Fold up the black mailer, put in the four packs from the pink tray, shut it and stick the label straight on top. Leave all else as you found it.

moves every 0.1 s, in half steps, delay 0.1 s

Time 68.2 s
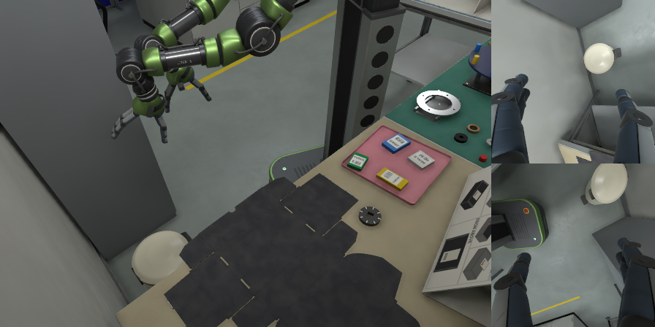C546 R428684503500600500403500475126t500425646i512574647m488574647e474603553 L400674452454588488585548522126t500575645i512426647m488426647e494611477

R503498503 L503498503
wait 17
R501498502498500501500t500501500i500499500m500499500 L504498505500498500500t500499500i500501500m500501500
R489508491491504511500t500509500i500491500m500491500 L508500522504486499500t500491500i500509500m500509500
R480516483484510519500t500512500i500488500m500488500 L514506544509470498500t500488500i500512500m500512500
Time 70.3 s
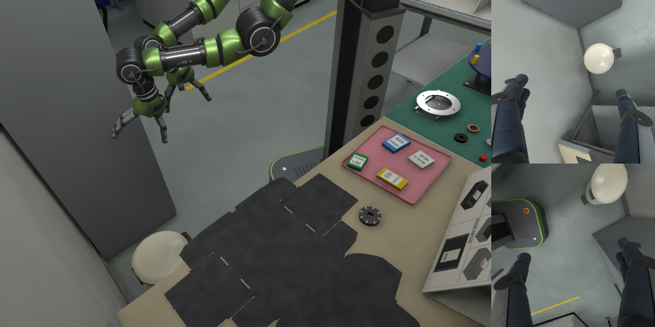C546 R428684503500600500403500475126t500425646i512573647m488573647e474603553 L400674452454588488585548523126t500575645i512426647m488426647e494611477

R486520499485522516500t500511500i500489500m500489500 L518508561512458495500t500489500i500511500m500511500
R501514523489534509500t500510499i500490499m500490499 L521512570513452494500t500489500i500511500m500511500
R517508547493544501500t500511500i500489500m500489500 L520510572513452494500t500497500i500502500m500502500
R524504558493548495500t500511500i500489500m500489500 L520510572515452495500t500485501i500511501m500511501
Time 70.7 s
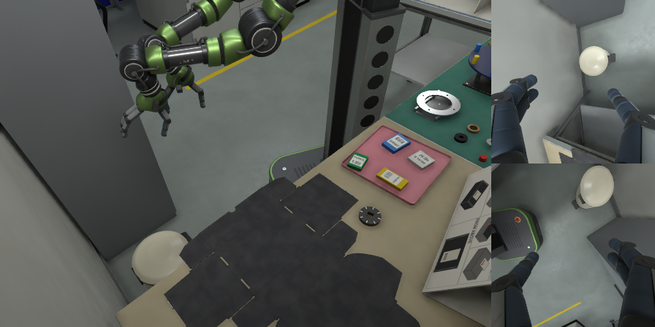C546 R425686502492599494402491484103t500439646i512559647m488559647e477608557 L402675459458589484580544541104t500561646i512440647m488440647e496613480

R527504559493550492500t500512500i500488500m500488500 L522510571515452495500t500496500i500504500m500504500
R526504560493550492500t500511497i500489496m500489496 L522512571515452495500t500497499
R527504559496550493500t500511492i500489491m500489491 L521512570515452495500t500494500i500505500m500505500
R527504559496550493500t500513485i500487485m500487485 L521512570516452494500t500480499i500515500m500515500
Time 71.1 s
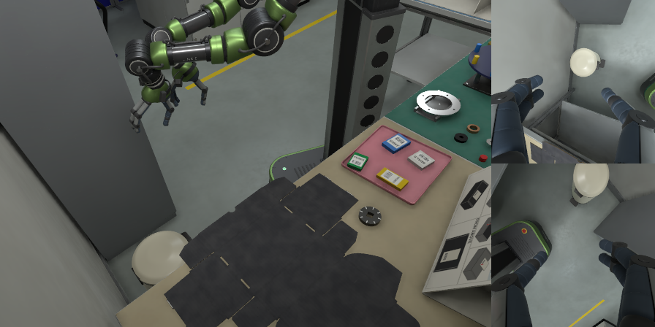C546 R429687510493599492401494511074t500454645i512545646m488545646e484619568 L405677470465592481567539563089t500553646i512447647m488447647e498615484

R527504559496550493500t500512487i500489488m500489488 L522512568515450495500t500502500i500499500m500499500
R527506559493550492500t500506496i500499499m500499499 L521510570515450495500i500495499m500495499
R527506559493550492500t500506498i500497499m500497499 L522512568515450495500
R527506559493550492500t500501498i500499498m500499498 L521510570515452495500
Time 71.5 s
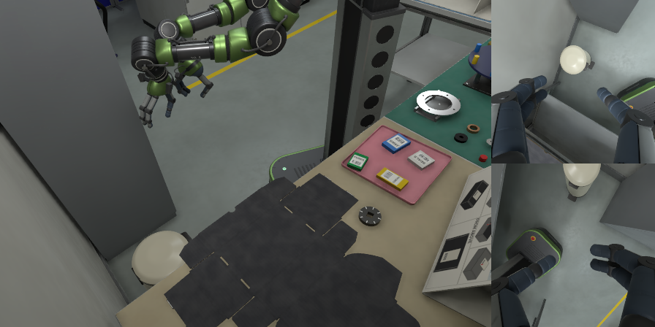C546 R432688520495600492407498538046t500468632i512531633m488531633e492626577 L408680481473594479548531582082t500549646i512450647m488450647e500617487

R527504559496550493500t500501497 L521512567515452495500
R527504556496550493500t500501498i500498498m500498498 L521512570515452495500
R526504557496550493500t500505498i500499498m500499498 L522512568517452496500
R527504556495550494500t500501500i500498500m500498500 L522510568517452496500
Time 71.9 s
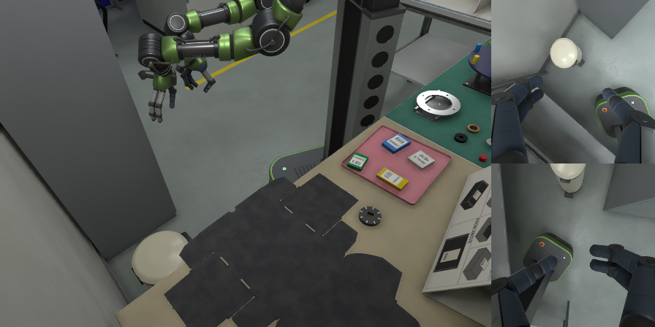C546 R436689529497599490421503562043t500470630i512530631m488530631e501631586 L411682492481596481525524594089t500554646i512447646m488447646e503620491

R527504559495550494500i500499500m500499500 L521512567515452495500
R529504557495550494500 L521512567515450495500
R527506559495550494500 L519512568515450495500
R527506556495550494500 L521512567515450495500
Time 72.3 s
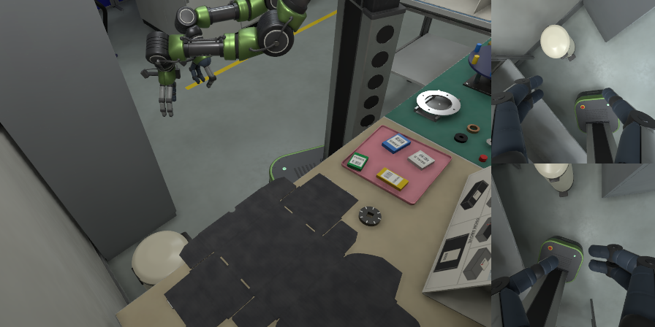C546 R440690538497599488441508581040t500471629i512528631m488528631e511634593 L414684503489598485499515599090t500554646i512447646m488447646e507622494

R526506557496550493500 L522512568515452495500
R526504557496550493500 L521510567515452495500
R527504556496550493500 L522512568516452497500
R527504556495550494500 L522512565516452497500
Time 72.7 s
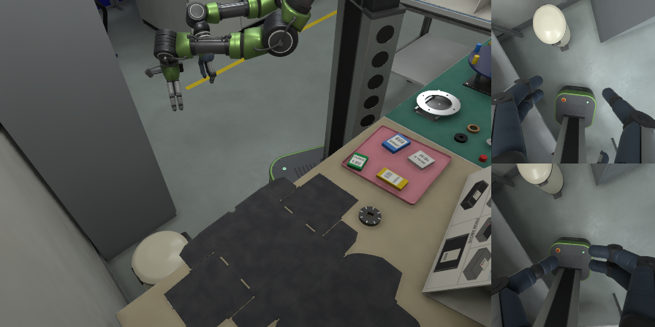C546 R444691547498599486466512593040t500471630i512528631m488528631e521636598 L417686514495599490473508596090t500554646i512447646m488447646e511624496

R527504556495550494500 L522512565516452497500
R526506557495550494500 L521512561515454495500
R526506557496550493500 L514508546510466496500
R526506554496548493500 L509504526
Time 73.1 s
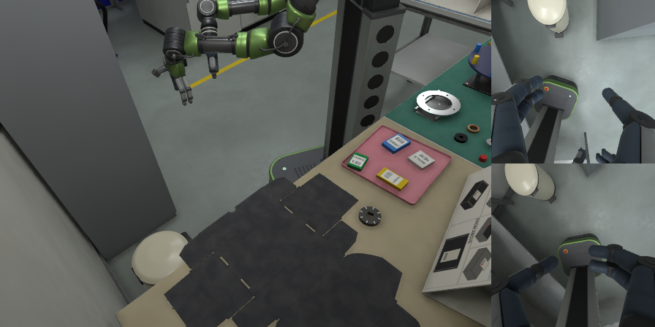C546 R448692556498599484493516598040t500471630i512528631m488528631e532636601 L420688524499600497449502586090t500554646i512447646m488447646e515626499

R520502538496536495500
R513500521499520498500
hold
hold
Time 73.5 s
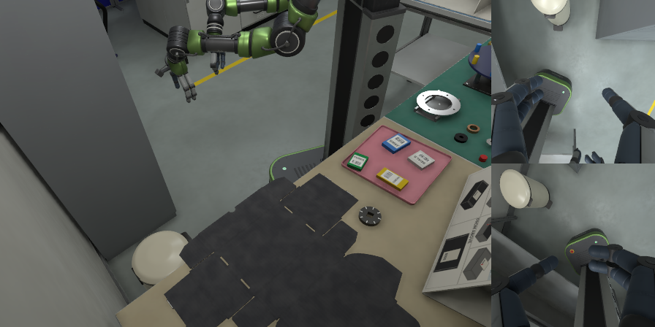C546 R451693563497598482515518597040t500471630i512528631m488528631e541635602 L421689528500600500442500581090t500554646i512447646m488447646e516627500

hold
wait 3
R504498499 L504496499
hold
hold
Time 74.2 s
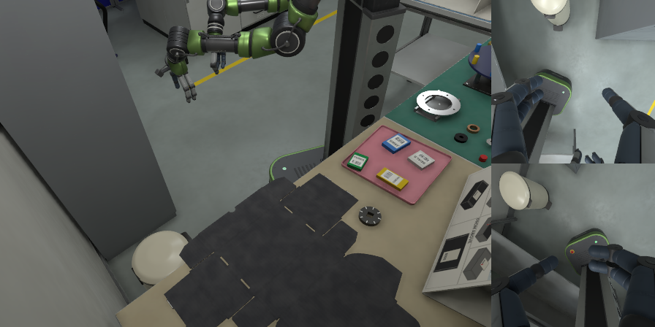C546 R451693563497598483515518597040t500471630i512528631m488528631e541635602 L421689528500600500442500581090t500554646i512447646m488447646e516627500

hold
hold
B501499503
B503497509
B506495516
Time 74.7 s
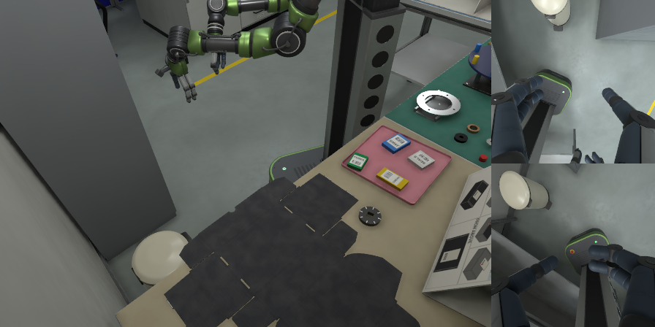C546 R451692562497598483514518597040t500471630i512528631m488528631e540635602 L421688526500600500441500581090t500554646i512447646m488447646e516627499

B509493523
B511491530
B513489536
B515487542
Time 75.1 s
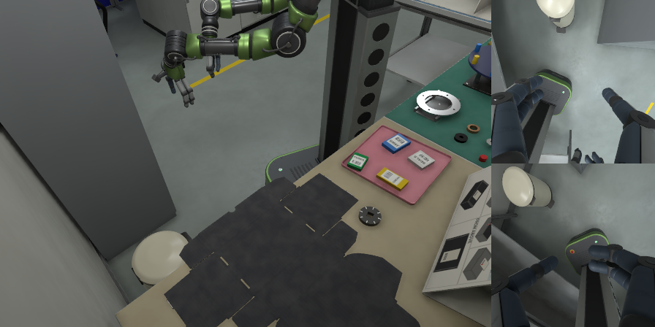C546 R446692556499598483507518598040t500471630i512528631m488528631e533635602 L419688518500600500435500576090t500554646i512447646m488447646e516627499

B518486548
B520484554
B522483559
R500500500 B523481564
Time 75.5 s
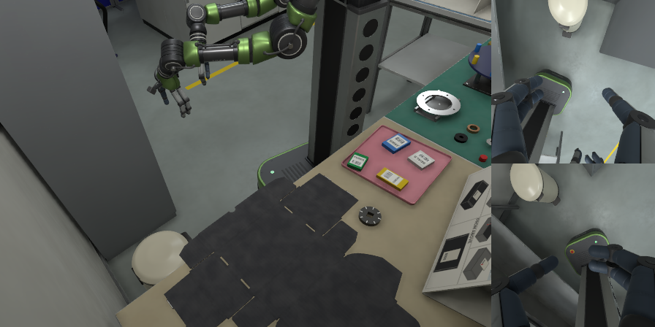C546 R437692543501598482493518598040t500471630i512528631m488528631e518635602 L416688502500600500425500566090t500554646i512447646m488447646e515627496

B525480568
B527479572
B529478576
B530477579
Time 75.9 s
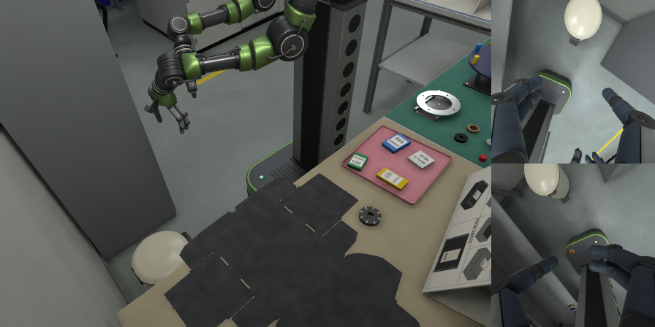C546 R428692524505598483473518595040t500471630i512528631m488528631e497635597 L416688479500600500413500550090t500554646i512447646m488447646e514627493

B531477582
B532477584
B532476586
B532475587
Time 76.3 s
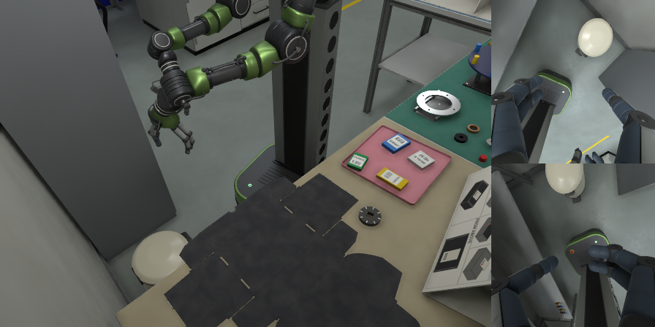C546 R424693498509598485451518586040t500471630i512528631m488528631e473635586 L422688451500600500404500527090t500554646i512447646m488447646e514627489

B533475588
B533475588
B533475587
B532476585
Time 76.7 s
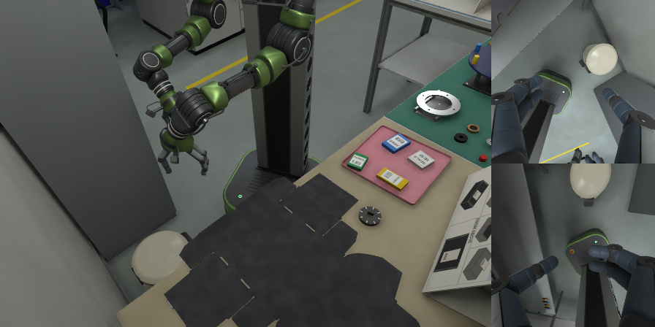C546 R426693470512598487431518570040t500471630i512528631m488528631e450635568 L436688425500600500400500502090t500554646i512447646m488447646e515627485

B532476584
B531477582
B530477580
B529478576
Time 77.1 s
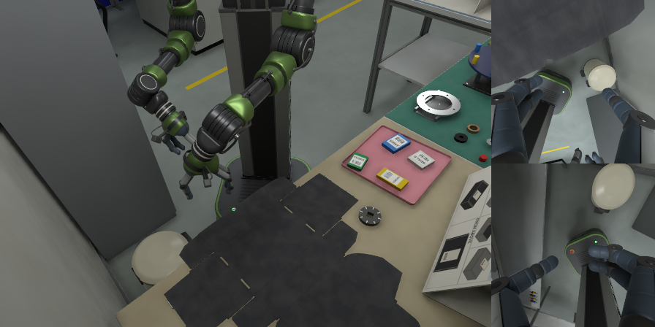C546 R434693445515598491416518551040t500471630i512528631m488528631e434635546 L455688404500600500403500477090t500554646i512447646m488447646e517627482

B527479573
B526480569
B524481565
B522482559
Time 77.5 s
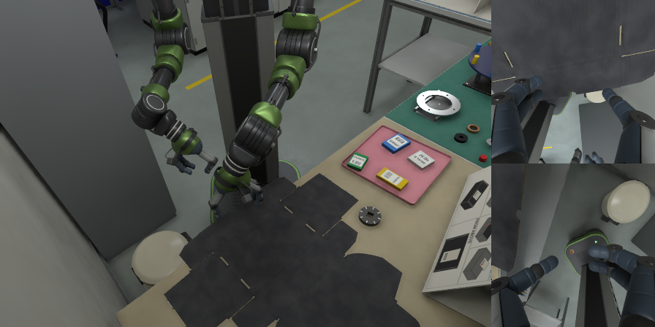C546 R446693426517598494407518533040t500471630i512528631m488528631e425635524 L475688390500600500410500457090t500554646i512447646m488447646e520627479

B519484554
B518486548
B516488543
B513489537
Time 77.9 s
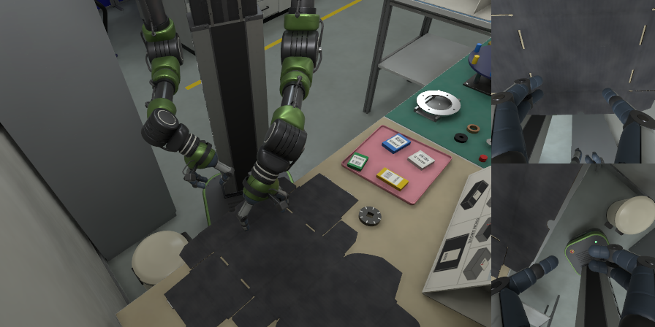C546 R457693414517598497403518518040t500471630i512528631m488528631e421635506 L491688383500600500417500444090t500554646i512447646m488447646e522627478

B510491530
B509493523
B506495517
B503497510
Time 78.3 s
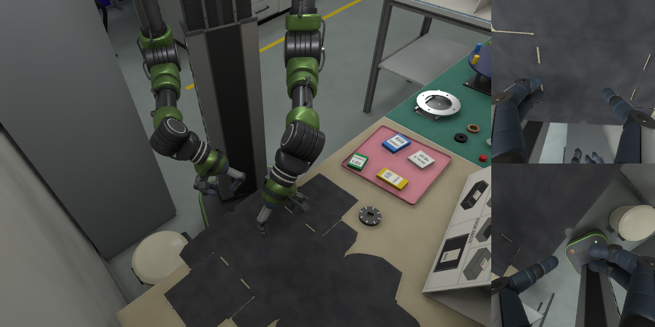C546 R464693408517598498402518510040t500471630i512528631m488528631e420635496 L501688380500600500422500437090t500554646i512447646m488447646e523627477

hold
hold
hold
hold
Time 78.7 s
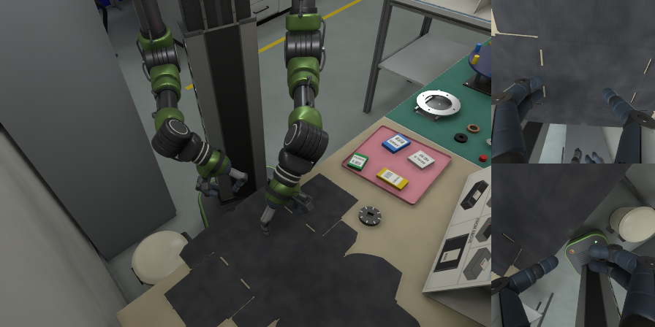C546 R464692407517598498402518509040t500471630i512528631m488528631e420635494 L502688380500600500423500436090t500554646i512447646m488447646e523627477

hold
R506526492 L505534496
R512552484500498500500 L511568491500498500500
R515568484 L512588490
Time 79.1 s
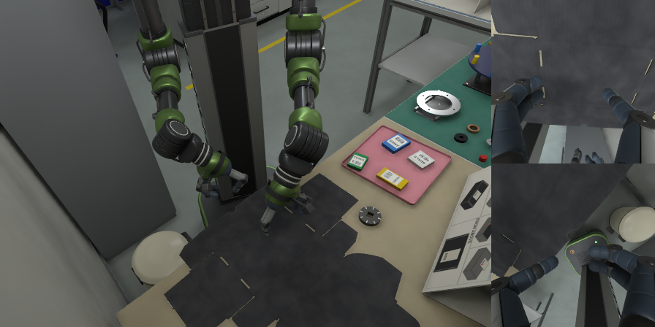C546 R465694407517598498402518509040t500471630i512528631m488528631e420635494 L502691379500600500423500436090t500554646i512447646m488447646e524627477

R512566487 L512588490
R506548495 L508574493498498501500
L504558499
L501536502
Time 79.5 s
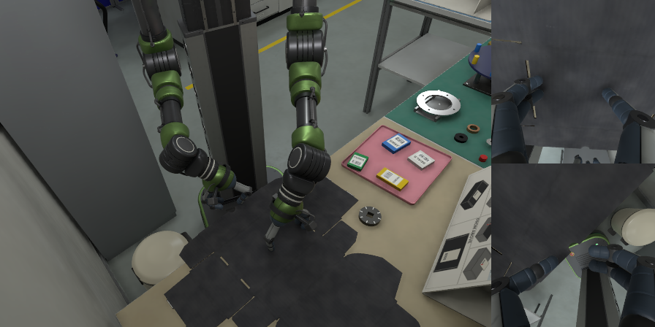C546 R467704404517598499402518508040t500471630i512528631m488528631e421635489 L504704377500600501424500435091t500554646i512446646m488446646e524624471

hold
L502528506500500500500i500502501m500502501
Lt500501500
Li500503502m500503502
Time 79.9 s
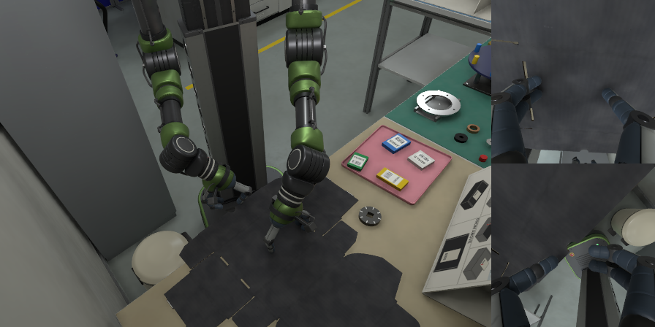C546 R466705405518598498402518508040t500471630i512528631m488528631e421635489 L504704377500600500424500435091t500553646i512445646m488445646e524623470

hold
Lt500502500i500504502m500504502
Lm500505502
R503500495 L504528507t500503500i500505502
R505502493
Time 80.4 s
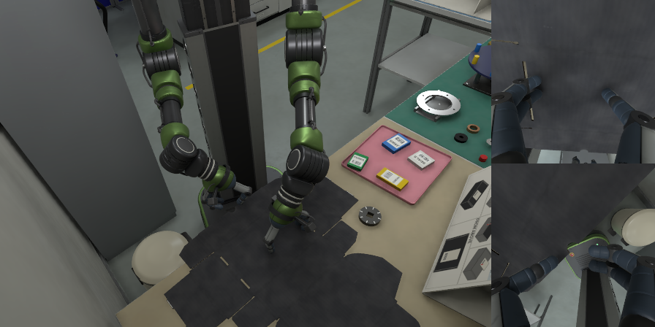C546 R466705405518598498402518508040t500471630i512528631m488528631e421635489 L504704377501600500424501435091t500553645i512445646m488445646e523623470

Li500505501m500505501
Lm500505501
Li500505501m500506501
Li500505501
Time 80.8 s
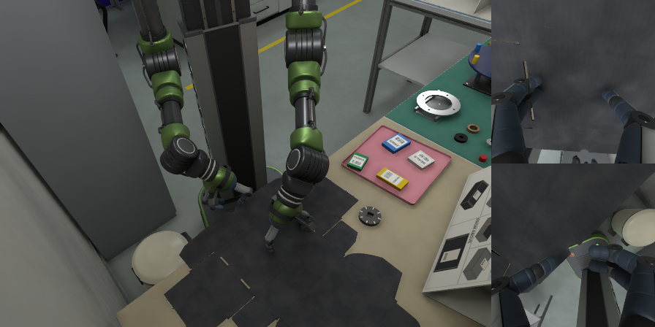C546 R467705404518598498402518508040t500471630i512528631m488528631e421636488 L504704377501600500424501435091t500554645i512446647m488446646e523623470

hold
Li500505501
R499506496 Lm500506501
R500516494 Li500506501
R502524490501500502500
R507520486 Lm500507501
R510512484 Lt500502501
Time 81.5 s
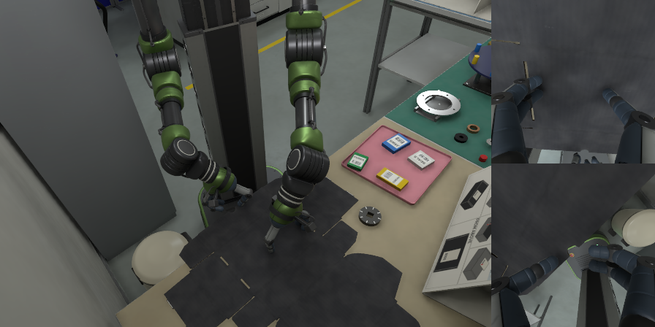C546 R467706404517598498402517508040t500471630i512528631m488528631e421636488 L504704377501600500424501435091t500554645i512446646m488446646e523623470

R511506485
R508502488
hold
R503498492
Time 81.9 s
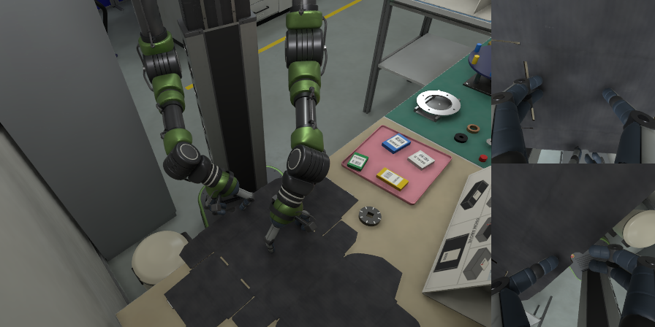C546 R468708402517599499402517508040t500471630i512529631m488528631e421636485 L504704377501600500424501435091t500554646i512447646m488447646e524623470

R502494493i500498500 Lm500507502
R502490493
R502486493i500497499
R500486494
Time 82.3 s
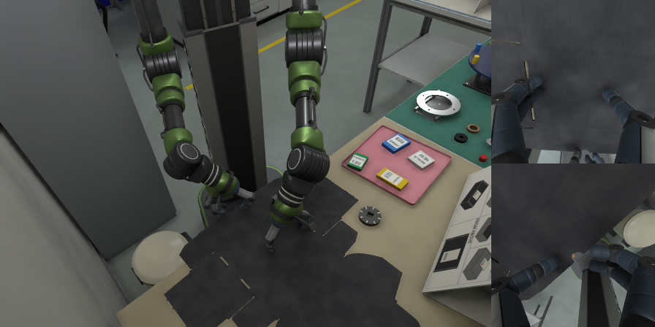C546 R468707402517599499402517508041t500471630i512530631m488528631e421636485 L504704377501600500424501435091t500554646i512447646m488446646e524623470

R497494500i500496499
R494502502
R492512507i500496499 Lt500501500i500506502
R492516507
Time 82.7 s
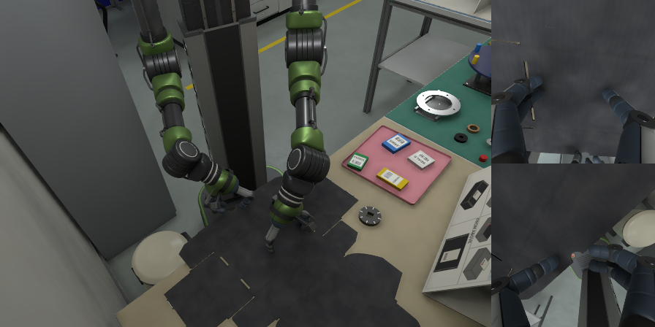C546 R468706402517599499402517508040t500471630i512528631m488528631e421636486 L504704377500600500424501435091t500554646i512447647m488446647e524623470

R497514503i500498499 Lt500502499i500505501m500506501
R502510499i500501500 Lt500498500m500505500
R505504493 Lt500493500i500507500m500507500
R506502492i500502500 Lt500492501
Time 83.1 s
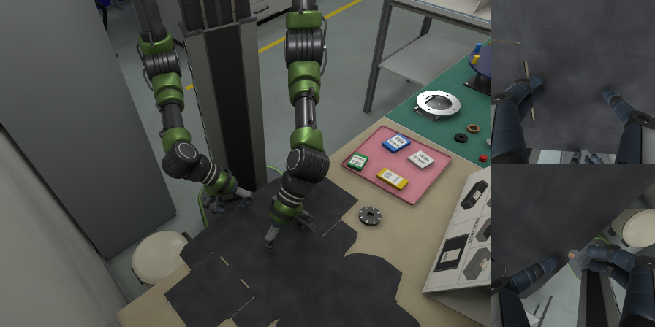C546 R467708403517599499402517508039t500471630i512526630m488528631e421636486 L504704377501600500424501435091t500554645i512446646m488446646e523623470

R508502491 Lt500494501i500506501m500506501
R506502492 Lt500496501i500505501m500505501
Lt500498501i500505501m500505501
R505500493 Li500504501m500504501
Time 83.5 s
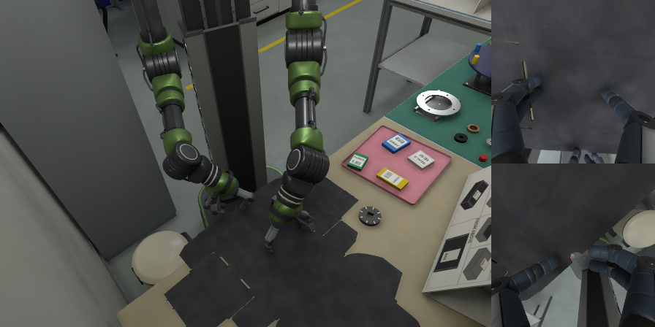C546 R468708402517599499402517508040t500471630i512528630m488528631e421636485 L504704377501600500424500435091t500553645i512445646m488445646e523623470

R503496495 Lt500499501
R503492495 Li500503501
R505484493i500498500 Lm500503501
R505474490
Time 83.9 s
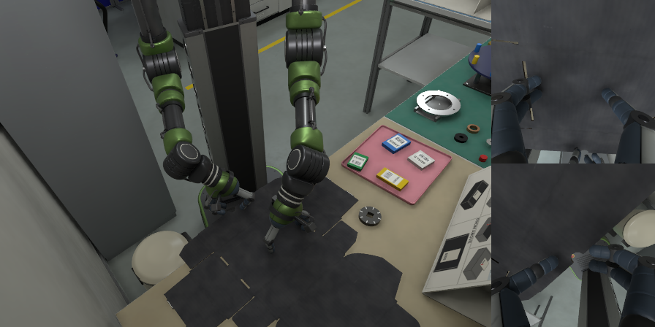C546 R468707402517599499402517508041t500471630i512530631m488528631e421636485 L504704377500600500424500435091t500553645i512445646m488445646e524623470

R508466488i500497500 Lt500500501
R511458482
R516454478i500496499
R517454474i500494498
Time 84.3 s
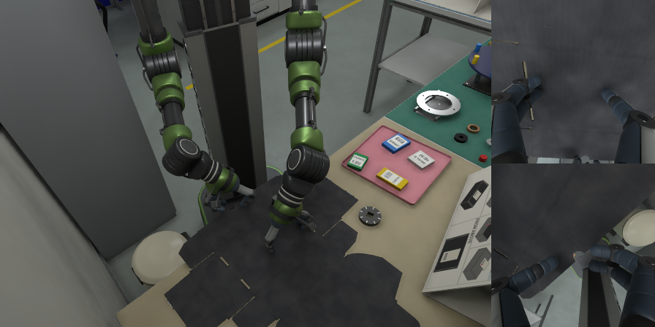C546 R469702401517599499402517508042t500471630i512532633m488528631e421636485 L504704377500600500424500435091t500553646i512445646m488445646e524623470

R520456472i500493497
R517464474i500491496
R508482488
R497502503i500490496 Lt500499500
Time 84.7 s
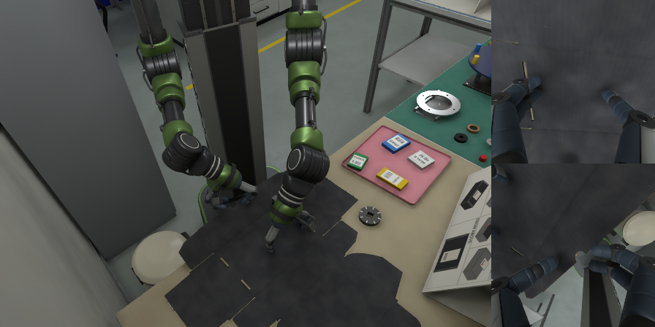C546 R471696399517599499402517509042t500471630i512532632m488528631e422636483 L504704377500600499424500435091t500553646i512445646m488445646e524623470

R491518511i500490496
R489526515i500490496
R491530514
R492526512i500493497
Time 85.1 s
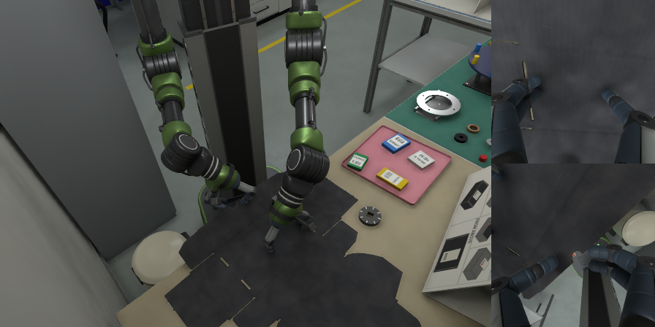C546 R469699400517599499402517508039t500471630i512526630m488528631e422636485 L504704376500600500424500435091t500553645i512445646m488445646e524623470

R492516512
R489516512500500497500i500496498 Lt500500501
R488530510500500494500i500498499
R488542508499500493500i500500499
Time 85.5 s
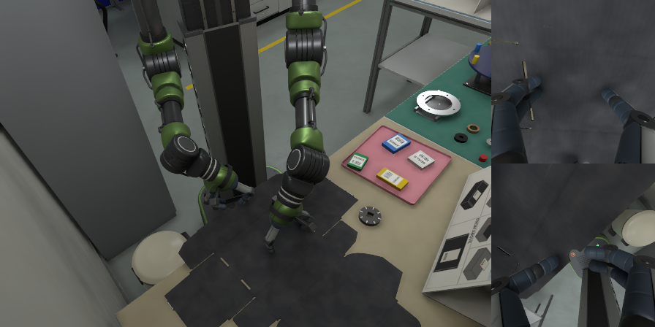C546 R468702402518598499402518508037t500471630i512522628m488528631e421636486 L504704376500600500424500435091t500553646i512445646m488445646e524623470

R493536504i500503502
Ri500505502
Ri500505502
R502504499
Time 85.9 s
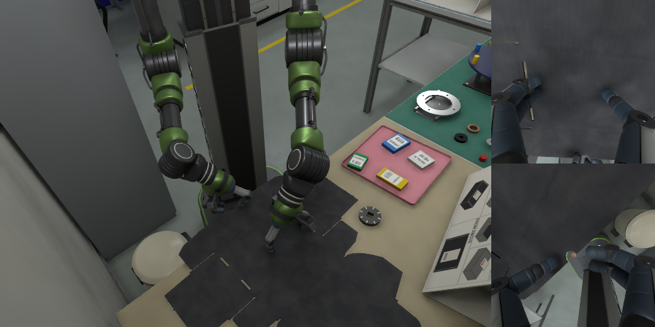C546 R467706403521598498402521508039t500471630i512525630m488528631e421636487 L504704377500600500424500435091t500553646i512445646m488445646e524623470

Ri500502501
hold
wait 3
R502504499
hold
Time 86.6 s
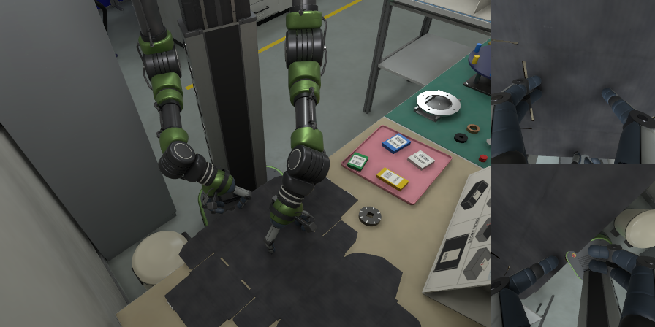C546 R467707403521598498402521508040t500471629i512528631m488528631e421636487 L504704377500600500424500435091t500553646i512445646m488445646e524623470

hold
Rt500499500
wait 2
R502504496499498487500
R502506490499498474500
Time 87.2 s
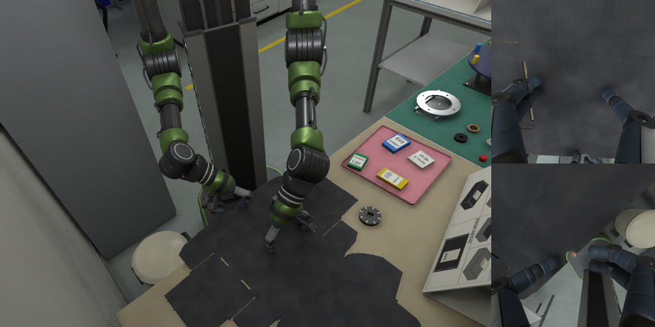C546 R467707403521598498403521508041t500470629i512528631m488528631e421636487 L504704377500600500424500435091t500553646i512445646m488445646e524624470

R507506483498498473500
R513504478
R516498478499500496500t500501500
R516492481501500507500
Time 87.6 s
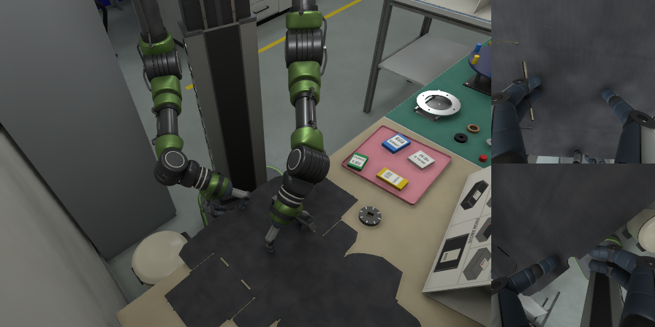C546 R468707401533594498406533507041t500470629i512528631m488528631e422636484 L504704377500600500424500435091t500553646i512445646m488445646e524624470

R514488483502500517500
R511482482501500520500
R510472481500500516500
R507462478498500507500
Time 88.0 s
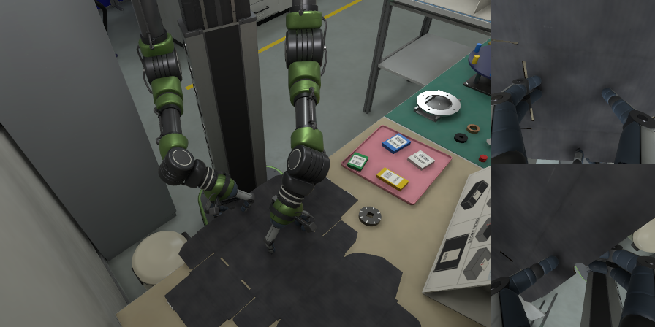C546 R470705398524597498403524507040t500471629i512529631m488528631e422636482 L504704377500600500424500435091t500553646i512445646m488445646e524624470

R509454474493500498500
R512452468489500491500
R515452463486500481500i500498498
R519452457485500473500i500497498
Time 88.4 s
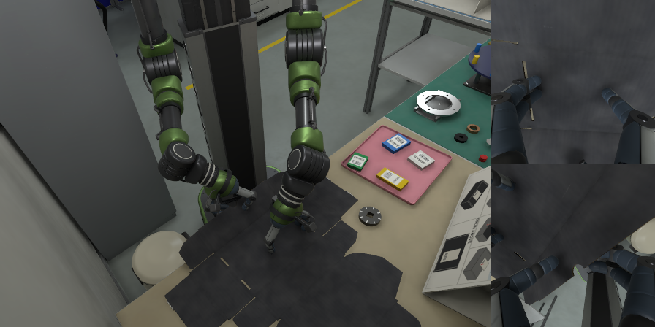C546 R471699395526596495404526506041t500471629i512530632m488528631e422636482 L504704377500600500424500435091t500553646i512445646m488445646e524624470

R519458452484498466500
R522464449484496466500i500496497
R522474452484488472500
R523484453483478480500i500496497
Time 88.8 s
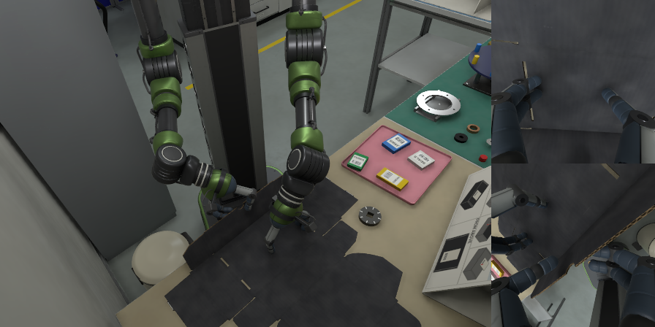C546 R475693389542590488410543503041t500471629i512530631m488528631e423636480 L504704377500600500424500435091t500553646i512445646m488445646e524623470

R523494459484468490500i500495498
R523502462484462500500
R521508466487458509500i500495499
R519514467488456513500
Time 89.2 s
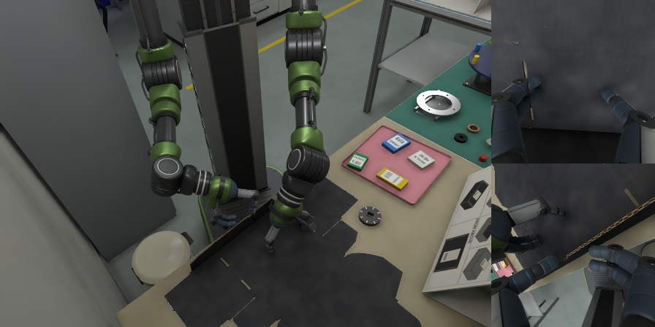C546 R478691383549587488413547485040t500471629i512528630m488528631e424635472 L504704377500600499424500435091t500553646i512445646m488445646e524623470

R520520472489454518500
R519526473489456518500i500498500
R520528474490460516500i500499501
R520530477493468514500
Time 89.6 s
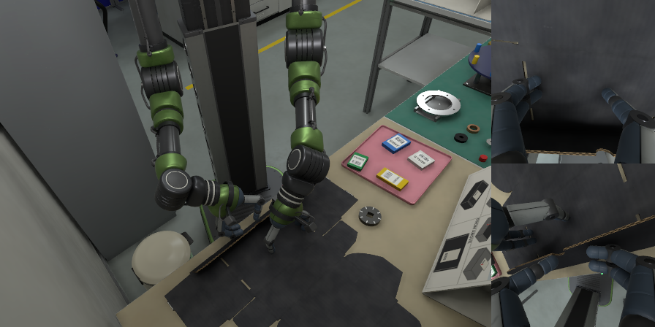C546 R481694379543590493416537462039t500471629i512526629m488528631e426633460 L504704376500600500424500435091t500553646i512445646m488445646e524624470

R517524483i500500502
Ri500501502
R501498502502506496500i500502503
R495484510505518490500i500503504 Lt500499500
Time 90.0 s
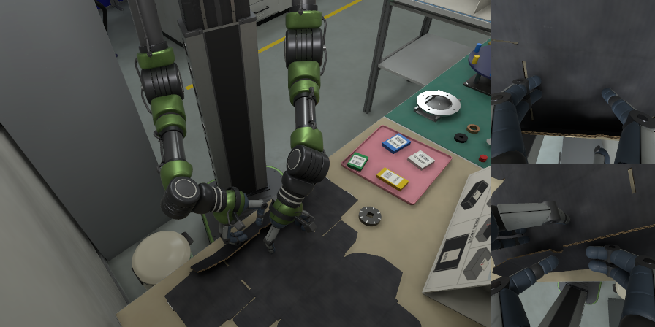C546 R482697377539592495418532452038t500471629i512524628m488528631e428631453 L504704376500600499424500435091t500553646i512445646m488445646e524623470

R490478516508526488500i500504504
R489480518509530486500
R487484519508530485500i500504502
R487486519508532485500i500504502
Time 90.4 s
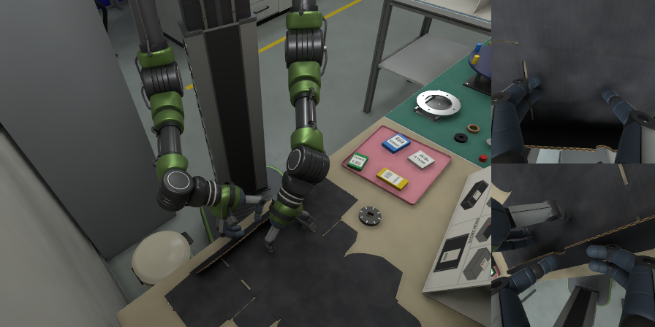C546 R481693379544590492415539465039t500471629i512526631m488528631e427633459 L504704376500600500424500435091t500553645i512445646m488445646e524623470

R487490519509532486500
R489492518509532489500i500503501
R489494518511532491500 Lt500500501
R489496520512530492500
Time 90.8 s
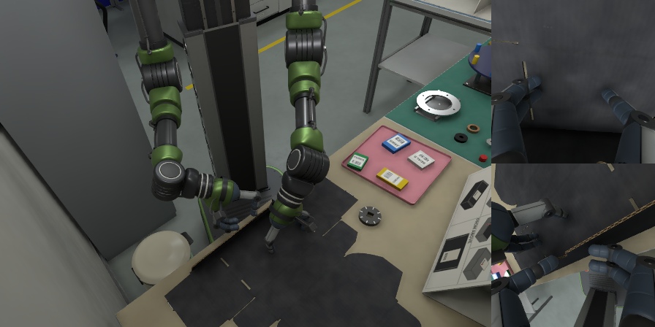C546 R478691382548587488413546484041t500471629i512529632m488528631e424635470 L504704376500600500424500435091t500553646i512445646m488445646e524623470

R484502527514530501500i500501500
R479510537516526512500
R476522545517520525500i500500499
R475530548516512531500i500499499
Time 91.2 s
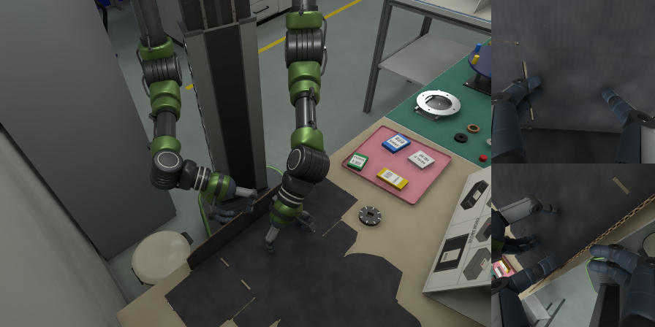C546 R475692387545589487411545499041t500471629i512530632m488528631e423636476 L504704376500600500424500435091t500553646i512445646m488445646e524624470

R480526535511506525500i500498499
R490516519
R497508508504500507500
R500504500
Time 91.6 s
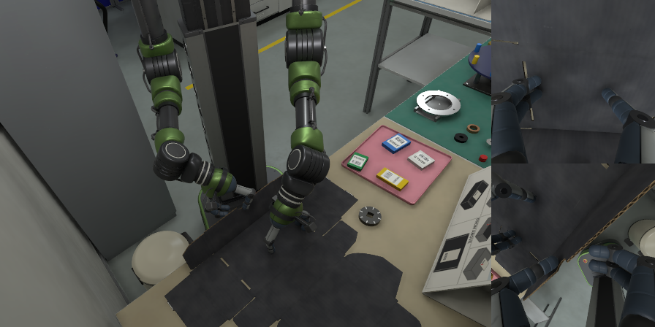C546 R472695393533594491406533505040t500471629i512529631m488528631e422636482 L504704376500600500424500435091t500553646i512445646m488445646e524623470

hold
hold
R476472497497492503500t500495500i500504500m500504500
R451446492492484507500t500487511i500512511m500512511
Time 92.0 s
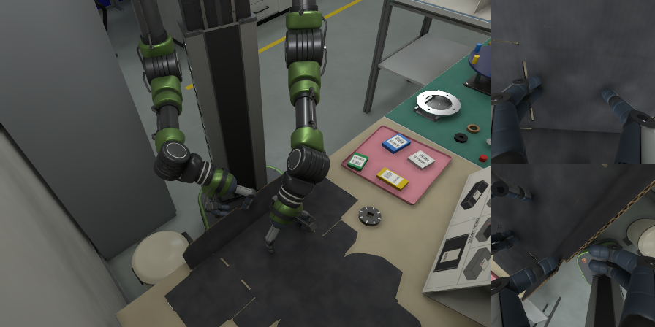C546 R472695393532594492406532505040t500471629i512529631m488528631e422636482 L504704376500600500424500435091t500553646i512445646m488445646e524624470

R425436475485472510500t500480516i500516515m500516515
R413446454483464514500t500482513i500520513m500520513
R407460438480460517500t500487506
R403472431480456517500
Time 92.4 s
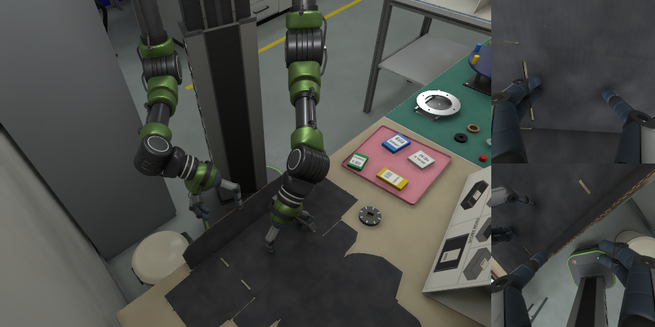C546 R459686387528595488405526486085t500449645i512551646m488551646e423636477 L504704377500600500424500435091t500553646i512445646m488445646e524623470

R402480429479456518500
R402488429479456518500
R403494431479456518500
R404500429479456518500 Lt500499500
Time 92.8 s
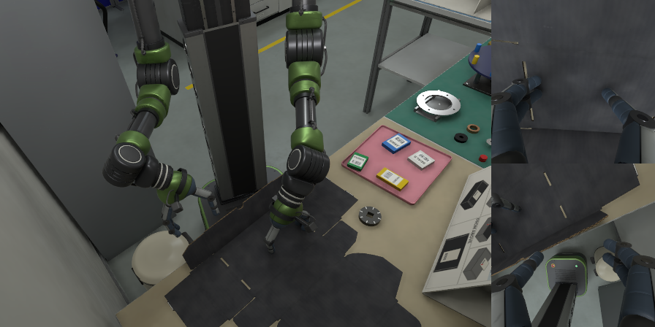C546 R443683376523596482409514461090t500446645i512553647m488553647e421634464 L504704376500600500424500435091t500553646i512445646m488445646e524624470

R404508429479456518500
R407520430482456519500
R427542437489462515500
R452564441499470508500
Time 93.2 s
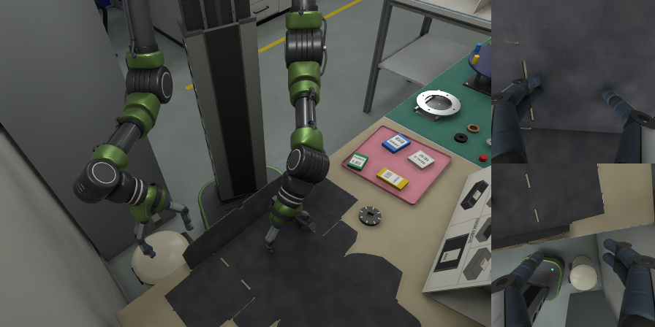C546 R430685366519595477419502441090t500446645i512553647m488553647e419632455 L504704376500600500424500435091t500553645i512445646m488445646e524623470

R486586454510482502500
R513594463517490498500
R530572464516496497500
R540540457 Lt500501500
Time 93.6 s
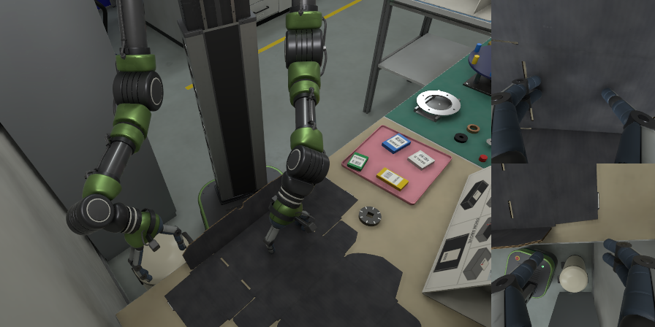C546 R428699358521597485426505433090t500446645i512553647m488553647e416624437 L504704376500600500424500435091t500553645i512445646m488445646e524624470

R542510453
R543494455
R547486459503502503500
R554482464505502506500
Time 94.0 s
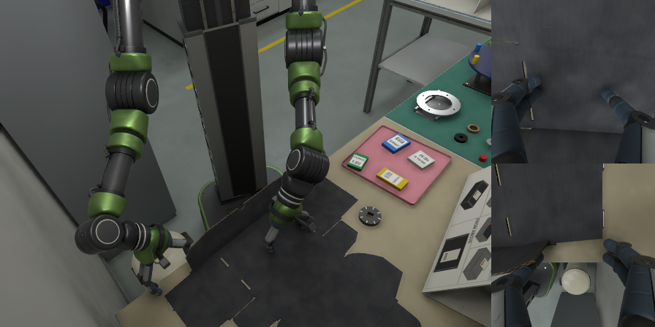C546 R433700352521597487426507433090t500446645i512553647m488553647e417620429 L504704376500600500424500435091t500553645i512445646m488445646e523623470

R562480470509500508500
R568478481512500511500
R573480495513500512500
R574484510513500512500
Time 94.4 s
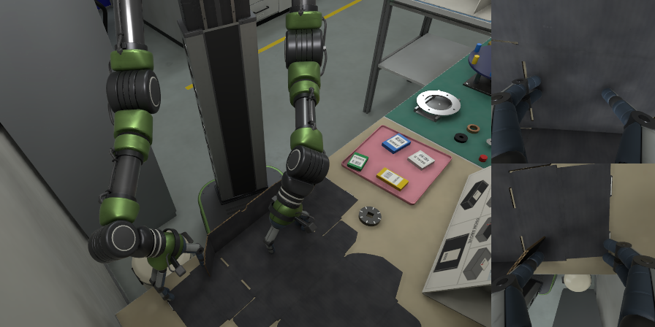C546 R442698348517598491426507434090t500446645i512553647m488553647e421615422 L504704376500600500424500435091t500553645i512445646m488445646e524623470

R575488522513498512500
R570494535515496511500
R561500543511494509500
R549504547507492505500
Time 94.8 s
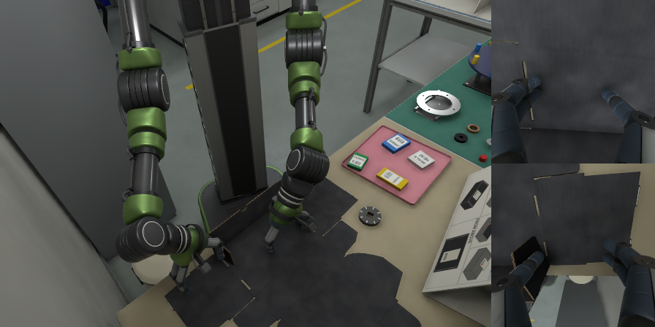C546 R455696352510600500426507433090t500446645i512553647m488553647e428615422 L504704376500600500424500435091t500553645i512445646m488445646e523623470

R536508551503492503500
R527512553501492502500
R518514551501492502500
R509514547500492500500
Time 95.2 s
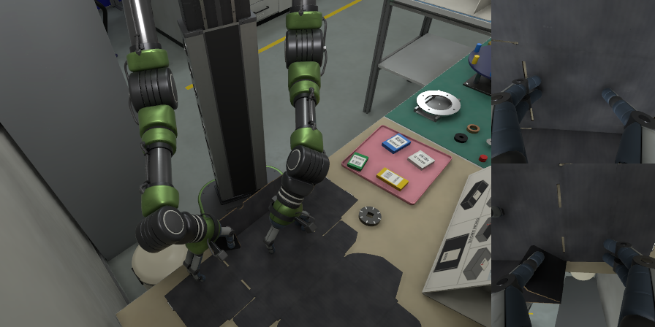C546 R459697359508600501429506430090t500446645i512553647m488553647e430619428 L504704376500600500424500435091t500553645i512445646m488445646e523623470

R500514545
R496514541
R495510528
R498506513t500499501
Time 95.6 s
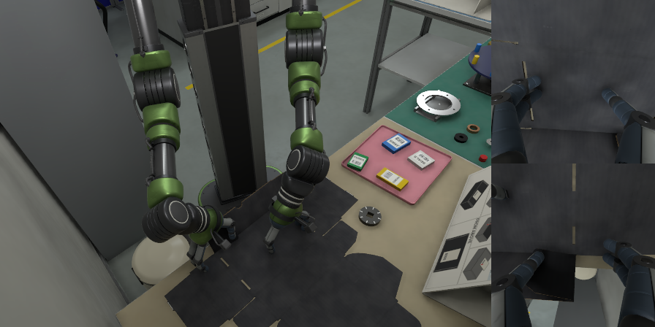C546 R459699367508600501431506428090t500446645i512553647m488553647e430624436 L504704376500600500424500435091t500553645i512445646m488445646e523623470

R503496485
R506488461500502500500t500499500
R501482441500506500500
R493482434500508500500
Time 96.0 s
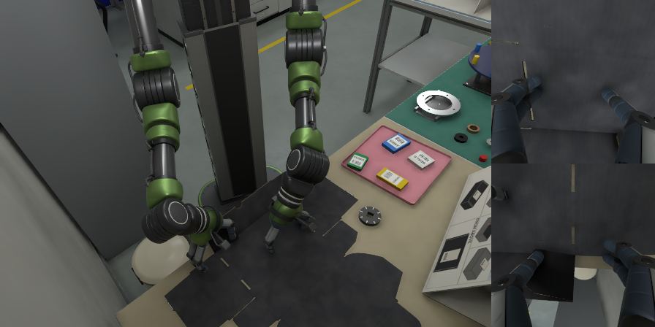C546 R459698364508600501431507428091t500445646i512553647m488553647e430623434 L504704376501600500424500435091t500553645i512445646m488445646e523623470

R479484433500510500500
R469488440499510498500
R461494449496510495500t500501500
R456498459492508494500
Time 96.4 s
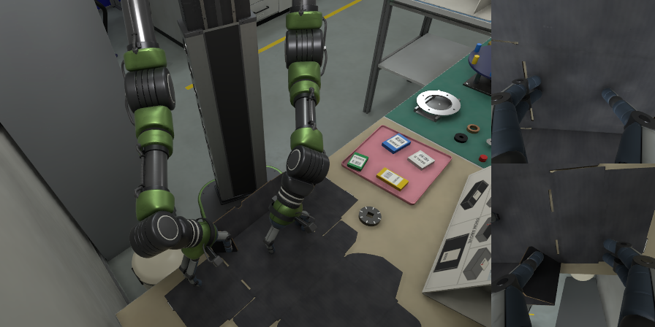C546 R456696354509600501427507432091t500445646i512553647m488553647e429616424 L504704376500600500424500435091t500553645i512445646m488445646e523623470

R450502467491506492500
R448504471491502492500
R462504480
R478504490495500497500
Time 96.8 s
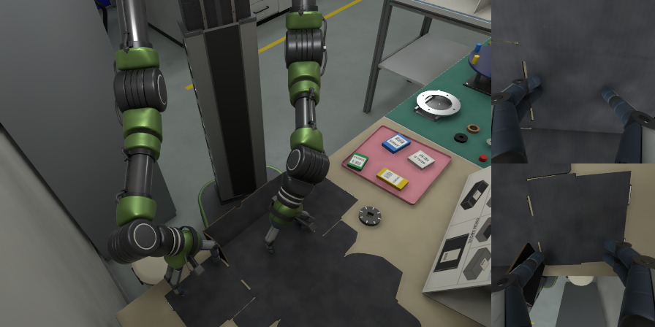C546 R449696348513599496425507434090t500446646i512553647m488553647e425614421 L504704376501600500424500435091t500553645i512445646m488445646e523623470

R493502495
hold
hold
hold
hold
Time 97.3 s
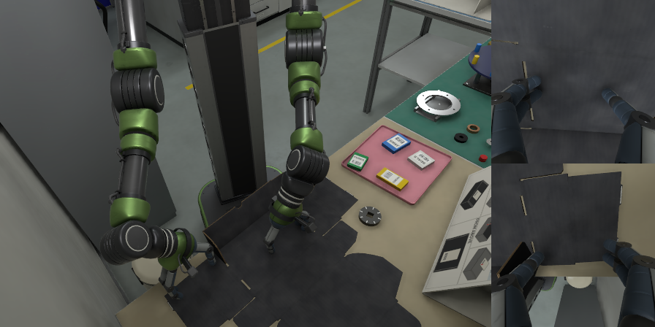C546 R447696348514599494425507434090t500446646i512553647m488553647e424613420 L504704376500600500424500435091t500553645i512445646m488445646e523623470

hold
R501500502
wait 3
R505458496 L511490525
R513416491501500502500 L524454543498502501500
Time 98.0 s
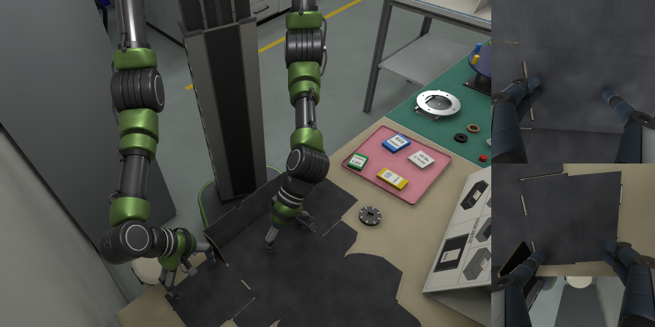C546 R447695348514599494425507434090t500446646i512553647m488553647e424614421 L504704377501600500424501435091t500554645i512446646m488446646e524624471

R539390487503500503500 L541436575496502501500
R570388492502500506500 L557426599492500499500i500499500m500499500
R596400501504500507500 L568440624492500497500i500499500m500499500
R613416508504500507500 L574448631493500495500
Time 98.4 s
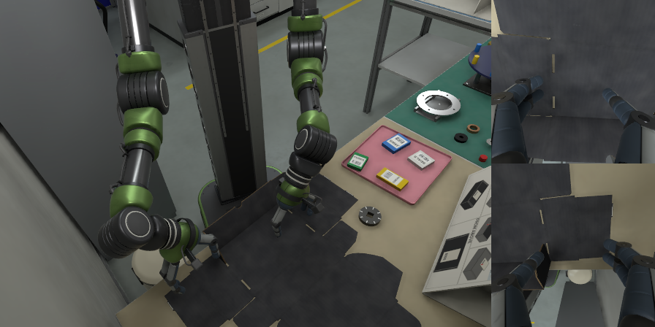C546 R453681345512599495425506434090t500446646i512553647m488553647e426616423 L510696387501600498424499435089t500554645i512448647m488447647e526630483

R620446526505500509500 L573454633493500495500
R620480544505500512500 L568456634493500495500
R606520567505500512500 L558458637492500497500
R586550584504500510500 L548460644490500495500
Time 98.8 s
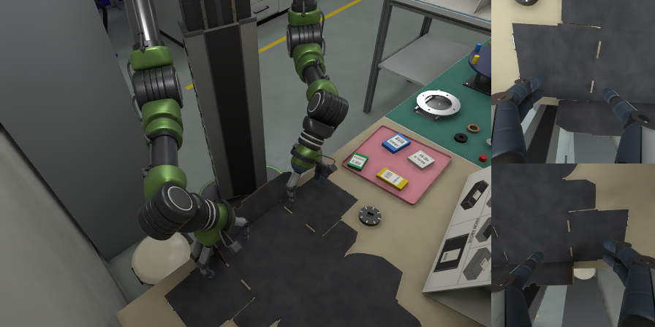C546 R471673349507600498425503434090t500446646i512553647m488553647e434615423 L521689407503600493424498435090t500554645i512447647m488447647e528635506

R560578594504500507500 L535464650489500494500
R537594595502500506500 L518470652488500492500
R520604591502500506500 L476488634484500490500
R513608582 L440508608482500492500
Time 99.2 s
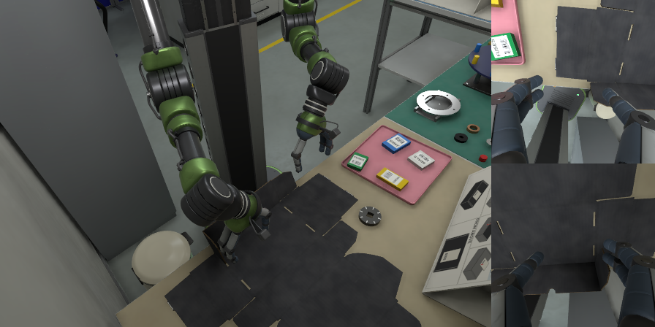C546 R481685363502600500425501434090t500446646i512553647m488553647e439621432 L526684430506599486424496435090t500554645i512447647m488447647e525635531

R507604560 L424540566485500492500
R505598536501500502500 L434566528488500495500
R502582517 L462588493492500497500
R500562506 L487596476
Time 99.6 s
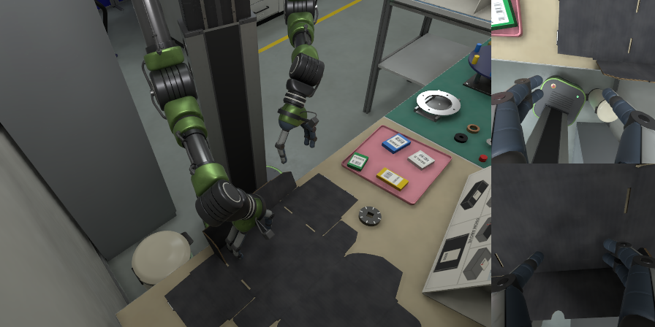C546 R482701373500600501425500434090t500446646i512553647m488553647e439624439 L516690440510597479424494436090t500554645i512447647m488447647e529630549

R498538504 L500572476
R497528505
hold
L500506497
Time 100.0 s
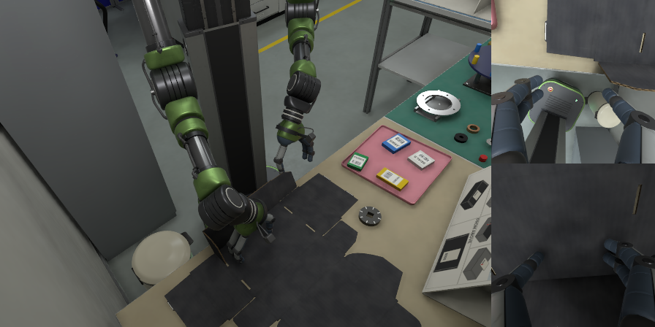C546 R482704373500600499424499435090t500446645i512554646m488553646e439623438 L515700437511597477424493436090t500554645i512447647m488447647e529631545

hold
Ri500498501
Rt500499501
Rm500499501
L500500494
L499502493
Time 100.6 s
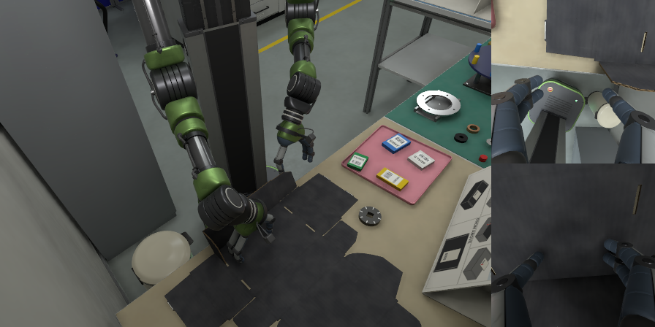C546 R482704373500600500424500435090t500446645i512554646m488553646e439623437 L515701437510597477424493436090t500554645i512447647m488447647e529631545

L501502492
hold
hold
Ri500498502m500499502
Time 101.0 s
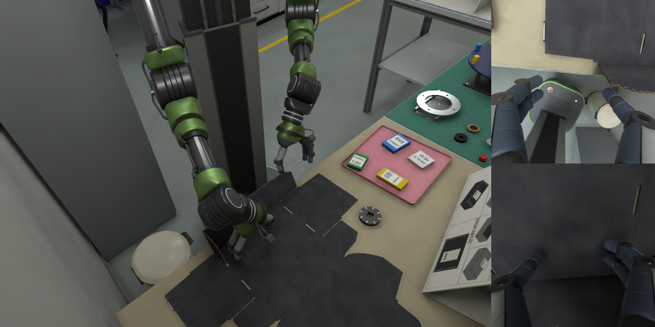C546 R482704372500600500424500435090t500446646i512554646m488553646e439623437 L515701436510597477424493436090t500554645i512447647m488447647e529632544

hold
hold
Ri500498501 L512500484
Rm500500501 L526500469
L539498456
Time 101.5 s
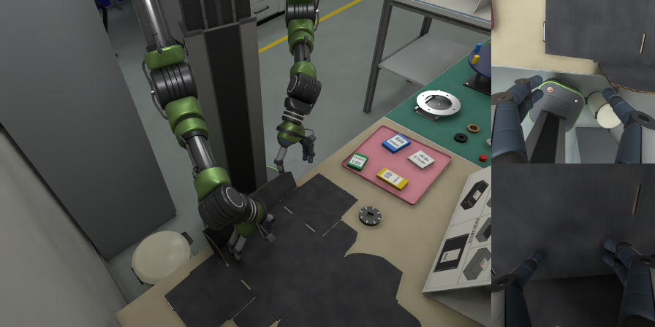C546 R482704373499600499424499435090t500446646i512553647m488553647e440623438 L516701436510597477423493436090t500554645i512447647m488447647e528632543

Rt500499500 L543496452
L539486447504500502500
Ri500497500 L531478441507500505500
L519472433509500508500
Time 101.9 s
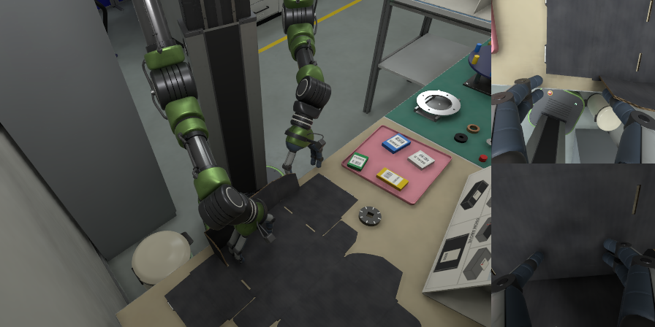C546 R482704373499600499424499435090t500446645i512553647m488553647e440623438 L522700430510597477423493436090t500554645i512447647m488447647e526633538

L508470427512500511500
Rm500500501 L491472423515500511500t500501500
Rm500500501 L479478423515500511500
Rm500500501 L464484428515502511500
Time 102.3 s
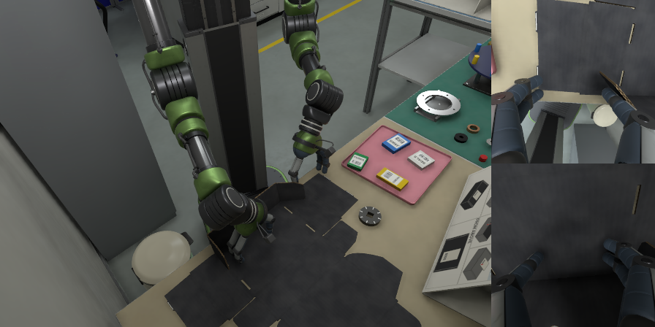C546 R482704372499600499424499435090t500446645i512553647m488553647e440623437 L524696419505598483424493436089t500553646i512447647m488447647e526635525

Rm500500501 L454492434515504511500
Rm500501500 L447500445511506509500
L445506455507508505500t500502500
L444512469503508503500
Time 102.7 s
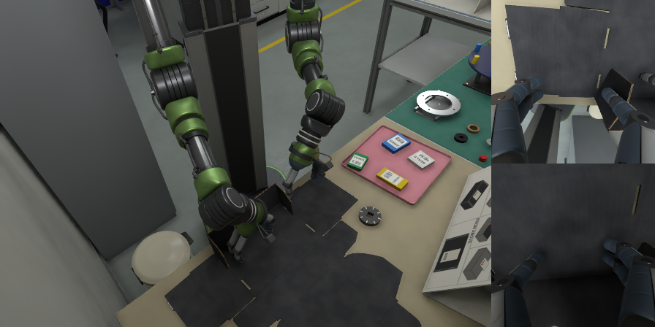C546 R482704372499600500424499435090t500446645i512553646m488553647e440623437 L517694409499600490423493437089t500554646i512447647m488447647e527636511

Rt500500501 L446514481501508502500
L450518491501508502500
L452520499
L457520505500504500500
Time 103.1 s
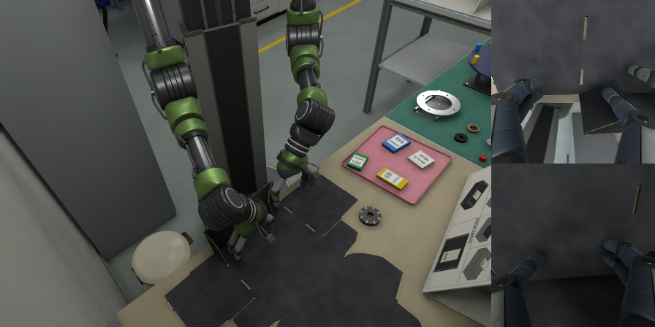C546 R482704372500600500424500435090t500446645i512553646m488553646e439623437 L508696405498600492420493440090t500554646i512447647m488447647e527635506

L463520509
Rm500501501 L474514507500502500500
L489508502
L513494494
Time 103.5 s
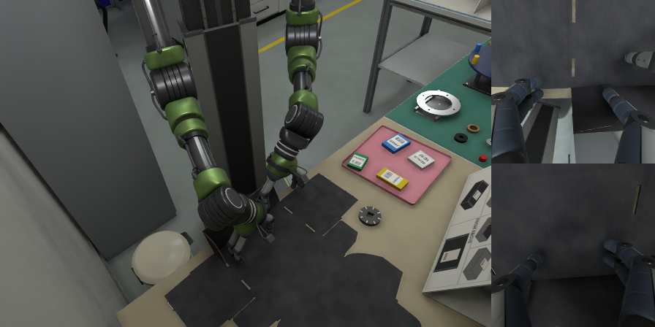C546 R482704372500600500424500435090t500446646i512553646m488553646e439623437 L502699406498600492419493441090t500555646i512447647m488447647e526635506

Ri500497502 L535484488500498500500
L555476490500494500500t500500499
L565476499500492500500
Rm500501501 L567480510500490500500t500499500
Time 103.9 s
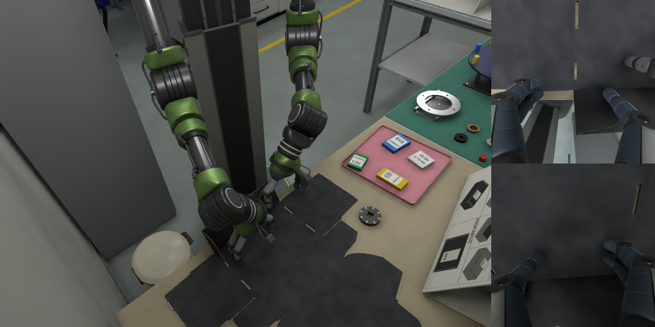C546 R482704372500600500424499435090t500446646i512553646m488553646e439623438 L506697406498600492420493441091t500555645i512447647m488447647e526635506

L565486523499490498500
L557494530496492495500
L549498535492492494500
L542504543491494492500
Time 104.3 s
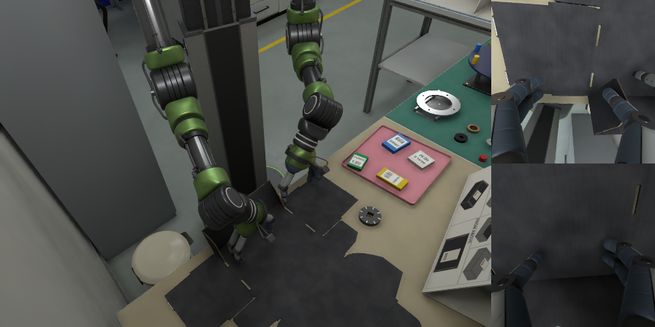C546 R482704372500600499424499435090t500446646i512553647m488553647e439623438 L516694408499600490423493437090t500554645i512447647m488447647e527636510

L536506545491496492500
L527506535
L514506519496500495500
Ri500496501m500501501 L505504506
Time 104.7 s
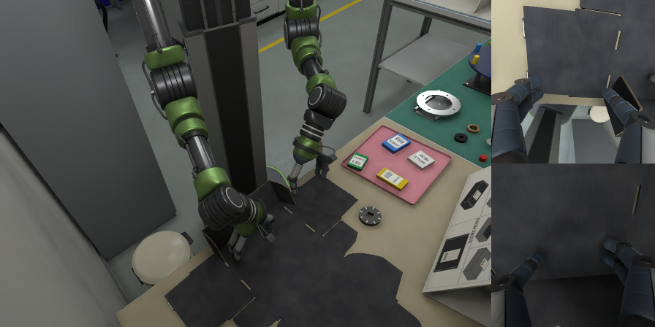C546 R482704373500600499424499435090t500446646i512553647m488553647e439623438 L523694415503599485424492435090t500554645i512447647m488447647e527636520

hold
hold
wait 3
Rm500501500 L500504497
hold
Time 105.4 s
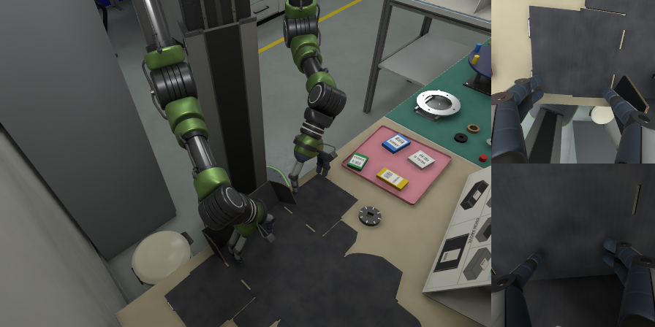C546 R482704372499600499424499435090t500446646i512553647m488553647e439623438 L523695416504599485424493435090t500554645i512447647m488447647e527636522

Ri500496500
hold
Rt500501500
Rt500501500i500496501m500502501
hold
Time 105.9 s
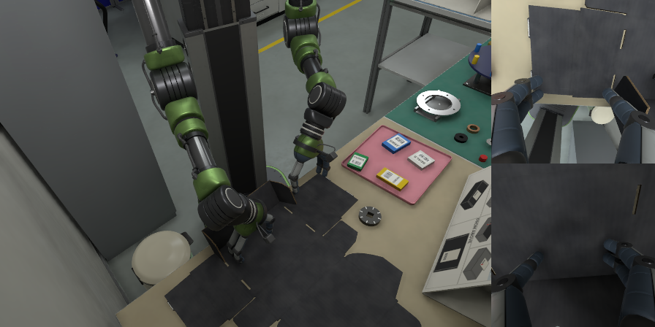C546 R482704372500600500424500435090t500446645i512553646m488553646e439623437 L523695416504599485424493435090t500554645i512447647m488447647e527636521

R497524505 L509494489t500491500i500508500m500508500
R497518505 L523480472498502501500t500488496i500512496m500512496
R495516504 L533474450496502501500t500488494i500512495m500512495
R491516502i500495501m500501501 L536474434494502502500t500486485i500513486m500513486
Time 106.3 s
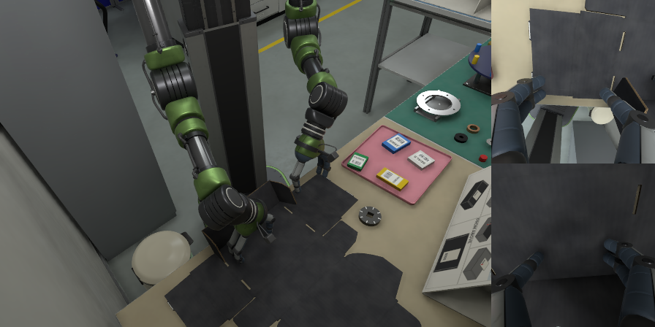C546 R482704373499600500424499435090t500446645i512554646m488553646e439623438 L524694415503599484424493435076t500547645i512454646m488454646e527636520

R486516502 L534482426494502502500t500488487i500512487m500512487
R479516500t500500501 L528490423494502502500t500491493i500508493m500508493
R476516500i500496501 L526498420493502501500t500495498
R470516499t500503501i500498501 L524506418491500502500t500499498i500501498m500501498
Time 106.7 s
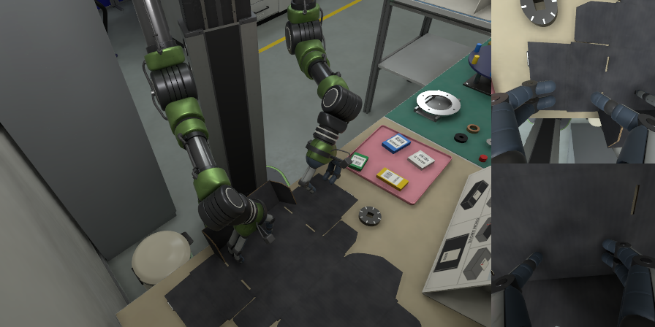C546 R482704372499600499424499434090t500443645i512550647m488550647e439624438 L531691403502598481423489437044t500531631i512470633m488469632e529635508

R469516501m500507500 L524512418491500502500t500499499i500501498m500502498
R470516502t500505500i500503500m500509500 L526518420491500502500t500499499i500501498
R476518503i500506500 L527524424492500499500i500501500
R480520504t500505500i500509500m500506499 L525532428492500499500i500501500
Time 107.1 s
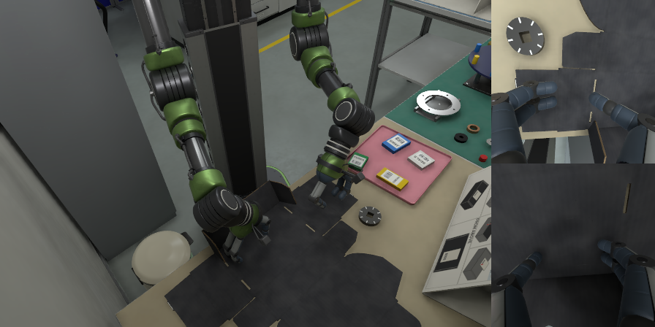C546 R479704371499600499425499434087t500444646i512544647m488552647e438624438 L535692391500597477423486437042t500530630i512471631m488471631e531634499

R485524505i500511500 L520544440
R487526506i500513500 L513560457496500501500
R487528506i500515501m500503500 L506560473
Rt500504501i500517501 L499544487
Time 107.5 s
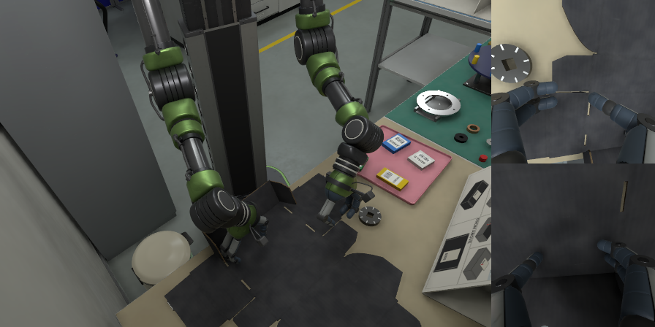C546 R478704371500600499425499434088t500445645i512544646m488556646e438624438 L538699381500597474423484438040t500529630i512472631m488471631e533632489

Ri500518500m500501500
Rt500505501i500520500m500499500 L497508497
Ri500522499
Ri500524499m500498500
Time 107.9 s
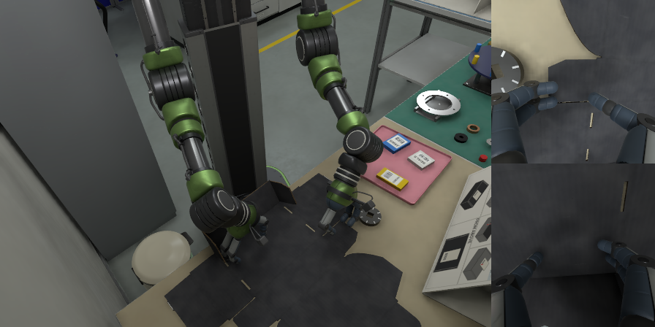C546 R478704371500600499425499434088t500445645i512544646m488557646e438624438 L539704380500596473423483438040t500529630i512472631m488471631e534631486

Ri500525499m500497501
Ri500527498m500496500
Ri500528498m500496501
Ri500527497m500496500 L493498498
Ri500509498m500496501
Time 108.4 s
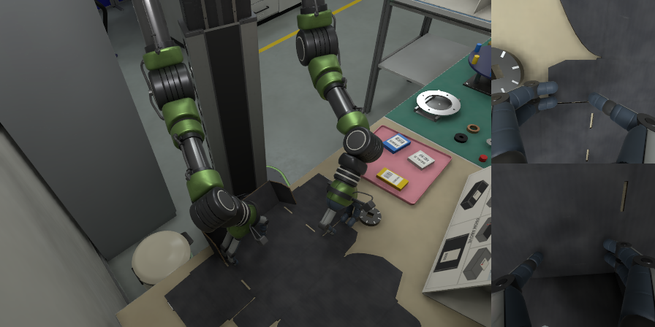C546 R478704371500600499425499434096t500445645i512561646m488555646e438624437 L539704380500596473423483438040t500529630i512472631m488471631e534631486

Rt500510501i500492502m500494501
Rt500519501i500479504m500488502
Rt500529499i500474504m500481501
Ri500477502
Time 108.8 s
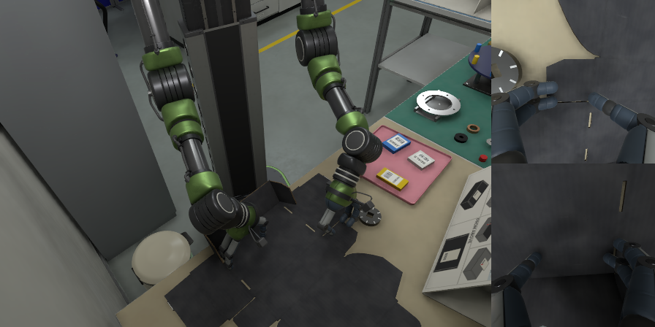C546 R478704370500600500425500434098t500444645i512565646m488553645e438623437 L538704380500596473423483438040t500529630i512472631m488471631e534631486

Rt500518500i500481501m500485501
Rt500503501i500485500m500495501 L500500500499500498500
Rt500495501i500489500m500500501 L508500506489500491500
Rt500493501i500493500m500502501 L516500512480500483500
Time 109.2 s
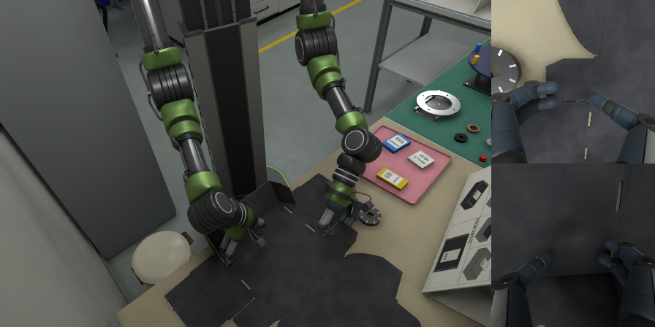C546 R477704370500600499425499434072t500460644i512554646m488545646e437623437 L538704380500596473423483438040t500529630i512472631m488471631e534631487

Rt500491501i500496501m500504501 L517508514477498480500
Rt500490501i500498501m500505501 L515516511480498483500
Rt500489501 L508520506
Ri500499501m500506501 L503518503492500494500
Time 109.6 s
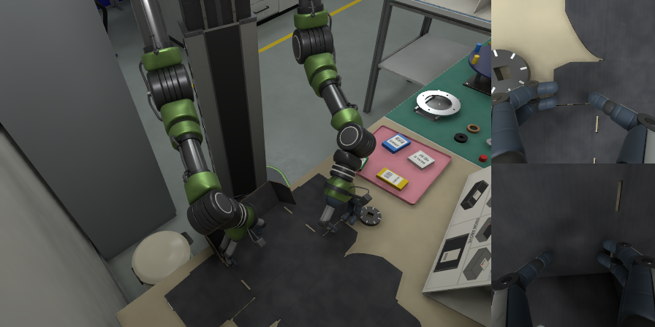C546 R477704370500600499425499434072t500460644i512552646m488545646e437623437 L541704381509593464422484440040t500529630i512472631m488471631e532633493

R498528513t500488501 L497510497
Rm500507501 L493506495
L491506492500500500500
Rt500488501i500499500 L491506492
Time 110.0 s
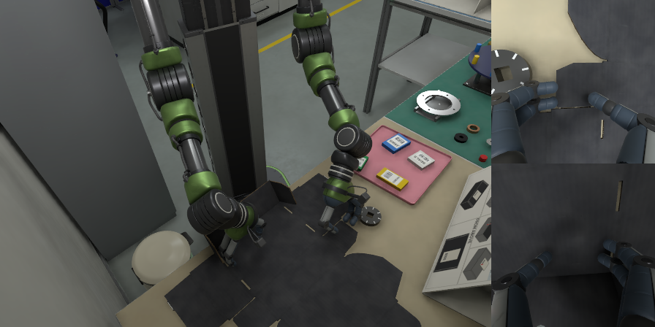C546 R477704370500600499425499434073t500459645i512553646m488545646e437623437 L541706381512591460422484440040t500529630i512472631m488472629e532633494

L492506494m500500502
L493506495
L495502497
L496500498m500500503
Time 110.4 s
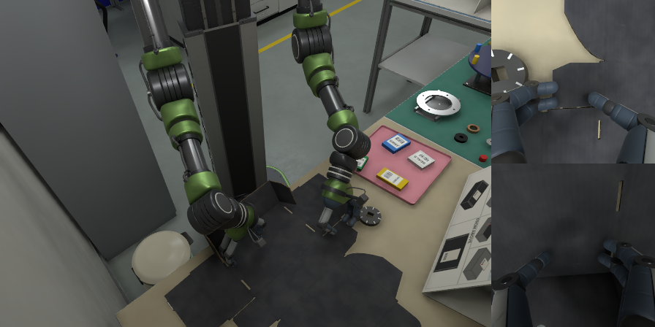C546 R477704370500600500425500434074t500458645i512553646m488546646e438623436 L540706380512591461422484440040t500529630i512472631m488471629e532633493

L496492498m500501503
L495484497
Ri500500501 L495474494
L492464491m500500499
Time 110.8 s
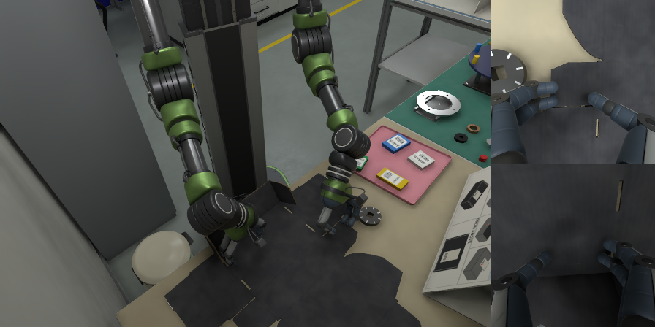C546 R477704370500600500425500434074t500458645i512553646m488546646e437623436 L539705380511591461422484440040t500529630i512472631m488472632e531633494

L488460489
L484460488
L481462484m500500499
L483466483
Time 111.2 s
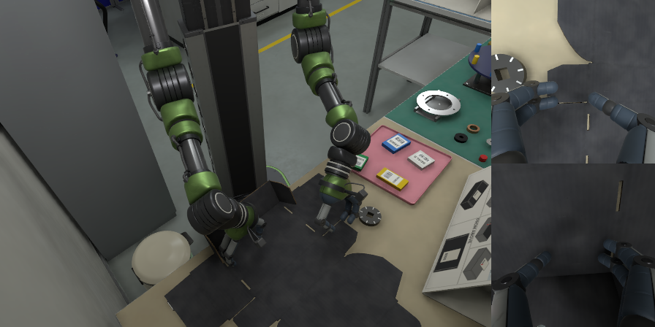C546 R477704370500600500425500434074t500458645i512553646m488546646e437623437 L538699379511591461422484440040t500529630i512472631m488472631e531633494

L495484494
L508502506
L515520514
L517528514
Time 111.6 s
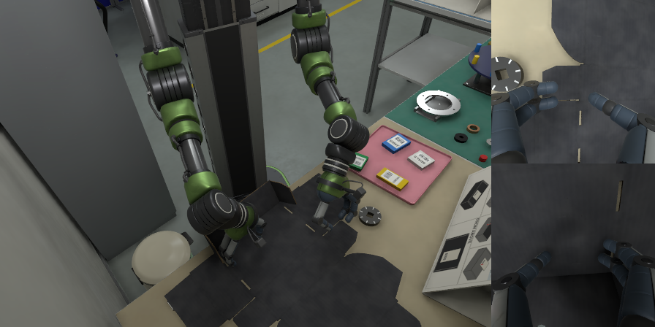C546 R477704370500600499425500434074t500458645i512553646m488546646e437623437 L537696378511591461422484440040t500529630i512472631m488472631e531633494

L512530511
L511526509
L511518509
L514510509
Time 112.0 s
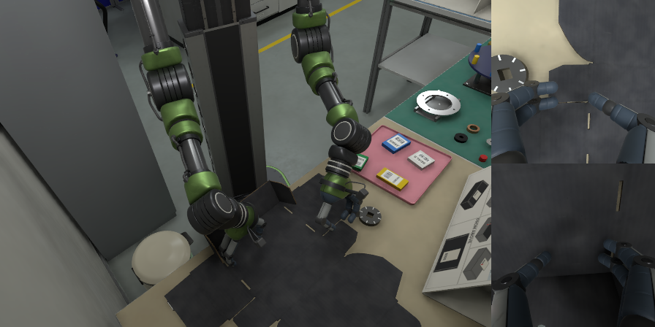C546 R477704370500600500425500434074t500458645i512553646m488546646e437623437 L539700380511591461422484440040t500529630i512472631m488472631e531633495

L515524508503500503500
L514538504507500505500
L511538501
hold
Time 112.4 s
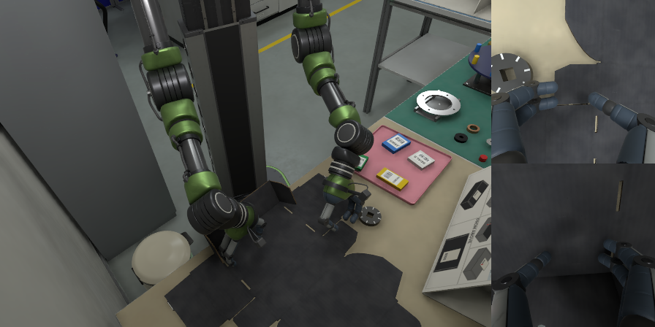C546 R477704370500600499425500434074t500458645i512553646m488546646e437623437 L541703381510592462422484440040t500529630i512472631m488472631e532633494

hold
hold
hold
L501506504503500503500m500499501
L502510506505498506500
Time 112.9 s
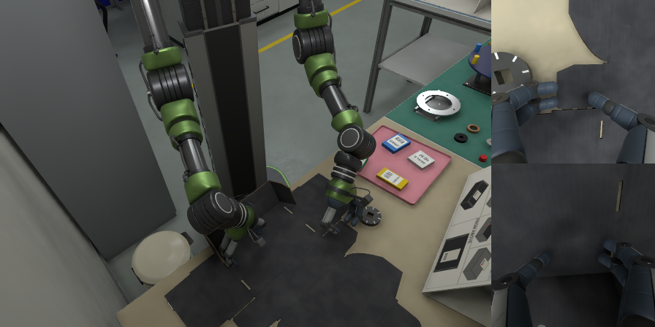C546 R477704370500600499425500434074t500458645i512553646m488546646e437623437 L542706381509593463422484440040t500529630i512472631m488473630e533633492

L500512503
L493510498m500497502
L490508495
L488508495m500496503
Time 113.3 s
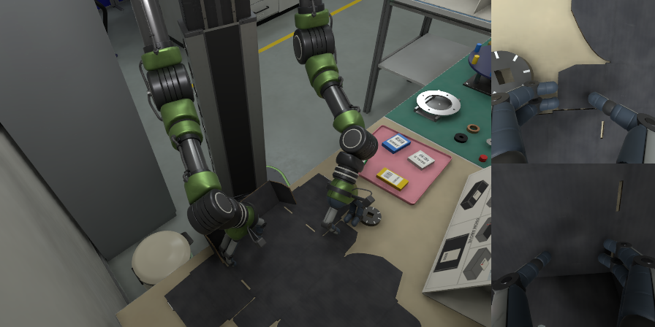C546 R477704370500600499425500434074t500458645i512553646m488546646e437623437 L542706381507593465423483439039t500529630i512472631m488474629e533632491

L490508495501500502500
L492506497
L493502498
L494498500m500499504
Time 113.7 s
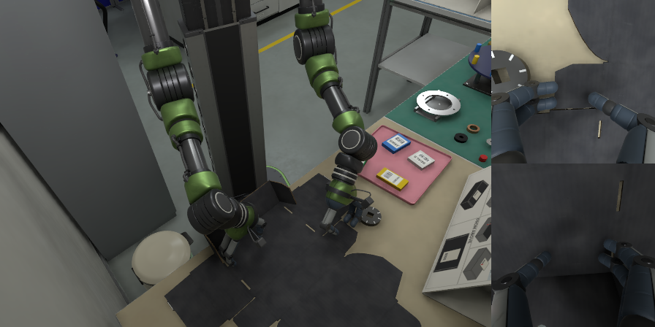C546 R477704370500600499425500434075t500458645i512553647m488546646e438623437 L541706381507594466423484438041t500529630i512472631m488471629e533632490

L497492500
L498490501m500500503
L503494503m500501502
L507502505m500502500
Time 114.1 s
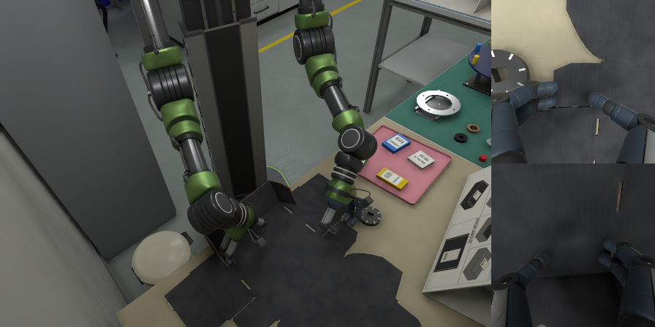C546 R477704370500600499425500434075t500458645i512553647m488546646e437623437 L541705381507594466423483439041t500529630i512472631m488470633e533632491

L509512508m500502498
L509518508
L507516505m500500498
L501510502
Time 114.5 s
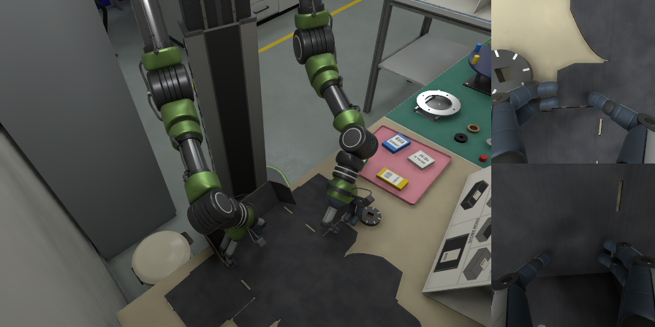C546 R477704370500600499425500434075t500458645i512553647m488546646e437623437 L542707382507594466423483439040t500529630i512472631m488473631e533632492

L496506495
L492504494m500498501
L491504492
L491504492m500499502
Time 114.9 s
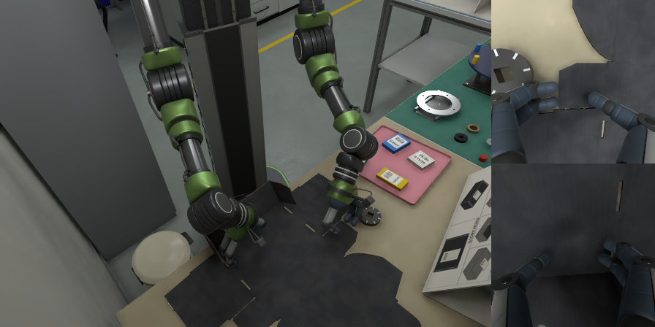C546 R477704370500600499425500434075t500458645i512553647m488546646e437623437 L542707382507594466423483438040t500529630i512472631m488472629e533632491

hold
Lm500501502
L496502495m500502502
L496498495
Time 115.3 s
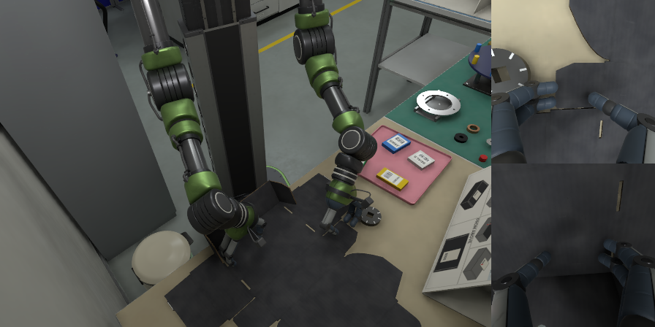C546 R477704370500600499425500434075t500458645i512553647m488546646e438623437 L541707381507594466423484438041t500529630i512472631m488470630e533632491

L495490497m500503502
L493482495
L493472492
L491464489m500505499
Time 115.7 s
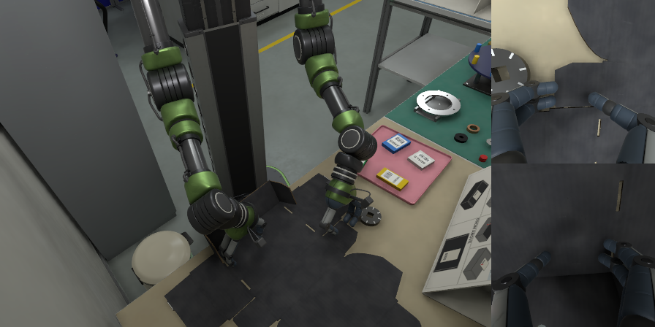C546 R477704370500600499425500434075t500458645i512553647m488546646e437623437 L541705381507594466423483438042t500529630i512472631m488469633e533632491

L485458486m500506498
L481458482m500508498
L477460480m500509497
L480466480m500511496
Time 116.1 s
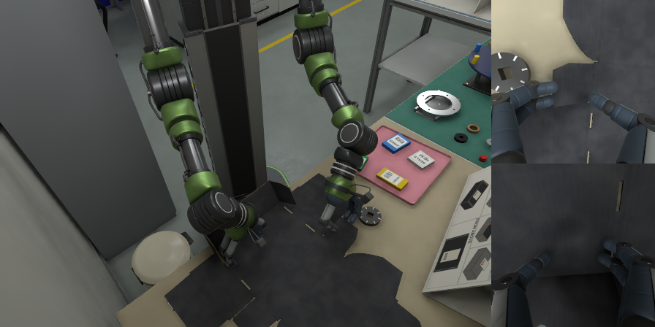C546 R477704370500600499425500434075t500458645i512553647m488546646e437623437 L540700380507594466423484438043t500529630i512472631m488466633e532632492

L489482491m500513496
L503502500m500515496
L509520508m500515496
L511530509
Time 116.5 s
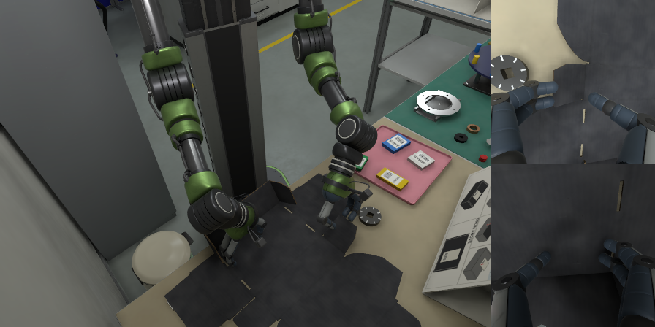C546 R477704370500600499425500434075t500458645i512554647m488546646e438623437 L539696379507594466423484439042t500529630i512472631m488469631e532632492

L507530508m500512497
L504528505m500511497
L505518506
L507514508
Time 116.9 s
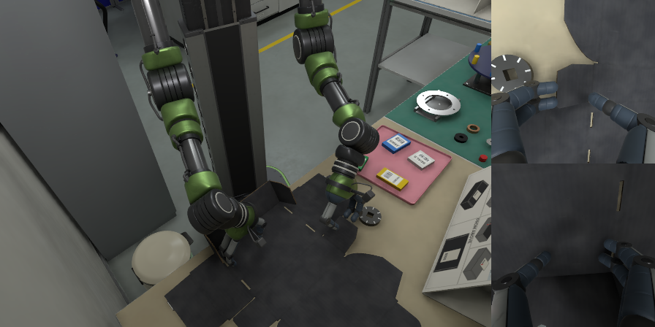C546 R477704370500600499425500434075t500458645i512554647m488546646e437623437 L541700381507594466423484439040t500529630i512472631m488472630e533632492

L507524508496500498500
L505540506493500495500m500507499
L504538505m500505499
hold
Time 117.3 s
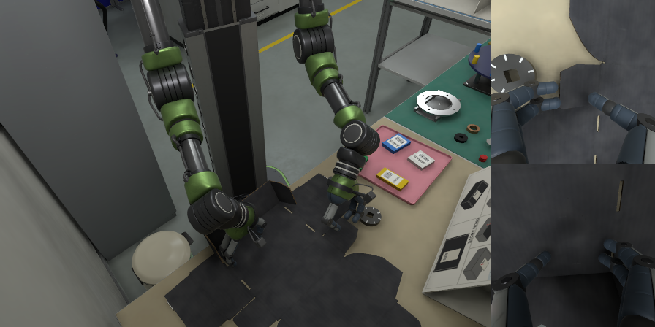C546 R477704370500600499425500434075t500457645i512553647m488546646e437623437 L542703382508593465423483439038t500529630i512472631m488476629e533633493

Lm500503500
Lm500501500
hold
Lm500499500
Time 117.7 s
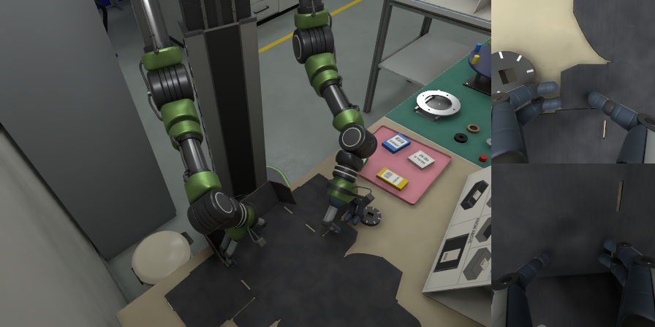C546 R477704370500600499425500434075t500457645i512553647m488546646e437623437 L543706382509593463422483439037t500529630i512472631m488477630e533633493

Lt500502500i500498500m500497501
L499500498m500495501
L499498498i500499500m500495501
Lm500496500
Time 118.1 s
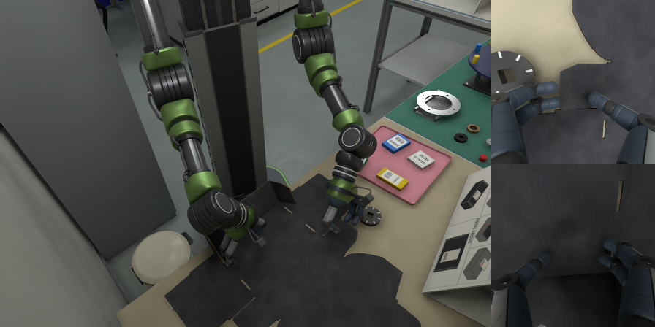C546 R477704370500600499425500434075t500457645i512553647m488546646e437623437 L543706382509593463422483439041t500531630i512470631m488474630e533633493

L499498498
hold
Lm500499500
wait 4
L503500500
hold
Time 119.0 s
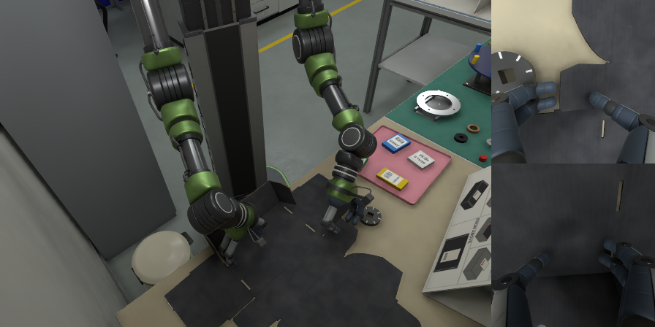C546 R477704370500600499425500434075t500457645i512553647m488546646e437623437 L543706382509593463422483439043t500531630i512470631m488470630e533633493

hold
hold
L500502500
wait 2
L499504496512500508500t500498499i500502499m500501500
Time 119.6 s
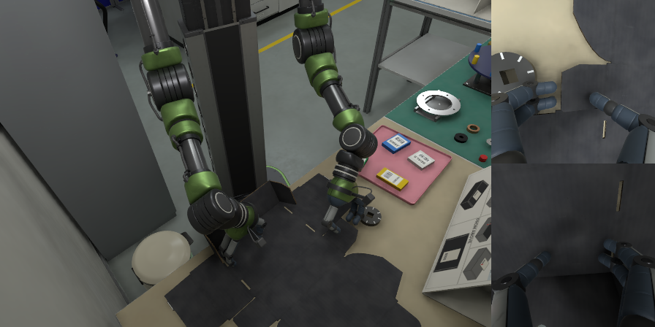C546 R477704370500600499425500434075t500457645i512553647m488546646e437623437 L543706382509593463422483439043t500531630i512470631m488470630e533633493

L498508491523500514500t500495498i500504498m500503499
L495508485531494523500t500498500i500502500m500501500
L496506483531486526500t500496499i500503499m500504499
L497502484519478525500t500501501i500499501m500500501
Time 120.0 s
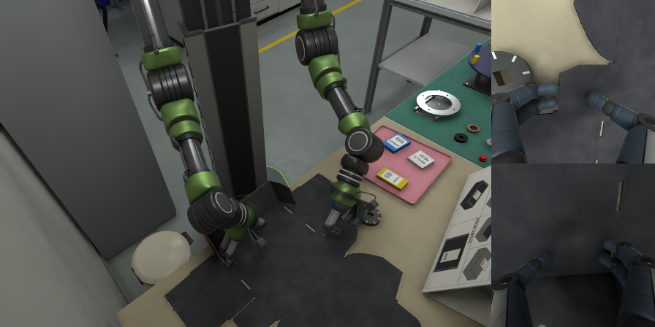C546 R477704370500600499425500434075t500457645i512553647m488546646e437623437 L542707381502596474425484436038t500528629i512473630m488472630e534631488

L500498484507474518500
L500496484498470513500
L501496483492470509500i500500501
L503490482489468509500
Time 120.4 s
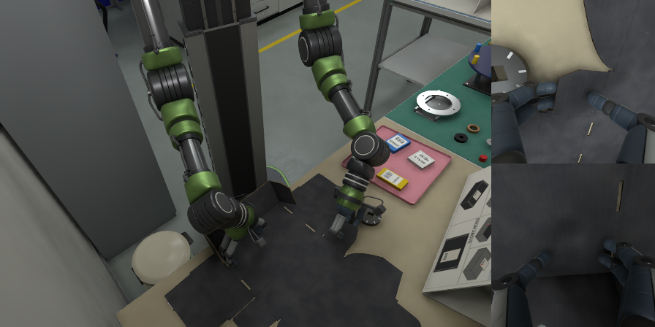C546 R477704370500600499425500434075t500457645i512553647m488546646e437623437 L542707379495597478436480426040t500528629i512471631m488471631e536629483

L503482482487468509500
L497468484488480505500
L487458485492496499500
L477452483493514495500
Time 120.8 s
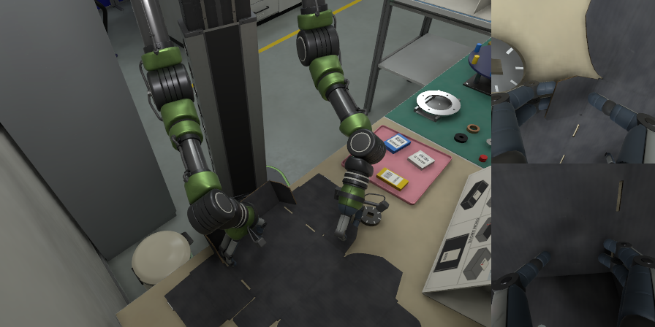C546 R477704370500600499425500434075t500457645i512553647m488546646e437623437 L542703376495596471448473419040t500529629i512471631m488472631e534631487

L468450478495526491500
L459454474495534488500m500501499
L453460470495536488500
L448468468496536490500
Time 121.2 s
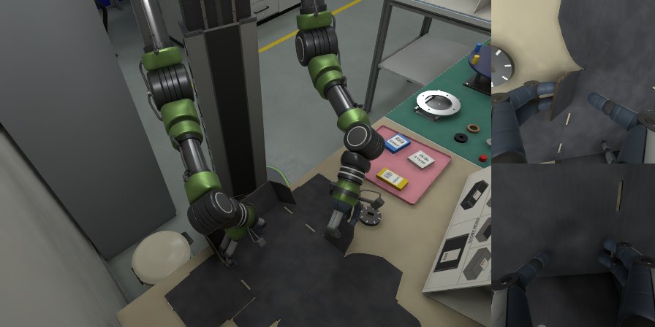C546 R477704370500600500425500434075t500457645i512553647m488546646e437623437 L538696373495595469437473427040t500529629i512472631m488471631e534630485

L446476465498534491500
L446486462499524493500m500502499
L447496461
L452506460i500501499
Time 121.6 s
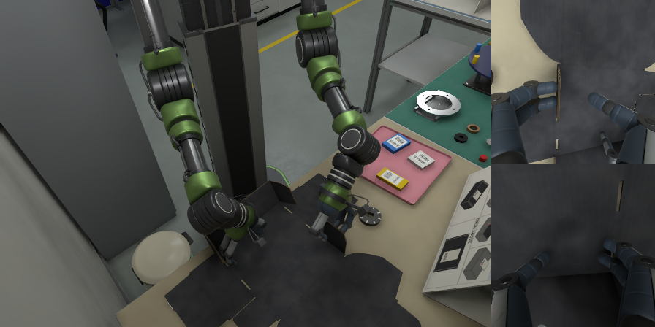C546 R477704370500600500425500434075t500457645i512553647m488546646e437623437 L529693367495595469424476439040t500529629i512471631m488472631e533628480

L453516461
L456524461
L459534464
L464540470
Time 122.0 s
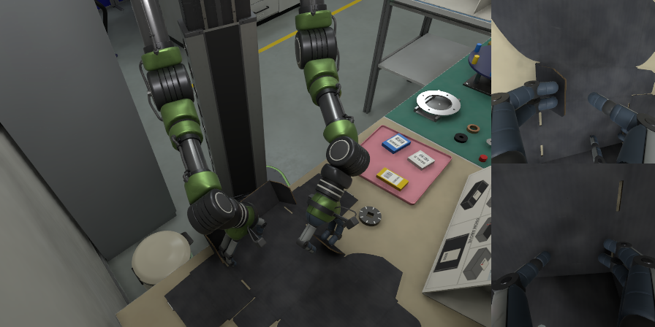C546 R477704370500600499425500434075t500457645i512553647m488546646e437623437 L521696360495595469424476440039t500529629i512472630m488472630e531624471

L471544475
L477542483
L484540488
L491528492
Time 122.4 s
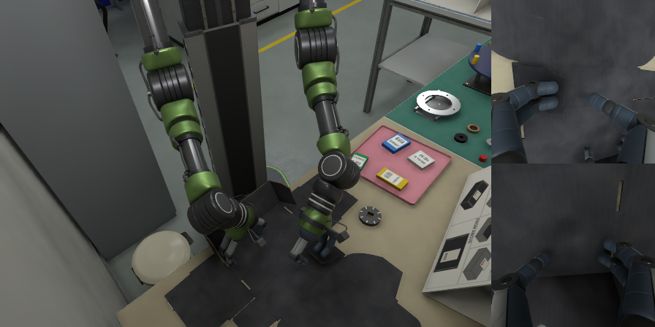C546 R477704370500600499425500434075t500457645i512553647m488546646e437623437 L517702357495595469424476440039t500529629i512472630m488473630e530620464

L496512495
L505486503m500500501
L513462512
L527448522
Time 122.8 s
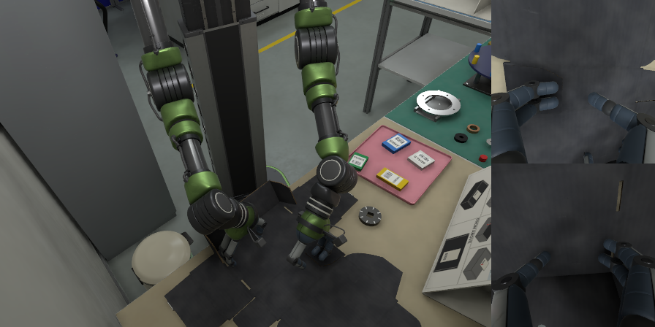C546 R477704370500600499425500434075t500457645i512553647m488546646e437623437 L517703357495595469424476440039t500529629i512472630m488473630e530619463

L535446531
L541456536m500499501
L544466539
L544478539m500499500
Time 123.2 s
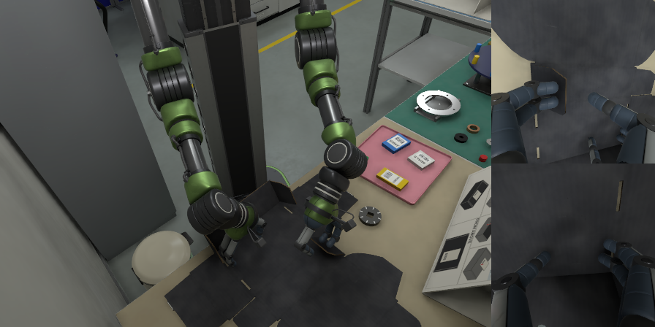C546 R477704370500600499425500434075t500457645i512553647m488546646e437623437 L523694362495595469424476440039t500529629i512472630m488472631e531625473

L544488536
L543496534501498502500
L540502531501494502500
L530502522501494502500
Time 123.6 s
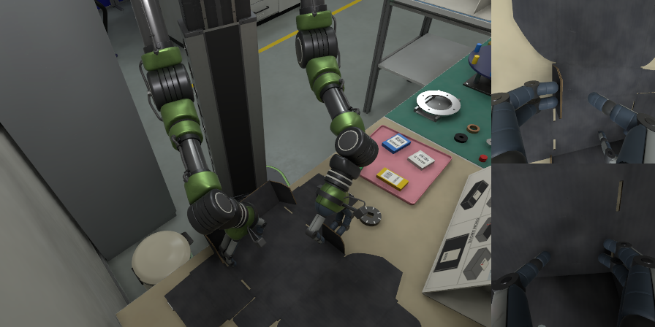C546 R477704370500600499425500434075t500457645i512553647m488546646e437623437 L529692367495595469424476440039t500529629i512472630m488472631e533628478

hold
hold
hold
L500502500
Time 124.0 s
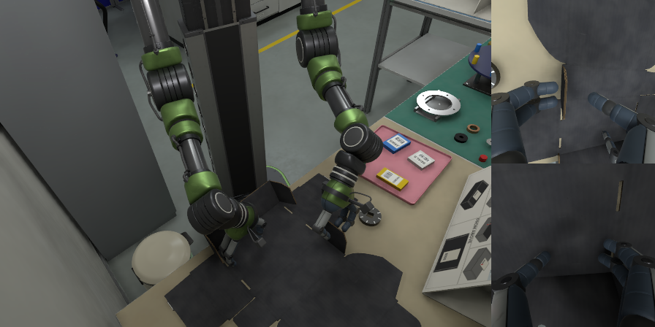C546 R477704370500600499425500434075t500457645i512553647m488546646e437623437 L532692369495595469426475438039t500529629i512472630m488472631e533629481

hold
L503498503
L511472519501500502500
L521450543504500502500
L527460577508500503500
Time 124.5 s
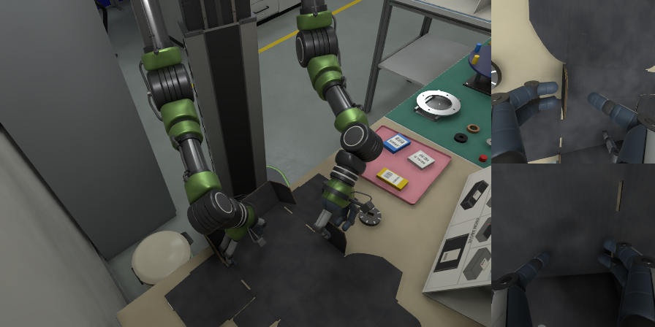C546 R477704370500600500425500434075t500457645i512553647m488546646e437623437 L533692370495595469426476438039t500529629i512472630m488472631e533629482

L528490603512502505500
L525520621515502505500
L525532627517502507500
L524536628518502506500
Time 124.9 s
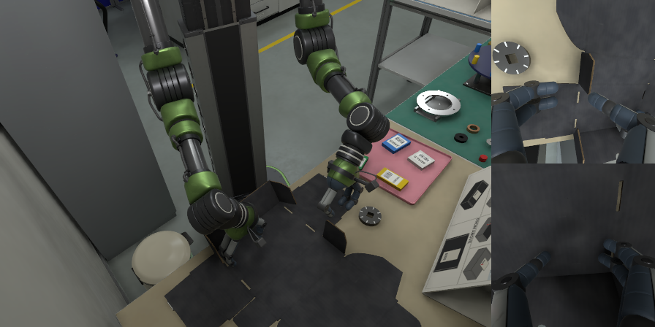C546 R477704370500600499425500434075t500457645i512553647m488546646e437623437 L537688384492596474426477437039t500529629i512472630m488472631e533633493

L524538628518502506500
L524540628518502506500
L523544621517502507500
L515558590512502505500
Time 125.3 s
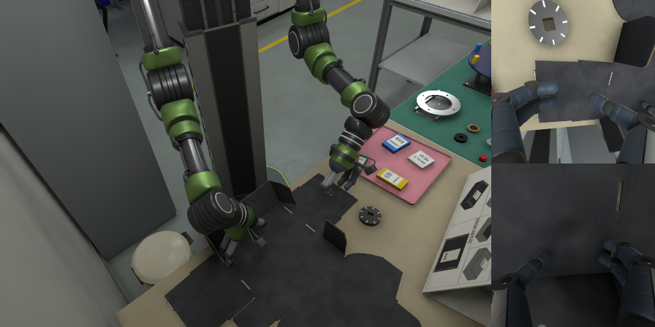C546 R477704370500600499425500434075t500457645i512553647m488546646e437623437 L540694405489598483426480436039t500529629i512472630m488472631e531635506

L506570556
L501560526
hold
L500516503502500499500
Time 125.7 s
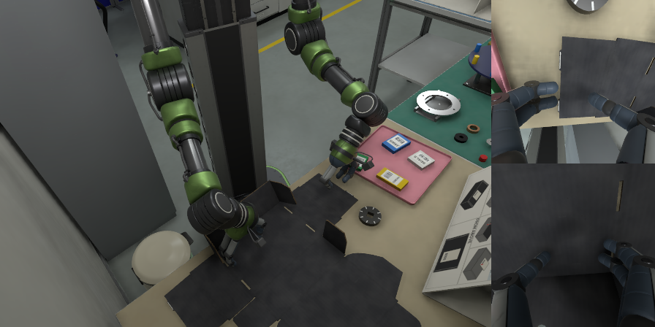C546 R477704370500600499425500434075t500457645i512553647m488546646e437623437 L542704417486598488426482435039t500529629i512472630m488472631e529636512

hold
hold
hold
L498510494
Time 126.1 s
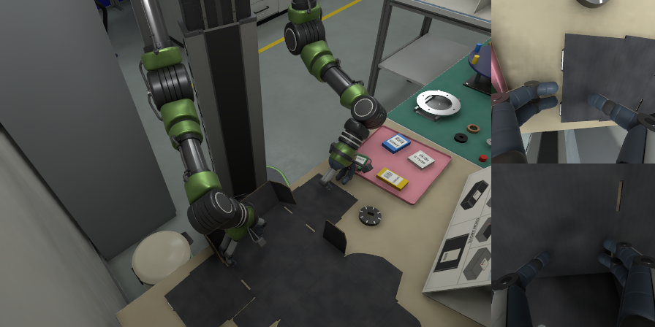C546 R477704370500600499425500434075t500457645i512553647m488546646e437623437 L542705417487598488426482435039t500529629i512472630m488472631e529636512

L498520489
L494520484
L491512484
L488506486
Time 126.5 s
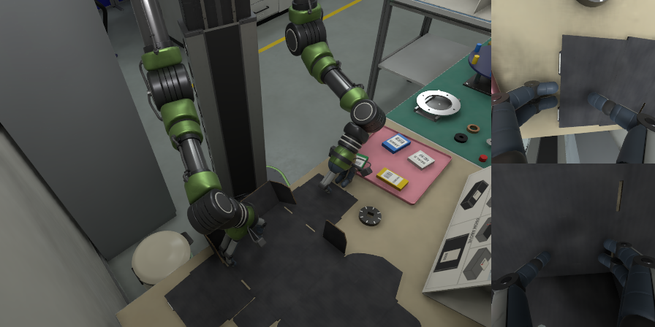C546 R477704370500600499425500434075t500457645i512553647m488546646e437623437 L542708416487598489426482435039t500529629i512472630m488472631e529636511

L489502491
hold
L493502495m500502500
L495498497501500502500i500502500
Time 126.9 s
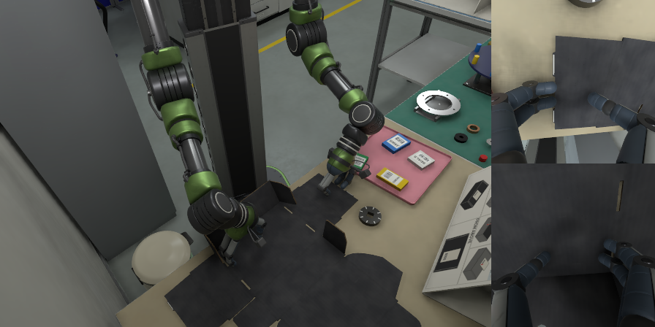C546 R477704370500600499425500434076t500457645i512553647m488546646e437623437 L541707415487598488426483435041t500529629i512470630m488470631e530636510

L495494497
L493482495i500503500m500504499
L492472494502500499500i500504500
L485460489503500497500m500505498
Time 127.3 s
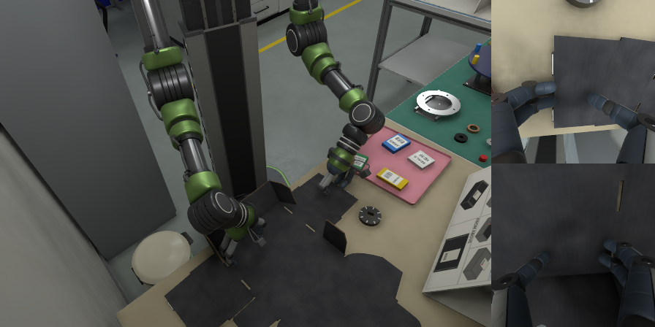C546 R477704370500600499425500434076t500457645i512553647m488546646e437623437 L540706415487598489426483435042t500529629i512469631m488469631e530636510

L480452483506500492500i500506499m500506498
L471448475511500488500m500507498
L464448470512500484500i500508498m500508498
L459454464514500483500i500509498m500510498
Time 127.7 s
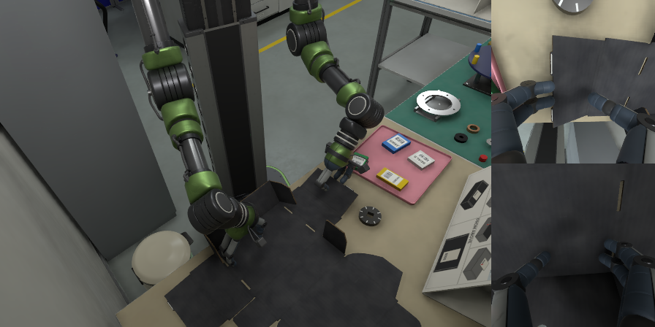C546 R477704370500600499425500434076t500457645i512554647m488547646e437623436 L539699413491599493425489435044t500529629i512467632m488467631e529636510

L457464463514500485500i500510497m500511497
L475482477508500493500i500511497
L497500497500500503500i500511497m500511497
L516518512492500509500i500509499m500509499
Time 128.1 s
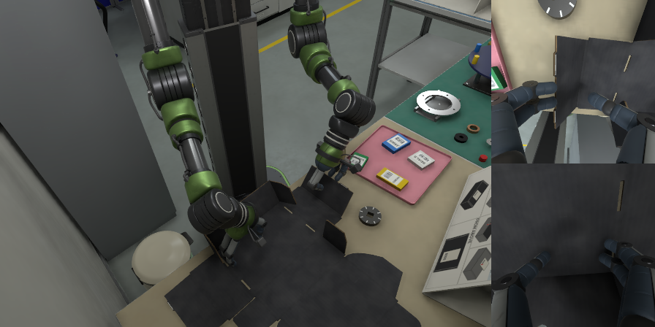C546 R477704370500600499425500434077t500456645i512554647m488547646e438623436 L534692409499600499425498434038t500529629i512474629m488474629e530635505

L523530520489500512500
L521534519488500513500i500504501m500504501
L519538516489500512500i500502502m500502502
L512536511489500512500i500501502m500501502
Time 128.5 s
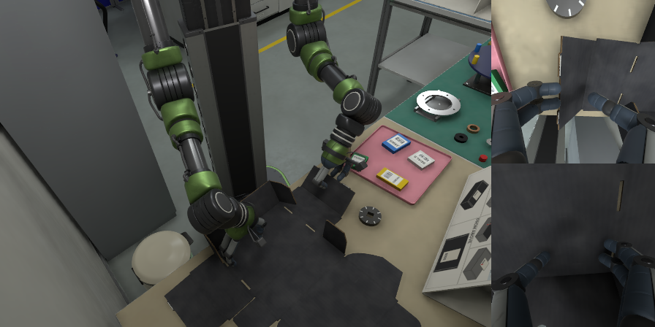C546 R477704370500600499425500434077t500456645i512554647m488547646e437623436 L538696413492599493425490434036t500529629i512475629m488476629e529635509

L508534506492500509500i500501502m500501502
L508522506494500508500m500502501
L509516508i500503500m500503500
L512530511495500507500i500503499
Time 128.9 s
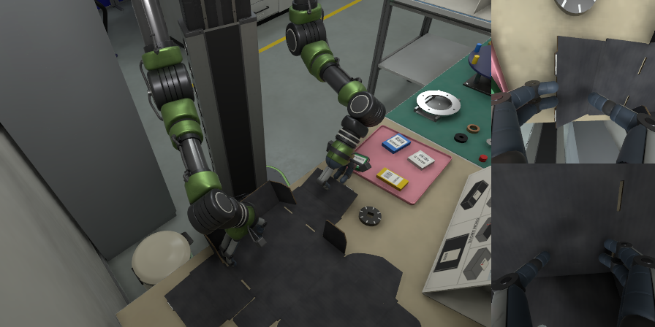C546 R477704370500600499425500434077t500456645i512554647m488547646e437623437 L540700414488599490426484435038t500529629i512473632m488473631e529636511

L513548512494500508500m500502499
L511548509i500501499
Li500499499m500500499
Li500498500m500498500
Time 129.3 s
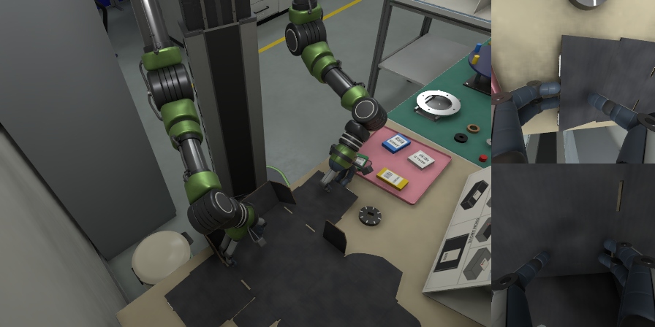C546 R477704370500600499425500434077t500456645i512553647m488546646e437623437 L542706416484598487426480436037t500529629i512475631m488475630e529636511

Li500497500m500497500
hold
hold
L491502492
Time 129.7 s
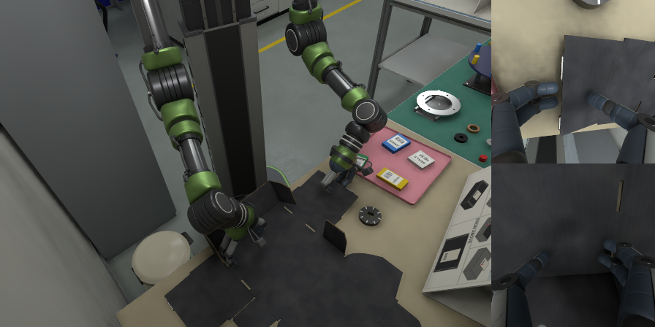C546 R477704370500600499425500434077t500456645i512553647m488546646e437623437 L542707416484598487426480436039t500529629i512472631m488472630e530636511

L483502486
L476502478
L473498475
L476488478
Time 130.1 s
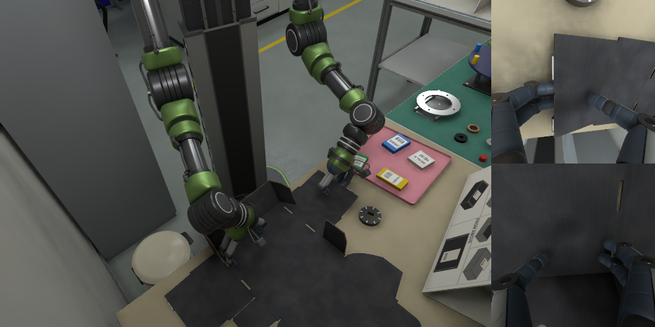C546 R477704370500600499425500434077t500456645i512553647m488546646e437623437 L539707413485598487426480436039t500529629i512472631m488472630e530636510

L479474481498500501500
L481452484493502501500
L480434483489502502500
L471416475484500500500
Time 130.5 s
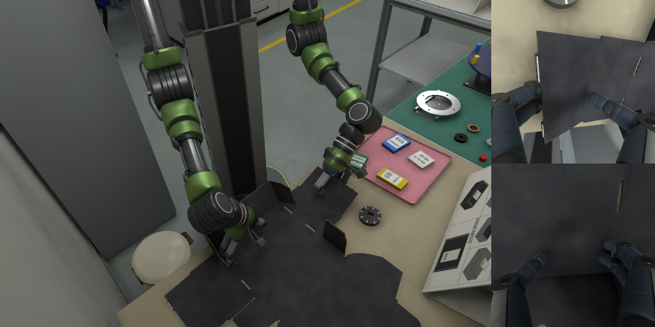C546 R477704370500600499425500434077t500456645i512553647m488546646e437623437 L536702411484598485426479436040t500529629i512472631m488472630e530636509

L458406467480500499500
L445404455477500498500
L434410446477502498500i500501500
L422426438477502498500
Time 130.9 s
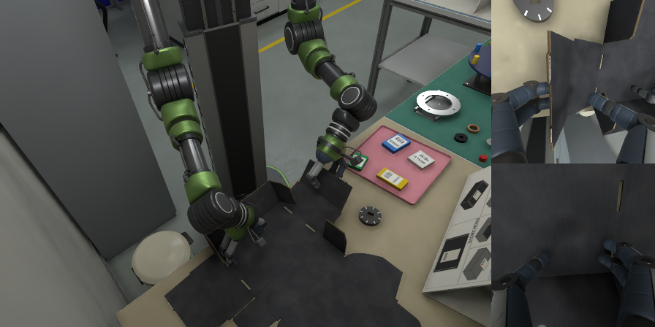C546 R477704370500600499425500434077t500456645i512553647m488546646e437623437 L529686404485595474426472439040t500529629i512471631m488472631e528636513

L416442430477502498500
L413464430480502496500
L417482432482502492500
L422502438485500492500
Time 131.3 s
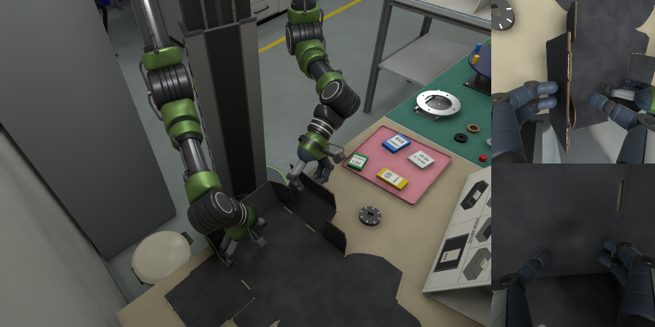C546 R477704370500600499425500434077t500456645i512553647m488546646e438623437 L517679395487593465424468443040t500529629i512472631m488471630e528636510

L433514444488500492500m500502500
L452518460490500495500
L474514480m500501501
L513496512
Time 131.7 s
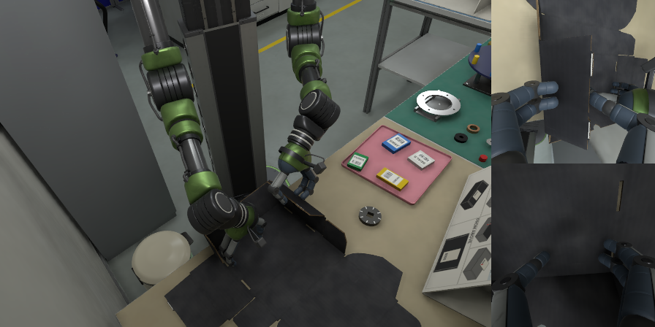C546 R477704370500600499425500434077t500456645i512553647m488546646e438623437 L508680386491591459423468445039t500529629i512472631m488473630e527635505

L549484542
L578486565m500499502
L592496576m500499501
L588516574503498497500
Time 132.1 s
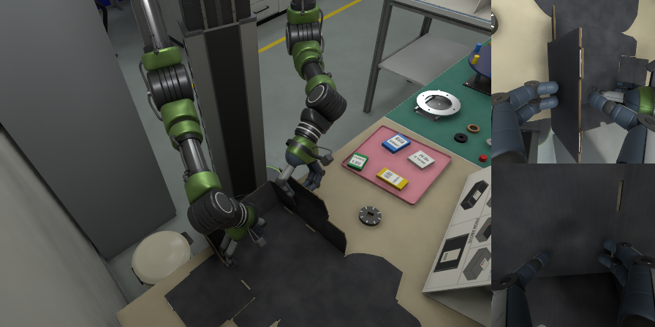C546 R477704370500600499425500434077t500456645i512553647m488546646e437623437 L515678393491590458423467446040t500529629i512472631m488472631e527636510

L582532570505498493500
L570540559m500500499
L559542550
L540530534
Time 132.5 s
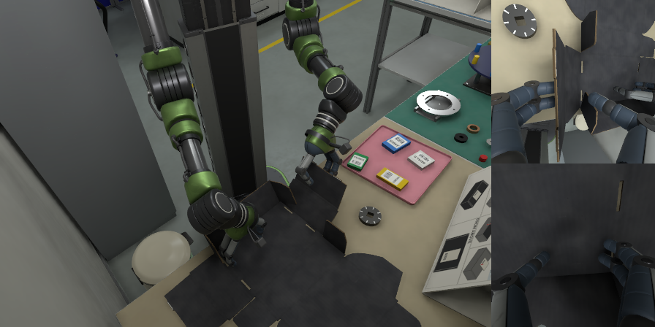C546 R477704370500600499425500434077t500456645i512553647m488546646e437623437 L528683405493591460422470445040t500529629i512472631m488472631e526636520

L523518517
hold
hold
hold
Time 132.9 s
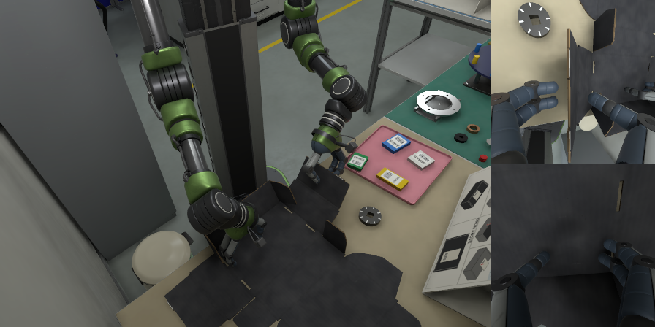C546 R477704370500600499425500434077t500456645i512553647m488546646e437623437 L531686407494591460422470444040t500529629i512472631m488472631e526636522

hold
R496488511t500509498i500492500m500490498 L510456499503500500500t500495500i500505500m500505500
R499446508502504499500t500522495i500482500m500480497 L521414497506498498500
R513410502498512494500t500534490i500471498m500471494 L544382486512498495500t500495500i500505500m500505500
R526382491494522487500t500529487i500473497m500476492 L559382473518496493500t500498499i500502499m500501499
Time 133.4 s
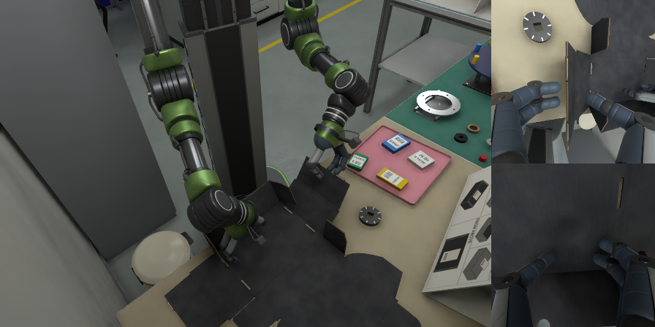C546 R478699370501600500423500436040t500476641i512537646m488529643e437625440 L534676406494592462422472443030t500524629i512477631m488477631e526636520

R531388484491530481500t500517488i500481497m500485491 L560410440526496491500t500493497i500506498m500505498
R526400472490536479500t500480495i500508491m500514493 L548450406531494487500t500498499i500502499m500502499
R508424448490538477500t500480497i500508486m500512493 L521500381532494485500t500495498i500504499m500505499
R496452450493530482500i500507488 L501520401524494487500t500502502i500499501m500500501
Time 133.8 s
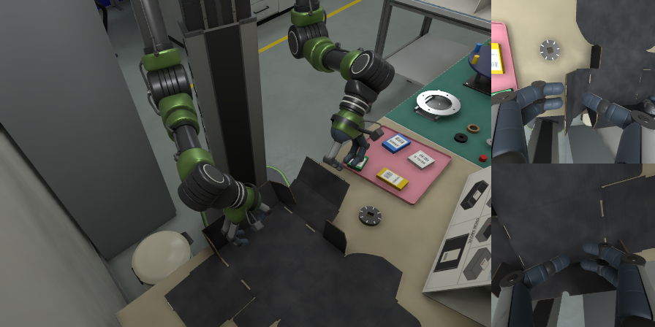C546 R482684368509599495415505448027t500480632i512526640m488523635e435627443 L542666397500597474423483439023t500520628i512480629m488479629e531635506

R491476465t500497498i500499494m500501497 L493520440
Rt500499499i500499498m500501499
R496494501 Lm500499501
Rt500499500
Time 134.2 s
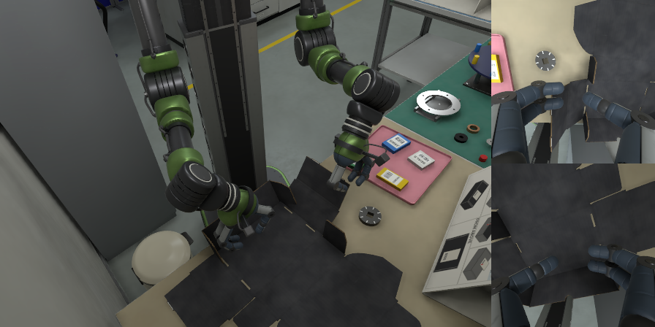C546 R481680361514599492410509457039t500471629i512528631m488527631e434627442 L542669386504598482423492436025t500522629i512479630m488480630e533632491

hold
L500502500
hold
R499498498 L499500498
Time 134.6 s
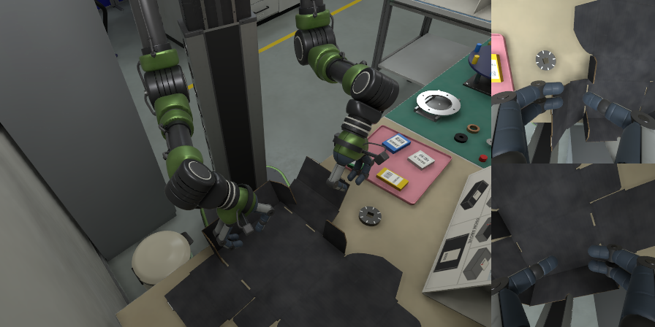C546 R481679362514599491410509457040t500471629i512528630m488528631e433627442 L542668387504598482423492436025t500522629i512479630m488479631e533632491

R495494494499504496500 L496506490502500499500
R487488482496510493500 L490518477503500497500
R471488454494520487500 L478546450507498496500
R457492429493526482500 L465572429510498494500
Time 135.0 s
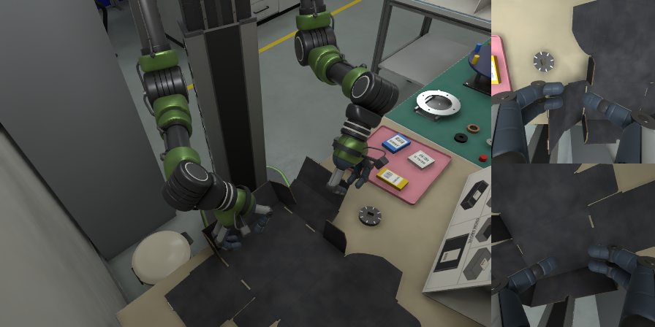C546 R480678360516598490409511459040t500471629i512528630m488528631e433627442 L541670384505598483423493436025t500522629i512479630m488479631e533632489

R459496435495522485500 L460590421510498494500
R473498460496514490500 L461598428508498493500
L474598451505498496500
L486594475
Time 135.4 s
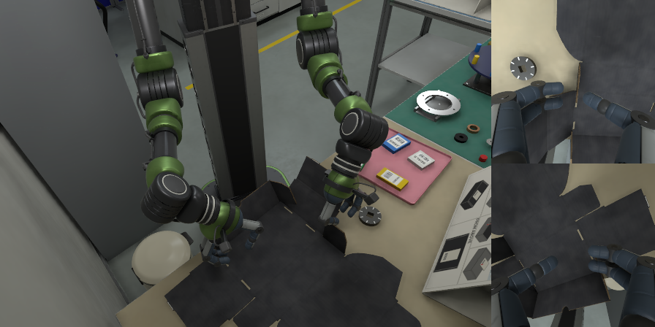C546 R475678350522596486406517469040t500471629i512528630m488528631e430625439 L535686371509599490424500435025t500522629i512479630m488479631e533626475

L498592491
L503586497
L503564500
R500500500
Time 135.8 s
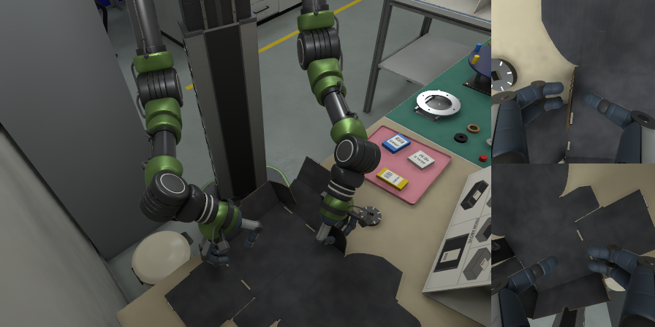C546 R475678350522596485406517470040t500471629i512528630m488528631e430625439 L535700370509599490424500435025t500522629i512479630m488479631e533624470

hold
hold
hold
L501498504
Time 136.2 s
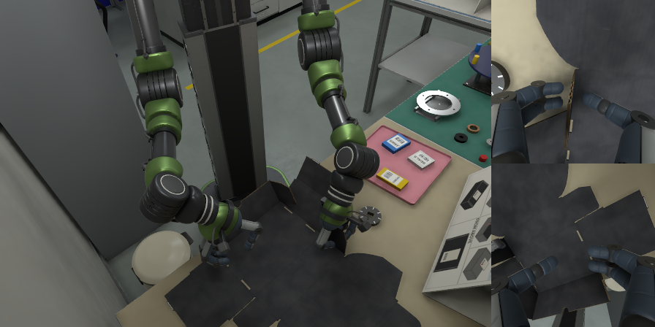C546 R475678350522596485406517470040t500471629i512528630m488528631e430625439 L535702370509599489424500435025t500522629i512479630m488479631e533623470

hold
hold
R500498503 L501498504
R498496504
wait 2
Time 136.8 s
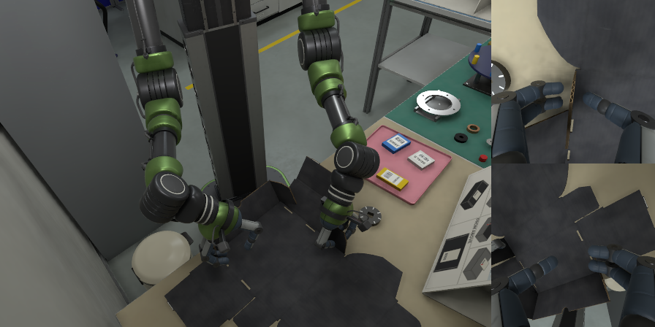C546 R475678350522596485406517470040t500471629i512528630m488528631e430625439 L535702370509599489424500435025t500522629i512479630m488479631e533624471

hold
hold
Lt500496500i500504500m500504500
L500500503t500495500i500505500m500505500
Lt500495500m500505500
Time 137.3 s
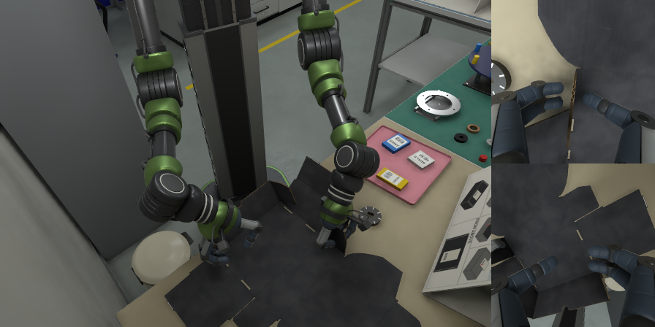C546 R474677350522596485406517470040t500471629i512528630m488528631e430626439 L535702370509599489424500435024t500521629i512480630m488480631e533624471

L500500503t500495500i500505500m500505500
Lt500495500i500505500m500505500
L501498502t500495500i500505500m500505500
L506496500500504500500t500495500i500505500m500505500
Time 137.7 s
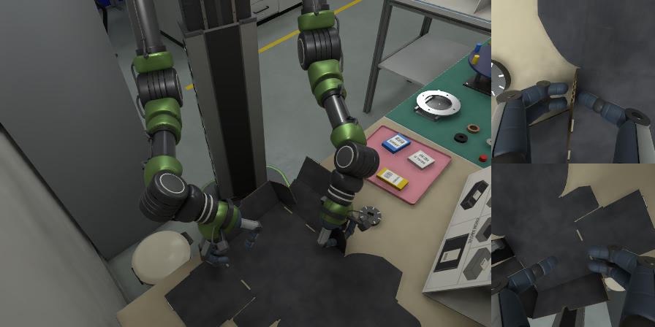C546 R475677350522596485406517470040t500471629i512528630m488528631e430626439 L535702370509599489424500435011t500515629i512486630m488486631e533624471

L510496499500508500500t500495500i500505500m500505500
L516496500500512500500t500495500i500505500m500505500
L520496499500516500500t500495500i500505500m500505500
L521496497500520500500t500496497i500503498m500503498
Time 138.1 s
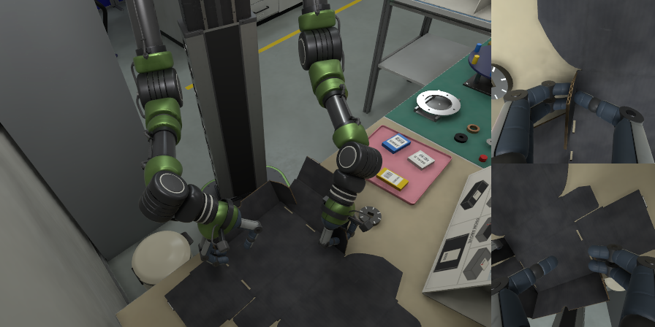C546 R474677350522596485406517470040t500471629i512528630m488528631e430626439 L537702370509599489422500438000t500509630i512491631m488492631e534623469

L524498497500522500500t500489491i500509494m500508494
L526498496500524500500t500482484i500515489m500513490
L527498498500524500500t500482484i500516489m500514490
L526498496500524500500
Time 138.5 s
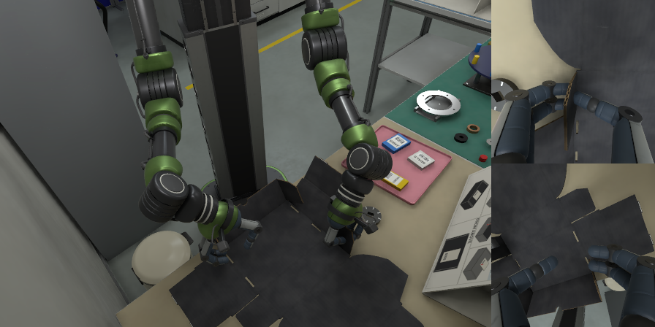C546 R475677350522596485406517470040t500471629i512528630m488528631e430626439 L540702369507599488416500446000t500507628i512492630m488494630e536621467

L523498499500524500500t500483487i500516490m500514492
L521496500500524500500
L520496499500524500500
L518496500500524500500
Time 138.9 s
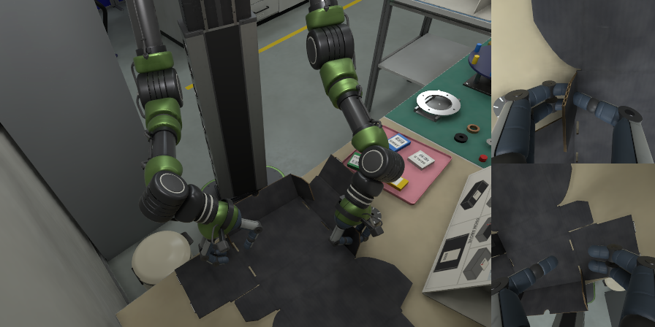C546 R475677350522596485406517470040t500471629i512528630m488528631e430626439 L544702368506599487409500459000t500507627i512492630m488494629e540618462

L516496500500522500500
L513498502500518500500
L510498502500516500500
L507498502
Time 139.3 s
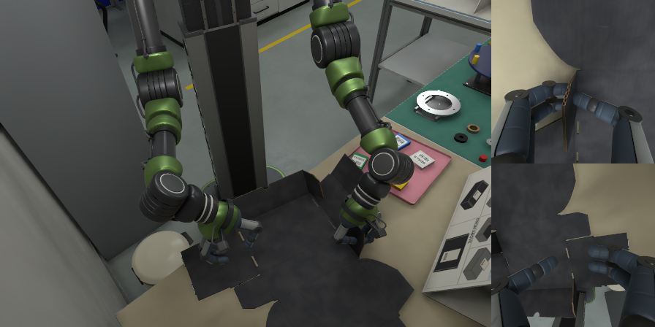C546 R475677350522596485406517470040t500471629i512528630m488528631e430626439 L547702368504599487405500468000t500507627i512492630m488494629e541615460

hold
hold
hold
hold
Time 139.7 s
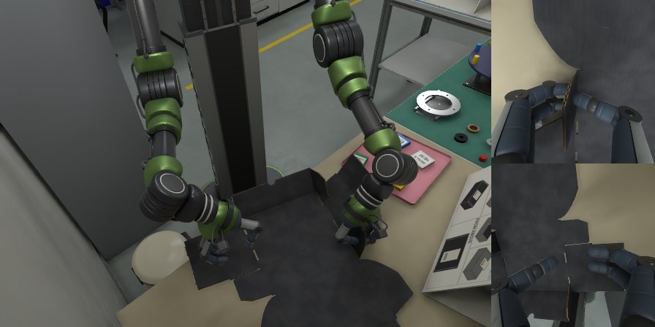C546 R475677350522596485406517470040t500471629i512528630m488528631e430626439 L548702368504599487404500473000t500507627i512492630m488494629e542614458

hold
Li500517489
L498496504
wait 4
L503498503500504500500
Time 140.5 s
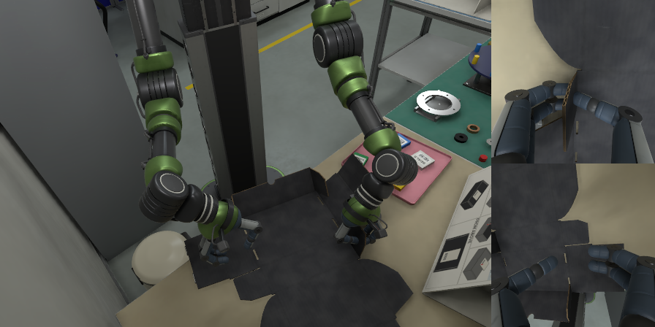C546 R475677350522596485406517470040t500471629i512528630m488528631e430626439 L547702368504599487404500473000t500507627i512492630m488494629e542614458

L504498502500506500500
L506496500500510500500
L506496500500512500500
L506496500500512500500
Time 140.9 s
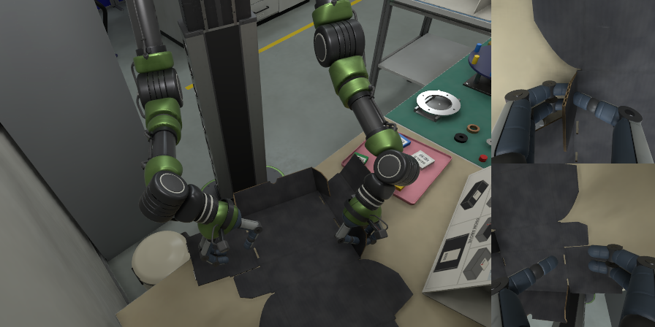C546 R475677350522596485406517470040t500471629i512528630m488528631e430626439 L548702368503599487403500476000t500507627i512492630m488494629e543613457

L504496502500510500500
hold
L500498503t500484488i500517488
hold
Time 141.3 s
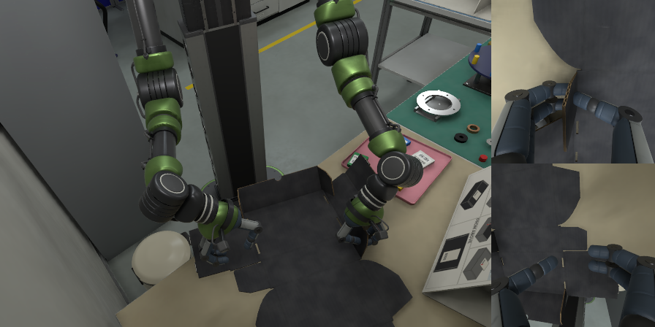C546 R475677350522596485406517470040t500471629i512528630m488528631e430626439 L549702367503599487402500480000t500507627i512492630m488494629e544611455

hold
hold
hold
R500538503 L500476503t500491495i500509495m500507496
R500576503 L500456503t500499500i500501500m500501500
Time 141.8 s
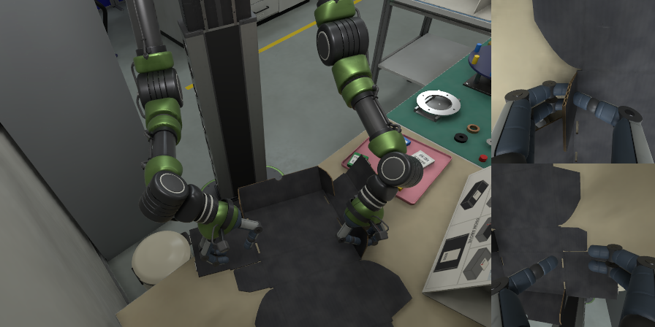C546 R475678350522596485406517470040t500471629i512528630m488528631e430626439 L549702367503599487402500481000t500507627i512492630m488494629e544611455

R500606503 L500440506t500501500i500499500m500499500
R500612503 L498436507t500502499i500498500m500498500
R501606504 L494438508t500503499i500497499m500497499
R503592503 L488444513t500508499i500492499m500491499
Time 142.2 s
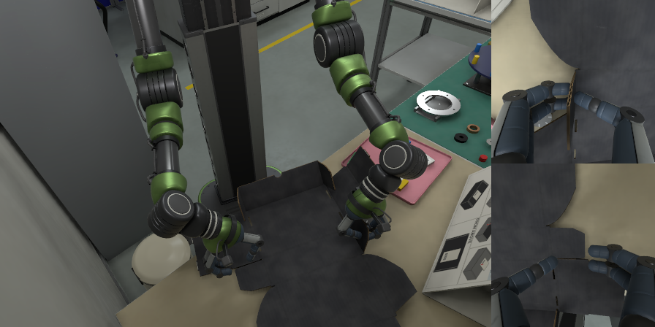C546 R475693350523596485406517470040t500471629i512528630m488528631e430625437 L549693367503599487402500481002t500510628i512490630m488492630e543615459

R501562504 L477454525503498500500t500517501i500484500m500483500
R501534504 L466464534504498502500t500523504i500478504m500477503
L460472540506498500500t500526515i500474516m500473515
L457478542506498500500t500527516i500475515m500477515
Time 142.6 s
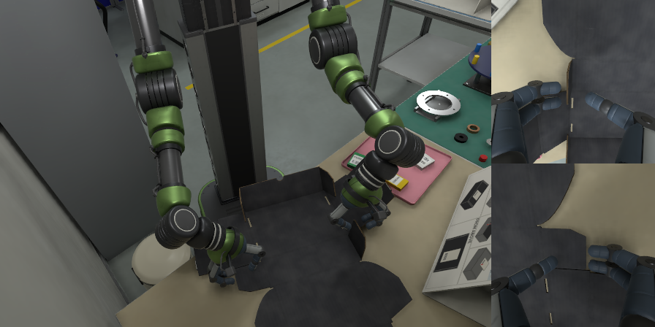C546 R475704350522596485406517470040t500471629i512528630m488528631e431623434 L545686371503599488402500480039t500529631i512472633m488473632e540619464

L454488545506496500500t500519511m500479511
L454498545505496503500t500512504i500489503
L453504546505496503500
L453506546505496503500
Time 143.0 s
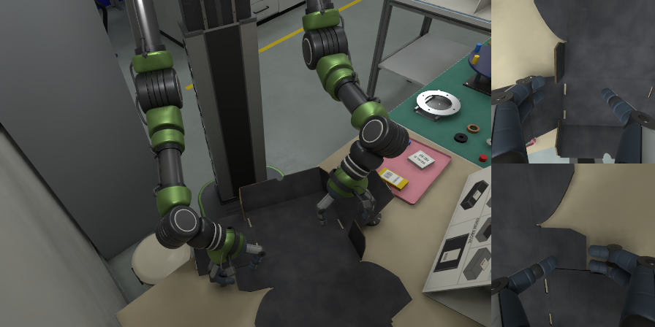C546 R475704351522596485406517470040t500471629i512528630m488528631e431623434 L538684377502600491402500478087t500553645i512449646m488449647e537623471

L454510548507496502500
L456514546
L454518545506498500500
L456520544506496500500
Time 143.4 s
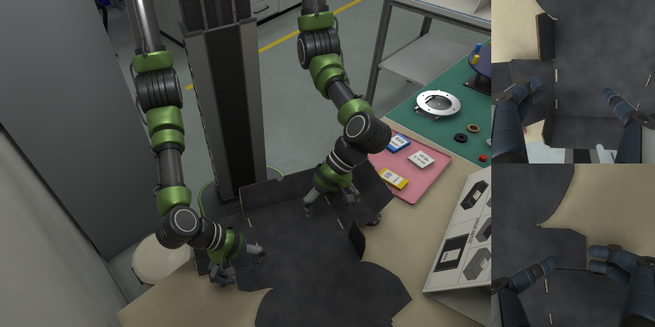C546 R475704351522596485406517470040t500471629i512528630m488528631e431623434 L531686384501600494403500476089t500554645i512447646m488448647e534627477

L457522542506496500500
L457524542504496502500
L459528541504498502500
L459530541504498502500
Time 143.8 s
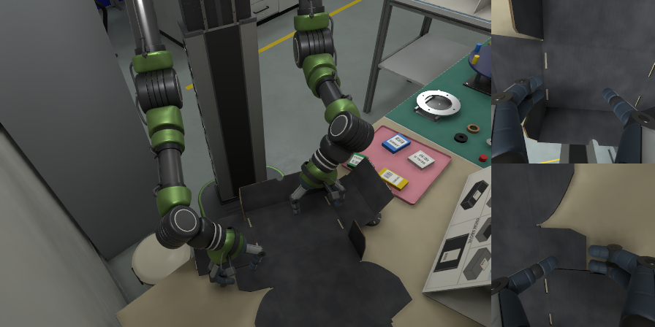C546 R475704351522596485406517470040t500471629i512528630m488528631e431623434 L524690391501600497403500474089t500554645i512447646m488448647e531629483

L462534538504498502500
L468538533504496502500
L475546527
L484556519
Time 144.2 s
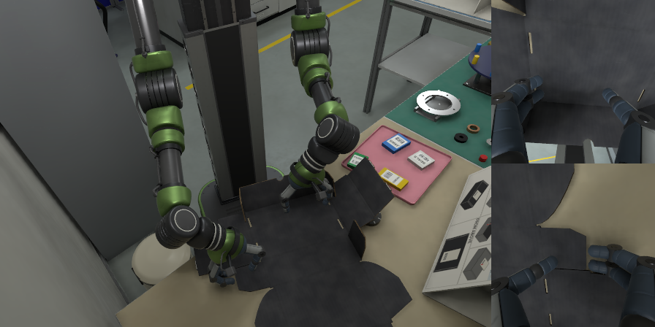C546 R475704351522596485406517470040t500471629i512528630m488528631e431622434 L517697397500600499404500473089t500554645i512447646m488448647e529631488

L491560511
L495560507
L498542504500500500500
hold
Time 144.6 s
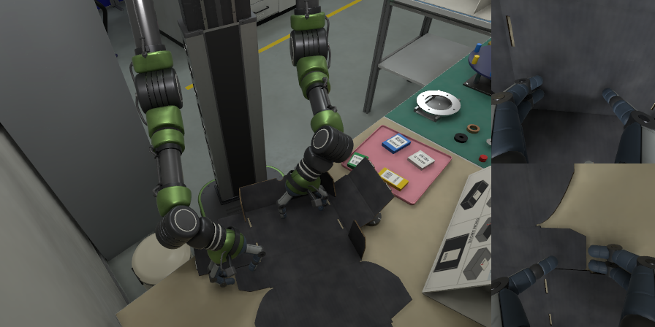C546 R475704351522596485406517470040t500471629i512528630m488528631e431622434 L516704398501600500404501472090t500554645i512446646m488446646e528631487

L500522506
hold
R502500499 Li500501501
hold
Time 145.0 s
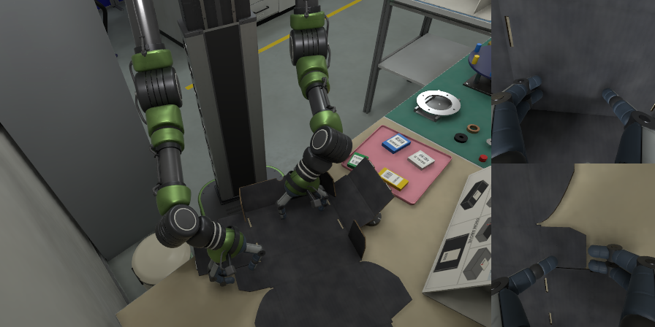C546 R475704351522596485406517470040t500471629i512528630m488528631e431622433 L516704398501600500404501472090t500553645i512446646m488446646e528631487

R500502500 Lt500501501i500502501
R502512499 Lm500502501
R505524496501500502500
R510522496 Lt500502501m500503502
R513514499 Li500503502
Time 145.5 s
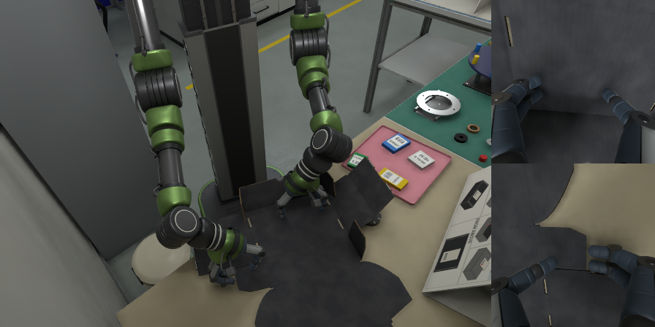C546 R475705351522596485406517470040t500471629i512528630m488528631e432621432 L516704398501600499404500472090t500553645i512446646m488446646e529631487

R513506502
R513502502 Lt500502500i500503501
R510500502 Lm500503501
Lt500499500i500502500
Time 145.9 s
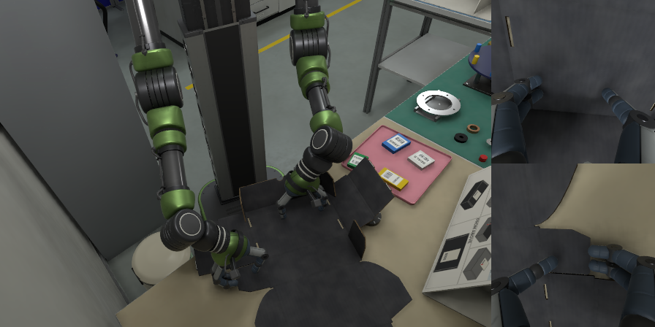C546 R477707351522596485406517470041t500471629i512528630m488529630e433620430 L516704398501600500404501472090t500553646i512446647m488446647e528631487

R506498500 Lt500494500i500505500m500505500
R506494500m500497500 Lt500491500i500507500m500508500
R506488500m500496500 Lt500493500m500508500
R507478502m500495500 Lt500495501i500507501m500507501
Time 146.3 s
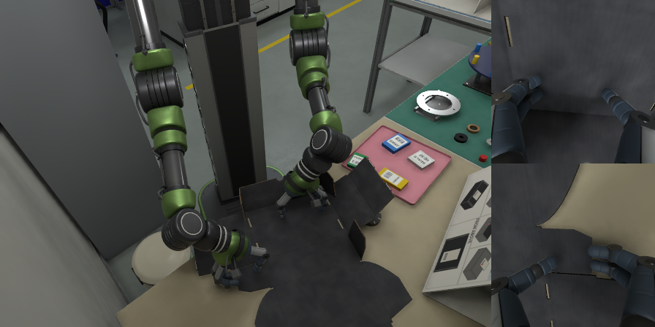C546 R477707351522597485406516470041t500471629i512528630m488531631e433620431 L516704397501600500404501472090t500553645i512445646m488445646e528631487

R510470502 Lt500497501i500506501m500505501
R514464504m500493498 Lt500498501i500505501
R518460506 Lt500499501i500504501m500504501
R524458506m500491497
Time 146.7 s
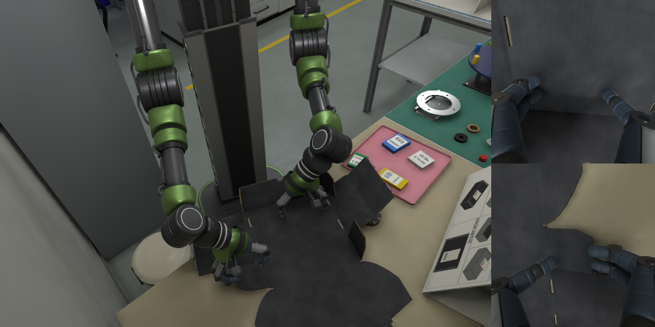C546 R478703351522597485406516470042t500471629i512528630m488532632e433622433 L516704397501600500404500472090t500553645i512445646m488445646e529631487

R528460508m500490497 Li500503501m500503501
R528468508m500489496
R514484504m500488496 Lt500500501
R497506500m500487497 Lt500501500
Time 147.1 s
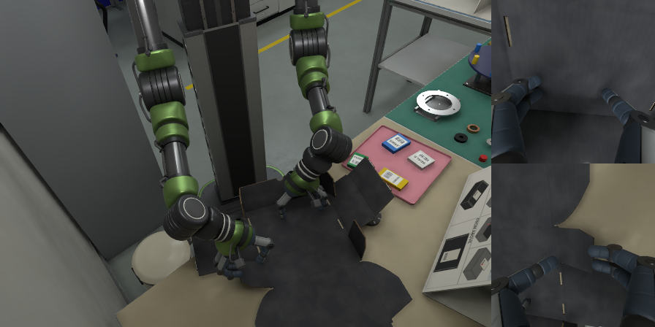C546 R481696352521597485406516470042t500471629i512528630m488532631e433623436 L516704397500600499404500472090t500552645i512445646m488445646e529631487

R487522498m500488498
R485532497
R489532499
R493528501m500491499
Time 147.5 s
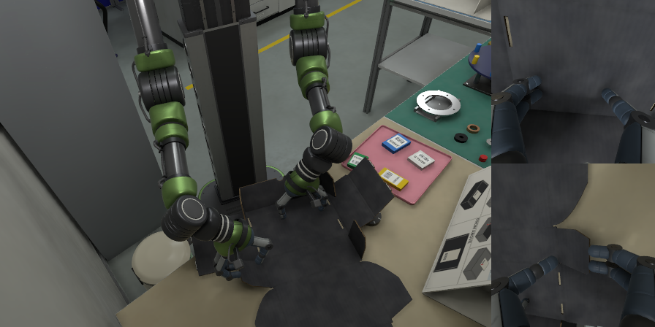C546 R479697351521597485406516469040t500471629i512528630m488528629e433623435 L516704397501600500404501472090t500553645i512445646m488445646e529631487

R492520499
R490512498502504499500m500491499
R489512494506514495500m500492499
R491514489509526492500
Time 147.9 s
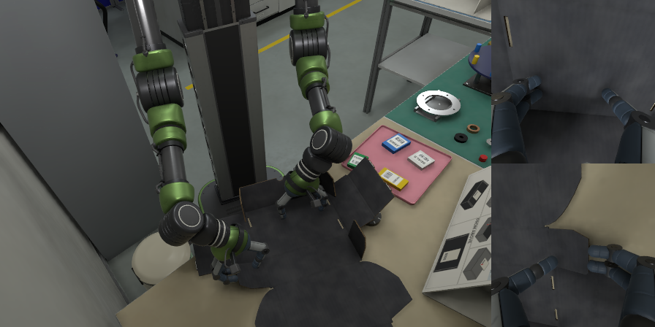C546 R477701350522597485406516470039t500471629i512528630m488526630e432622433 L516704397501600500404501472090t500553645i512445646m488445646e529631487

R493518485512534490500m500496500 Lm500502501
R496520483514540488500m500497500
R496522480514542488500m500499500
R494520481514540488500m500499500
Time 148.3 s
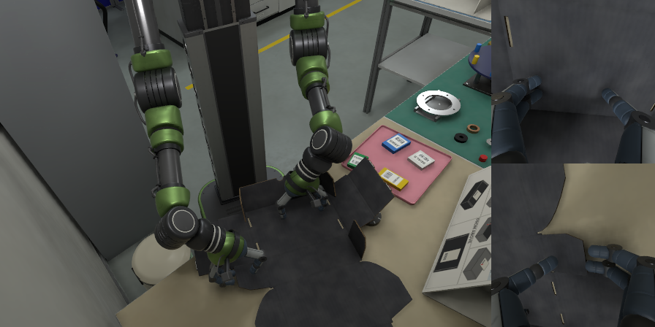C546 R475703349524596487404522485038t500471629i512528630m488524630e431621432 L516704397501600500404501472090t500553645i512445646m488445646e529631487

R497516487509530492500m500500499
Rm500502500
Rm500504500
hold
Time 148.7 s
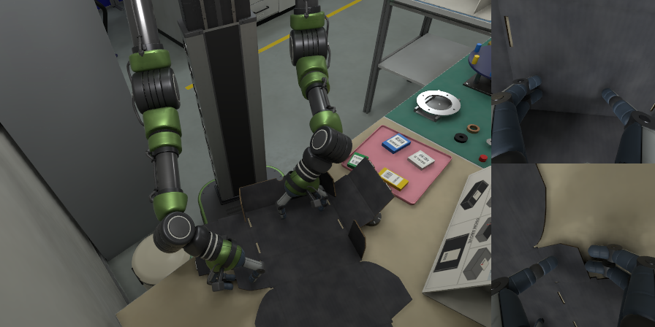C546 R475706346527596489404527504038t500471629i512528630m488524630e431620430 L516704397501600500404501472090t500553645i512446646m488446646e528631487

Rm500503500
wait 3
R502500499
R500500497
hold
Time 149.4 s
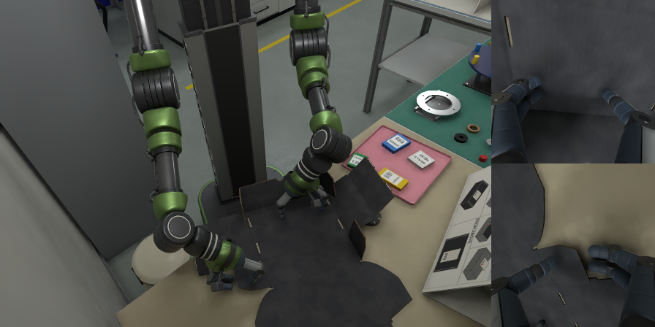C546 R475706346527596488404527505040t500471629i512528630m488528630e431621430 L516704397501600500404501472090t500553645i512445646m488446646e528631487

hold
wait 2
R510502502
R520502504
R527502506
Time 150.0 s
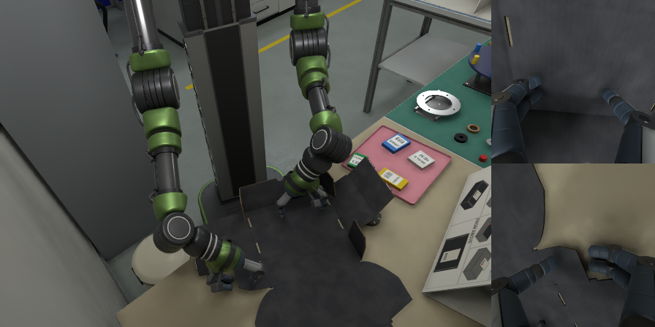C546 R475706346527596488404527505040t500471629i512528630m488528630e431620430 L516704397501600500404501472090t500553645i512445646m488445646e528631487

R528498508
R524492506
R519482507
R519470507497494500500
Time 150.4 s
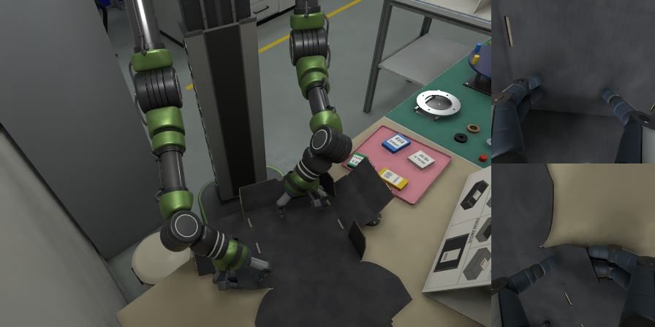C546 R479706347527596488404527505040t500471629i512528630m488528630e432621431 L516704397501600500404501472090t500553645i512445646m488446646e528631487

R522460510494488500500
R529452512492478499500
R536450517490472501500
R544454520490466504500m500500501
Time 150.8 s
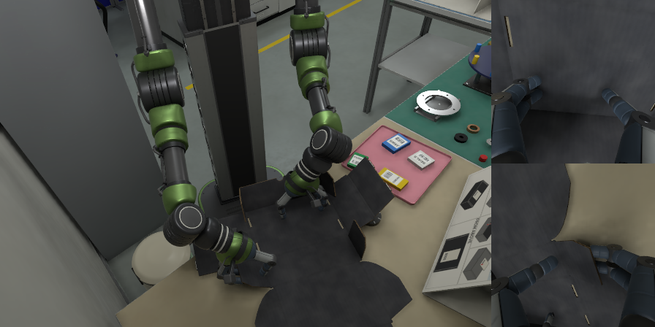C546 R483699348528595487404528497040t500471629i512528630m488529630e433623435 L516704397501600500404501472090t500553645i512445646m488446646e528631487

R551460522490464504500m500499500
R557468522490464504500m500499500
R558476524491466502500
R561486521494476502500
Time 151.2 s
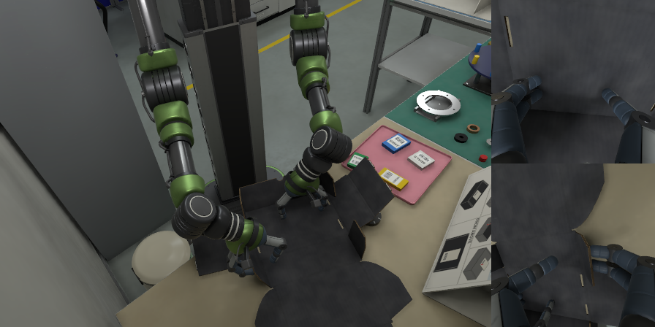C546 R489694352528595487405525480041t500471629i512528630m488529631e435623435 L516704397501600500404501472090t500553645i512445646m488446646e528631487

R562496520m500498499
R561506519i500499500
R560516517
R556526515
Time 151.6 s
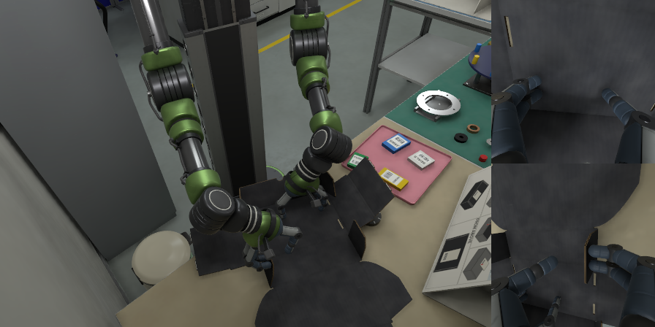C546 R499692355529595487408524469040t500471629i512528630m488529631e439622435 L516704397501600500404501472090t500553645i512445646m488446646e528631487

R553534515
R545540512
R536544511
R528542508
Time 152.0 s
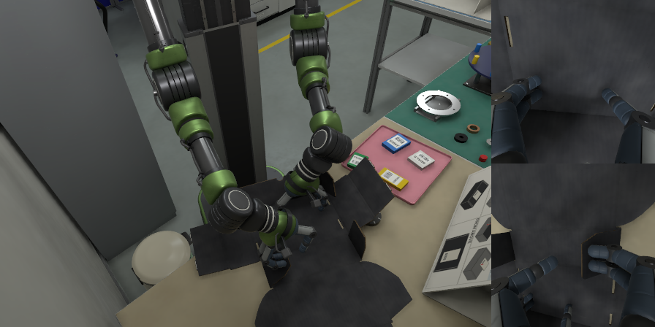C546 R507697357529595488408524469040t500471629i512528630m488528630e443620434 L516704397501600500404501472090t500553645i512446646m488446646e528631487

R521538506
R512528505
R504512502
R493486498m500500501
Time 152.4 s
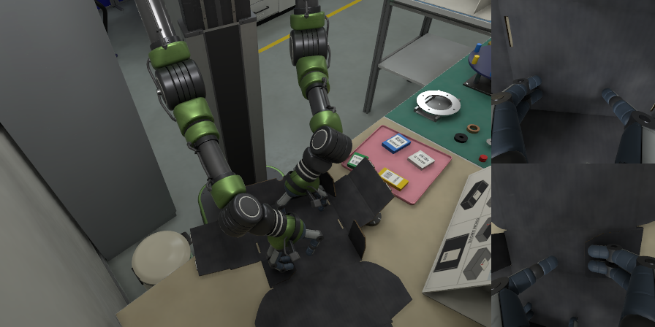C546 R511703358529595488408524469040t500471629i512528630m488527630e446617430 L516704397501600500404501472090t500553645i512446646m488446646e528631487

R482462494
R465448490
R455446488
R447454488
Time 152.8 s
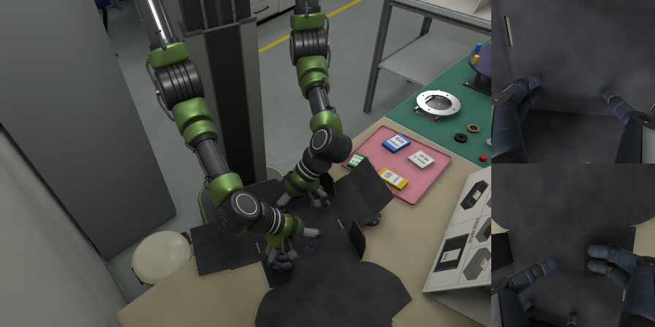C546 R509699358529595487408524469039t500471629i512528630m488527631e444620433 L516704397501600500404501472090t500553645i512446646m488446646e528631487

R444464485m500501500
R444478485
R446486483
R447496485500504500500
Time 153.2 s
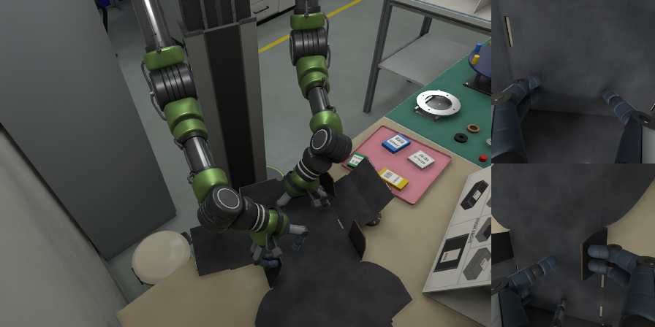C546 R499692355529595487408524469040t500471629i512528630m488528631e439622435 L516704397501600500404501472090t500553645i512446646m488446646e528631487

R450502485503506500500
R465504490503506500500
R481502493
hold
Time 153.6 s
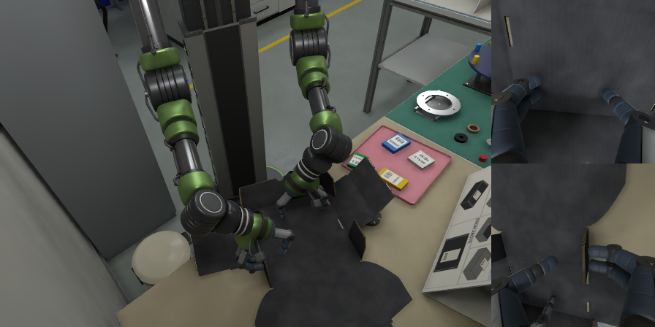C546 R493692353529595488407524472040t500471629i512528630m488528631e436623435 L516704397501600500404501472090t500553645i512446646m488446646e528631487

hold
hold
hold
R472472501501500502500
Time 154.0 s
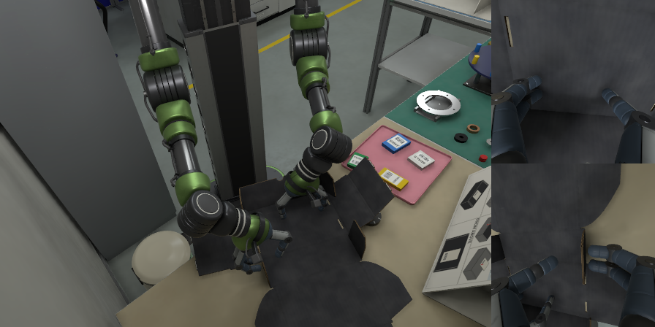C546 R492692353528595488407524472040t500471629i512528630m488528631e436622435 L516704397501600500404501472090t500553645i512446646m488446646e528631487

R441452506505500503500
R404464514508500506500
R381496524514498509500
R367526533518498511500
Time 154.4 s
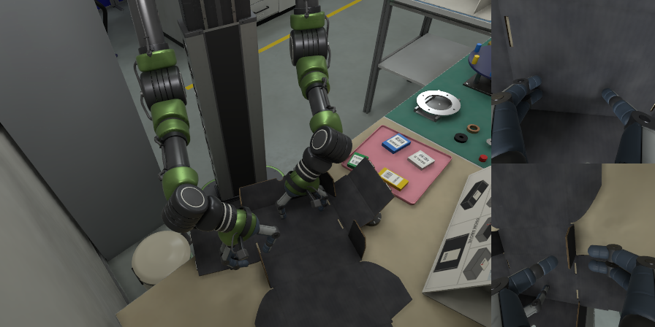C546 R482687354527596490407523473040t500471629i512528630m488528631e433624437 L516704397501600500404501472090t500553645i512446646m488446646e528631487

R363538534519496513500
R363546537519496513500
R368550537517496514500
R399564530514498509500
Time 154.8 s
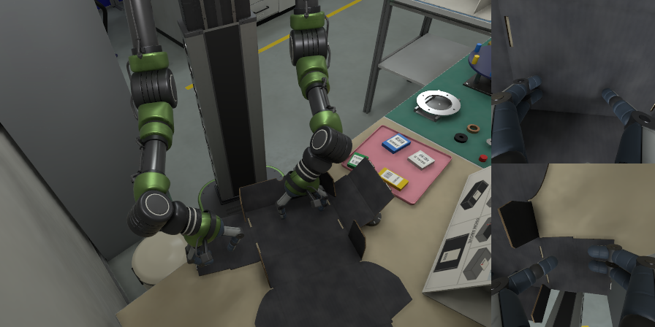C546 R460693359521598500406520473040t500471629i512528630m488528631e427626439 L516704397501600500404501472090t500553645i512446646m488446646e528631487

R435576522509498508500
R468562512
R488538505
hold
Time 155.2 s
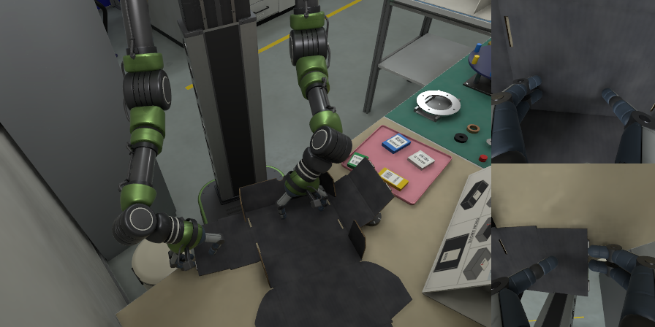C546 R449704363517598505405518473040t500471629i512528630m488528631e423625437 L516704397501600500404501472090t500553645i512446646m488446646e529631487

hold
hold
hold
R502512499500502500500
R503522497
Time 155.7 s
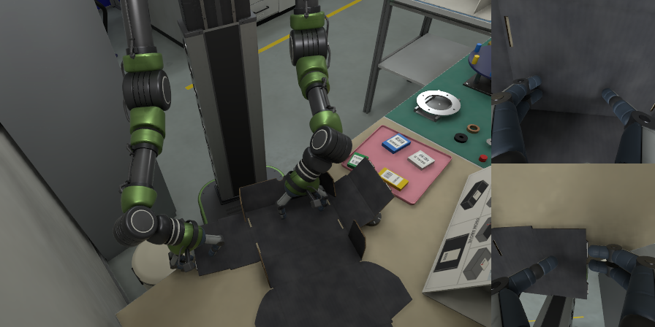C546 R449705363517598505405517473040t500471629i512528630m488528631e423625436 L516704397501600500404501472090t500553645i512446646m488446646e528631487

R508522501
R513514502
R514506504
R512504505
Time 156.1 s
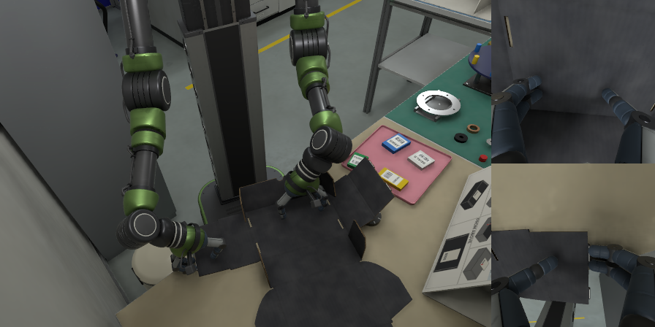C546 R450707362517598505405517474041t500471629i512529630m488529631e423624435 L516704397501600500404501472090t500553645i512445646m488445646e528631487

R512504505
hold
R510500505m500497499
R508494503i500496500m500495499
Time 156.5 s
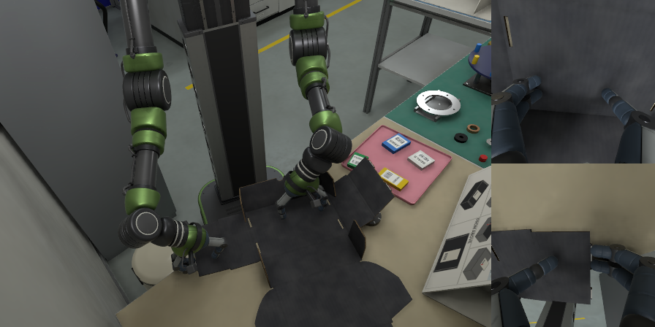C546 R451707363516599504405517474043t500471629i512531631m488531631e423624436 L516704397501600500404501472090t500553645i512445646m488445646e528631487

R510484505i500495500
R512472505i500494499m500494499
R519460507498500504500i500492499m500492498
R529452509498500510500
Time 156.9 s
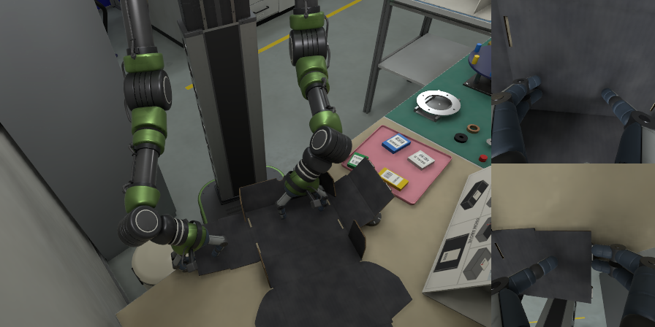C546 R451705363516599504405517474045t500471629i512532632m488532632e423625437 L516704397501600500404501472090t500552645i512445646m488445646e528631487

R540448513497500515500i500490498m500490497
R550448515496498520500
R557456517496498522500i500488497m500488497
R555468518496498520500i500487496m500487496
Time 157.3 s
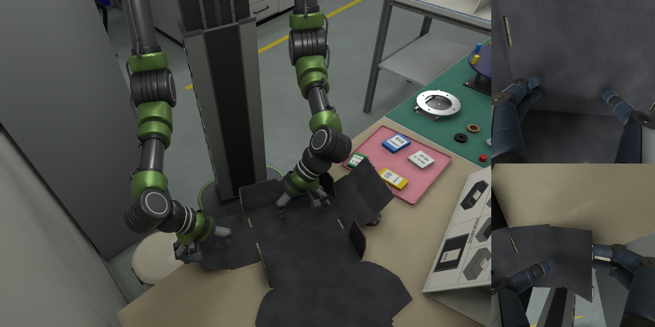C546 R456695364506600501404506474045t500471629i512533631m488533631e427628443 L515704397501600499404501472090t500552645i512445646m488445646e529631487

R533486511499500508500i500487496m500486496
R505506503502500496500i500488497
R482524497505500488500i500491499m500491499
R472534495507500483500i500495501m500494501
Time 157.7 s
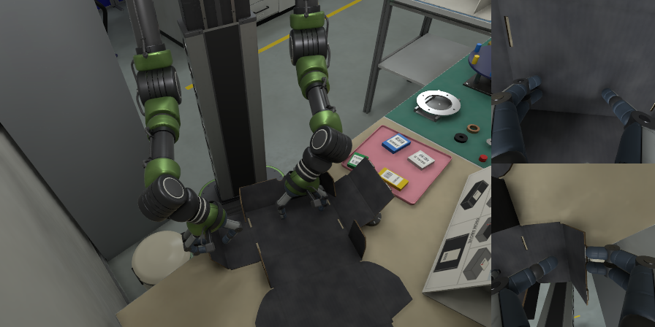C546 R458692365502600500403502474036t500471629i512523627m488523627e428628445 L516704397501600499404501472090t500553645i512445646m488445646e528631487

R475538495506498482500i500497503m500497503
R479540497506498482500i500499503m500499503
R487540501505498485500i500499503m500499503
R493536501505500488500i500499502m500499502
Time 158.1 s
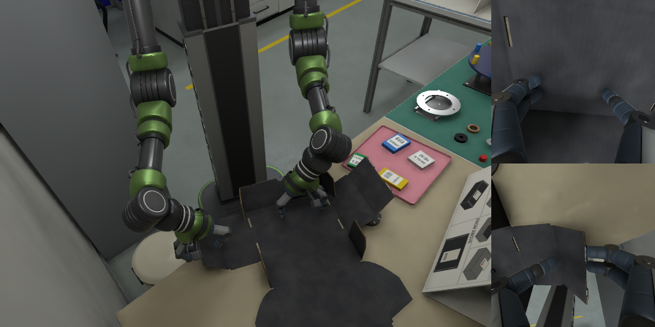C546 R453696363511599502404511474037t500471629i512525629m488525629e425627442 L516704397501600499404501472090t500552645i512445646m488445646e529631487

R493526501i500498501
R490518501503500492500m500496500
R487532503503500492500
R484550506504500489500
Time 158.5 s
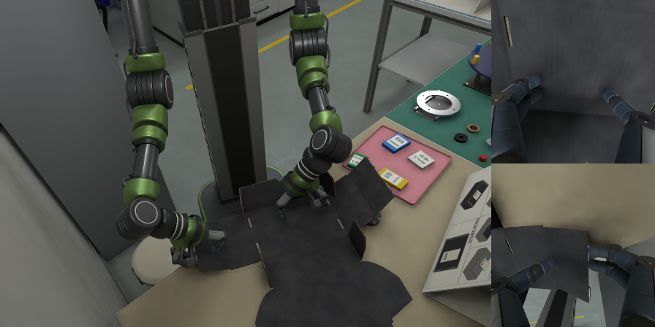C546 R451700363515599504405516474040t500471629i512528632m488528632e424626439 L516704397501600500404501472090t500553645i512445646m488445646e529631487

R488548508m500496499
Rm500497499
R498512504500500497500
Ri500498499m500501499
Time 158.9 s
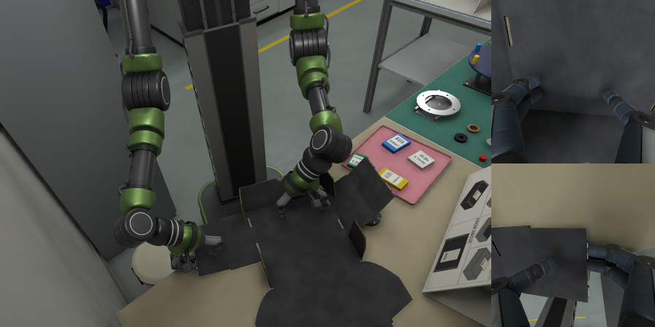C546 R449706363519598505405520474038t500471629i512527631m488525631e422624436 L516704397501600500404501472090t500553645i512445646m488445646e529631487

R501502502m500503500
Ri500499499m500503500
Ri500500499
R500500503
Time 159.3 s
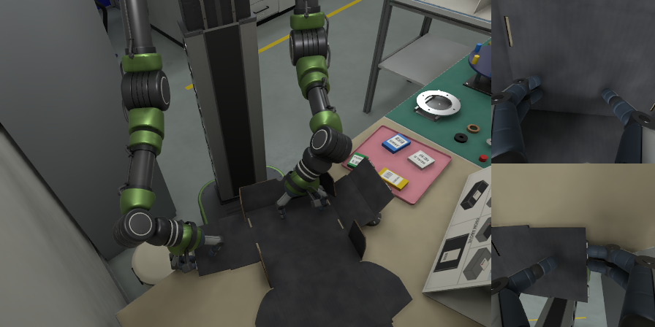C546 R449707363520598505406520474039t500471629i512526631m488527631e422624436 L516704397501600500404501472090t500553645i512445646m488445646e529631487

R491498514500500497500
R481496530502498496500i500501500
R475498556504498489500
R475504578504500483500
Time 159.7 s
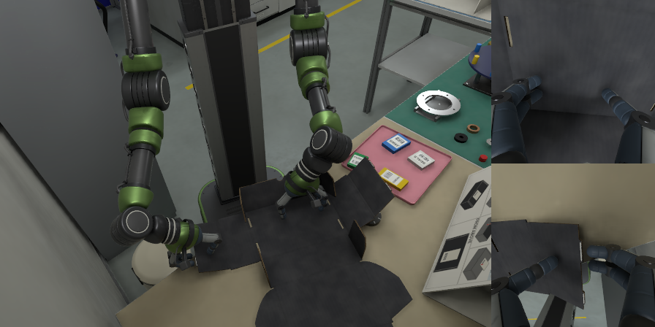C546 R447706367522597506406523474039t500471629i512527630m488528631e421626440 L516704397501600500404501472090t500553645i512445646m488445646e528631487

R480516578506500479500i500501500
R490526562507500478500
R504524539506500482500
R518518524504500486500
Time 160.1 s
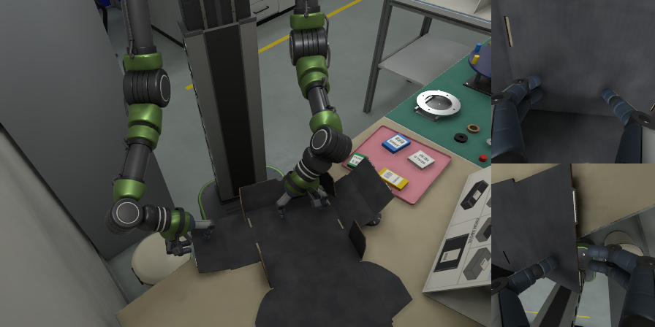C546 R444709377532594509409533475040t500471629i512527630m488528631e419629447 L516704397501600499404501472090t500553645i512445646m488445646e528631487

R529510515
R533502511
R531488508498500507500
R526476499497500515500t500500501
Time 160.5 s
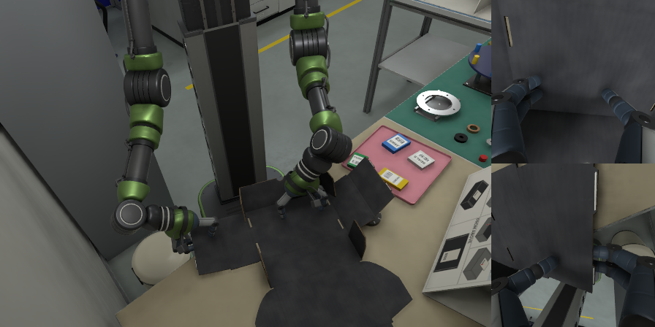C546 R448710380536593510411537475040t500471629i512527630m488528631e419630448 L516704397501600500404501472090t500553645i512445646m488445646e528631487

R522472486494500521500
R522472473494500524500
R522476465494500521500
R524476466495500515500
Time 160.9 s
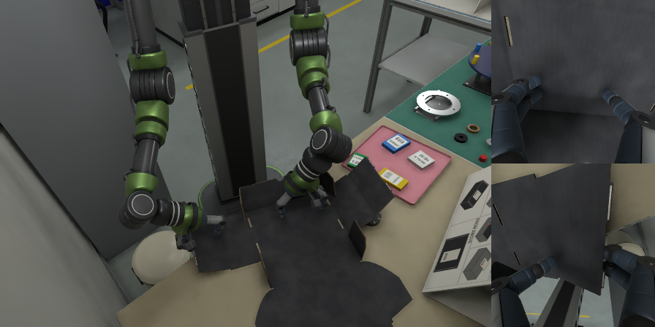C546 R452706378525596507407526474040t500471630i512528630m488528631e422631451 L516704397501600500404501472090t500553645i512445646m488445646e528631487

R523460478494500505500
R526440491493500495500
R537418503490500488500
R550406512487500485500
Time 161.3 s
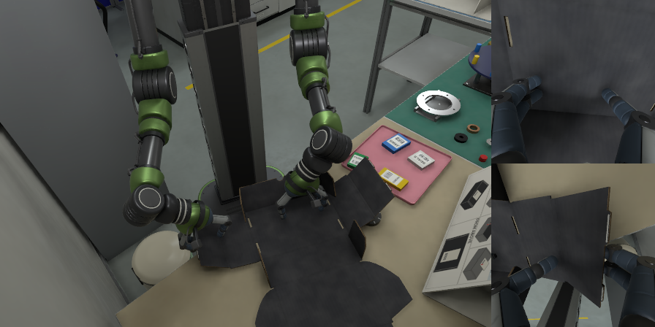C546 R455699374523597504406523474040t500471630i512528630m488528631e423631451 L516704397501600500404501472090t500553645i512445646m488445646e528631487

R568404520486498483500i500500501
R582410524486498483500
R596424528486498483500
R604442531486498483500
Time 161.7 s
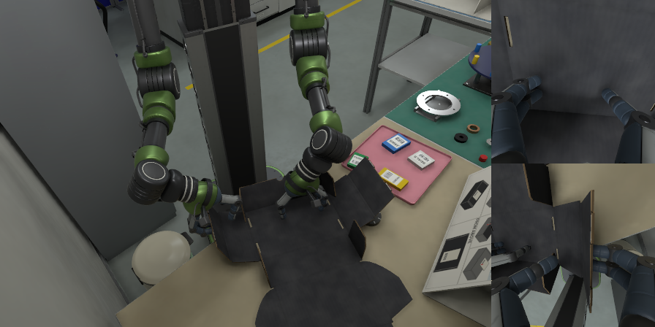C546 R468683377532595496409529471041t500471630i512529631m488528631e425633460 L516704397501600500404501472090t500553645i512445646m488445646e528631487

R607462532484498485500i500499499
R603484530484498488500
R596502528485500492500
R582516524486500493500m500499500
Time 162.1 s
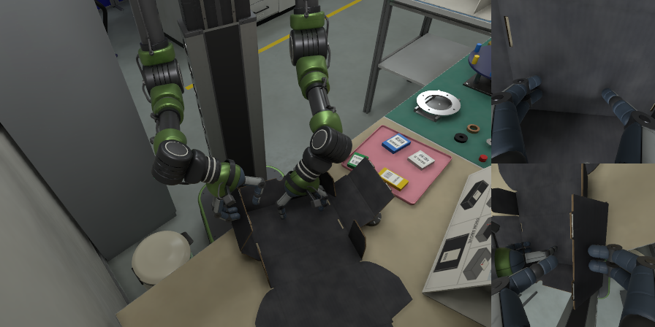C546 R482678381538592489411532467040t500471630i512528631m488528630e426634465 L516704397501600500404501472090t500553645i512445646m488445646e528631487

R560520517
R530516511
R483500496
R437486483m500502502
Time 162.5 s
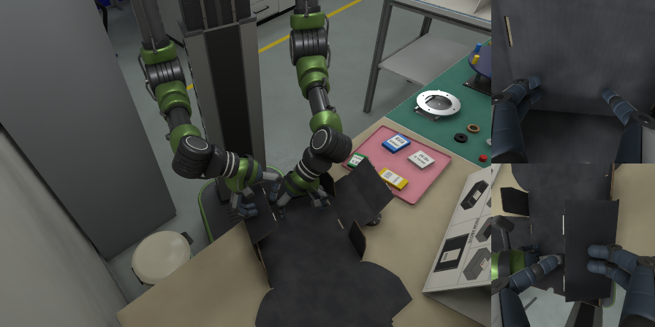C546 R491680384539591484412532466039t500471630i512528631m488526629e427635468 L516704397501600500404501472090t500553645i512445646m488445646e528631487

R401486472m500503502
R383498466
R385518468498502504500m500502501
R394534470498502507500
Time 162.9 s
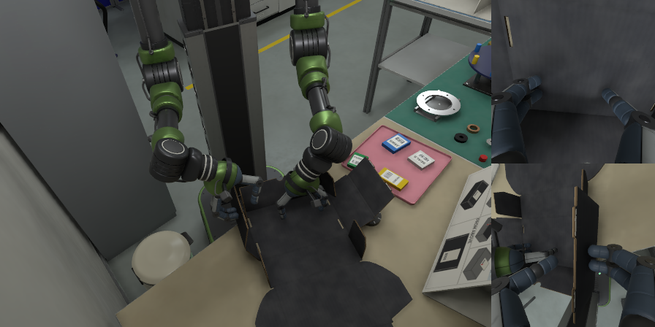C546 R475679380540590484412533466041t500471630i512528631m488529631e425635467 L516704397501600500404501472090t500553645i512445646m488445646e528631487

R408542476499502508500m500499500
R424542479
R447530485m500499499
R472518492
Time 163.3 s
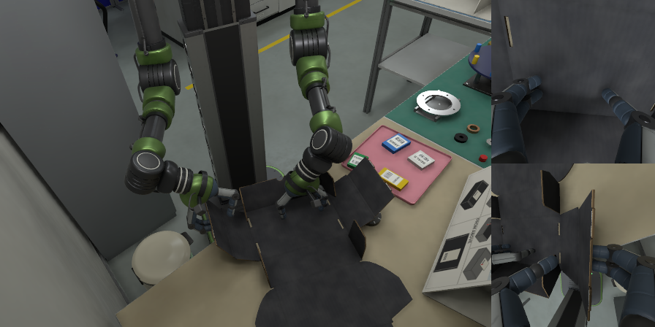C546 R463684376537591483411530466040t500471630i512528631m488528631e423635466 L516704397501600500404501472090t500553645i512445646m488445646e529631487

R489508496
hold
hold
hold
R492456499500500503500t500505499i500496500m500496500
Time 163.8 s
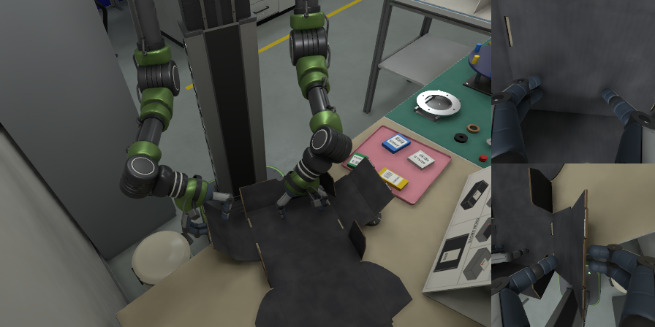C546 R460686375537592483411530466040t500471630i512528631m488528630e423634465 L516704397501600500404501472090t500553645i512445646m488445646e528631487

R483416496499502508500i500495500m500495500
R488406484501504520500t500505500i500495500
R508428469502506530500t500501500i500499500m500500501
R546470447503508534500t500505498i500497499m500497499
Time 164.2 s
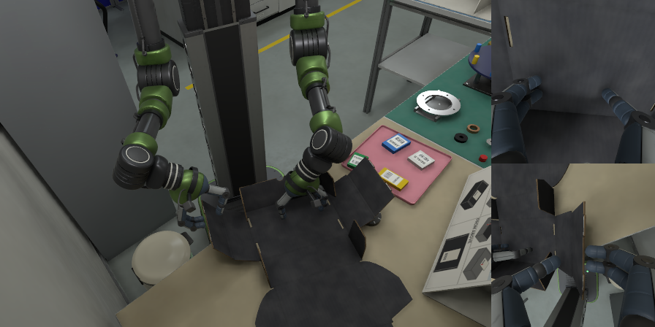C546 R458677375533593483409526467031t500475629i512524631m488524630e423634464 L516704397501600500404501472090t500553645i512445646m488445646e528631487

R580504431502508533500t500502500i500498500m500497500
R605530420502506527500t500504498i500497499m500496499
R615544419500504521500t500500501i500499500m500499500
R616552420499504517500
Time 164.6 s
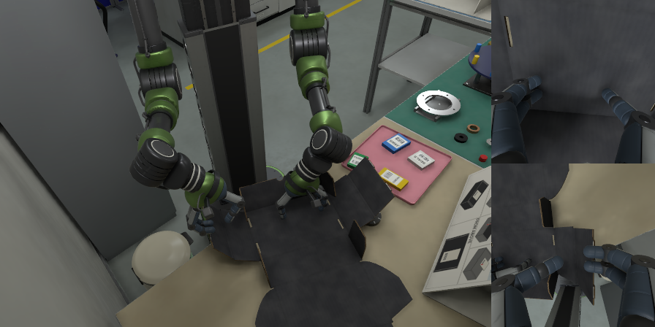C546 R470675364514598484405509471025t500479628i512521630m488521630e430630450 L516704397501600500404501472090t500553645i512445646m488445646e528631487

R613558426499502514500i500500501
R592566438499502511500
R567576455
R537586473
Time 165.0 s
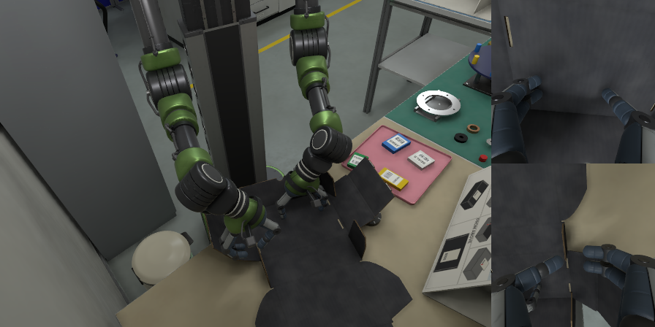C546 R485683353506598484404501473026t500478629i512521631m488521630e437625439 L516704397501600500404501472090t500553645i512445646m488445646e528631487

R518586484
R506564495
R502536499
R500514500
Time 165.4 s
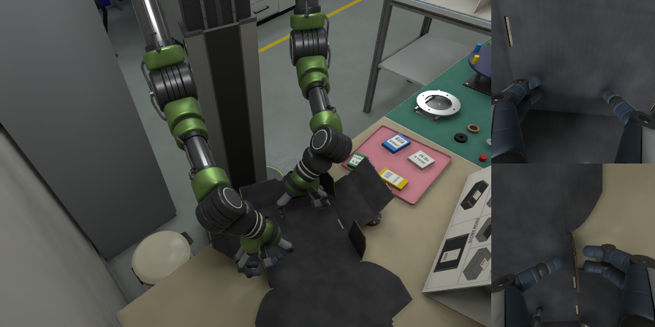C546 R490696350504599484404500473026t500478629i512521631m488521630e441620432 L516704397501600500404501472090t500553645i512445646m488445646e528631487

hold
hold
hold
R500502500t500504500i500496500m500496501
R502504499t500505500i500495500
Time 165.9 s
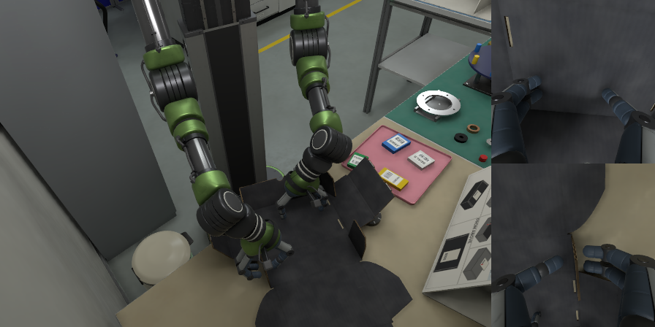C546 R490698350505598483404500473026t500478629i512521631m488521630e441620432 L516704397501600500404501472090t500553645i512446646m488446646e528631487

Rt500505500i500495500m500495500
R502504499t500505500i500495500m500495500
R500502500t500505500i500495500m500495500
R500500500t500505500i500495500m500495500
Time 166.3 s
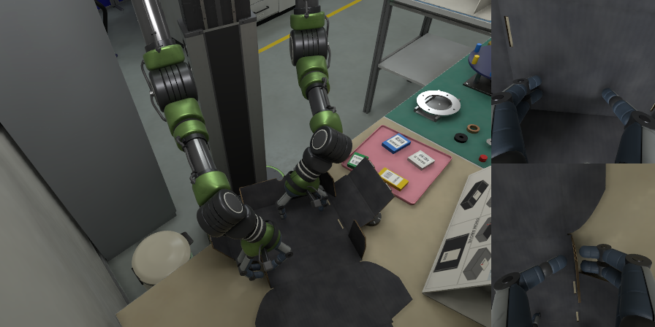C546 R490698350505598483404500473015t500484629i512516631m488516631e441620432 L516704397501600500404501472090t500553645i512446646m488446646e528631487

R498496501t500505500i500495500m500495500
R500494503t500505500i500495500m500495500
R498492507t500505500i500495500m500495500
R498488510497500500500t500505500i500494500m500495500
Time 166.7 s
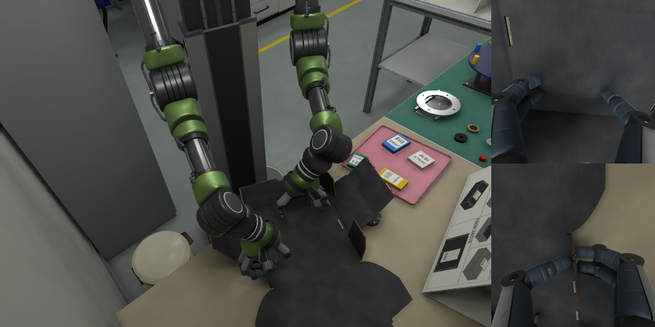C546 R490698350505598483404500473003t500490629i512510631m488510631e441620432 L516704397501600500404501472090t500553645i512445646m488446646e528631487

R496486517t500503498i500497498m500497498
R496484522494500500500t500511491i500491494m500491494
R494482529t500518484i500486489m500486489
R490482535493500498500t500519483i500485489m500485489
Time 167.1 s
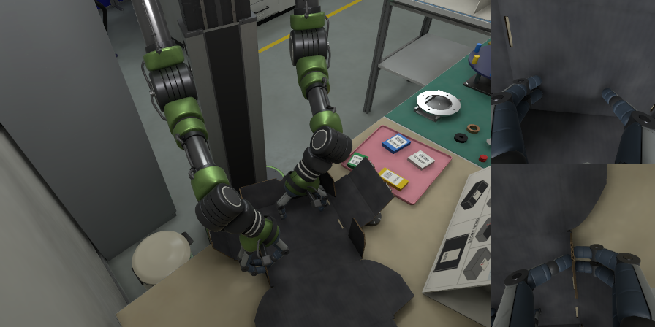C546 R489696352505598482404500473000t500492630i512508631m488508631e440622436 L516704397501600500404501472090t500553645i512445646m488446646e528631487

R490482540493500498500t500519484i500484490m500484489
R490484546493500498500
R489488549486500496500i500485492
R489492552478500493500
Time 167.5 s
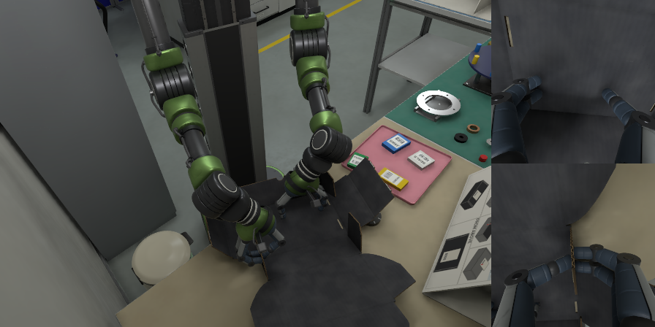C546 R487694356506597477404499474000t500493628i512508629m488507631e437627444 L516704398501600500404501473091t500553645i512446646m488445646e528631487

R491498553471498491500
R492506555468498491500
R491512553469498492500
R491518550475498493500
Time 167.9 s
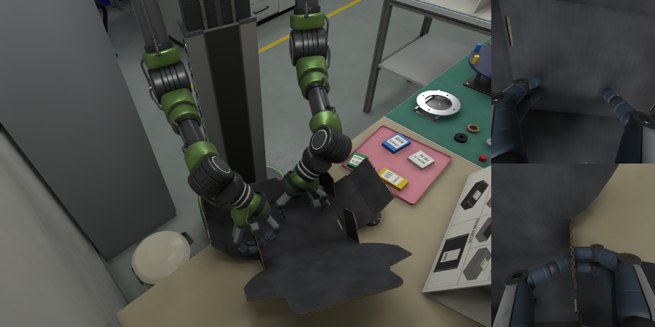C546 R485693363510593463403500474000t500493628i512508629m488507632e431633458 L515704398501600500404501473091t500553645i512446646m488445646e528631487

R491524548482498494500t500518485m500483487
R491530545489498496500
R493534541492498497500
R493536538494498500500 L504518505
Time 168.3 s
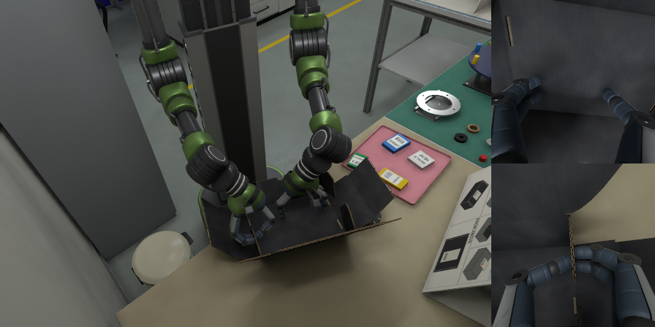C546 R484695369513586451404500474000t500494628i512508629m488507632e427635470 L515704398501600500404501473091t500553645i512446646m488445646e528631487

R495530528497500500500 L504508505
R499524520t500517487m500482485 L504492505
L503464503
L501440504i500501500
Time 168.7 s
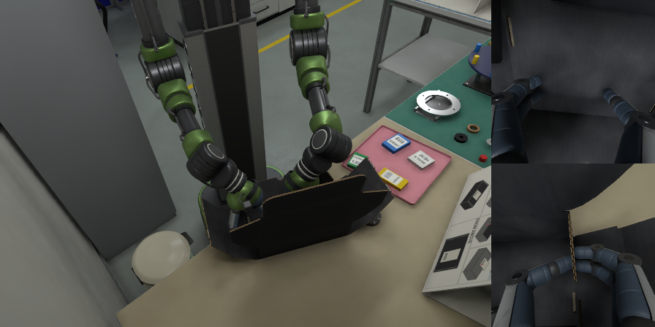C546 R483698373514584448404499474000t500494627i512508629m488508632e425636475 L516704398501600500404501473090t500554645i512447646m488447646e528631487

Rt500516488m500482484 L500442503t500501500i500499500
L500462503t500501500i500499500
hold
R500512506
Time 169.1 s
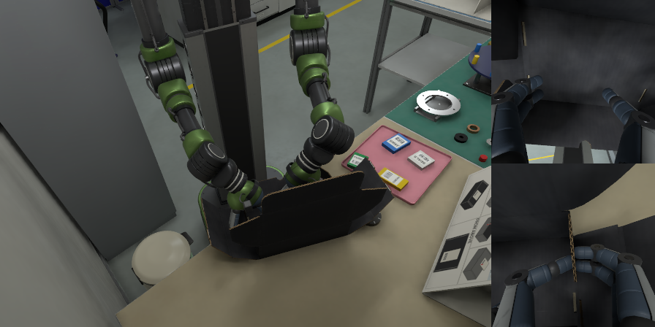C546 R483698373513584448403499474000t500494627i512508629m488508632e425636476 L516696398500600500404500473090t500554645i512447647m488447647e528632489

hold
Rt500516490i500484493m500481484
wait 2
L500502500
Rm500481483
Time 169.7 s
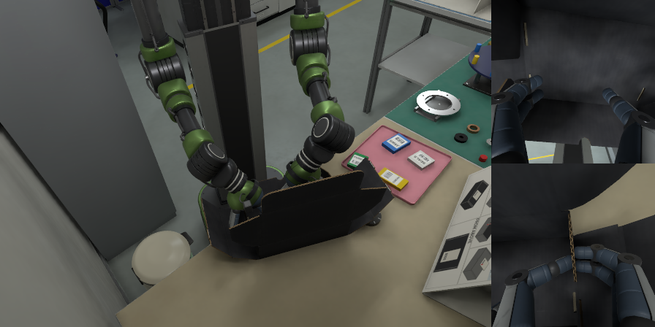C546 R483698373513584448403499474000t500494627i512508630m488508632e425636476 L516696398500600500404500472090t500554645i512447647m488447647e528632489

L500502500
hold
hold
L502466517495502504500t500491500i500508500m500508500
Rt500515490m500480482 L503434534488504508500t500487495i500512496m500512496
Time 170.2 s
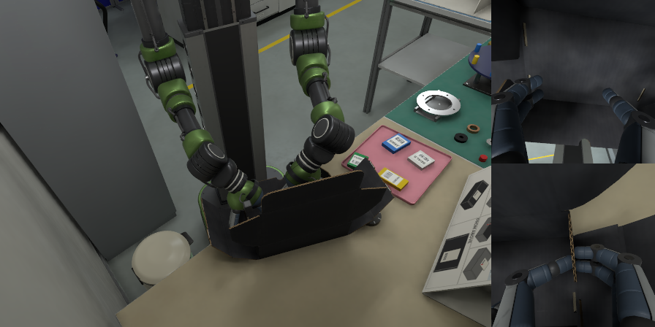C546 R483698373513584448403499474000t500494627i512508630m488508632e425636476 L516696398500600500404500473089t500554645i512447647m488448647e528632489

L505410554481504511500t500488493i500512494m500512494
L505406567476506513500t500486485i500513486m500513486
L506408577472506514500t500488488i500512487m500512487
L506412580471508515500t500493494i500506495m500505495
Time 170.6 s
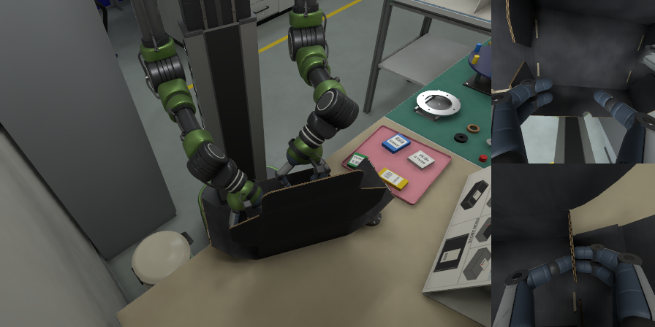C546 R483698373513584448404499474000t500494627i512508630m488508632e425636476 L516683405495599490403492475054t500536635i512465637m488465637e529634499

L510426579468508518500t500494498i500503499m500503499
Rt500515491m500480481 L512442572466510519500t500499499i500501498m500501498
L517472557466510519500t500498498i500502497m500502497
L521500543466510519500m500502498
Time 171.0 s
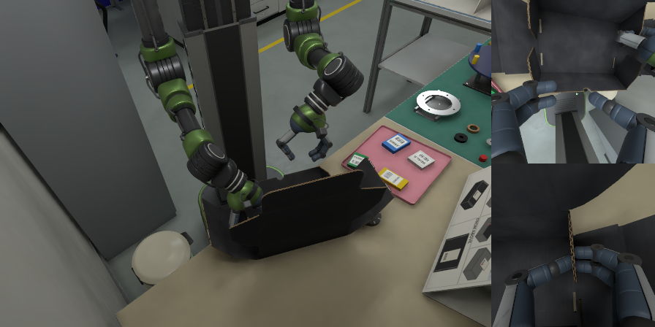C546 R483698373513584448403499474000t500494627i512508630m488508632e425636476 L518672417485595473404480482043t500530630i512470632m488470632e527636517

L525526526465508520500i500502499
L527546516463508519500
L526570509466506516500i500501500
Ri500485493m500480480 L524582503471506515500
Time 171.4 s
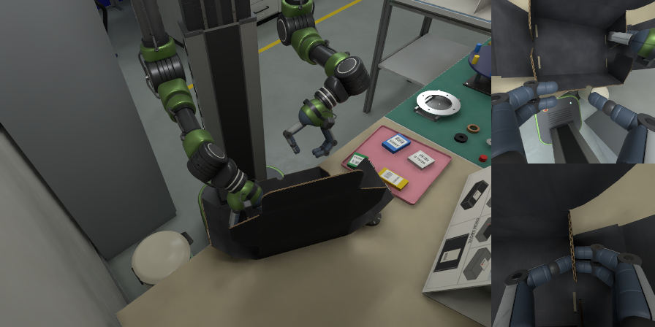C546 R483698373513584448403499474000t500494627i512508630m488508631e425636476 L521675421473586456406467492040t500529629i512472630m488471631e524635527

L519562489485504510500
L516528470498502507500
L515502453507500505500
L512492447511500504500
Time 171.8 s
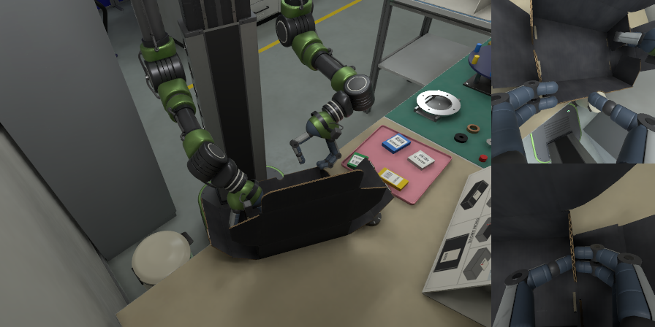C546 R483698373513584448403499474000t500494627i512508630m488508631e425636476 L524684418468580450408461497040t500529629i512472631m488471631e523635526

L512494444510500502500
L514496446
Rt500514492m500479479 L514502446506500500500
L514508446507500502500
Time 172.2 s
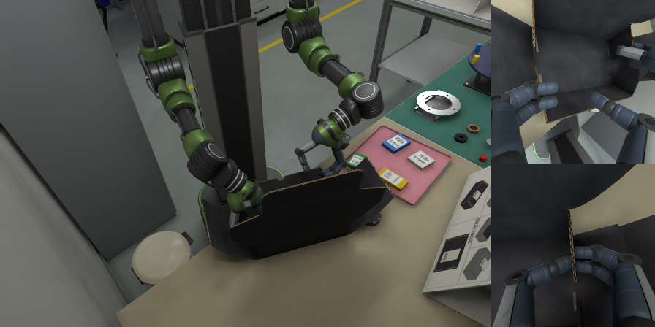C546 R483698373513584448403499474000t500494627i512508630m488508631e425636476 L526683410466582454408460496040t500529629i512472631m488472631e527636516

L512514444514500504500
L514518446520500504500
L512518453527500506500
L510518460527500506500
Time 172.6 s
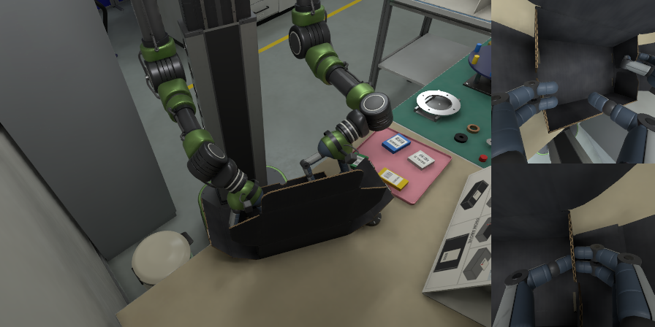C546 R483698373513584448403499474000t500494627i512508630m488508631e425636476 L529685401465585460409459492040t500529629i512472631m488472631e532635505

L507518468525500505500
L506520473521500506500
L506520476517500504500
L506520479514500504500
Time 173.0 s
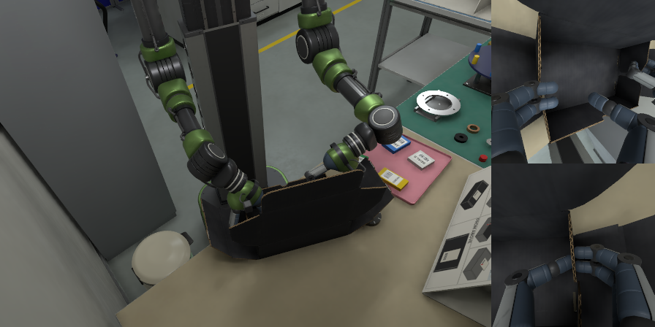C546 R483698373513584448403499474000t500494627i512508630m488508631e425636476 L530688396462588472411457487039t500529629i512472631m488473630e536633494

L504516486510500502500
hold
L500512494
Rt500514492m500479478 Li500494503m500497501
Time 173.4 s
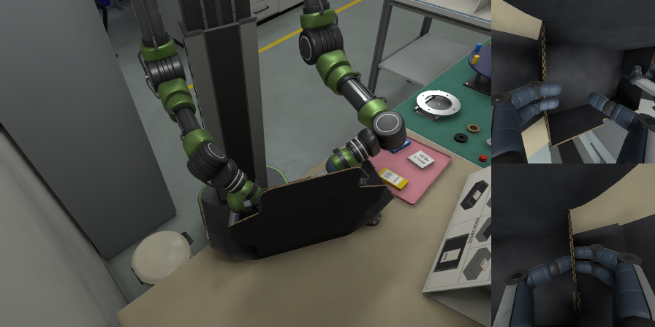C546 R483698374513584448403499474000t500494628i512508630m488508631e425636476 L531690394462589477411458484037t500529629i512476628m488474630e538631489

Li500493504
Li500492505m500497502
Rt500511494i500489495m500483486 Li500491505m500496502
R500508503t500504498i500496498m500493495 Li500490505
R501506502t500499500i500501500m500501500 L500510497501502504500i500490505
R501504502t500498500i500502500m500502500 Li500490505m500496502
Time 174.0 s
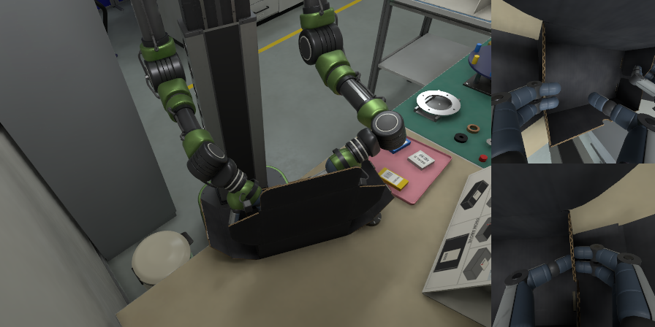C546 R483698374513584448404499474000t500493628i512508630m488508631e425636476 L531690394462590477411458484037t500529629i512475629m488473630e538631489

R500494503t500497500i500503501m500503500 L499512496i500490505
R495456510t500496500i500504500m500504500
R489414518502498499500t500486500i500513500m500512499 Li500490504m500496501
R469384516503498497500t500480501i500519500m500519499
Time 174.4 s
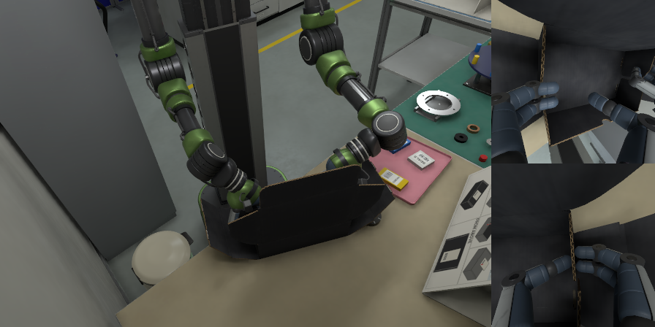C546 R483697374514585449404500474004t500490628i512511630m488511631e425636476 L531689394462590477411458483039t500529629i512473630m488472631e538631489

R448376508506498495500t500478505i500521504m500521503
R424384497512496492500t500485505i500514504m500515504 Li500491504
R404396488515496490500
R385422481518494490500
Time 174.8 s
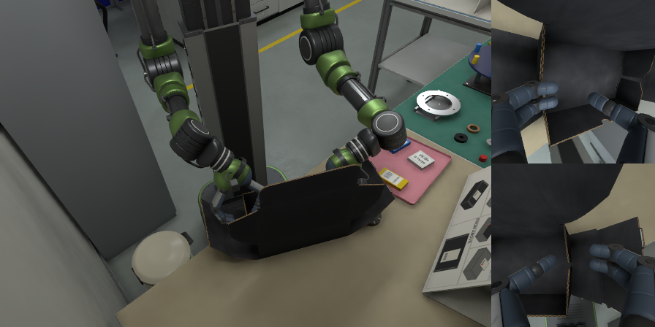C546 R476679376517586451404503472048t500467632i512532633m488532633e423636480 L531689394462590477411458483040t500529629i512472630m488472631e538631488

R371450477519494489500
R364488475521494487500
R364522475521494487500
R373558475519494489500
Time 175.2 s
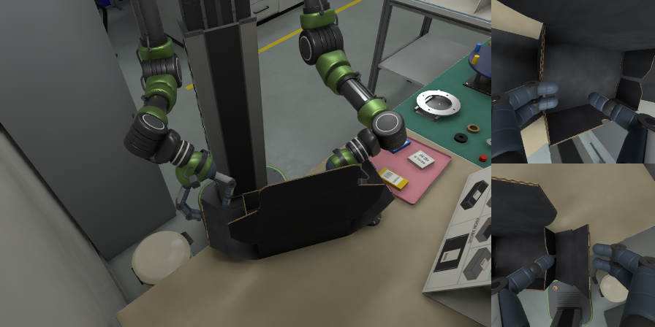C546 R458669374524589461405512470053t500464634i512534634m488535634e423636475 L531689394462590477411458483040t500529629i512472630m488472631e538631488

R387584479518494490500
R403606483516494491500 Li500492505
R423616487512496492500
R458620494509498495500
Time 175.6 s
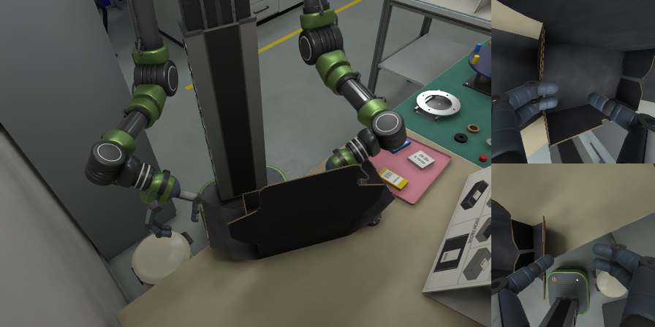C546 R439680370531590471408521468053t500464634i512534634m488535634e420634466 L531689394462590477411458483040t500529629i512472631m488472631e538631488

R496610501
R538556510503498495500 Lm500498500
R568492515504496489500 Li500491504
R588438519504494483500
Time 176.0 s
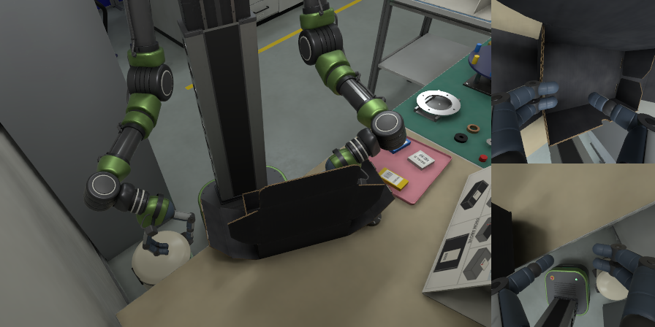C546 R435697370534590475409525468053t500464634i512534634m488535634e418633461 L530689394463590477411458483040t500529629i512473631m488471631e538631489

R594418519506492482500
R592426521506492482500
R588446519506492482500
R584460517507494481500
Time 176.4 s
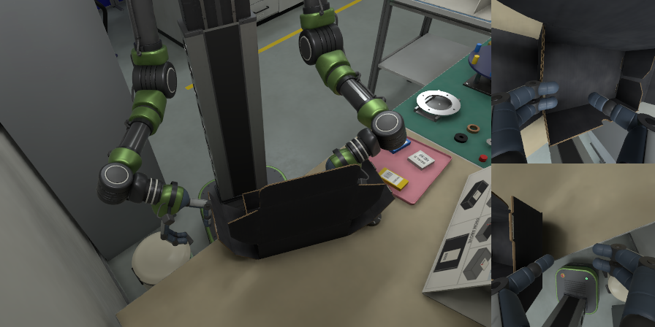C546 R449687373543588478413534465053t500464634i512534634m488535634e420634464 L531689394463590477411458483040t500529629i512473631m488471630e538631488

R581468517508494482500t500499500 Lm500499501
R580478516507494483500
R578488517507494483500 Li500490503
R575496517507494483500
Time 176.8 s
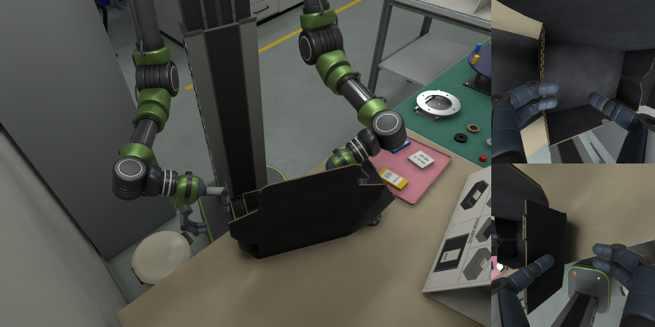C546 R462681376551584483417543464053t500464634i512534634m488535634e422634465 L531689394463590477411458483040t500529629i512473631m488472630e538631489

R575500517507496486500
R582512519511496491500 Lm500499502
R589526521515498495500
R581542520514498501500 Li500492504
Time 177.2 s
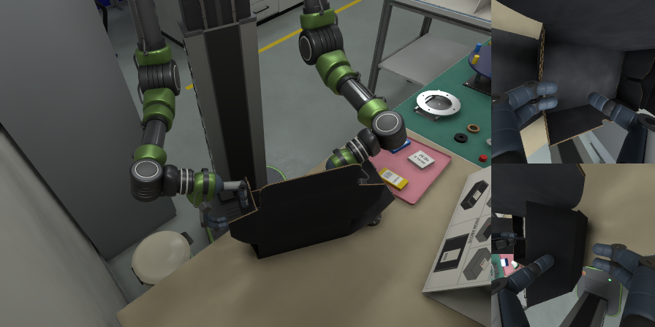C546 R475680379558581488422551464053t500464633i512534634m488535634e423634465 L531689394463590477411458483040t500529629i512471631m488472631e538631489

R564554516514500507500t500499500 Lm500499501
R545562512509502511500 Li500493504
R529566506506504513500
R515550503
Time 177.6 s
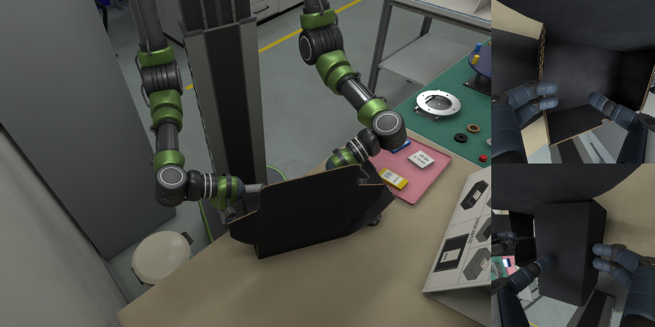C546 R486688382556582494421552467053t500464633i512534634m488535634e426634462 L531689394463590477411459483040t500529629i512471631m488472631e538631488

R508530501501502507500 Li500493504
Ri500498501 Lm500498500
Li500493504
Rt500500501m500498501
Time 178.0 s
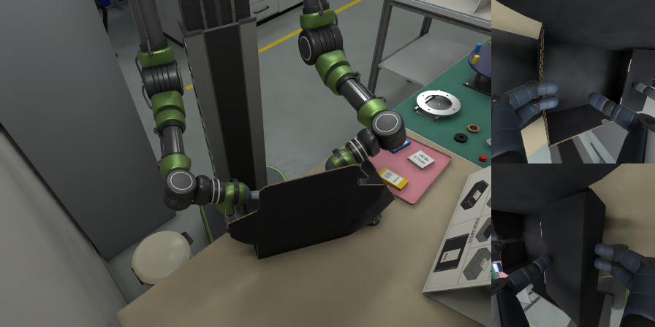C546 R487694382552585495418548469056t500463633i512537634m488536634e427634462 L530689394463590477411459483040t500529629i512472631m488472631e538631488

Ri500497501 Li500493504
Rt500505499i500494499m500494499
R506508500497500505500t500506498
R507512499492502509500i500495499m500495499
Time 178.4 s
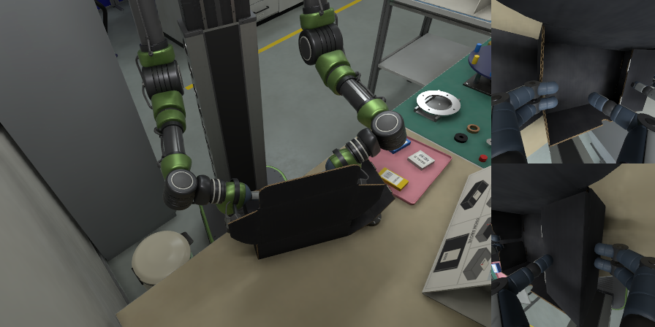C546 R487694382552585494418548469055t500464633i512536634m488536634e427634462 L530689394463590477411458483040t500529629i512473631m488472631e538631488

R507514496489504512500t500503499
R507516496488504513500m500496500
R506516495488504513500
R506514495488502513500
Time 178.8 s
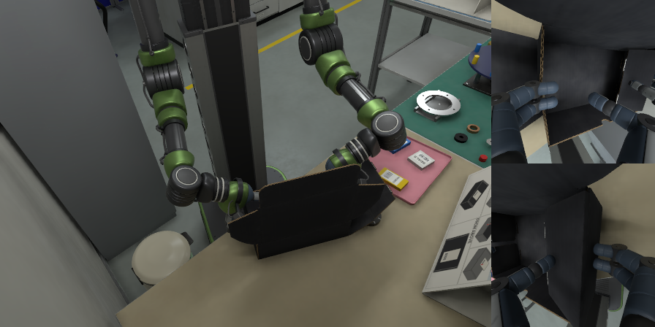C546 R487695382546588489414541469050t500467632i512535633m488535633e427634464 L530689394462590477411458483040t500529629i512472631m488472631e538631488

R503514495488504510500 Lm500499501
R503512495488502510500
R500512494489504509500
R500512494489504509500
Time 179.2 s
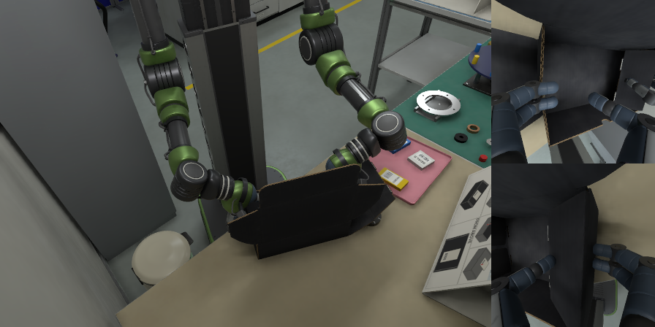C546 R487697381540590483411533468049t500468632i512534633m488533633e427634466 L531689394462590477411458483039t500529629i512473631m488472631e538631488

R499510493488504508500
R499510493490502506500t500501499i500498499m500498499 Li500492503
R498508494488502505500
R498508494490502504500 Lm500498501
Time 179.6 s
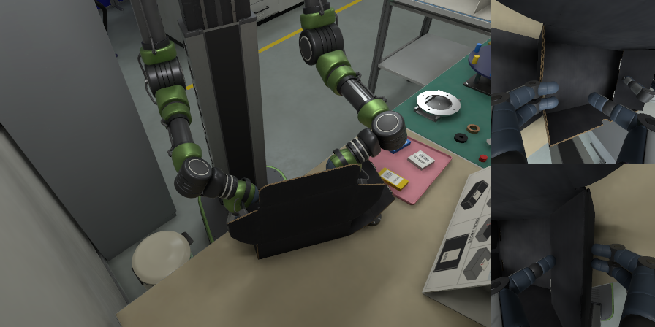C546 R487698380536590477409527468047t500468632i512532633m488532633e427635468 L531689394462590477411458483039t500529629i512473631m488472631e538631488

R496506493490502504500t500502499m500499499
R496506493490502504500
R496508493490502504500i500499499 L497512500
R496508495490502504500t500503498i500497497m500497498
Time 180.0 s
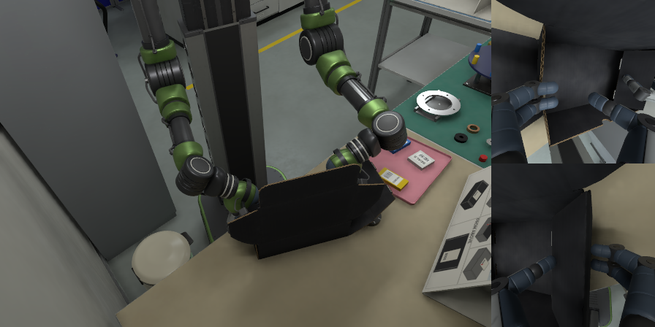C546 R486699379534590471409524467045t500469630i512531633m488531632e426635470 L531689394462590477411458483039t500529629i512472631m488472631e538631488

R496508495490502504500
R495506494490504504500t500504498i500496498m500496498
R495506494490502504500t500504499
R493506492490502501500
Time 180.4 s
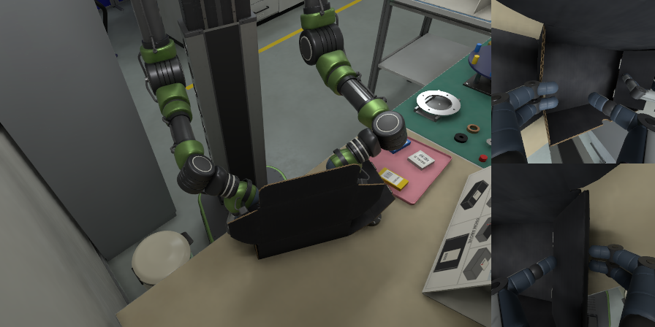C546 R486700379532589466408520467041t500470629i512528630m488528630e426635471 L531689394462590477411458483040t500529629i512472631m488472631e538631488

R493506492492500499500t500504499
R493506492493500498500i500499500m500499500
R495504494493500498500t500504499i500498500m500498500 Lm500497501
Rt500504499
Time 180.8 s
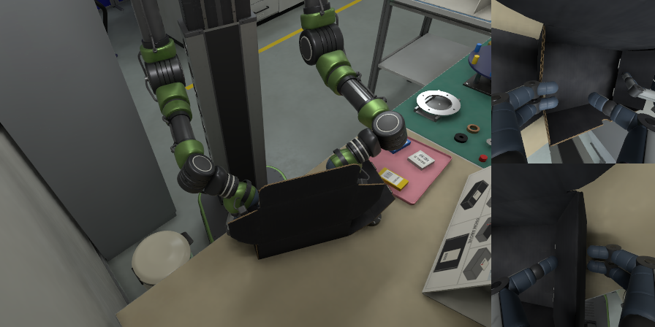C546 R485701378532587461408519466037t500472629i512526630m488526630e425635473 L531689394462590477411458483040t500529629i512472631m488472631e538631488

R497502497t500505499i500498500m500498500
Rt500506499i500497500m500497500
Rt500506498
R500500500t500506498i500496499m500496499 L500500500500500500500
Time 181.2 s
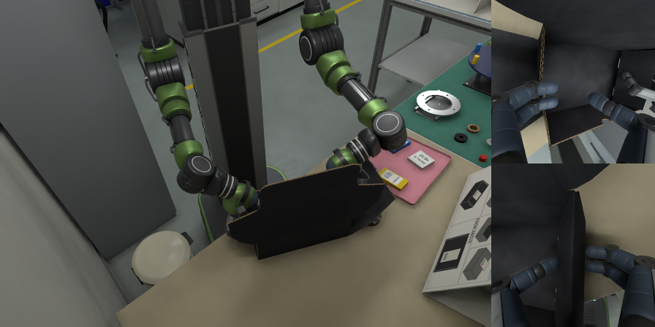C546 R485701377532586460408518466032t500474628i512524629m488524630e425635473 L531689394462590477411458483040t500529629i512472631m488472631e538631488

Rt500507497i500496499m500496499 Li500493503
Rt500507498i500496499m500496499
Rt500507497i500496499m500496499 Li500495502
Rt500507497i500495499m500495499 Lm500501500
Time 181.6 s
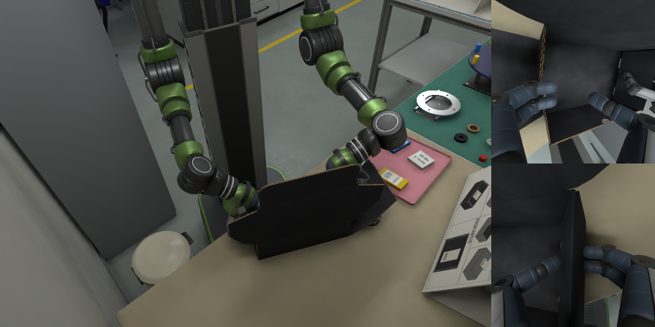C546 R485702377532586460408518466025t500479628i512521629m488520629e425635473 L531689393463590477410459483042t500529629i512470632m488470631e537631489

Rt500508497i500494499m500494499 Lm500502499
R498498501 L498506501i500497501
R494498500499498496500t500509496i500493498m500493498 L497514503498502507500
R493498498496496493500i500492497m500492497 L497518503
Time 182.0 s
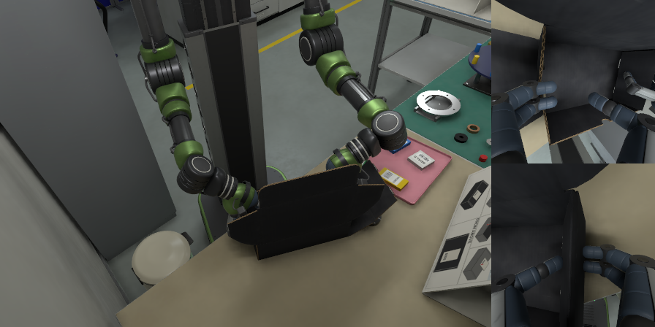C546 R485702377532586460408518466023t500480628i512520630m488520630e425635473 L531689393463590477410459483041t500529629i512470632m488471631e538631489

R495498497495494488500t500510495 L497516503498502507500i500497501
R495500497495494488500t500511494 Li500496502
Rt500512494i500493497m500493498
Rt500513493i500492497m500493498 L495514504i500495503
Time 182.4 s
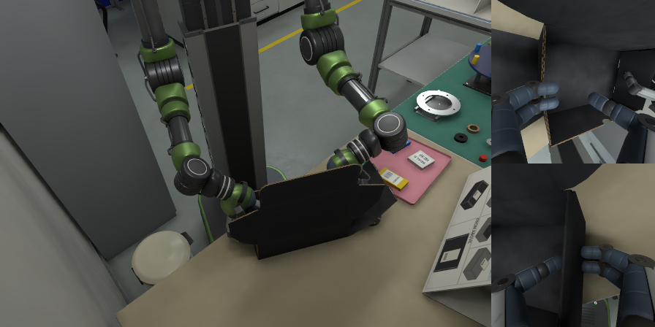C546 R484701377536584459409522464021t500479628i512518629m488518629e425635473 L531690393461589476411457484038t500529629i512473630m488474629e538631488

Rm500493498 Lm500497502
Rt500514492i500492497m500492498 Li500494504
Rt500515492i500491497 Lm500496503
Li500493504
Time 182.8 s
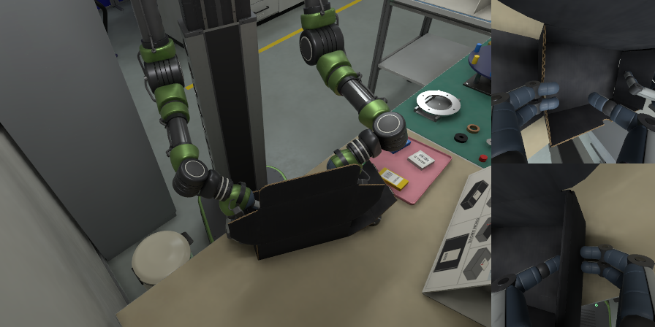C546 R484702377538583459410523463020t500480629i512517629m488517628e425635473 L531690393462589476411457484038t500529629i512474630m488474629e538631488

R499500498498502501500t500516491i500490496m500491497 Lm500496503
R497502497498508513500 Li500493504m500495503
R495506497497514524500t500517489i500489495m500490496
R495506497495518531500 Li500492504
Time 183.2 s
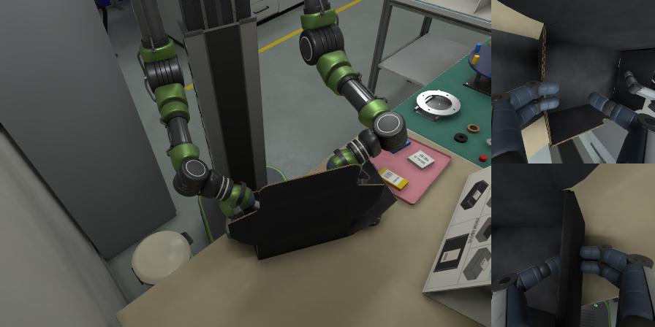C546 R484702376536583458409521464018t500482629i512517629m488516629e425635473 L531689393462589477411458484038t500529629i512473630m488474630e538631488

R493506495495518531500t500516489i500489495m500489496 Lm500495502
R496502495497514521500
R496498495t500515491i500489495m500490496 Lm500494502
hold
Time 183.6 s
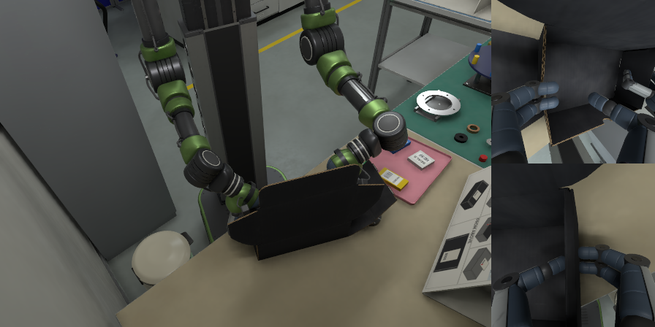C546 R483703376517586453404504473011t500485626i512513628m488513628e425636475 L531689393462589476411458484039t500529629i512473631m488473631e538631488

Rt500515491i500489495m500490496 Li500492503
R496498498500500500500t500516490i500488494m500489495
hold
R497500500t500517489i500488493m500488494 Lm500494502
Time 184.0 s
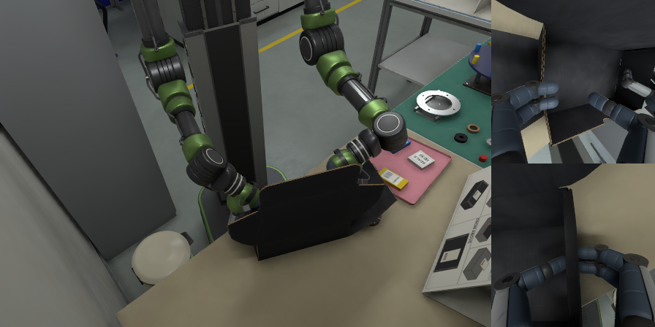C546 R483703376515587452404503474009t500486626i512513628m488512628e425636475 L531689393462589477411458484039t500529629i512472631m488473631e538631488

hold
R497500500500498494500t500515491i500489494m500489495
R497498500500490482500t500512493i500491495m500491496
R497496500499482469500t500511494i500492496m500493497
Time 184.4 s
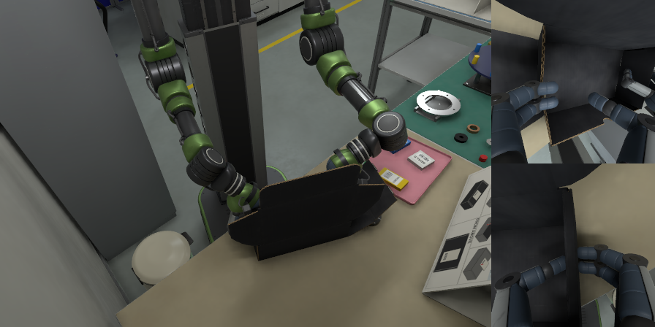C546 R483703376516586452404503473009t500486626i512512628m488512628e425636475 L531689393462589477411458484039t500529629i512472631m488473631e538631488

R497494500499476459500t500510495i500493497m500494498
R499492498499474456500t500509495i500494497m500495498
R500492500498472454500 Lm500494503
R502494499495472454500i500495497m500496499
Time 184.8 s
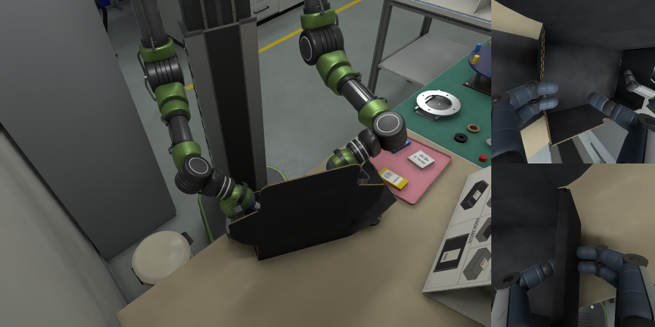C546 R483702376535582455409519463011t500484629i512513629m488512628e425636474 L531689393462589477411458484040t500529629i512472631m488472631e538631488

R502498499495472454500i500495498
R502502499496474459500m500497501
R502506499496482471500i500495499
R502510499495490485500
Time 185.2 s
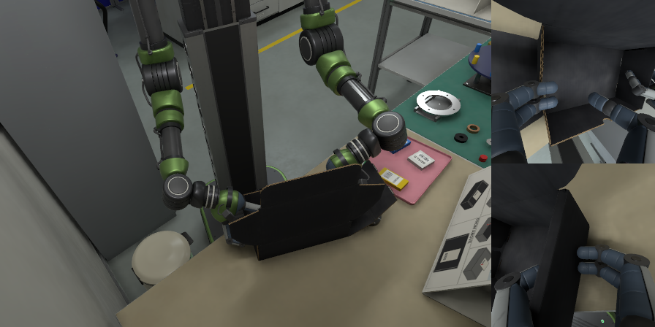C546 R483702376559570461422538450014t500483630i512514629m488514627e425635467 L531689393462589477411458484040t500529629i512471631m488472631e538631488

R501516502495498497500
R501522502494500502500t500511492 Li500494502m500494502
R501526502495504504500
R501528502495504507500t500510494m500494500
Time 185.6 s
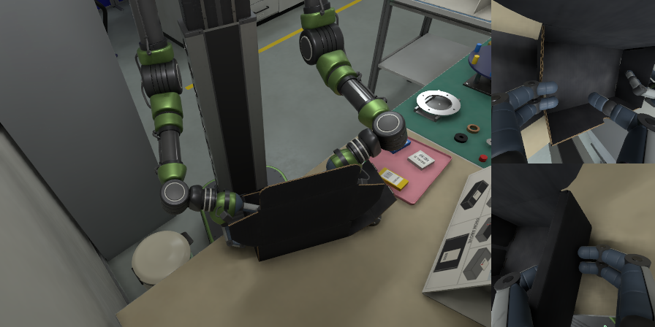C546 R484702376562568461424540449014t500483630i512515629m488514628e425634465 L531689393462589476411458484040t500529629i512471631m488472631e538631488

R501530502494506508500 Li500495503
R503530503494506508500
R503528503494504505500
Li500496502
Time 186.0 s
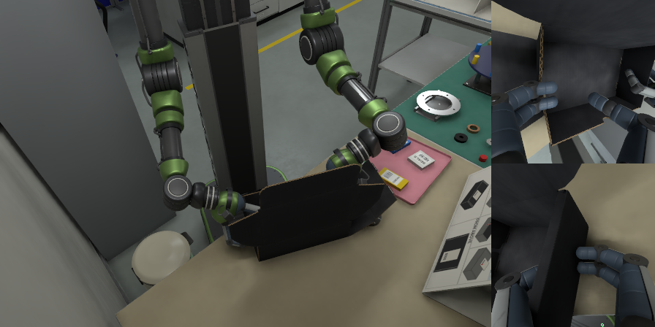C546 R483703375557571458420535452010t500485628i512512628m488512628e425635467 L531689393462589476411458485040t500529629i512471631m488472631e538631488

hold
hold
Li500497502
hold
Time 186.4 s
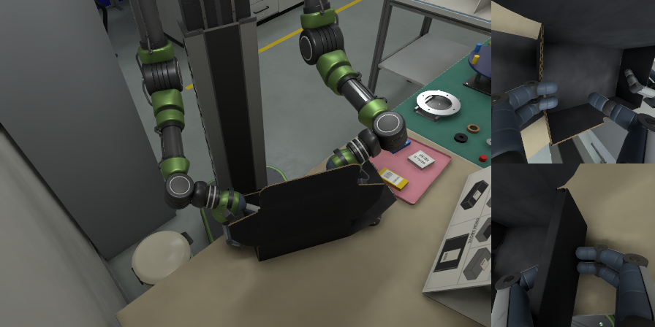C546 R483703375555571457419534452010t500485628i512512628m488512628e425635468 L531689393462589476411458485040t500529629i512471631m488472631e538631488

R504524505
hold
hold
hold
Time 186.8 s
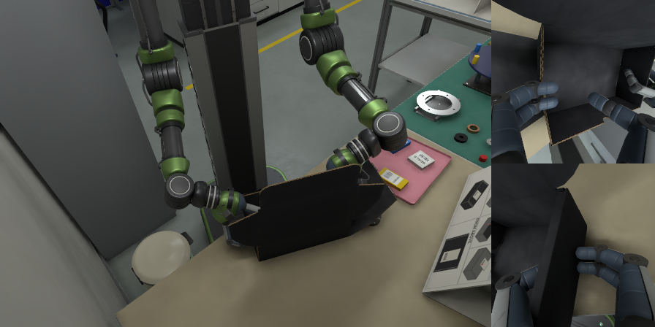C546 R483703375555571457419534452010t500485628i512512628m488512628e425635468 L531689393462589476411458485040t500529629i512472631m488472631e538631488

hold
Lm500495502
hold
Li500497501
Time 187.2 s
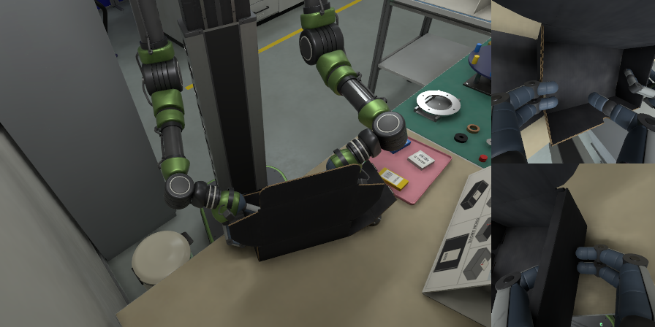C546 R483703375555571457419534452010t500485628i512512628m488512628e425635468 L531689393462589476411458485040t500529629i512472631m488472631e538631488

hold
L497512503t500504501i500492501m500490502
L498488504t500507505i500487506m500485506
L501460504i500486506m500484506
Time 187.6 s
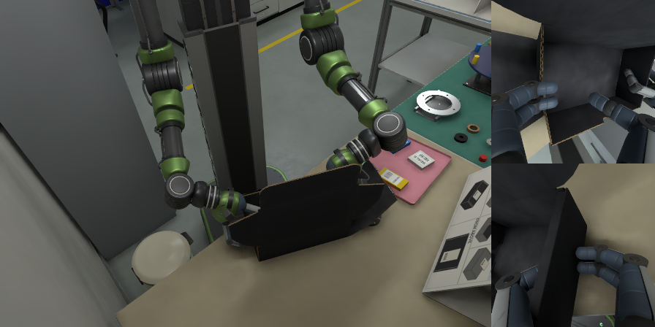C546 R483703375555571457419534452010t500485628i512512628m488512628e425635468 L531689393461589477411457485043t500531630i512470631m488471631e538631488

L523438509500500503500t500504503i500489506m500485506
L550426512497500500500i500498501
L586434520495500497500i500505498m500503499
L614450528493498495500i500506498m500508498
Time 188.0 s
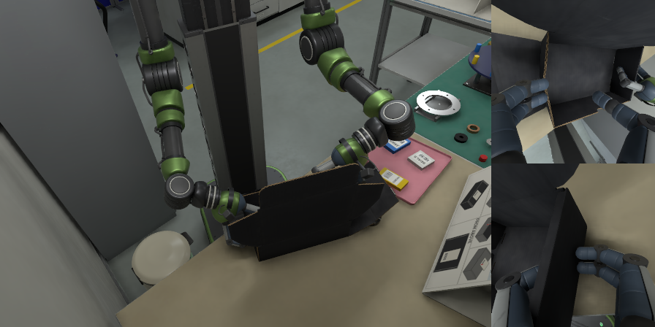C546 R483703375555571457419534452009t500485628i512512628m488512628e425635469 L535680395461589476411457485061t500536634i512459637m488456637e538631489

L634468532493498492500m500508498
L641480534492498491500
L644492534492498488500i500501499m500503499
L645504536491498487500
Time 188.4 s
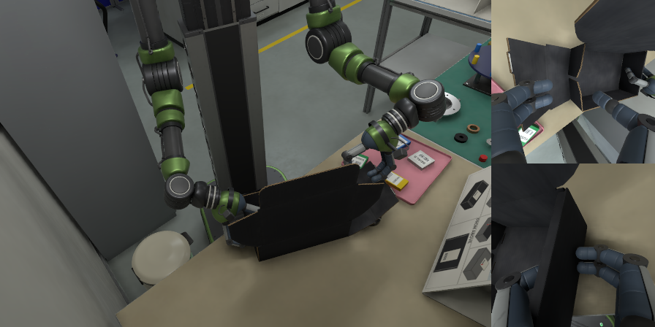C546 R483703375555571457419534452010t500486628i512512628m488512628e425635469 L555675400465589472410460486055t500536634i512464635m488464635e543631490

L642518536490498485500
L635538534490496485500
L614566528488496484500
L588596522488496484500
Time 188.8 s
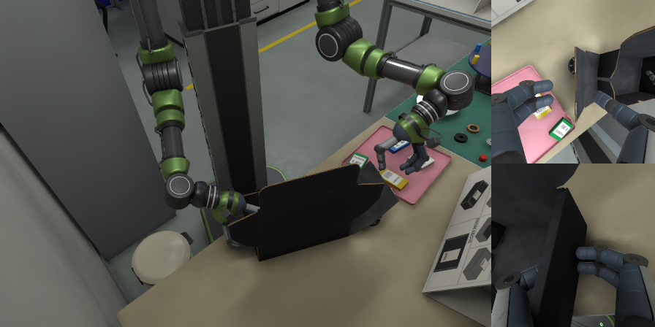C546 R483703375555571457419534452010t500486628i512512628m488512628e425635469 L577678406472590466407465486054t500536634i512465634m488465635e551629490

L545616512491498487500
L504614502
L464562492496500498500
L437500486497502505500
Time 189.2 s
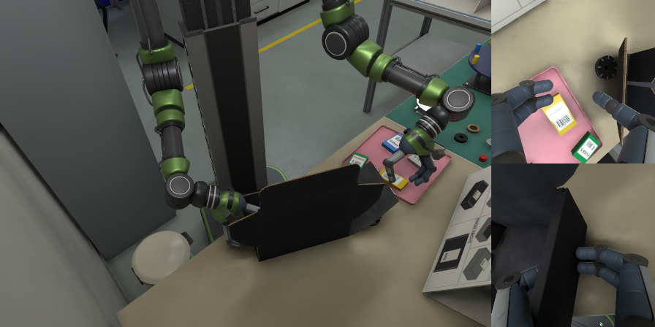C546 R483703375555571457419534452010t500486628i512512628m488512628e425635469 L584696407477589461405470487054t500536634i512465634m488465635e554628489

L422450480495504510500
L415430478496506514500
L415436478497506515500
L417448477499506517500
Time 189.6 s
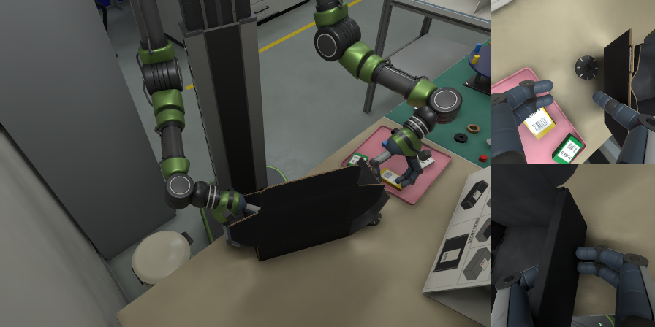C546 R483703375555571457419534452009t500486628i512512628m488512628e425635469 L573688404472587460407465489054t500536634i512465634m488465635e550630491

L418462479499506517500
L419468480499506520500
R504524505496500498500 L422478480497506518500
L425488480499506517500
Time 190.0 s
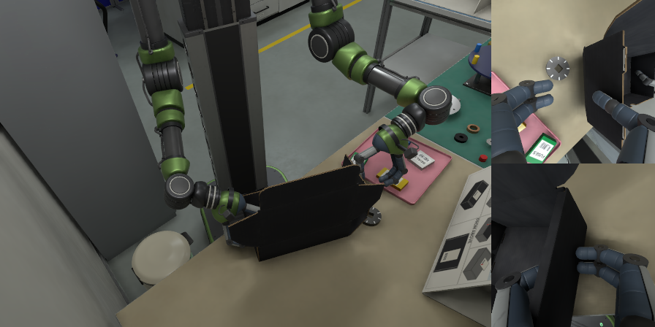C546 R483703375555571457419534452009t500486628i512512628m488512628e425635468 L560682401463584460410457493054t500536634i512465634m488465635e546631492

L425494480499506517500
L425500480500506516500
L416512480505504515500
L409526478510504512500
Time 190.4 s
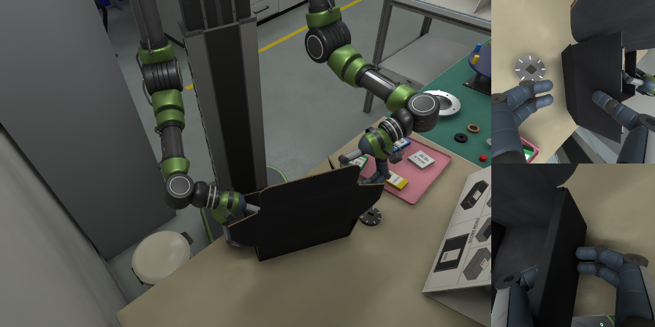C546 R483703375555571457419534453009t500486628i512512628m488512628e425635469 L546681398454580462414448496054t500536634i512465634m488465635e543631492

L419542480514500507500
L436554484516500500500
L457562490513498494500t500501500
L472564492511498491500
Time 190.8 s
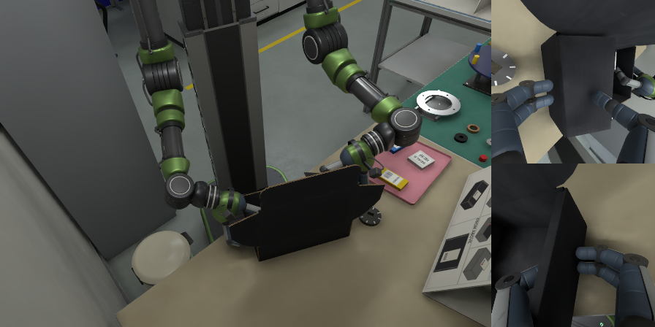C546 R483703375555571457419534453009t500486628i512512628m488512628e425635469 L535688395452582468415447492053t500535633i512465634m488465635e540631489

L483550493506498492500
Lt500501500
hold
hold
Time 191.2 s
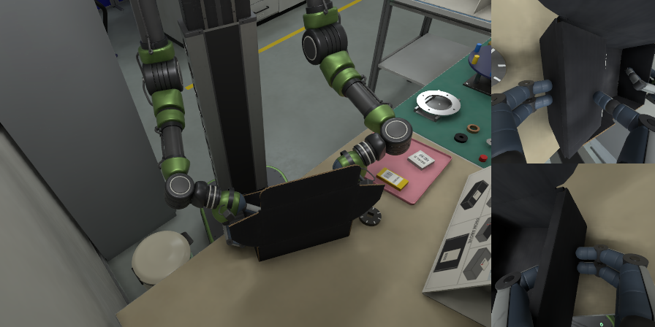C546 R483703375555571456419534453009t500486628i512512628m488512628e425635469 L534694395455584470414450490055t500537633i512464634m488464634e540630488

Li500501501
Lt500500501i500502501
L497504500502500499500t500495499i500505499m500505499
L495508504499498493500t500494499
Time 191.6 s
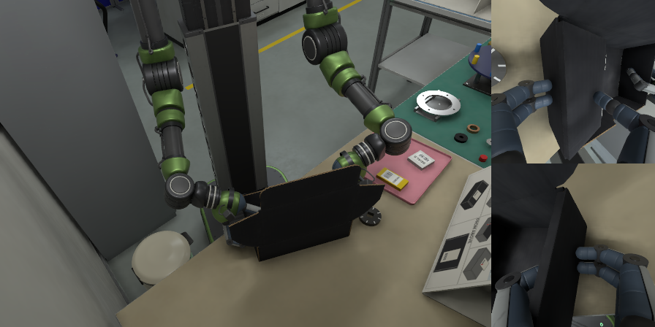C546 R483703375555571456419534453009t500486628i512512628m488512628e425635469 L534694395455584470414451489055t500536633i512464634m488464634e540630488

L492512507498496486500
L492514507497496484500
L495516504496496483500
L497514500497496484500t500499500i500504500
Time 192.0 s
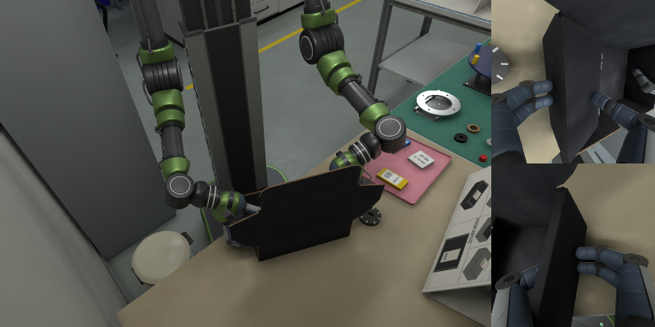C546 R483703375555571456419534453009t500486628i512512628m488512628e425635469 L533695395462587468411457488050t500533632i512465633m488465634e538631490

L499514498494496484500
L499514498495496485500
L500514497495496485500
L502514496495496485500
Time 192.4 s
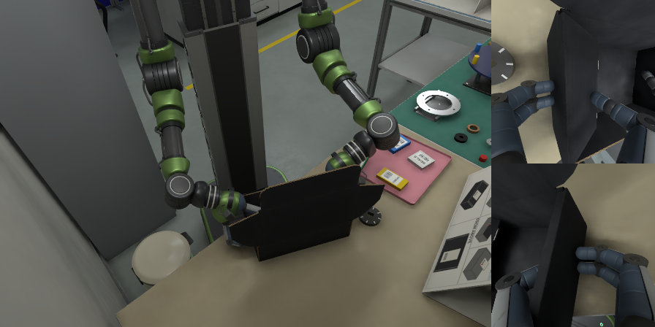C546 R483703375555571456419534453009t500486628i512512628m488512628e425635469 L534697395470589466407464487047t500532632i512467633m488467633e536633494

L502512496494496487500t500499499i500502499
L503510495494496487500
L505508496494498490500
L506508495492498491500t500499499m500501499
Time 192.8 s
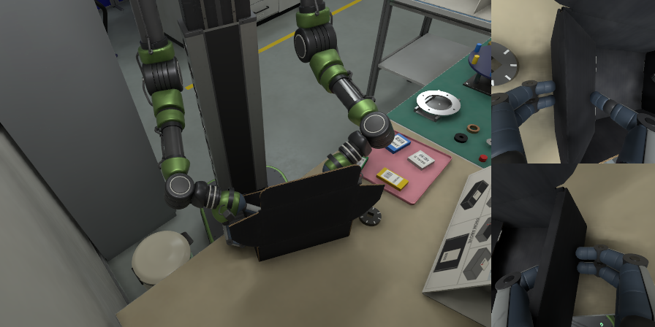C546 R483703375555571456419534453009t500486628i512512628m488512628e425635469 L534698395478590462405471486046t500531631i512469632m488468633e534633496

L506508495493498492500
L506508495493498492500t500499499
L506508495493498492500t500497497i500503497m500503497
L506508495492496491500
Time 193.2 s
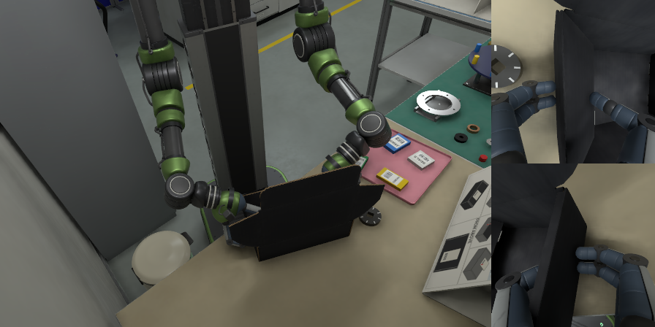C546 R483703375555571456419534453009t500486628i512512628m488512628e425635469 L535699394482589459404474486044t500531630i512469632m488469632e534634498

L506508495492496491500t500497498i500504498m500503498
L507506496492496491500t500496500m500503500
L507508496493498492500m500502500
L507508496492498494500i500502500
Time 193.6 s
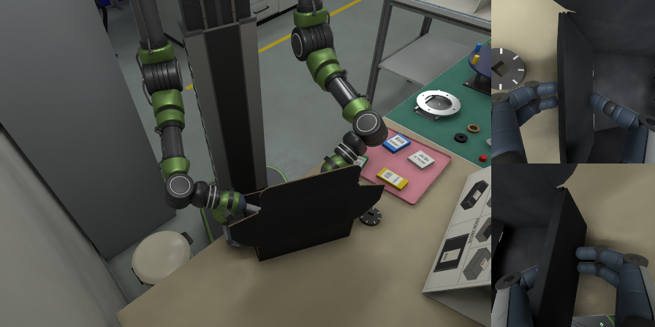C546 R483703375555571456419534453009t500486628i512512628m488512628e425635469 L536700394487588455403478486039t500529629i512473630m488473630e533634500

L509506495t500496499i500502500m500502500
L509506495492500497500i500502500
L509506495493500498500t500496499i500502500m500502500
Lt500495499i500503500m500502500
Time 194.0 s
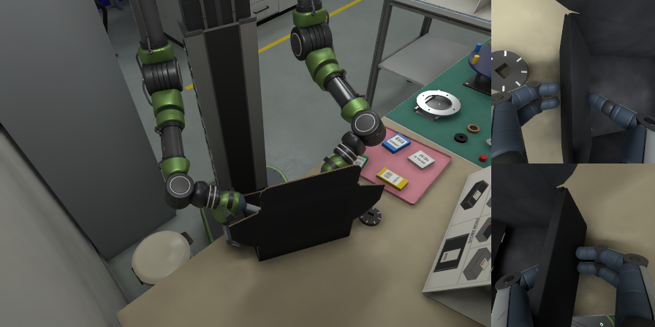C546 R483703375555571456419534453009t500486628i512512628m488512628e425635469 L537701393489587451403480486035t500527629i512475630m488475630e533634501

Lt500494498i500503499m500503499
Lt500494498i500503499m500503499
Lt500494498i500504499m500504499
R502502499500500500500 L502500499t500494498m500504499
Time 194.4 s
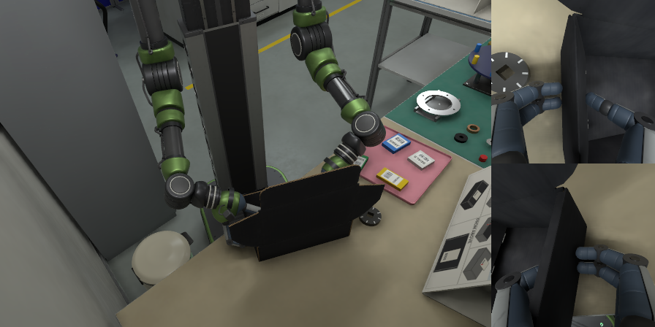C546 R483703375555571457419534453009t500486628i512512628m488512628e425635469 L537701393490586450403480486028t500524628i512478629m488478629e533634501

Lt500493498i500504500
R502502499 Lt500493497i500504499m500504499
Ri500497499 Lt500493497i500504499m500504499
Lt500493497i500505498m500505499
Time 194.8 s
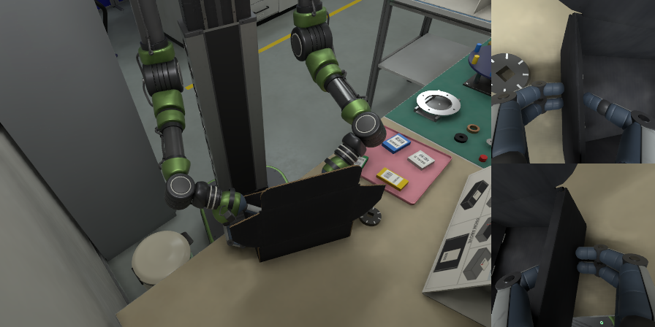C546 R484703375554572457418534453009t500486628i512512628m488512628e425635469 L538702392490586450403480486022t500520627i512481629m488481629e533635501

Rt500508495i500496499m500495499 Lt500492497i500506499m500505499
R500512506496500498500t500514490i500491496m500491495 Li500506498m500506498
R499524508493498495500t500518486i500488493m500487493 L500498503499500498500t500491496i500507498m500507498
R499528508 L501498502497500500500t500491495i500508497
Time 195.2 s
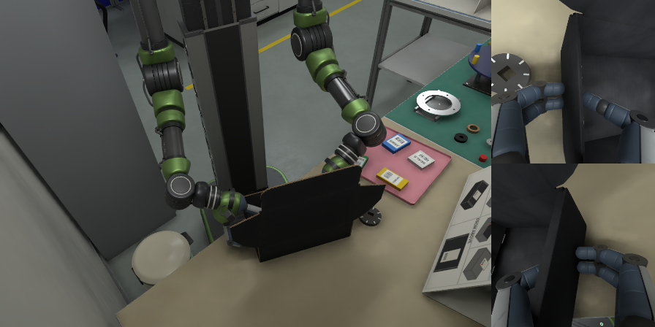C546 R484703375555572456418534453009t500486628i512512628m488512628e425635469 L538701393490586450403481486021t500519628i512481629m488481629e532635502

R498526510495498497500 L503500500494502502500t500490495i500508497m500508498
R498526510i500488494m500488494 L504504499491504505500i500508497
L505504496491506508500t500489494i500509497m500508497
R498526510 L505502496491506508500t500488494
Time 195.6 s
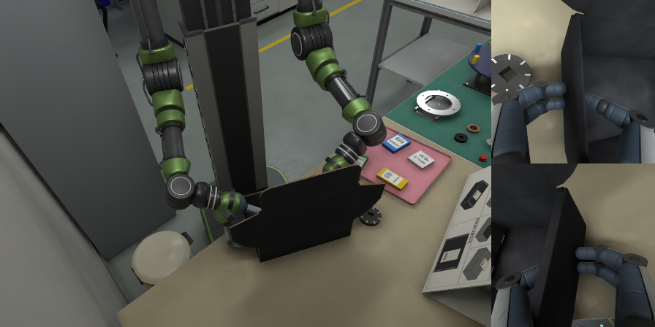C546 R484703375555571456418533453008t500486628i512512628m488512628e425635468 L538701393488584447403479488019t500519628i512483629m488483628e533634502

Lt500487493
L502500496497502503500t500486492i500509497m500507498
Lt500485491m500508498
Li500509496
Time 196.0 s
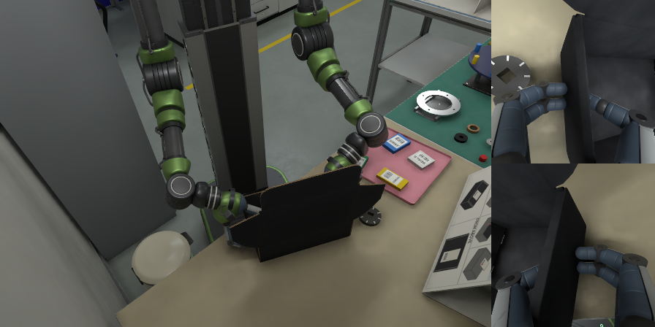C546 R484703374555571456418533453008t500486628i512512628m488512628e425635468 L539702393486583445403477490017t500518628i512484629m488484628e533634501

hold
Lt500485490i500510496m500508498
L502500496502498496500
L502504496505490485500t500484490m500509498
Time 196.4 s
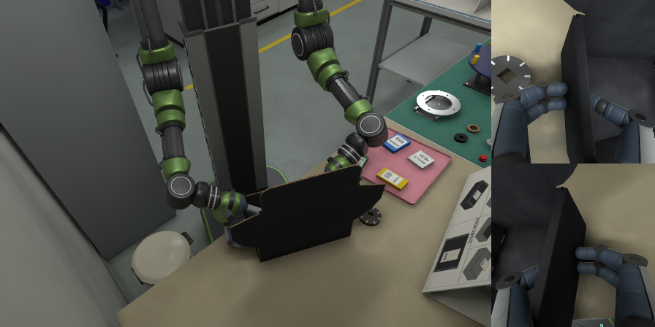C546 R484703374555571456418533453008t500486628i512512628m488512628e425635468 L539702393487583446403478490016t500518628i512485629m488485628e533634501

L503506495509484474500t500483489i500511495
L506508495511480470500t500483488i500511495m500509497
L506506495509482471500t500483489i500512495m500510497
L506502495
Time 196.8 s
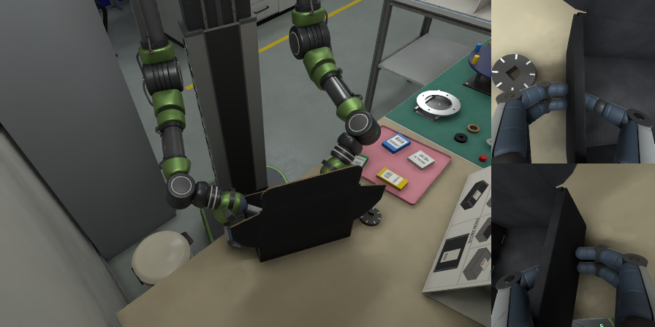C546 R484703375554571456418533453008t500486628i512512628m488512628e425635468 L539703393501586449402491481011t500515626i512487628m488487628e531635503

L503498495i500512495m500510497
hold
Lt500484490i500512493m500511495
L503500495
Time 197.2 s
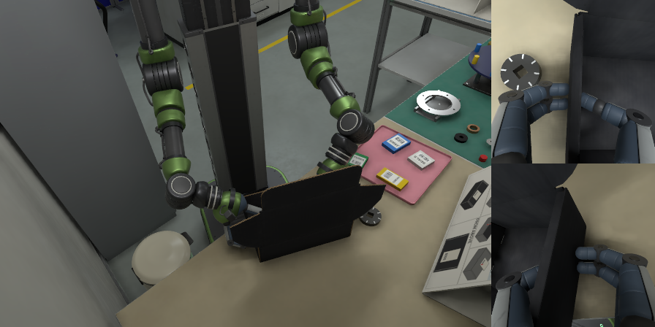C546 R484703374554571456418533453008t500486628i512512628m488512628e425635468 L540703393509587451403497478009t500514626i512488629m488488628e530635505

hold
hold
L503498495493508514500
L502496496487516525500t500488493i500509495m500508497
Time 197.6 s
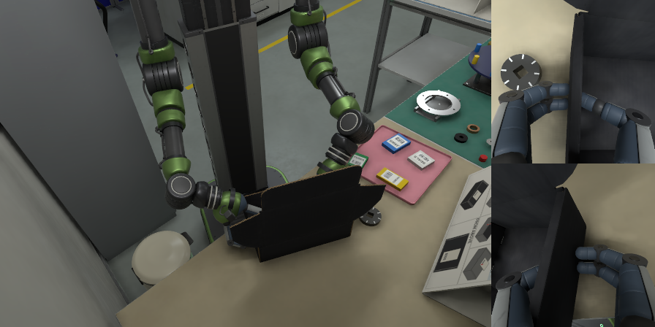C546 R484703374554571456418533453008t500486628i512512628m488512628e425635468 L540703393509587451403497478008t500513626i512488628m488488628e530635505

L503494495480522535500t500490495i500508496m500506498
L502494496479526540500t500491495i500507496m500505498
L503494495476528539500t500491495i500506497m500504499
L502494496475530538500
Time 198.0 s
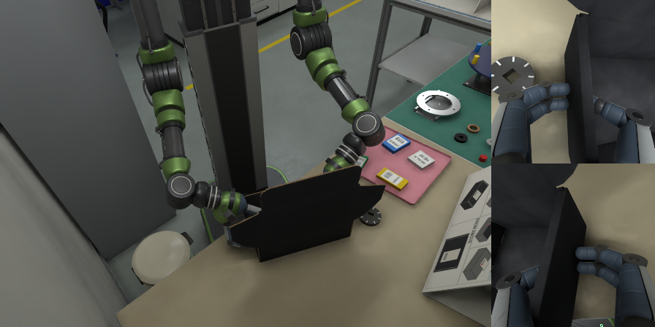C546 R484703374554571456418533453008t500486628i512512628m488512628e425635468 L539702392485580442403476492011t500515628i512488628m488488628e533634501

L502498496475530538500i500505498m500503500
L500500494476528537500t500490494m500502501
L500506494483520526500t500490493i500505498
L499510496
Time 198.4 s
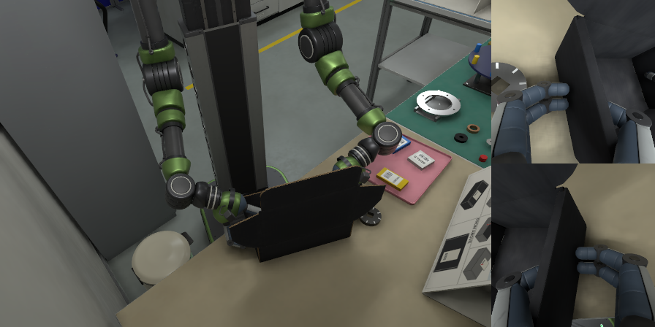C546 R484703374554571456418533453009t500486628i512512628m488512628e425635469 L539702392463568437409459509014t500517630i512486628m488486628e540632493

L500514497493504504500
L500520497495500497500
L500524497495498494500i500506499
L499526498496496493500t500490494i500505499m500505500
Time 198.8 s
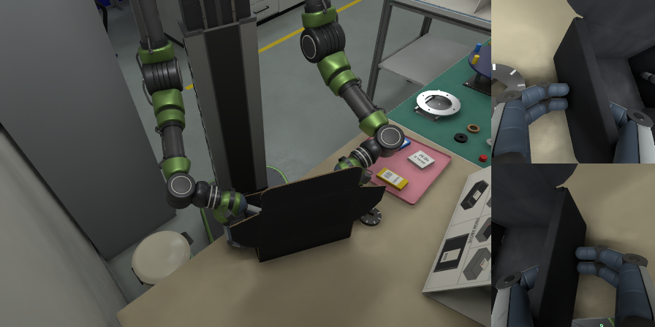C546 R483703374554571455418533453009t500486628i512512628m488512628e425635468 L539702392464568436409460508013t500517629i512486628m488486627e540632493

L499528498498494491500
L499530498496494490500
L497528500496496493500
hold
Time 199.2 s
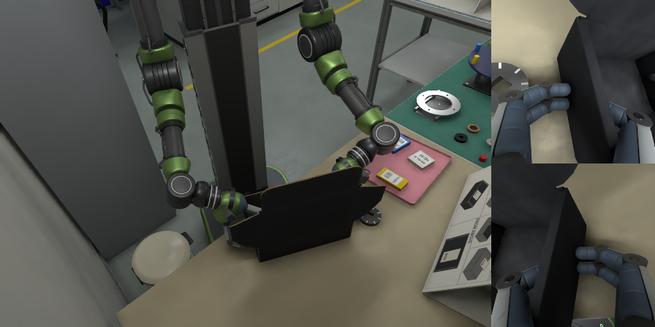C546 R484703374554571455418533453009t500486628i512512628m488512628e425635468 L540703392471571436406465504010t500515628i512488628m488488627e538633495

hold
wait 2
Rt500509494i500494497m500494497 L496524498t500496498i500501500m500501500
R499528508t500500499i500499500m500499500 L496526498t500501500i500501500m500501500
R499530508t500499500i500501500m500501500 Lt500502500i500499500m500499500
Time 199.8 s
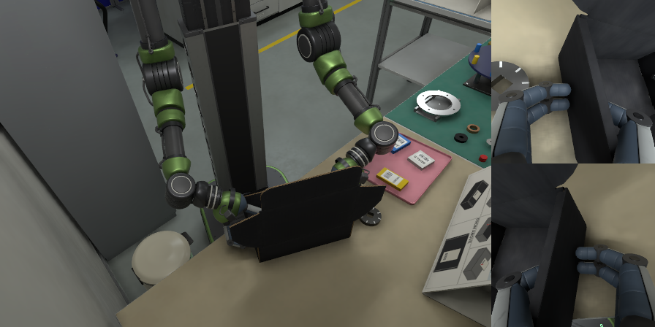C546 R484703375554571455418533453009t500486628i512512628m488512628e425635468 L540703392472572436406466503010t500515628i512488627m488489628e537633496

Rt500498500i500503500m500503500 L496528498t500502500i500497500m500497500
Rt500497500i500504500m500504500 L496524498t500502499i500495500m500495500
R498524507t500494500i500508501m500507501 L497518500t500505500i500492501m500492501
R498506507t500493501i500507502m500507502 L497504500t500505501i500493502m500492502
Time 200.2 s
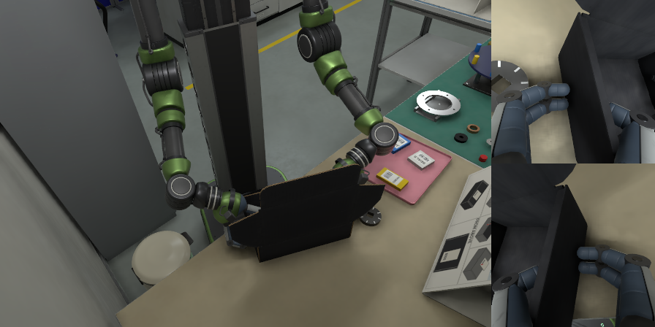C546 R484704375555571457419534453015t500482628i512514628m488515628e425635467 L540704392471572436406465503017t500520628i512486627m488486627e538633495

R498486507t500494501i500506502m500506502 L497482500t500504501i500494502m500494502
R495452512497500503500t500496501m500504502 L497450503500498497500t500503501i500496502m500496502
R492418518502502506500t500497501i500502501 L498416507507496496500t500502501
R490390525511506509500t500500501 L499388514515494495500t500499501
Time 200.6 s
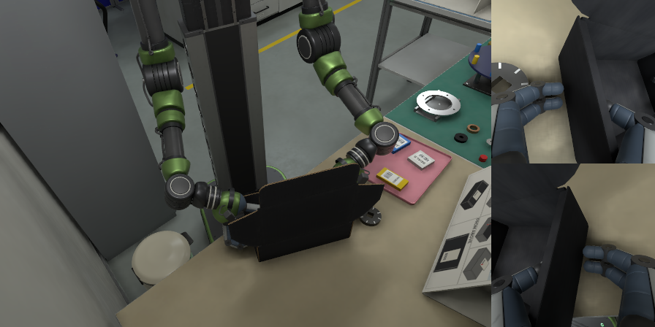C546 R484702375555571457419534452030t500475629i512522630m488522630e424635470 L540702391471572436406466504030t500526629i512479629m488478630e537634497

R488384529515506511500t500502500 L497382518517494496500t500498500
R491414521512506511500 L499412514516496497500
R495452510
L501482502
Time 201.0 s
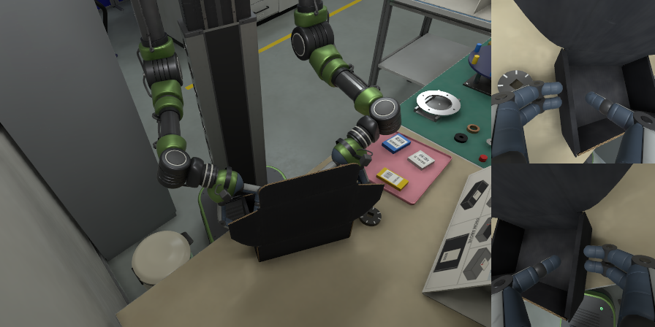C546 R482685379550577460416532457030t500475630i512522630m488523630e423636478 L539685394475577442405468498030t500525630i512478630m488478630e533635503

R500496500
hold
hold
hold
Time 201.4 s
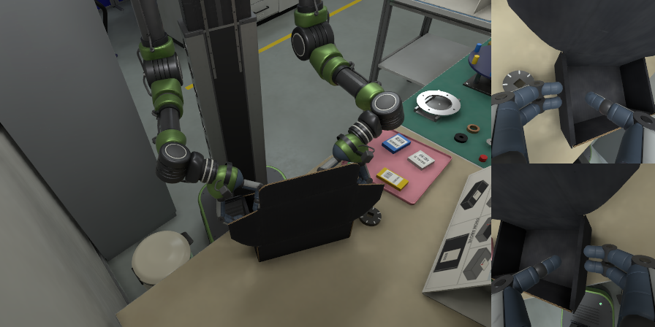C546 R482683379548578461415531458030t500476630i512522630m488523630e423636478 L540683393475579444405468497030t500525629i512478630m488478630e533635503

hold
hold
R500500503
hold
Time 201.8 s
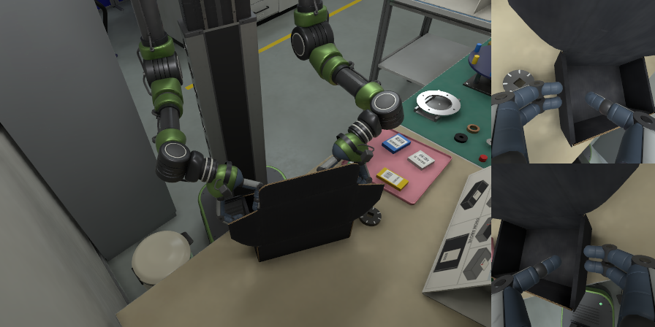C546 R482683379549578460415531458030t500476630i512522630m488523630e423636478 L540683394475579444405468497030t500525629i512478630m488478630e533635503

R498500504
hold
hold
hold
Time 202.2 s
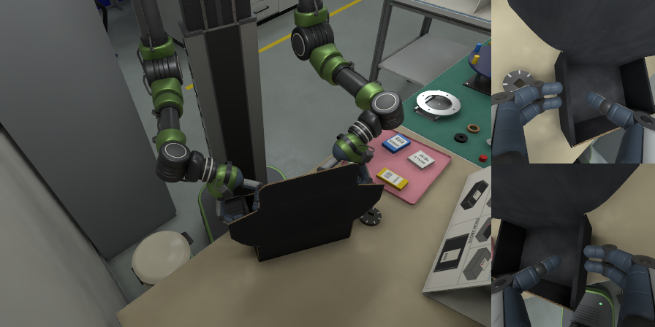C546 R482683379549578460415531458030t500476630i512522630m488523630e423636478 L540683394475579444405468497030t500525629i512478630m488478630e533635503

hold
Lt500502503i500497503m500498503
Lt500513511i500487511m500487511
Lt500531517i500469517m500469517
Lt500542513i500461513m500461513
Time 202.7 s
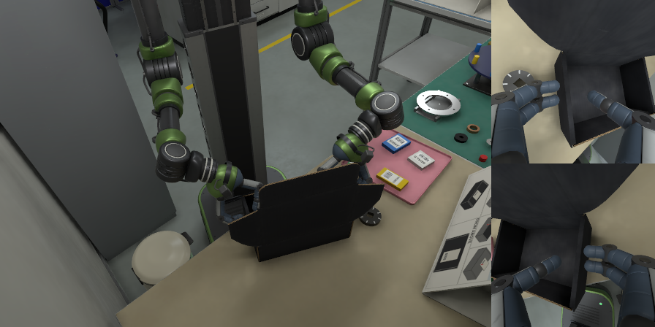C546 R481683379549578461415531458030t500476630i512522630m488523630e423636478 L540683394475579444405468497046t500533637i512469638m488469638e533635503

Lt500535505i500467506m500467506
Lm500482500
Lt500509498i500489498m500489498
Li500494499
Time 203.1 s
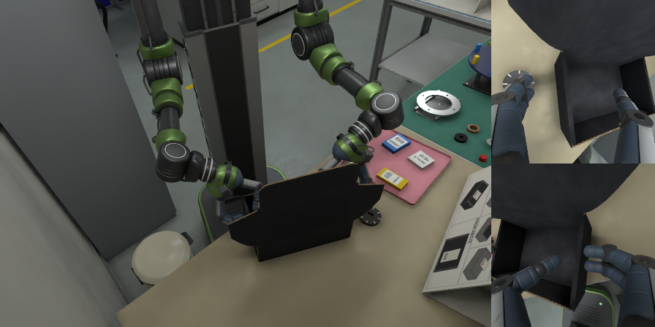C546 R481683379549578460415531458030t500476630i512522630m488523630e423636478 L540683394475579444405468497124t500573646i512431648m488431648e533635503

hold
Rt500498502i500502502m500502502 Lm500498500
Rt500487511i500513511m500513511
Rt500469517i500531517m500531517
Rt500458514i500539514m500539514
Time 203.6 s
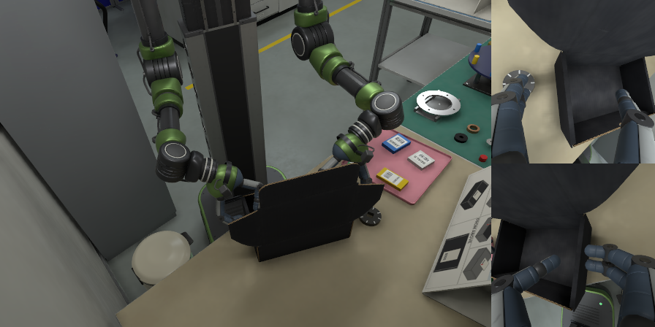C546 R481683379549578460415531458037t500472633i512526634m488526634e423636478 L540683394475579444405468497126t500575645i512426647m488426647e533635503

Rt500465505i500533505m500533505
Ri500518500m500518500
Rt500491498i500512498m500512498
Ri500507499
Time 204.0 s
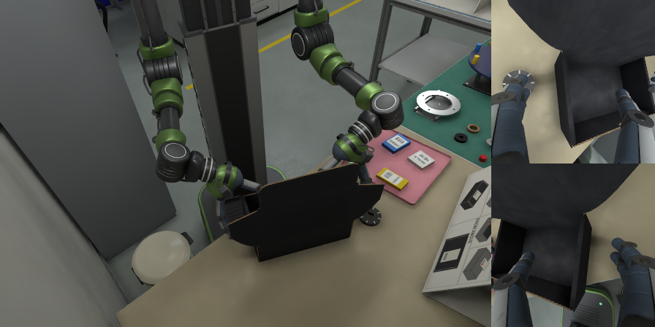C546 R481683379549578460415531458121t500429646i512567648m488567648e423636478 L540683394475579444405468497126t500575645i512426647m488426647e533635503

hold
R482490510501502504500t500509500i500490500m500491500 L501486502501492502500t500491500i500509500m500509500
R452474523502508514500t500512500i500488500m500488500 L504464505507478505500t500487500i500512500m500512500
R424460537504512523500t500511500i500489500m500489500 L515454514512466508500t500488500i500510499m500511499
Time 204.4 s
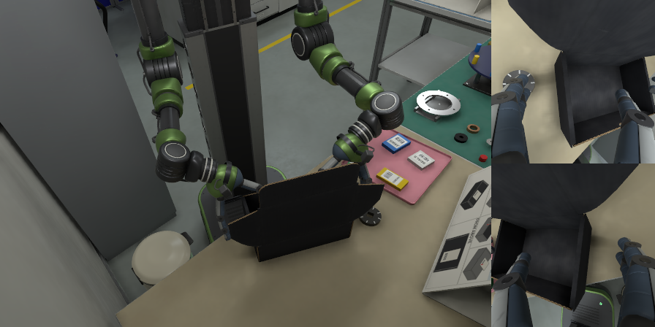C546 R481683380548578461415531458126t500427646i512571647m488571647e423636479 L540683394476579444405468496126t500573646i512428647m488428647e533635503

R405452546505516530500t500511499i500490499m500489499 L532460528515458508500t500489500i500510499m500510499
R399448551506516532500t500511500i500489500m500489500 L548476540516454510500t500496500i500502500m500502500
R397448549505518533500t500511500i500489500m500489500 L561488545516452510500t500483501i500512501m500512501
R397448549505518533500t500512500i500488500m500488500 L566496549515452511500t500498500i500502500m500503500
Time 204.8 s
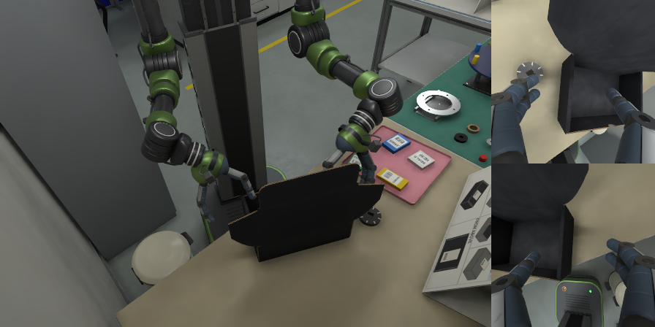C546 R468677386534585459409520465095t500443646i512556647m488555647e422636488 L544677397483582445410465475100t500559646i512441647m488442647e531635509

R396450548506518534500t500511500i500488500m500488500 L569498549516452510500t500486501i500512501m500513501
R412458539505514530500t500511500i500488500m500488500 L569498549516452510500t500505499i500499499m500498499
R443472526504510520500t500512500i500488500m500488500 L567498550516454510500
R471486515t500512500i500488500m500488500 L566498551516454510500m500495499
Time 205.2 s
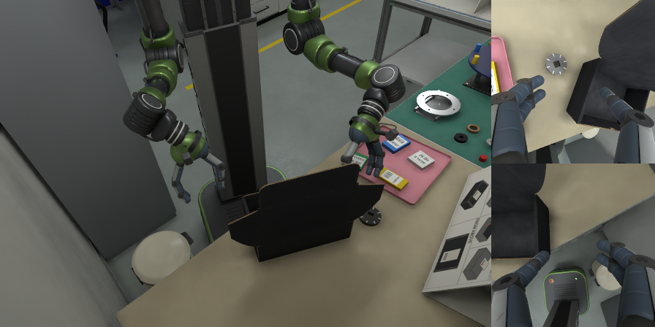C546 R452669393515590459404504473068t500457646i512542647m488541647e422635496 L555677404492586450422463450081t500548647i512450647m488450647e528636515

Rt500504500i500498500m500498500 L564498553516452510500
Rt500509498i500492499m500492499 L561498553516452510500i500499500
Rt500504500i500496500m500496500 L560498554516452510500
Rt500509498i500493499m500493499 L558500558516454510500
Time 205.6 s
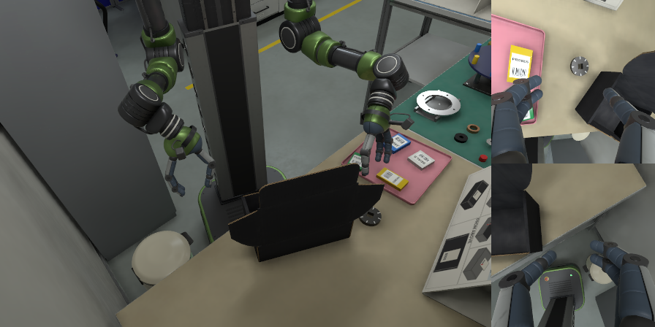C546 R448668394510591460403500476045t500469645i512531646m488531646e422635497 L567676414500591458442465426093t500556645i512445646m488446646e525636520

Rt500521494i500484496m500484496 L557498559516454510500
Rt500504499i500496499m500496499 L555498561516454510500
Rt500494502i500503501m500504501 L554498562518452508500
L552498563518452508500
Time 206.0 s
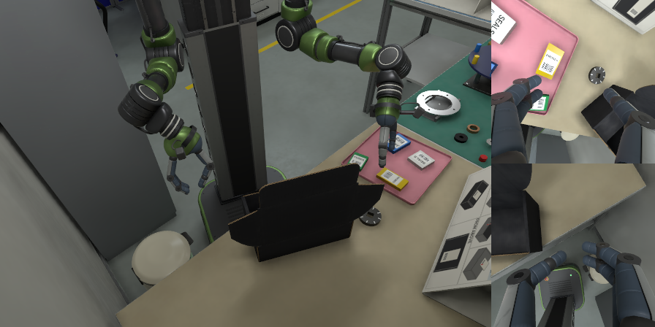C546 R448668394510591460403500476020t500483642i512520644m488520644e422635497 L575677422503594465462469413093t500556645i512445646m488446646e523636521

Rt500493502 L549498566518452508500
L547498570516452510500
L546498571516454510500
L544498573516454510500
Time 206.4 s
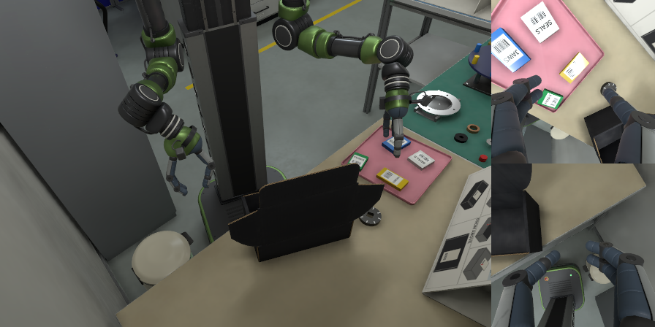C546 R448668394510591460403500476039t500471645i512527646m488528646e422635497 L583676432506597475488476404093t500556645i512445646m488446646e520635523

L543498574519454510500
L541498575519452510500
L541498575518452508500
L542502572516452510500
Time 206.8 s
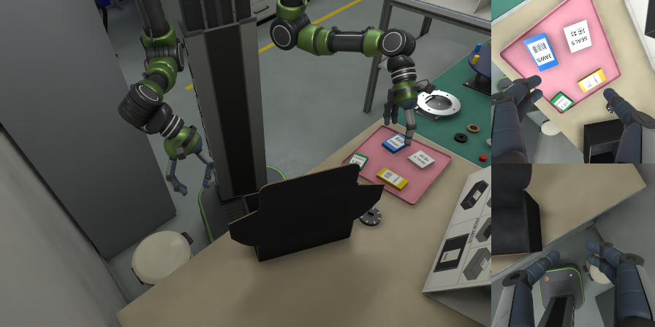C546 R448668394510591460403500476039t500471645i512527646m488528646e422635497 L590676444505599486514485402093t500556645i512445646m488446646e519635523

L540510571516454510500
L535534562516456510500
L525570544515460508500
L514582528514468507500
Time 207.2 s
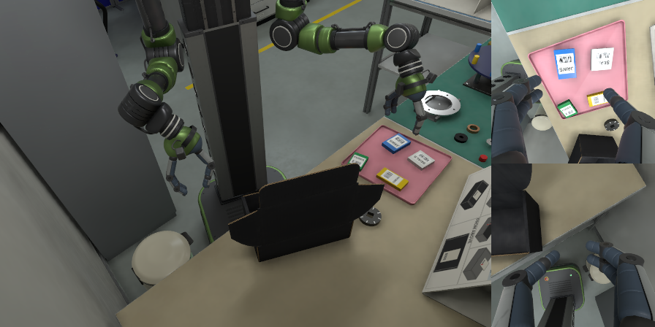C546 R448668394510591460403500476039t500471645i512527646m488528646e422635497 L596678455502600495539495408093t500556645i512445646m488446646e518635522

L506562513
hold
hold
L500500503
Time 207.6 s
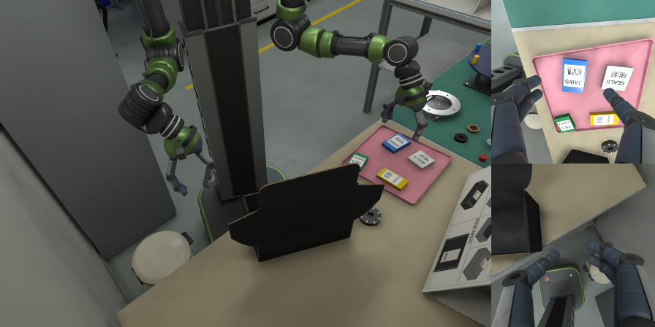C546 R448668394510591460403500476039t500471645i512527646m488528646e422635497 L598689458499600501551502414093t500556645i512445646m488446646e519635522

hold
hold
hold
L497522500t500496500i500505500m500505500
L496544498499498498500t500488500i500512500m500513500
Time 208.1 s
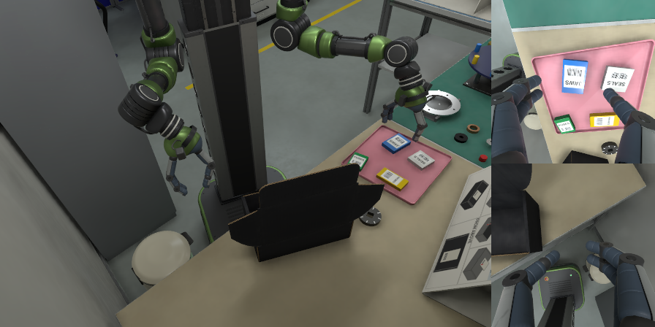C546 R448668394510591460403500476039t500471645i512527646m488528646e422635497 L598689458499600502551502414093t500556645i512445647m488446646e519635522

L494562500t500488500i500512500
L496564501t500488500i500512500m500512500
L498556501t500488500i500512500m500512500
L498546501t500488500i500512500m500512500
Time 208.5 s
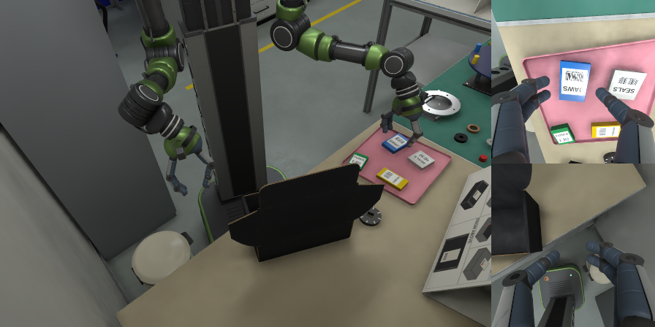C546 R448668394510591460403500476039t500471645i512527646m488528646e422635497 L598698458499600501552501415065t500542645i512459647m488460646e519635522

L498534501t500488500i500512500m500512500
L498524501t500499500i500501500m500501500
Lt500490498i500507499m500507499
Lt500477492i500517495m500518495
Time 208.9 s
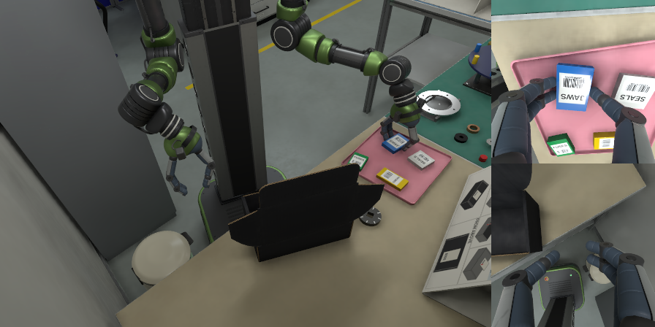C546 R448668394510591460403500476039t500471645i512527646m488528646e422635497 L598704458500600501552501415047t500532645i512468647m488468647e519635522

L500494503t500466486i500527492m500528492
L500482503i500526492m500527491
L500458503t500467486i500528491m500529490
L498442501t500468487
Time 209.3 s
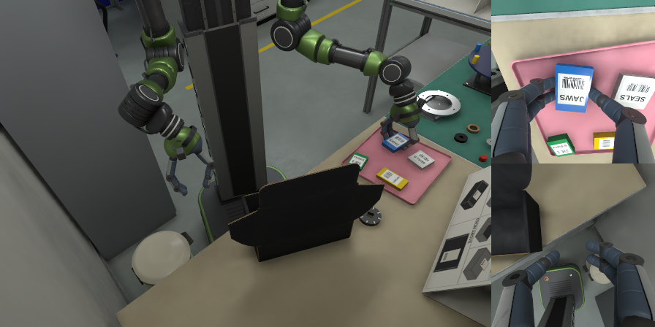C546 R448668394510591460403500476039t500471645i512527646m488528646e422635497 L598702458500600501552501415043t500529644i512469646m488469646e519635522

L498448501
hold
hold
hold
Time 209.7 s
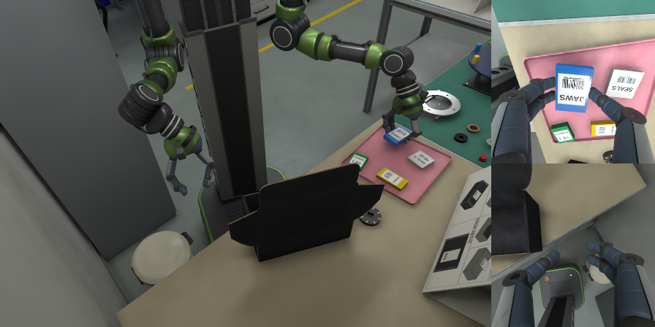C546 R448668394510591460403500476039t500471645i512527646m488528646e422635497 L598695458500600501552501415043t500529644i512469646m488469646e519635523

hold
L498450501500506500500
L493408498500512500500
L471384482500520500500
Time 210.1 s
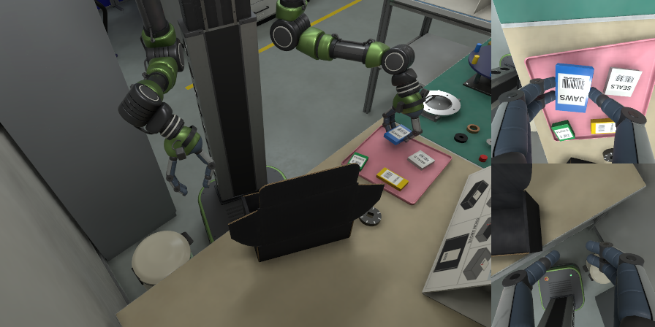C546 R448668394510591460403500476039t500471645i512527646m488528646e422635497 L598692458499600501551501414043t500529644i512469646m488469646e519635522

L442396463500528500500
L412430441500532500500
L392462427500536500500
L382484419501536502500
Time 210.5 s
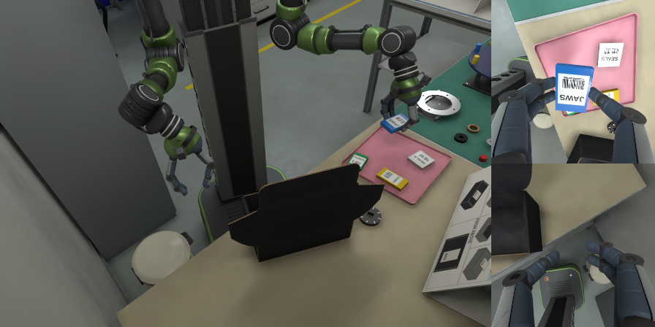C546 R448668394510591460403500476039t500471645i512527646m488528646e422635497 L589677452500600501538501408043t500529644i512469646m488469646e519635524

L378494415500538503500
L377498413498538501500
L376500412498538501500
L373500412498536501500
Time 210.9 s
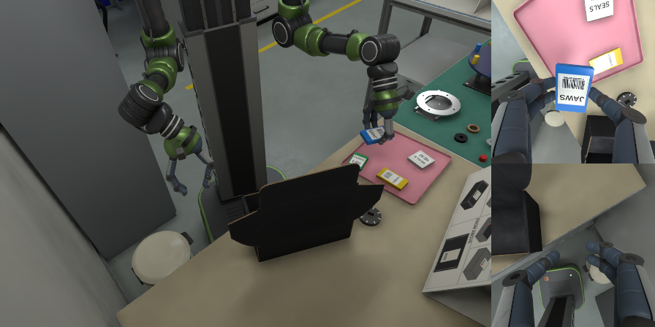C546 R448668394510591460403500476039t500471645i512527646m488528646e422635497 L570676438501600502518502402043t500529644i512469646m488469646e521635526

L374500413498536501500
L374500413498536501500
L374500413498538501500
L373500412500538503500
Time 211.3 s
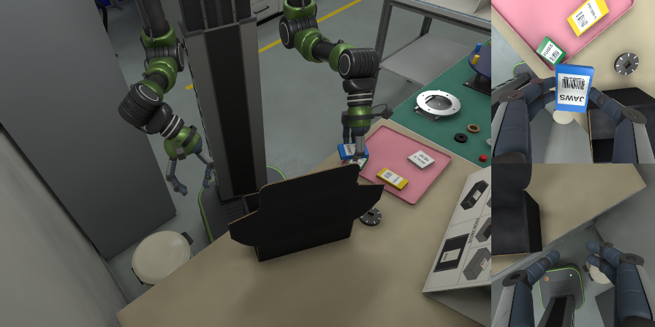C546 R448668394510591460403500476039t500471645i512527646m488528646e422635497 L551676424501600502499502400043t500529644i512469646m488469646e525636523

L373500412500538503500
L373498412500536503500
L374498413498536501500
L374498413498536501500
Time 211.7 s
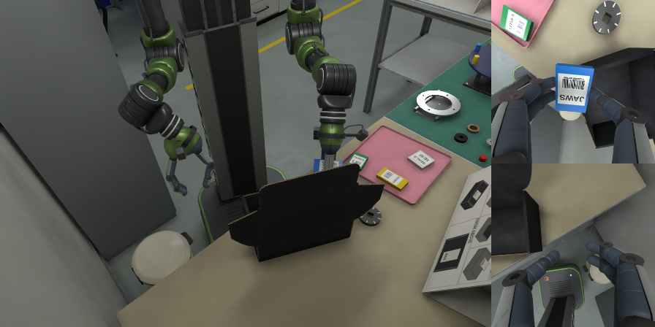C546 R448668394510591460403500476039t500471645i512527646m488528646e422635497 L532676410501600502478502402043t500529644i512469646m488469646e528636512

L376498412498538501500
L376498412500538503500
L377502413500538503500
L391526423498536501500
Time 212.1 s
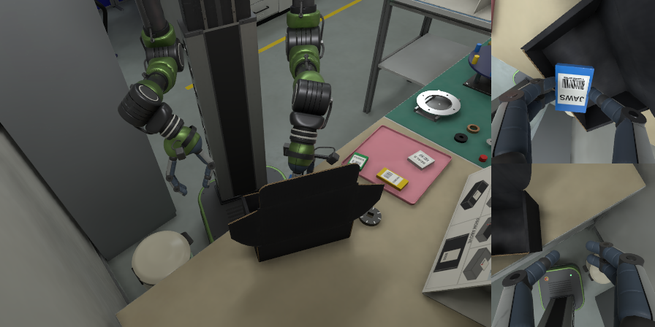C546 R448668394510591460403500476039t500471645i512527646m488528646e422635497 L510676394502600502457503410043t500529644i512469646m488469646e525633493

L408554437498532501500
L439586460498524501500
L466608479498516501500
L489614494
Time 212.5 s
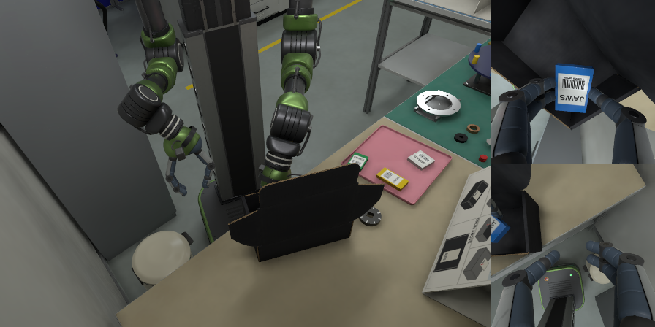C546 R448668394510591460403500476039t500471645i512527646m488528646e422635497 L498687385502600502444503417043t500529644i512469646m488469646e522630484

L500608500498504501500
L503584503
L503558503
L503532503
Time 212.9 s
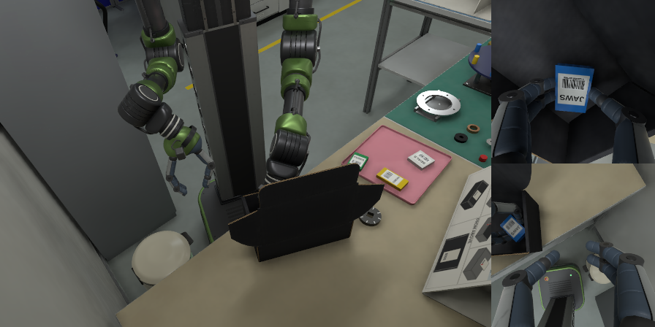C546 R448668394510591460403500476039t500471645i512527646m488528646e422635497 L498701385502600502442502418043t500529644i512469646m488469646e521629482

hold
hold
hold
hold
L500500503t500483496i500515497m500516497
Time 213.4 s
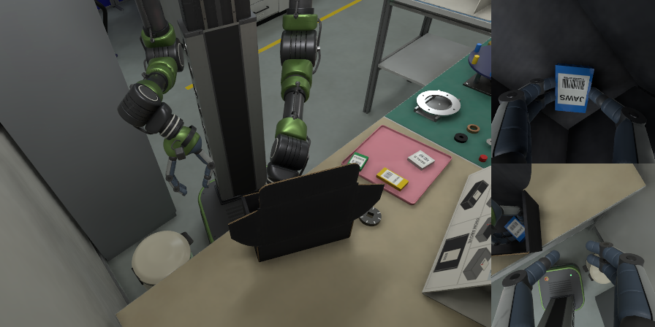C546 R448668394510591460403500476039t500471645i512527646m488528646e422635497 L498704385501600501442502418046t500531645i512468646m488468647e521629481

Lt500499500i500501500m500500501
L500498503t500501500i500499500m500499500
L500498503t500502500i500498500m500498500
L500496503t500503500i500497500m500497500
L500488503t500508500i500493500m500493500
L500452503t500509501
L501412502t500506501
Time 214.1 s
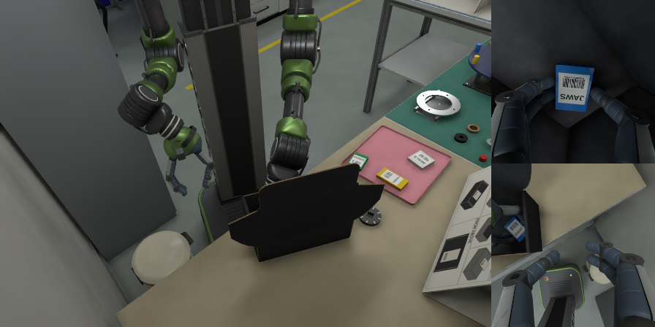C546 R448668394510591460403500476039t500471645i512527646m488528646e422635497 L498702385501600502442502418059t500538645i512462646m488462647e521629482

L501376502498502501500
L507362505
L537380518500504500500
L571412533502506499500
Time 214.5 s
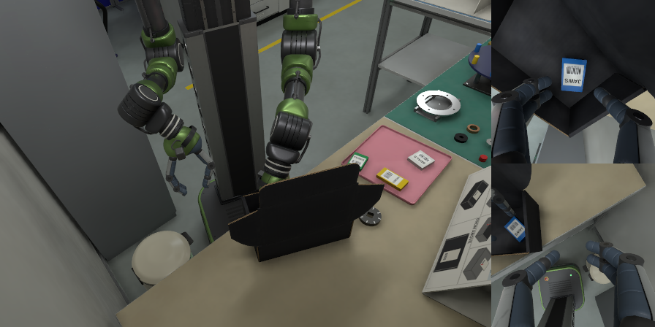C546 R448668394510591460403500476039t500471645i512527646m488528646e422635497 L499683385501600500441501419064t500541646i512460646m488460647e522630485

L607450547502508499500
L625474556500510500500
L636490559500510500500
L639496562500510500500
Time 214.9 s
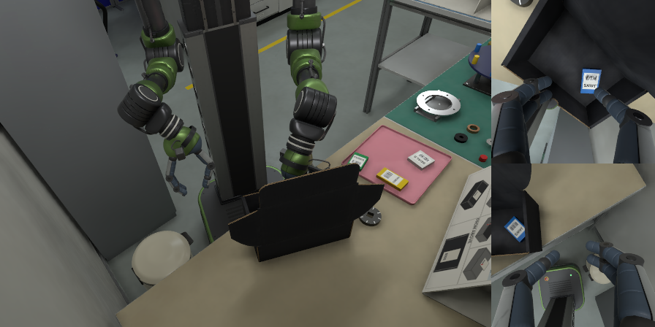C546 R448668394510591460403500476039t500471645i512527646m488528646e422635497 L514676392501600501438501421064t500541646i512460646m488460647e526632490

L639498562502508499500
L637500561502508499500
L637500561502508499500
L639498559502510499500
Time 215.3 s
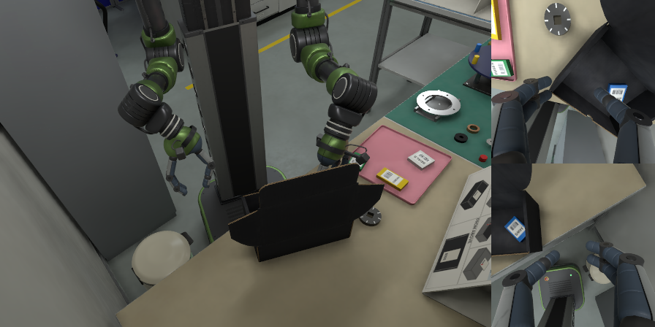C546 R448668394510591460403500476039t500471645i512527646m488528646e422635497 L536676401501600500434501424064t500541646i512460646m488460647e530634497

L640498561502510499500
L640498561502510499500
L639498562502508499500
L637500561502508499500
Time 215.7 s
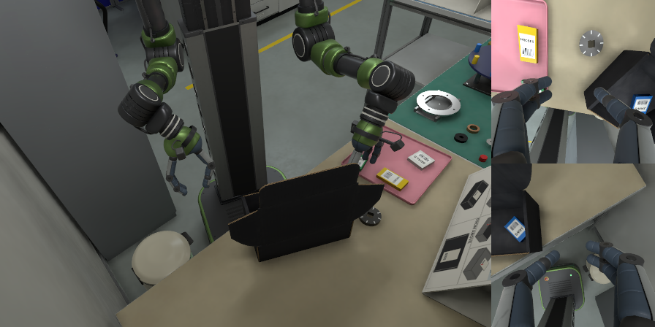C546 R448668394510591460403500476039t500471645i512527646m488528646e422635497 L558676411501600501430501428064t500541646i512460646m488460647e534634500

L637502561500508500500
L632514558500508500500
L603550546502508499500
L567582532502506499500
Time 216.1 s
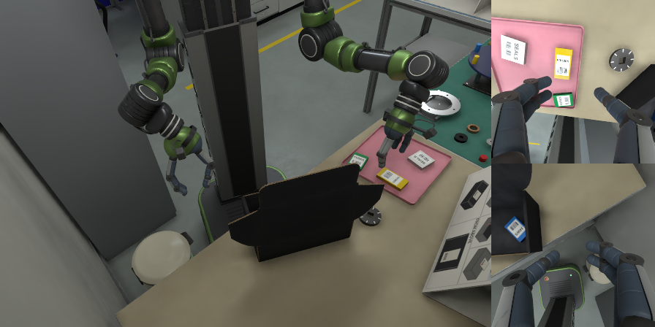C546 R448668394510591460403500476039t500471645i512527646m488528646e422635497 L580677420501600500427501431064t500541646i512460646m488460647e539634500

L533578517
L512548508
L503518503
hold
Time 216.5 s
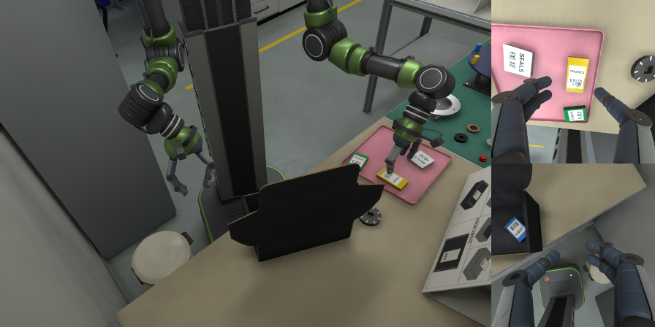C546 R448668394510591460403500476039t500471645i512527646m488528646e422635497 L586688423501600501426501433064t500541646i512460646m488460647e542633499

hold
hold
L498522501499502498500t500498500i500502500m500502500
L500546500t500492499i500506500m500506500
L498562501t500497500i500502500m500502500
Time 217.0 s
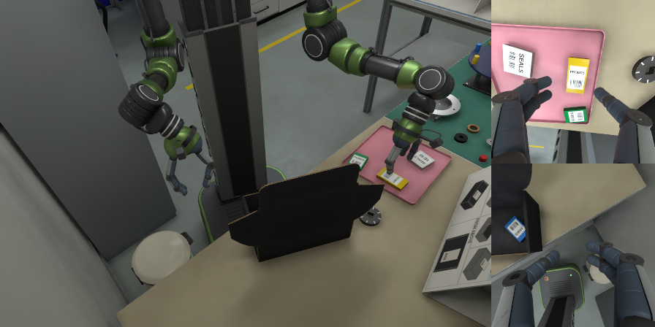C546 R448668394510591460403500476039t500471645i512527646m488528646e422635497 L586690423501600501426502433062t500540646i512461646m488461647e542633500

L500564500t500501500
L498556501t500503500
L498546501
L500534503
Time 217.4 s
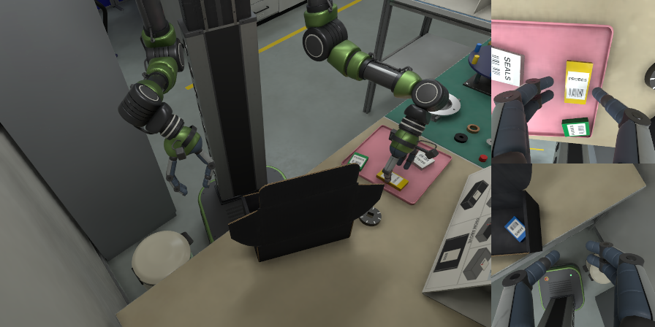C546 R448668394510591460403500476039t500471645i512527646m488528646e422635497 L586699423502600501425502433058t500538645i512463646m488463647e542633499

L500524503
hold
L498506501
hold
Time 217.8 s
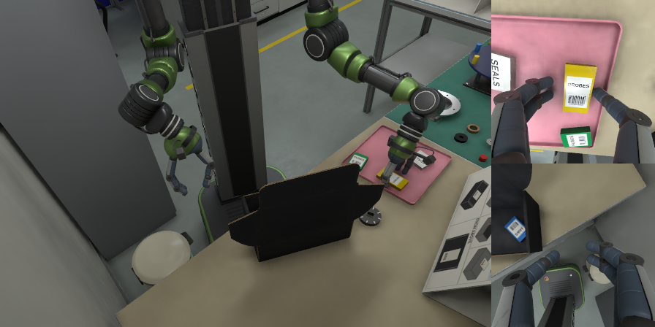C546 R448667394510591460403500476039t500471645i512527646m488528646e422634497 L586704423502600501425501434059t500539645i512463646m488463647e543633499

Lt500500501
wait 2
L498504501t500492500i500508500m500508500
L497504500502500499500t500488500i500512500m500512500
L497504500t500488500i500512500m500512500
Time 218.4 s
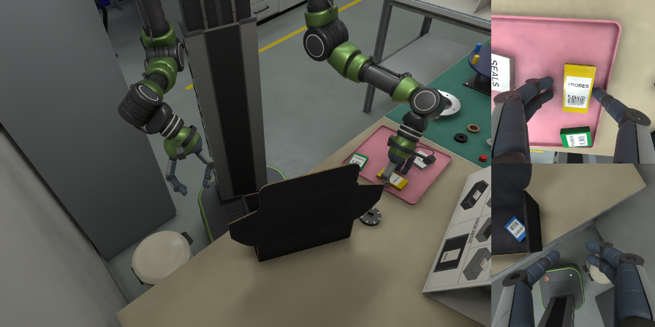C546 R448668394510591460403500476039t500471645i512527646m488528646e422635497 L586704423501600500425501434057t500538645i512464646m488464647e543633498

L496504501t500488500i500511500m500511500
L496504501t500493498i500505499m500505499
L496504501t500480493i500514495m500514495
L494504500t500469486i500523491m500523491
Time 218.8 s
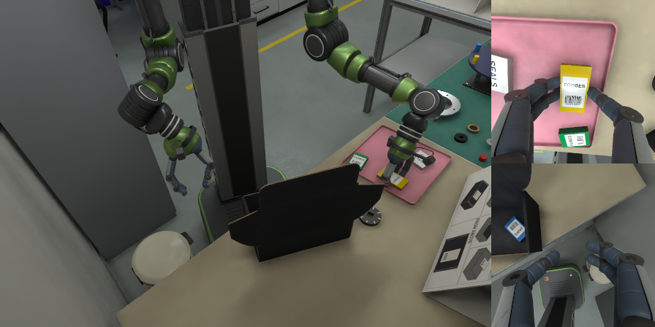C546 R448668394510591460403500476039t500471645i512527646m488528646e422635497 L585703422501600500425501434038t500529646i512474647m488474647e543633498

Lt500467485i500526490m500525490
L496502501t500467486i500528490m500527490
L496500501t500468486
L497492503
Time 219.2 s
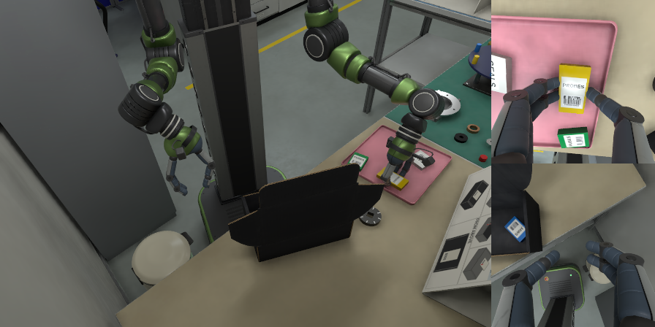C546 R448668394510591460403500476039t500471645i512527646m488528646e422635497 L585704422502600501425502434035t500526644i512474646m488474646e543633498

L497480503
L498458501
L498442501
L498448501
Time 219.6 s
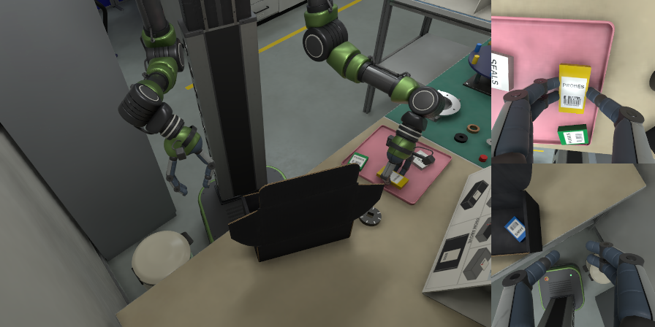C546 R448668394510591460403500476039t500471645i512527646m488528646e422635497 L585701422502600501425502434035t500526644i512474646m488474646e542633499

hold
hold
hold
hold
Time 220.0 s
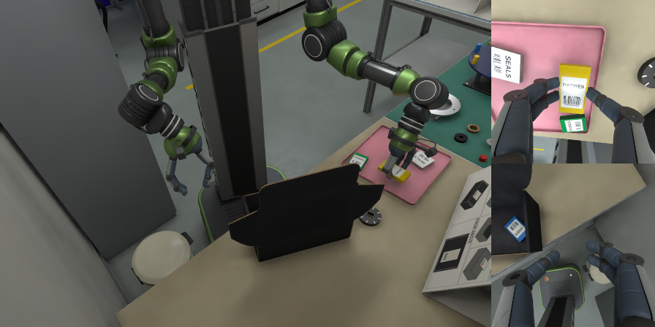C546 R448667394510591460403500476039t500471645i512527646m488528646e422635497 L585695422502600501425502434035t500526644i512474646m488474646e542633499

hold
L497454503
L493412501500498500500
L471388491500496500500
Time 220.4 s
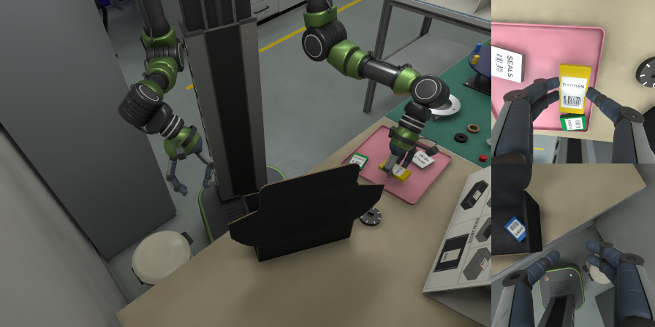C546 R448668394510591460403500476039t500471645i512527646m488528646e422635497 L585692422502600501425502434035t500526644i512474646m488474646e542633499

L443396480500494500500
L410428467500494500500
L387460458500492500500
L373484451501492502500
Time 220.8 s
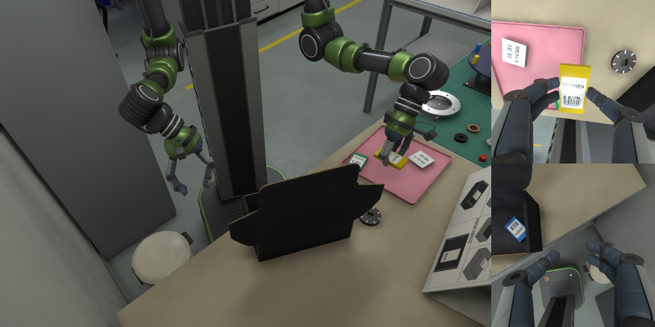C546 R448668394510591460403500476039t500471645i512527646m488528646e422635497 L576677418502600501427502431035t500526644i512474646m488474646e539634500

L368494448500492503500
L366498449498492501500
L366500449498490501500
L366500449498490501500
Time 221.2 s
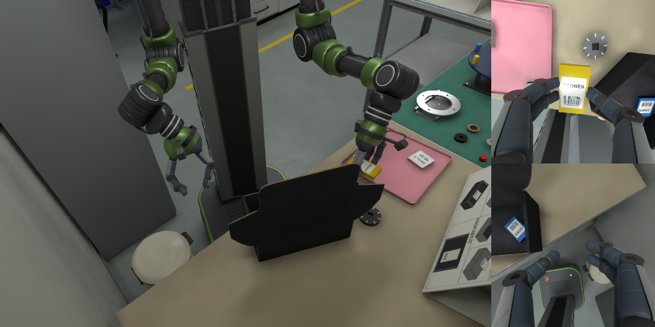C546 R448668394510591460403500476039t500471645i512527646m488528646e422635497 L555676409502600501431502428035t500526644i512474646m488474646e534634500

L365498448498490501500t500469487i500528489
L365498448498492501500
L365498448498492501500
L366498449498492501500
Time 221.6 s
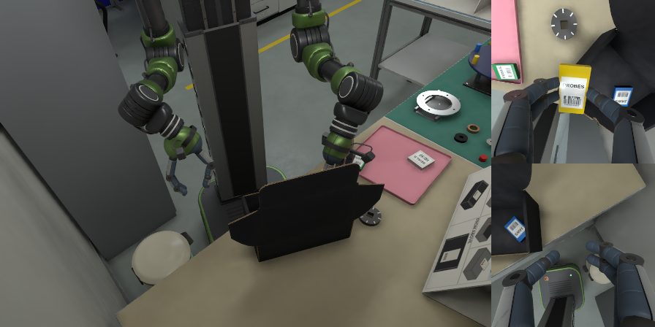C546 R448668394510591460403500476039t500471645i512527646m488528646e422635497 L534677401502600502434503425035t500526644i512474646m488474646e531634498

L366498449498492501500
L366500449498492501500
L369502450498492501500
L381522455498492501500
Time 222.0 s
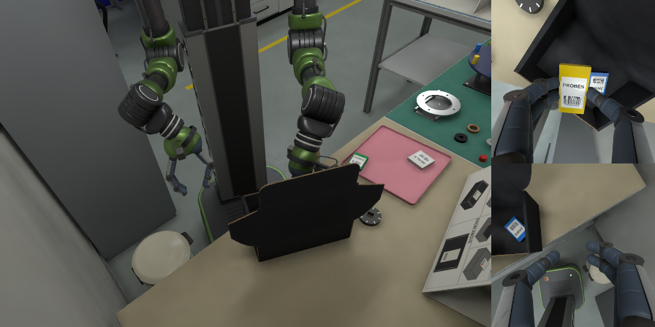C546 R448668394510591460403500476039t500471645i512527646m488528646e422635497 L513677392502600502438502422035t500526644i512474646m488474646e527632491

L398544462498492501500
L434576475
L465598488
L489604496498498501500
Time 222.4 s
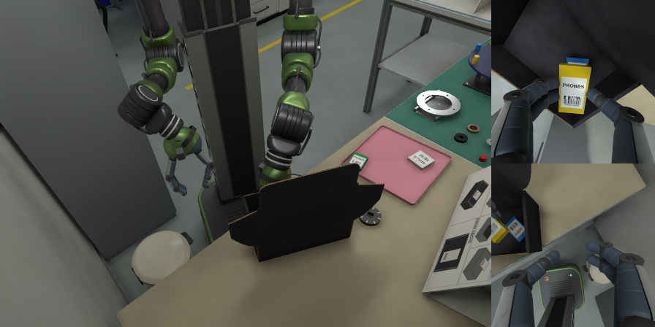C546 R448668394510591460403500476039t500471645i512527646m488528646e422635497 L498686385502600502441503419035t500526644i512474646m488474646e522630484

L500598503
L503574503
L503552503
hold
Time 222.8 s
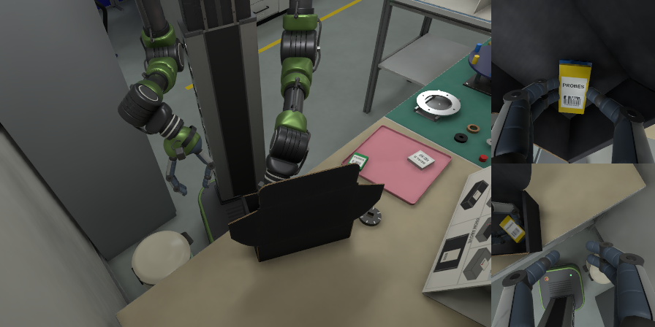C546 R448668394510591460403500476039t500471645i512527646m488528646e422635497 L498700385501600502441502419035t500526644i512474646m488474646e521629483

L500512503
hold
hold
hold
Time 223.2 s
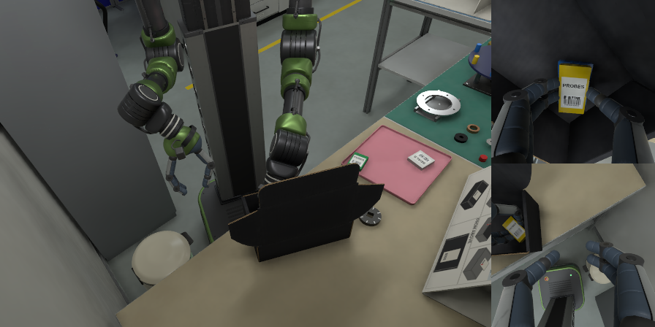C546 R448668394510591460403500476039t500471645i512527646m488528646e422634497 L497701385501600501442502419035t500527644i512474646m488474646e521629482

Lt500484495i500515496m500515496
L501504504t500501500i500501500m500501500
Lt500501500i500499500m500499500
L501502504t500502500i500498500m500497500
L501500502t500503500i500497500m500497500
L501490502t500508500i500491500m500491500
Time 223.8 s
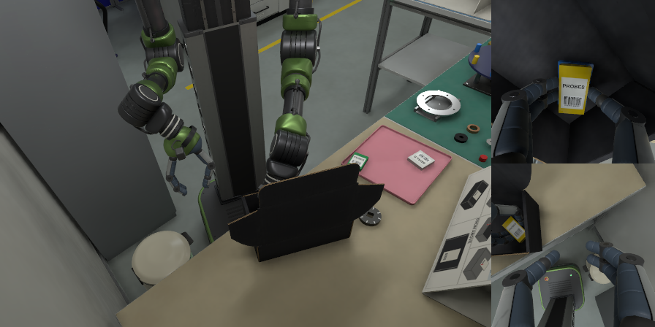C546 R448668394510591460403500476039t500471645i512527646m488528646e422635497 L497701385501600501441502419041t500530644i512472646m488472646e521629483

L500452503t500518501i500482500m500482500
L501408504
L502372506
L512364514i500496500
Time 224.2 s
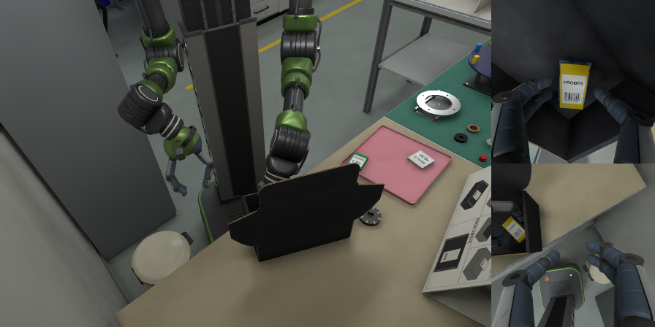C546 R448668394510591460403500476039t500471645i512527646m488528646e422635497 L497696385501600501441502419069t500544645i512457646m488458647e522630484

L543394537
L575434565
L603470588
L615488599
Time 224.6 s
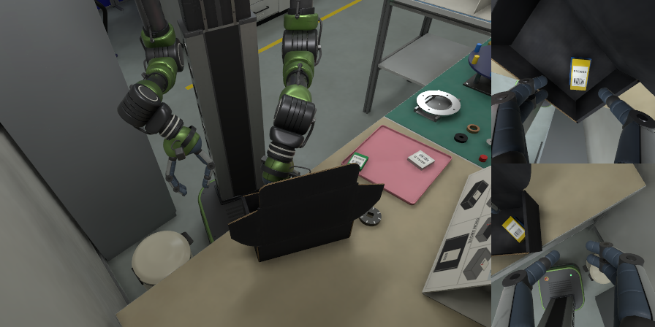C546 R448668394510591460403500476039t500471645i512527646m488528646e422635497 L502678389501600501441501419077t500548645i512454646m488454646e523632488

L620496602
L620498602502498499500
L619500601
L619500601
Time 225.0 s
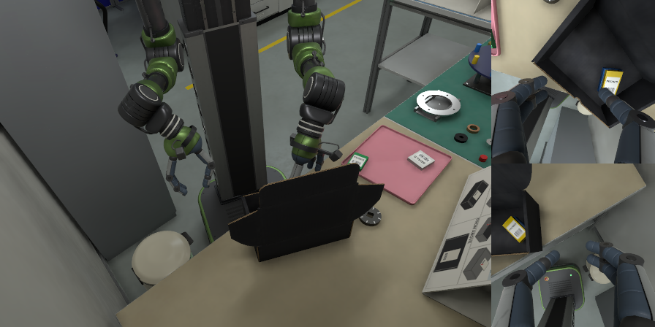C546 R448668394510591460403500476039t500471645i512527646m488528646e422635497 L523676407501600501442501419077t500548645i512454646m488454646e528635507

L619500601
L619500601
L618500602
L618500602
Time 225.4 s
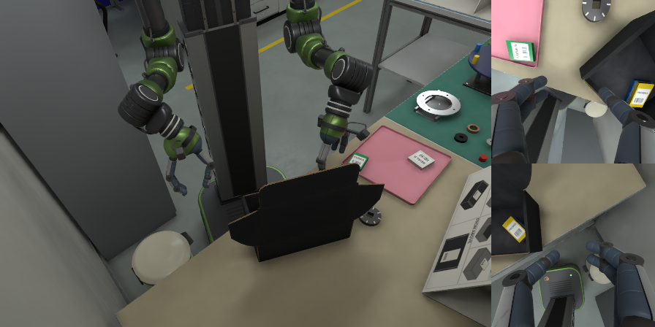C546 R448668394510591460403500476039t500471645i512527646m488528646e422635497 L542676422501600501442501418077t500548645i512454646m488454646e526636519

L618504602
L612514596
L590550576
L560584551500498500500
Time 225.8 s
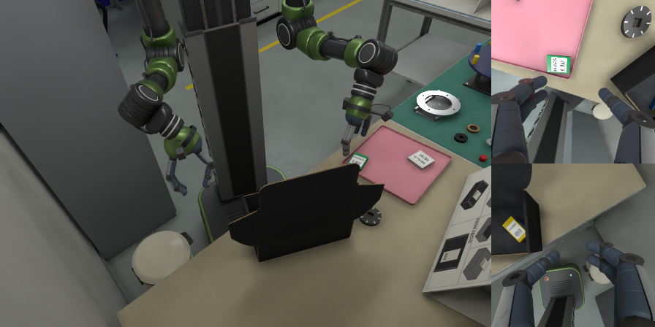C546 R448668394510591460403500476039t500471645i512527646m488528646e422635497 L558677436501600501442501418077t500548645i512454646m488454646e523636523

L531580529
hold
L504520505500500497500
hold
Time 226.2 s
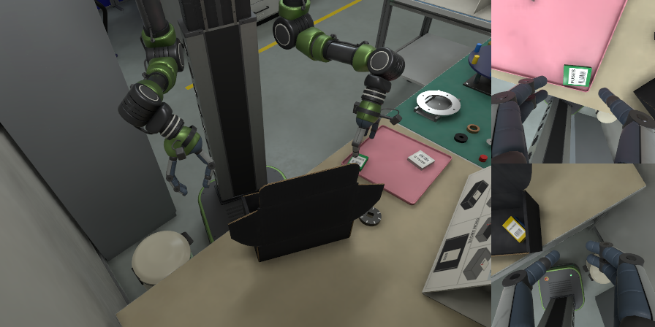C546 R448668394510591460403500476039t500471645i512527646m488528646e422635497 L565688443500600501443501418077t500548645i512454646m488454646e521635524

hold
hold
L501524502500498500500
L502548499
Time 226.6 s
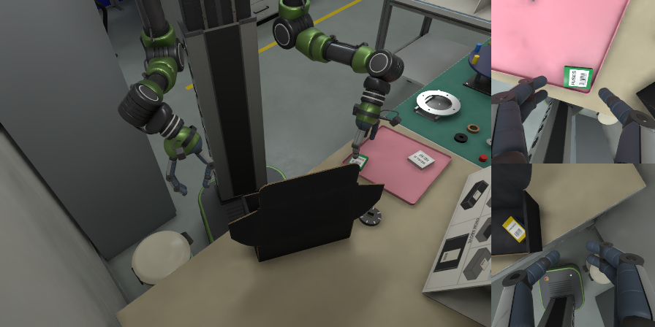C546 R448668394510591460403500476039t500471645i512527646m488528646e422635497 L565689443501600501443501418077t500548645i512454646m488454646e521635524

L502564499
L500562497
L499550498
L498536501
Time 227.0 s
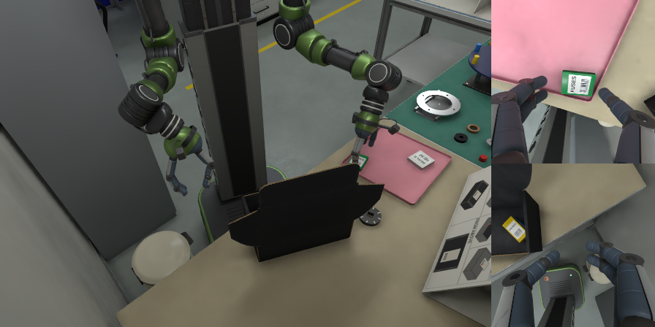C546 R448668394510591460403500476039t500471645i512527646m488528646e422635497 L566698442501600501443502418077t500548645i512454646m488454646e522635523

L501522504
L504514507
L506510510
L505510512
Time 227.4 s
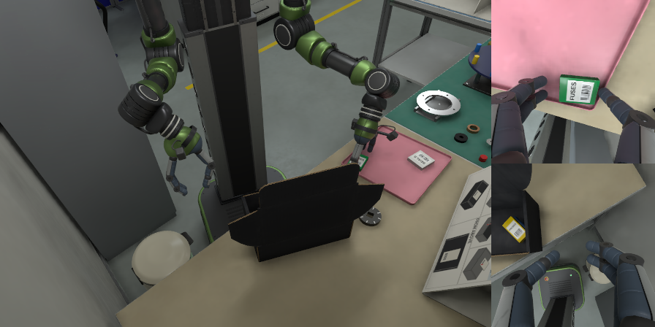C546 R448668394510591460403500476039t500471645i512527646m488528646e422635497 L566702442501600501443501418078t500548645i512454646m488454646e522635523

L506512513
L506512513t500497501
L505512512t500496501
Lt500494501
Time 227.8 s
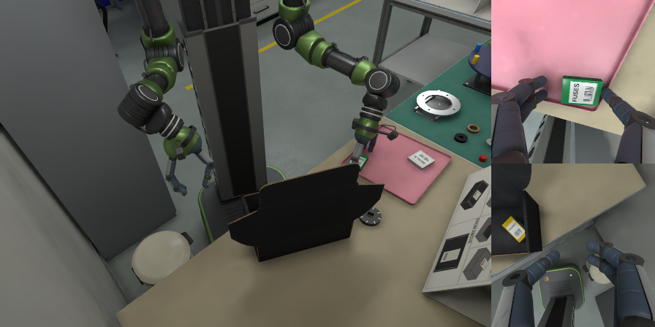C546 R448668394510591460403500476039t500471645i512527646m488528646e422634497 L567703443501600500443500418081t500552645i512454646m488454646e521635523

Lt500492501
Lt500491501
Lt500490501
Lt500488501
hold
L501504507t500487501
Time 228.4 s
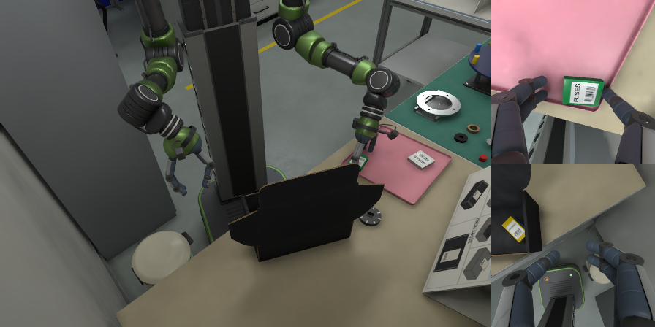C546 R448668394510591460403500476039t500471645i512527646m488528646e422635497 L567703443500600499443499418082t500553645i512454646m488454646e521635523

L501498507t500486501
L501494507t500486501
L502494506t500488501
L504496505
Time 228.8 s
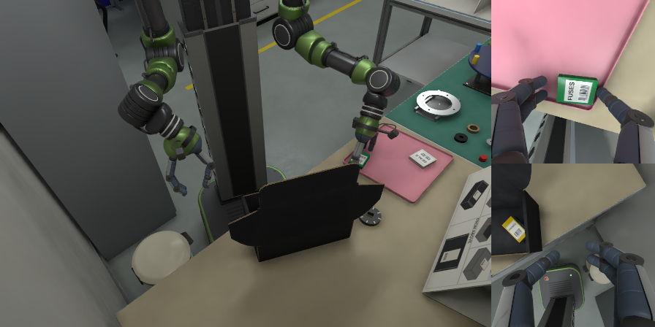C546 R448668394510591460403500476039t500471645i512527646m488528646e422635497 L567702444500600500443500418071t500542646i512454646m488454646e521635524

L505498506t500496500
L505500506t500499500
L507502508t500501499
Lt500502499
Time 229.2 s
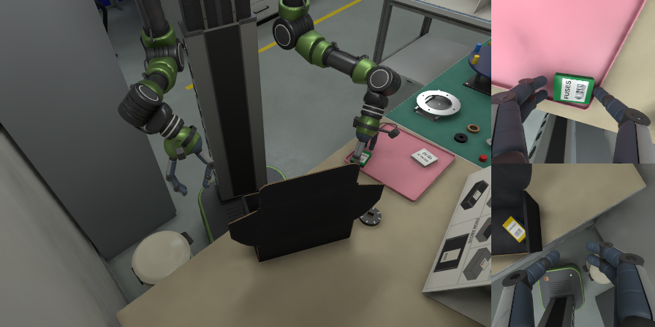C546 R448668394510591460403500476039t500471645i512527646m488528646e422635497 L568702445501600501443501418070t500541646i512454646m488454646e521635523

Lt500503499
Lt500503500
Lt500503500
Lt500503500
Lt500504500
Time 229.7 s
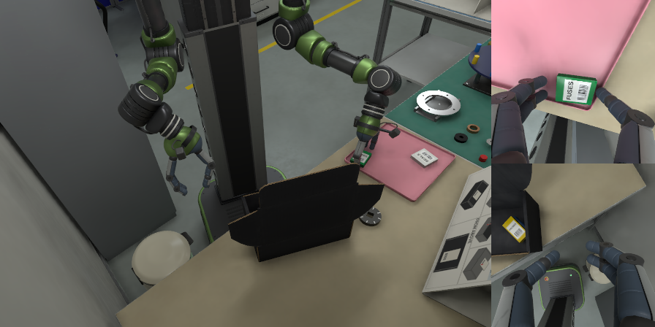C546 R448668394510591460403500476039t500471645i512527646m488528646e422635497 L568702445501600501443501418075t500545645i512454646m488454646e521635523

hold
L500498500t500504500
L498496501
hold
L500496503
L501498504t500499500
L504498507
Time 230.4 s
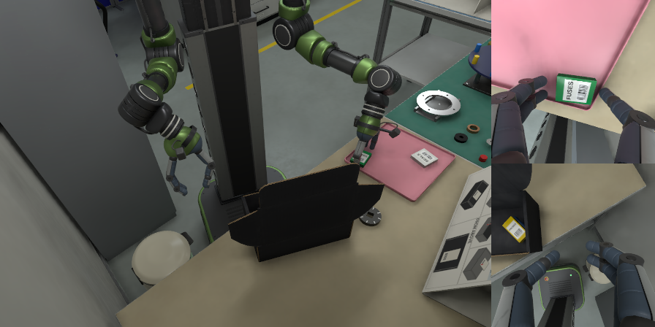C546 R448668394510591460403500476039t500471645i512527646m488528646e422635497 L568702445501600501443501418078t500549645i512454646m488454646e521635523

L505500509
L506500510
L505502509
L504502507
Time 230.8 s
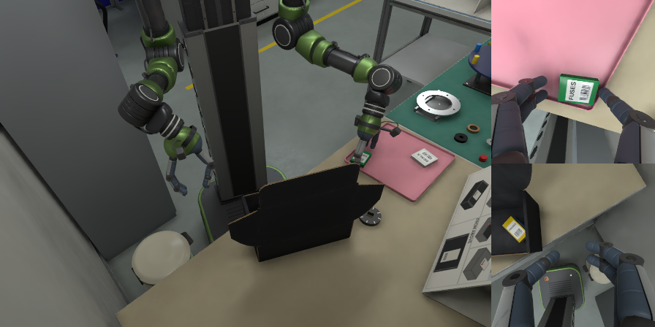C546 R448668394510591460403500476039t500471645i512527646m488528646e422635497 L569702446501600501443501418078t500548645i512454646m488454646e521635523

hold
L501500504
Lt500497500
hold
hold
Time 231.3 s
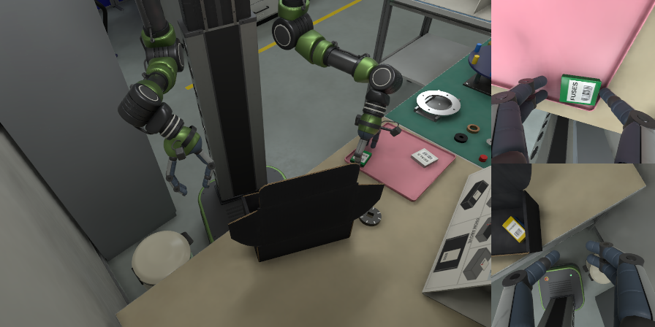C546 R448668394510591460403500476039t500471645i512527646m488528646e422635497 L569702447501600501443501418079t500550645i512454646m488454646e521635523

L500498503t500496500i500503500m500503500
Lt500484500i500512500m500512500
L501498504t500471496i500522498m500522498
L501498504t500468493i500524496m500524496
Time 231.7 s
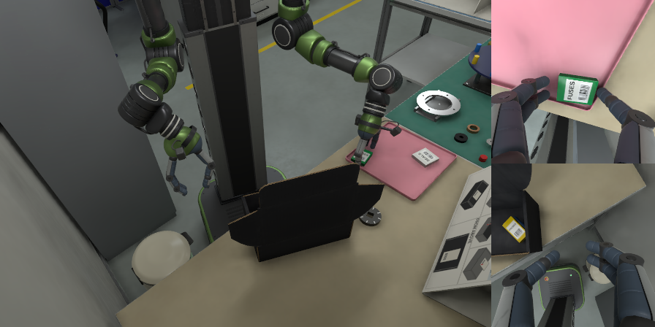C546 R448668394510591460403500476039t500471645i512527646m488528646e422635497 L569702447501600501443501418055t500536645i512464646m488463646e521635523

L502498506t500508500i500494500m500494500
L502502506t500513502i500489501m500491501
Lt500520503i500485502m500486502
L500504503t500515501i500493500m500494500
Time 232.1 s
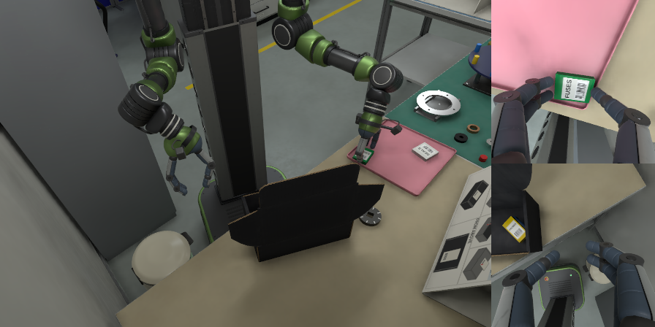C546 R448668394510591460403500476039t500471645i512527646m488528646e422635497 L570702448501600501443501418067t500543646i512458647m488458647e520635523

Lt500502500i500499500m500499500
Lt500497500i500502500m500502500
hold
Lt500497500
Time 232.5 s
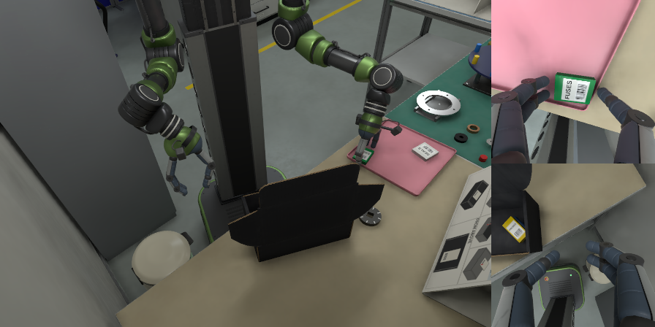C546 R448668394510591460403500476039t500471645i512527646m488528646e422635497 L570702447501600501443501418071t500545646i512457647m488457647e520635523

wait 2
L493476495494502505500
L485458486487504509500
L478454477479506516500
L469468471475508519500
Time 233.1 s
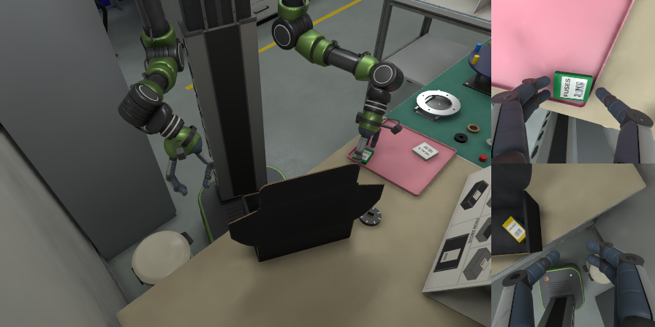C546 R448668394510591460403500476039t500471645i512527646m488528646e422635497 L569699446499600498443498418068t500543646i512458647m488458647e520635524

L469488471475508519500
L475506474478506517500
L484514485484504512500
L491516492
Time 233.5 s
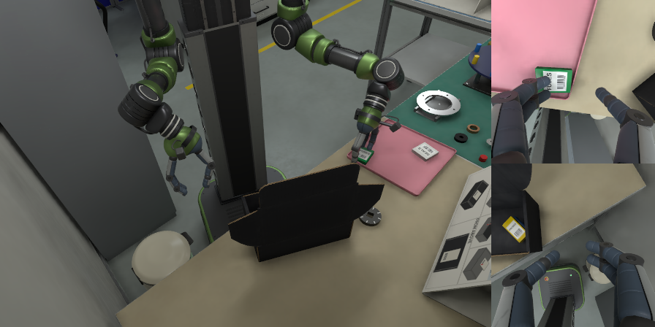C546 R448668394510591460403500476039t500471645i512527646m488528646e422635497 L564696441488598485440481422068t500543646i512458647m488458647e520635523

L496512498
L497508500
L498506501
hold
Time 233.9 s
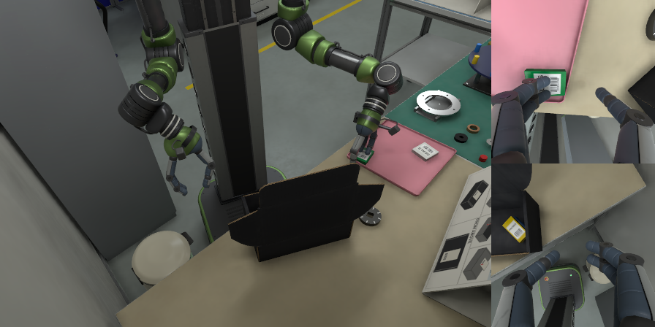C546 R448668394510591460403500476039t500471645i512527646m488528646e422635497 L564698440487597482440477423068t500543646i512458647m488458647e520635523

hold
Lm500499500
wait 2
L497504500i500499500
L493502498
L488502492
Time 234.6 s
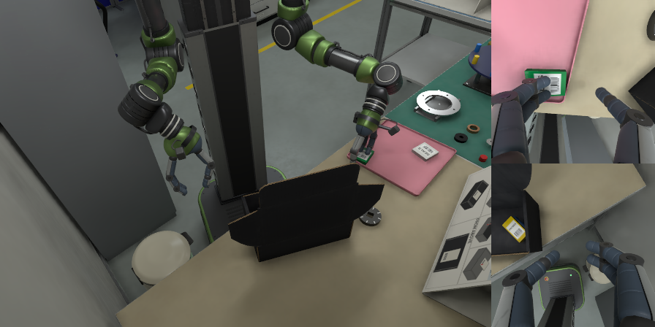C546 R448668394510591460403500476039t500471645i512527646m488528646e422635497 L564698440487598482440478423068t500543646i512458646m488458646e520635523

L484502488
L480502483
L477502480
L473502478m500501501
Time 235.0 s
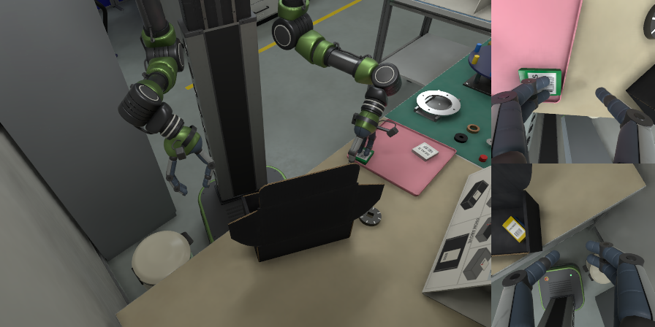C546 R448668394510591460403500476039t500471645i512527646m488528646e422635497 L562698438487598482440478423069t500543646i512457646m488457646e520635523

L473502478i500501501
L474502480
L479504481i500501500m500502501
L483504486
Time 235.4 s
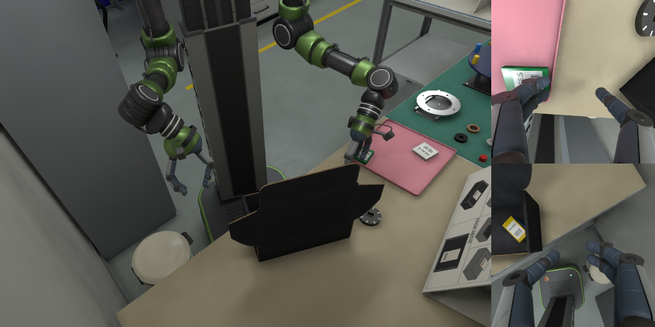C546 R448667394510591460403500476039t500471645i512527646m488528646e422635497 L558698435487598483440478423069t500543646i512458647m488456647e521635524

L486502491m500502500
L492498494
L496498498
hold
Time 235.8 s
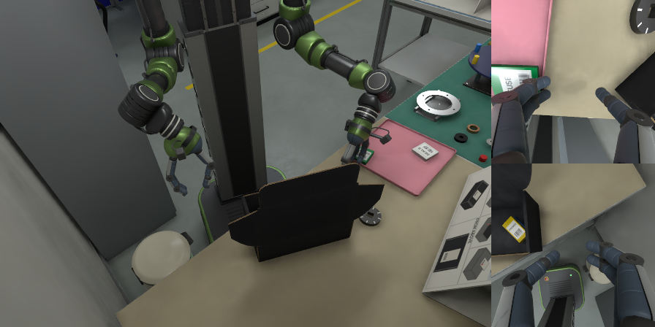C546 R448668394510591460403500476039t500471645i512527646m488528646e422635497 L556699433486597482440478423068t500543646i512458647m488458647e522635524

Lm500499500
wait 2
L526486488502506499500
L556476473502512499500
L588476455502518499500
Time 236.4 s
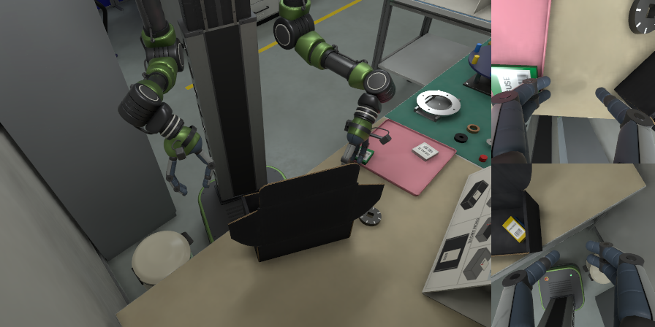C546 R448668394510591460403500476039t500471645i512527646m488528646e422635497 L557698432487597482439478424068t500543646i512458647m488458647e524636521

L599492449502522499500
L580516457502518499500
L549534471
L520532483
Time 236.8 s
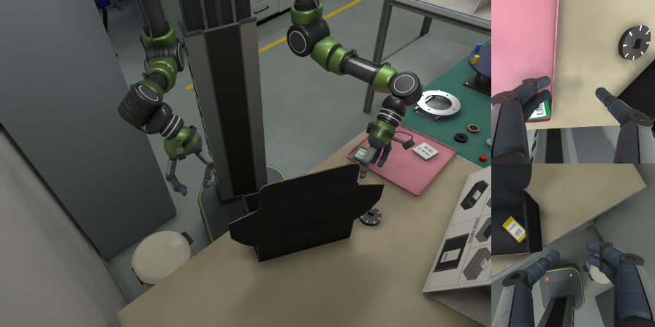C546 R448668394510591460403500476039t500471645i512527646m488528646e422635497 L571697424485598485432479430068t500543646i512458647m488458647e535635508

L501518489
L491506487
L486500483
L483500478
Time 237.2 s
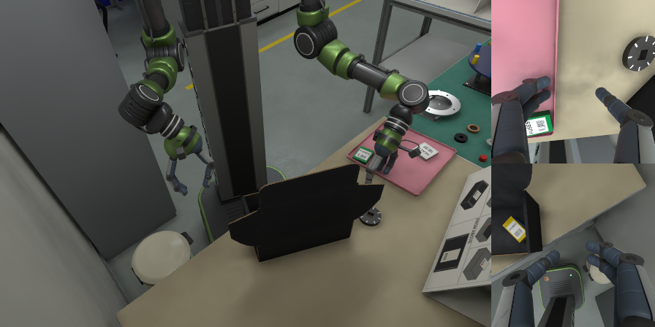C546 R448667394510591460403500476039t500471645i512527646m488528646e422635497 L572701422485598485431479431068t500543646i512458647m488458647e536635506

L482500476
L481500475
L481498475
L482498476m500501500
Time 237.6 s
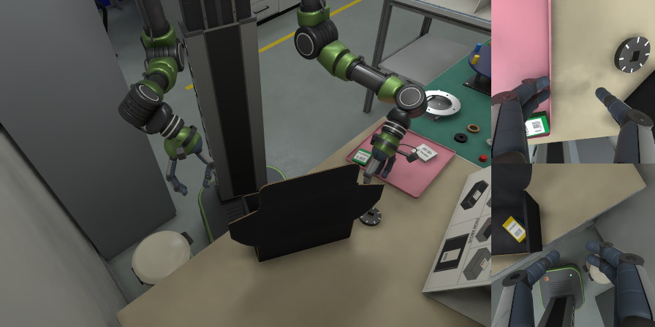C546 R448668394510591460403500476039t500471645i512527646m488528646e422635497 L570701418485598485431479431069t500543646i512458647m488457647e537635505

L480498477
L484500482m500502499
L487500485
L492498491500500500500
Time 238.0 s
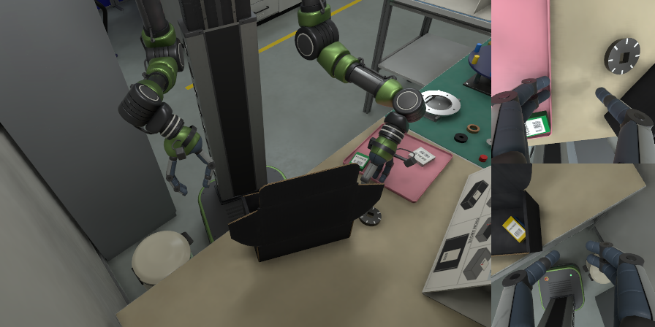C546 R448668394510591460403500476039t500471645i512527646m488528646e422635497 L567701415485598485431479431069t500543646i512458647m488457647e537634503

hold
L497498500i500501500
hold
hold
Lm500501501
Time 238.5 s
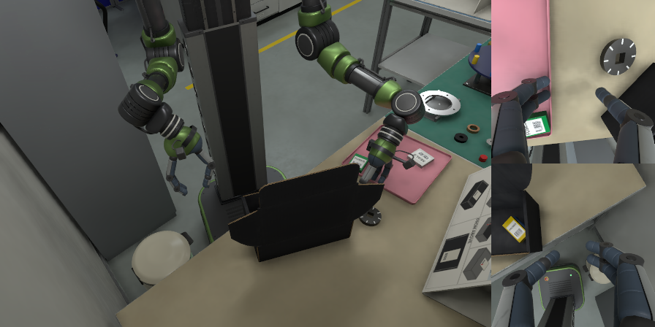C546 R448668394510591460403500476039t500471645i512527646m488528646e422635497 L566701413485598485431479431068t500543646i512457647m488458646e537634503

L500496503i500502500
L503478519
L506460537502498499500m500502500
L502460567508492493500i500501500m500501500
L496472590515486487500i500499500m500499500
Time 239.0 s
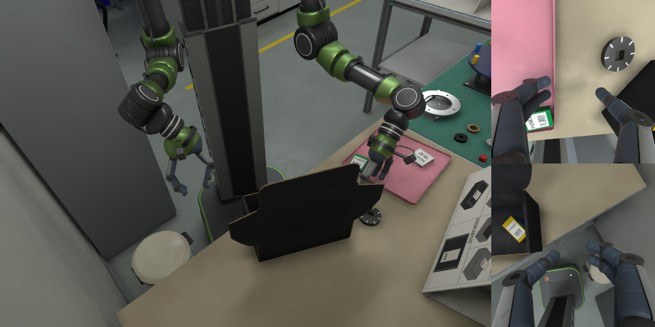C546 R448668394510591460403500476039t500471645i512527646m488528646e422635497 L567697416486598485431480431067t500543646i512459647m488459647e536635504

L490488607521480482500m500499500
L488500611523478480500
L488516596521480482500
L492526573517486486500
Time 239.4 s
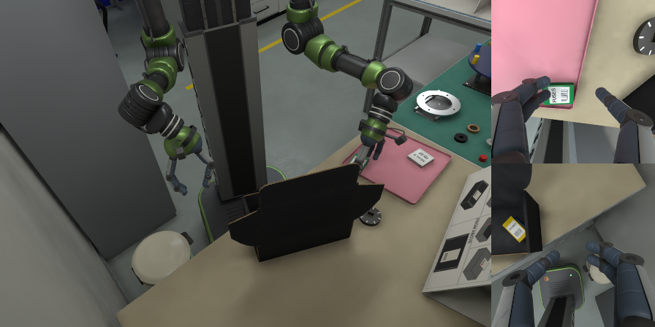C546 R448667394510591460403500476039t500471645i512527646m488528646e422635497 L566695433496600495437493422068t500543646i512458647m488458647e528636516

L495528544511492491500
L498522523
L499514508
hold
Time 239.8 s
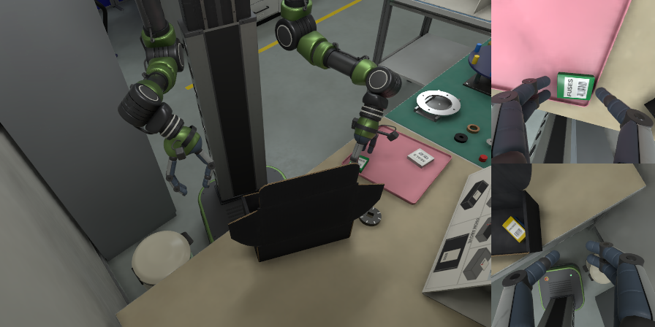C546 R448668394510591460403500476039t500471645i512527646m488528646e422635497 L565700440501600501441501419068t500543646i512458647m488458647e523636522

hold
hold
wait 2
L497502505
L497504508
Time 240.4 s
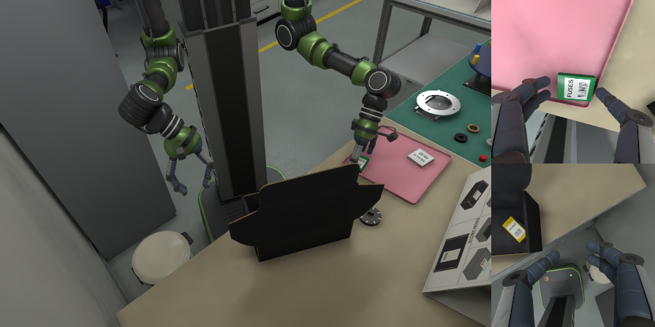C546 R448668394510591460403500476039t500471645i512527646m488528646e422635497 L565700440501600501441501419068t500543646i512458647m488458647e523636522

L496504511
L502502511
L503500513
L507500515
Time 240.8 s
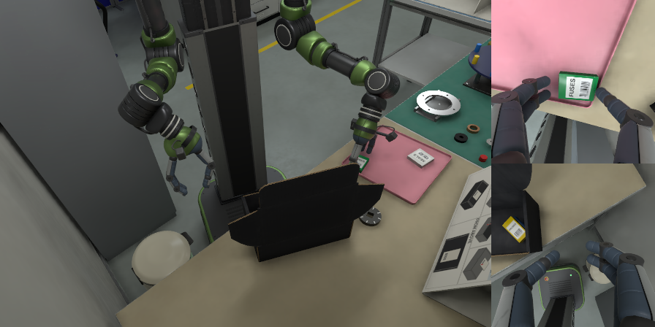C546 R448668394510591460403500476039t500471645i512527646m488528646e422635497 L565701441501600501441501419068t500543646i512458647m488458647e522636523

L510500518
L511500519
L511500519
L512502516
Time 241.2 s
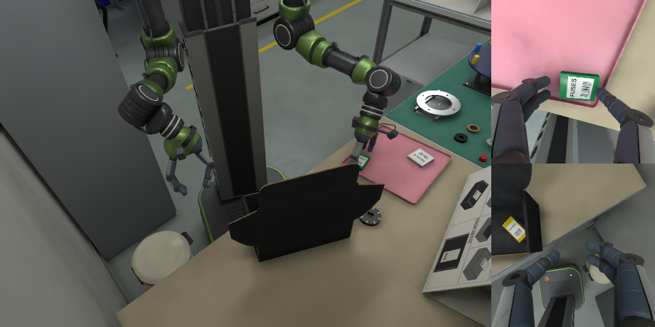C546 R448668394510591460403500476039t500471645i512527646m488528646e422635497 L566701444501600501441501419068t500543646i512458647m488458647e522635523

L508502512
hold
L501500504
hold
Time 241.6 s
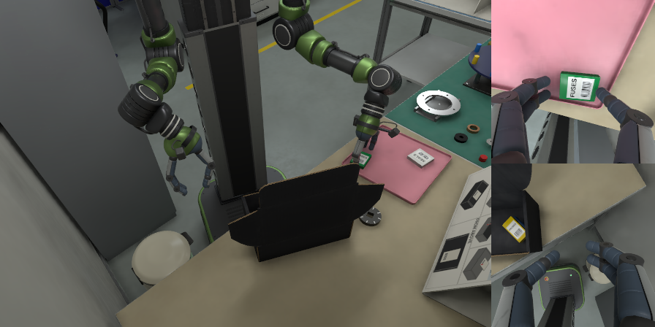C546 R448668394510591460403500476039t500471645i512527646m488528646e422635497 L568701445501600501441501419068t500544646i512458647m488458647e521635523

Lt500499499
hold
hold
hold
L495498494
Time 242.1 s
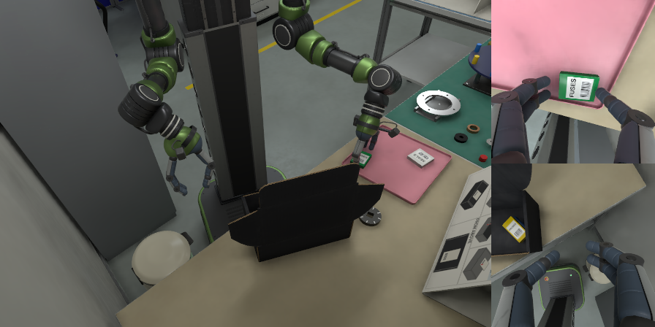C546 R448668394510591460403500476039t500471645i512527646m488528646e422635497 L568701445501600501441501419067t500543645i512458647m488458647e521635523

L491500487t500500501
L491504487
L493510492
L497514497
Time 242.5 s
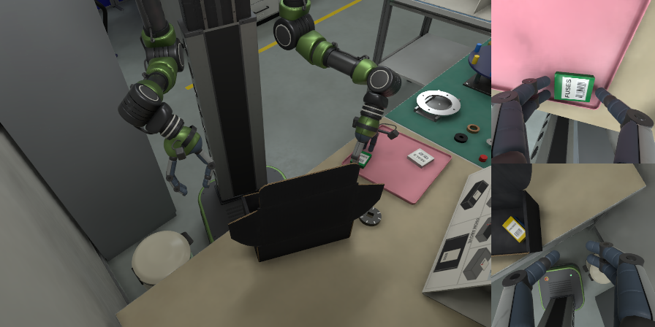C546 R448668394510591460403500476039t500471645i512527646m488528646e422635497 L567702443501600501441501419067t500543646i512458647m488458647e522635523

L498514501
hold
hold
Lt500501500
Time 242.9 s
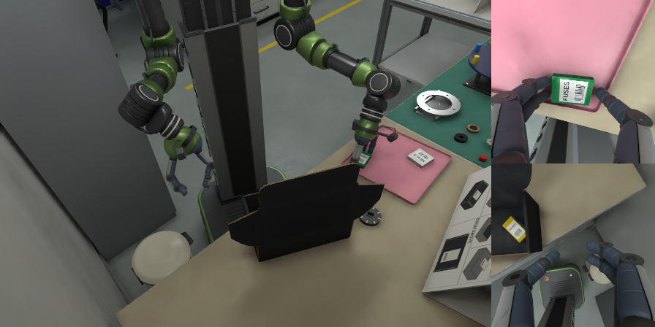C546 R448668394510591460403500476039t500471645i512527646m488528646e422635497 L567704443501600501441501419067t500543646i512458647m488458647e522635523

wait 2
Lt500492500i500508500m500508500
Lt500494500i500504500m500504500
Lt500480496i500515498m500515498
Lt500467489i500525494m500526494
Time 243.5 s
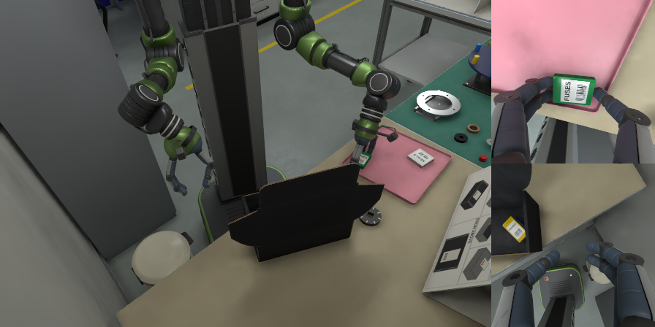C546 R448668394510591460403500476039t500471645i512527646m488528646e422635497 L567704443501600500441501419058t500538646i512463647m488462647e522635523

Lt500465487i500528492m500529492
Lt500466488i500531492m500531492
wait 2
L498496501
L498486501
L498468501
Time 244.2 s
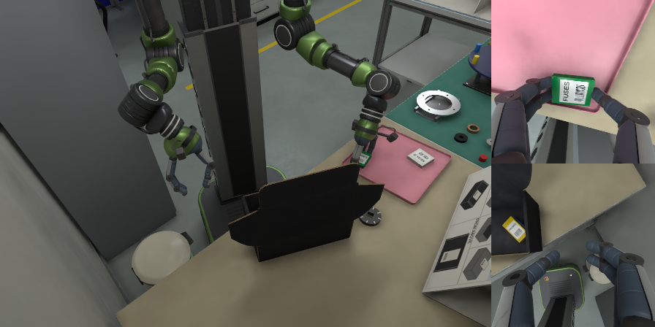C546 R448668394510591460403500476039t500471645i512527646m488528646e422635497 L567704443501600501441501419053t500534644i512464646m488464646e522635523

L500446503
L500444503
L500458503
hold
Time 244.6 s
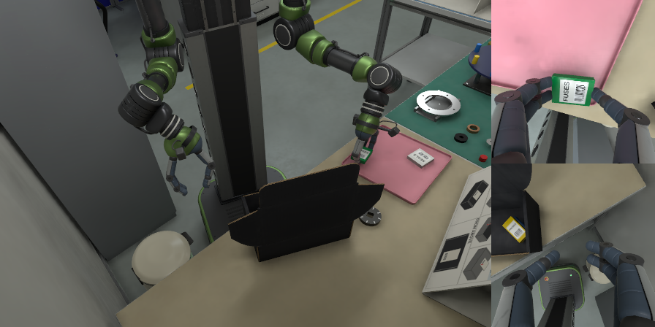C546 R448668394510591460403500476039t500471645i512527646m488528646e422635497 L567697443501600501441501419053t500534644i512464646m488464646e521635523

hold
hold
hold
L500454500500504500500
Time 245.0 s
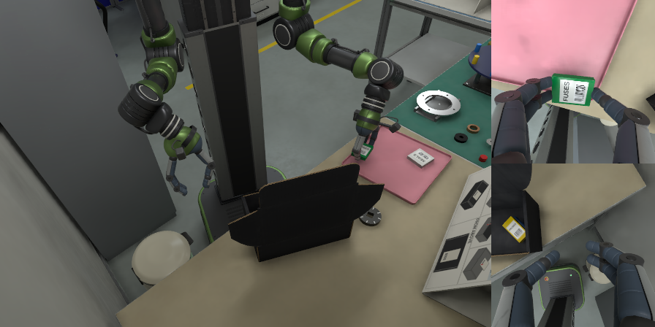C546 R448668394510591460403500476039t500471645i512527646m488528646e422635497 L567695443501600501441501419053t500534644i512464646m488464646e521635523

L495412497500508500500
L476390481500516500500
L449398465500522500500
L422430443500528500500
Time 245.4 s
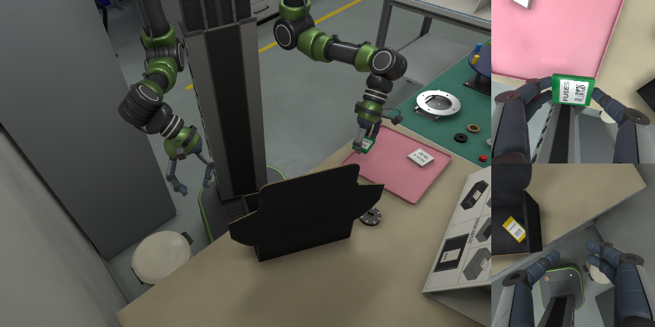C546 R448668394510591460403500476039t500471645i512527646m488528646e422635497 L565683442501600501437501422053t500534644i512464646m488464646e523636522

L403460428500532500500
L392484419501536502500
L387494415501536502500
L384498412500536503500
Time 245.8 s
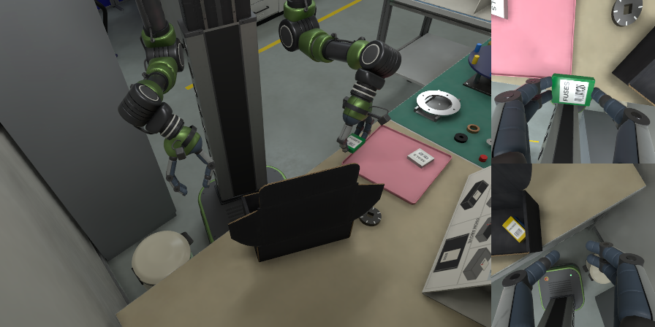C546 R448668394510591460403500476039t500471645i512527646m488528646e422635497 L553676432502600501426502433053t500534644i512464646m488464646e526636519

L384498412498536501500
L383500414498536501500
L383500414498536501500
L384500412498536501500
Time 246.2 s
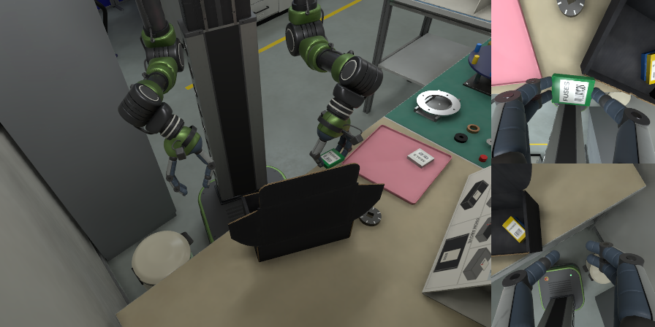C546 R448668394510591460403500476039t500471645i512527646m488528646e422635497 L535676418502600501414502449053t500534644i512464646m488464646e529635509

L387506415498536501500
L403532428498534501500
L425564444498528501500
L454594466498520501500
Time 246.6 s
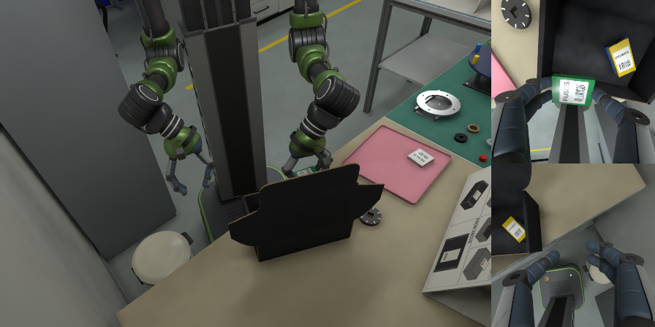C546 R448668394510591460403500476039t500471645i512527646m488528646e422635497 L517678404502600501406502466053t500534644i512464646m488464646e528633495

L477610483
L492612497
L500600503498502501500
L503576503
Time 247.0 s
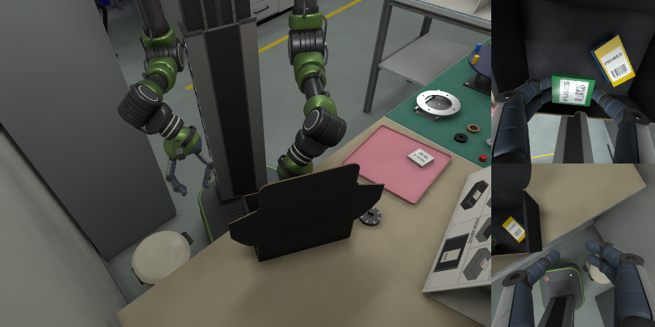C546 R448668394510591460403500476039t500471645i512527646m488528646e422635497 L511695399502600501403502475053t500534644i512464646m488464646e527632489

L503552503
L501530502
hold
hold
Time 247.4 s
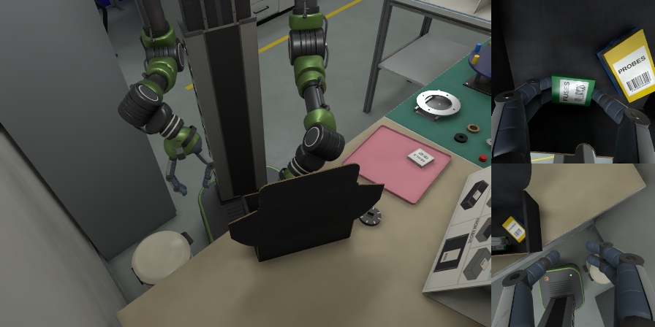C546 R448668394510591460403500476039t500471645i512527646m488528646e422635497 L512704399501600500403501475053t500534644i512464646m488464646e527632489

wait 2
L500500503t500483496i500516497m500516497
L500498503t500500501i500501500m500501500
Lt500501500i500499500m500499500
L501496502t500502500i500497500m500497500
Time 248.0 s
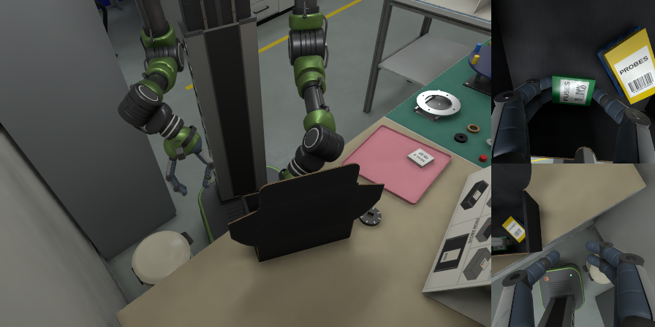C546 R448668394510591460403500476039t500471645i512527646m488528646e422635497 L512704399502600500403502475056t500536645i512463646m488463647e527632489

Lt500503499i500497500m500497500
L501488502t500508500i500492500m500492500
L500452503t500517501i500485500m500485500
L500412503t500518501i500484500m500484500
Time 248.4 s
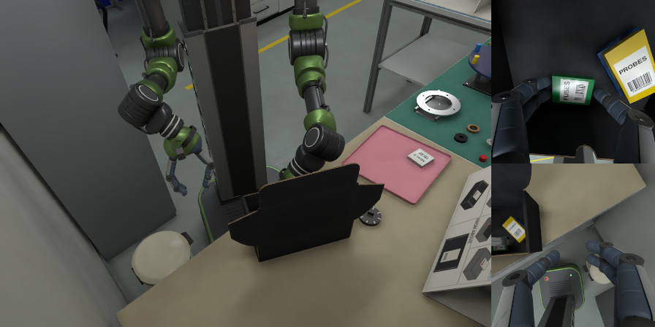C546 R448668394510591460403500476039t500471645i512527646m488528646e422635497 L512703399501600500403501475068t500542644i512457647m488457647e527632489

L500376503500498500500m500489500
L505364506499496498500
L534382518499494498500
L570412532497492497500
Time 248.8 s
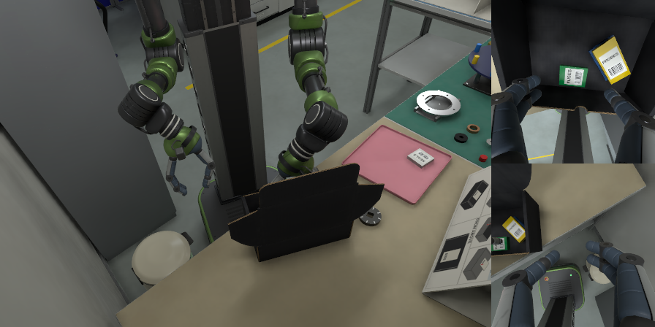C546 R448668394510591460403500476039t500471645i512527646m488528646e422635497 L512685400502600499403501474096t500557645i512444647m488444647e527632491

L606448546497490497500
L627474554496490495500
L636490559495490497500
L639498559495490497500
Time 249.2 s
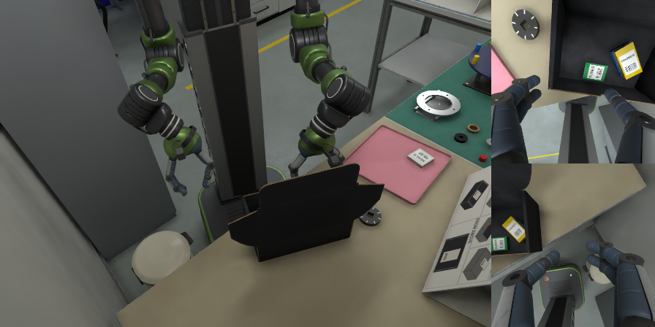C546 R448668394510591460403500476039t500471645i512527646m488528646e422635497 L528676406503600497405502469097t500557645i512443647m488443647e530634496

L639500559496488495500
L639500559495488494500
L639500559495488494500
L639498559495490494500
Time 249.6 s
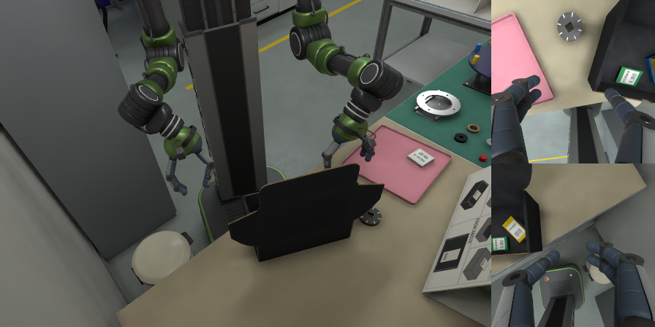C546 R448668394510591460403500476039t500471645i512527646m488528646e422635497 L550676415505600494407503463097t500557645i512443647m488443647e532635504

L639500559496490495500
L639500559496490495500
L639500559496488495500
L639498559496488495500
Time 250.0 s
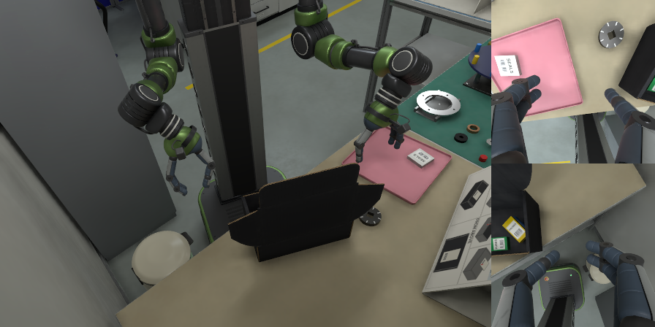C546 R448668394510591460403500476039t500471645i512527646m488528646e422635497 L572676425507599492409503458097t500557645i512443647m488443647e534635506

L639498559495488494500
L640500558495490494500
L639502559495490494500
L635512558496490495500
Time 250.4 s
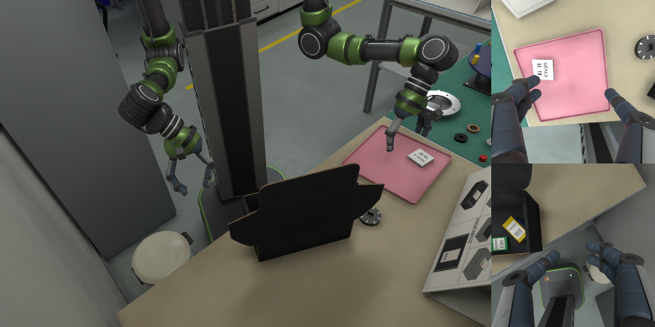C546 R448668394510591460403500476039t500471645i512527646m488528646e422635497 L594676434510599489412503452097t500557645i512443647m488443647e539634505

L606546546496490495500
L570578532497492497500
L534576518499494496500
hold
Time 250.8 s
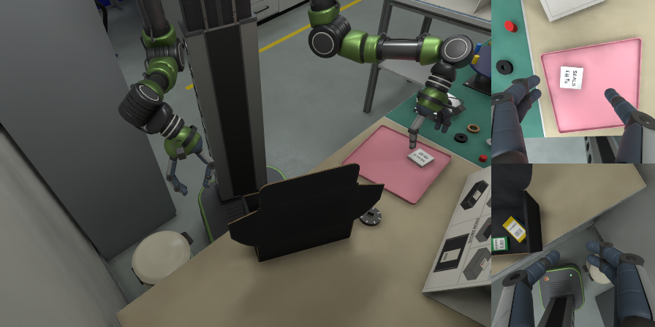C546 R448667394510591460403500476039t500471645i512527646m488528646e422635497 L611686441512599487415503448097t500557645i512443647m488443647e547633504

hold
hold
hold
hold
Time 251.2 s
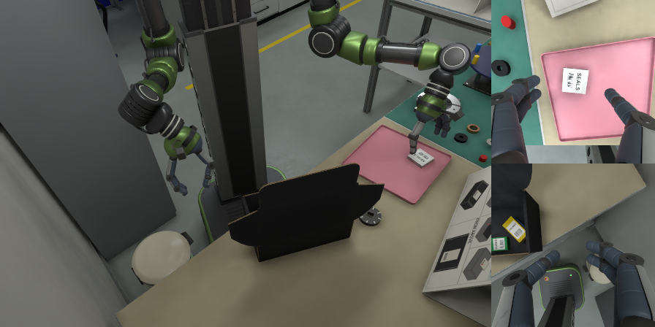C546 R448668394510591460403500476039t500471645i512527646m488528646e422635497 L611688441513598488415505447097t500557645i512443647m488443647e546633504

hold
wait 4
L496520501498500501500t500491500i500509500m500508500
L494544500t500487500i500512500m500511500
L494562500t500487500i500512500m500511500
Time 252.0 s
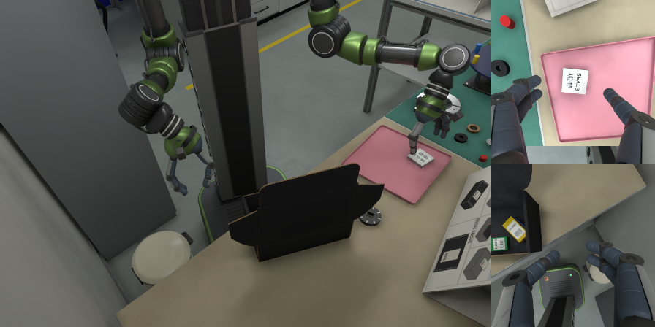C546 R448668394510591460403500476039t500471645i512527646m488528646e422635497 L611689441513598487415504447089t500553645i512448647m488447647e546633504

L497566500t500488500i500512500m500512500
L497556500t500488500i500512500m500512500
L498546501t500488500i500512500m500512500
L497534503t500489500i500512500m500512500
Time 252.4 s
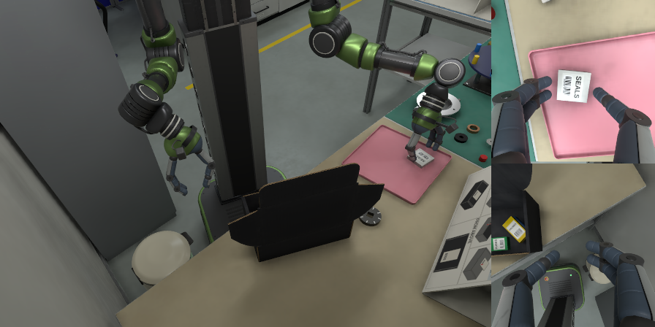C546 R448668394510591460403500476039t500471645i512527646m488528646e422635497 L611700441513598487415504447055t500535645i512464647m488463647e547633504

L497524503500500500500t500495500i500505500m500506500
Lt500501500i500505500m500501500
Lt500494499i500504499m500505499
L498500501i500503499m500506499
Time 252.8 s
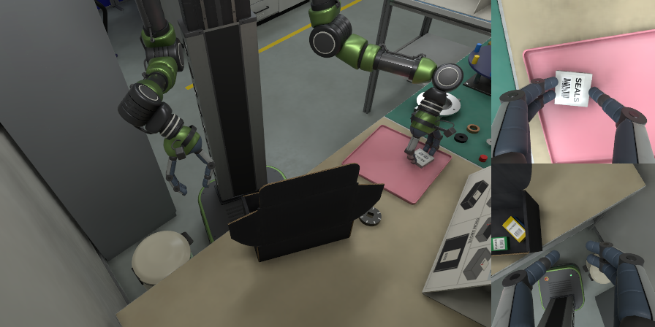C546 R448668394510591460403500476039t500471645i512527646m488528646e422634497 L611702441513598487415504447048t500533645i512470646m488466647e547633503

L497488503
L497464503
L498444501
L497448503t500495499i500503500m500505499
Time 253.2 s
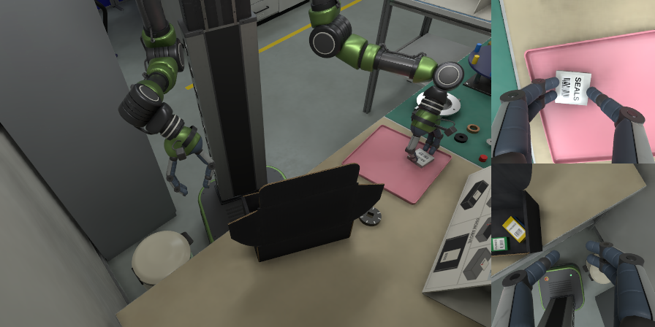C546 R448668394510591460403500476039t500471645i512527646m488528646e422635497 L611700441512598487415504447040t500528645i512472646m488470646e547633504

Lt500495500i500505500m500504500
Lt500502501i500501501m500501501
hold
hold
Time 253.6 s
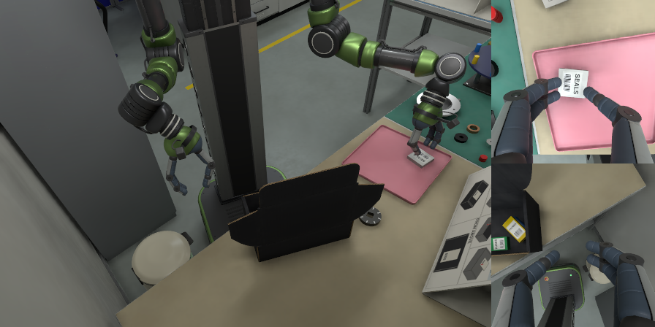C546 R448667394510591460403500476039t500471645i512527646m488528646e422635497 L610695441513598487415504447036t500526645i512474646m488473647e546633504

Li500499500
Lt500509500i500491500m500492500
L497496503t500517500i500482500m500483500
Lt500521500i500478500m500479500
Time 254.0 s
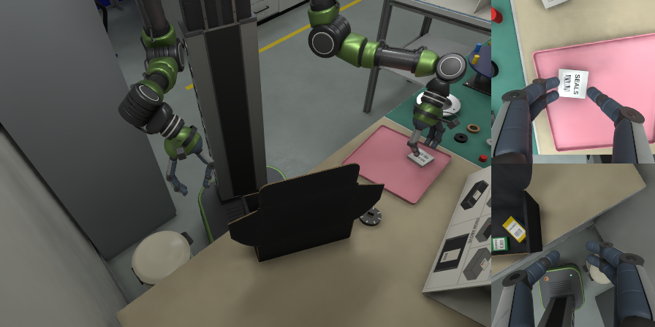C546 R448668394510591460403500476039t500471645i512527646m488528646e422635497 L611694441512598487415504447052t500535645i512466647m488466647e546633504

L498494501
hold
L500490500
L501466502i500499500
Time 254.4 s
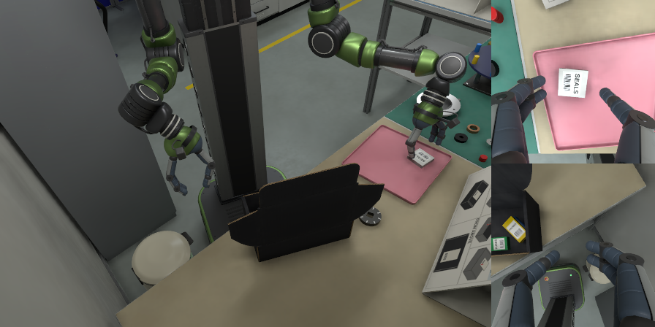C546 R448668394510591460403500476039t500471645i512527646m488528646e422635497 L610694441512598487415504447082t500550645i512451647m488451647e546633504

L501444502t500501500
L501446502502500499500
hold
hold
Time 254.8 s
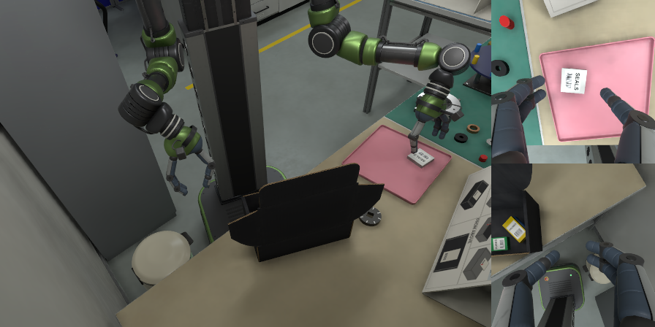C546 R448668394510591460403500476039t500471645i512527646m488528646e422635497 L611687441513598487415504447083t500551645i512450647m488451647e546633504

hold
hold
hold
L498506504t500507500i500493500m500492500
L498514504500498500500
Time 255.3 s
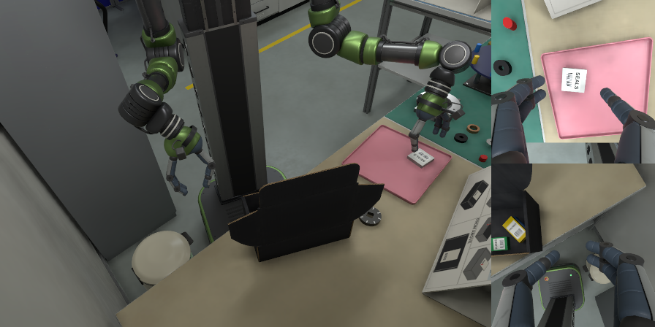C546 R448668394510591460403500476039t500471645i512527646m488528646e422635497 L611686441513598488415505447084t500551645i512450647m488450647e546633504

L497514505
hold
hold
L498500501
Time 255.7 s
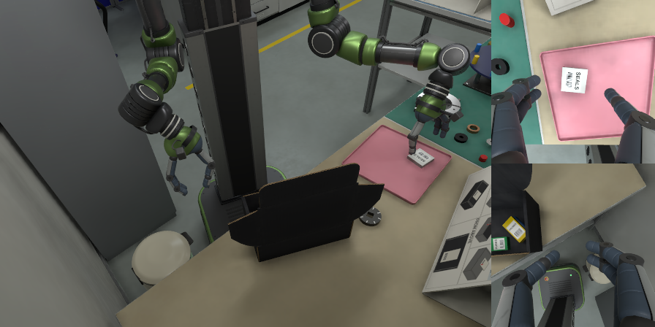C546 R448668394510591460403500476039t500471645i512527646m488528646e422635497 L611688441513598488416505447097t500557645i512444647m488443647e546633504

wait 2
L497522500499500498500t500496500i500504500m500503500
L497544500t500488500i500512500m500511500
L497562500497500500500t500488500m500511500
L498564501t500488500i500512500m500511500
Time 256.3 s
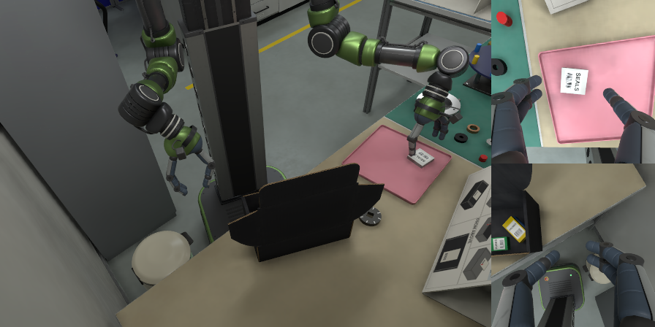C546 R448668394510591460403500476039t500471645i512527646m488528646e422635497 L611693441513598488416505447083t500550646i512451647m488449647e546633504

L498556501t500488500i500512500m500511500
L498546501t500488500i500512500m500512500
L498534501t500488500i500512500m500512500
L498522501t500495500i500510500m500512500
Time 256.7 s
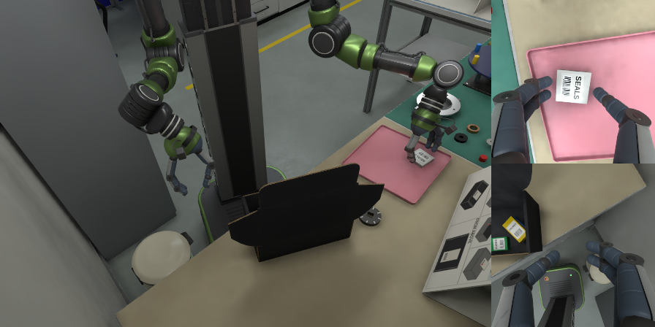C546 R448668394510591460403500476039t500471645i512527646m488528646e422635497 L611701441513598487416504447059t500538646i512463647m488461647e547633504

L498512501i500505500m500501500
Lt500487497i500509498m500509498
L498498501t500472491i500518495m500519495
L498484501t500463485i500527492m500528492
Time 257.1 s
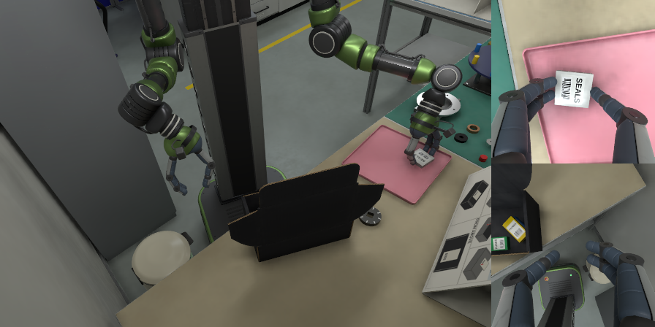C546 R448667394510591460403500476039t500471645i512527646m488528646e422634497 L611703441514598487416504446050t500534646i512468647m488466647e547633504

L498462501i500527492
L497444503m500531490
L497448503i500526492m500532490
Lt500469488
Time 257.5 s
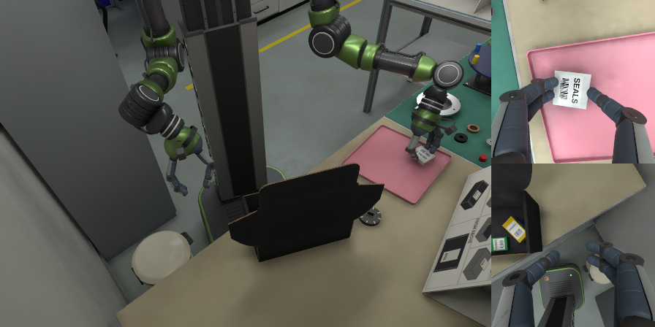C546 R448668394510591460403500476039t500471645i512527646m488528646e422635497 L611699441513598487416504447044t500529644i512470646m488465647e546633504

hold
hold
hold
L500516500
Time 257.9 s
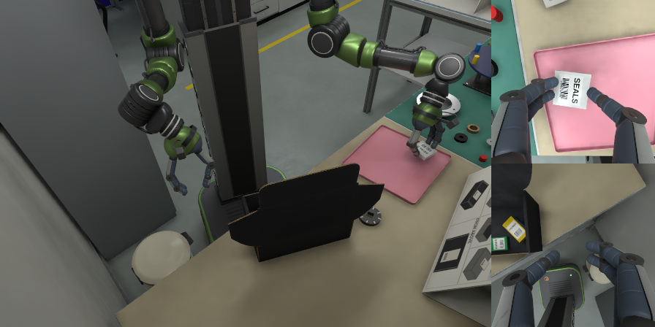C546 R448668394510591460403500476039t500471645i512527646m488528646e422635497 L611695441513598487416504447044t500529644i512470646m488465647e546633504

L498534501
L498542501
L498538501
L498528501
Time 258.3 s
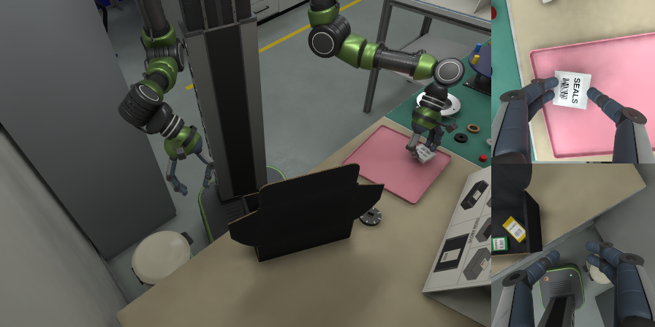C546 R448668394510591460403500476039t500471645i512527646m488528646e422635497 L611699441513598487416504447044t500529644i512470646m488465647e546633504

L498520501
hold
hold
L498508501
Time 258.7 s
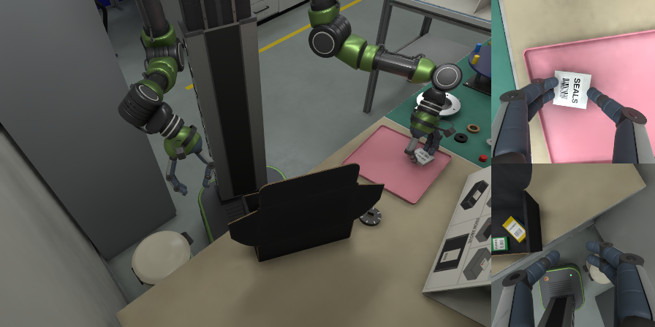C546 R448667394510591460403500476039t500471645i512527646m488528646e422634497 L611702441514598487416504446044t500529644i512470646m488465647e547633504

hold
hold
L498506501503500503500t500476492i500520494m500525493
L498506501505500506500t500492499i500507499m500509499
L500508500509500511500t500501500i500499500m500499500
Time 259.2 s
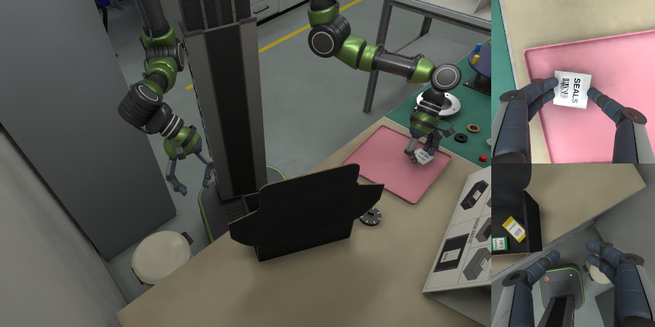C546 R448668394510591460403500476039t500471645i512527646m488528646e422635497 L611702441514598487416505446045t500529644i512470646m488465647e546633504

L500508500515500514500t500502500i500498500m500498500
L502508499519500518500t500502500i500496501m500497500
L502508499521500521500t500503500i500495501m500496500
Lt500511501i500486502m500492500
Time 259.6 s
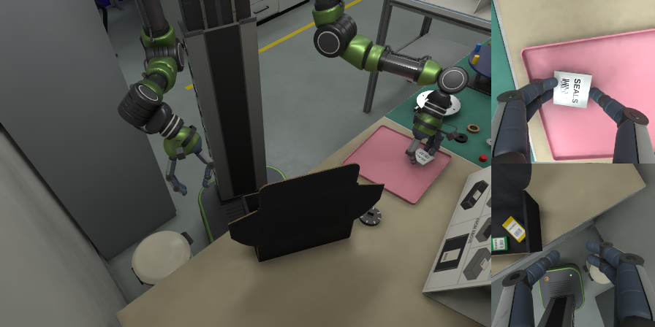C546 R448668394510591460403500476039t500471645i512527646m488528646e422635497 L611702441508600494416504447050t500533644i512469645m488462647e550632501

L498508501510500512500i500485502m500494499
Li500486502m500497499
Li500496500m500501499
Li500502500
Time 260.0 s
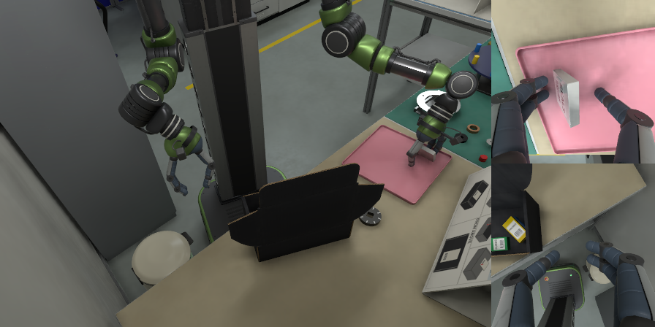C546 R448668394510591460403500476039t500471645i512527646m488528646e422635497 L611704440502600500415502447070t500542645i512454647m488456647e555630497

Lt500503501
Li500503500
Lt500498500i500502500m500503500
L498502501t500488500i500510500m500511500
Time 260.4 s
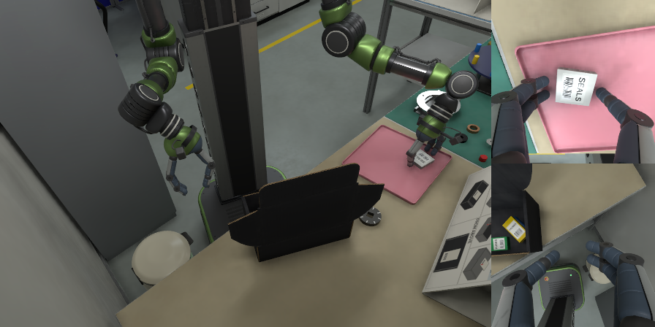C546 R448667394510591460403500476039t500471645i512527646m488528646e422635497 L611703441501600500415501447070t500544646i512457647m488457646e555629497

L500504500i500512500m500512500
L500504503t500488500i500512500m500512500
Lt500498500i500501500m500501500
Lt500492498i500502499m500504499
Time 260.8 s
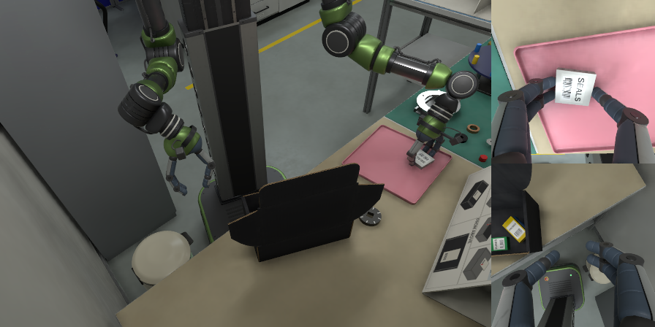C546 R448668394510591460403500476039t500471645i512527646m488528646e422634497 L611703440501600500415501447052t500536646i512467647m488467647e556629497

Lt500485496i500507498m500509498
L500504503t500482495i500512497m500513497
hold
L498496501t500483496i500513497m500515497
L498488501i500513498
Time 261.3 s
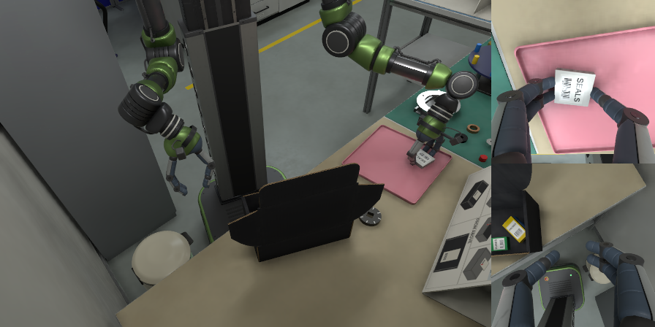C546 R448668394510591460403500476039t500471645i512527646m488528646e422635497 L611704441501600500415501447049t500533644i512467646m488467646e555629497

L498470501t500483497
L498452501
L497454503
hold
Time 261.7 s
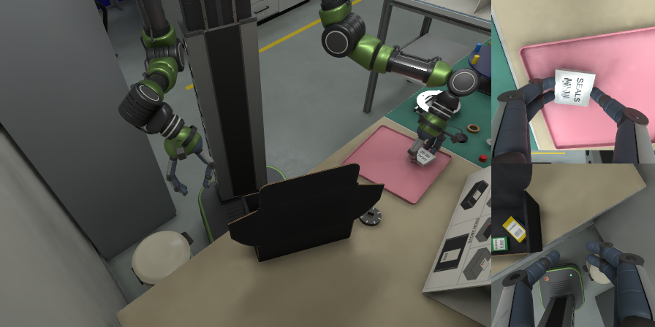C546 R448668394510591460403500476039t500471645i512527646m488528646e422635497 L611700441501600500415501447049t500533645i512467646m488467646e555630498

hold
hold
hold
L500452500500498500500
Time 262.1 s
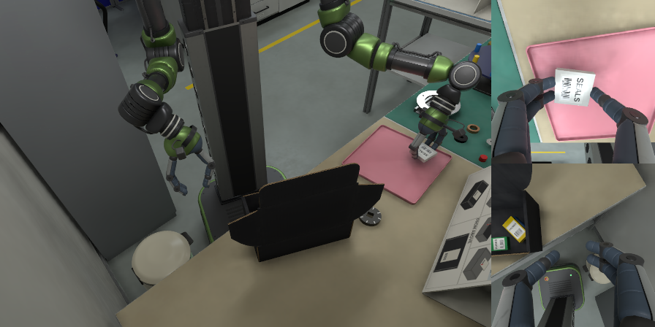C546 R448668394510591460403500476039t500471645i512527646m488528646e422635497 L611697441501600500415501447049t500533645i512467646m488467646e554630498

L494408500500494500500
L474380488500486500500
L447386472500482500500
L414418453500476500500
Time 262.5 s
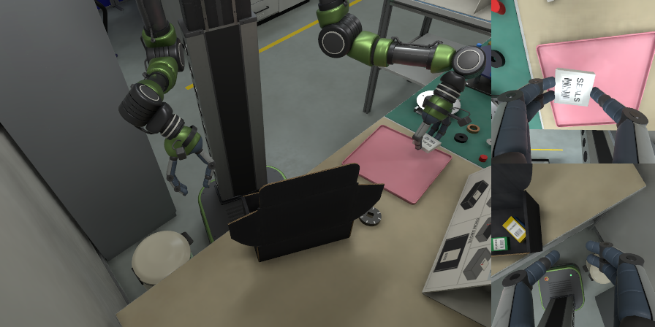C546 R448667394510591460403500476039t500471645i512527646m488528646e422635497 L609684440501600500418501443049t500533645i512467646m488467646e553631499

L390452437500474500500
L375480429498472501500
L368492424498472501500
L368498424498470501500
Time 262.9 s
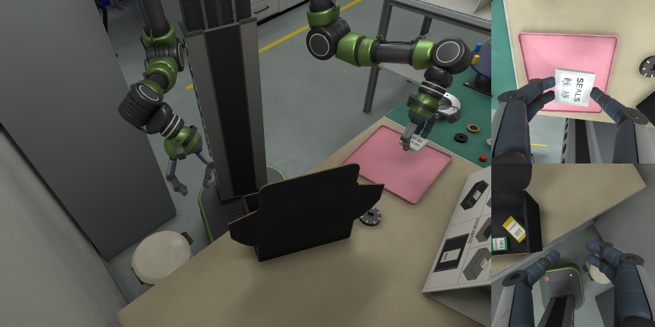C546 R448668394510591460403500476039t500471645i512527646m488528646e422635497 L593676430502600501427502432049t500533645i512467646m488467646e545633500

L368498424498470501500
L368498424498470501500
L368498424498472501500
L368498424498472501500
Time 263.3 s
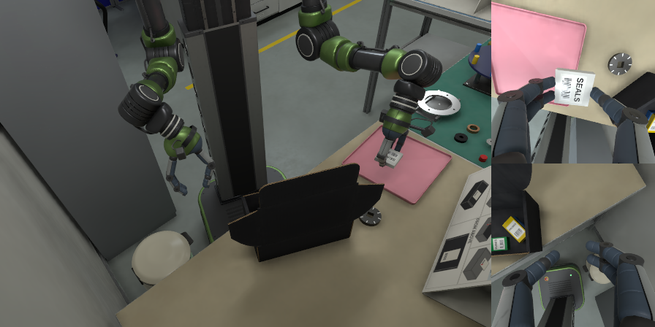C546 R448668394510591460403500476039t500471645i512527646m488528646e422635497 L570676416501600502440502420049t500533645i512467646m488467646e536634502

L368498424497472500500
L368498424497470500500
L368498424497470500500
L368498424498472501500
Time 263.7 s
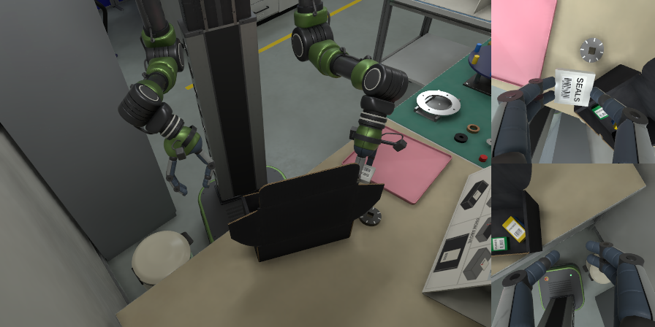C546 R448668394510591460403500476039t500471645i512527646m488528646e422635497 L552676405502600502452502412049t500533645i512467646m488467646e533634500

L372502426498472501500
L384526434498474501500
L402552445497474500500
L434586464497480500500
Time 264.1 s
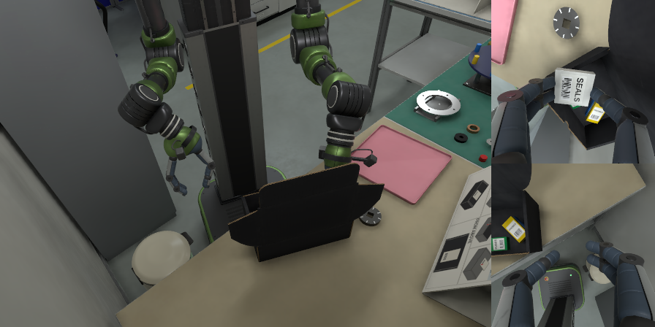C546 R448668394510591460403500476039t500471645i512527646m488528646e422635497 L533678393501600502466502406049t500533645i512467646m488467646e530633494

L465608480
L488616495498494501500
L498608501
L503582503
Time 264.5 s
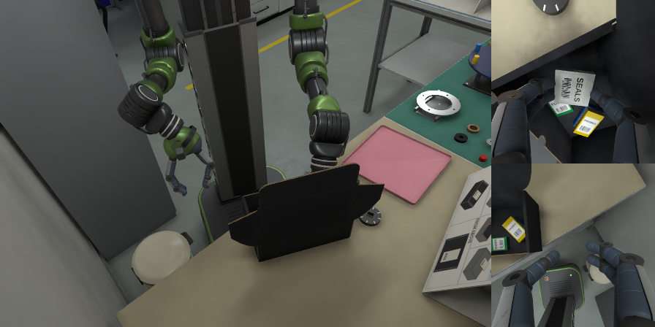C546 R448668394510591460403500476039t500471645i512527646m488528646e422635497 L526694389501600502473502404049t500533645i512467646m488467646e528632491

L503556503
L501532502
hold
L500504503
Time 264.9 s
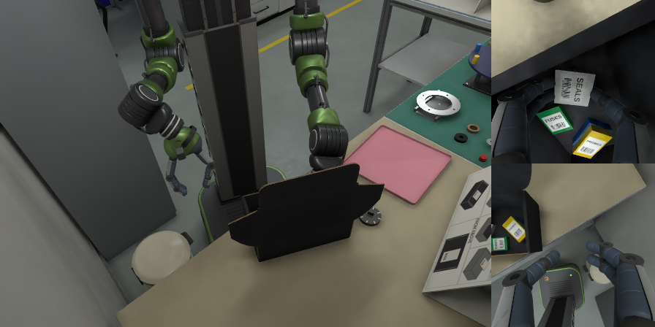C546 R448668394510591460403500476039t500471645i512527646m488528646e422635497 L527704389501600502473502404049t500533645i512467646m488467646e528632490

hold
hold
R511492482492490494500t500491500i500509500m500509500 Lt500492499i500507499m500508499
R521484460481478487500i500510500 L500498503t500499500i500500501m500500501
R528476444474470483500 Lt500501500i500499500m500499500
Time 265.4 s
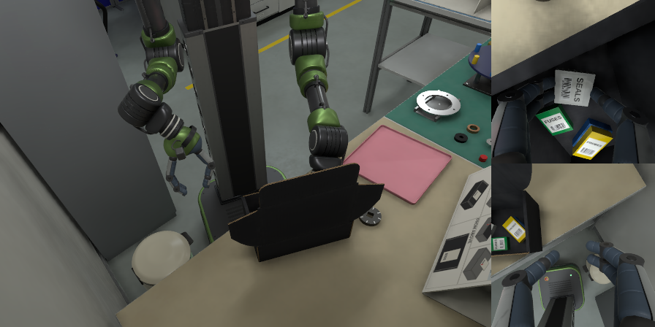C546 R448667394511591459403501475043t500469645i512529646m488530646e422635496 L527704389501600501473501404049t500533645i512467646m488467646e528632490

R533474437472466480500 L500496500t500503500i500498500m500498500
R533474434472466480500 L500496500t500503500i500496500m500497500
R534474436472466480500 L501486502t500506500i500494500m500494500
R534474436472466480500 L500448503m500496500
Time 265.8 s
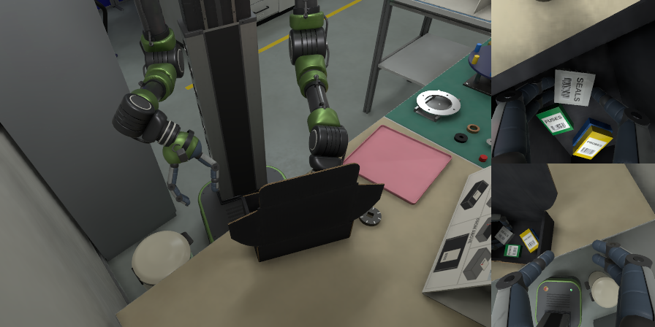C546 R453664384528582451409505458057t500462645i512537646m488537646e423636489 L527704389501600501473501404055t500536645i512464647m488464647e528632490

R534474436470466478500 L501404504497502500500
R536474434470466478500 L505370503493508498500m500499500
R533474434470464478500 L513358502488516495500
R535474433472466480500 L521364500482526492500
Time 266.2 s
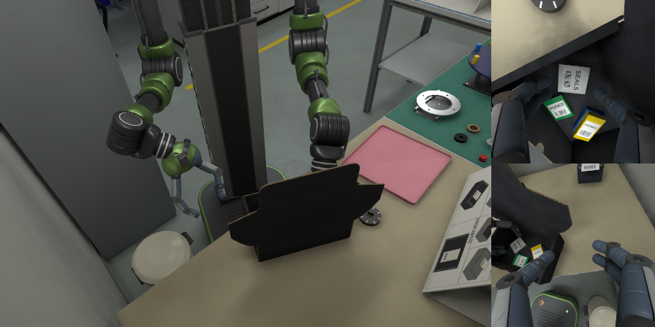C546 R460659372549568446421508439057t500462645i512537646m488537646e422636475 L527689389501600499471499404064t500541645i512460647m488460647e528633493

R535474433470466481500 L527372498477534488500
R535474433470466481500 L529380496471540488500
R533474437472466480500 L530384498471542488500
R524480455480476486500 L531392497471542488500
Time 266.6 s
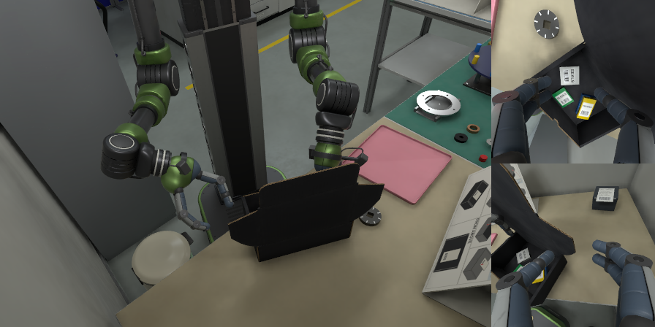C546 R465656362564555446433505426057t500462645i512537646m488537646e422634465 L530671388505599488457491410064t500541645i512460647m488460647e529633496

L531400497470540487500
L533412498470540487500
R501496502499498498500 L533422498468540488500
L533434498471542488500
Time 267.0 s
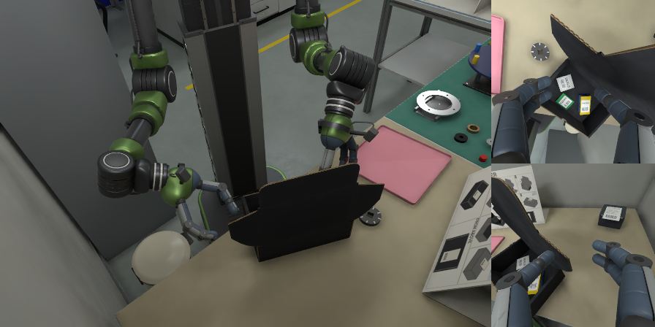C546 R469653356572546449442502419057t500462645i512537646m488537646e421633457 L535655387507595470437481425064t500541645i512460647m488460647e530634498

L534444497471542488500
L534454497471542488500
L534460497468540488500
L533464495468540488500
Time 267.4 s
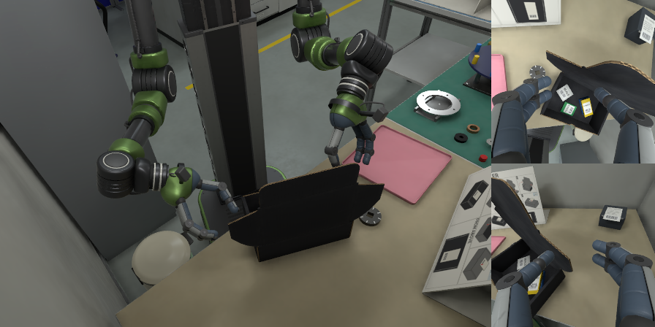C546 R469653357573546449442503419057t500462645i512537646m488537646e421633457 L541646386505589454420476445064t500541645i512460647m488460647e532634498

L534466497468540488500
R500498503 L534472497471542488500
L536478495471542488500
L534488494470542487500
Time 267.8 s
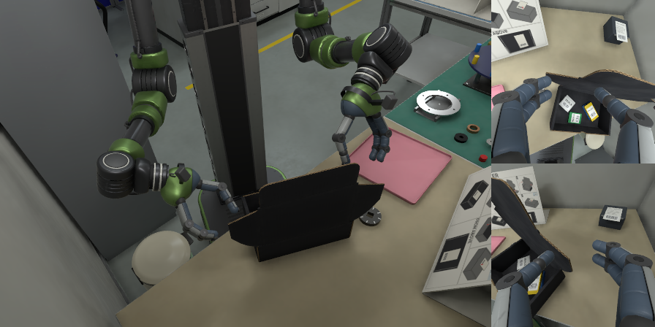C546 R469653357573546449442503419057t500462645i512537646m488537646e421633457 L546640385499579439409474468064t500541645i512460647m488460647e534634499

L534498494468542488500
L534508494468540488500
L536516495470540489500
L536528495471540488500
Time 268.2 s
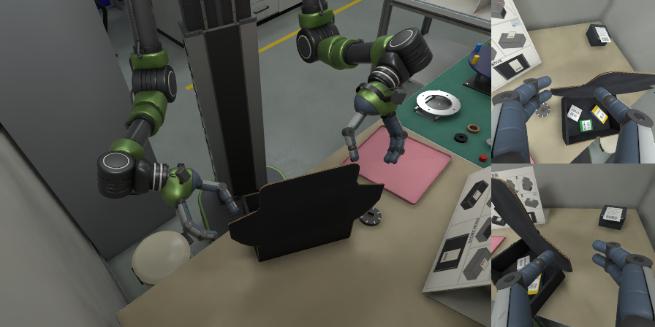C546 R469653356573546449442503419057t500462645i512537646m488537646e421633457 L551639383488569428403478494064t500541645i512460647m488460647e537633497

L534536494470542487500
L534546494470542487500
L534550494470542487500
L534552494471540488500
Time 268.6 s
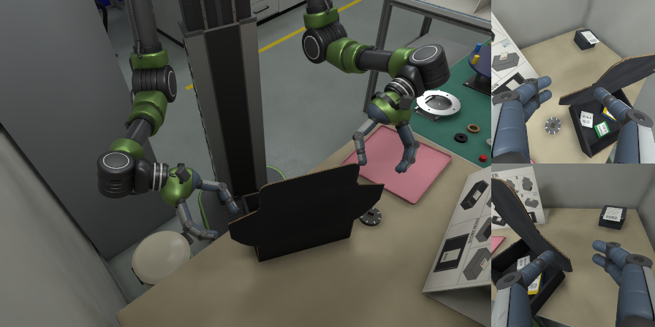C546 R469653356573546449442503419057t500462645i512537646m488537646e421633457 L556644382476557422403486520064t500541645i512460647m488460647e542632494

L532550494471538488500
L523536496479528491500
L513520499
hold
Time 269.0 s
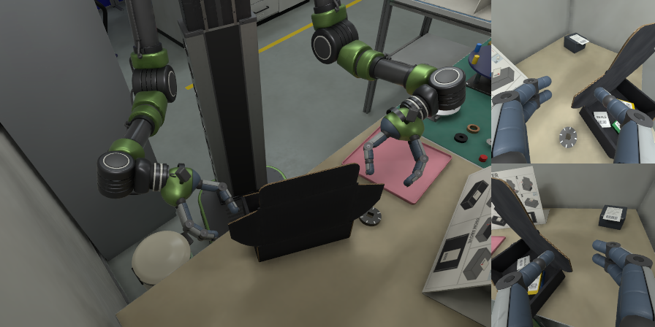C546 R469653356573546449442503419057t500462645i512537646m488537646e421633457 L561652380463547420409496541064t500541645i512460647m488460647e548629488

hold
hold
hold
R507514505502500506500t500504500i500496500m500496500 L491514502505500496500t500496501i500504500m500504500
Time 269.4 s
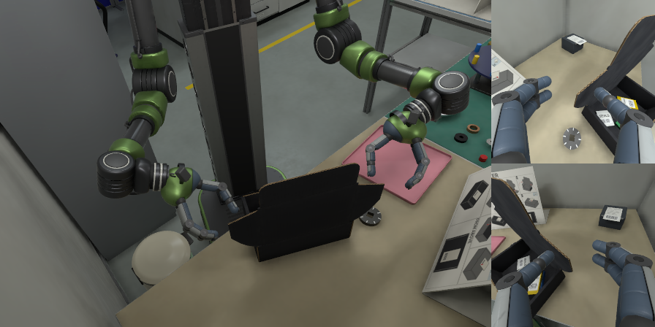C546 R469653357573546449442503419057t500462645i512537646m488537646e421633457 L562653380461546420410498543064t500541645i512460647m488460647e549628487

R514530509505502512500t500505500i500495500m500495500 L484528500509500492500t500495501i500505500m500505500
R520542514507502518500t500505500 L479540503512500490500t500495500i500505500m500505500
R520544514509502519500t500505500i500495500m500495500 L477542501515500490500t500495500i500505500m500505500
R519538513510500521500t500505500i500495500m500495500 L479540503515500490500t500495500i500505500m500505500
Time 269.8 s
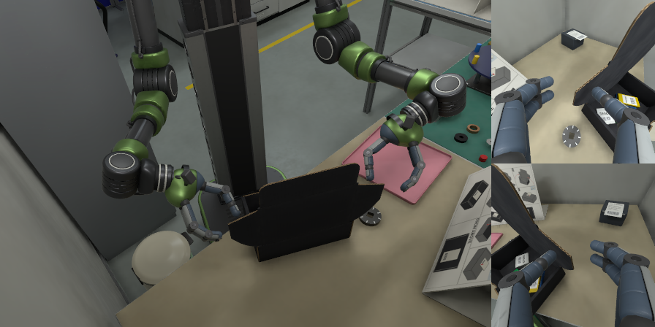C546 R470657357570550450441501419049t500466645i512533646m488533646e422633458 L560657380462550422410499543056t500537646i512464647m488464647e548629487

R515534508513500521500t500505500i500495500 L482536500518500490500t500495500i500505500m500505500
R515530505514500522500t500505500i500495500m500496500 L483532499518500490500t500495500i500505500m500505500
R513528502516500521500t500505500i500496500m500496500 L486528496518500490500t500495500i500506500m500505500
R513522502514500519500t500505500i500496500m500496500 L490522498516500491500t500495500i500506500m500505500
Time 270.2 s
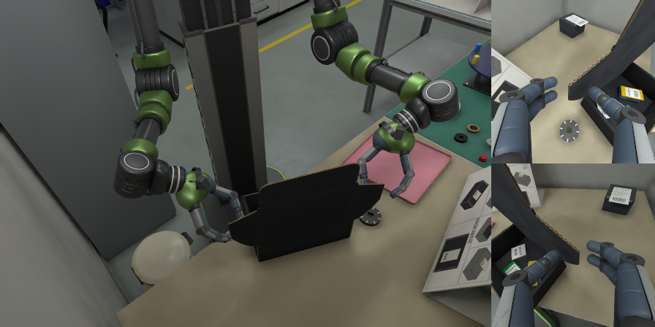C546 R473663359564561453441500419038t500472645i512528646m488528646e423633457 L557663380465559427410500543045t500531646i512469647m488469647e546629486

R507516502513500518500t500505500i500496500m500496500 L492518499513500494500t500494500i500506500m500505500
R505512503510500515500t500505500i500496500m500496500 L493512501512500495500t500494500i500506500m500505500
R504510502509500513500t500505500i500496500m500496500 L496510501509500495500t500494500i500506500m500505500
R503508503508500512500t500505500i500496500m500496500 L496508501509500495500t500494500i500506500m500505500
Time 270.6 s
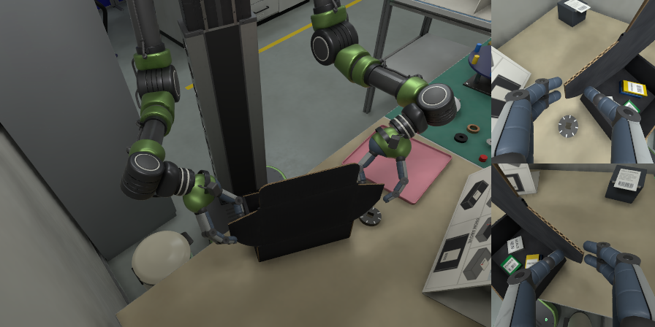C546 R475667359557571459441500419026t500479645i512522646m488523646e425632454 L556667380468566433410500543030t500523646i512477647m488476647e546628484

R503506500508500509500t500505500i500496500m500496500 L497506500507500496500t500494500i500506500m500505500
R501504502507500508500t500505500i500496500m500496500 L497504500506500498500t500494500i500506500m500505500
R503504503t500505500i500496500m500501500 L497504503506500498500t500494500i500506500m500505500
R501502507503502503500t500499500i500496500 L495502507504498499500t500494500i500506500m500501500
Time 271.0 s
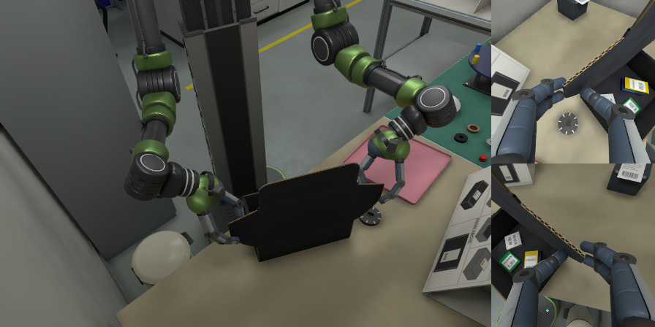C546 R475668359553576461441500419017t500484646i512518646m488520647e426631452 L556668379469570435410500543017t500516646i512484647m488481647e546628483

R501502513503506503500t500499500i500496500 L493500514503494500500t500494500i500506500
R497500518501508502500i500496500 L492500518500490500500t500500499i500506500
R498498523501512502500i500496500 L490500522500488500500i500506499
R500498524500514500500i500496500 L487498522500486500500i500506499
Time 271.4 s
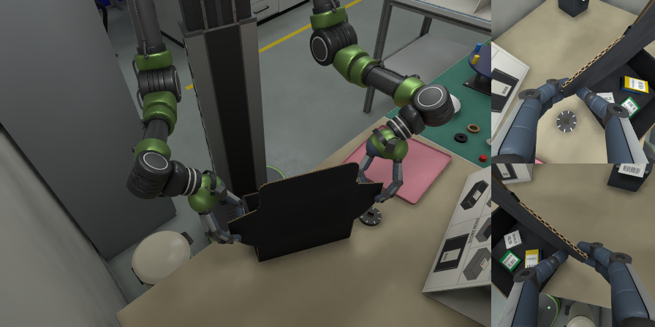C546 R475669360551577461439500421016t500484646i512513646m488522647e426632455 L555669381471571435409500540011t500513646i512491647m488480647e544629486

R502498527500516500500i500496500 L484498524503484500500t500486495i500509496m500511496
R505498530503516500500i500496500m500499500 L481498524503484500500t500475488i500516492m500521492
R508498530503518500500i500496500m500499500 L480498523503482500500t500476488i500514492m500522491
R511498531503518500500i500495500 L476498521501482502500t500477487i500517490m500524490
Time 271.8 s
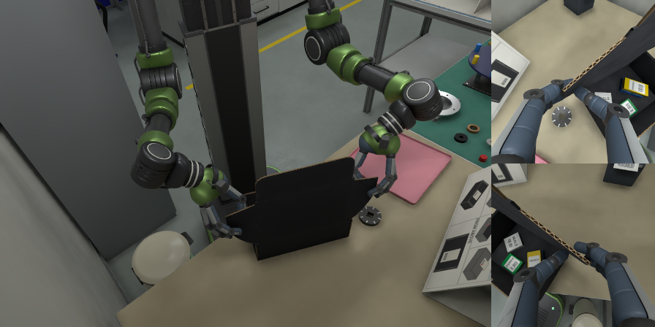C546 R475669364547577458433500426015t500484646i512509646m488523647e425633460 L553669384476572434406500534003t500509644i512496645m488481647e541631491

R512498529500518500500t500506498i500497499m500495499 L475496519500480500500t500477486i500520488m500524489
R515496529500524500500t500519491i500488494m500484495 L472496519500476500500t500474484i500522486m500525489
R519496528500530500500t500528483i500481488m500475490 L469496516500468500500m500523489
R524496527501538502500t500521488i500484491m500479492 L468496512503460500500t500475484i500523486
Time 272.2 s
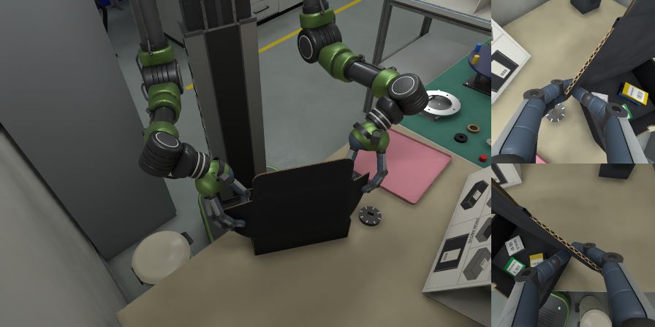C546 R477669369541578453425501434003t500491643i512504645m488520646e425635469 L549669387484572433402499522000t500506643i512496645m488486645e536634499

R525496523501544502500t500517491i500483490m500483493 L464498510503456500500i500524485
R528498523498548501500t500518490i500480488m500484493 L463498509500452500500
R529500525497550500500t500521488i500477487m500481492 L461500507496452498500i500527484m500519492
R532500522496550498500t500520488i500477486 L460500506496450498500
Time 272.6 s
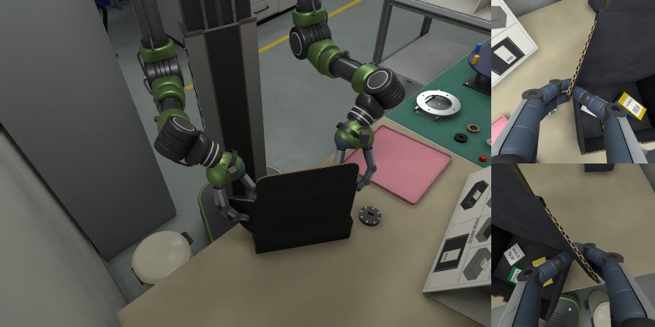C546 R480669371530579447413500451000t500494641i512504645m488515645e424636475 L545668388499573432400499501000t500505642i512494646m488489644e531635506

R533498519496550498500t500521488i500475486m500481492 L460500503496450498500i500528482m500515493
R533498517493550498500i500475485 L462502502493452498500
R532500515490546498500 L466504500492456499500
R523500512492532497500 L474502501492468499500i500531481m500513494
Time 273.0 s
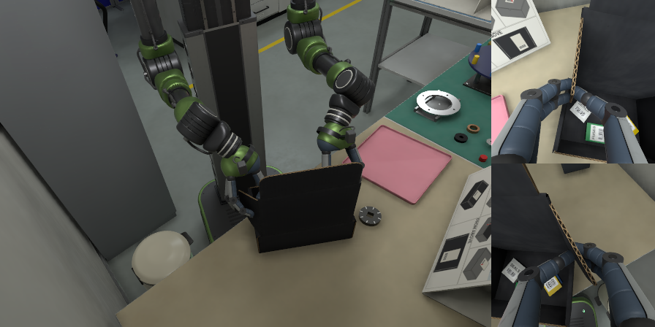C546 R484669374514578439403499477000t500495641i512505645m488514644e422636482 L540669388519572433404500474000t500505643i512492646m488491644e528636514

R517498507495518497500i500473483m500484493
Lm500512495
hold
L494500502
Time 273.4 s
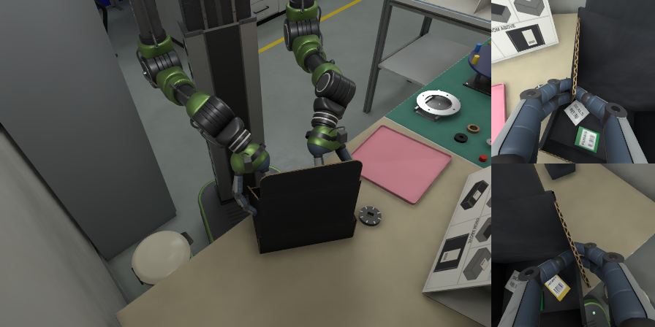C546 R487669375506576435400500491000t500495642i512505645m488512644e421636483 L538669388529569434409499459000t500505643i512492646m488491643e527636518

hold
R504500505497498500500i500472482m500486494 L494502502499502498500i500532480m500511496
R502506511487498498500 L492508509489502496500
R500514518476498494500 L492516518478504493500
R497522527467498492500 L488524526468504491500
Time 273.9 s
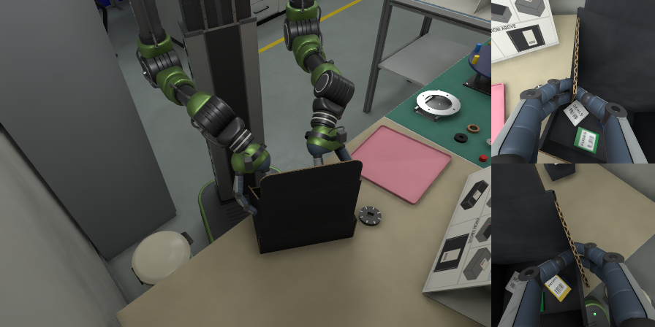C546 R487669375506575434400500491000t500495641i512506645m488512644e421636484 L537669388529568433409499459000t500505643i512492646m488491644e527636519

R496528530461498492500 L488530529461504489500
R496534530457498490500 L488532529458502489500i500533479m500509496
R497536527457498490500 L491534526458502489500
R496536522464496492500t500520488i500471481 L493532522464504489500
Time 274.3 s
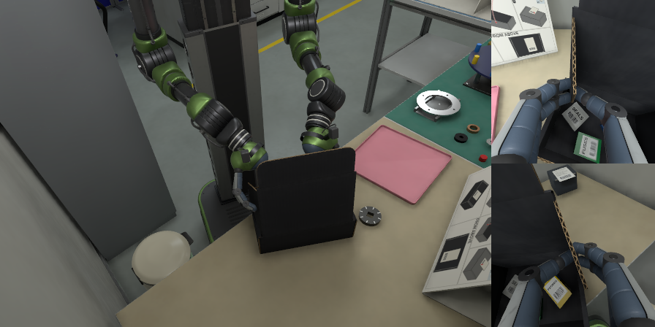C546 R486672379510560420401504491000t500495641i512506645m488512644e415635493 L536672392531553421408496461000t500505643i512491646m488492644e526635528

R495534515471496494500 L497528518471504488500
R494532511476494497500 L498524513477506488500i500534478m500508497
R494532508477494498500 L499522511480508489500
R494536508479492500500t500522486i500477488m500484493 L496526511481508490500
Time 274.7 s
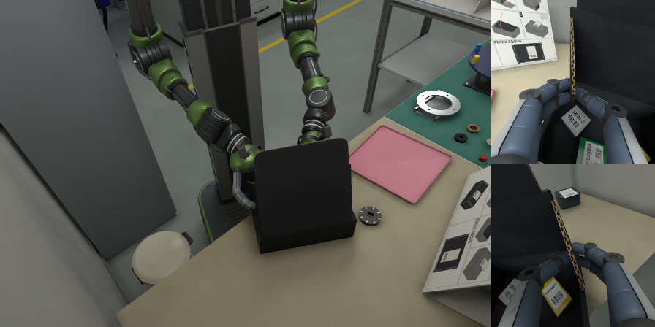C546 R486674382514541410401506487000t500495642i512505645m488511643e410633498 L536676395533534412407494463000t500505643i512491646m488492643e525634533

R491540511482492500500 L498528513481510490500
R491544511482492500500 L495534512481510490500t500474483i500526487m500516492
R488546510482492500500 L496538514481510490500
R486548512476492500500 L499546517478510487500
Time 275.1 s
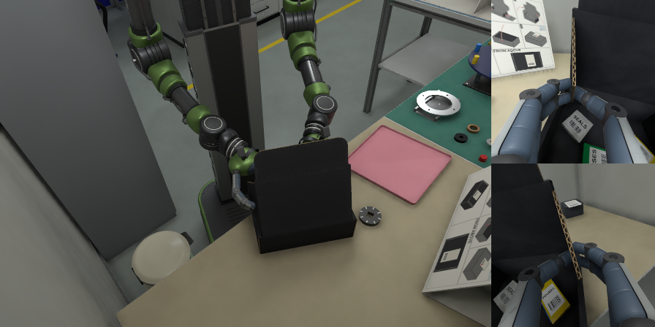C546 R485676383517531407402505483000t500495641i512506646m488511643e410633498 L537676396531523408406494467000t500505643i512491646m488492643e525634532

R482552513473492500500 L500552518474508485500
R482548510473494500500 L502552517475508487500
R481546509476496500500 L502548517481506490500t500476483i500528484
L499534511489504494500
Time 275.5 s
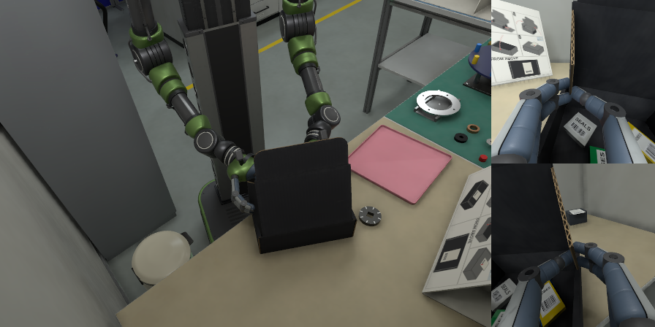C546 R485679384522516404403503478000t500495641i512507646m488511643e412634497 L537680397528507404404497472000t500503642i512489648m488492644e525635529

hold
Lt500480487i500529484
L497502500499500498500t500485490i500520489
Lt500485491
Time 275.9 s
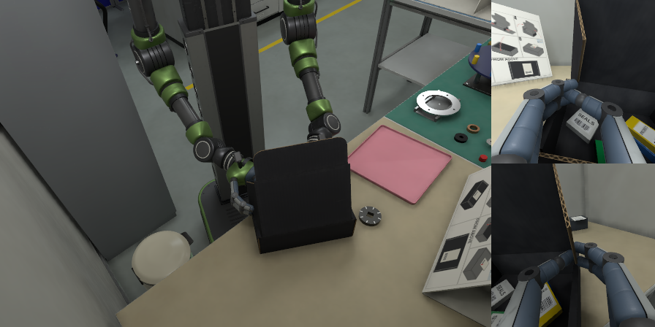C546 R484681384523508403403502477000t500495641i512507647m488510643e413634496 L537684399526502404404498474000t500495637i512498643m488496642e525635527

Lt500485490i500520489m500513493
Lm500514493
R490524506t500517490i500481490m500489495 L497500500501500502500
R494512502t500506497i500493497m500496498 L497490500508502503500t500494496i500511494m500506497
R499498498507500502500t500499500i500501500m500501500 L498476501518502506500t500513504i500493500m500492502
R502486496513498502500t500498500i500502500m500502500 L498462504527502506500t500528507i500480503m500482505
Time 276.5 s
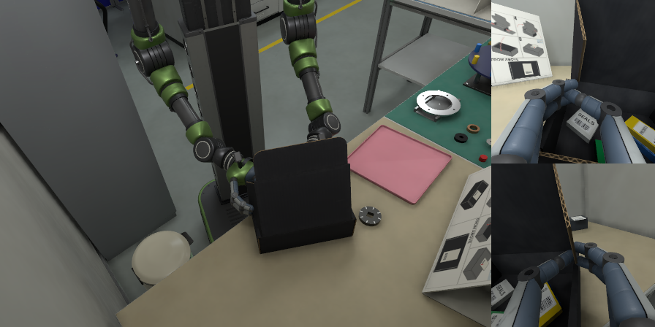C546 R484682384523510403403502477000t500494641i512508647m488509643e412634497 L537683399526504403403498474000t500496638i512498644m488495642e524635529

R503476492517496504500t500497500i500502500m500505501 L500450506529502506500t500528507i500479503m500482505
R501478492521494506500t500495500i500502499m500506501 L502448509533502508500i500484502m500487503
R499480493524494506500t500492502i500509499m500506502 L506448510533500508500t500508501i500491500
R496482495525494507500t500491503i500509498m500504502 L505454509531500508500t500502501m500499500
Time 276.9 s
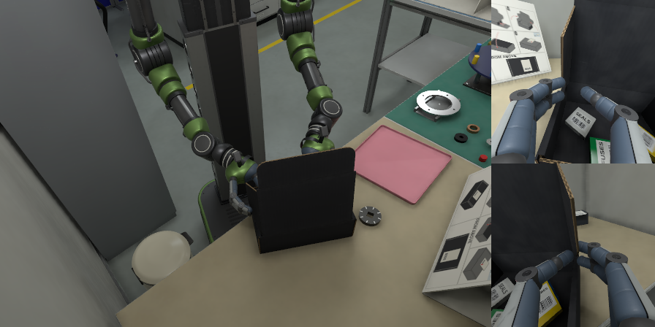C546 R484679383525517405403502475005t500491641i512513648m488513644e412634498 L536678399524518405403498475027t500522645i512478647m488478647e523634534

R496484498523494509500t500492503i500507498m500503502 L505464509524500506500
R494486500525496510500t500495502i500504498 L502470506521500506500i500501499
R493484501525496510500t500497501i500499500m500501501 L504472505518500506500i500502500
R493480504530496513500t500498501m500501501 L501468504521502506500i500503500
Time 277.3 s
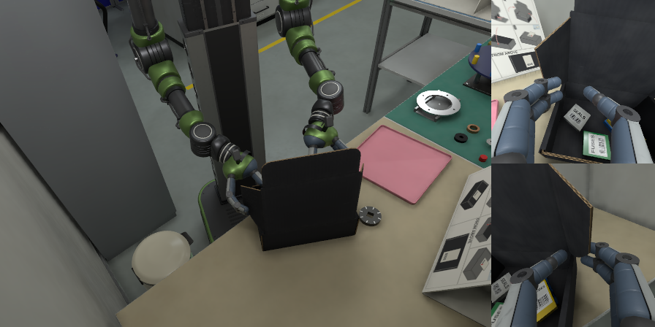C546 R484677382527531409404501472021t500482645i512522646m488519646e412633500 L537672400523533408403498475032t500525646i512474647m488477647e522633537

R492478507534496518500i500497501 L502462506527502506500
R492476507538496520500 L502460506528502508500
R490476506540496521500 L502462506527500506500
R490482504532498515500i500498500m500499500 L502474506520500504500
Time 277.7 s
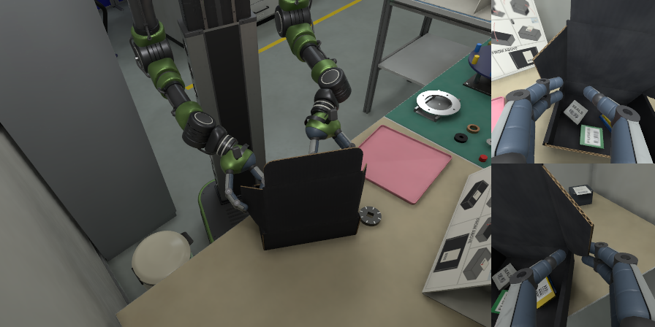C546 R483674383526548416405498469023t500480645i512521647m488520647e413633500 L537666401520545413403498476030t500525646i512477647m488477647e522633537

hold
Ri500499500
hold
Rm500499499
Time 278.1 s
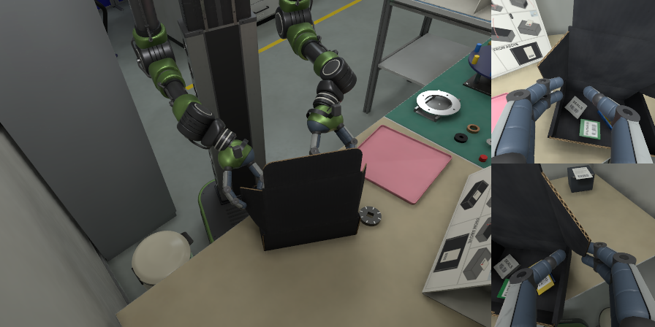C546 R482672383524560424405496468022t500480645i512519647m488520647e414634498 L538664401519553417403498476030t500525646i512477647m488477647e522634535

hold
Rm500499499
hold
Rm500499500 L501500502
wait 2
Rm500498500 L500500503
hold
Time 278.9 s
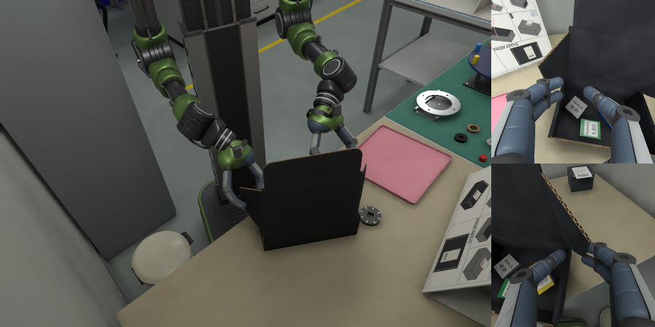C546 R482672383524560424405496468022t500480645i512519647m488519647e414634498 L538664402519553418403498476030t500525646i512477647m488477647e522634535

hold
R497498500501494502500 L515498511503512497500
R496496495503486503500 L530496519505526496500
R493494492503480503500m500499499 L544494523508536493500
R494494490504478505500 L550494521509542495500
R492494491504476505500 L551494514510542494500
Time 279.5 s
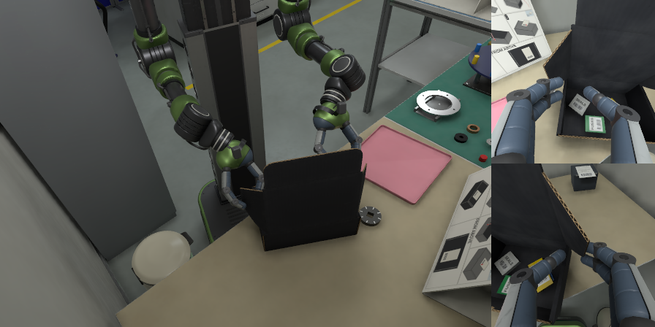C546 R482672383527561426407495463022t500480645i512519647m488518647e416634497 L541663404512555417401500486030t500524646i512477647m488477647e521634533

R494492490504476505500 L553496507510544494500
R491492489504476505500 L552498499510542494500
R492492491504478505500 L548504488510540494500
R491492489504478505500m500501500 L532514467507530496500
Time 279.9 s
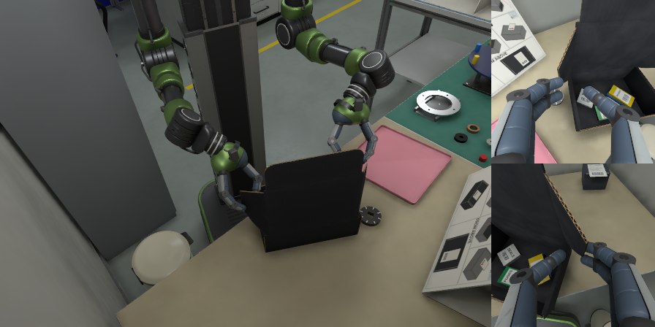C546 R481671381536564432414494449021t500480645i512519647m488518646e419635492 L550663405493559420401504512030t500524646i512477647m488477647e526636518

R492494491504478505500 L514526449
L498536433
L491538431
R497498500500496500500m500500501 L489528448
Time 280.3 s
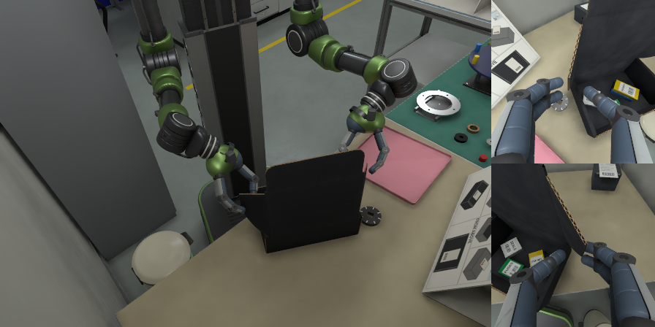C546 R480670380541566437420493441022t500480645i512519647m488519646e421636488 L553667398485561422403505522030t500524646i512477647m488477647e531636510

hold
hold
hold
hold
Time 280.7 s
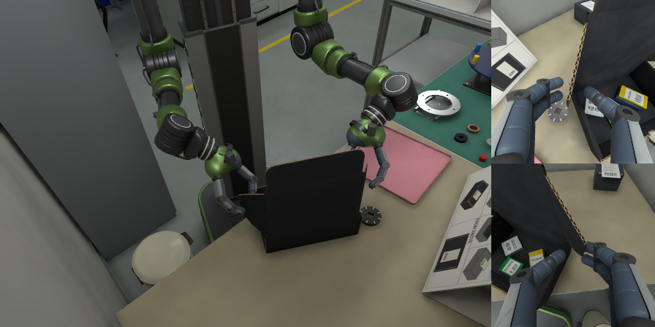C546 R480670379542566438421493440022t500480645i512519647m488519647e421636487 L551670392485561422403505523030t500524646i512477647m488477647e533635506

R489498494501484502500 L501500502
R481498484501470504500 L501500502500498500500
R479496479501462504500m500500499
R483498478501462504500 L501498502
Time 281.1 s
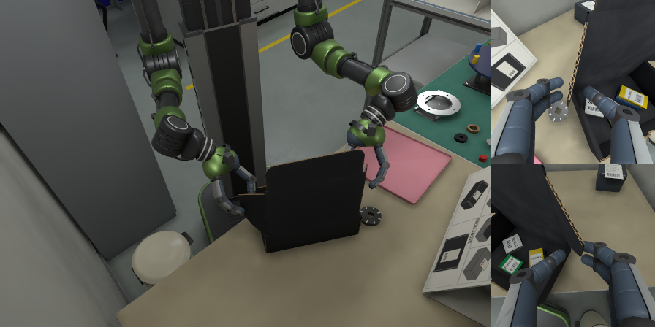C546 R479670379545566440425493435022t500480645i512519647m488519647e422636485 L552670392485561422403505522030t500524646i512477647m488477647e533635506

R486496478501466504500 L501498502502498499500
R491496481501470504500
R499496487500480503500 L501498504500498500500
R510498494500492500500 L501498504500498500500
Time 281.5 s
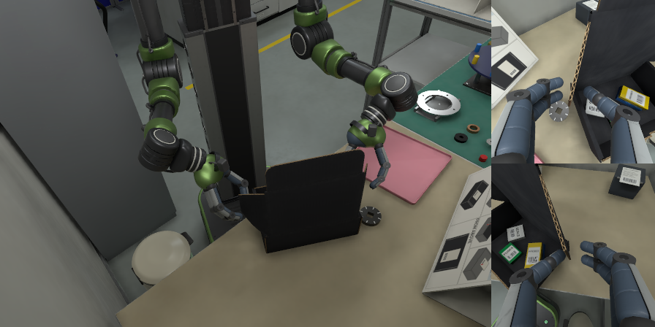C546 R477670375554568450439492421022t500480645i512519647m488519646e423636474 L552670392486562423402505521030t500524646i512477647m488477647e533635506

R517498498500500500500 L503498503500496500500
R518498503500504500500
hold
hold
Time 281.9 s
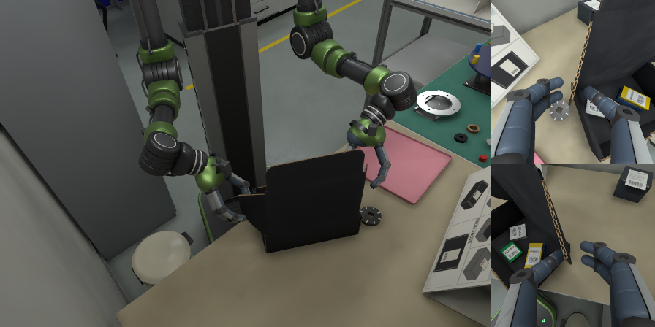C546 R479670374556568452442491419022t500480645i512519647m488519646e424635472 L552670392488562423402505520030t500524646i512477647m488477647e533635506

hold
hold
R502500506499506498500t500504500i500496500m500497500 Lt500495500i500504500m500505500
R504502510499514498500t500505500i500495500m500496500 L498498504t500494500i500505500m500506500
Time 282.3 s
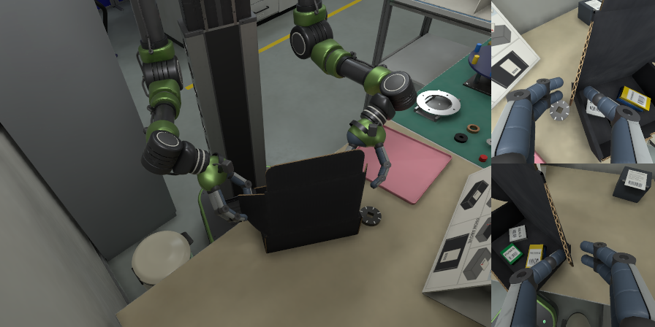C546 R479670374555568452441491420022t500480645i512519647m488519646e424635472 L552670392488562423402505519030t500524646i512477647m488477647e533635506

R505502512500516497500t500505500i500495500 Lt500494500i500505500m500506500
R504500510t500505500i500495500m500496500 Lt500494500i500505500m500506500
R502498509500510497500t500505500i500495500m500496500 L497498503498496501500t500494500i500505500m500506500
R501498507499510498500t500505500i500495500m500496501 L497500503t500494500i500505500m500506500
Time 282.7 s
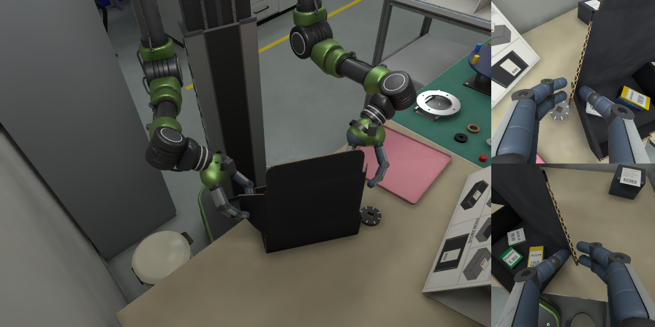C546 R480670375552567448435492424010t500486646i512513647m488514646e423636476 L552670392488562423402505519016t500517646i512483647m488485647e533635507

R502500509499512498500t500505500i500494500m500496500 L494500502500494500500t500494500i500505500m500506500
R502500509499512498500t500505500i500494500m500495500 L494498502500492500500t500494500i500505500m500506500
R505500509500516497500t500501500i500499500m500499500 L493498504500490500500t500494500i500505500m500506500
R505500509500518497500t500512494i500492496m500490496 L490500504500488503500t500497500i500505500m500502499
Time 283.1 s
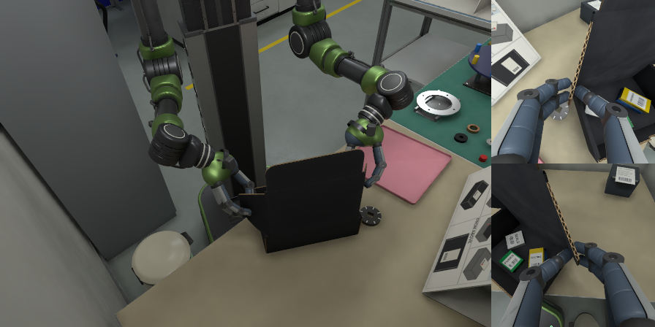C546 R480670376550567444430492429001t500491646i512507647m488512647e423636479 L552670392490562422401505516003t500510646i512489647m488490648e532635508

R508500506502524496500t500523485i500483490m500480490 L484500500500482503500t500500499i500505500
R508502503502528496500t500530478i500476485m500473485 L480500499500478503500t500497499i500501500m500504499
R508500501502532496500t500528481i500478487 L473500497500472503500t500485493i500508496m500514495
R510500499502534496500i500477487 L469500498500470503500t500473485i500517490m500523489
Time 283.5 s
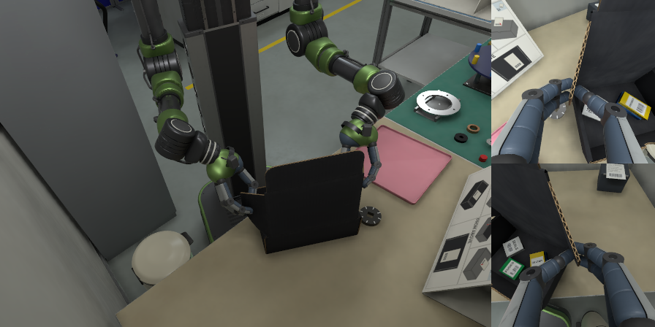C546 R482671377543567439422494438000t500494643i512505645m488510646e422636483 L550670392497562422400503506000t500509646i512492647m488491648e530636511

R510500496502534496500 L466500495500468503500t500467477i500524485m500529483
R512500492502534493500 L467500492500466503500t500469478
R513498491502536493500 L467498489500466503500t500470479i500524486
R518498493502536493500 L467498489498466504500
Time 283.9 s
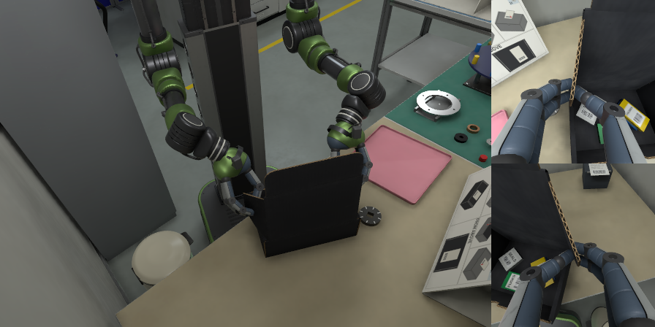C546 R483671376533567433411497454000t500494643i512505645m488510646e421636486 L545671391510562423401502488000t500506645i512493646m488492647e527636516

R520498496502538496500 L468498491498468504500i500525486m500528484
R523498499502538496500 L471498494498470504500
R523498502500536494500 L476498494500474503500
R521498503500534494500 L480498496500478503500
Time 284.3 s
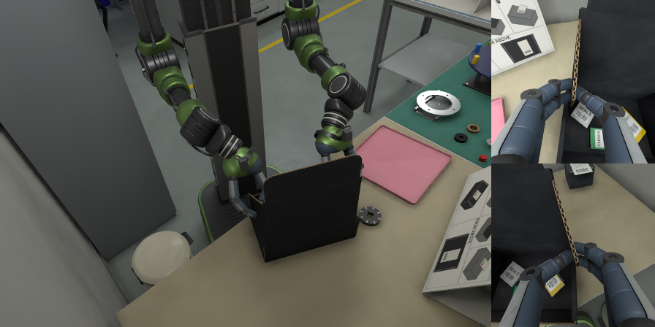C546 R486671375519567428404499473000t500494643i512506646m488510646e420636487 L541671389523563425404500471000t500506645i512492646m488493647e526636520

R521498503499530496500 L485498497500482503500
R518498503500528497500 L487498498500484503500
R514498504500520497500
hold
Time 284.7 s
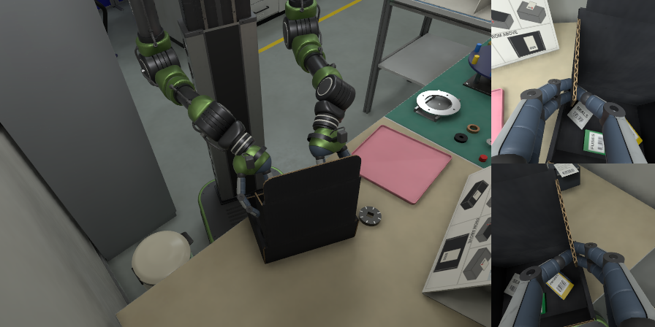C546 R488671375508567426401501490000t500494643i512506646m488509645e419636487 L539671388530563428408499460000t500506645i512492646m488493647e526636521

R504498502 L496498501
hold
hold
hold
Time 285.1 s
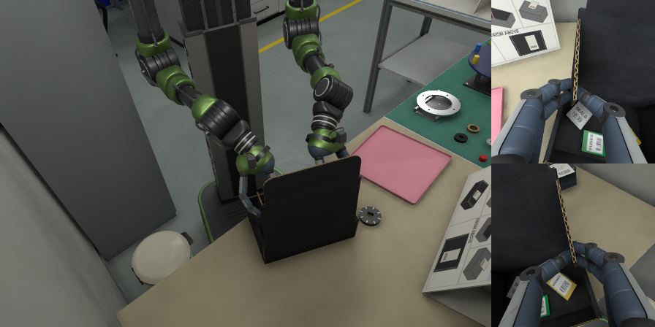C546 R489671375506567426400502494000t500494643i512506646m488509645e419636486 L539670388531563429409499459000t500506645i512492646m488493647e527636521

R498498501 L497498500
R497498497t500526483i500475486m500476487 L495498497 B499502500
R493498492 L491498492 B497504500
R490498488 L487498488 B495507500
R487498485 L484498485t500471481i500526485 B494509500
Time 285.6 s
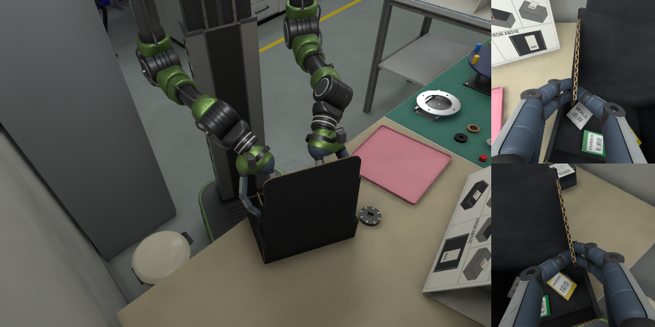C546 R489671375506567426400502494000t500494643i512506646m488509645e420636487 L539671388531563429409499459000t500506645i512492646m488493647e528636521

R483498480 L480498480 B493510500
R480498477 L479498476 B492511500
R476498473 L475498471 B492512500
R475498471 L472498468 B492513500
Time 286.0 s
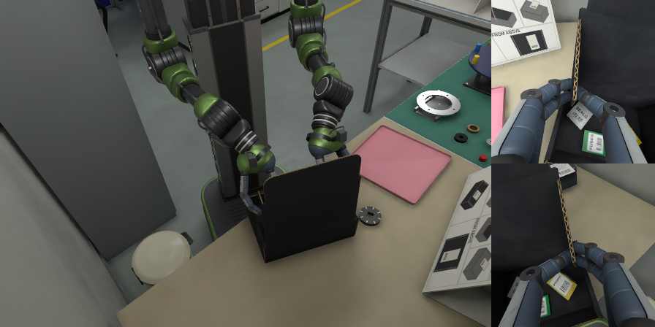C546 R489671376506567426400502494000t500494643i512506646m488509645e425636491 L540670389531563429409499459000t500506645i512492646m488493647e532636522

R477498470 L472498468 B491513500
R477498470 L474498470 B491513500
R476498473 L475498471 B492512500
R478498474 L476498473 B493510500
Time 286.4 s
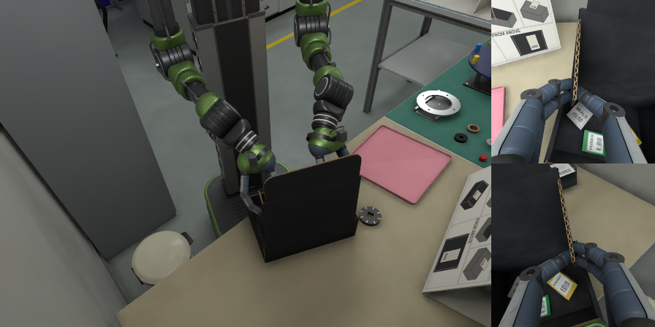C546 R490671376506567426400502494000t500494643i512506646m488508645e429636493 L540670389531563429409499459000t500506645i512492646m488493647e535636522

R480498477 L479498476 B494509500
R483498480 L480498480 B495507500
R487498485 L485500486 B497505500
L489498491 B498503500
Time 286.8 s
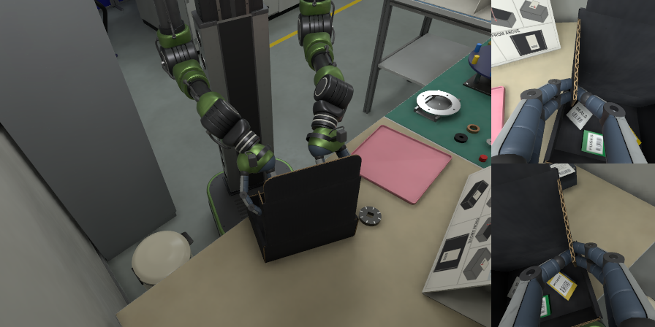C546 R489671375506567426400502494000t500494643i512506646m488508645e433636495 L539670389531563429409499459000t500506645i512492646m488493647e537635522

hold
R497498500
hold
hold
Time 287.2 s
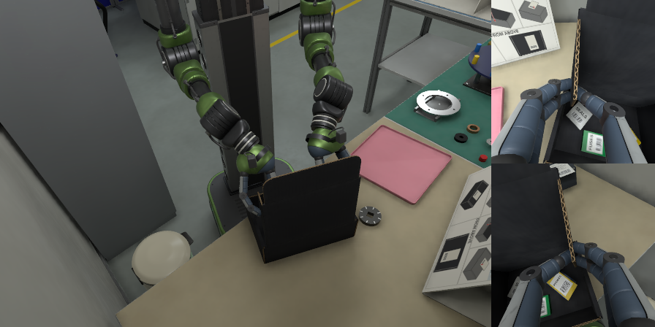C546 R489671375506567426400502494000t500494643i512506646m488508645e434636495 L539670388531563429409499459000t500506645i512492646m488493647e538635522

hold
hold
R505504509493506498500 L498504507493502498500i500527484m500527485
R510508515486514493500 L498508513485502497500
R510514521477516491500 L494516518476502494500
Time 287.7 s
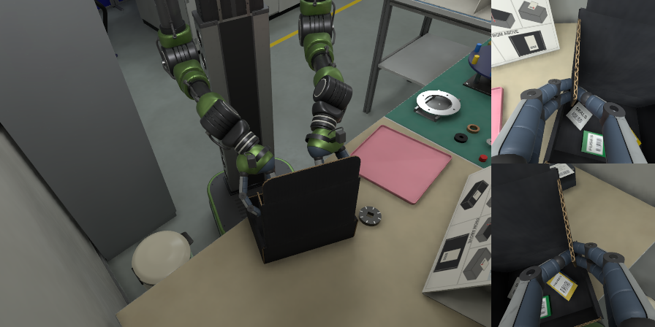C546 R489671375505565424400503497000t500494643i512506646m488508645e433636496 L539671389531561427409498459000t500506645i512492646m488493647e538635523

R507520526470510489500 L493520522468500493500
R501524528464502489500i500474484 L490524525462502490500
R495528528461498489500 L493528525461502489500
R491528523464494492500 L497528524465504488500
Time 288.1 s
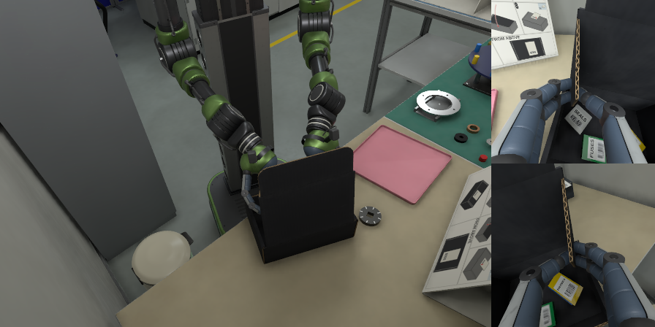C546 R490673378505553415400509500000t500494644i512507646m488508645e431636501 L537673391533548418408495460000t500506645i512492646m488493647e538636528

R489524518469494495500 L501526520471506488500
R489522515475492498500 L502522517477508488500
R489520512475490498500 L505522515478510487500
R489526512470486499500 L506526516474512485500
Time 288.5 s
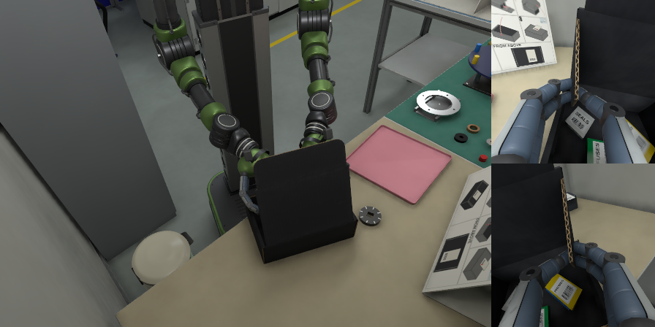C546 R489677381509538408401511495000t500494644i512507645m488508645e428635505 L537676394533532411407495464000t500506645i512492646m488493647e538636532

R486530512465484499500 L506530516470516481500
R485530510462484502500 L509530516467516481500
R485528507462484502500 L509528513468516478500
R488524505466488500500 L509526511471512482500
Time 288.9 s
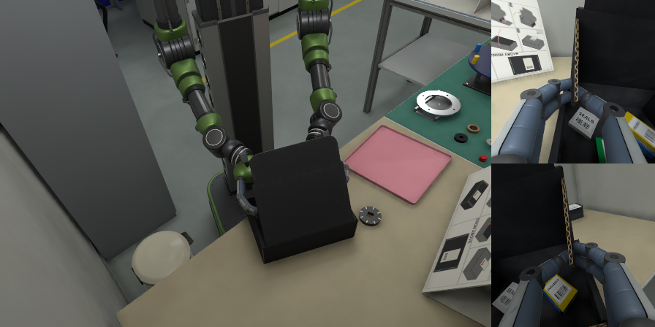C546 R487681382517522404402510485000t500494644i512507645m488508645e429635506 L538680396528516405404499472000t500506645i512492646m488493647e538636533

R490520504472490501500 L507522508476510484500
R494512502479494500500 L504514505484506490500
hold
hold
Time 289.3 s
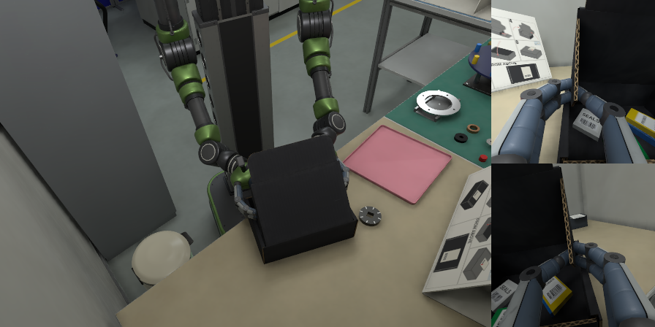C546 R486684383521507403402507479000t500494644i512507645m488508645e431636503 L538683398523502403403503477000t500506645i512492646m488493647e538636529

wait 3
L501500502t500481490i500517491m500517492
L500500503t500497499i500503499m500503499
Rm500478488 L501500504t500501500i500499500m500499500
L498500510t500502500i500498500m500498500
L492494536t500503499i500497499m500497499
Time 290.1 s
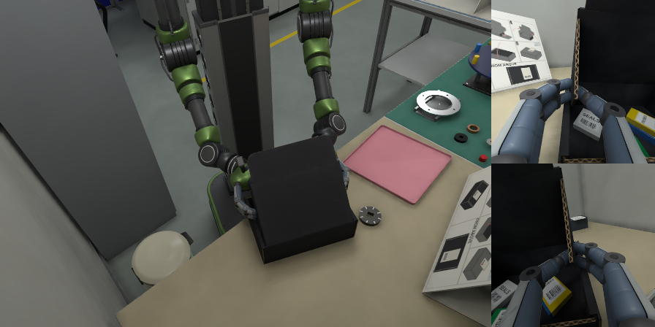C546 R486684383522506403403507479000t500494644i512507645m488507645e431636502 L539683398523501403403504477000t500508646i512491646m488492647e538636529

L487486567500500497500t500506499i500495499m500494499
L485466593504502489500t500515500i500484500m500485499
L487446601509502477500t500522501i500478501m500478500
L490430596514504464500t500520501m500481500
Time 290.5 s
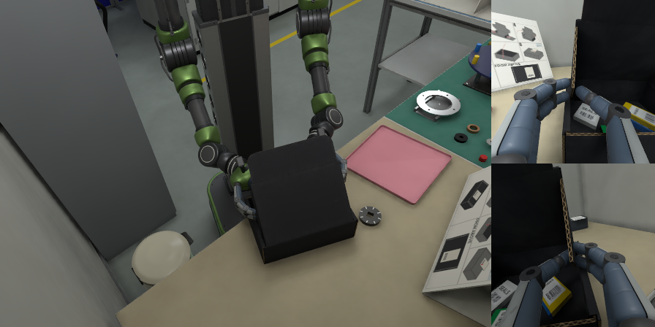C546 R486684383522506403403507479000t500494644i512507645m488508645e431636502 L537681408523502403403507478021t500519645i512480646m488481646e537635543

L494420585516504457500
L494416569518502453500
L489414555519502452500
L482414540519502452500
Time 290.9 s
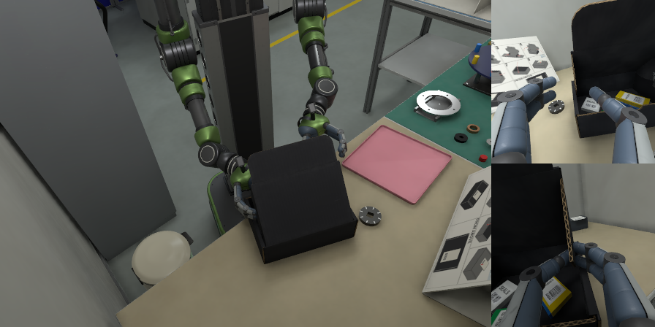C546 R486684383522506403403507479000t500494644i512507645m488508645e431636502 L535671419521506402406527482051t500534646i512467646m488466646e537632557

L475414527519502452500
L468414515519502452500
L464416505519502452500
L457414493519502452500
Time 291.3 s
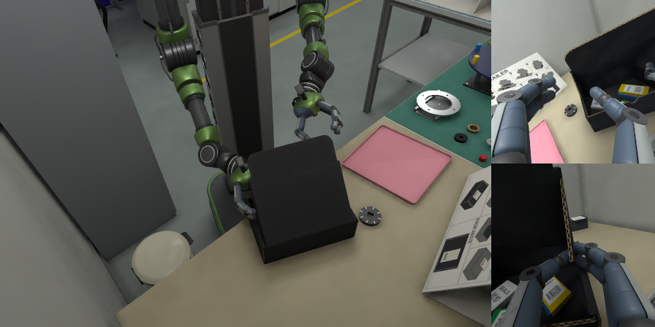C546 R486684383522506403403507479000t500494644i512507645m488508645e431636502 L531658425520511403416552488052t500535646i512466646m488466646e541629566

L452414481519502452500
L443414468519500452500
L435414453519500452500
L434420436519500455500
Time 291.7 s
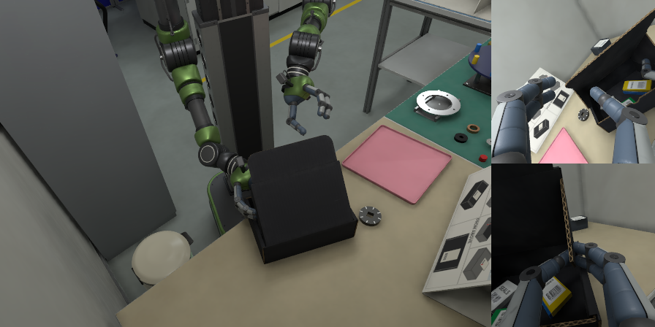C546 R486684383522506403403507479000t500494644i512507645m488508645e431636502 L523645422522516404432573497052t500535646i512466646m488466646e546631559

L439428423519500457500
L462456411513500470500
L487482408508500482500
L502510429
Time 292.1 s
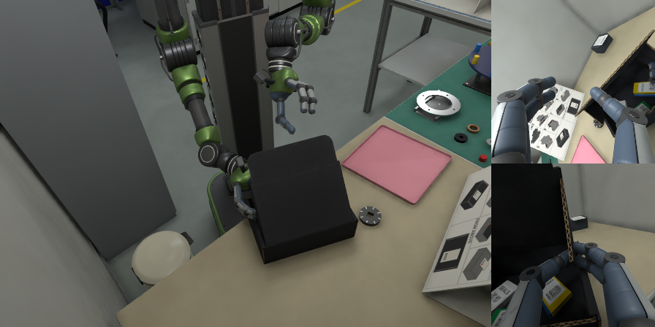C546 R486684383522506403403507479000t500494644i512507645m488508645e431636502 L513634411526520405451587505052t500535646i512466646m488466646e541636537

L507524459
L502534493502502499500
L497538515
L492546528503502500500
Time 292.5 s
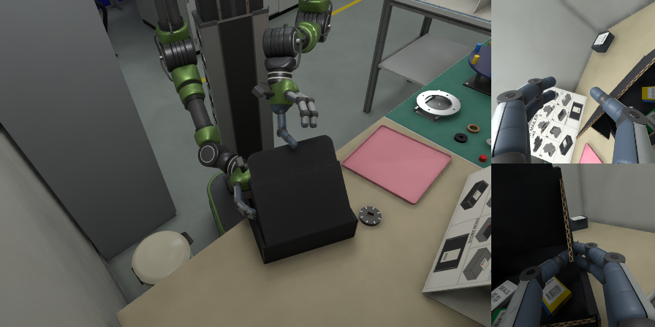C546 R486684383522506403403507479000t500494644i512507645m488508645e431636502 L514636402526521406454589506052t500535646i512466646m488466646e537636529

L494558529507500502500t500502500
L496566522517500504500
L498572513527500506500t500505500
L496570501536500508500t500506500
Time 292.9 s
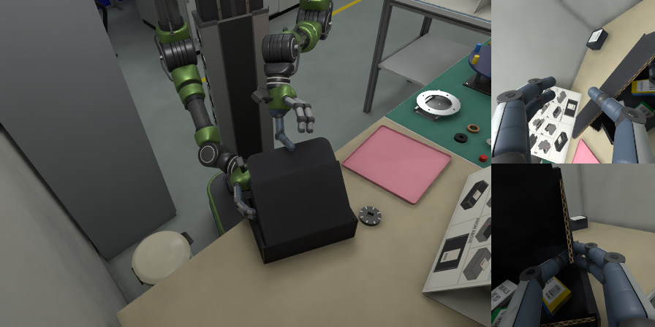C546 R486684383522506403403507479000t500494644i512507645m488508645e431636502 L512644406526524406453588510048t500531645i512466646m488466646e539636533

L495566491540500510500t500506500
L496554483542500511500
L500544476538500510500t500507501
L505534472533500508500
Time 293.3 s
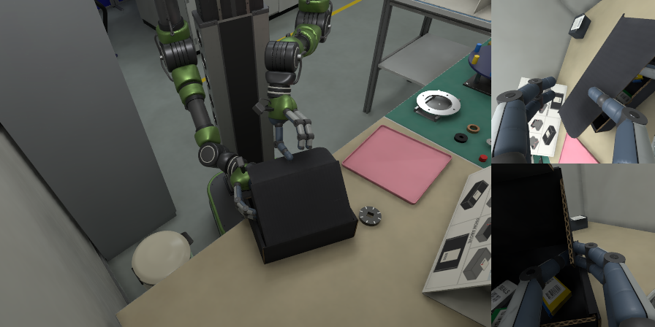C546 R486684383522506403403507479000t500494644i512507645m488508645e431636502 L512654405524543413448581527048t500531644i512466646m488466646e537636527

L507528468531500508500t500509501
L509524468528500508500t500509501
L509524468528500508500t500509501
L509526471528500508500
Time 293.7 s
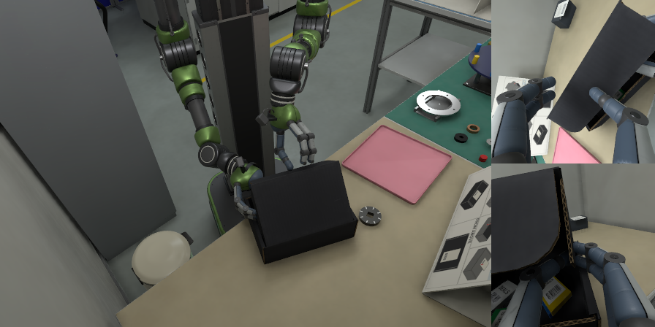C546 R486684383522506403403507479000t500494644i512507645m488508645e431636502 L513659400521559422445573540052t500535645i512466646m488466646e534635517

L509528474528500508500
L509528477524500506500t500503501
L512526477521500506500t500501501
L510518484t500499501
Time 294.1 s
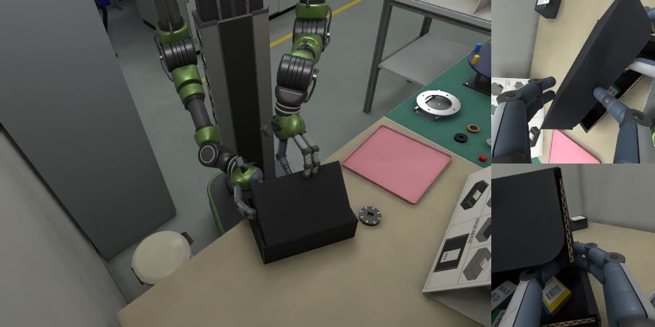C546 R486684383522506403403507479000t500494644i512507645m488508645e431636502 L514664396518571432442564551058t500541646i512466646m488466646e533633507

Lt500497500
L505506496503498500500t500496500
Lt500495500
Lt500494500
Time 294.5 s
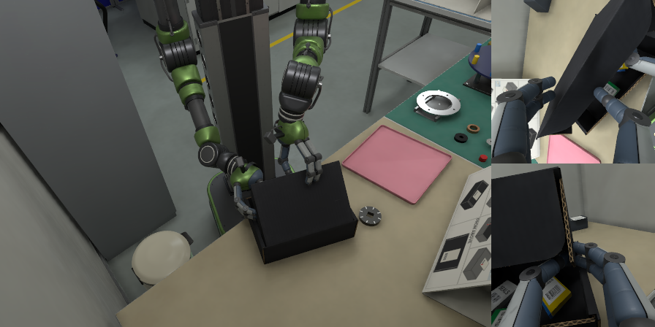C546 R485684383522506403403507479000t500494644i512507645m488508645e431636502 L515666394517575436441560555057t500540646i512466646m488466646e532631503

Lt500494500
Lt500494499
hold
Lt500495499m500501500
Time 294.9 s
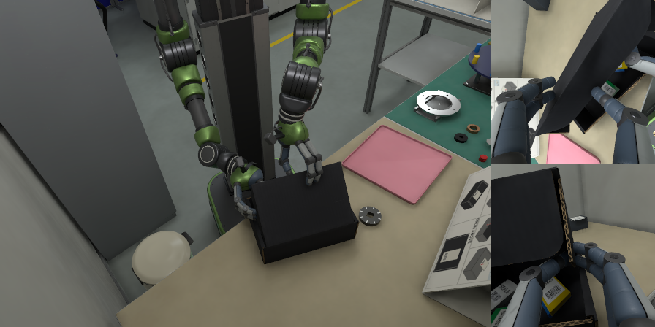C546 R486684383522506403403507479000t500494644i512506645m488508645e431636502 L515666394517576437441559555054t500537646i512466646m488465646e532631503

Rt500518490i500482490m500485493 L500498503
R500500503t500504498i500496498m500496499 L500498506
R500498503t500499500i500501500m500501500 L498498510m500502500
R500496503t500498500i500502500m500502500 L498498513m500503500
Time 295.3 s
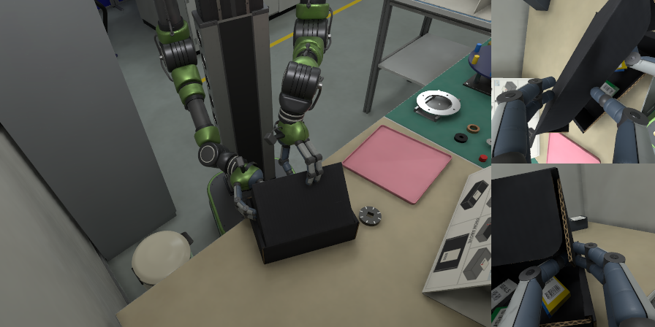C546 R486684383522506403403507479000t500493644i512507645m488508645e431636502 L515666394518576437441559555053t500535645i512466646m488464647e532631503

R499492511t500497500i500503500m500503500 L497498515
R493486532t500495500i500506500m500505500 L496498517m500505500
R489480560t500491500i500509500m500510500 L497500515
R482478589t500492501i500508501m500509501 L498500513m500507499
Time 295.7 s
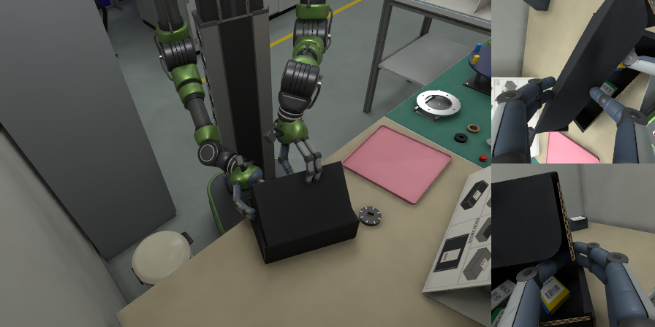C546 R485683384522506403403507479005t500489644i512511646m488512646e430635504 L515666396518575437441559555053t500534645i512466646m488462647e532632504

R473476600500504500500m500504501 Lt500498500m500508499
R457476593502510499500t500497501m500501501 Lm500509498
R437478568503520497500 Lm500509498
R418482531506532498500i500501500 Lt500498500m500509498
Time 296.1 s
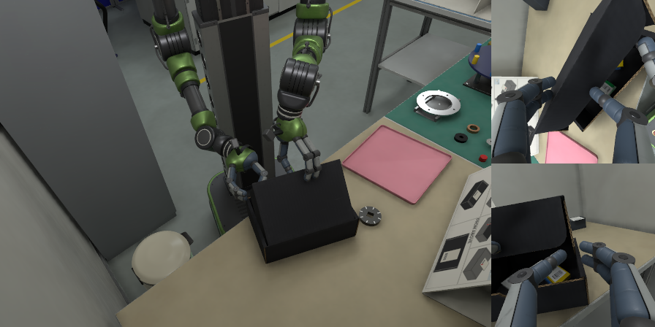C546 R481680398520507402402507480020t500481645i512518646m488519646e424633517 L514666397518575437441560555053t500534645i512466646m488463647e533632505

R408486492509540498500 Lm500509498
R414484450511536498500 Lt500498500
R432482416513522497500 Lm500509498
R459478385513504494500 Lt500498500m500509499
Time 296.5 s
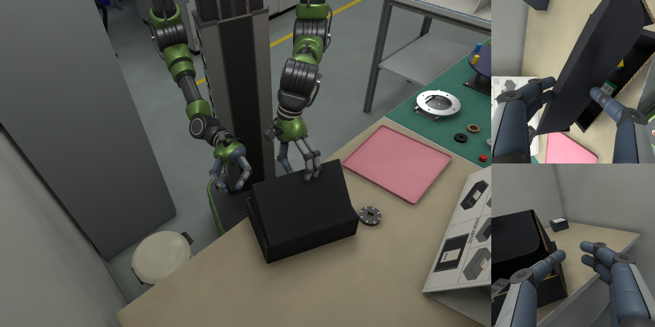C546 R468677399503511401400508498022t500480645i512519647m488519647e422631525 L514666397518575437441559555052t500535646i512466646m488465646e533632505

R483478367516488494500 Lm500509499
R496480358517478496500 Lt500498500m500509499
R503480354520474496500 Lt500498500
R508482353521472497500
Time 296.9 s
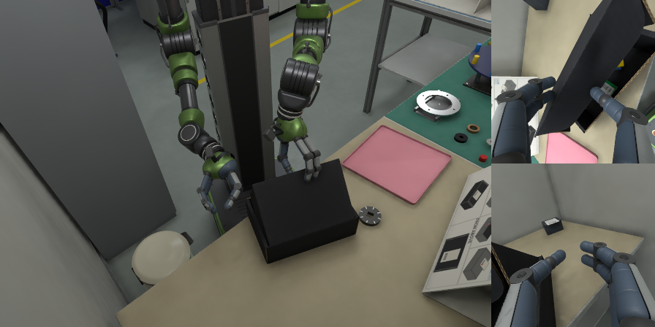C546 R464674377507519402401512495022t500480645i512519647m488519647e432635508 L514666397518575437441559555052t500535646i512466646m488466646e533632505

R518482360524472497500
R534486378531470502500
R552492404538470507500
R566498435540472513500
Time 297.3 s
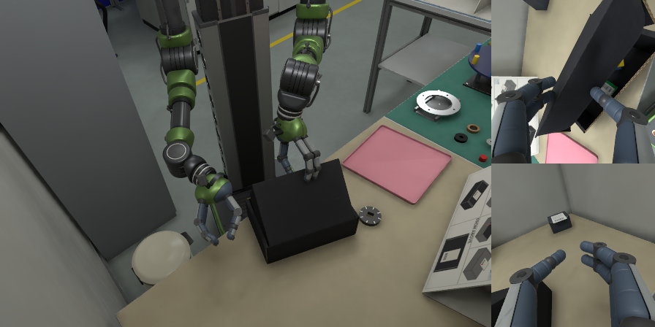C546 R468672355522532408403514481022t500480645i512519647m488519647e434635484 L514666397518575437441560555052t500535646i512466646m488466646e533632505

R575504464541474517500 Lt500498499
R583508486544476520500
R588512503544478523500
R590512512544480523500
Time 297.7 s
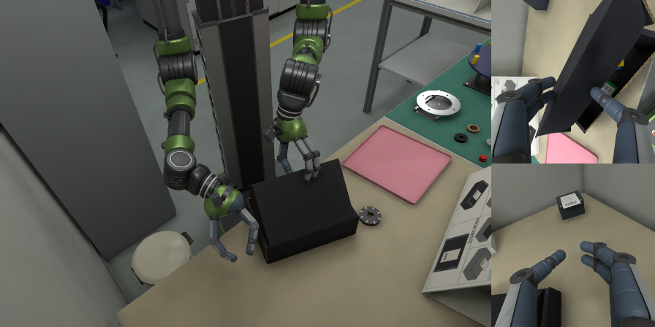C546 R478673349530550419405512471022t500480645i512519647m488519647e436633474 L514666397518575437441560555052t500535645i512466646m488467646e533632506

R591514516542480524500
R591512516542480524500 Lt500497500m500507499
R591514516542480524500
R593514515544480523500
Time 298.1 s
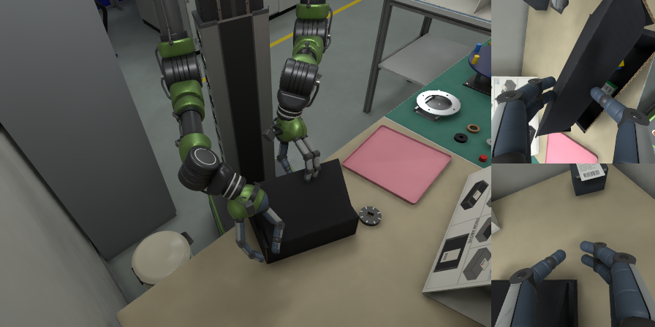C546 R495676351530574439408506462022t500480645i512519647m488519647e442629461 L514666397518575437441560554052t500536645i512466646m488467646e533632506

R591518516544480523500
R587526517541480523500
R574538518535484520500
R548556519523488512500 Lt500497500
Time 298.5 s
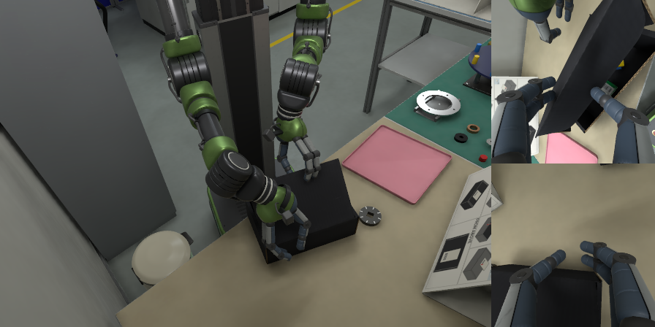C546 R507680354526587458411505454022t500480645i512519647m488519647e449623450 L514666397518575437441560555052t500536645i512466646m488467646e533632506

R524564519 Lm500506499
R506550513
Lt500496500
hold
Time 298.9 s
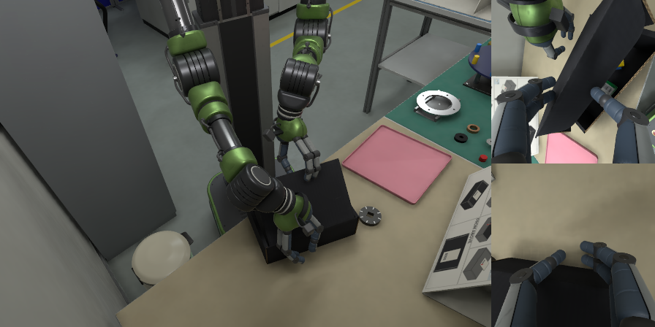C546 R513689356523592469413505450022t500480645i512519647m488519647e454617443 L514666397518575437441559555052t500535645i512466646m488467646e533632506

R500502503
hold
hold
R503498513500498500500
R504498523500496500500 Lm500506500
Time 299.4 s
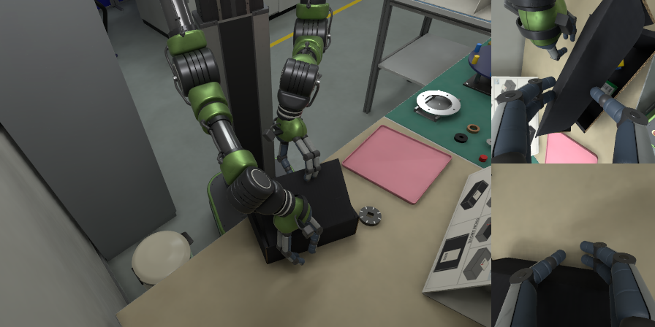C546 R513690357523592469413505450022t500480645i512519647m488519647e454617443 L514666397518575437441559555052t500535646i512466646m488466646e533632506

R506498532500492503500 L506496500496496498500
R506498534 L508496501493492498500
R505496524500494500500 L510506499m500505499
L507520499497494500500t500497500
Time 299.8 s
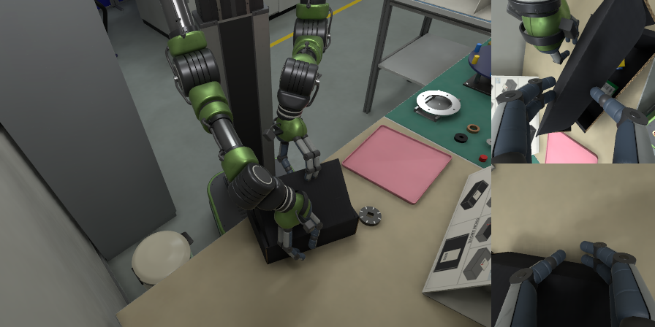C546 R514690360523592470415504448022t500480645i512519647m488519647e454619446 L515666397519575436441560553051t500535646i512466646m488467647e533632506

R501498507 L504532505m500504499
L501540510
Rt500499500 L499540514497500500500t500498500m500502500
L497538518493500498500
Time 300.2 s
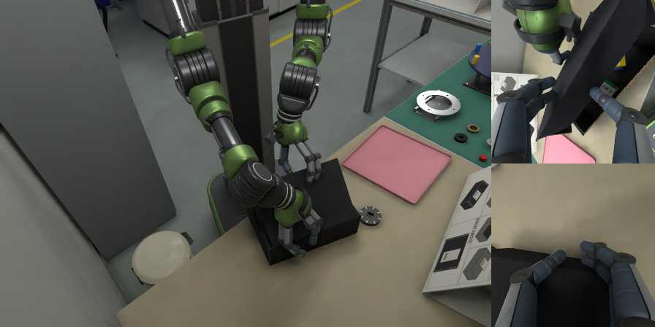C546 R514690362524592470416505447021t500481645i512519647m488519647e454620447 L515669397520574436439561551050t500534646i512466646m488468646e533633507

L496534520t500499500m500501500
L494532521497500500500
L493530525507500502500m500501500
L490528528518500506500t500499500
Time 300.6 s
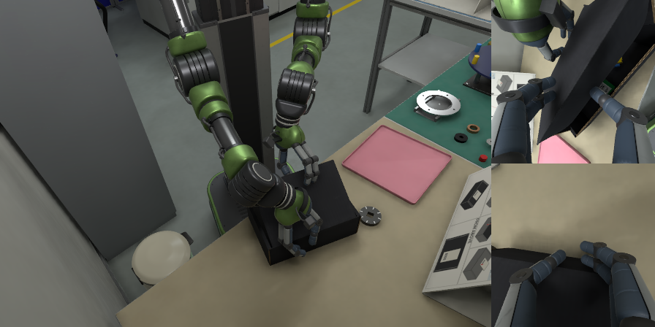C546 R514690362524592470416505447021t500480645i512519647m488519647e453620447 L514675400521572434440563549051t500534646i512466646m488467646e533634512

Rt500498501 L490528528528500508500
L493528525532500509500
L494530521530500511500
R500500503498500501500 L494534518526500509500m500506499
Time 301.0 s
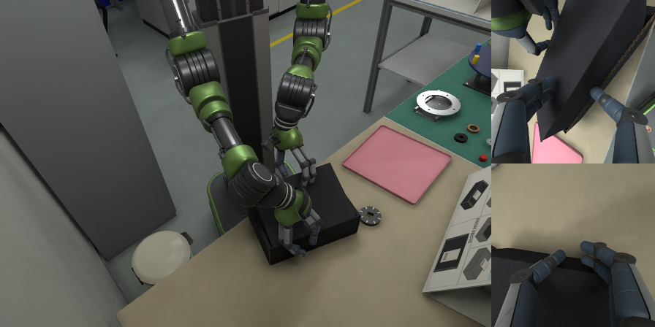C546 R514690362524592470416505447022t500480646i512519647m488519647e453620447 L513679403518580442438555556053t500535646i512466646m488463647e533633510

L496534514t500501500m500507499
L499534511511500504500
L499534508m500507499
L500530506504500502500m500507499
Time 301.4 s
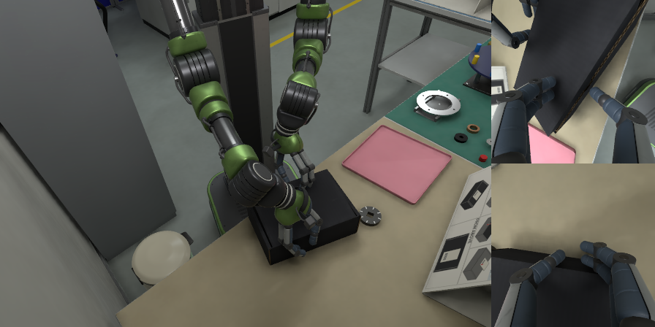C546 R514690362524592470416505447023t500479646i512519647m488519647e453620447 L512685406515586452436546562052t500534646i512466646m488464647e533632506

Rt500500499 L498526504
L500520503m500506499
L500514503
Rt500500501
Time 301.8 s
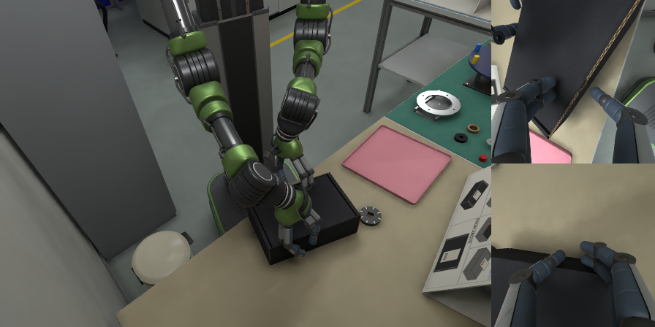C546 R514690362524592470416505447022t500480645i512519647m488519647e453620447 L512689406515587453436545563051t500535646i512466646m488466646e533632506

hold
Lm500506500
hold
Rt500499500 Lm500507501
R500496500t500497500i500502500m500502500 L501502502t500495500i500504500
R502470493 L501478502t500488500i500512500m500512501
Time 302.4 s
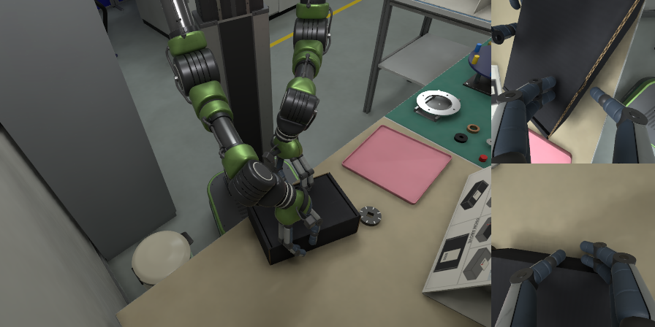C546 R514690362524592470416505447022t500480646i512519647m488519647e454620447 L512689407515587453436545562052t500535646i512466646m488465646e533632506

R501442483498498501500t500497500 L500454500502498506500t500488500i500512500
R482428476488496508500 L498436501506490513500t500487500i500512500m500513500
R458434476479490516500t500500499 L496430501510480523500t500494500i500510500m500512500
R430456481470488523500t500501500 L493440504512474529500t500494500i500505500m500506500
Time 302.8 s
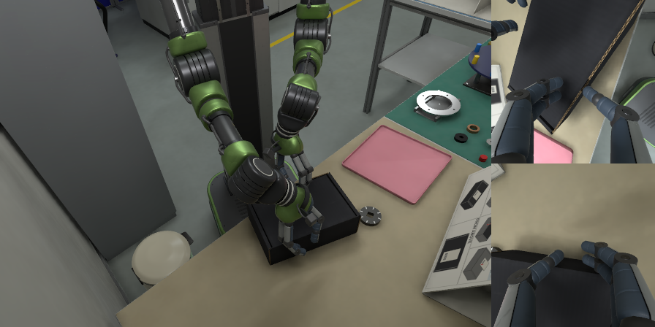C546 R514684359523592469416503446027t500477646i512521647m488521647e453620447 L512685406514588454434543562028t500522646i512478647m488476647e533632506

R418474481464484529500 L493448504513472534500i500504500m500506500
R409488484464484531500 L491456502515470535500t500493498i500504499m500504499
R408492482462484533500 L490462501516470534500t500499500i500502500m500502500
R406494483461484531500 L487466501517470535500
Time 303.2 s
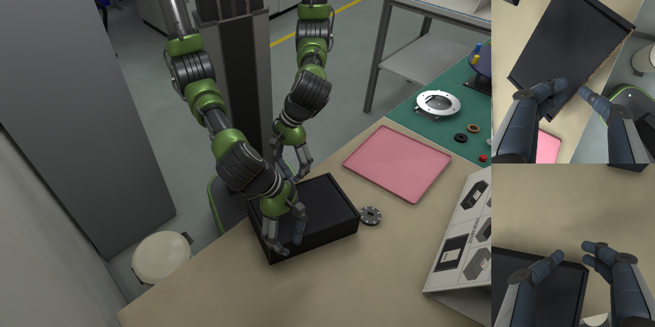C546 R502678356514588454421482441026t500478646i512521647m488521647e450624452 L511676407505592462420527554014t500516645i512484646m488484647e534632504

R406496483461484531500 L483470499516470534500
R405496485461484531500 L476474497515470535500t500501500
R405496485461484531500 L469480495515470535500
R406496486462484533500 L462486493515470535500
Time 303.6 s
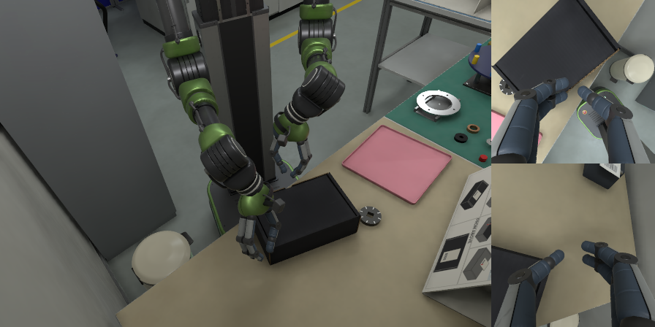C546 R485678352504576436433454441026t500478646i512521647m488521647e444629461 L507671406491595471408504539014t500516646i512485647m488485647e536631501

R405496485462484533500 L455492491515470535500
R406496483462484533500 L448498489515470535500
R406496483461484531500 L443504486516470537500
R406496483461484531500 L439508484516470537500
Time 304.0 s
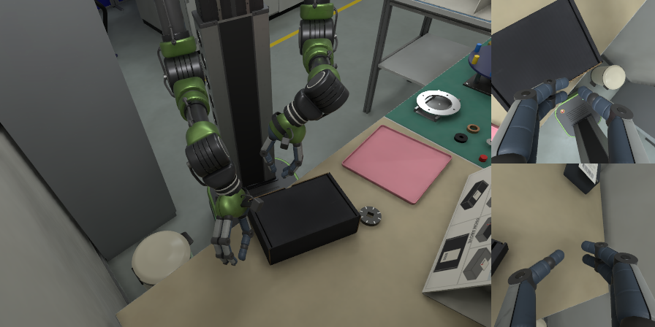C546 R472677349499564423446435447026t500478646i512521647m488521647e441631466 L501670405479595475404486525014t500516645i512485647m488485647e536631500

R405496485461484531500 L436508484515468535500
R405496485459484533500 L434508485515468535500
R405496485459484533500 L437510486513470534500
R405496485461484531500 L455508491509478526500
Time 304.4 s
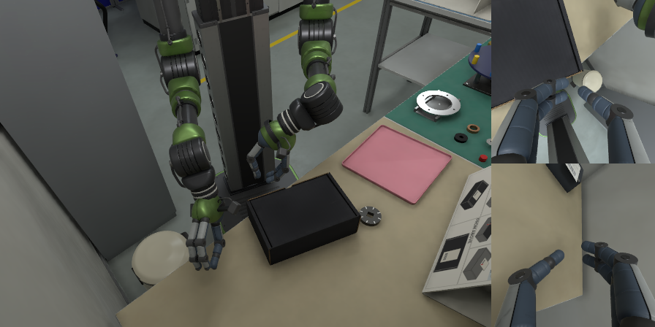C546 R457676345498546411463417458026t500478646i512521647m488521647e437633473 L490671402465591479406466506014t500516645i512485647m488485647e535630499

R403496483461484531500 L475504495505488515500
R403498483461484531500
R403498483461484531500
R403498483461484531500
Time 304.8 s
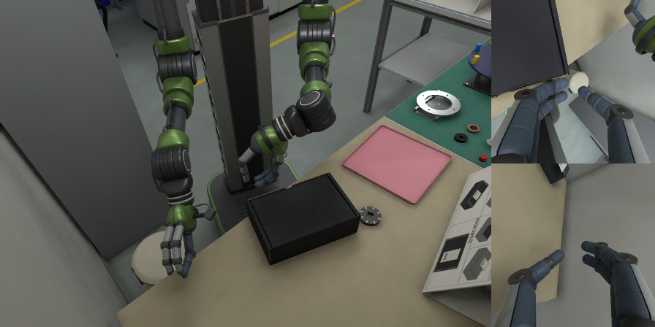C546 R442675342501525403481405475026t500478646i512521647m488521647e434634477 L484672401458588479410456496014t500516645i512485647m488485647e534630499

R409496484462484530500
R433496490473490524500
hold
hold
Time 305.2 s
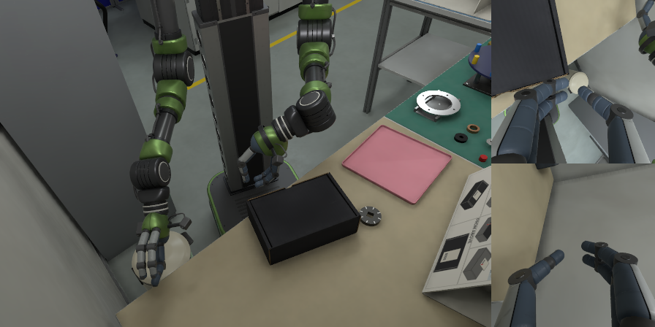C546 R427675338507506400498400494026t500478646i512521647m488521647e431634477 L484672400457588479410456496014t500516645i512485647m488485647e534630499

R497498503498500501500 L503498503
hold
hold
R501498502
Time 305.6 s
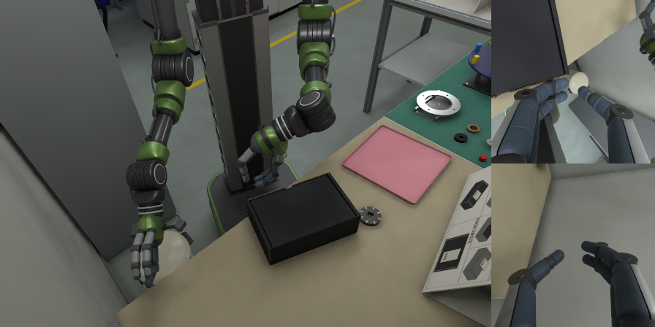C546 R426675338508504400501400496026t500478646i512521647m488521647e431634477 L485672401457588479410456496014t500516645i512485647m488485647e534630499

hold
hold
R504496502
hold
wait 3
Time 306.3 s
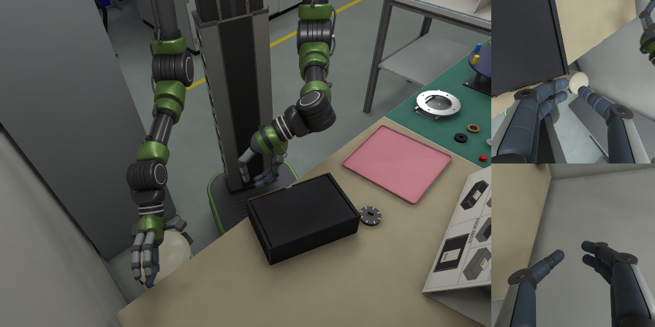C546 R426674338508504400500400496026t500478646i512521647m488521647e431634477 L484672400457588479410456496014t500516645i512485647m488485647e534630499

B502499504
B508495516
B516490532
B524485548
B530482559
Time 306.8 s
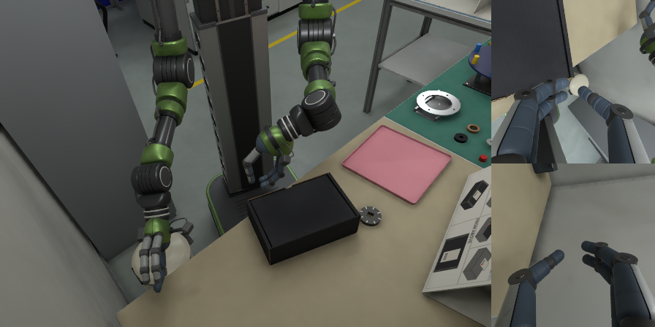C546 R434674333512503401501400497026t500478646i512521647m488521647e433634471 L490671398458588476411456492014t500516645i512485647m488485647e535630498

B534480567
B536480570
B535480568
B531482561
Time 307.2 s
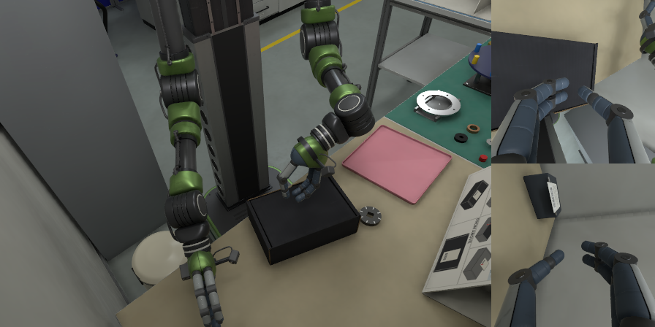C546 R469675311531504405501400496026t500478646i512521647m488521647e443634447 L512672385464588470414456475014t500516645i512485647m488485647e538630493

B524485550
B517490536
B508495518
hold
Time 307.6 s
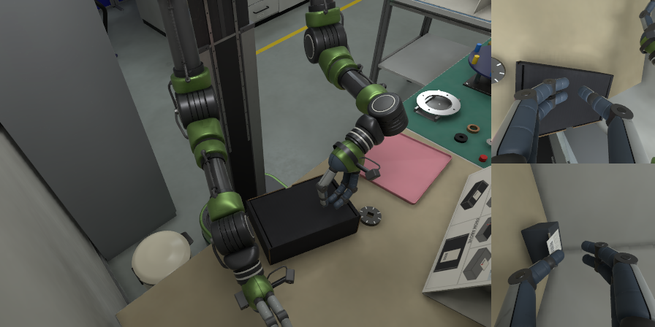C546 R502675299545504411502400497026t500478646i512521647m488521647e454634430 L532672380469588464419456462014t500516645i512485647m488485647e541630491

hold
hold
hold
hold
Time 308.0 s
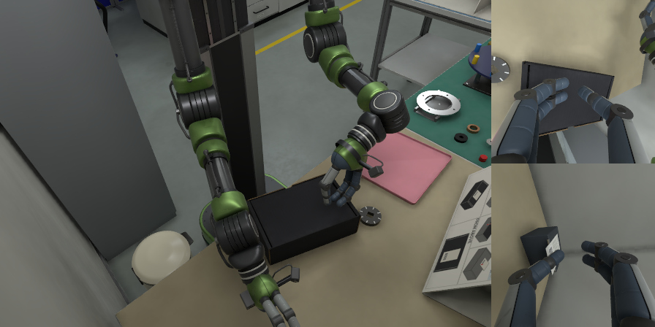C546 R502674301545503411502400497026t500478646i512521647m488521647e454634430 L532672381469588464419456462014t500516645i512485647m488485647e541630490

hold
hold
hold
hold
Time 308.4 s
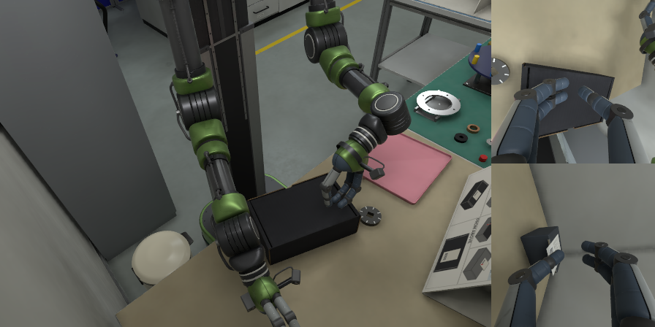C546 R502675299545504411502400497026t500478646i512521647m488521647e454634430 L532672380469588464419456462014t500516645i512485647m488485647e541630490

hold
hold
hold
R475528487
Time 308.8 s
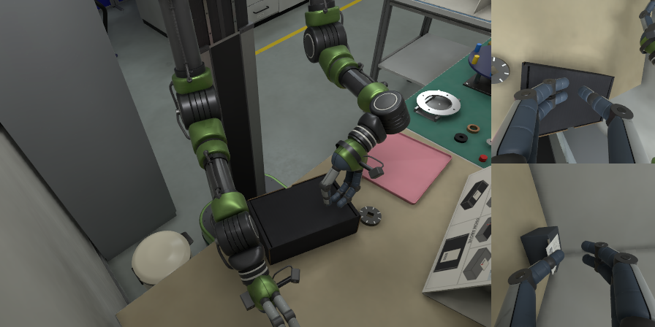C546 R502674300545504411502400497026t500478646i512521647m488521647e454634430 L532672380469588464419456462014t500516645i512485647m488485647e541630490

R451556471
R439576455
R447578442500502500500
R475560437
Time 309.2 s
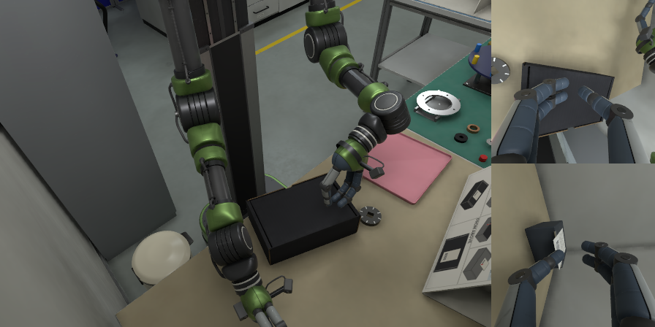C546 R497681296545503411502400497026t500478646i512521647m488521647e454633425 L532672380469588464419456462014t500516645i512485647m488485647e541630490

R499538438
R517518443
R520506453
R516500470
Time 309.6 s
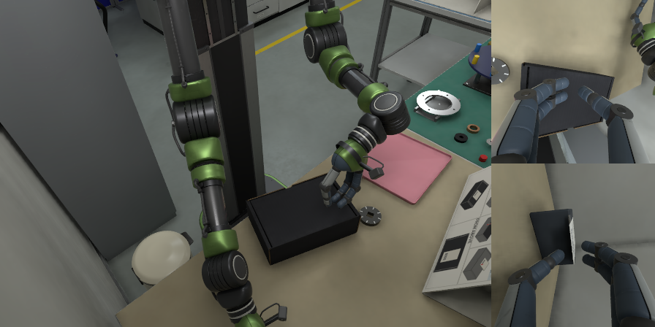C546 R495689286545503411501400497026t500478646i512521647m488521647e456627410 L532672380469588464419456462014t500516645i512485647m488485647e541630490

hold
hold
hold
hold
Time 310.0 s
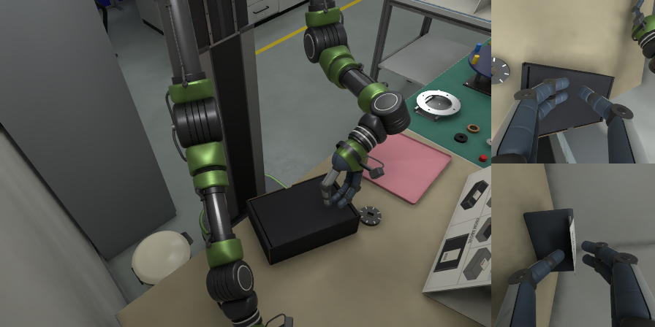C546 R497690282545504411502400497026t500478646i512521647m488521647e458624403 L532672380469588464419456462014t500516645i512485647m488485647e541630490

Rt500505500i500496500m500495500
Ri500495500
Rt500505500i500495500m500495500
Rt500505500i500495500m500495500
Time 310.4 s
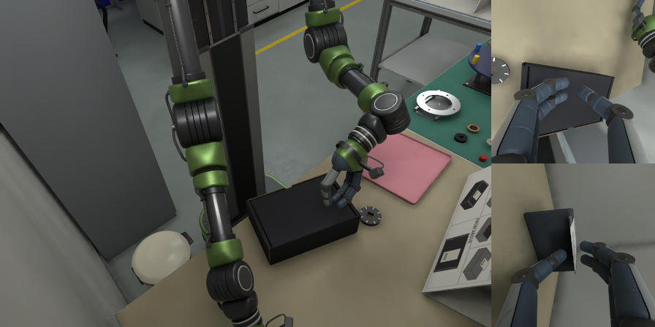C546 R497690282544504411502400497018t500482646i512517647m488517647e458624403 L532672380469588464419456462014t500516645i512485647m488485647e541630490

Rt500505500i500495500m500495500
Rt500505500i500495500m500495500
Rt500505500i500495500m500494500
Rt500505500i500495500m500494500
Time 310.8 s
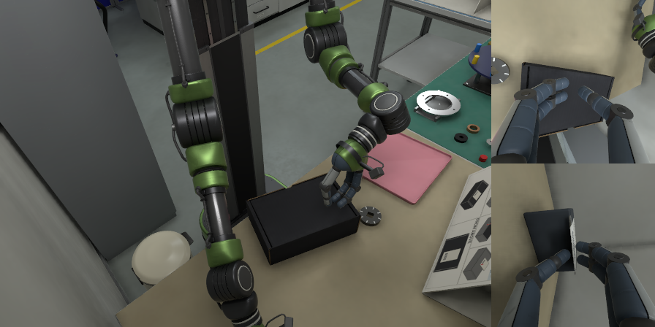C546 R497690282544504411502400497005t500488646i512511647m488511647e458624403 L532672380469588464419456462014t500516645i512485647m488485647e541630490

Rt500505500i500495500m500494500
Rt500505500i500495500m500495500
R500496503t500503498i500497498m500497498
R498494504t500515491i500488494m500487493
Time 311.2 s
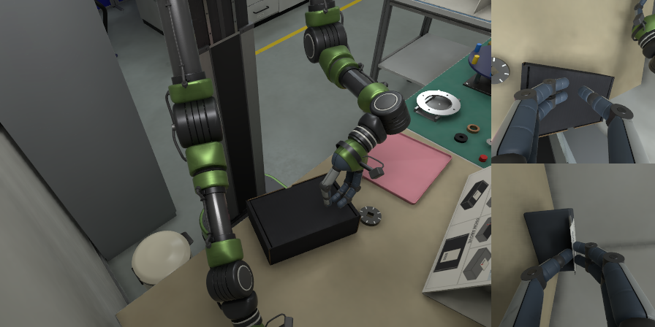C546 R497690282544504411502400497000t500492646i512508647m488508648e458624403 L532672380469588464419456462014t500516645i512485647m488485647e541630490

R498490504t500526483i500480489m500479488
R496484511t500530478i500476486m500475485
R495478515t500529480m500476486
R493466519m500476486
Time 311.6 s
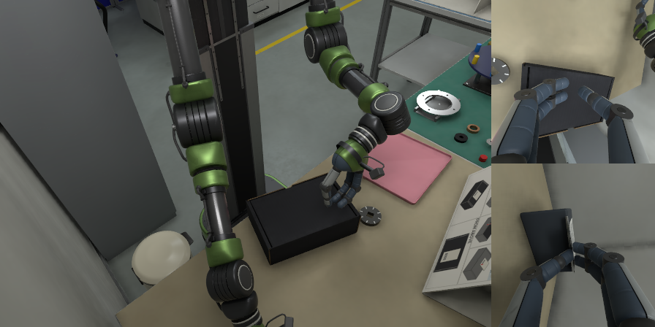C546 R497689282545504411502400497000t500495643i512505645m488506646e458624404 L532672380469588464419456462014t500516645i512485647m488485647e541630490

R493450517t500527482i500478488m500475486
R495432512
R495416510t500522487i500482491m500479489
R497398508t500518490i500486493m500482491
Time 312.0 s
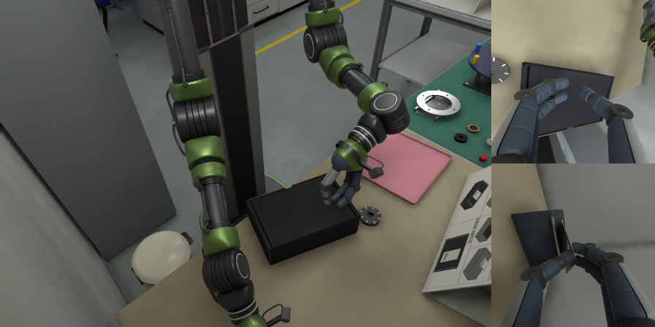C546 R495681284545504411502400496000t500496643i512505645m488506646e456628411 L532672380469588464419456462014t500516645i512485647m488485647e540630490

R496390511
R496414511
Rt500521488i500483492m500479489
Rt500524485i500481490m500477487
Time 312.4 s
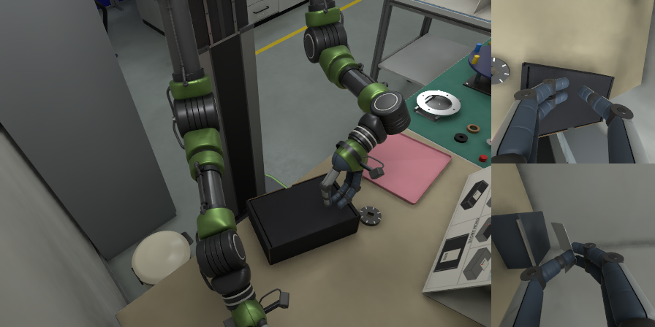C546 R495666285544504411502400496000t500495643i512505645m488506646e454631418 L532672380469588464419456462014t500516645i512485647m488485647e541630490

R500492503t500519489i500485492m500481489
Rt500518490m500482490
hold
R501496510
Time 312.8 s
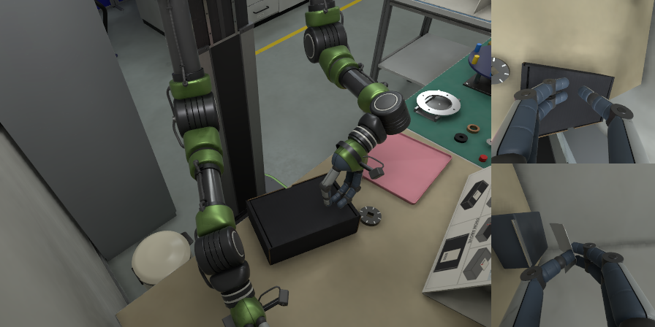C546 R495665285545504411502400497000t500495643i512505645m488506646e454631419 L532672380469588464419456462014t500516645i512485647m488485647e541630490

R501496550500502500500
R502496594504502502500 L500500503
R502498631505504503500 L498500501
R502496646505504503500t500519489i500485492m500480489 L497500503
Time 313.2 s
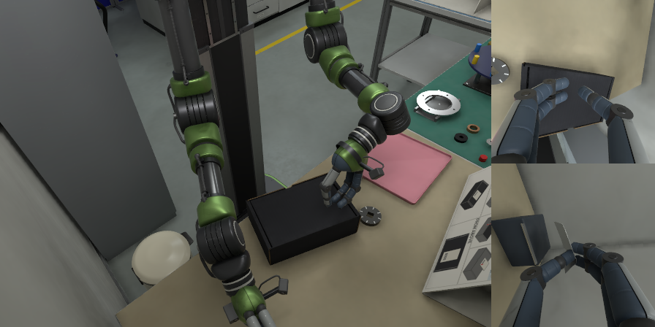C546 R495665293544505410502400495000t500495643i512505645m488506646e454633424 L532672380469588464419456462014t500516645i512485647m488485647e541630490

R503496651505504503500t500522487i500482491m500478488 L497500503
R503496651507504502500t500525485i500480489m500475486 L498502501
R508496649t500526483i500479488m500474485
R508496649507504502500 L500502500
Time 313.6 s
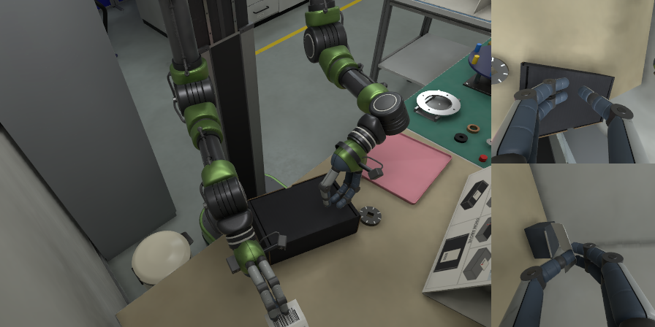C546 R495665316541510410504400491000t500495643i512504645m488506646e449636446 L532672380469588464419456462014t500516645i512485647m488485647e540630490

R511496650507504502500 L498502501
R513496650507504502500 L498502501
R513496650507504502500
R516496650507504505500 L497502500
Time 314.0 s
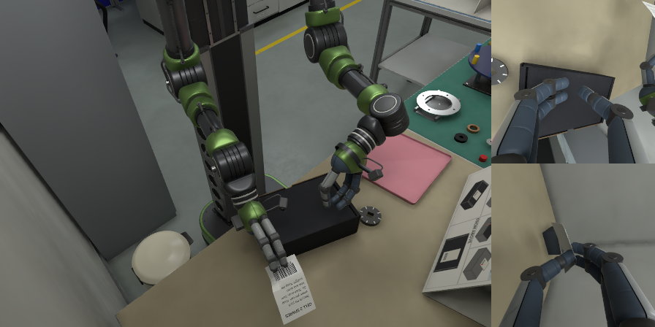C546 R497665340539514409505401487000t500496643i512504645m488506646e442634465 L532673380469588464419456462014t500516645i512485647m488485647e541630490

R519496647508504503500
R522498648508504503500 L497502500
R528496645508504503500
R532496644510504505500 L497502500
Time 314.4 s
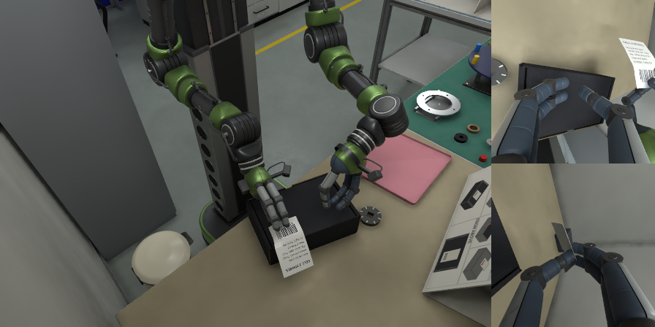C546 R500665363536520409507402482000t500496643i512504645m488506646e427629476 L531673379469588464419456462014t500516645i512485647m488485647e541630489

R538498642510506505500 L497502500500502500500
R540504635512506505500
R532526607514506504500 L499502498
R517552578517504507500
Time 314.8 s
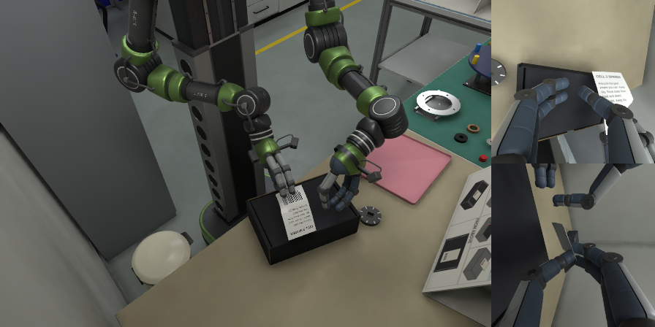C546 R505665385533526409509403476000t500496643i512504645m488506646e410626467 L531674379468588464418456463014t500516645i512485647m488485647e541630489

R506570553517502507500t500525484m500474484 L498500501
R497572539518500506500t500523486i500480489m500475485 L493502501
R493564532518500506500t500518491i500485492m500479489 L472512495
R492552528518500506500t500517491i500486492m500481489 L449522486
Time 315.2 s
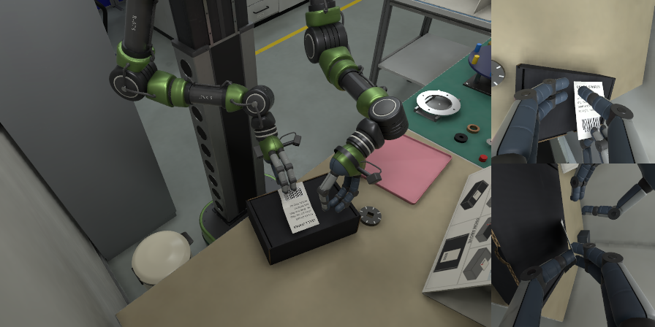C546 R506677394531536412512407466000t500495643i512504645m488506646e408626458 L530675378468588464418456463014t500516645i512485647m488485647e540630488

R496534520 L432530480
R496518511508498503500t500517491 L429530477
L439532481
L454534487
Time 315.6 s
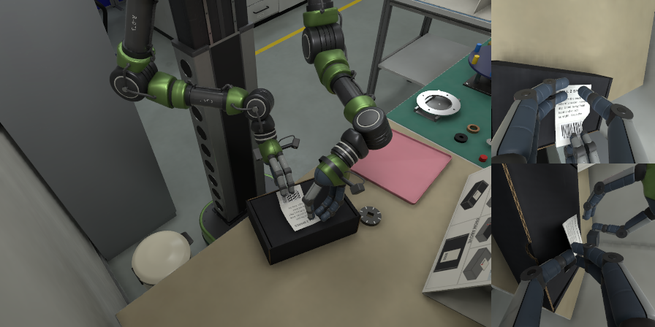C546 R505681397530542414514409461000t500495643i512504645m488506646e409626458 L521679375468588465418456463014t500516645i512485647m488485647e538629486

L473532494
L487528498
L496520501
Rt500518490i500484491m500480488
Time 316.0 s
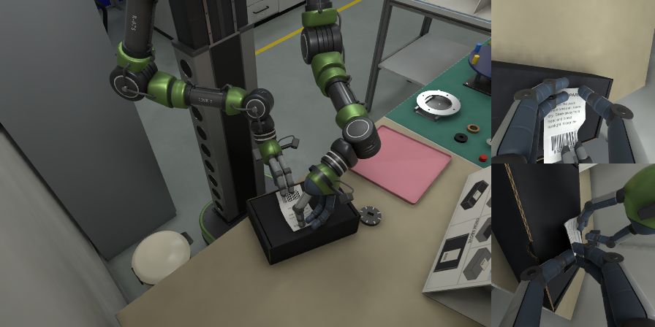C546 R505681397530542415514409460000t500495643i512505645m488505646e409626458 L517683374468588464418456463012t500516645i512485647m488488645e537628484

Rt500521488i500481490m500478488 Lm500496502
Rt500524485i500478487m500476486 Lm500494503
Rt500525484i500477487m500475485 Lm500492503
Lm500491504
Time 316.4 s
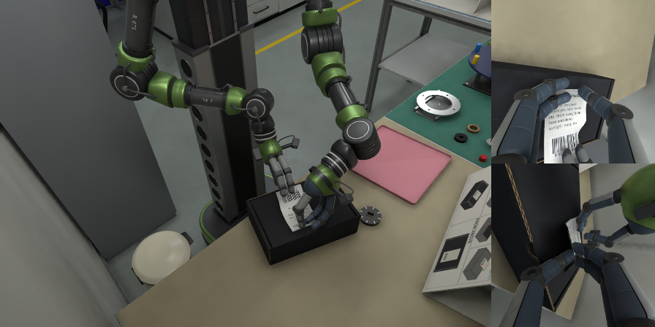C546 R505681397530542415514409460000t500495643i512505645m488505645e409626458 L517684374468588464418456463011t500516645i512486646m488490644e537628484

Li500499500m500490504
Lm500489505
R500500500
Lm500488505
Lm500487505
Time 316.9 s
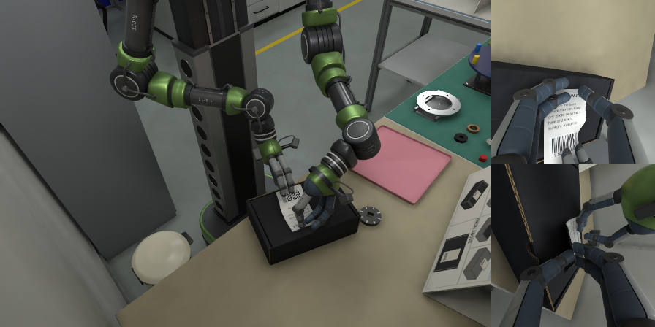C546 R505681397530542415514409460000t500495643i512505645m488505645e409626458 L517684374468588464418456463012t500516645i512485646m488489644e537628484

R498502501 Lm500486506
Lm500485506
Lm500484506
Lm500484506
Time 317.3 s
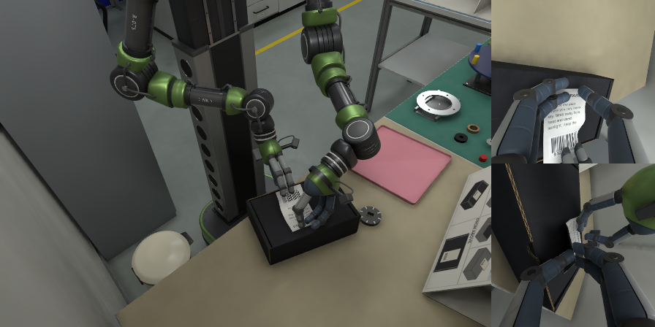C546 R505681397530542414514409460000t500495643i512505645m488505645e409626459 L516684374468588464418456463012t500516645i512485646m488489645e537628484

Lm500483506
R500500500500502500500 Lm500482506
R504500502500506500500
R505500503500510500500 Lm500481506
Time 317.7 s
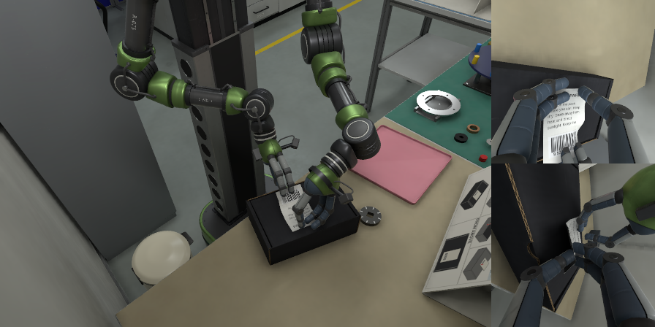C546 R505681397530542414514409460000t500495643i512505645m488505645e409626458 L516684373468588464418455463012t500516645i512485646m488488645e537628484

R507500505500510500500 Lm500480506
R507500505500508500500
Rt500524485i500476486 Lm500479506
hold
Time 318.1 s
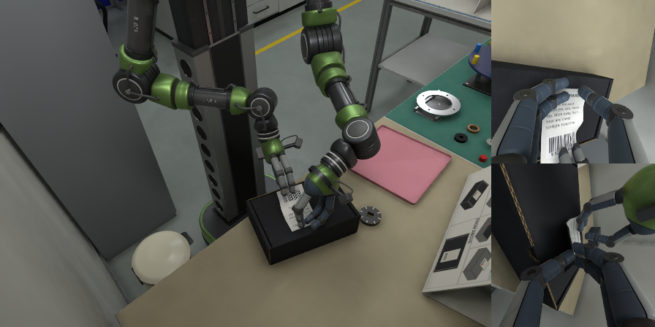C546 R506681397526542413512409460000t500495643i512505645m488504645e411627456 L516684373468588465418456463013t500516645i512485646m488488646e537628484

Lm500478506
hold
Lm500477505
hold
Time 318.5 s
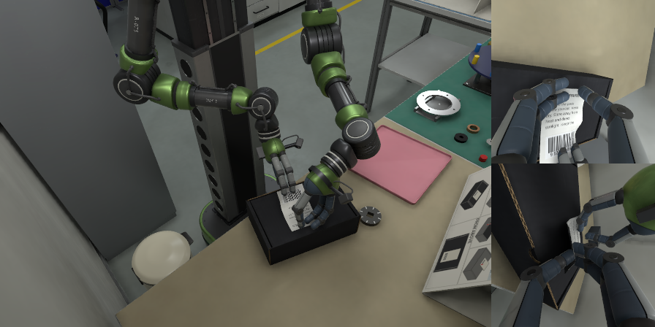C546 R506681397525542413511409460000t500495643i512505645m488504645e411628456 L516683374468588465419455463013t500516645i512485646m488487646e537628484

R502490493501500502500t500513494i500487494m500487494 Lm500476505
R507472481505500503500t500499500i500499500m500499500
R507464475511500504500t500498500i500501500m500502500 Lm500476506
R507474478514500504500t500497500i500503500m500503500 Lm500476506
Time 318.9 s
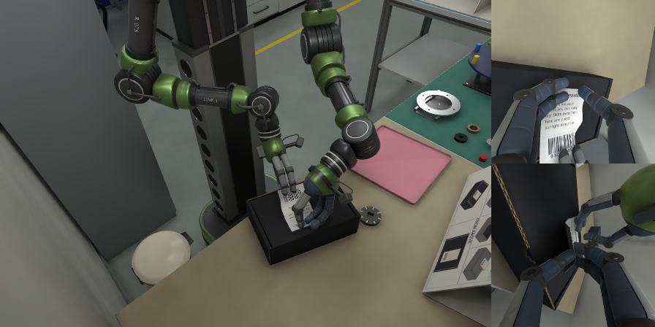C546 R507678396525544414512410457000t500494644i512507646m488505646e413628458 L516683373468588464419455463013t500516645i512485646m488487646e537628484

R502490487518502506500t500497500i500504500m500504500 Lm500475506
R500502497521502506500t500491501i500508500m500510500
R498506501522502507500t500480501i500515500m500518500
R500508503524500506500t500478501i500514500 Lm500475505
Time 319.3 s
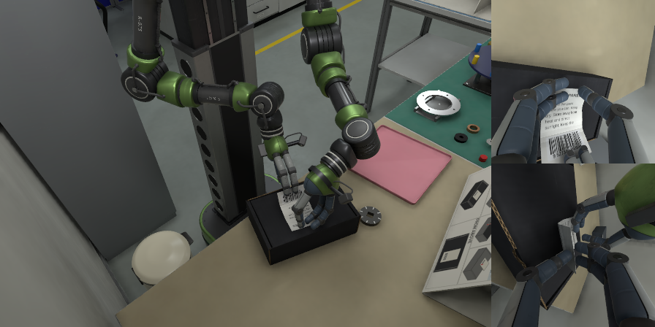C546 R507678394523553418514415449008t500487644i512512646m488512646e415629460 L516683373468588464419455463013t500516645i512485646m488486646e537628484

R500510503525500507500t500481501i500510501m500510501
R500510503525500507500t500487501 Lm500474505
R500510503524500506500
R500508503521500506500t500497500
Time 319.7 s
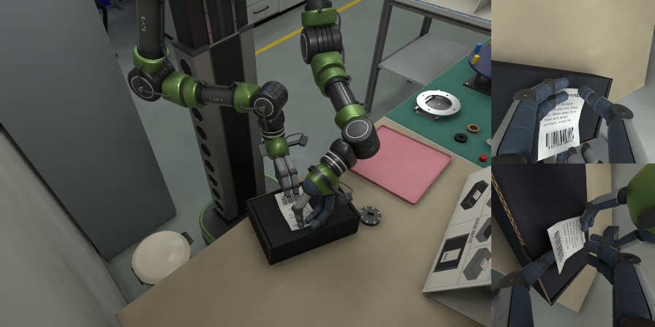C546 R507679395521564426518423439042t500466645i512524647m488525647e420630461 L516683373468588464419455463014t500516645i512485646m488486646e537628484

R498506510517500504500t500501500
R495504515t500502500 Lm500474505
R493500525t500503500
R488498532t500502500 Lm500473505
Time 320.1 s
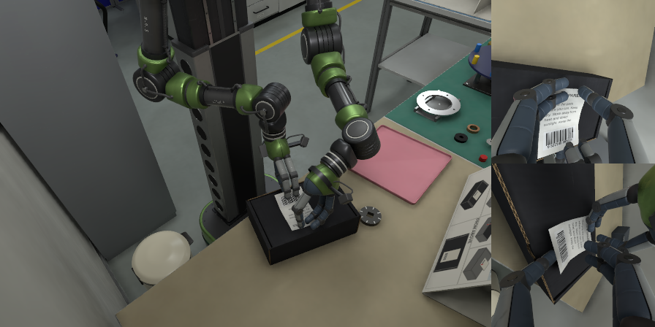C546 R507681396520570431519428433039t500468645i512524647m488525647e423631462 L516683373468588465419455463013t500516645i512485646m488486646e537628484

R486490539t500502500
R486484539 Lm500473506
R488480532t500501500
R491486523t500501500
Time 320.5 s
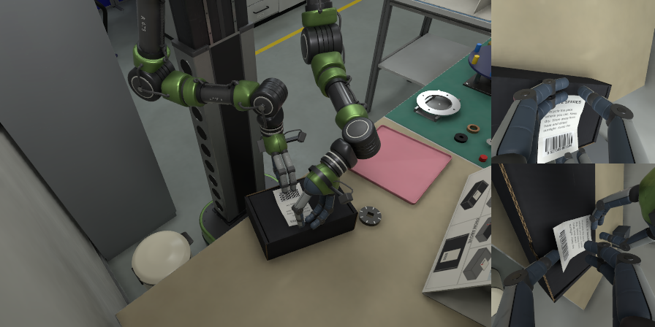C546 R505680400520570431519429433036t500471646i512524647m488525647e419630462 L516683374468588465419455463014t500516645i512485646m488485646e537628484

R495490515
Rt500501500
Rt500501499
Rt500501499
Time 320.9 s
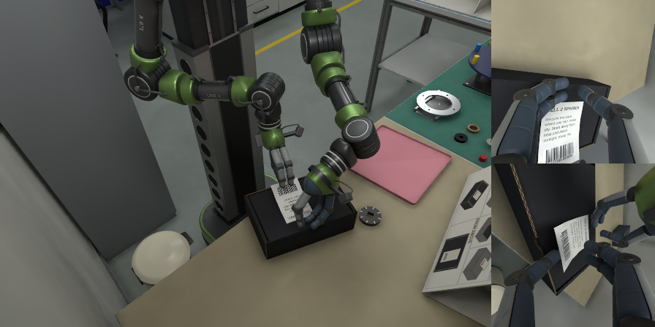C546 R504678403520570432519429432035t500473646i512524647m488525647e417629461 L516683373468588464419455463014t500516645i512485646m488484647e537628484

hold
hold
hold
R502500499
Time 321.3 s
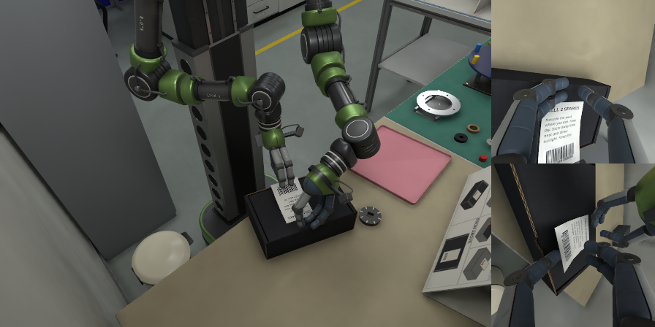C546 R504678403519570432519429432034t500474645i512524647m488525647e417630461 L516683373468588465419455463014t500516645i512485646m488484647e537628484

hold
hold
hold
R502500496 L501504502m500475506
R502500493t500500501 L501492504
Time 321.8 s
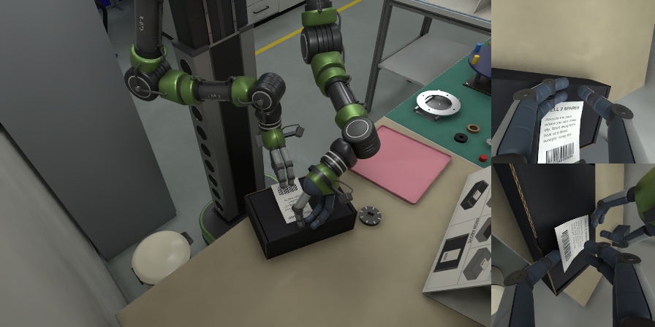C546 R504678402519570432519429432034t500474645i512524647m488525647e417630461 L516683373468588465419455463014t500516645i512485646m488484647e537628484

R503500492 L499488511
R505500490 L497488521
R505500493 L492494531m500481502
R503498495 L487500537m500486501
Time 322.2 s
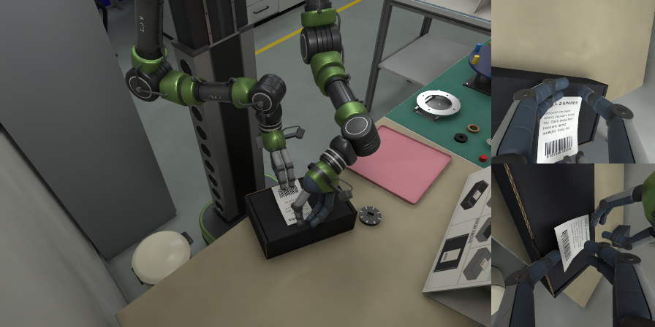C546 R505678401520571432519429432034t500473646i512524647m488525647e419630461 L516681374468588464419456463019t500516645i512485646m488474651e536629487

L488504532m500492500
R502500499500500500500t500499500 Lm500497499
Lm500500499
Rt500496501 Lm500503499
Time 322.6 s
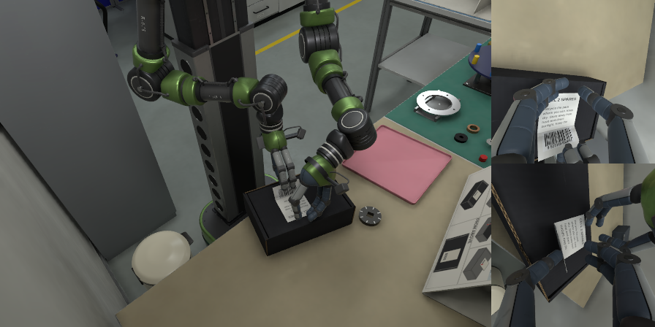C546 R505678400519571432519429432031t500476645i512524647m488525647e419630461 L515680378469588464418456463021t500516645i512485646m488470650e536630490

R500502500 Lm500506499
Rt500494501 Lm500508498
L498498504m500508498
R498502504t500494501 L500486500m500508498
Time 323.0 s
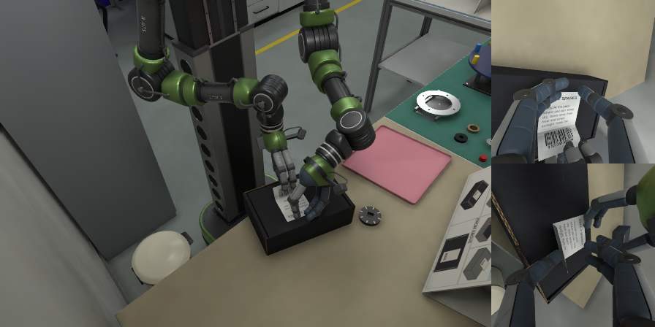C546 R505678400519571432519429432032t500476645i512524647m488525647e419630461 L514681379469588464418456463019t500516645i512485646m488476649e536631490

R497502508 L500478500m500507499
R495502512 L495478507
R495502515t500497501 L489486518
R495502515 L481500524
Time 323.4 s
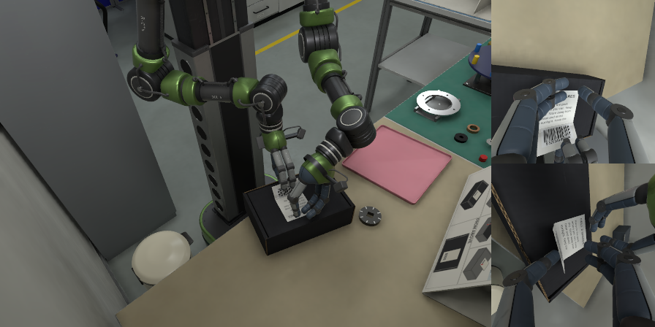C546 R505678401519571432519429432037t500471646i512524647m488525647e418630461 L514678379468588464418456463014t500516645i512485646m488484647e535631491

R494502518t500500501 L477512525
R495502515t500501500 L480522517
R495502515t500502500 L485528510
R496502511t500502499 L491530505
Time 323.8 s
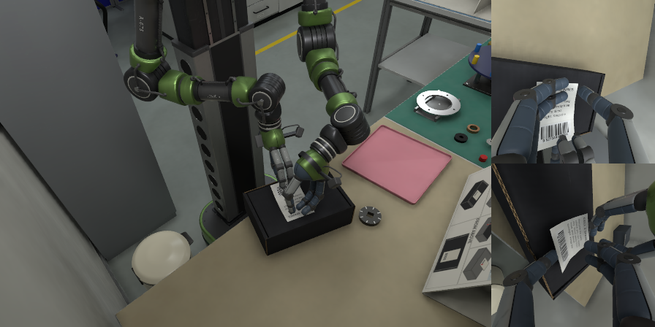C546 R504679403519571432519429432037t500470647i512524647m488525647e417629461 L511680382469588464418456463014t500516645i512485646m488485647e535632494

R498500510t500502499 L495528504
R498500507t500502499
L500510503m500499500
Rt500501500 Lm500496501
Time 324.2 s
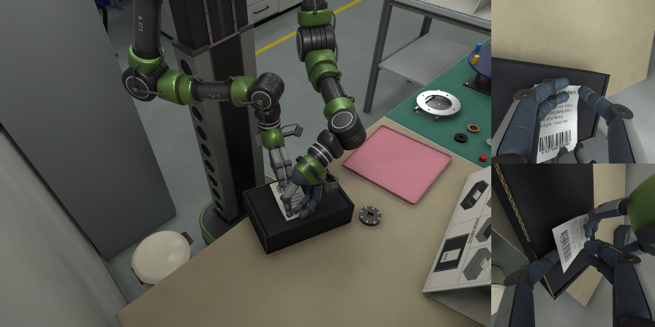C546 R504679404519571432519429432035t500473646i512524647m488525647e416629461 L510684382468588464418456463012t500516645i512485646m488488646e534632494

hold
Lm500494502
Lm500493503
Lm500492503
Rt500499500 L498506504m500491503
L498508504m500490504
R498498504
R498498507 L498510504m500489504
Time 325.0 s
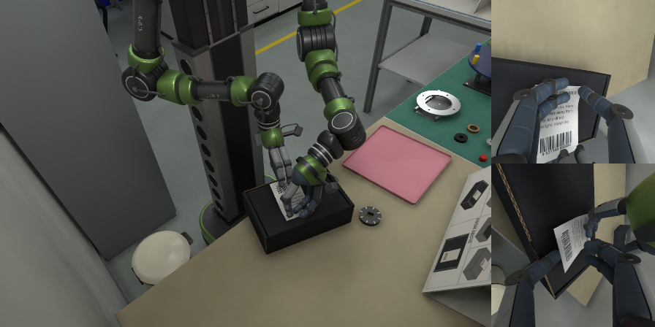C546 R504679404519571432519429432034t500474646i512524647m488525647e416629461 L510684382468588464418456463012t500516645i512485646m488489645e534632493

R496498511 Lm500488505
R495498512 Lm500487505
R495496512 Lm500486505
R496498511 Lm500485505
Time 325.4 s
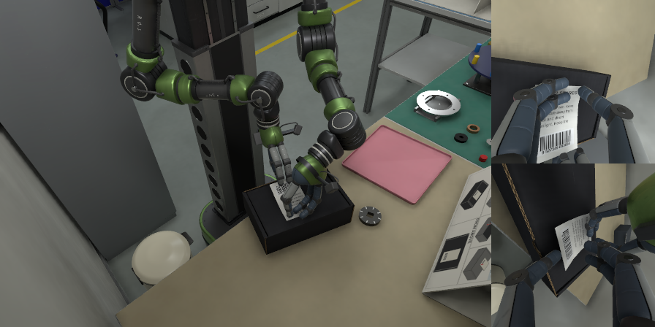C546 R503679406519571432519429432034t500473646i512524647m488525647e415629460 L510684382468588464418456463012t500516645i512485646m488489645e534632493

R497498508t500501500 Lm500484505
Lm500483505
Lm500482506
Lm500481506
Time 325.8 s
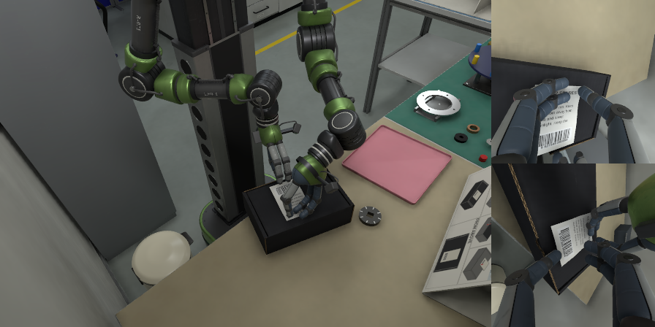C546 R503679407519571432519429432034t500474646i512524647m488525647e414628460 L510684382468588464418456463012t500516645i512485646m488489645e534632493

Lm500481506
Lm500480506
Rt500502500i500498500m500498500 Lm500479506
R495500485500494500500t500505500i500495500m500495500
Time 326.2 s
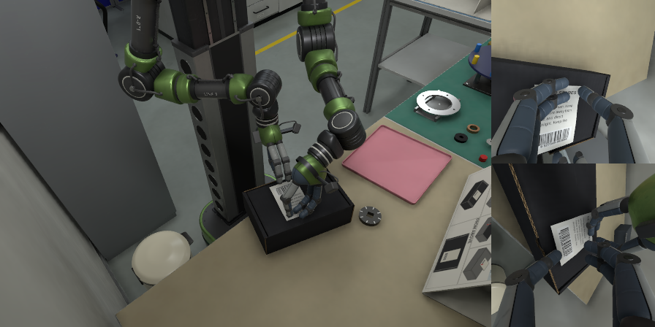C546 R503679407519571432519429432033t500475646i512524647m488525647e414628460 L510684382468588464418456463012t500516645i512485646m488488645e534632493

R490504464500486500500t500505500i500495500m500495500 Lm500478506
R490512440500484500500t500505500i500495500m500495500 L500512503
R493520424t500505500i500495500m500495500 Lm500477506
R499528432t500503500i500498500m500498500 Lm500476506
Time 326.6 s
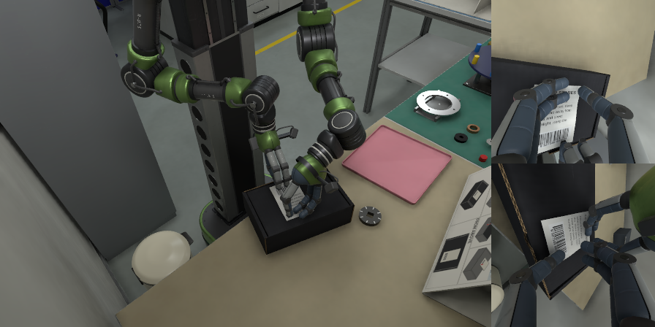C546 R502680401524571433524429433022t500480646i512519647m488519647e415628464 L510684382468588464418456463012t500516645i512485646m488488646e534632493

R502532453t500509497i500493498m500493498
R501526483t500502499i500498499m500498499 Lm500475506
R495518510t500507498i500493498m500493498
R488510526t500510496i500490497m500490497 Lm500474506
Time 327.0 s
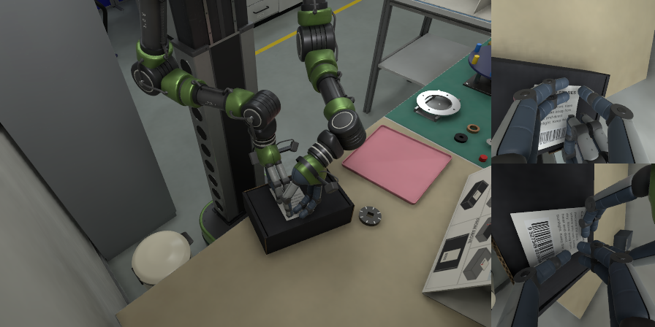C546 R502684394525571434524429434009t500489643i512514646m488515646e421630467 L510684382468588464419455463012t500516645i512485646m488488646e534632493

R486506536t500494503i500501501m500501501 Lm500473506
R486502539t500490504 L495512497
R487500537 L490510488m500472506
R488504529t500490503 L480510483
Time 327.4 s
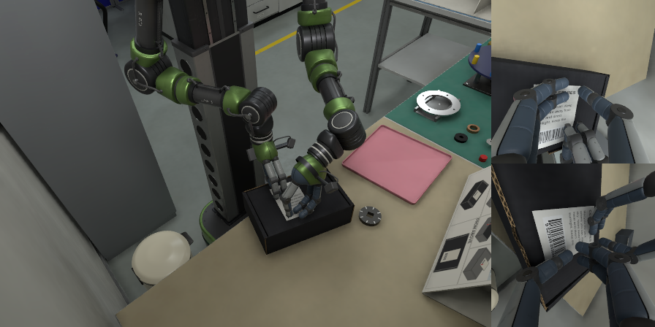C546 R500684400525570433524429434006t500490643i512514646m488514646e415628467 L509683381468588465419455463014t500516645i512485646m488485646e534631493

R492504518t500490503 L473512478m500474505
Rt500490503 L469516492m500476505
Rt500489503 L471518515m500479505
Rt500488504 L470520536m500482505
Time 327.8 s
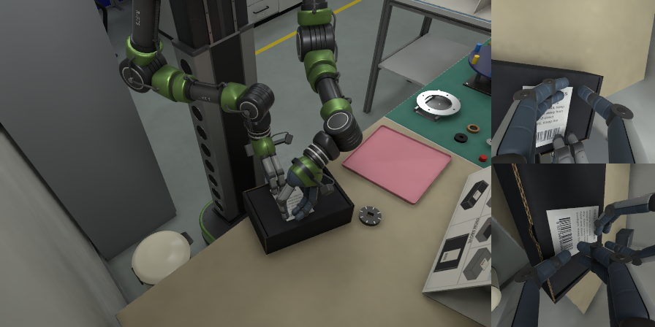C546 R499684402525570433524429434009t500488644i512514646m488515646e413627467 L507682379469588464418456463017t500516645i512485646m488478647e534631491

Rt500488504 L472522550m500484504
Rt500488504 L489520555m500484505
Rt500487504 L513518552m500483505
Rt500487504 L536516545m500482505
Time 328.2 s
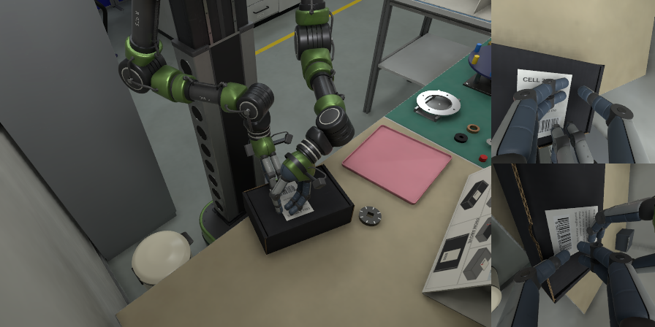C546 R499684402525571434524429434011t500487644i512514646m488515646e413627467 L504683385469588464418456463015t500516645i512485646m488484647e533633496

Rt500487504 L550514536
Rt500486504 L551512514m500479505
R497508500t500486504 L545510485m500478505
R504508502t500486504 L535510461m500477505
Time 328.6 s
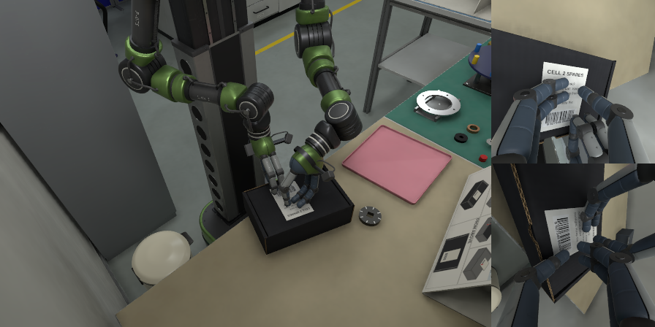C546 R499684402525570433524429434012t500486645i512514646m488515646e413627467 L511684390468588464419455463013t500516645i512485646m488487647e534634501

R514510507t500485504 L529510445
R528510510 L522510452m500476505
R539510514
R547510515t500484504 L510512484
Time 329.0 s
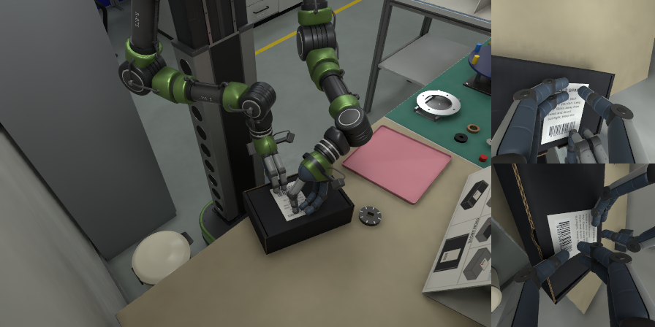C546 R501684403524570433524429434012t500486645i512514646m488515646e414627465 L514683383468588465419455463013t500516645i512485646m488486647e535632495

R550508512 Lm500476504
R544508499t500483504
R535508480 L505512496
R527510464 Lm500475505
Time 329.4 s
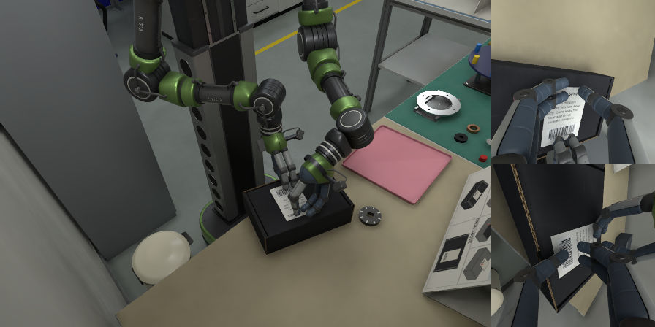C546 R507684405524571433525429434012t500485645i512514646m488515646e417630460 L515683382468588465419455463013t500516645i512485646m488486646e536631493

R525510452t500484504
R519510457t500484504
hold
R506512482 Lm500475505
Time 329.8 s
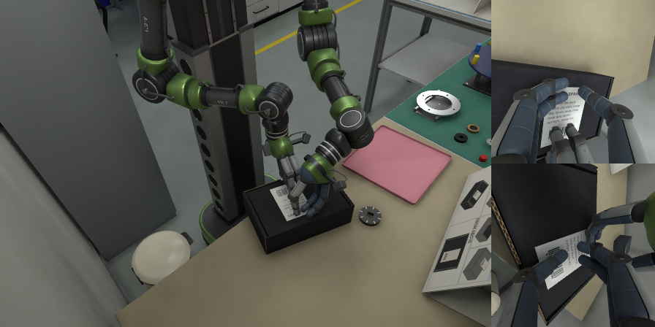C546 R511683400525571434524429433014t500483646i512514646m488515646e423631460 L515683382468588464419455463014t500516645i512485646m488486646e536631493

hold
R502514490
Rt500486503
Rt500484503i500503500m500502500 Lt500502500i500498500m500472505
R502504490t500474502i500511500m500511500 L506502498t500510500i500490500m500462502
R503490492t500467500i500515500m500515500 L506490498t500513500i500487500m500457501
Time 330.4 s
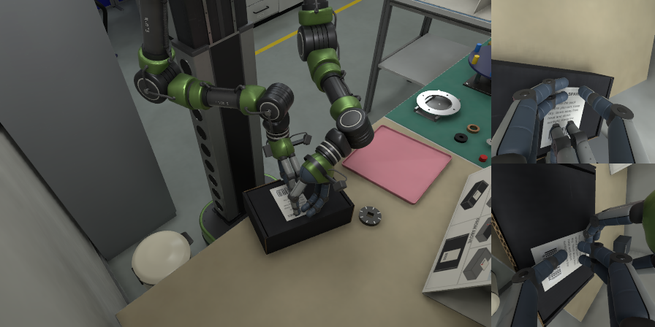C546 R511683399525571434524429433016t500482645i512516646m488516646e424632460 L515683382468588464419455463016t500517645i512484646m488485646e536631493

R502474493t500466500 L504472499i500490500m500457499
R498458501t500469499 L504454502m500462499
R478460530t500474499 L529444515
R453472565 L566436533m500488499
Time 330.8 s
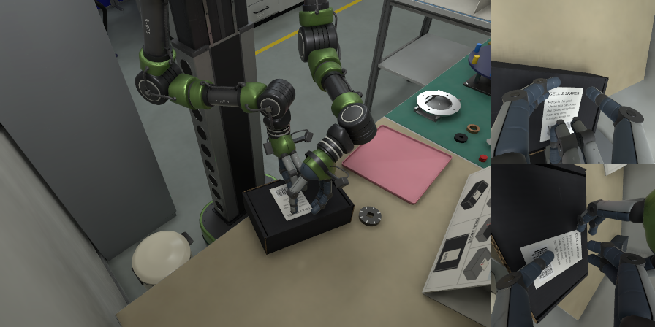C546 R511678397525571434524429433055t500457645i512529647m488529646e424632460 L515679382468588465418456463051t500529645i512473646m488448647e536632493

R431488594t500494500 L599434550m500520501
R422504605t500514501 L615436556m500528501
R437530583t500521501 L622438558m500525500
R463560546t500519500 L624442557
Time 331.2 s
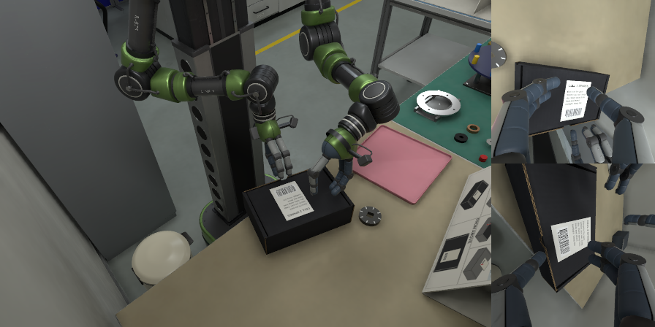C546 R501676411524571434524429434059t500454645i512530647m488530646e411627460 L530668389468588464419455463045t500529645i512472646m488463647e538633497

R488566505t500511500 L600456545
R506554473 L563472527
R516532460
R517514456 L508494506
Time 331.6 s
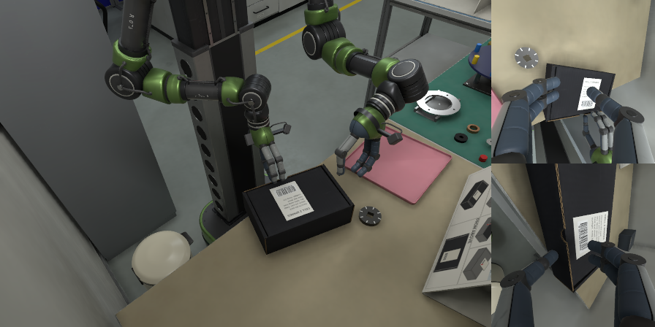C546 R499686412524571434524429434044t500469646i512530647m488530646e406625458 L544662395468588464419455463040t500529645i512472646m488471647e541633500

R514504456
R513500457
R512500465
hold
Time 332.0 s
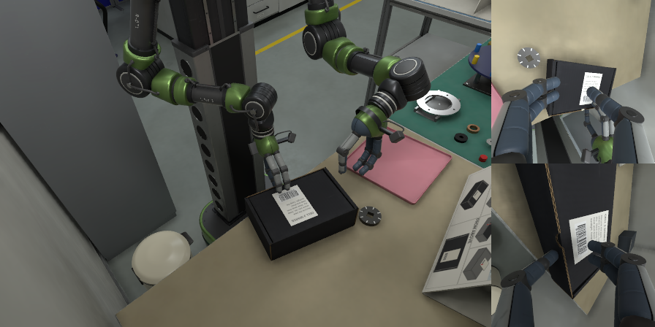C546 R502687404524571434524429433044t500469646i512530647m488530646e414628463 L545661395468588464418456463040t500529645i512472646m488471647e542633499

hold
hold
hold
hold
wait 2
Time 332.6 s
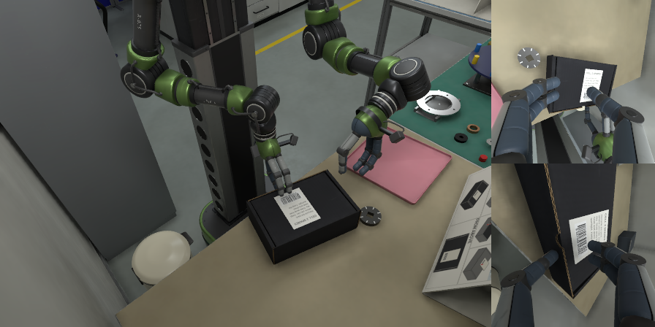C546 R502687403524571434525429434044t500469646i512530647m488530646e415628463 L545661395468588464418456463040t500529645i512472646m488471647e542633499

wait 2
R491492521
R486482536
R482452540
R481422530496500498500
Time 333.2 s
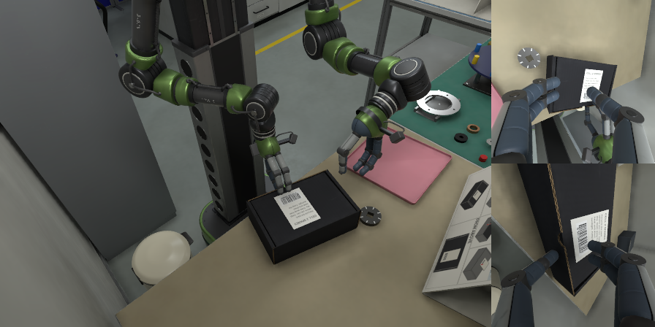C546 R501685406524571434524429434044t500469646i512530647m488530646e411627462 L545661395468588464418456463040t500529645i512472646m488471647e542633499

R471406512488500495500
R456406495477500491500
R443420483467500489500
R435432477463500487500
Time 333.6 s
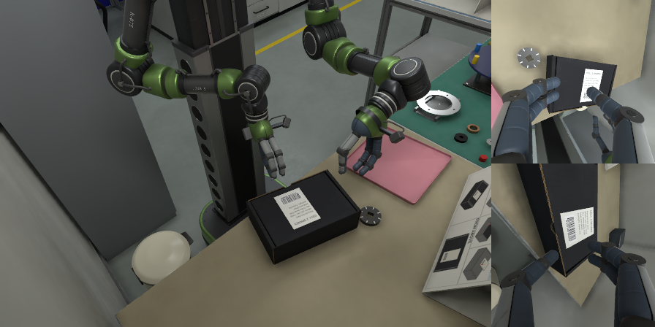C546 R498673408526567430523426437044t500469646i512530647m488530646e405624462 L545661395468588464418456463040t500529645i512472646m488471647e542633499

R432440474460500487500
R435446474461500486500
R453462482470500489500
R474478491
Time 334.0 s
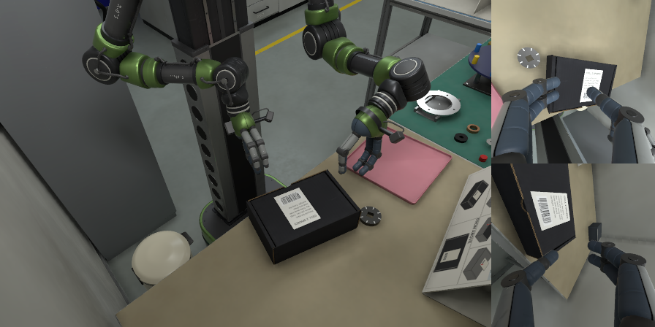C546 R486662403530547417516412455044t500469646i512530647m488530646e389612466 L545661395468588464418456463040t500529645i512472646m488471647e542633499

hold
R497496500
hold
hold
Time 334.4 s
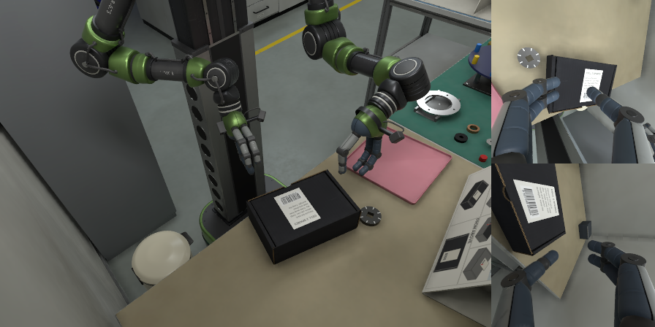C546 R484660402531542415515409460044t500469646i512530647m488530646e387611465 L545661395468588464418456463040t500529645i512472646m488471647e542633499

hold
hold
hold
hold
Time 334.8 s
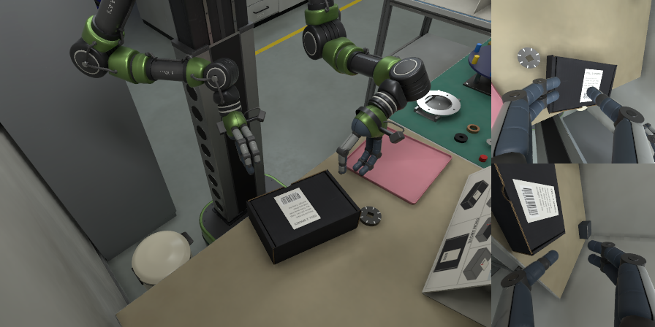C546 R484660402531542415515409460044t500469646i512530647m488530646e387611465 L545661395468588464418456463040t500529645i512472646m488471647e542633499

hold
hold
hold
hold
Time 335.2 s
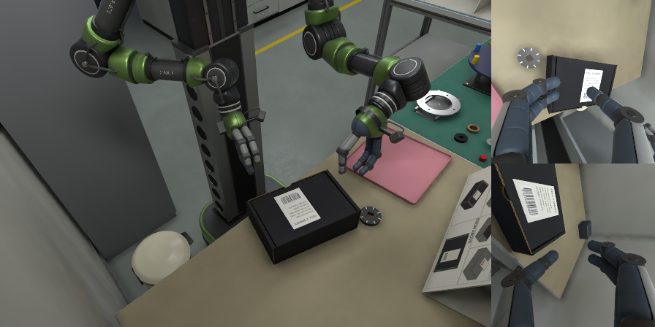C546 R484660402531542415515409460044t500469646i512530647m488530646e387611465 L545661395468588464418456463040t500529645i512472646m488471647e542633499

done
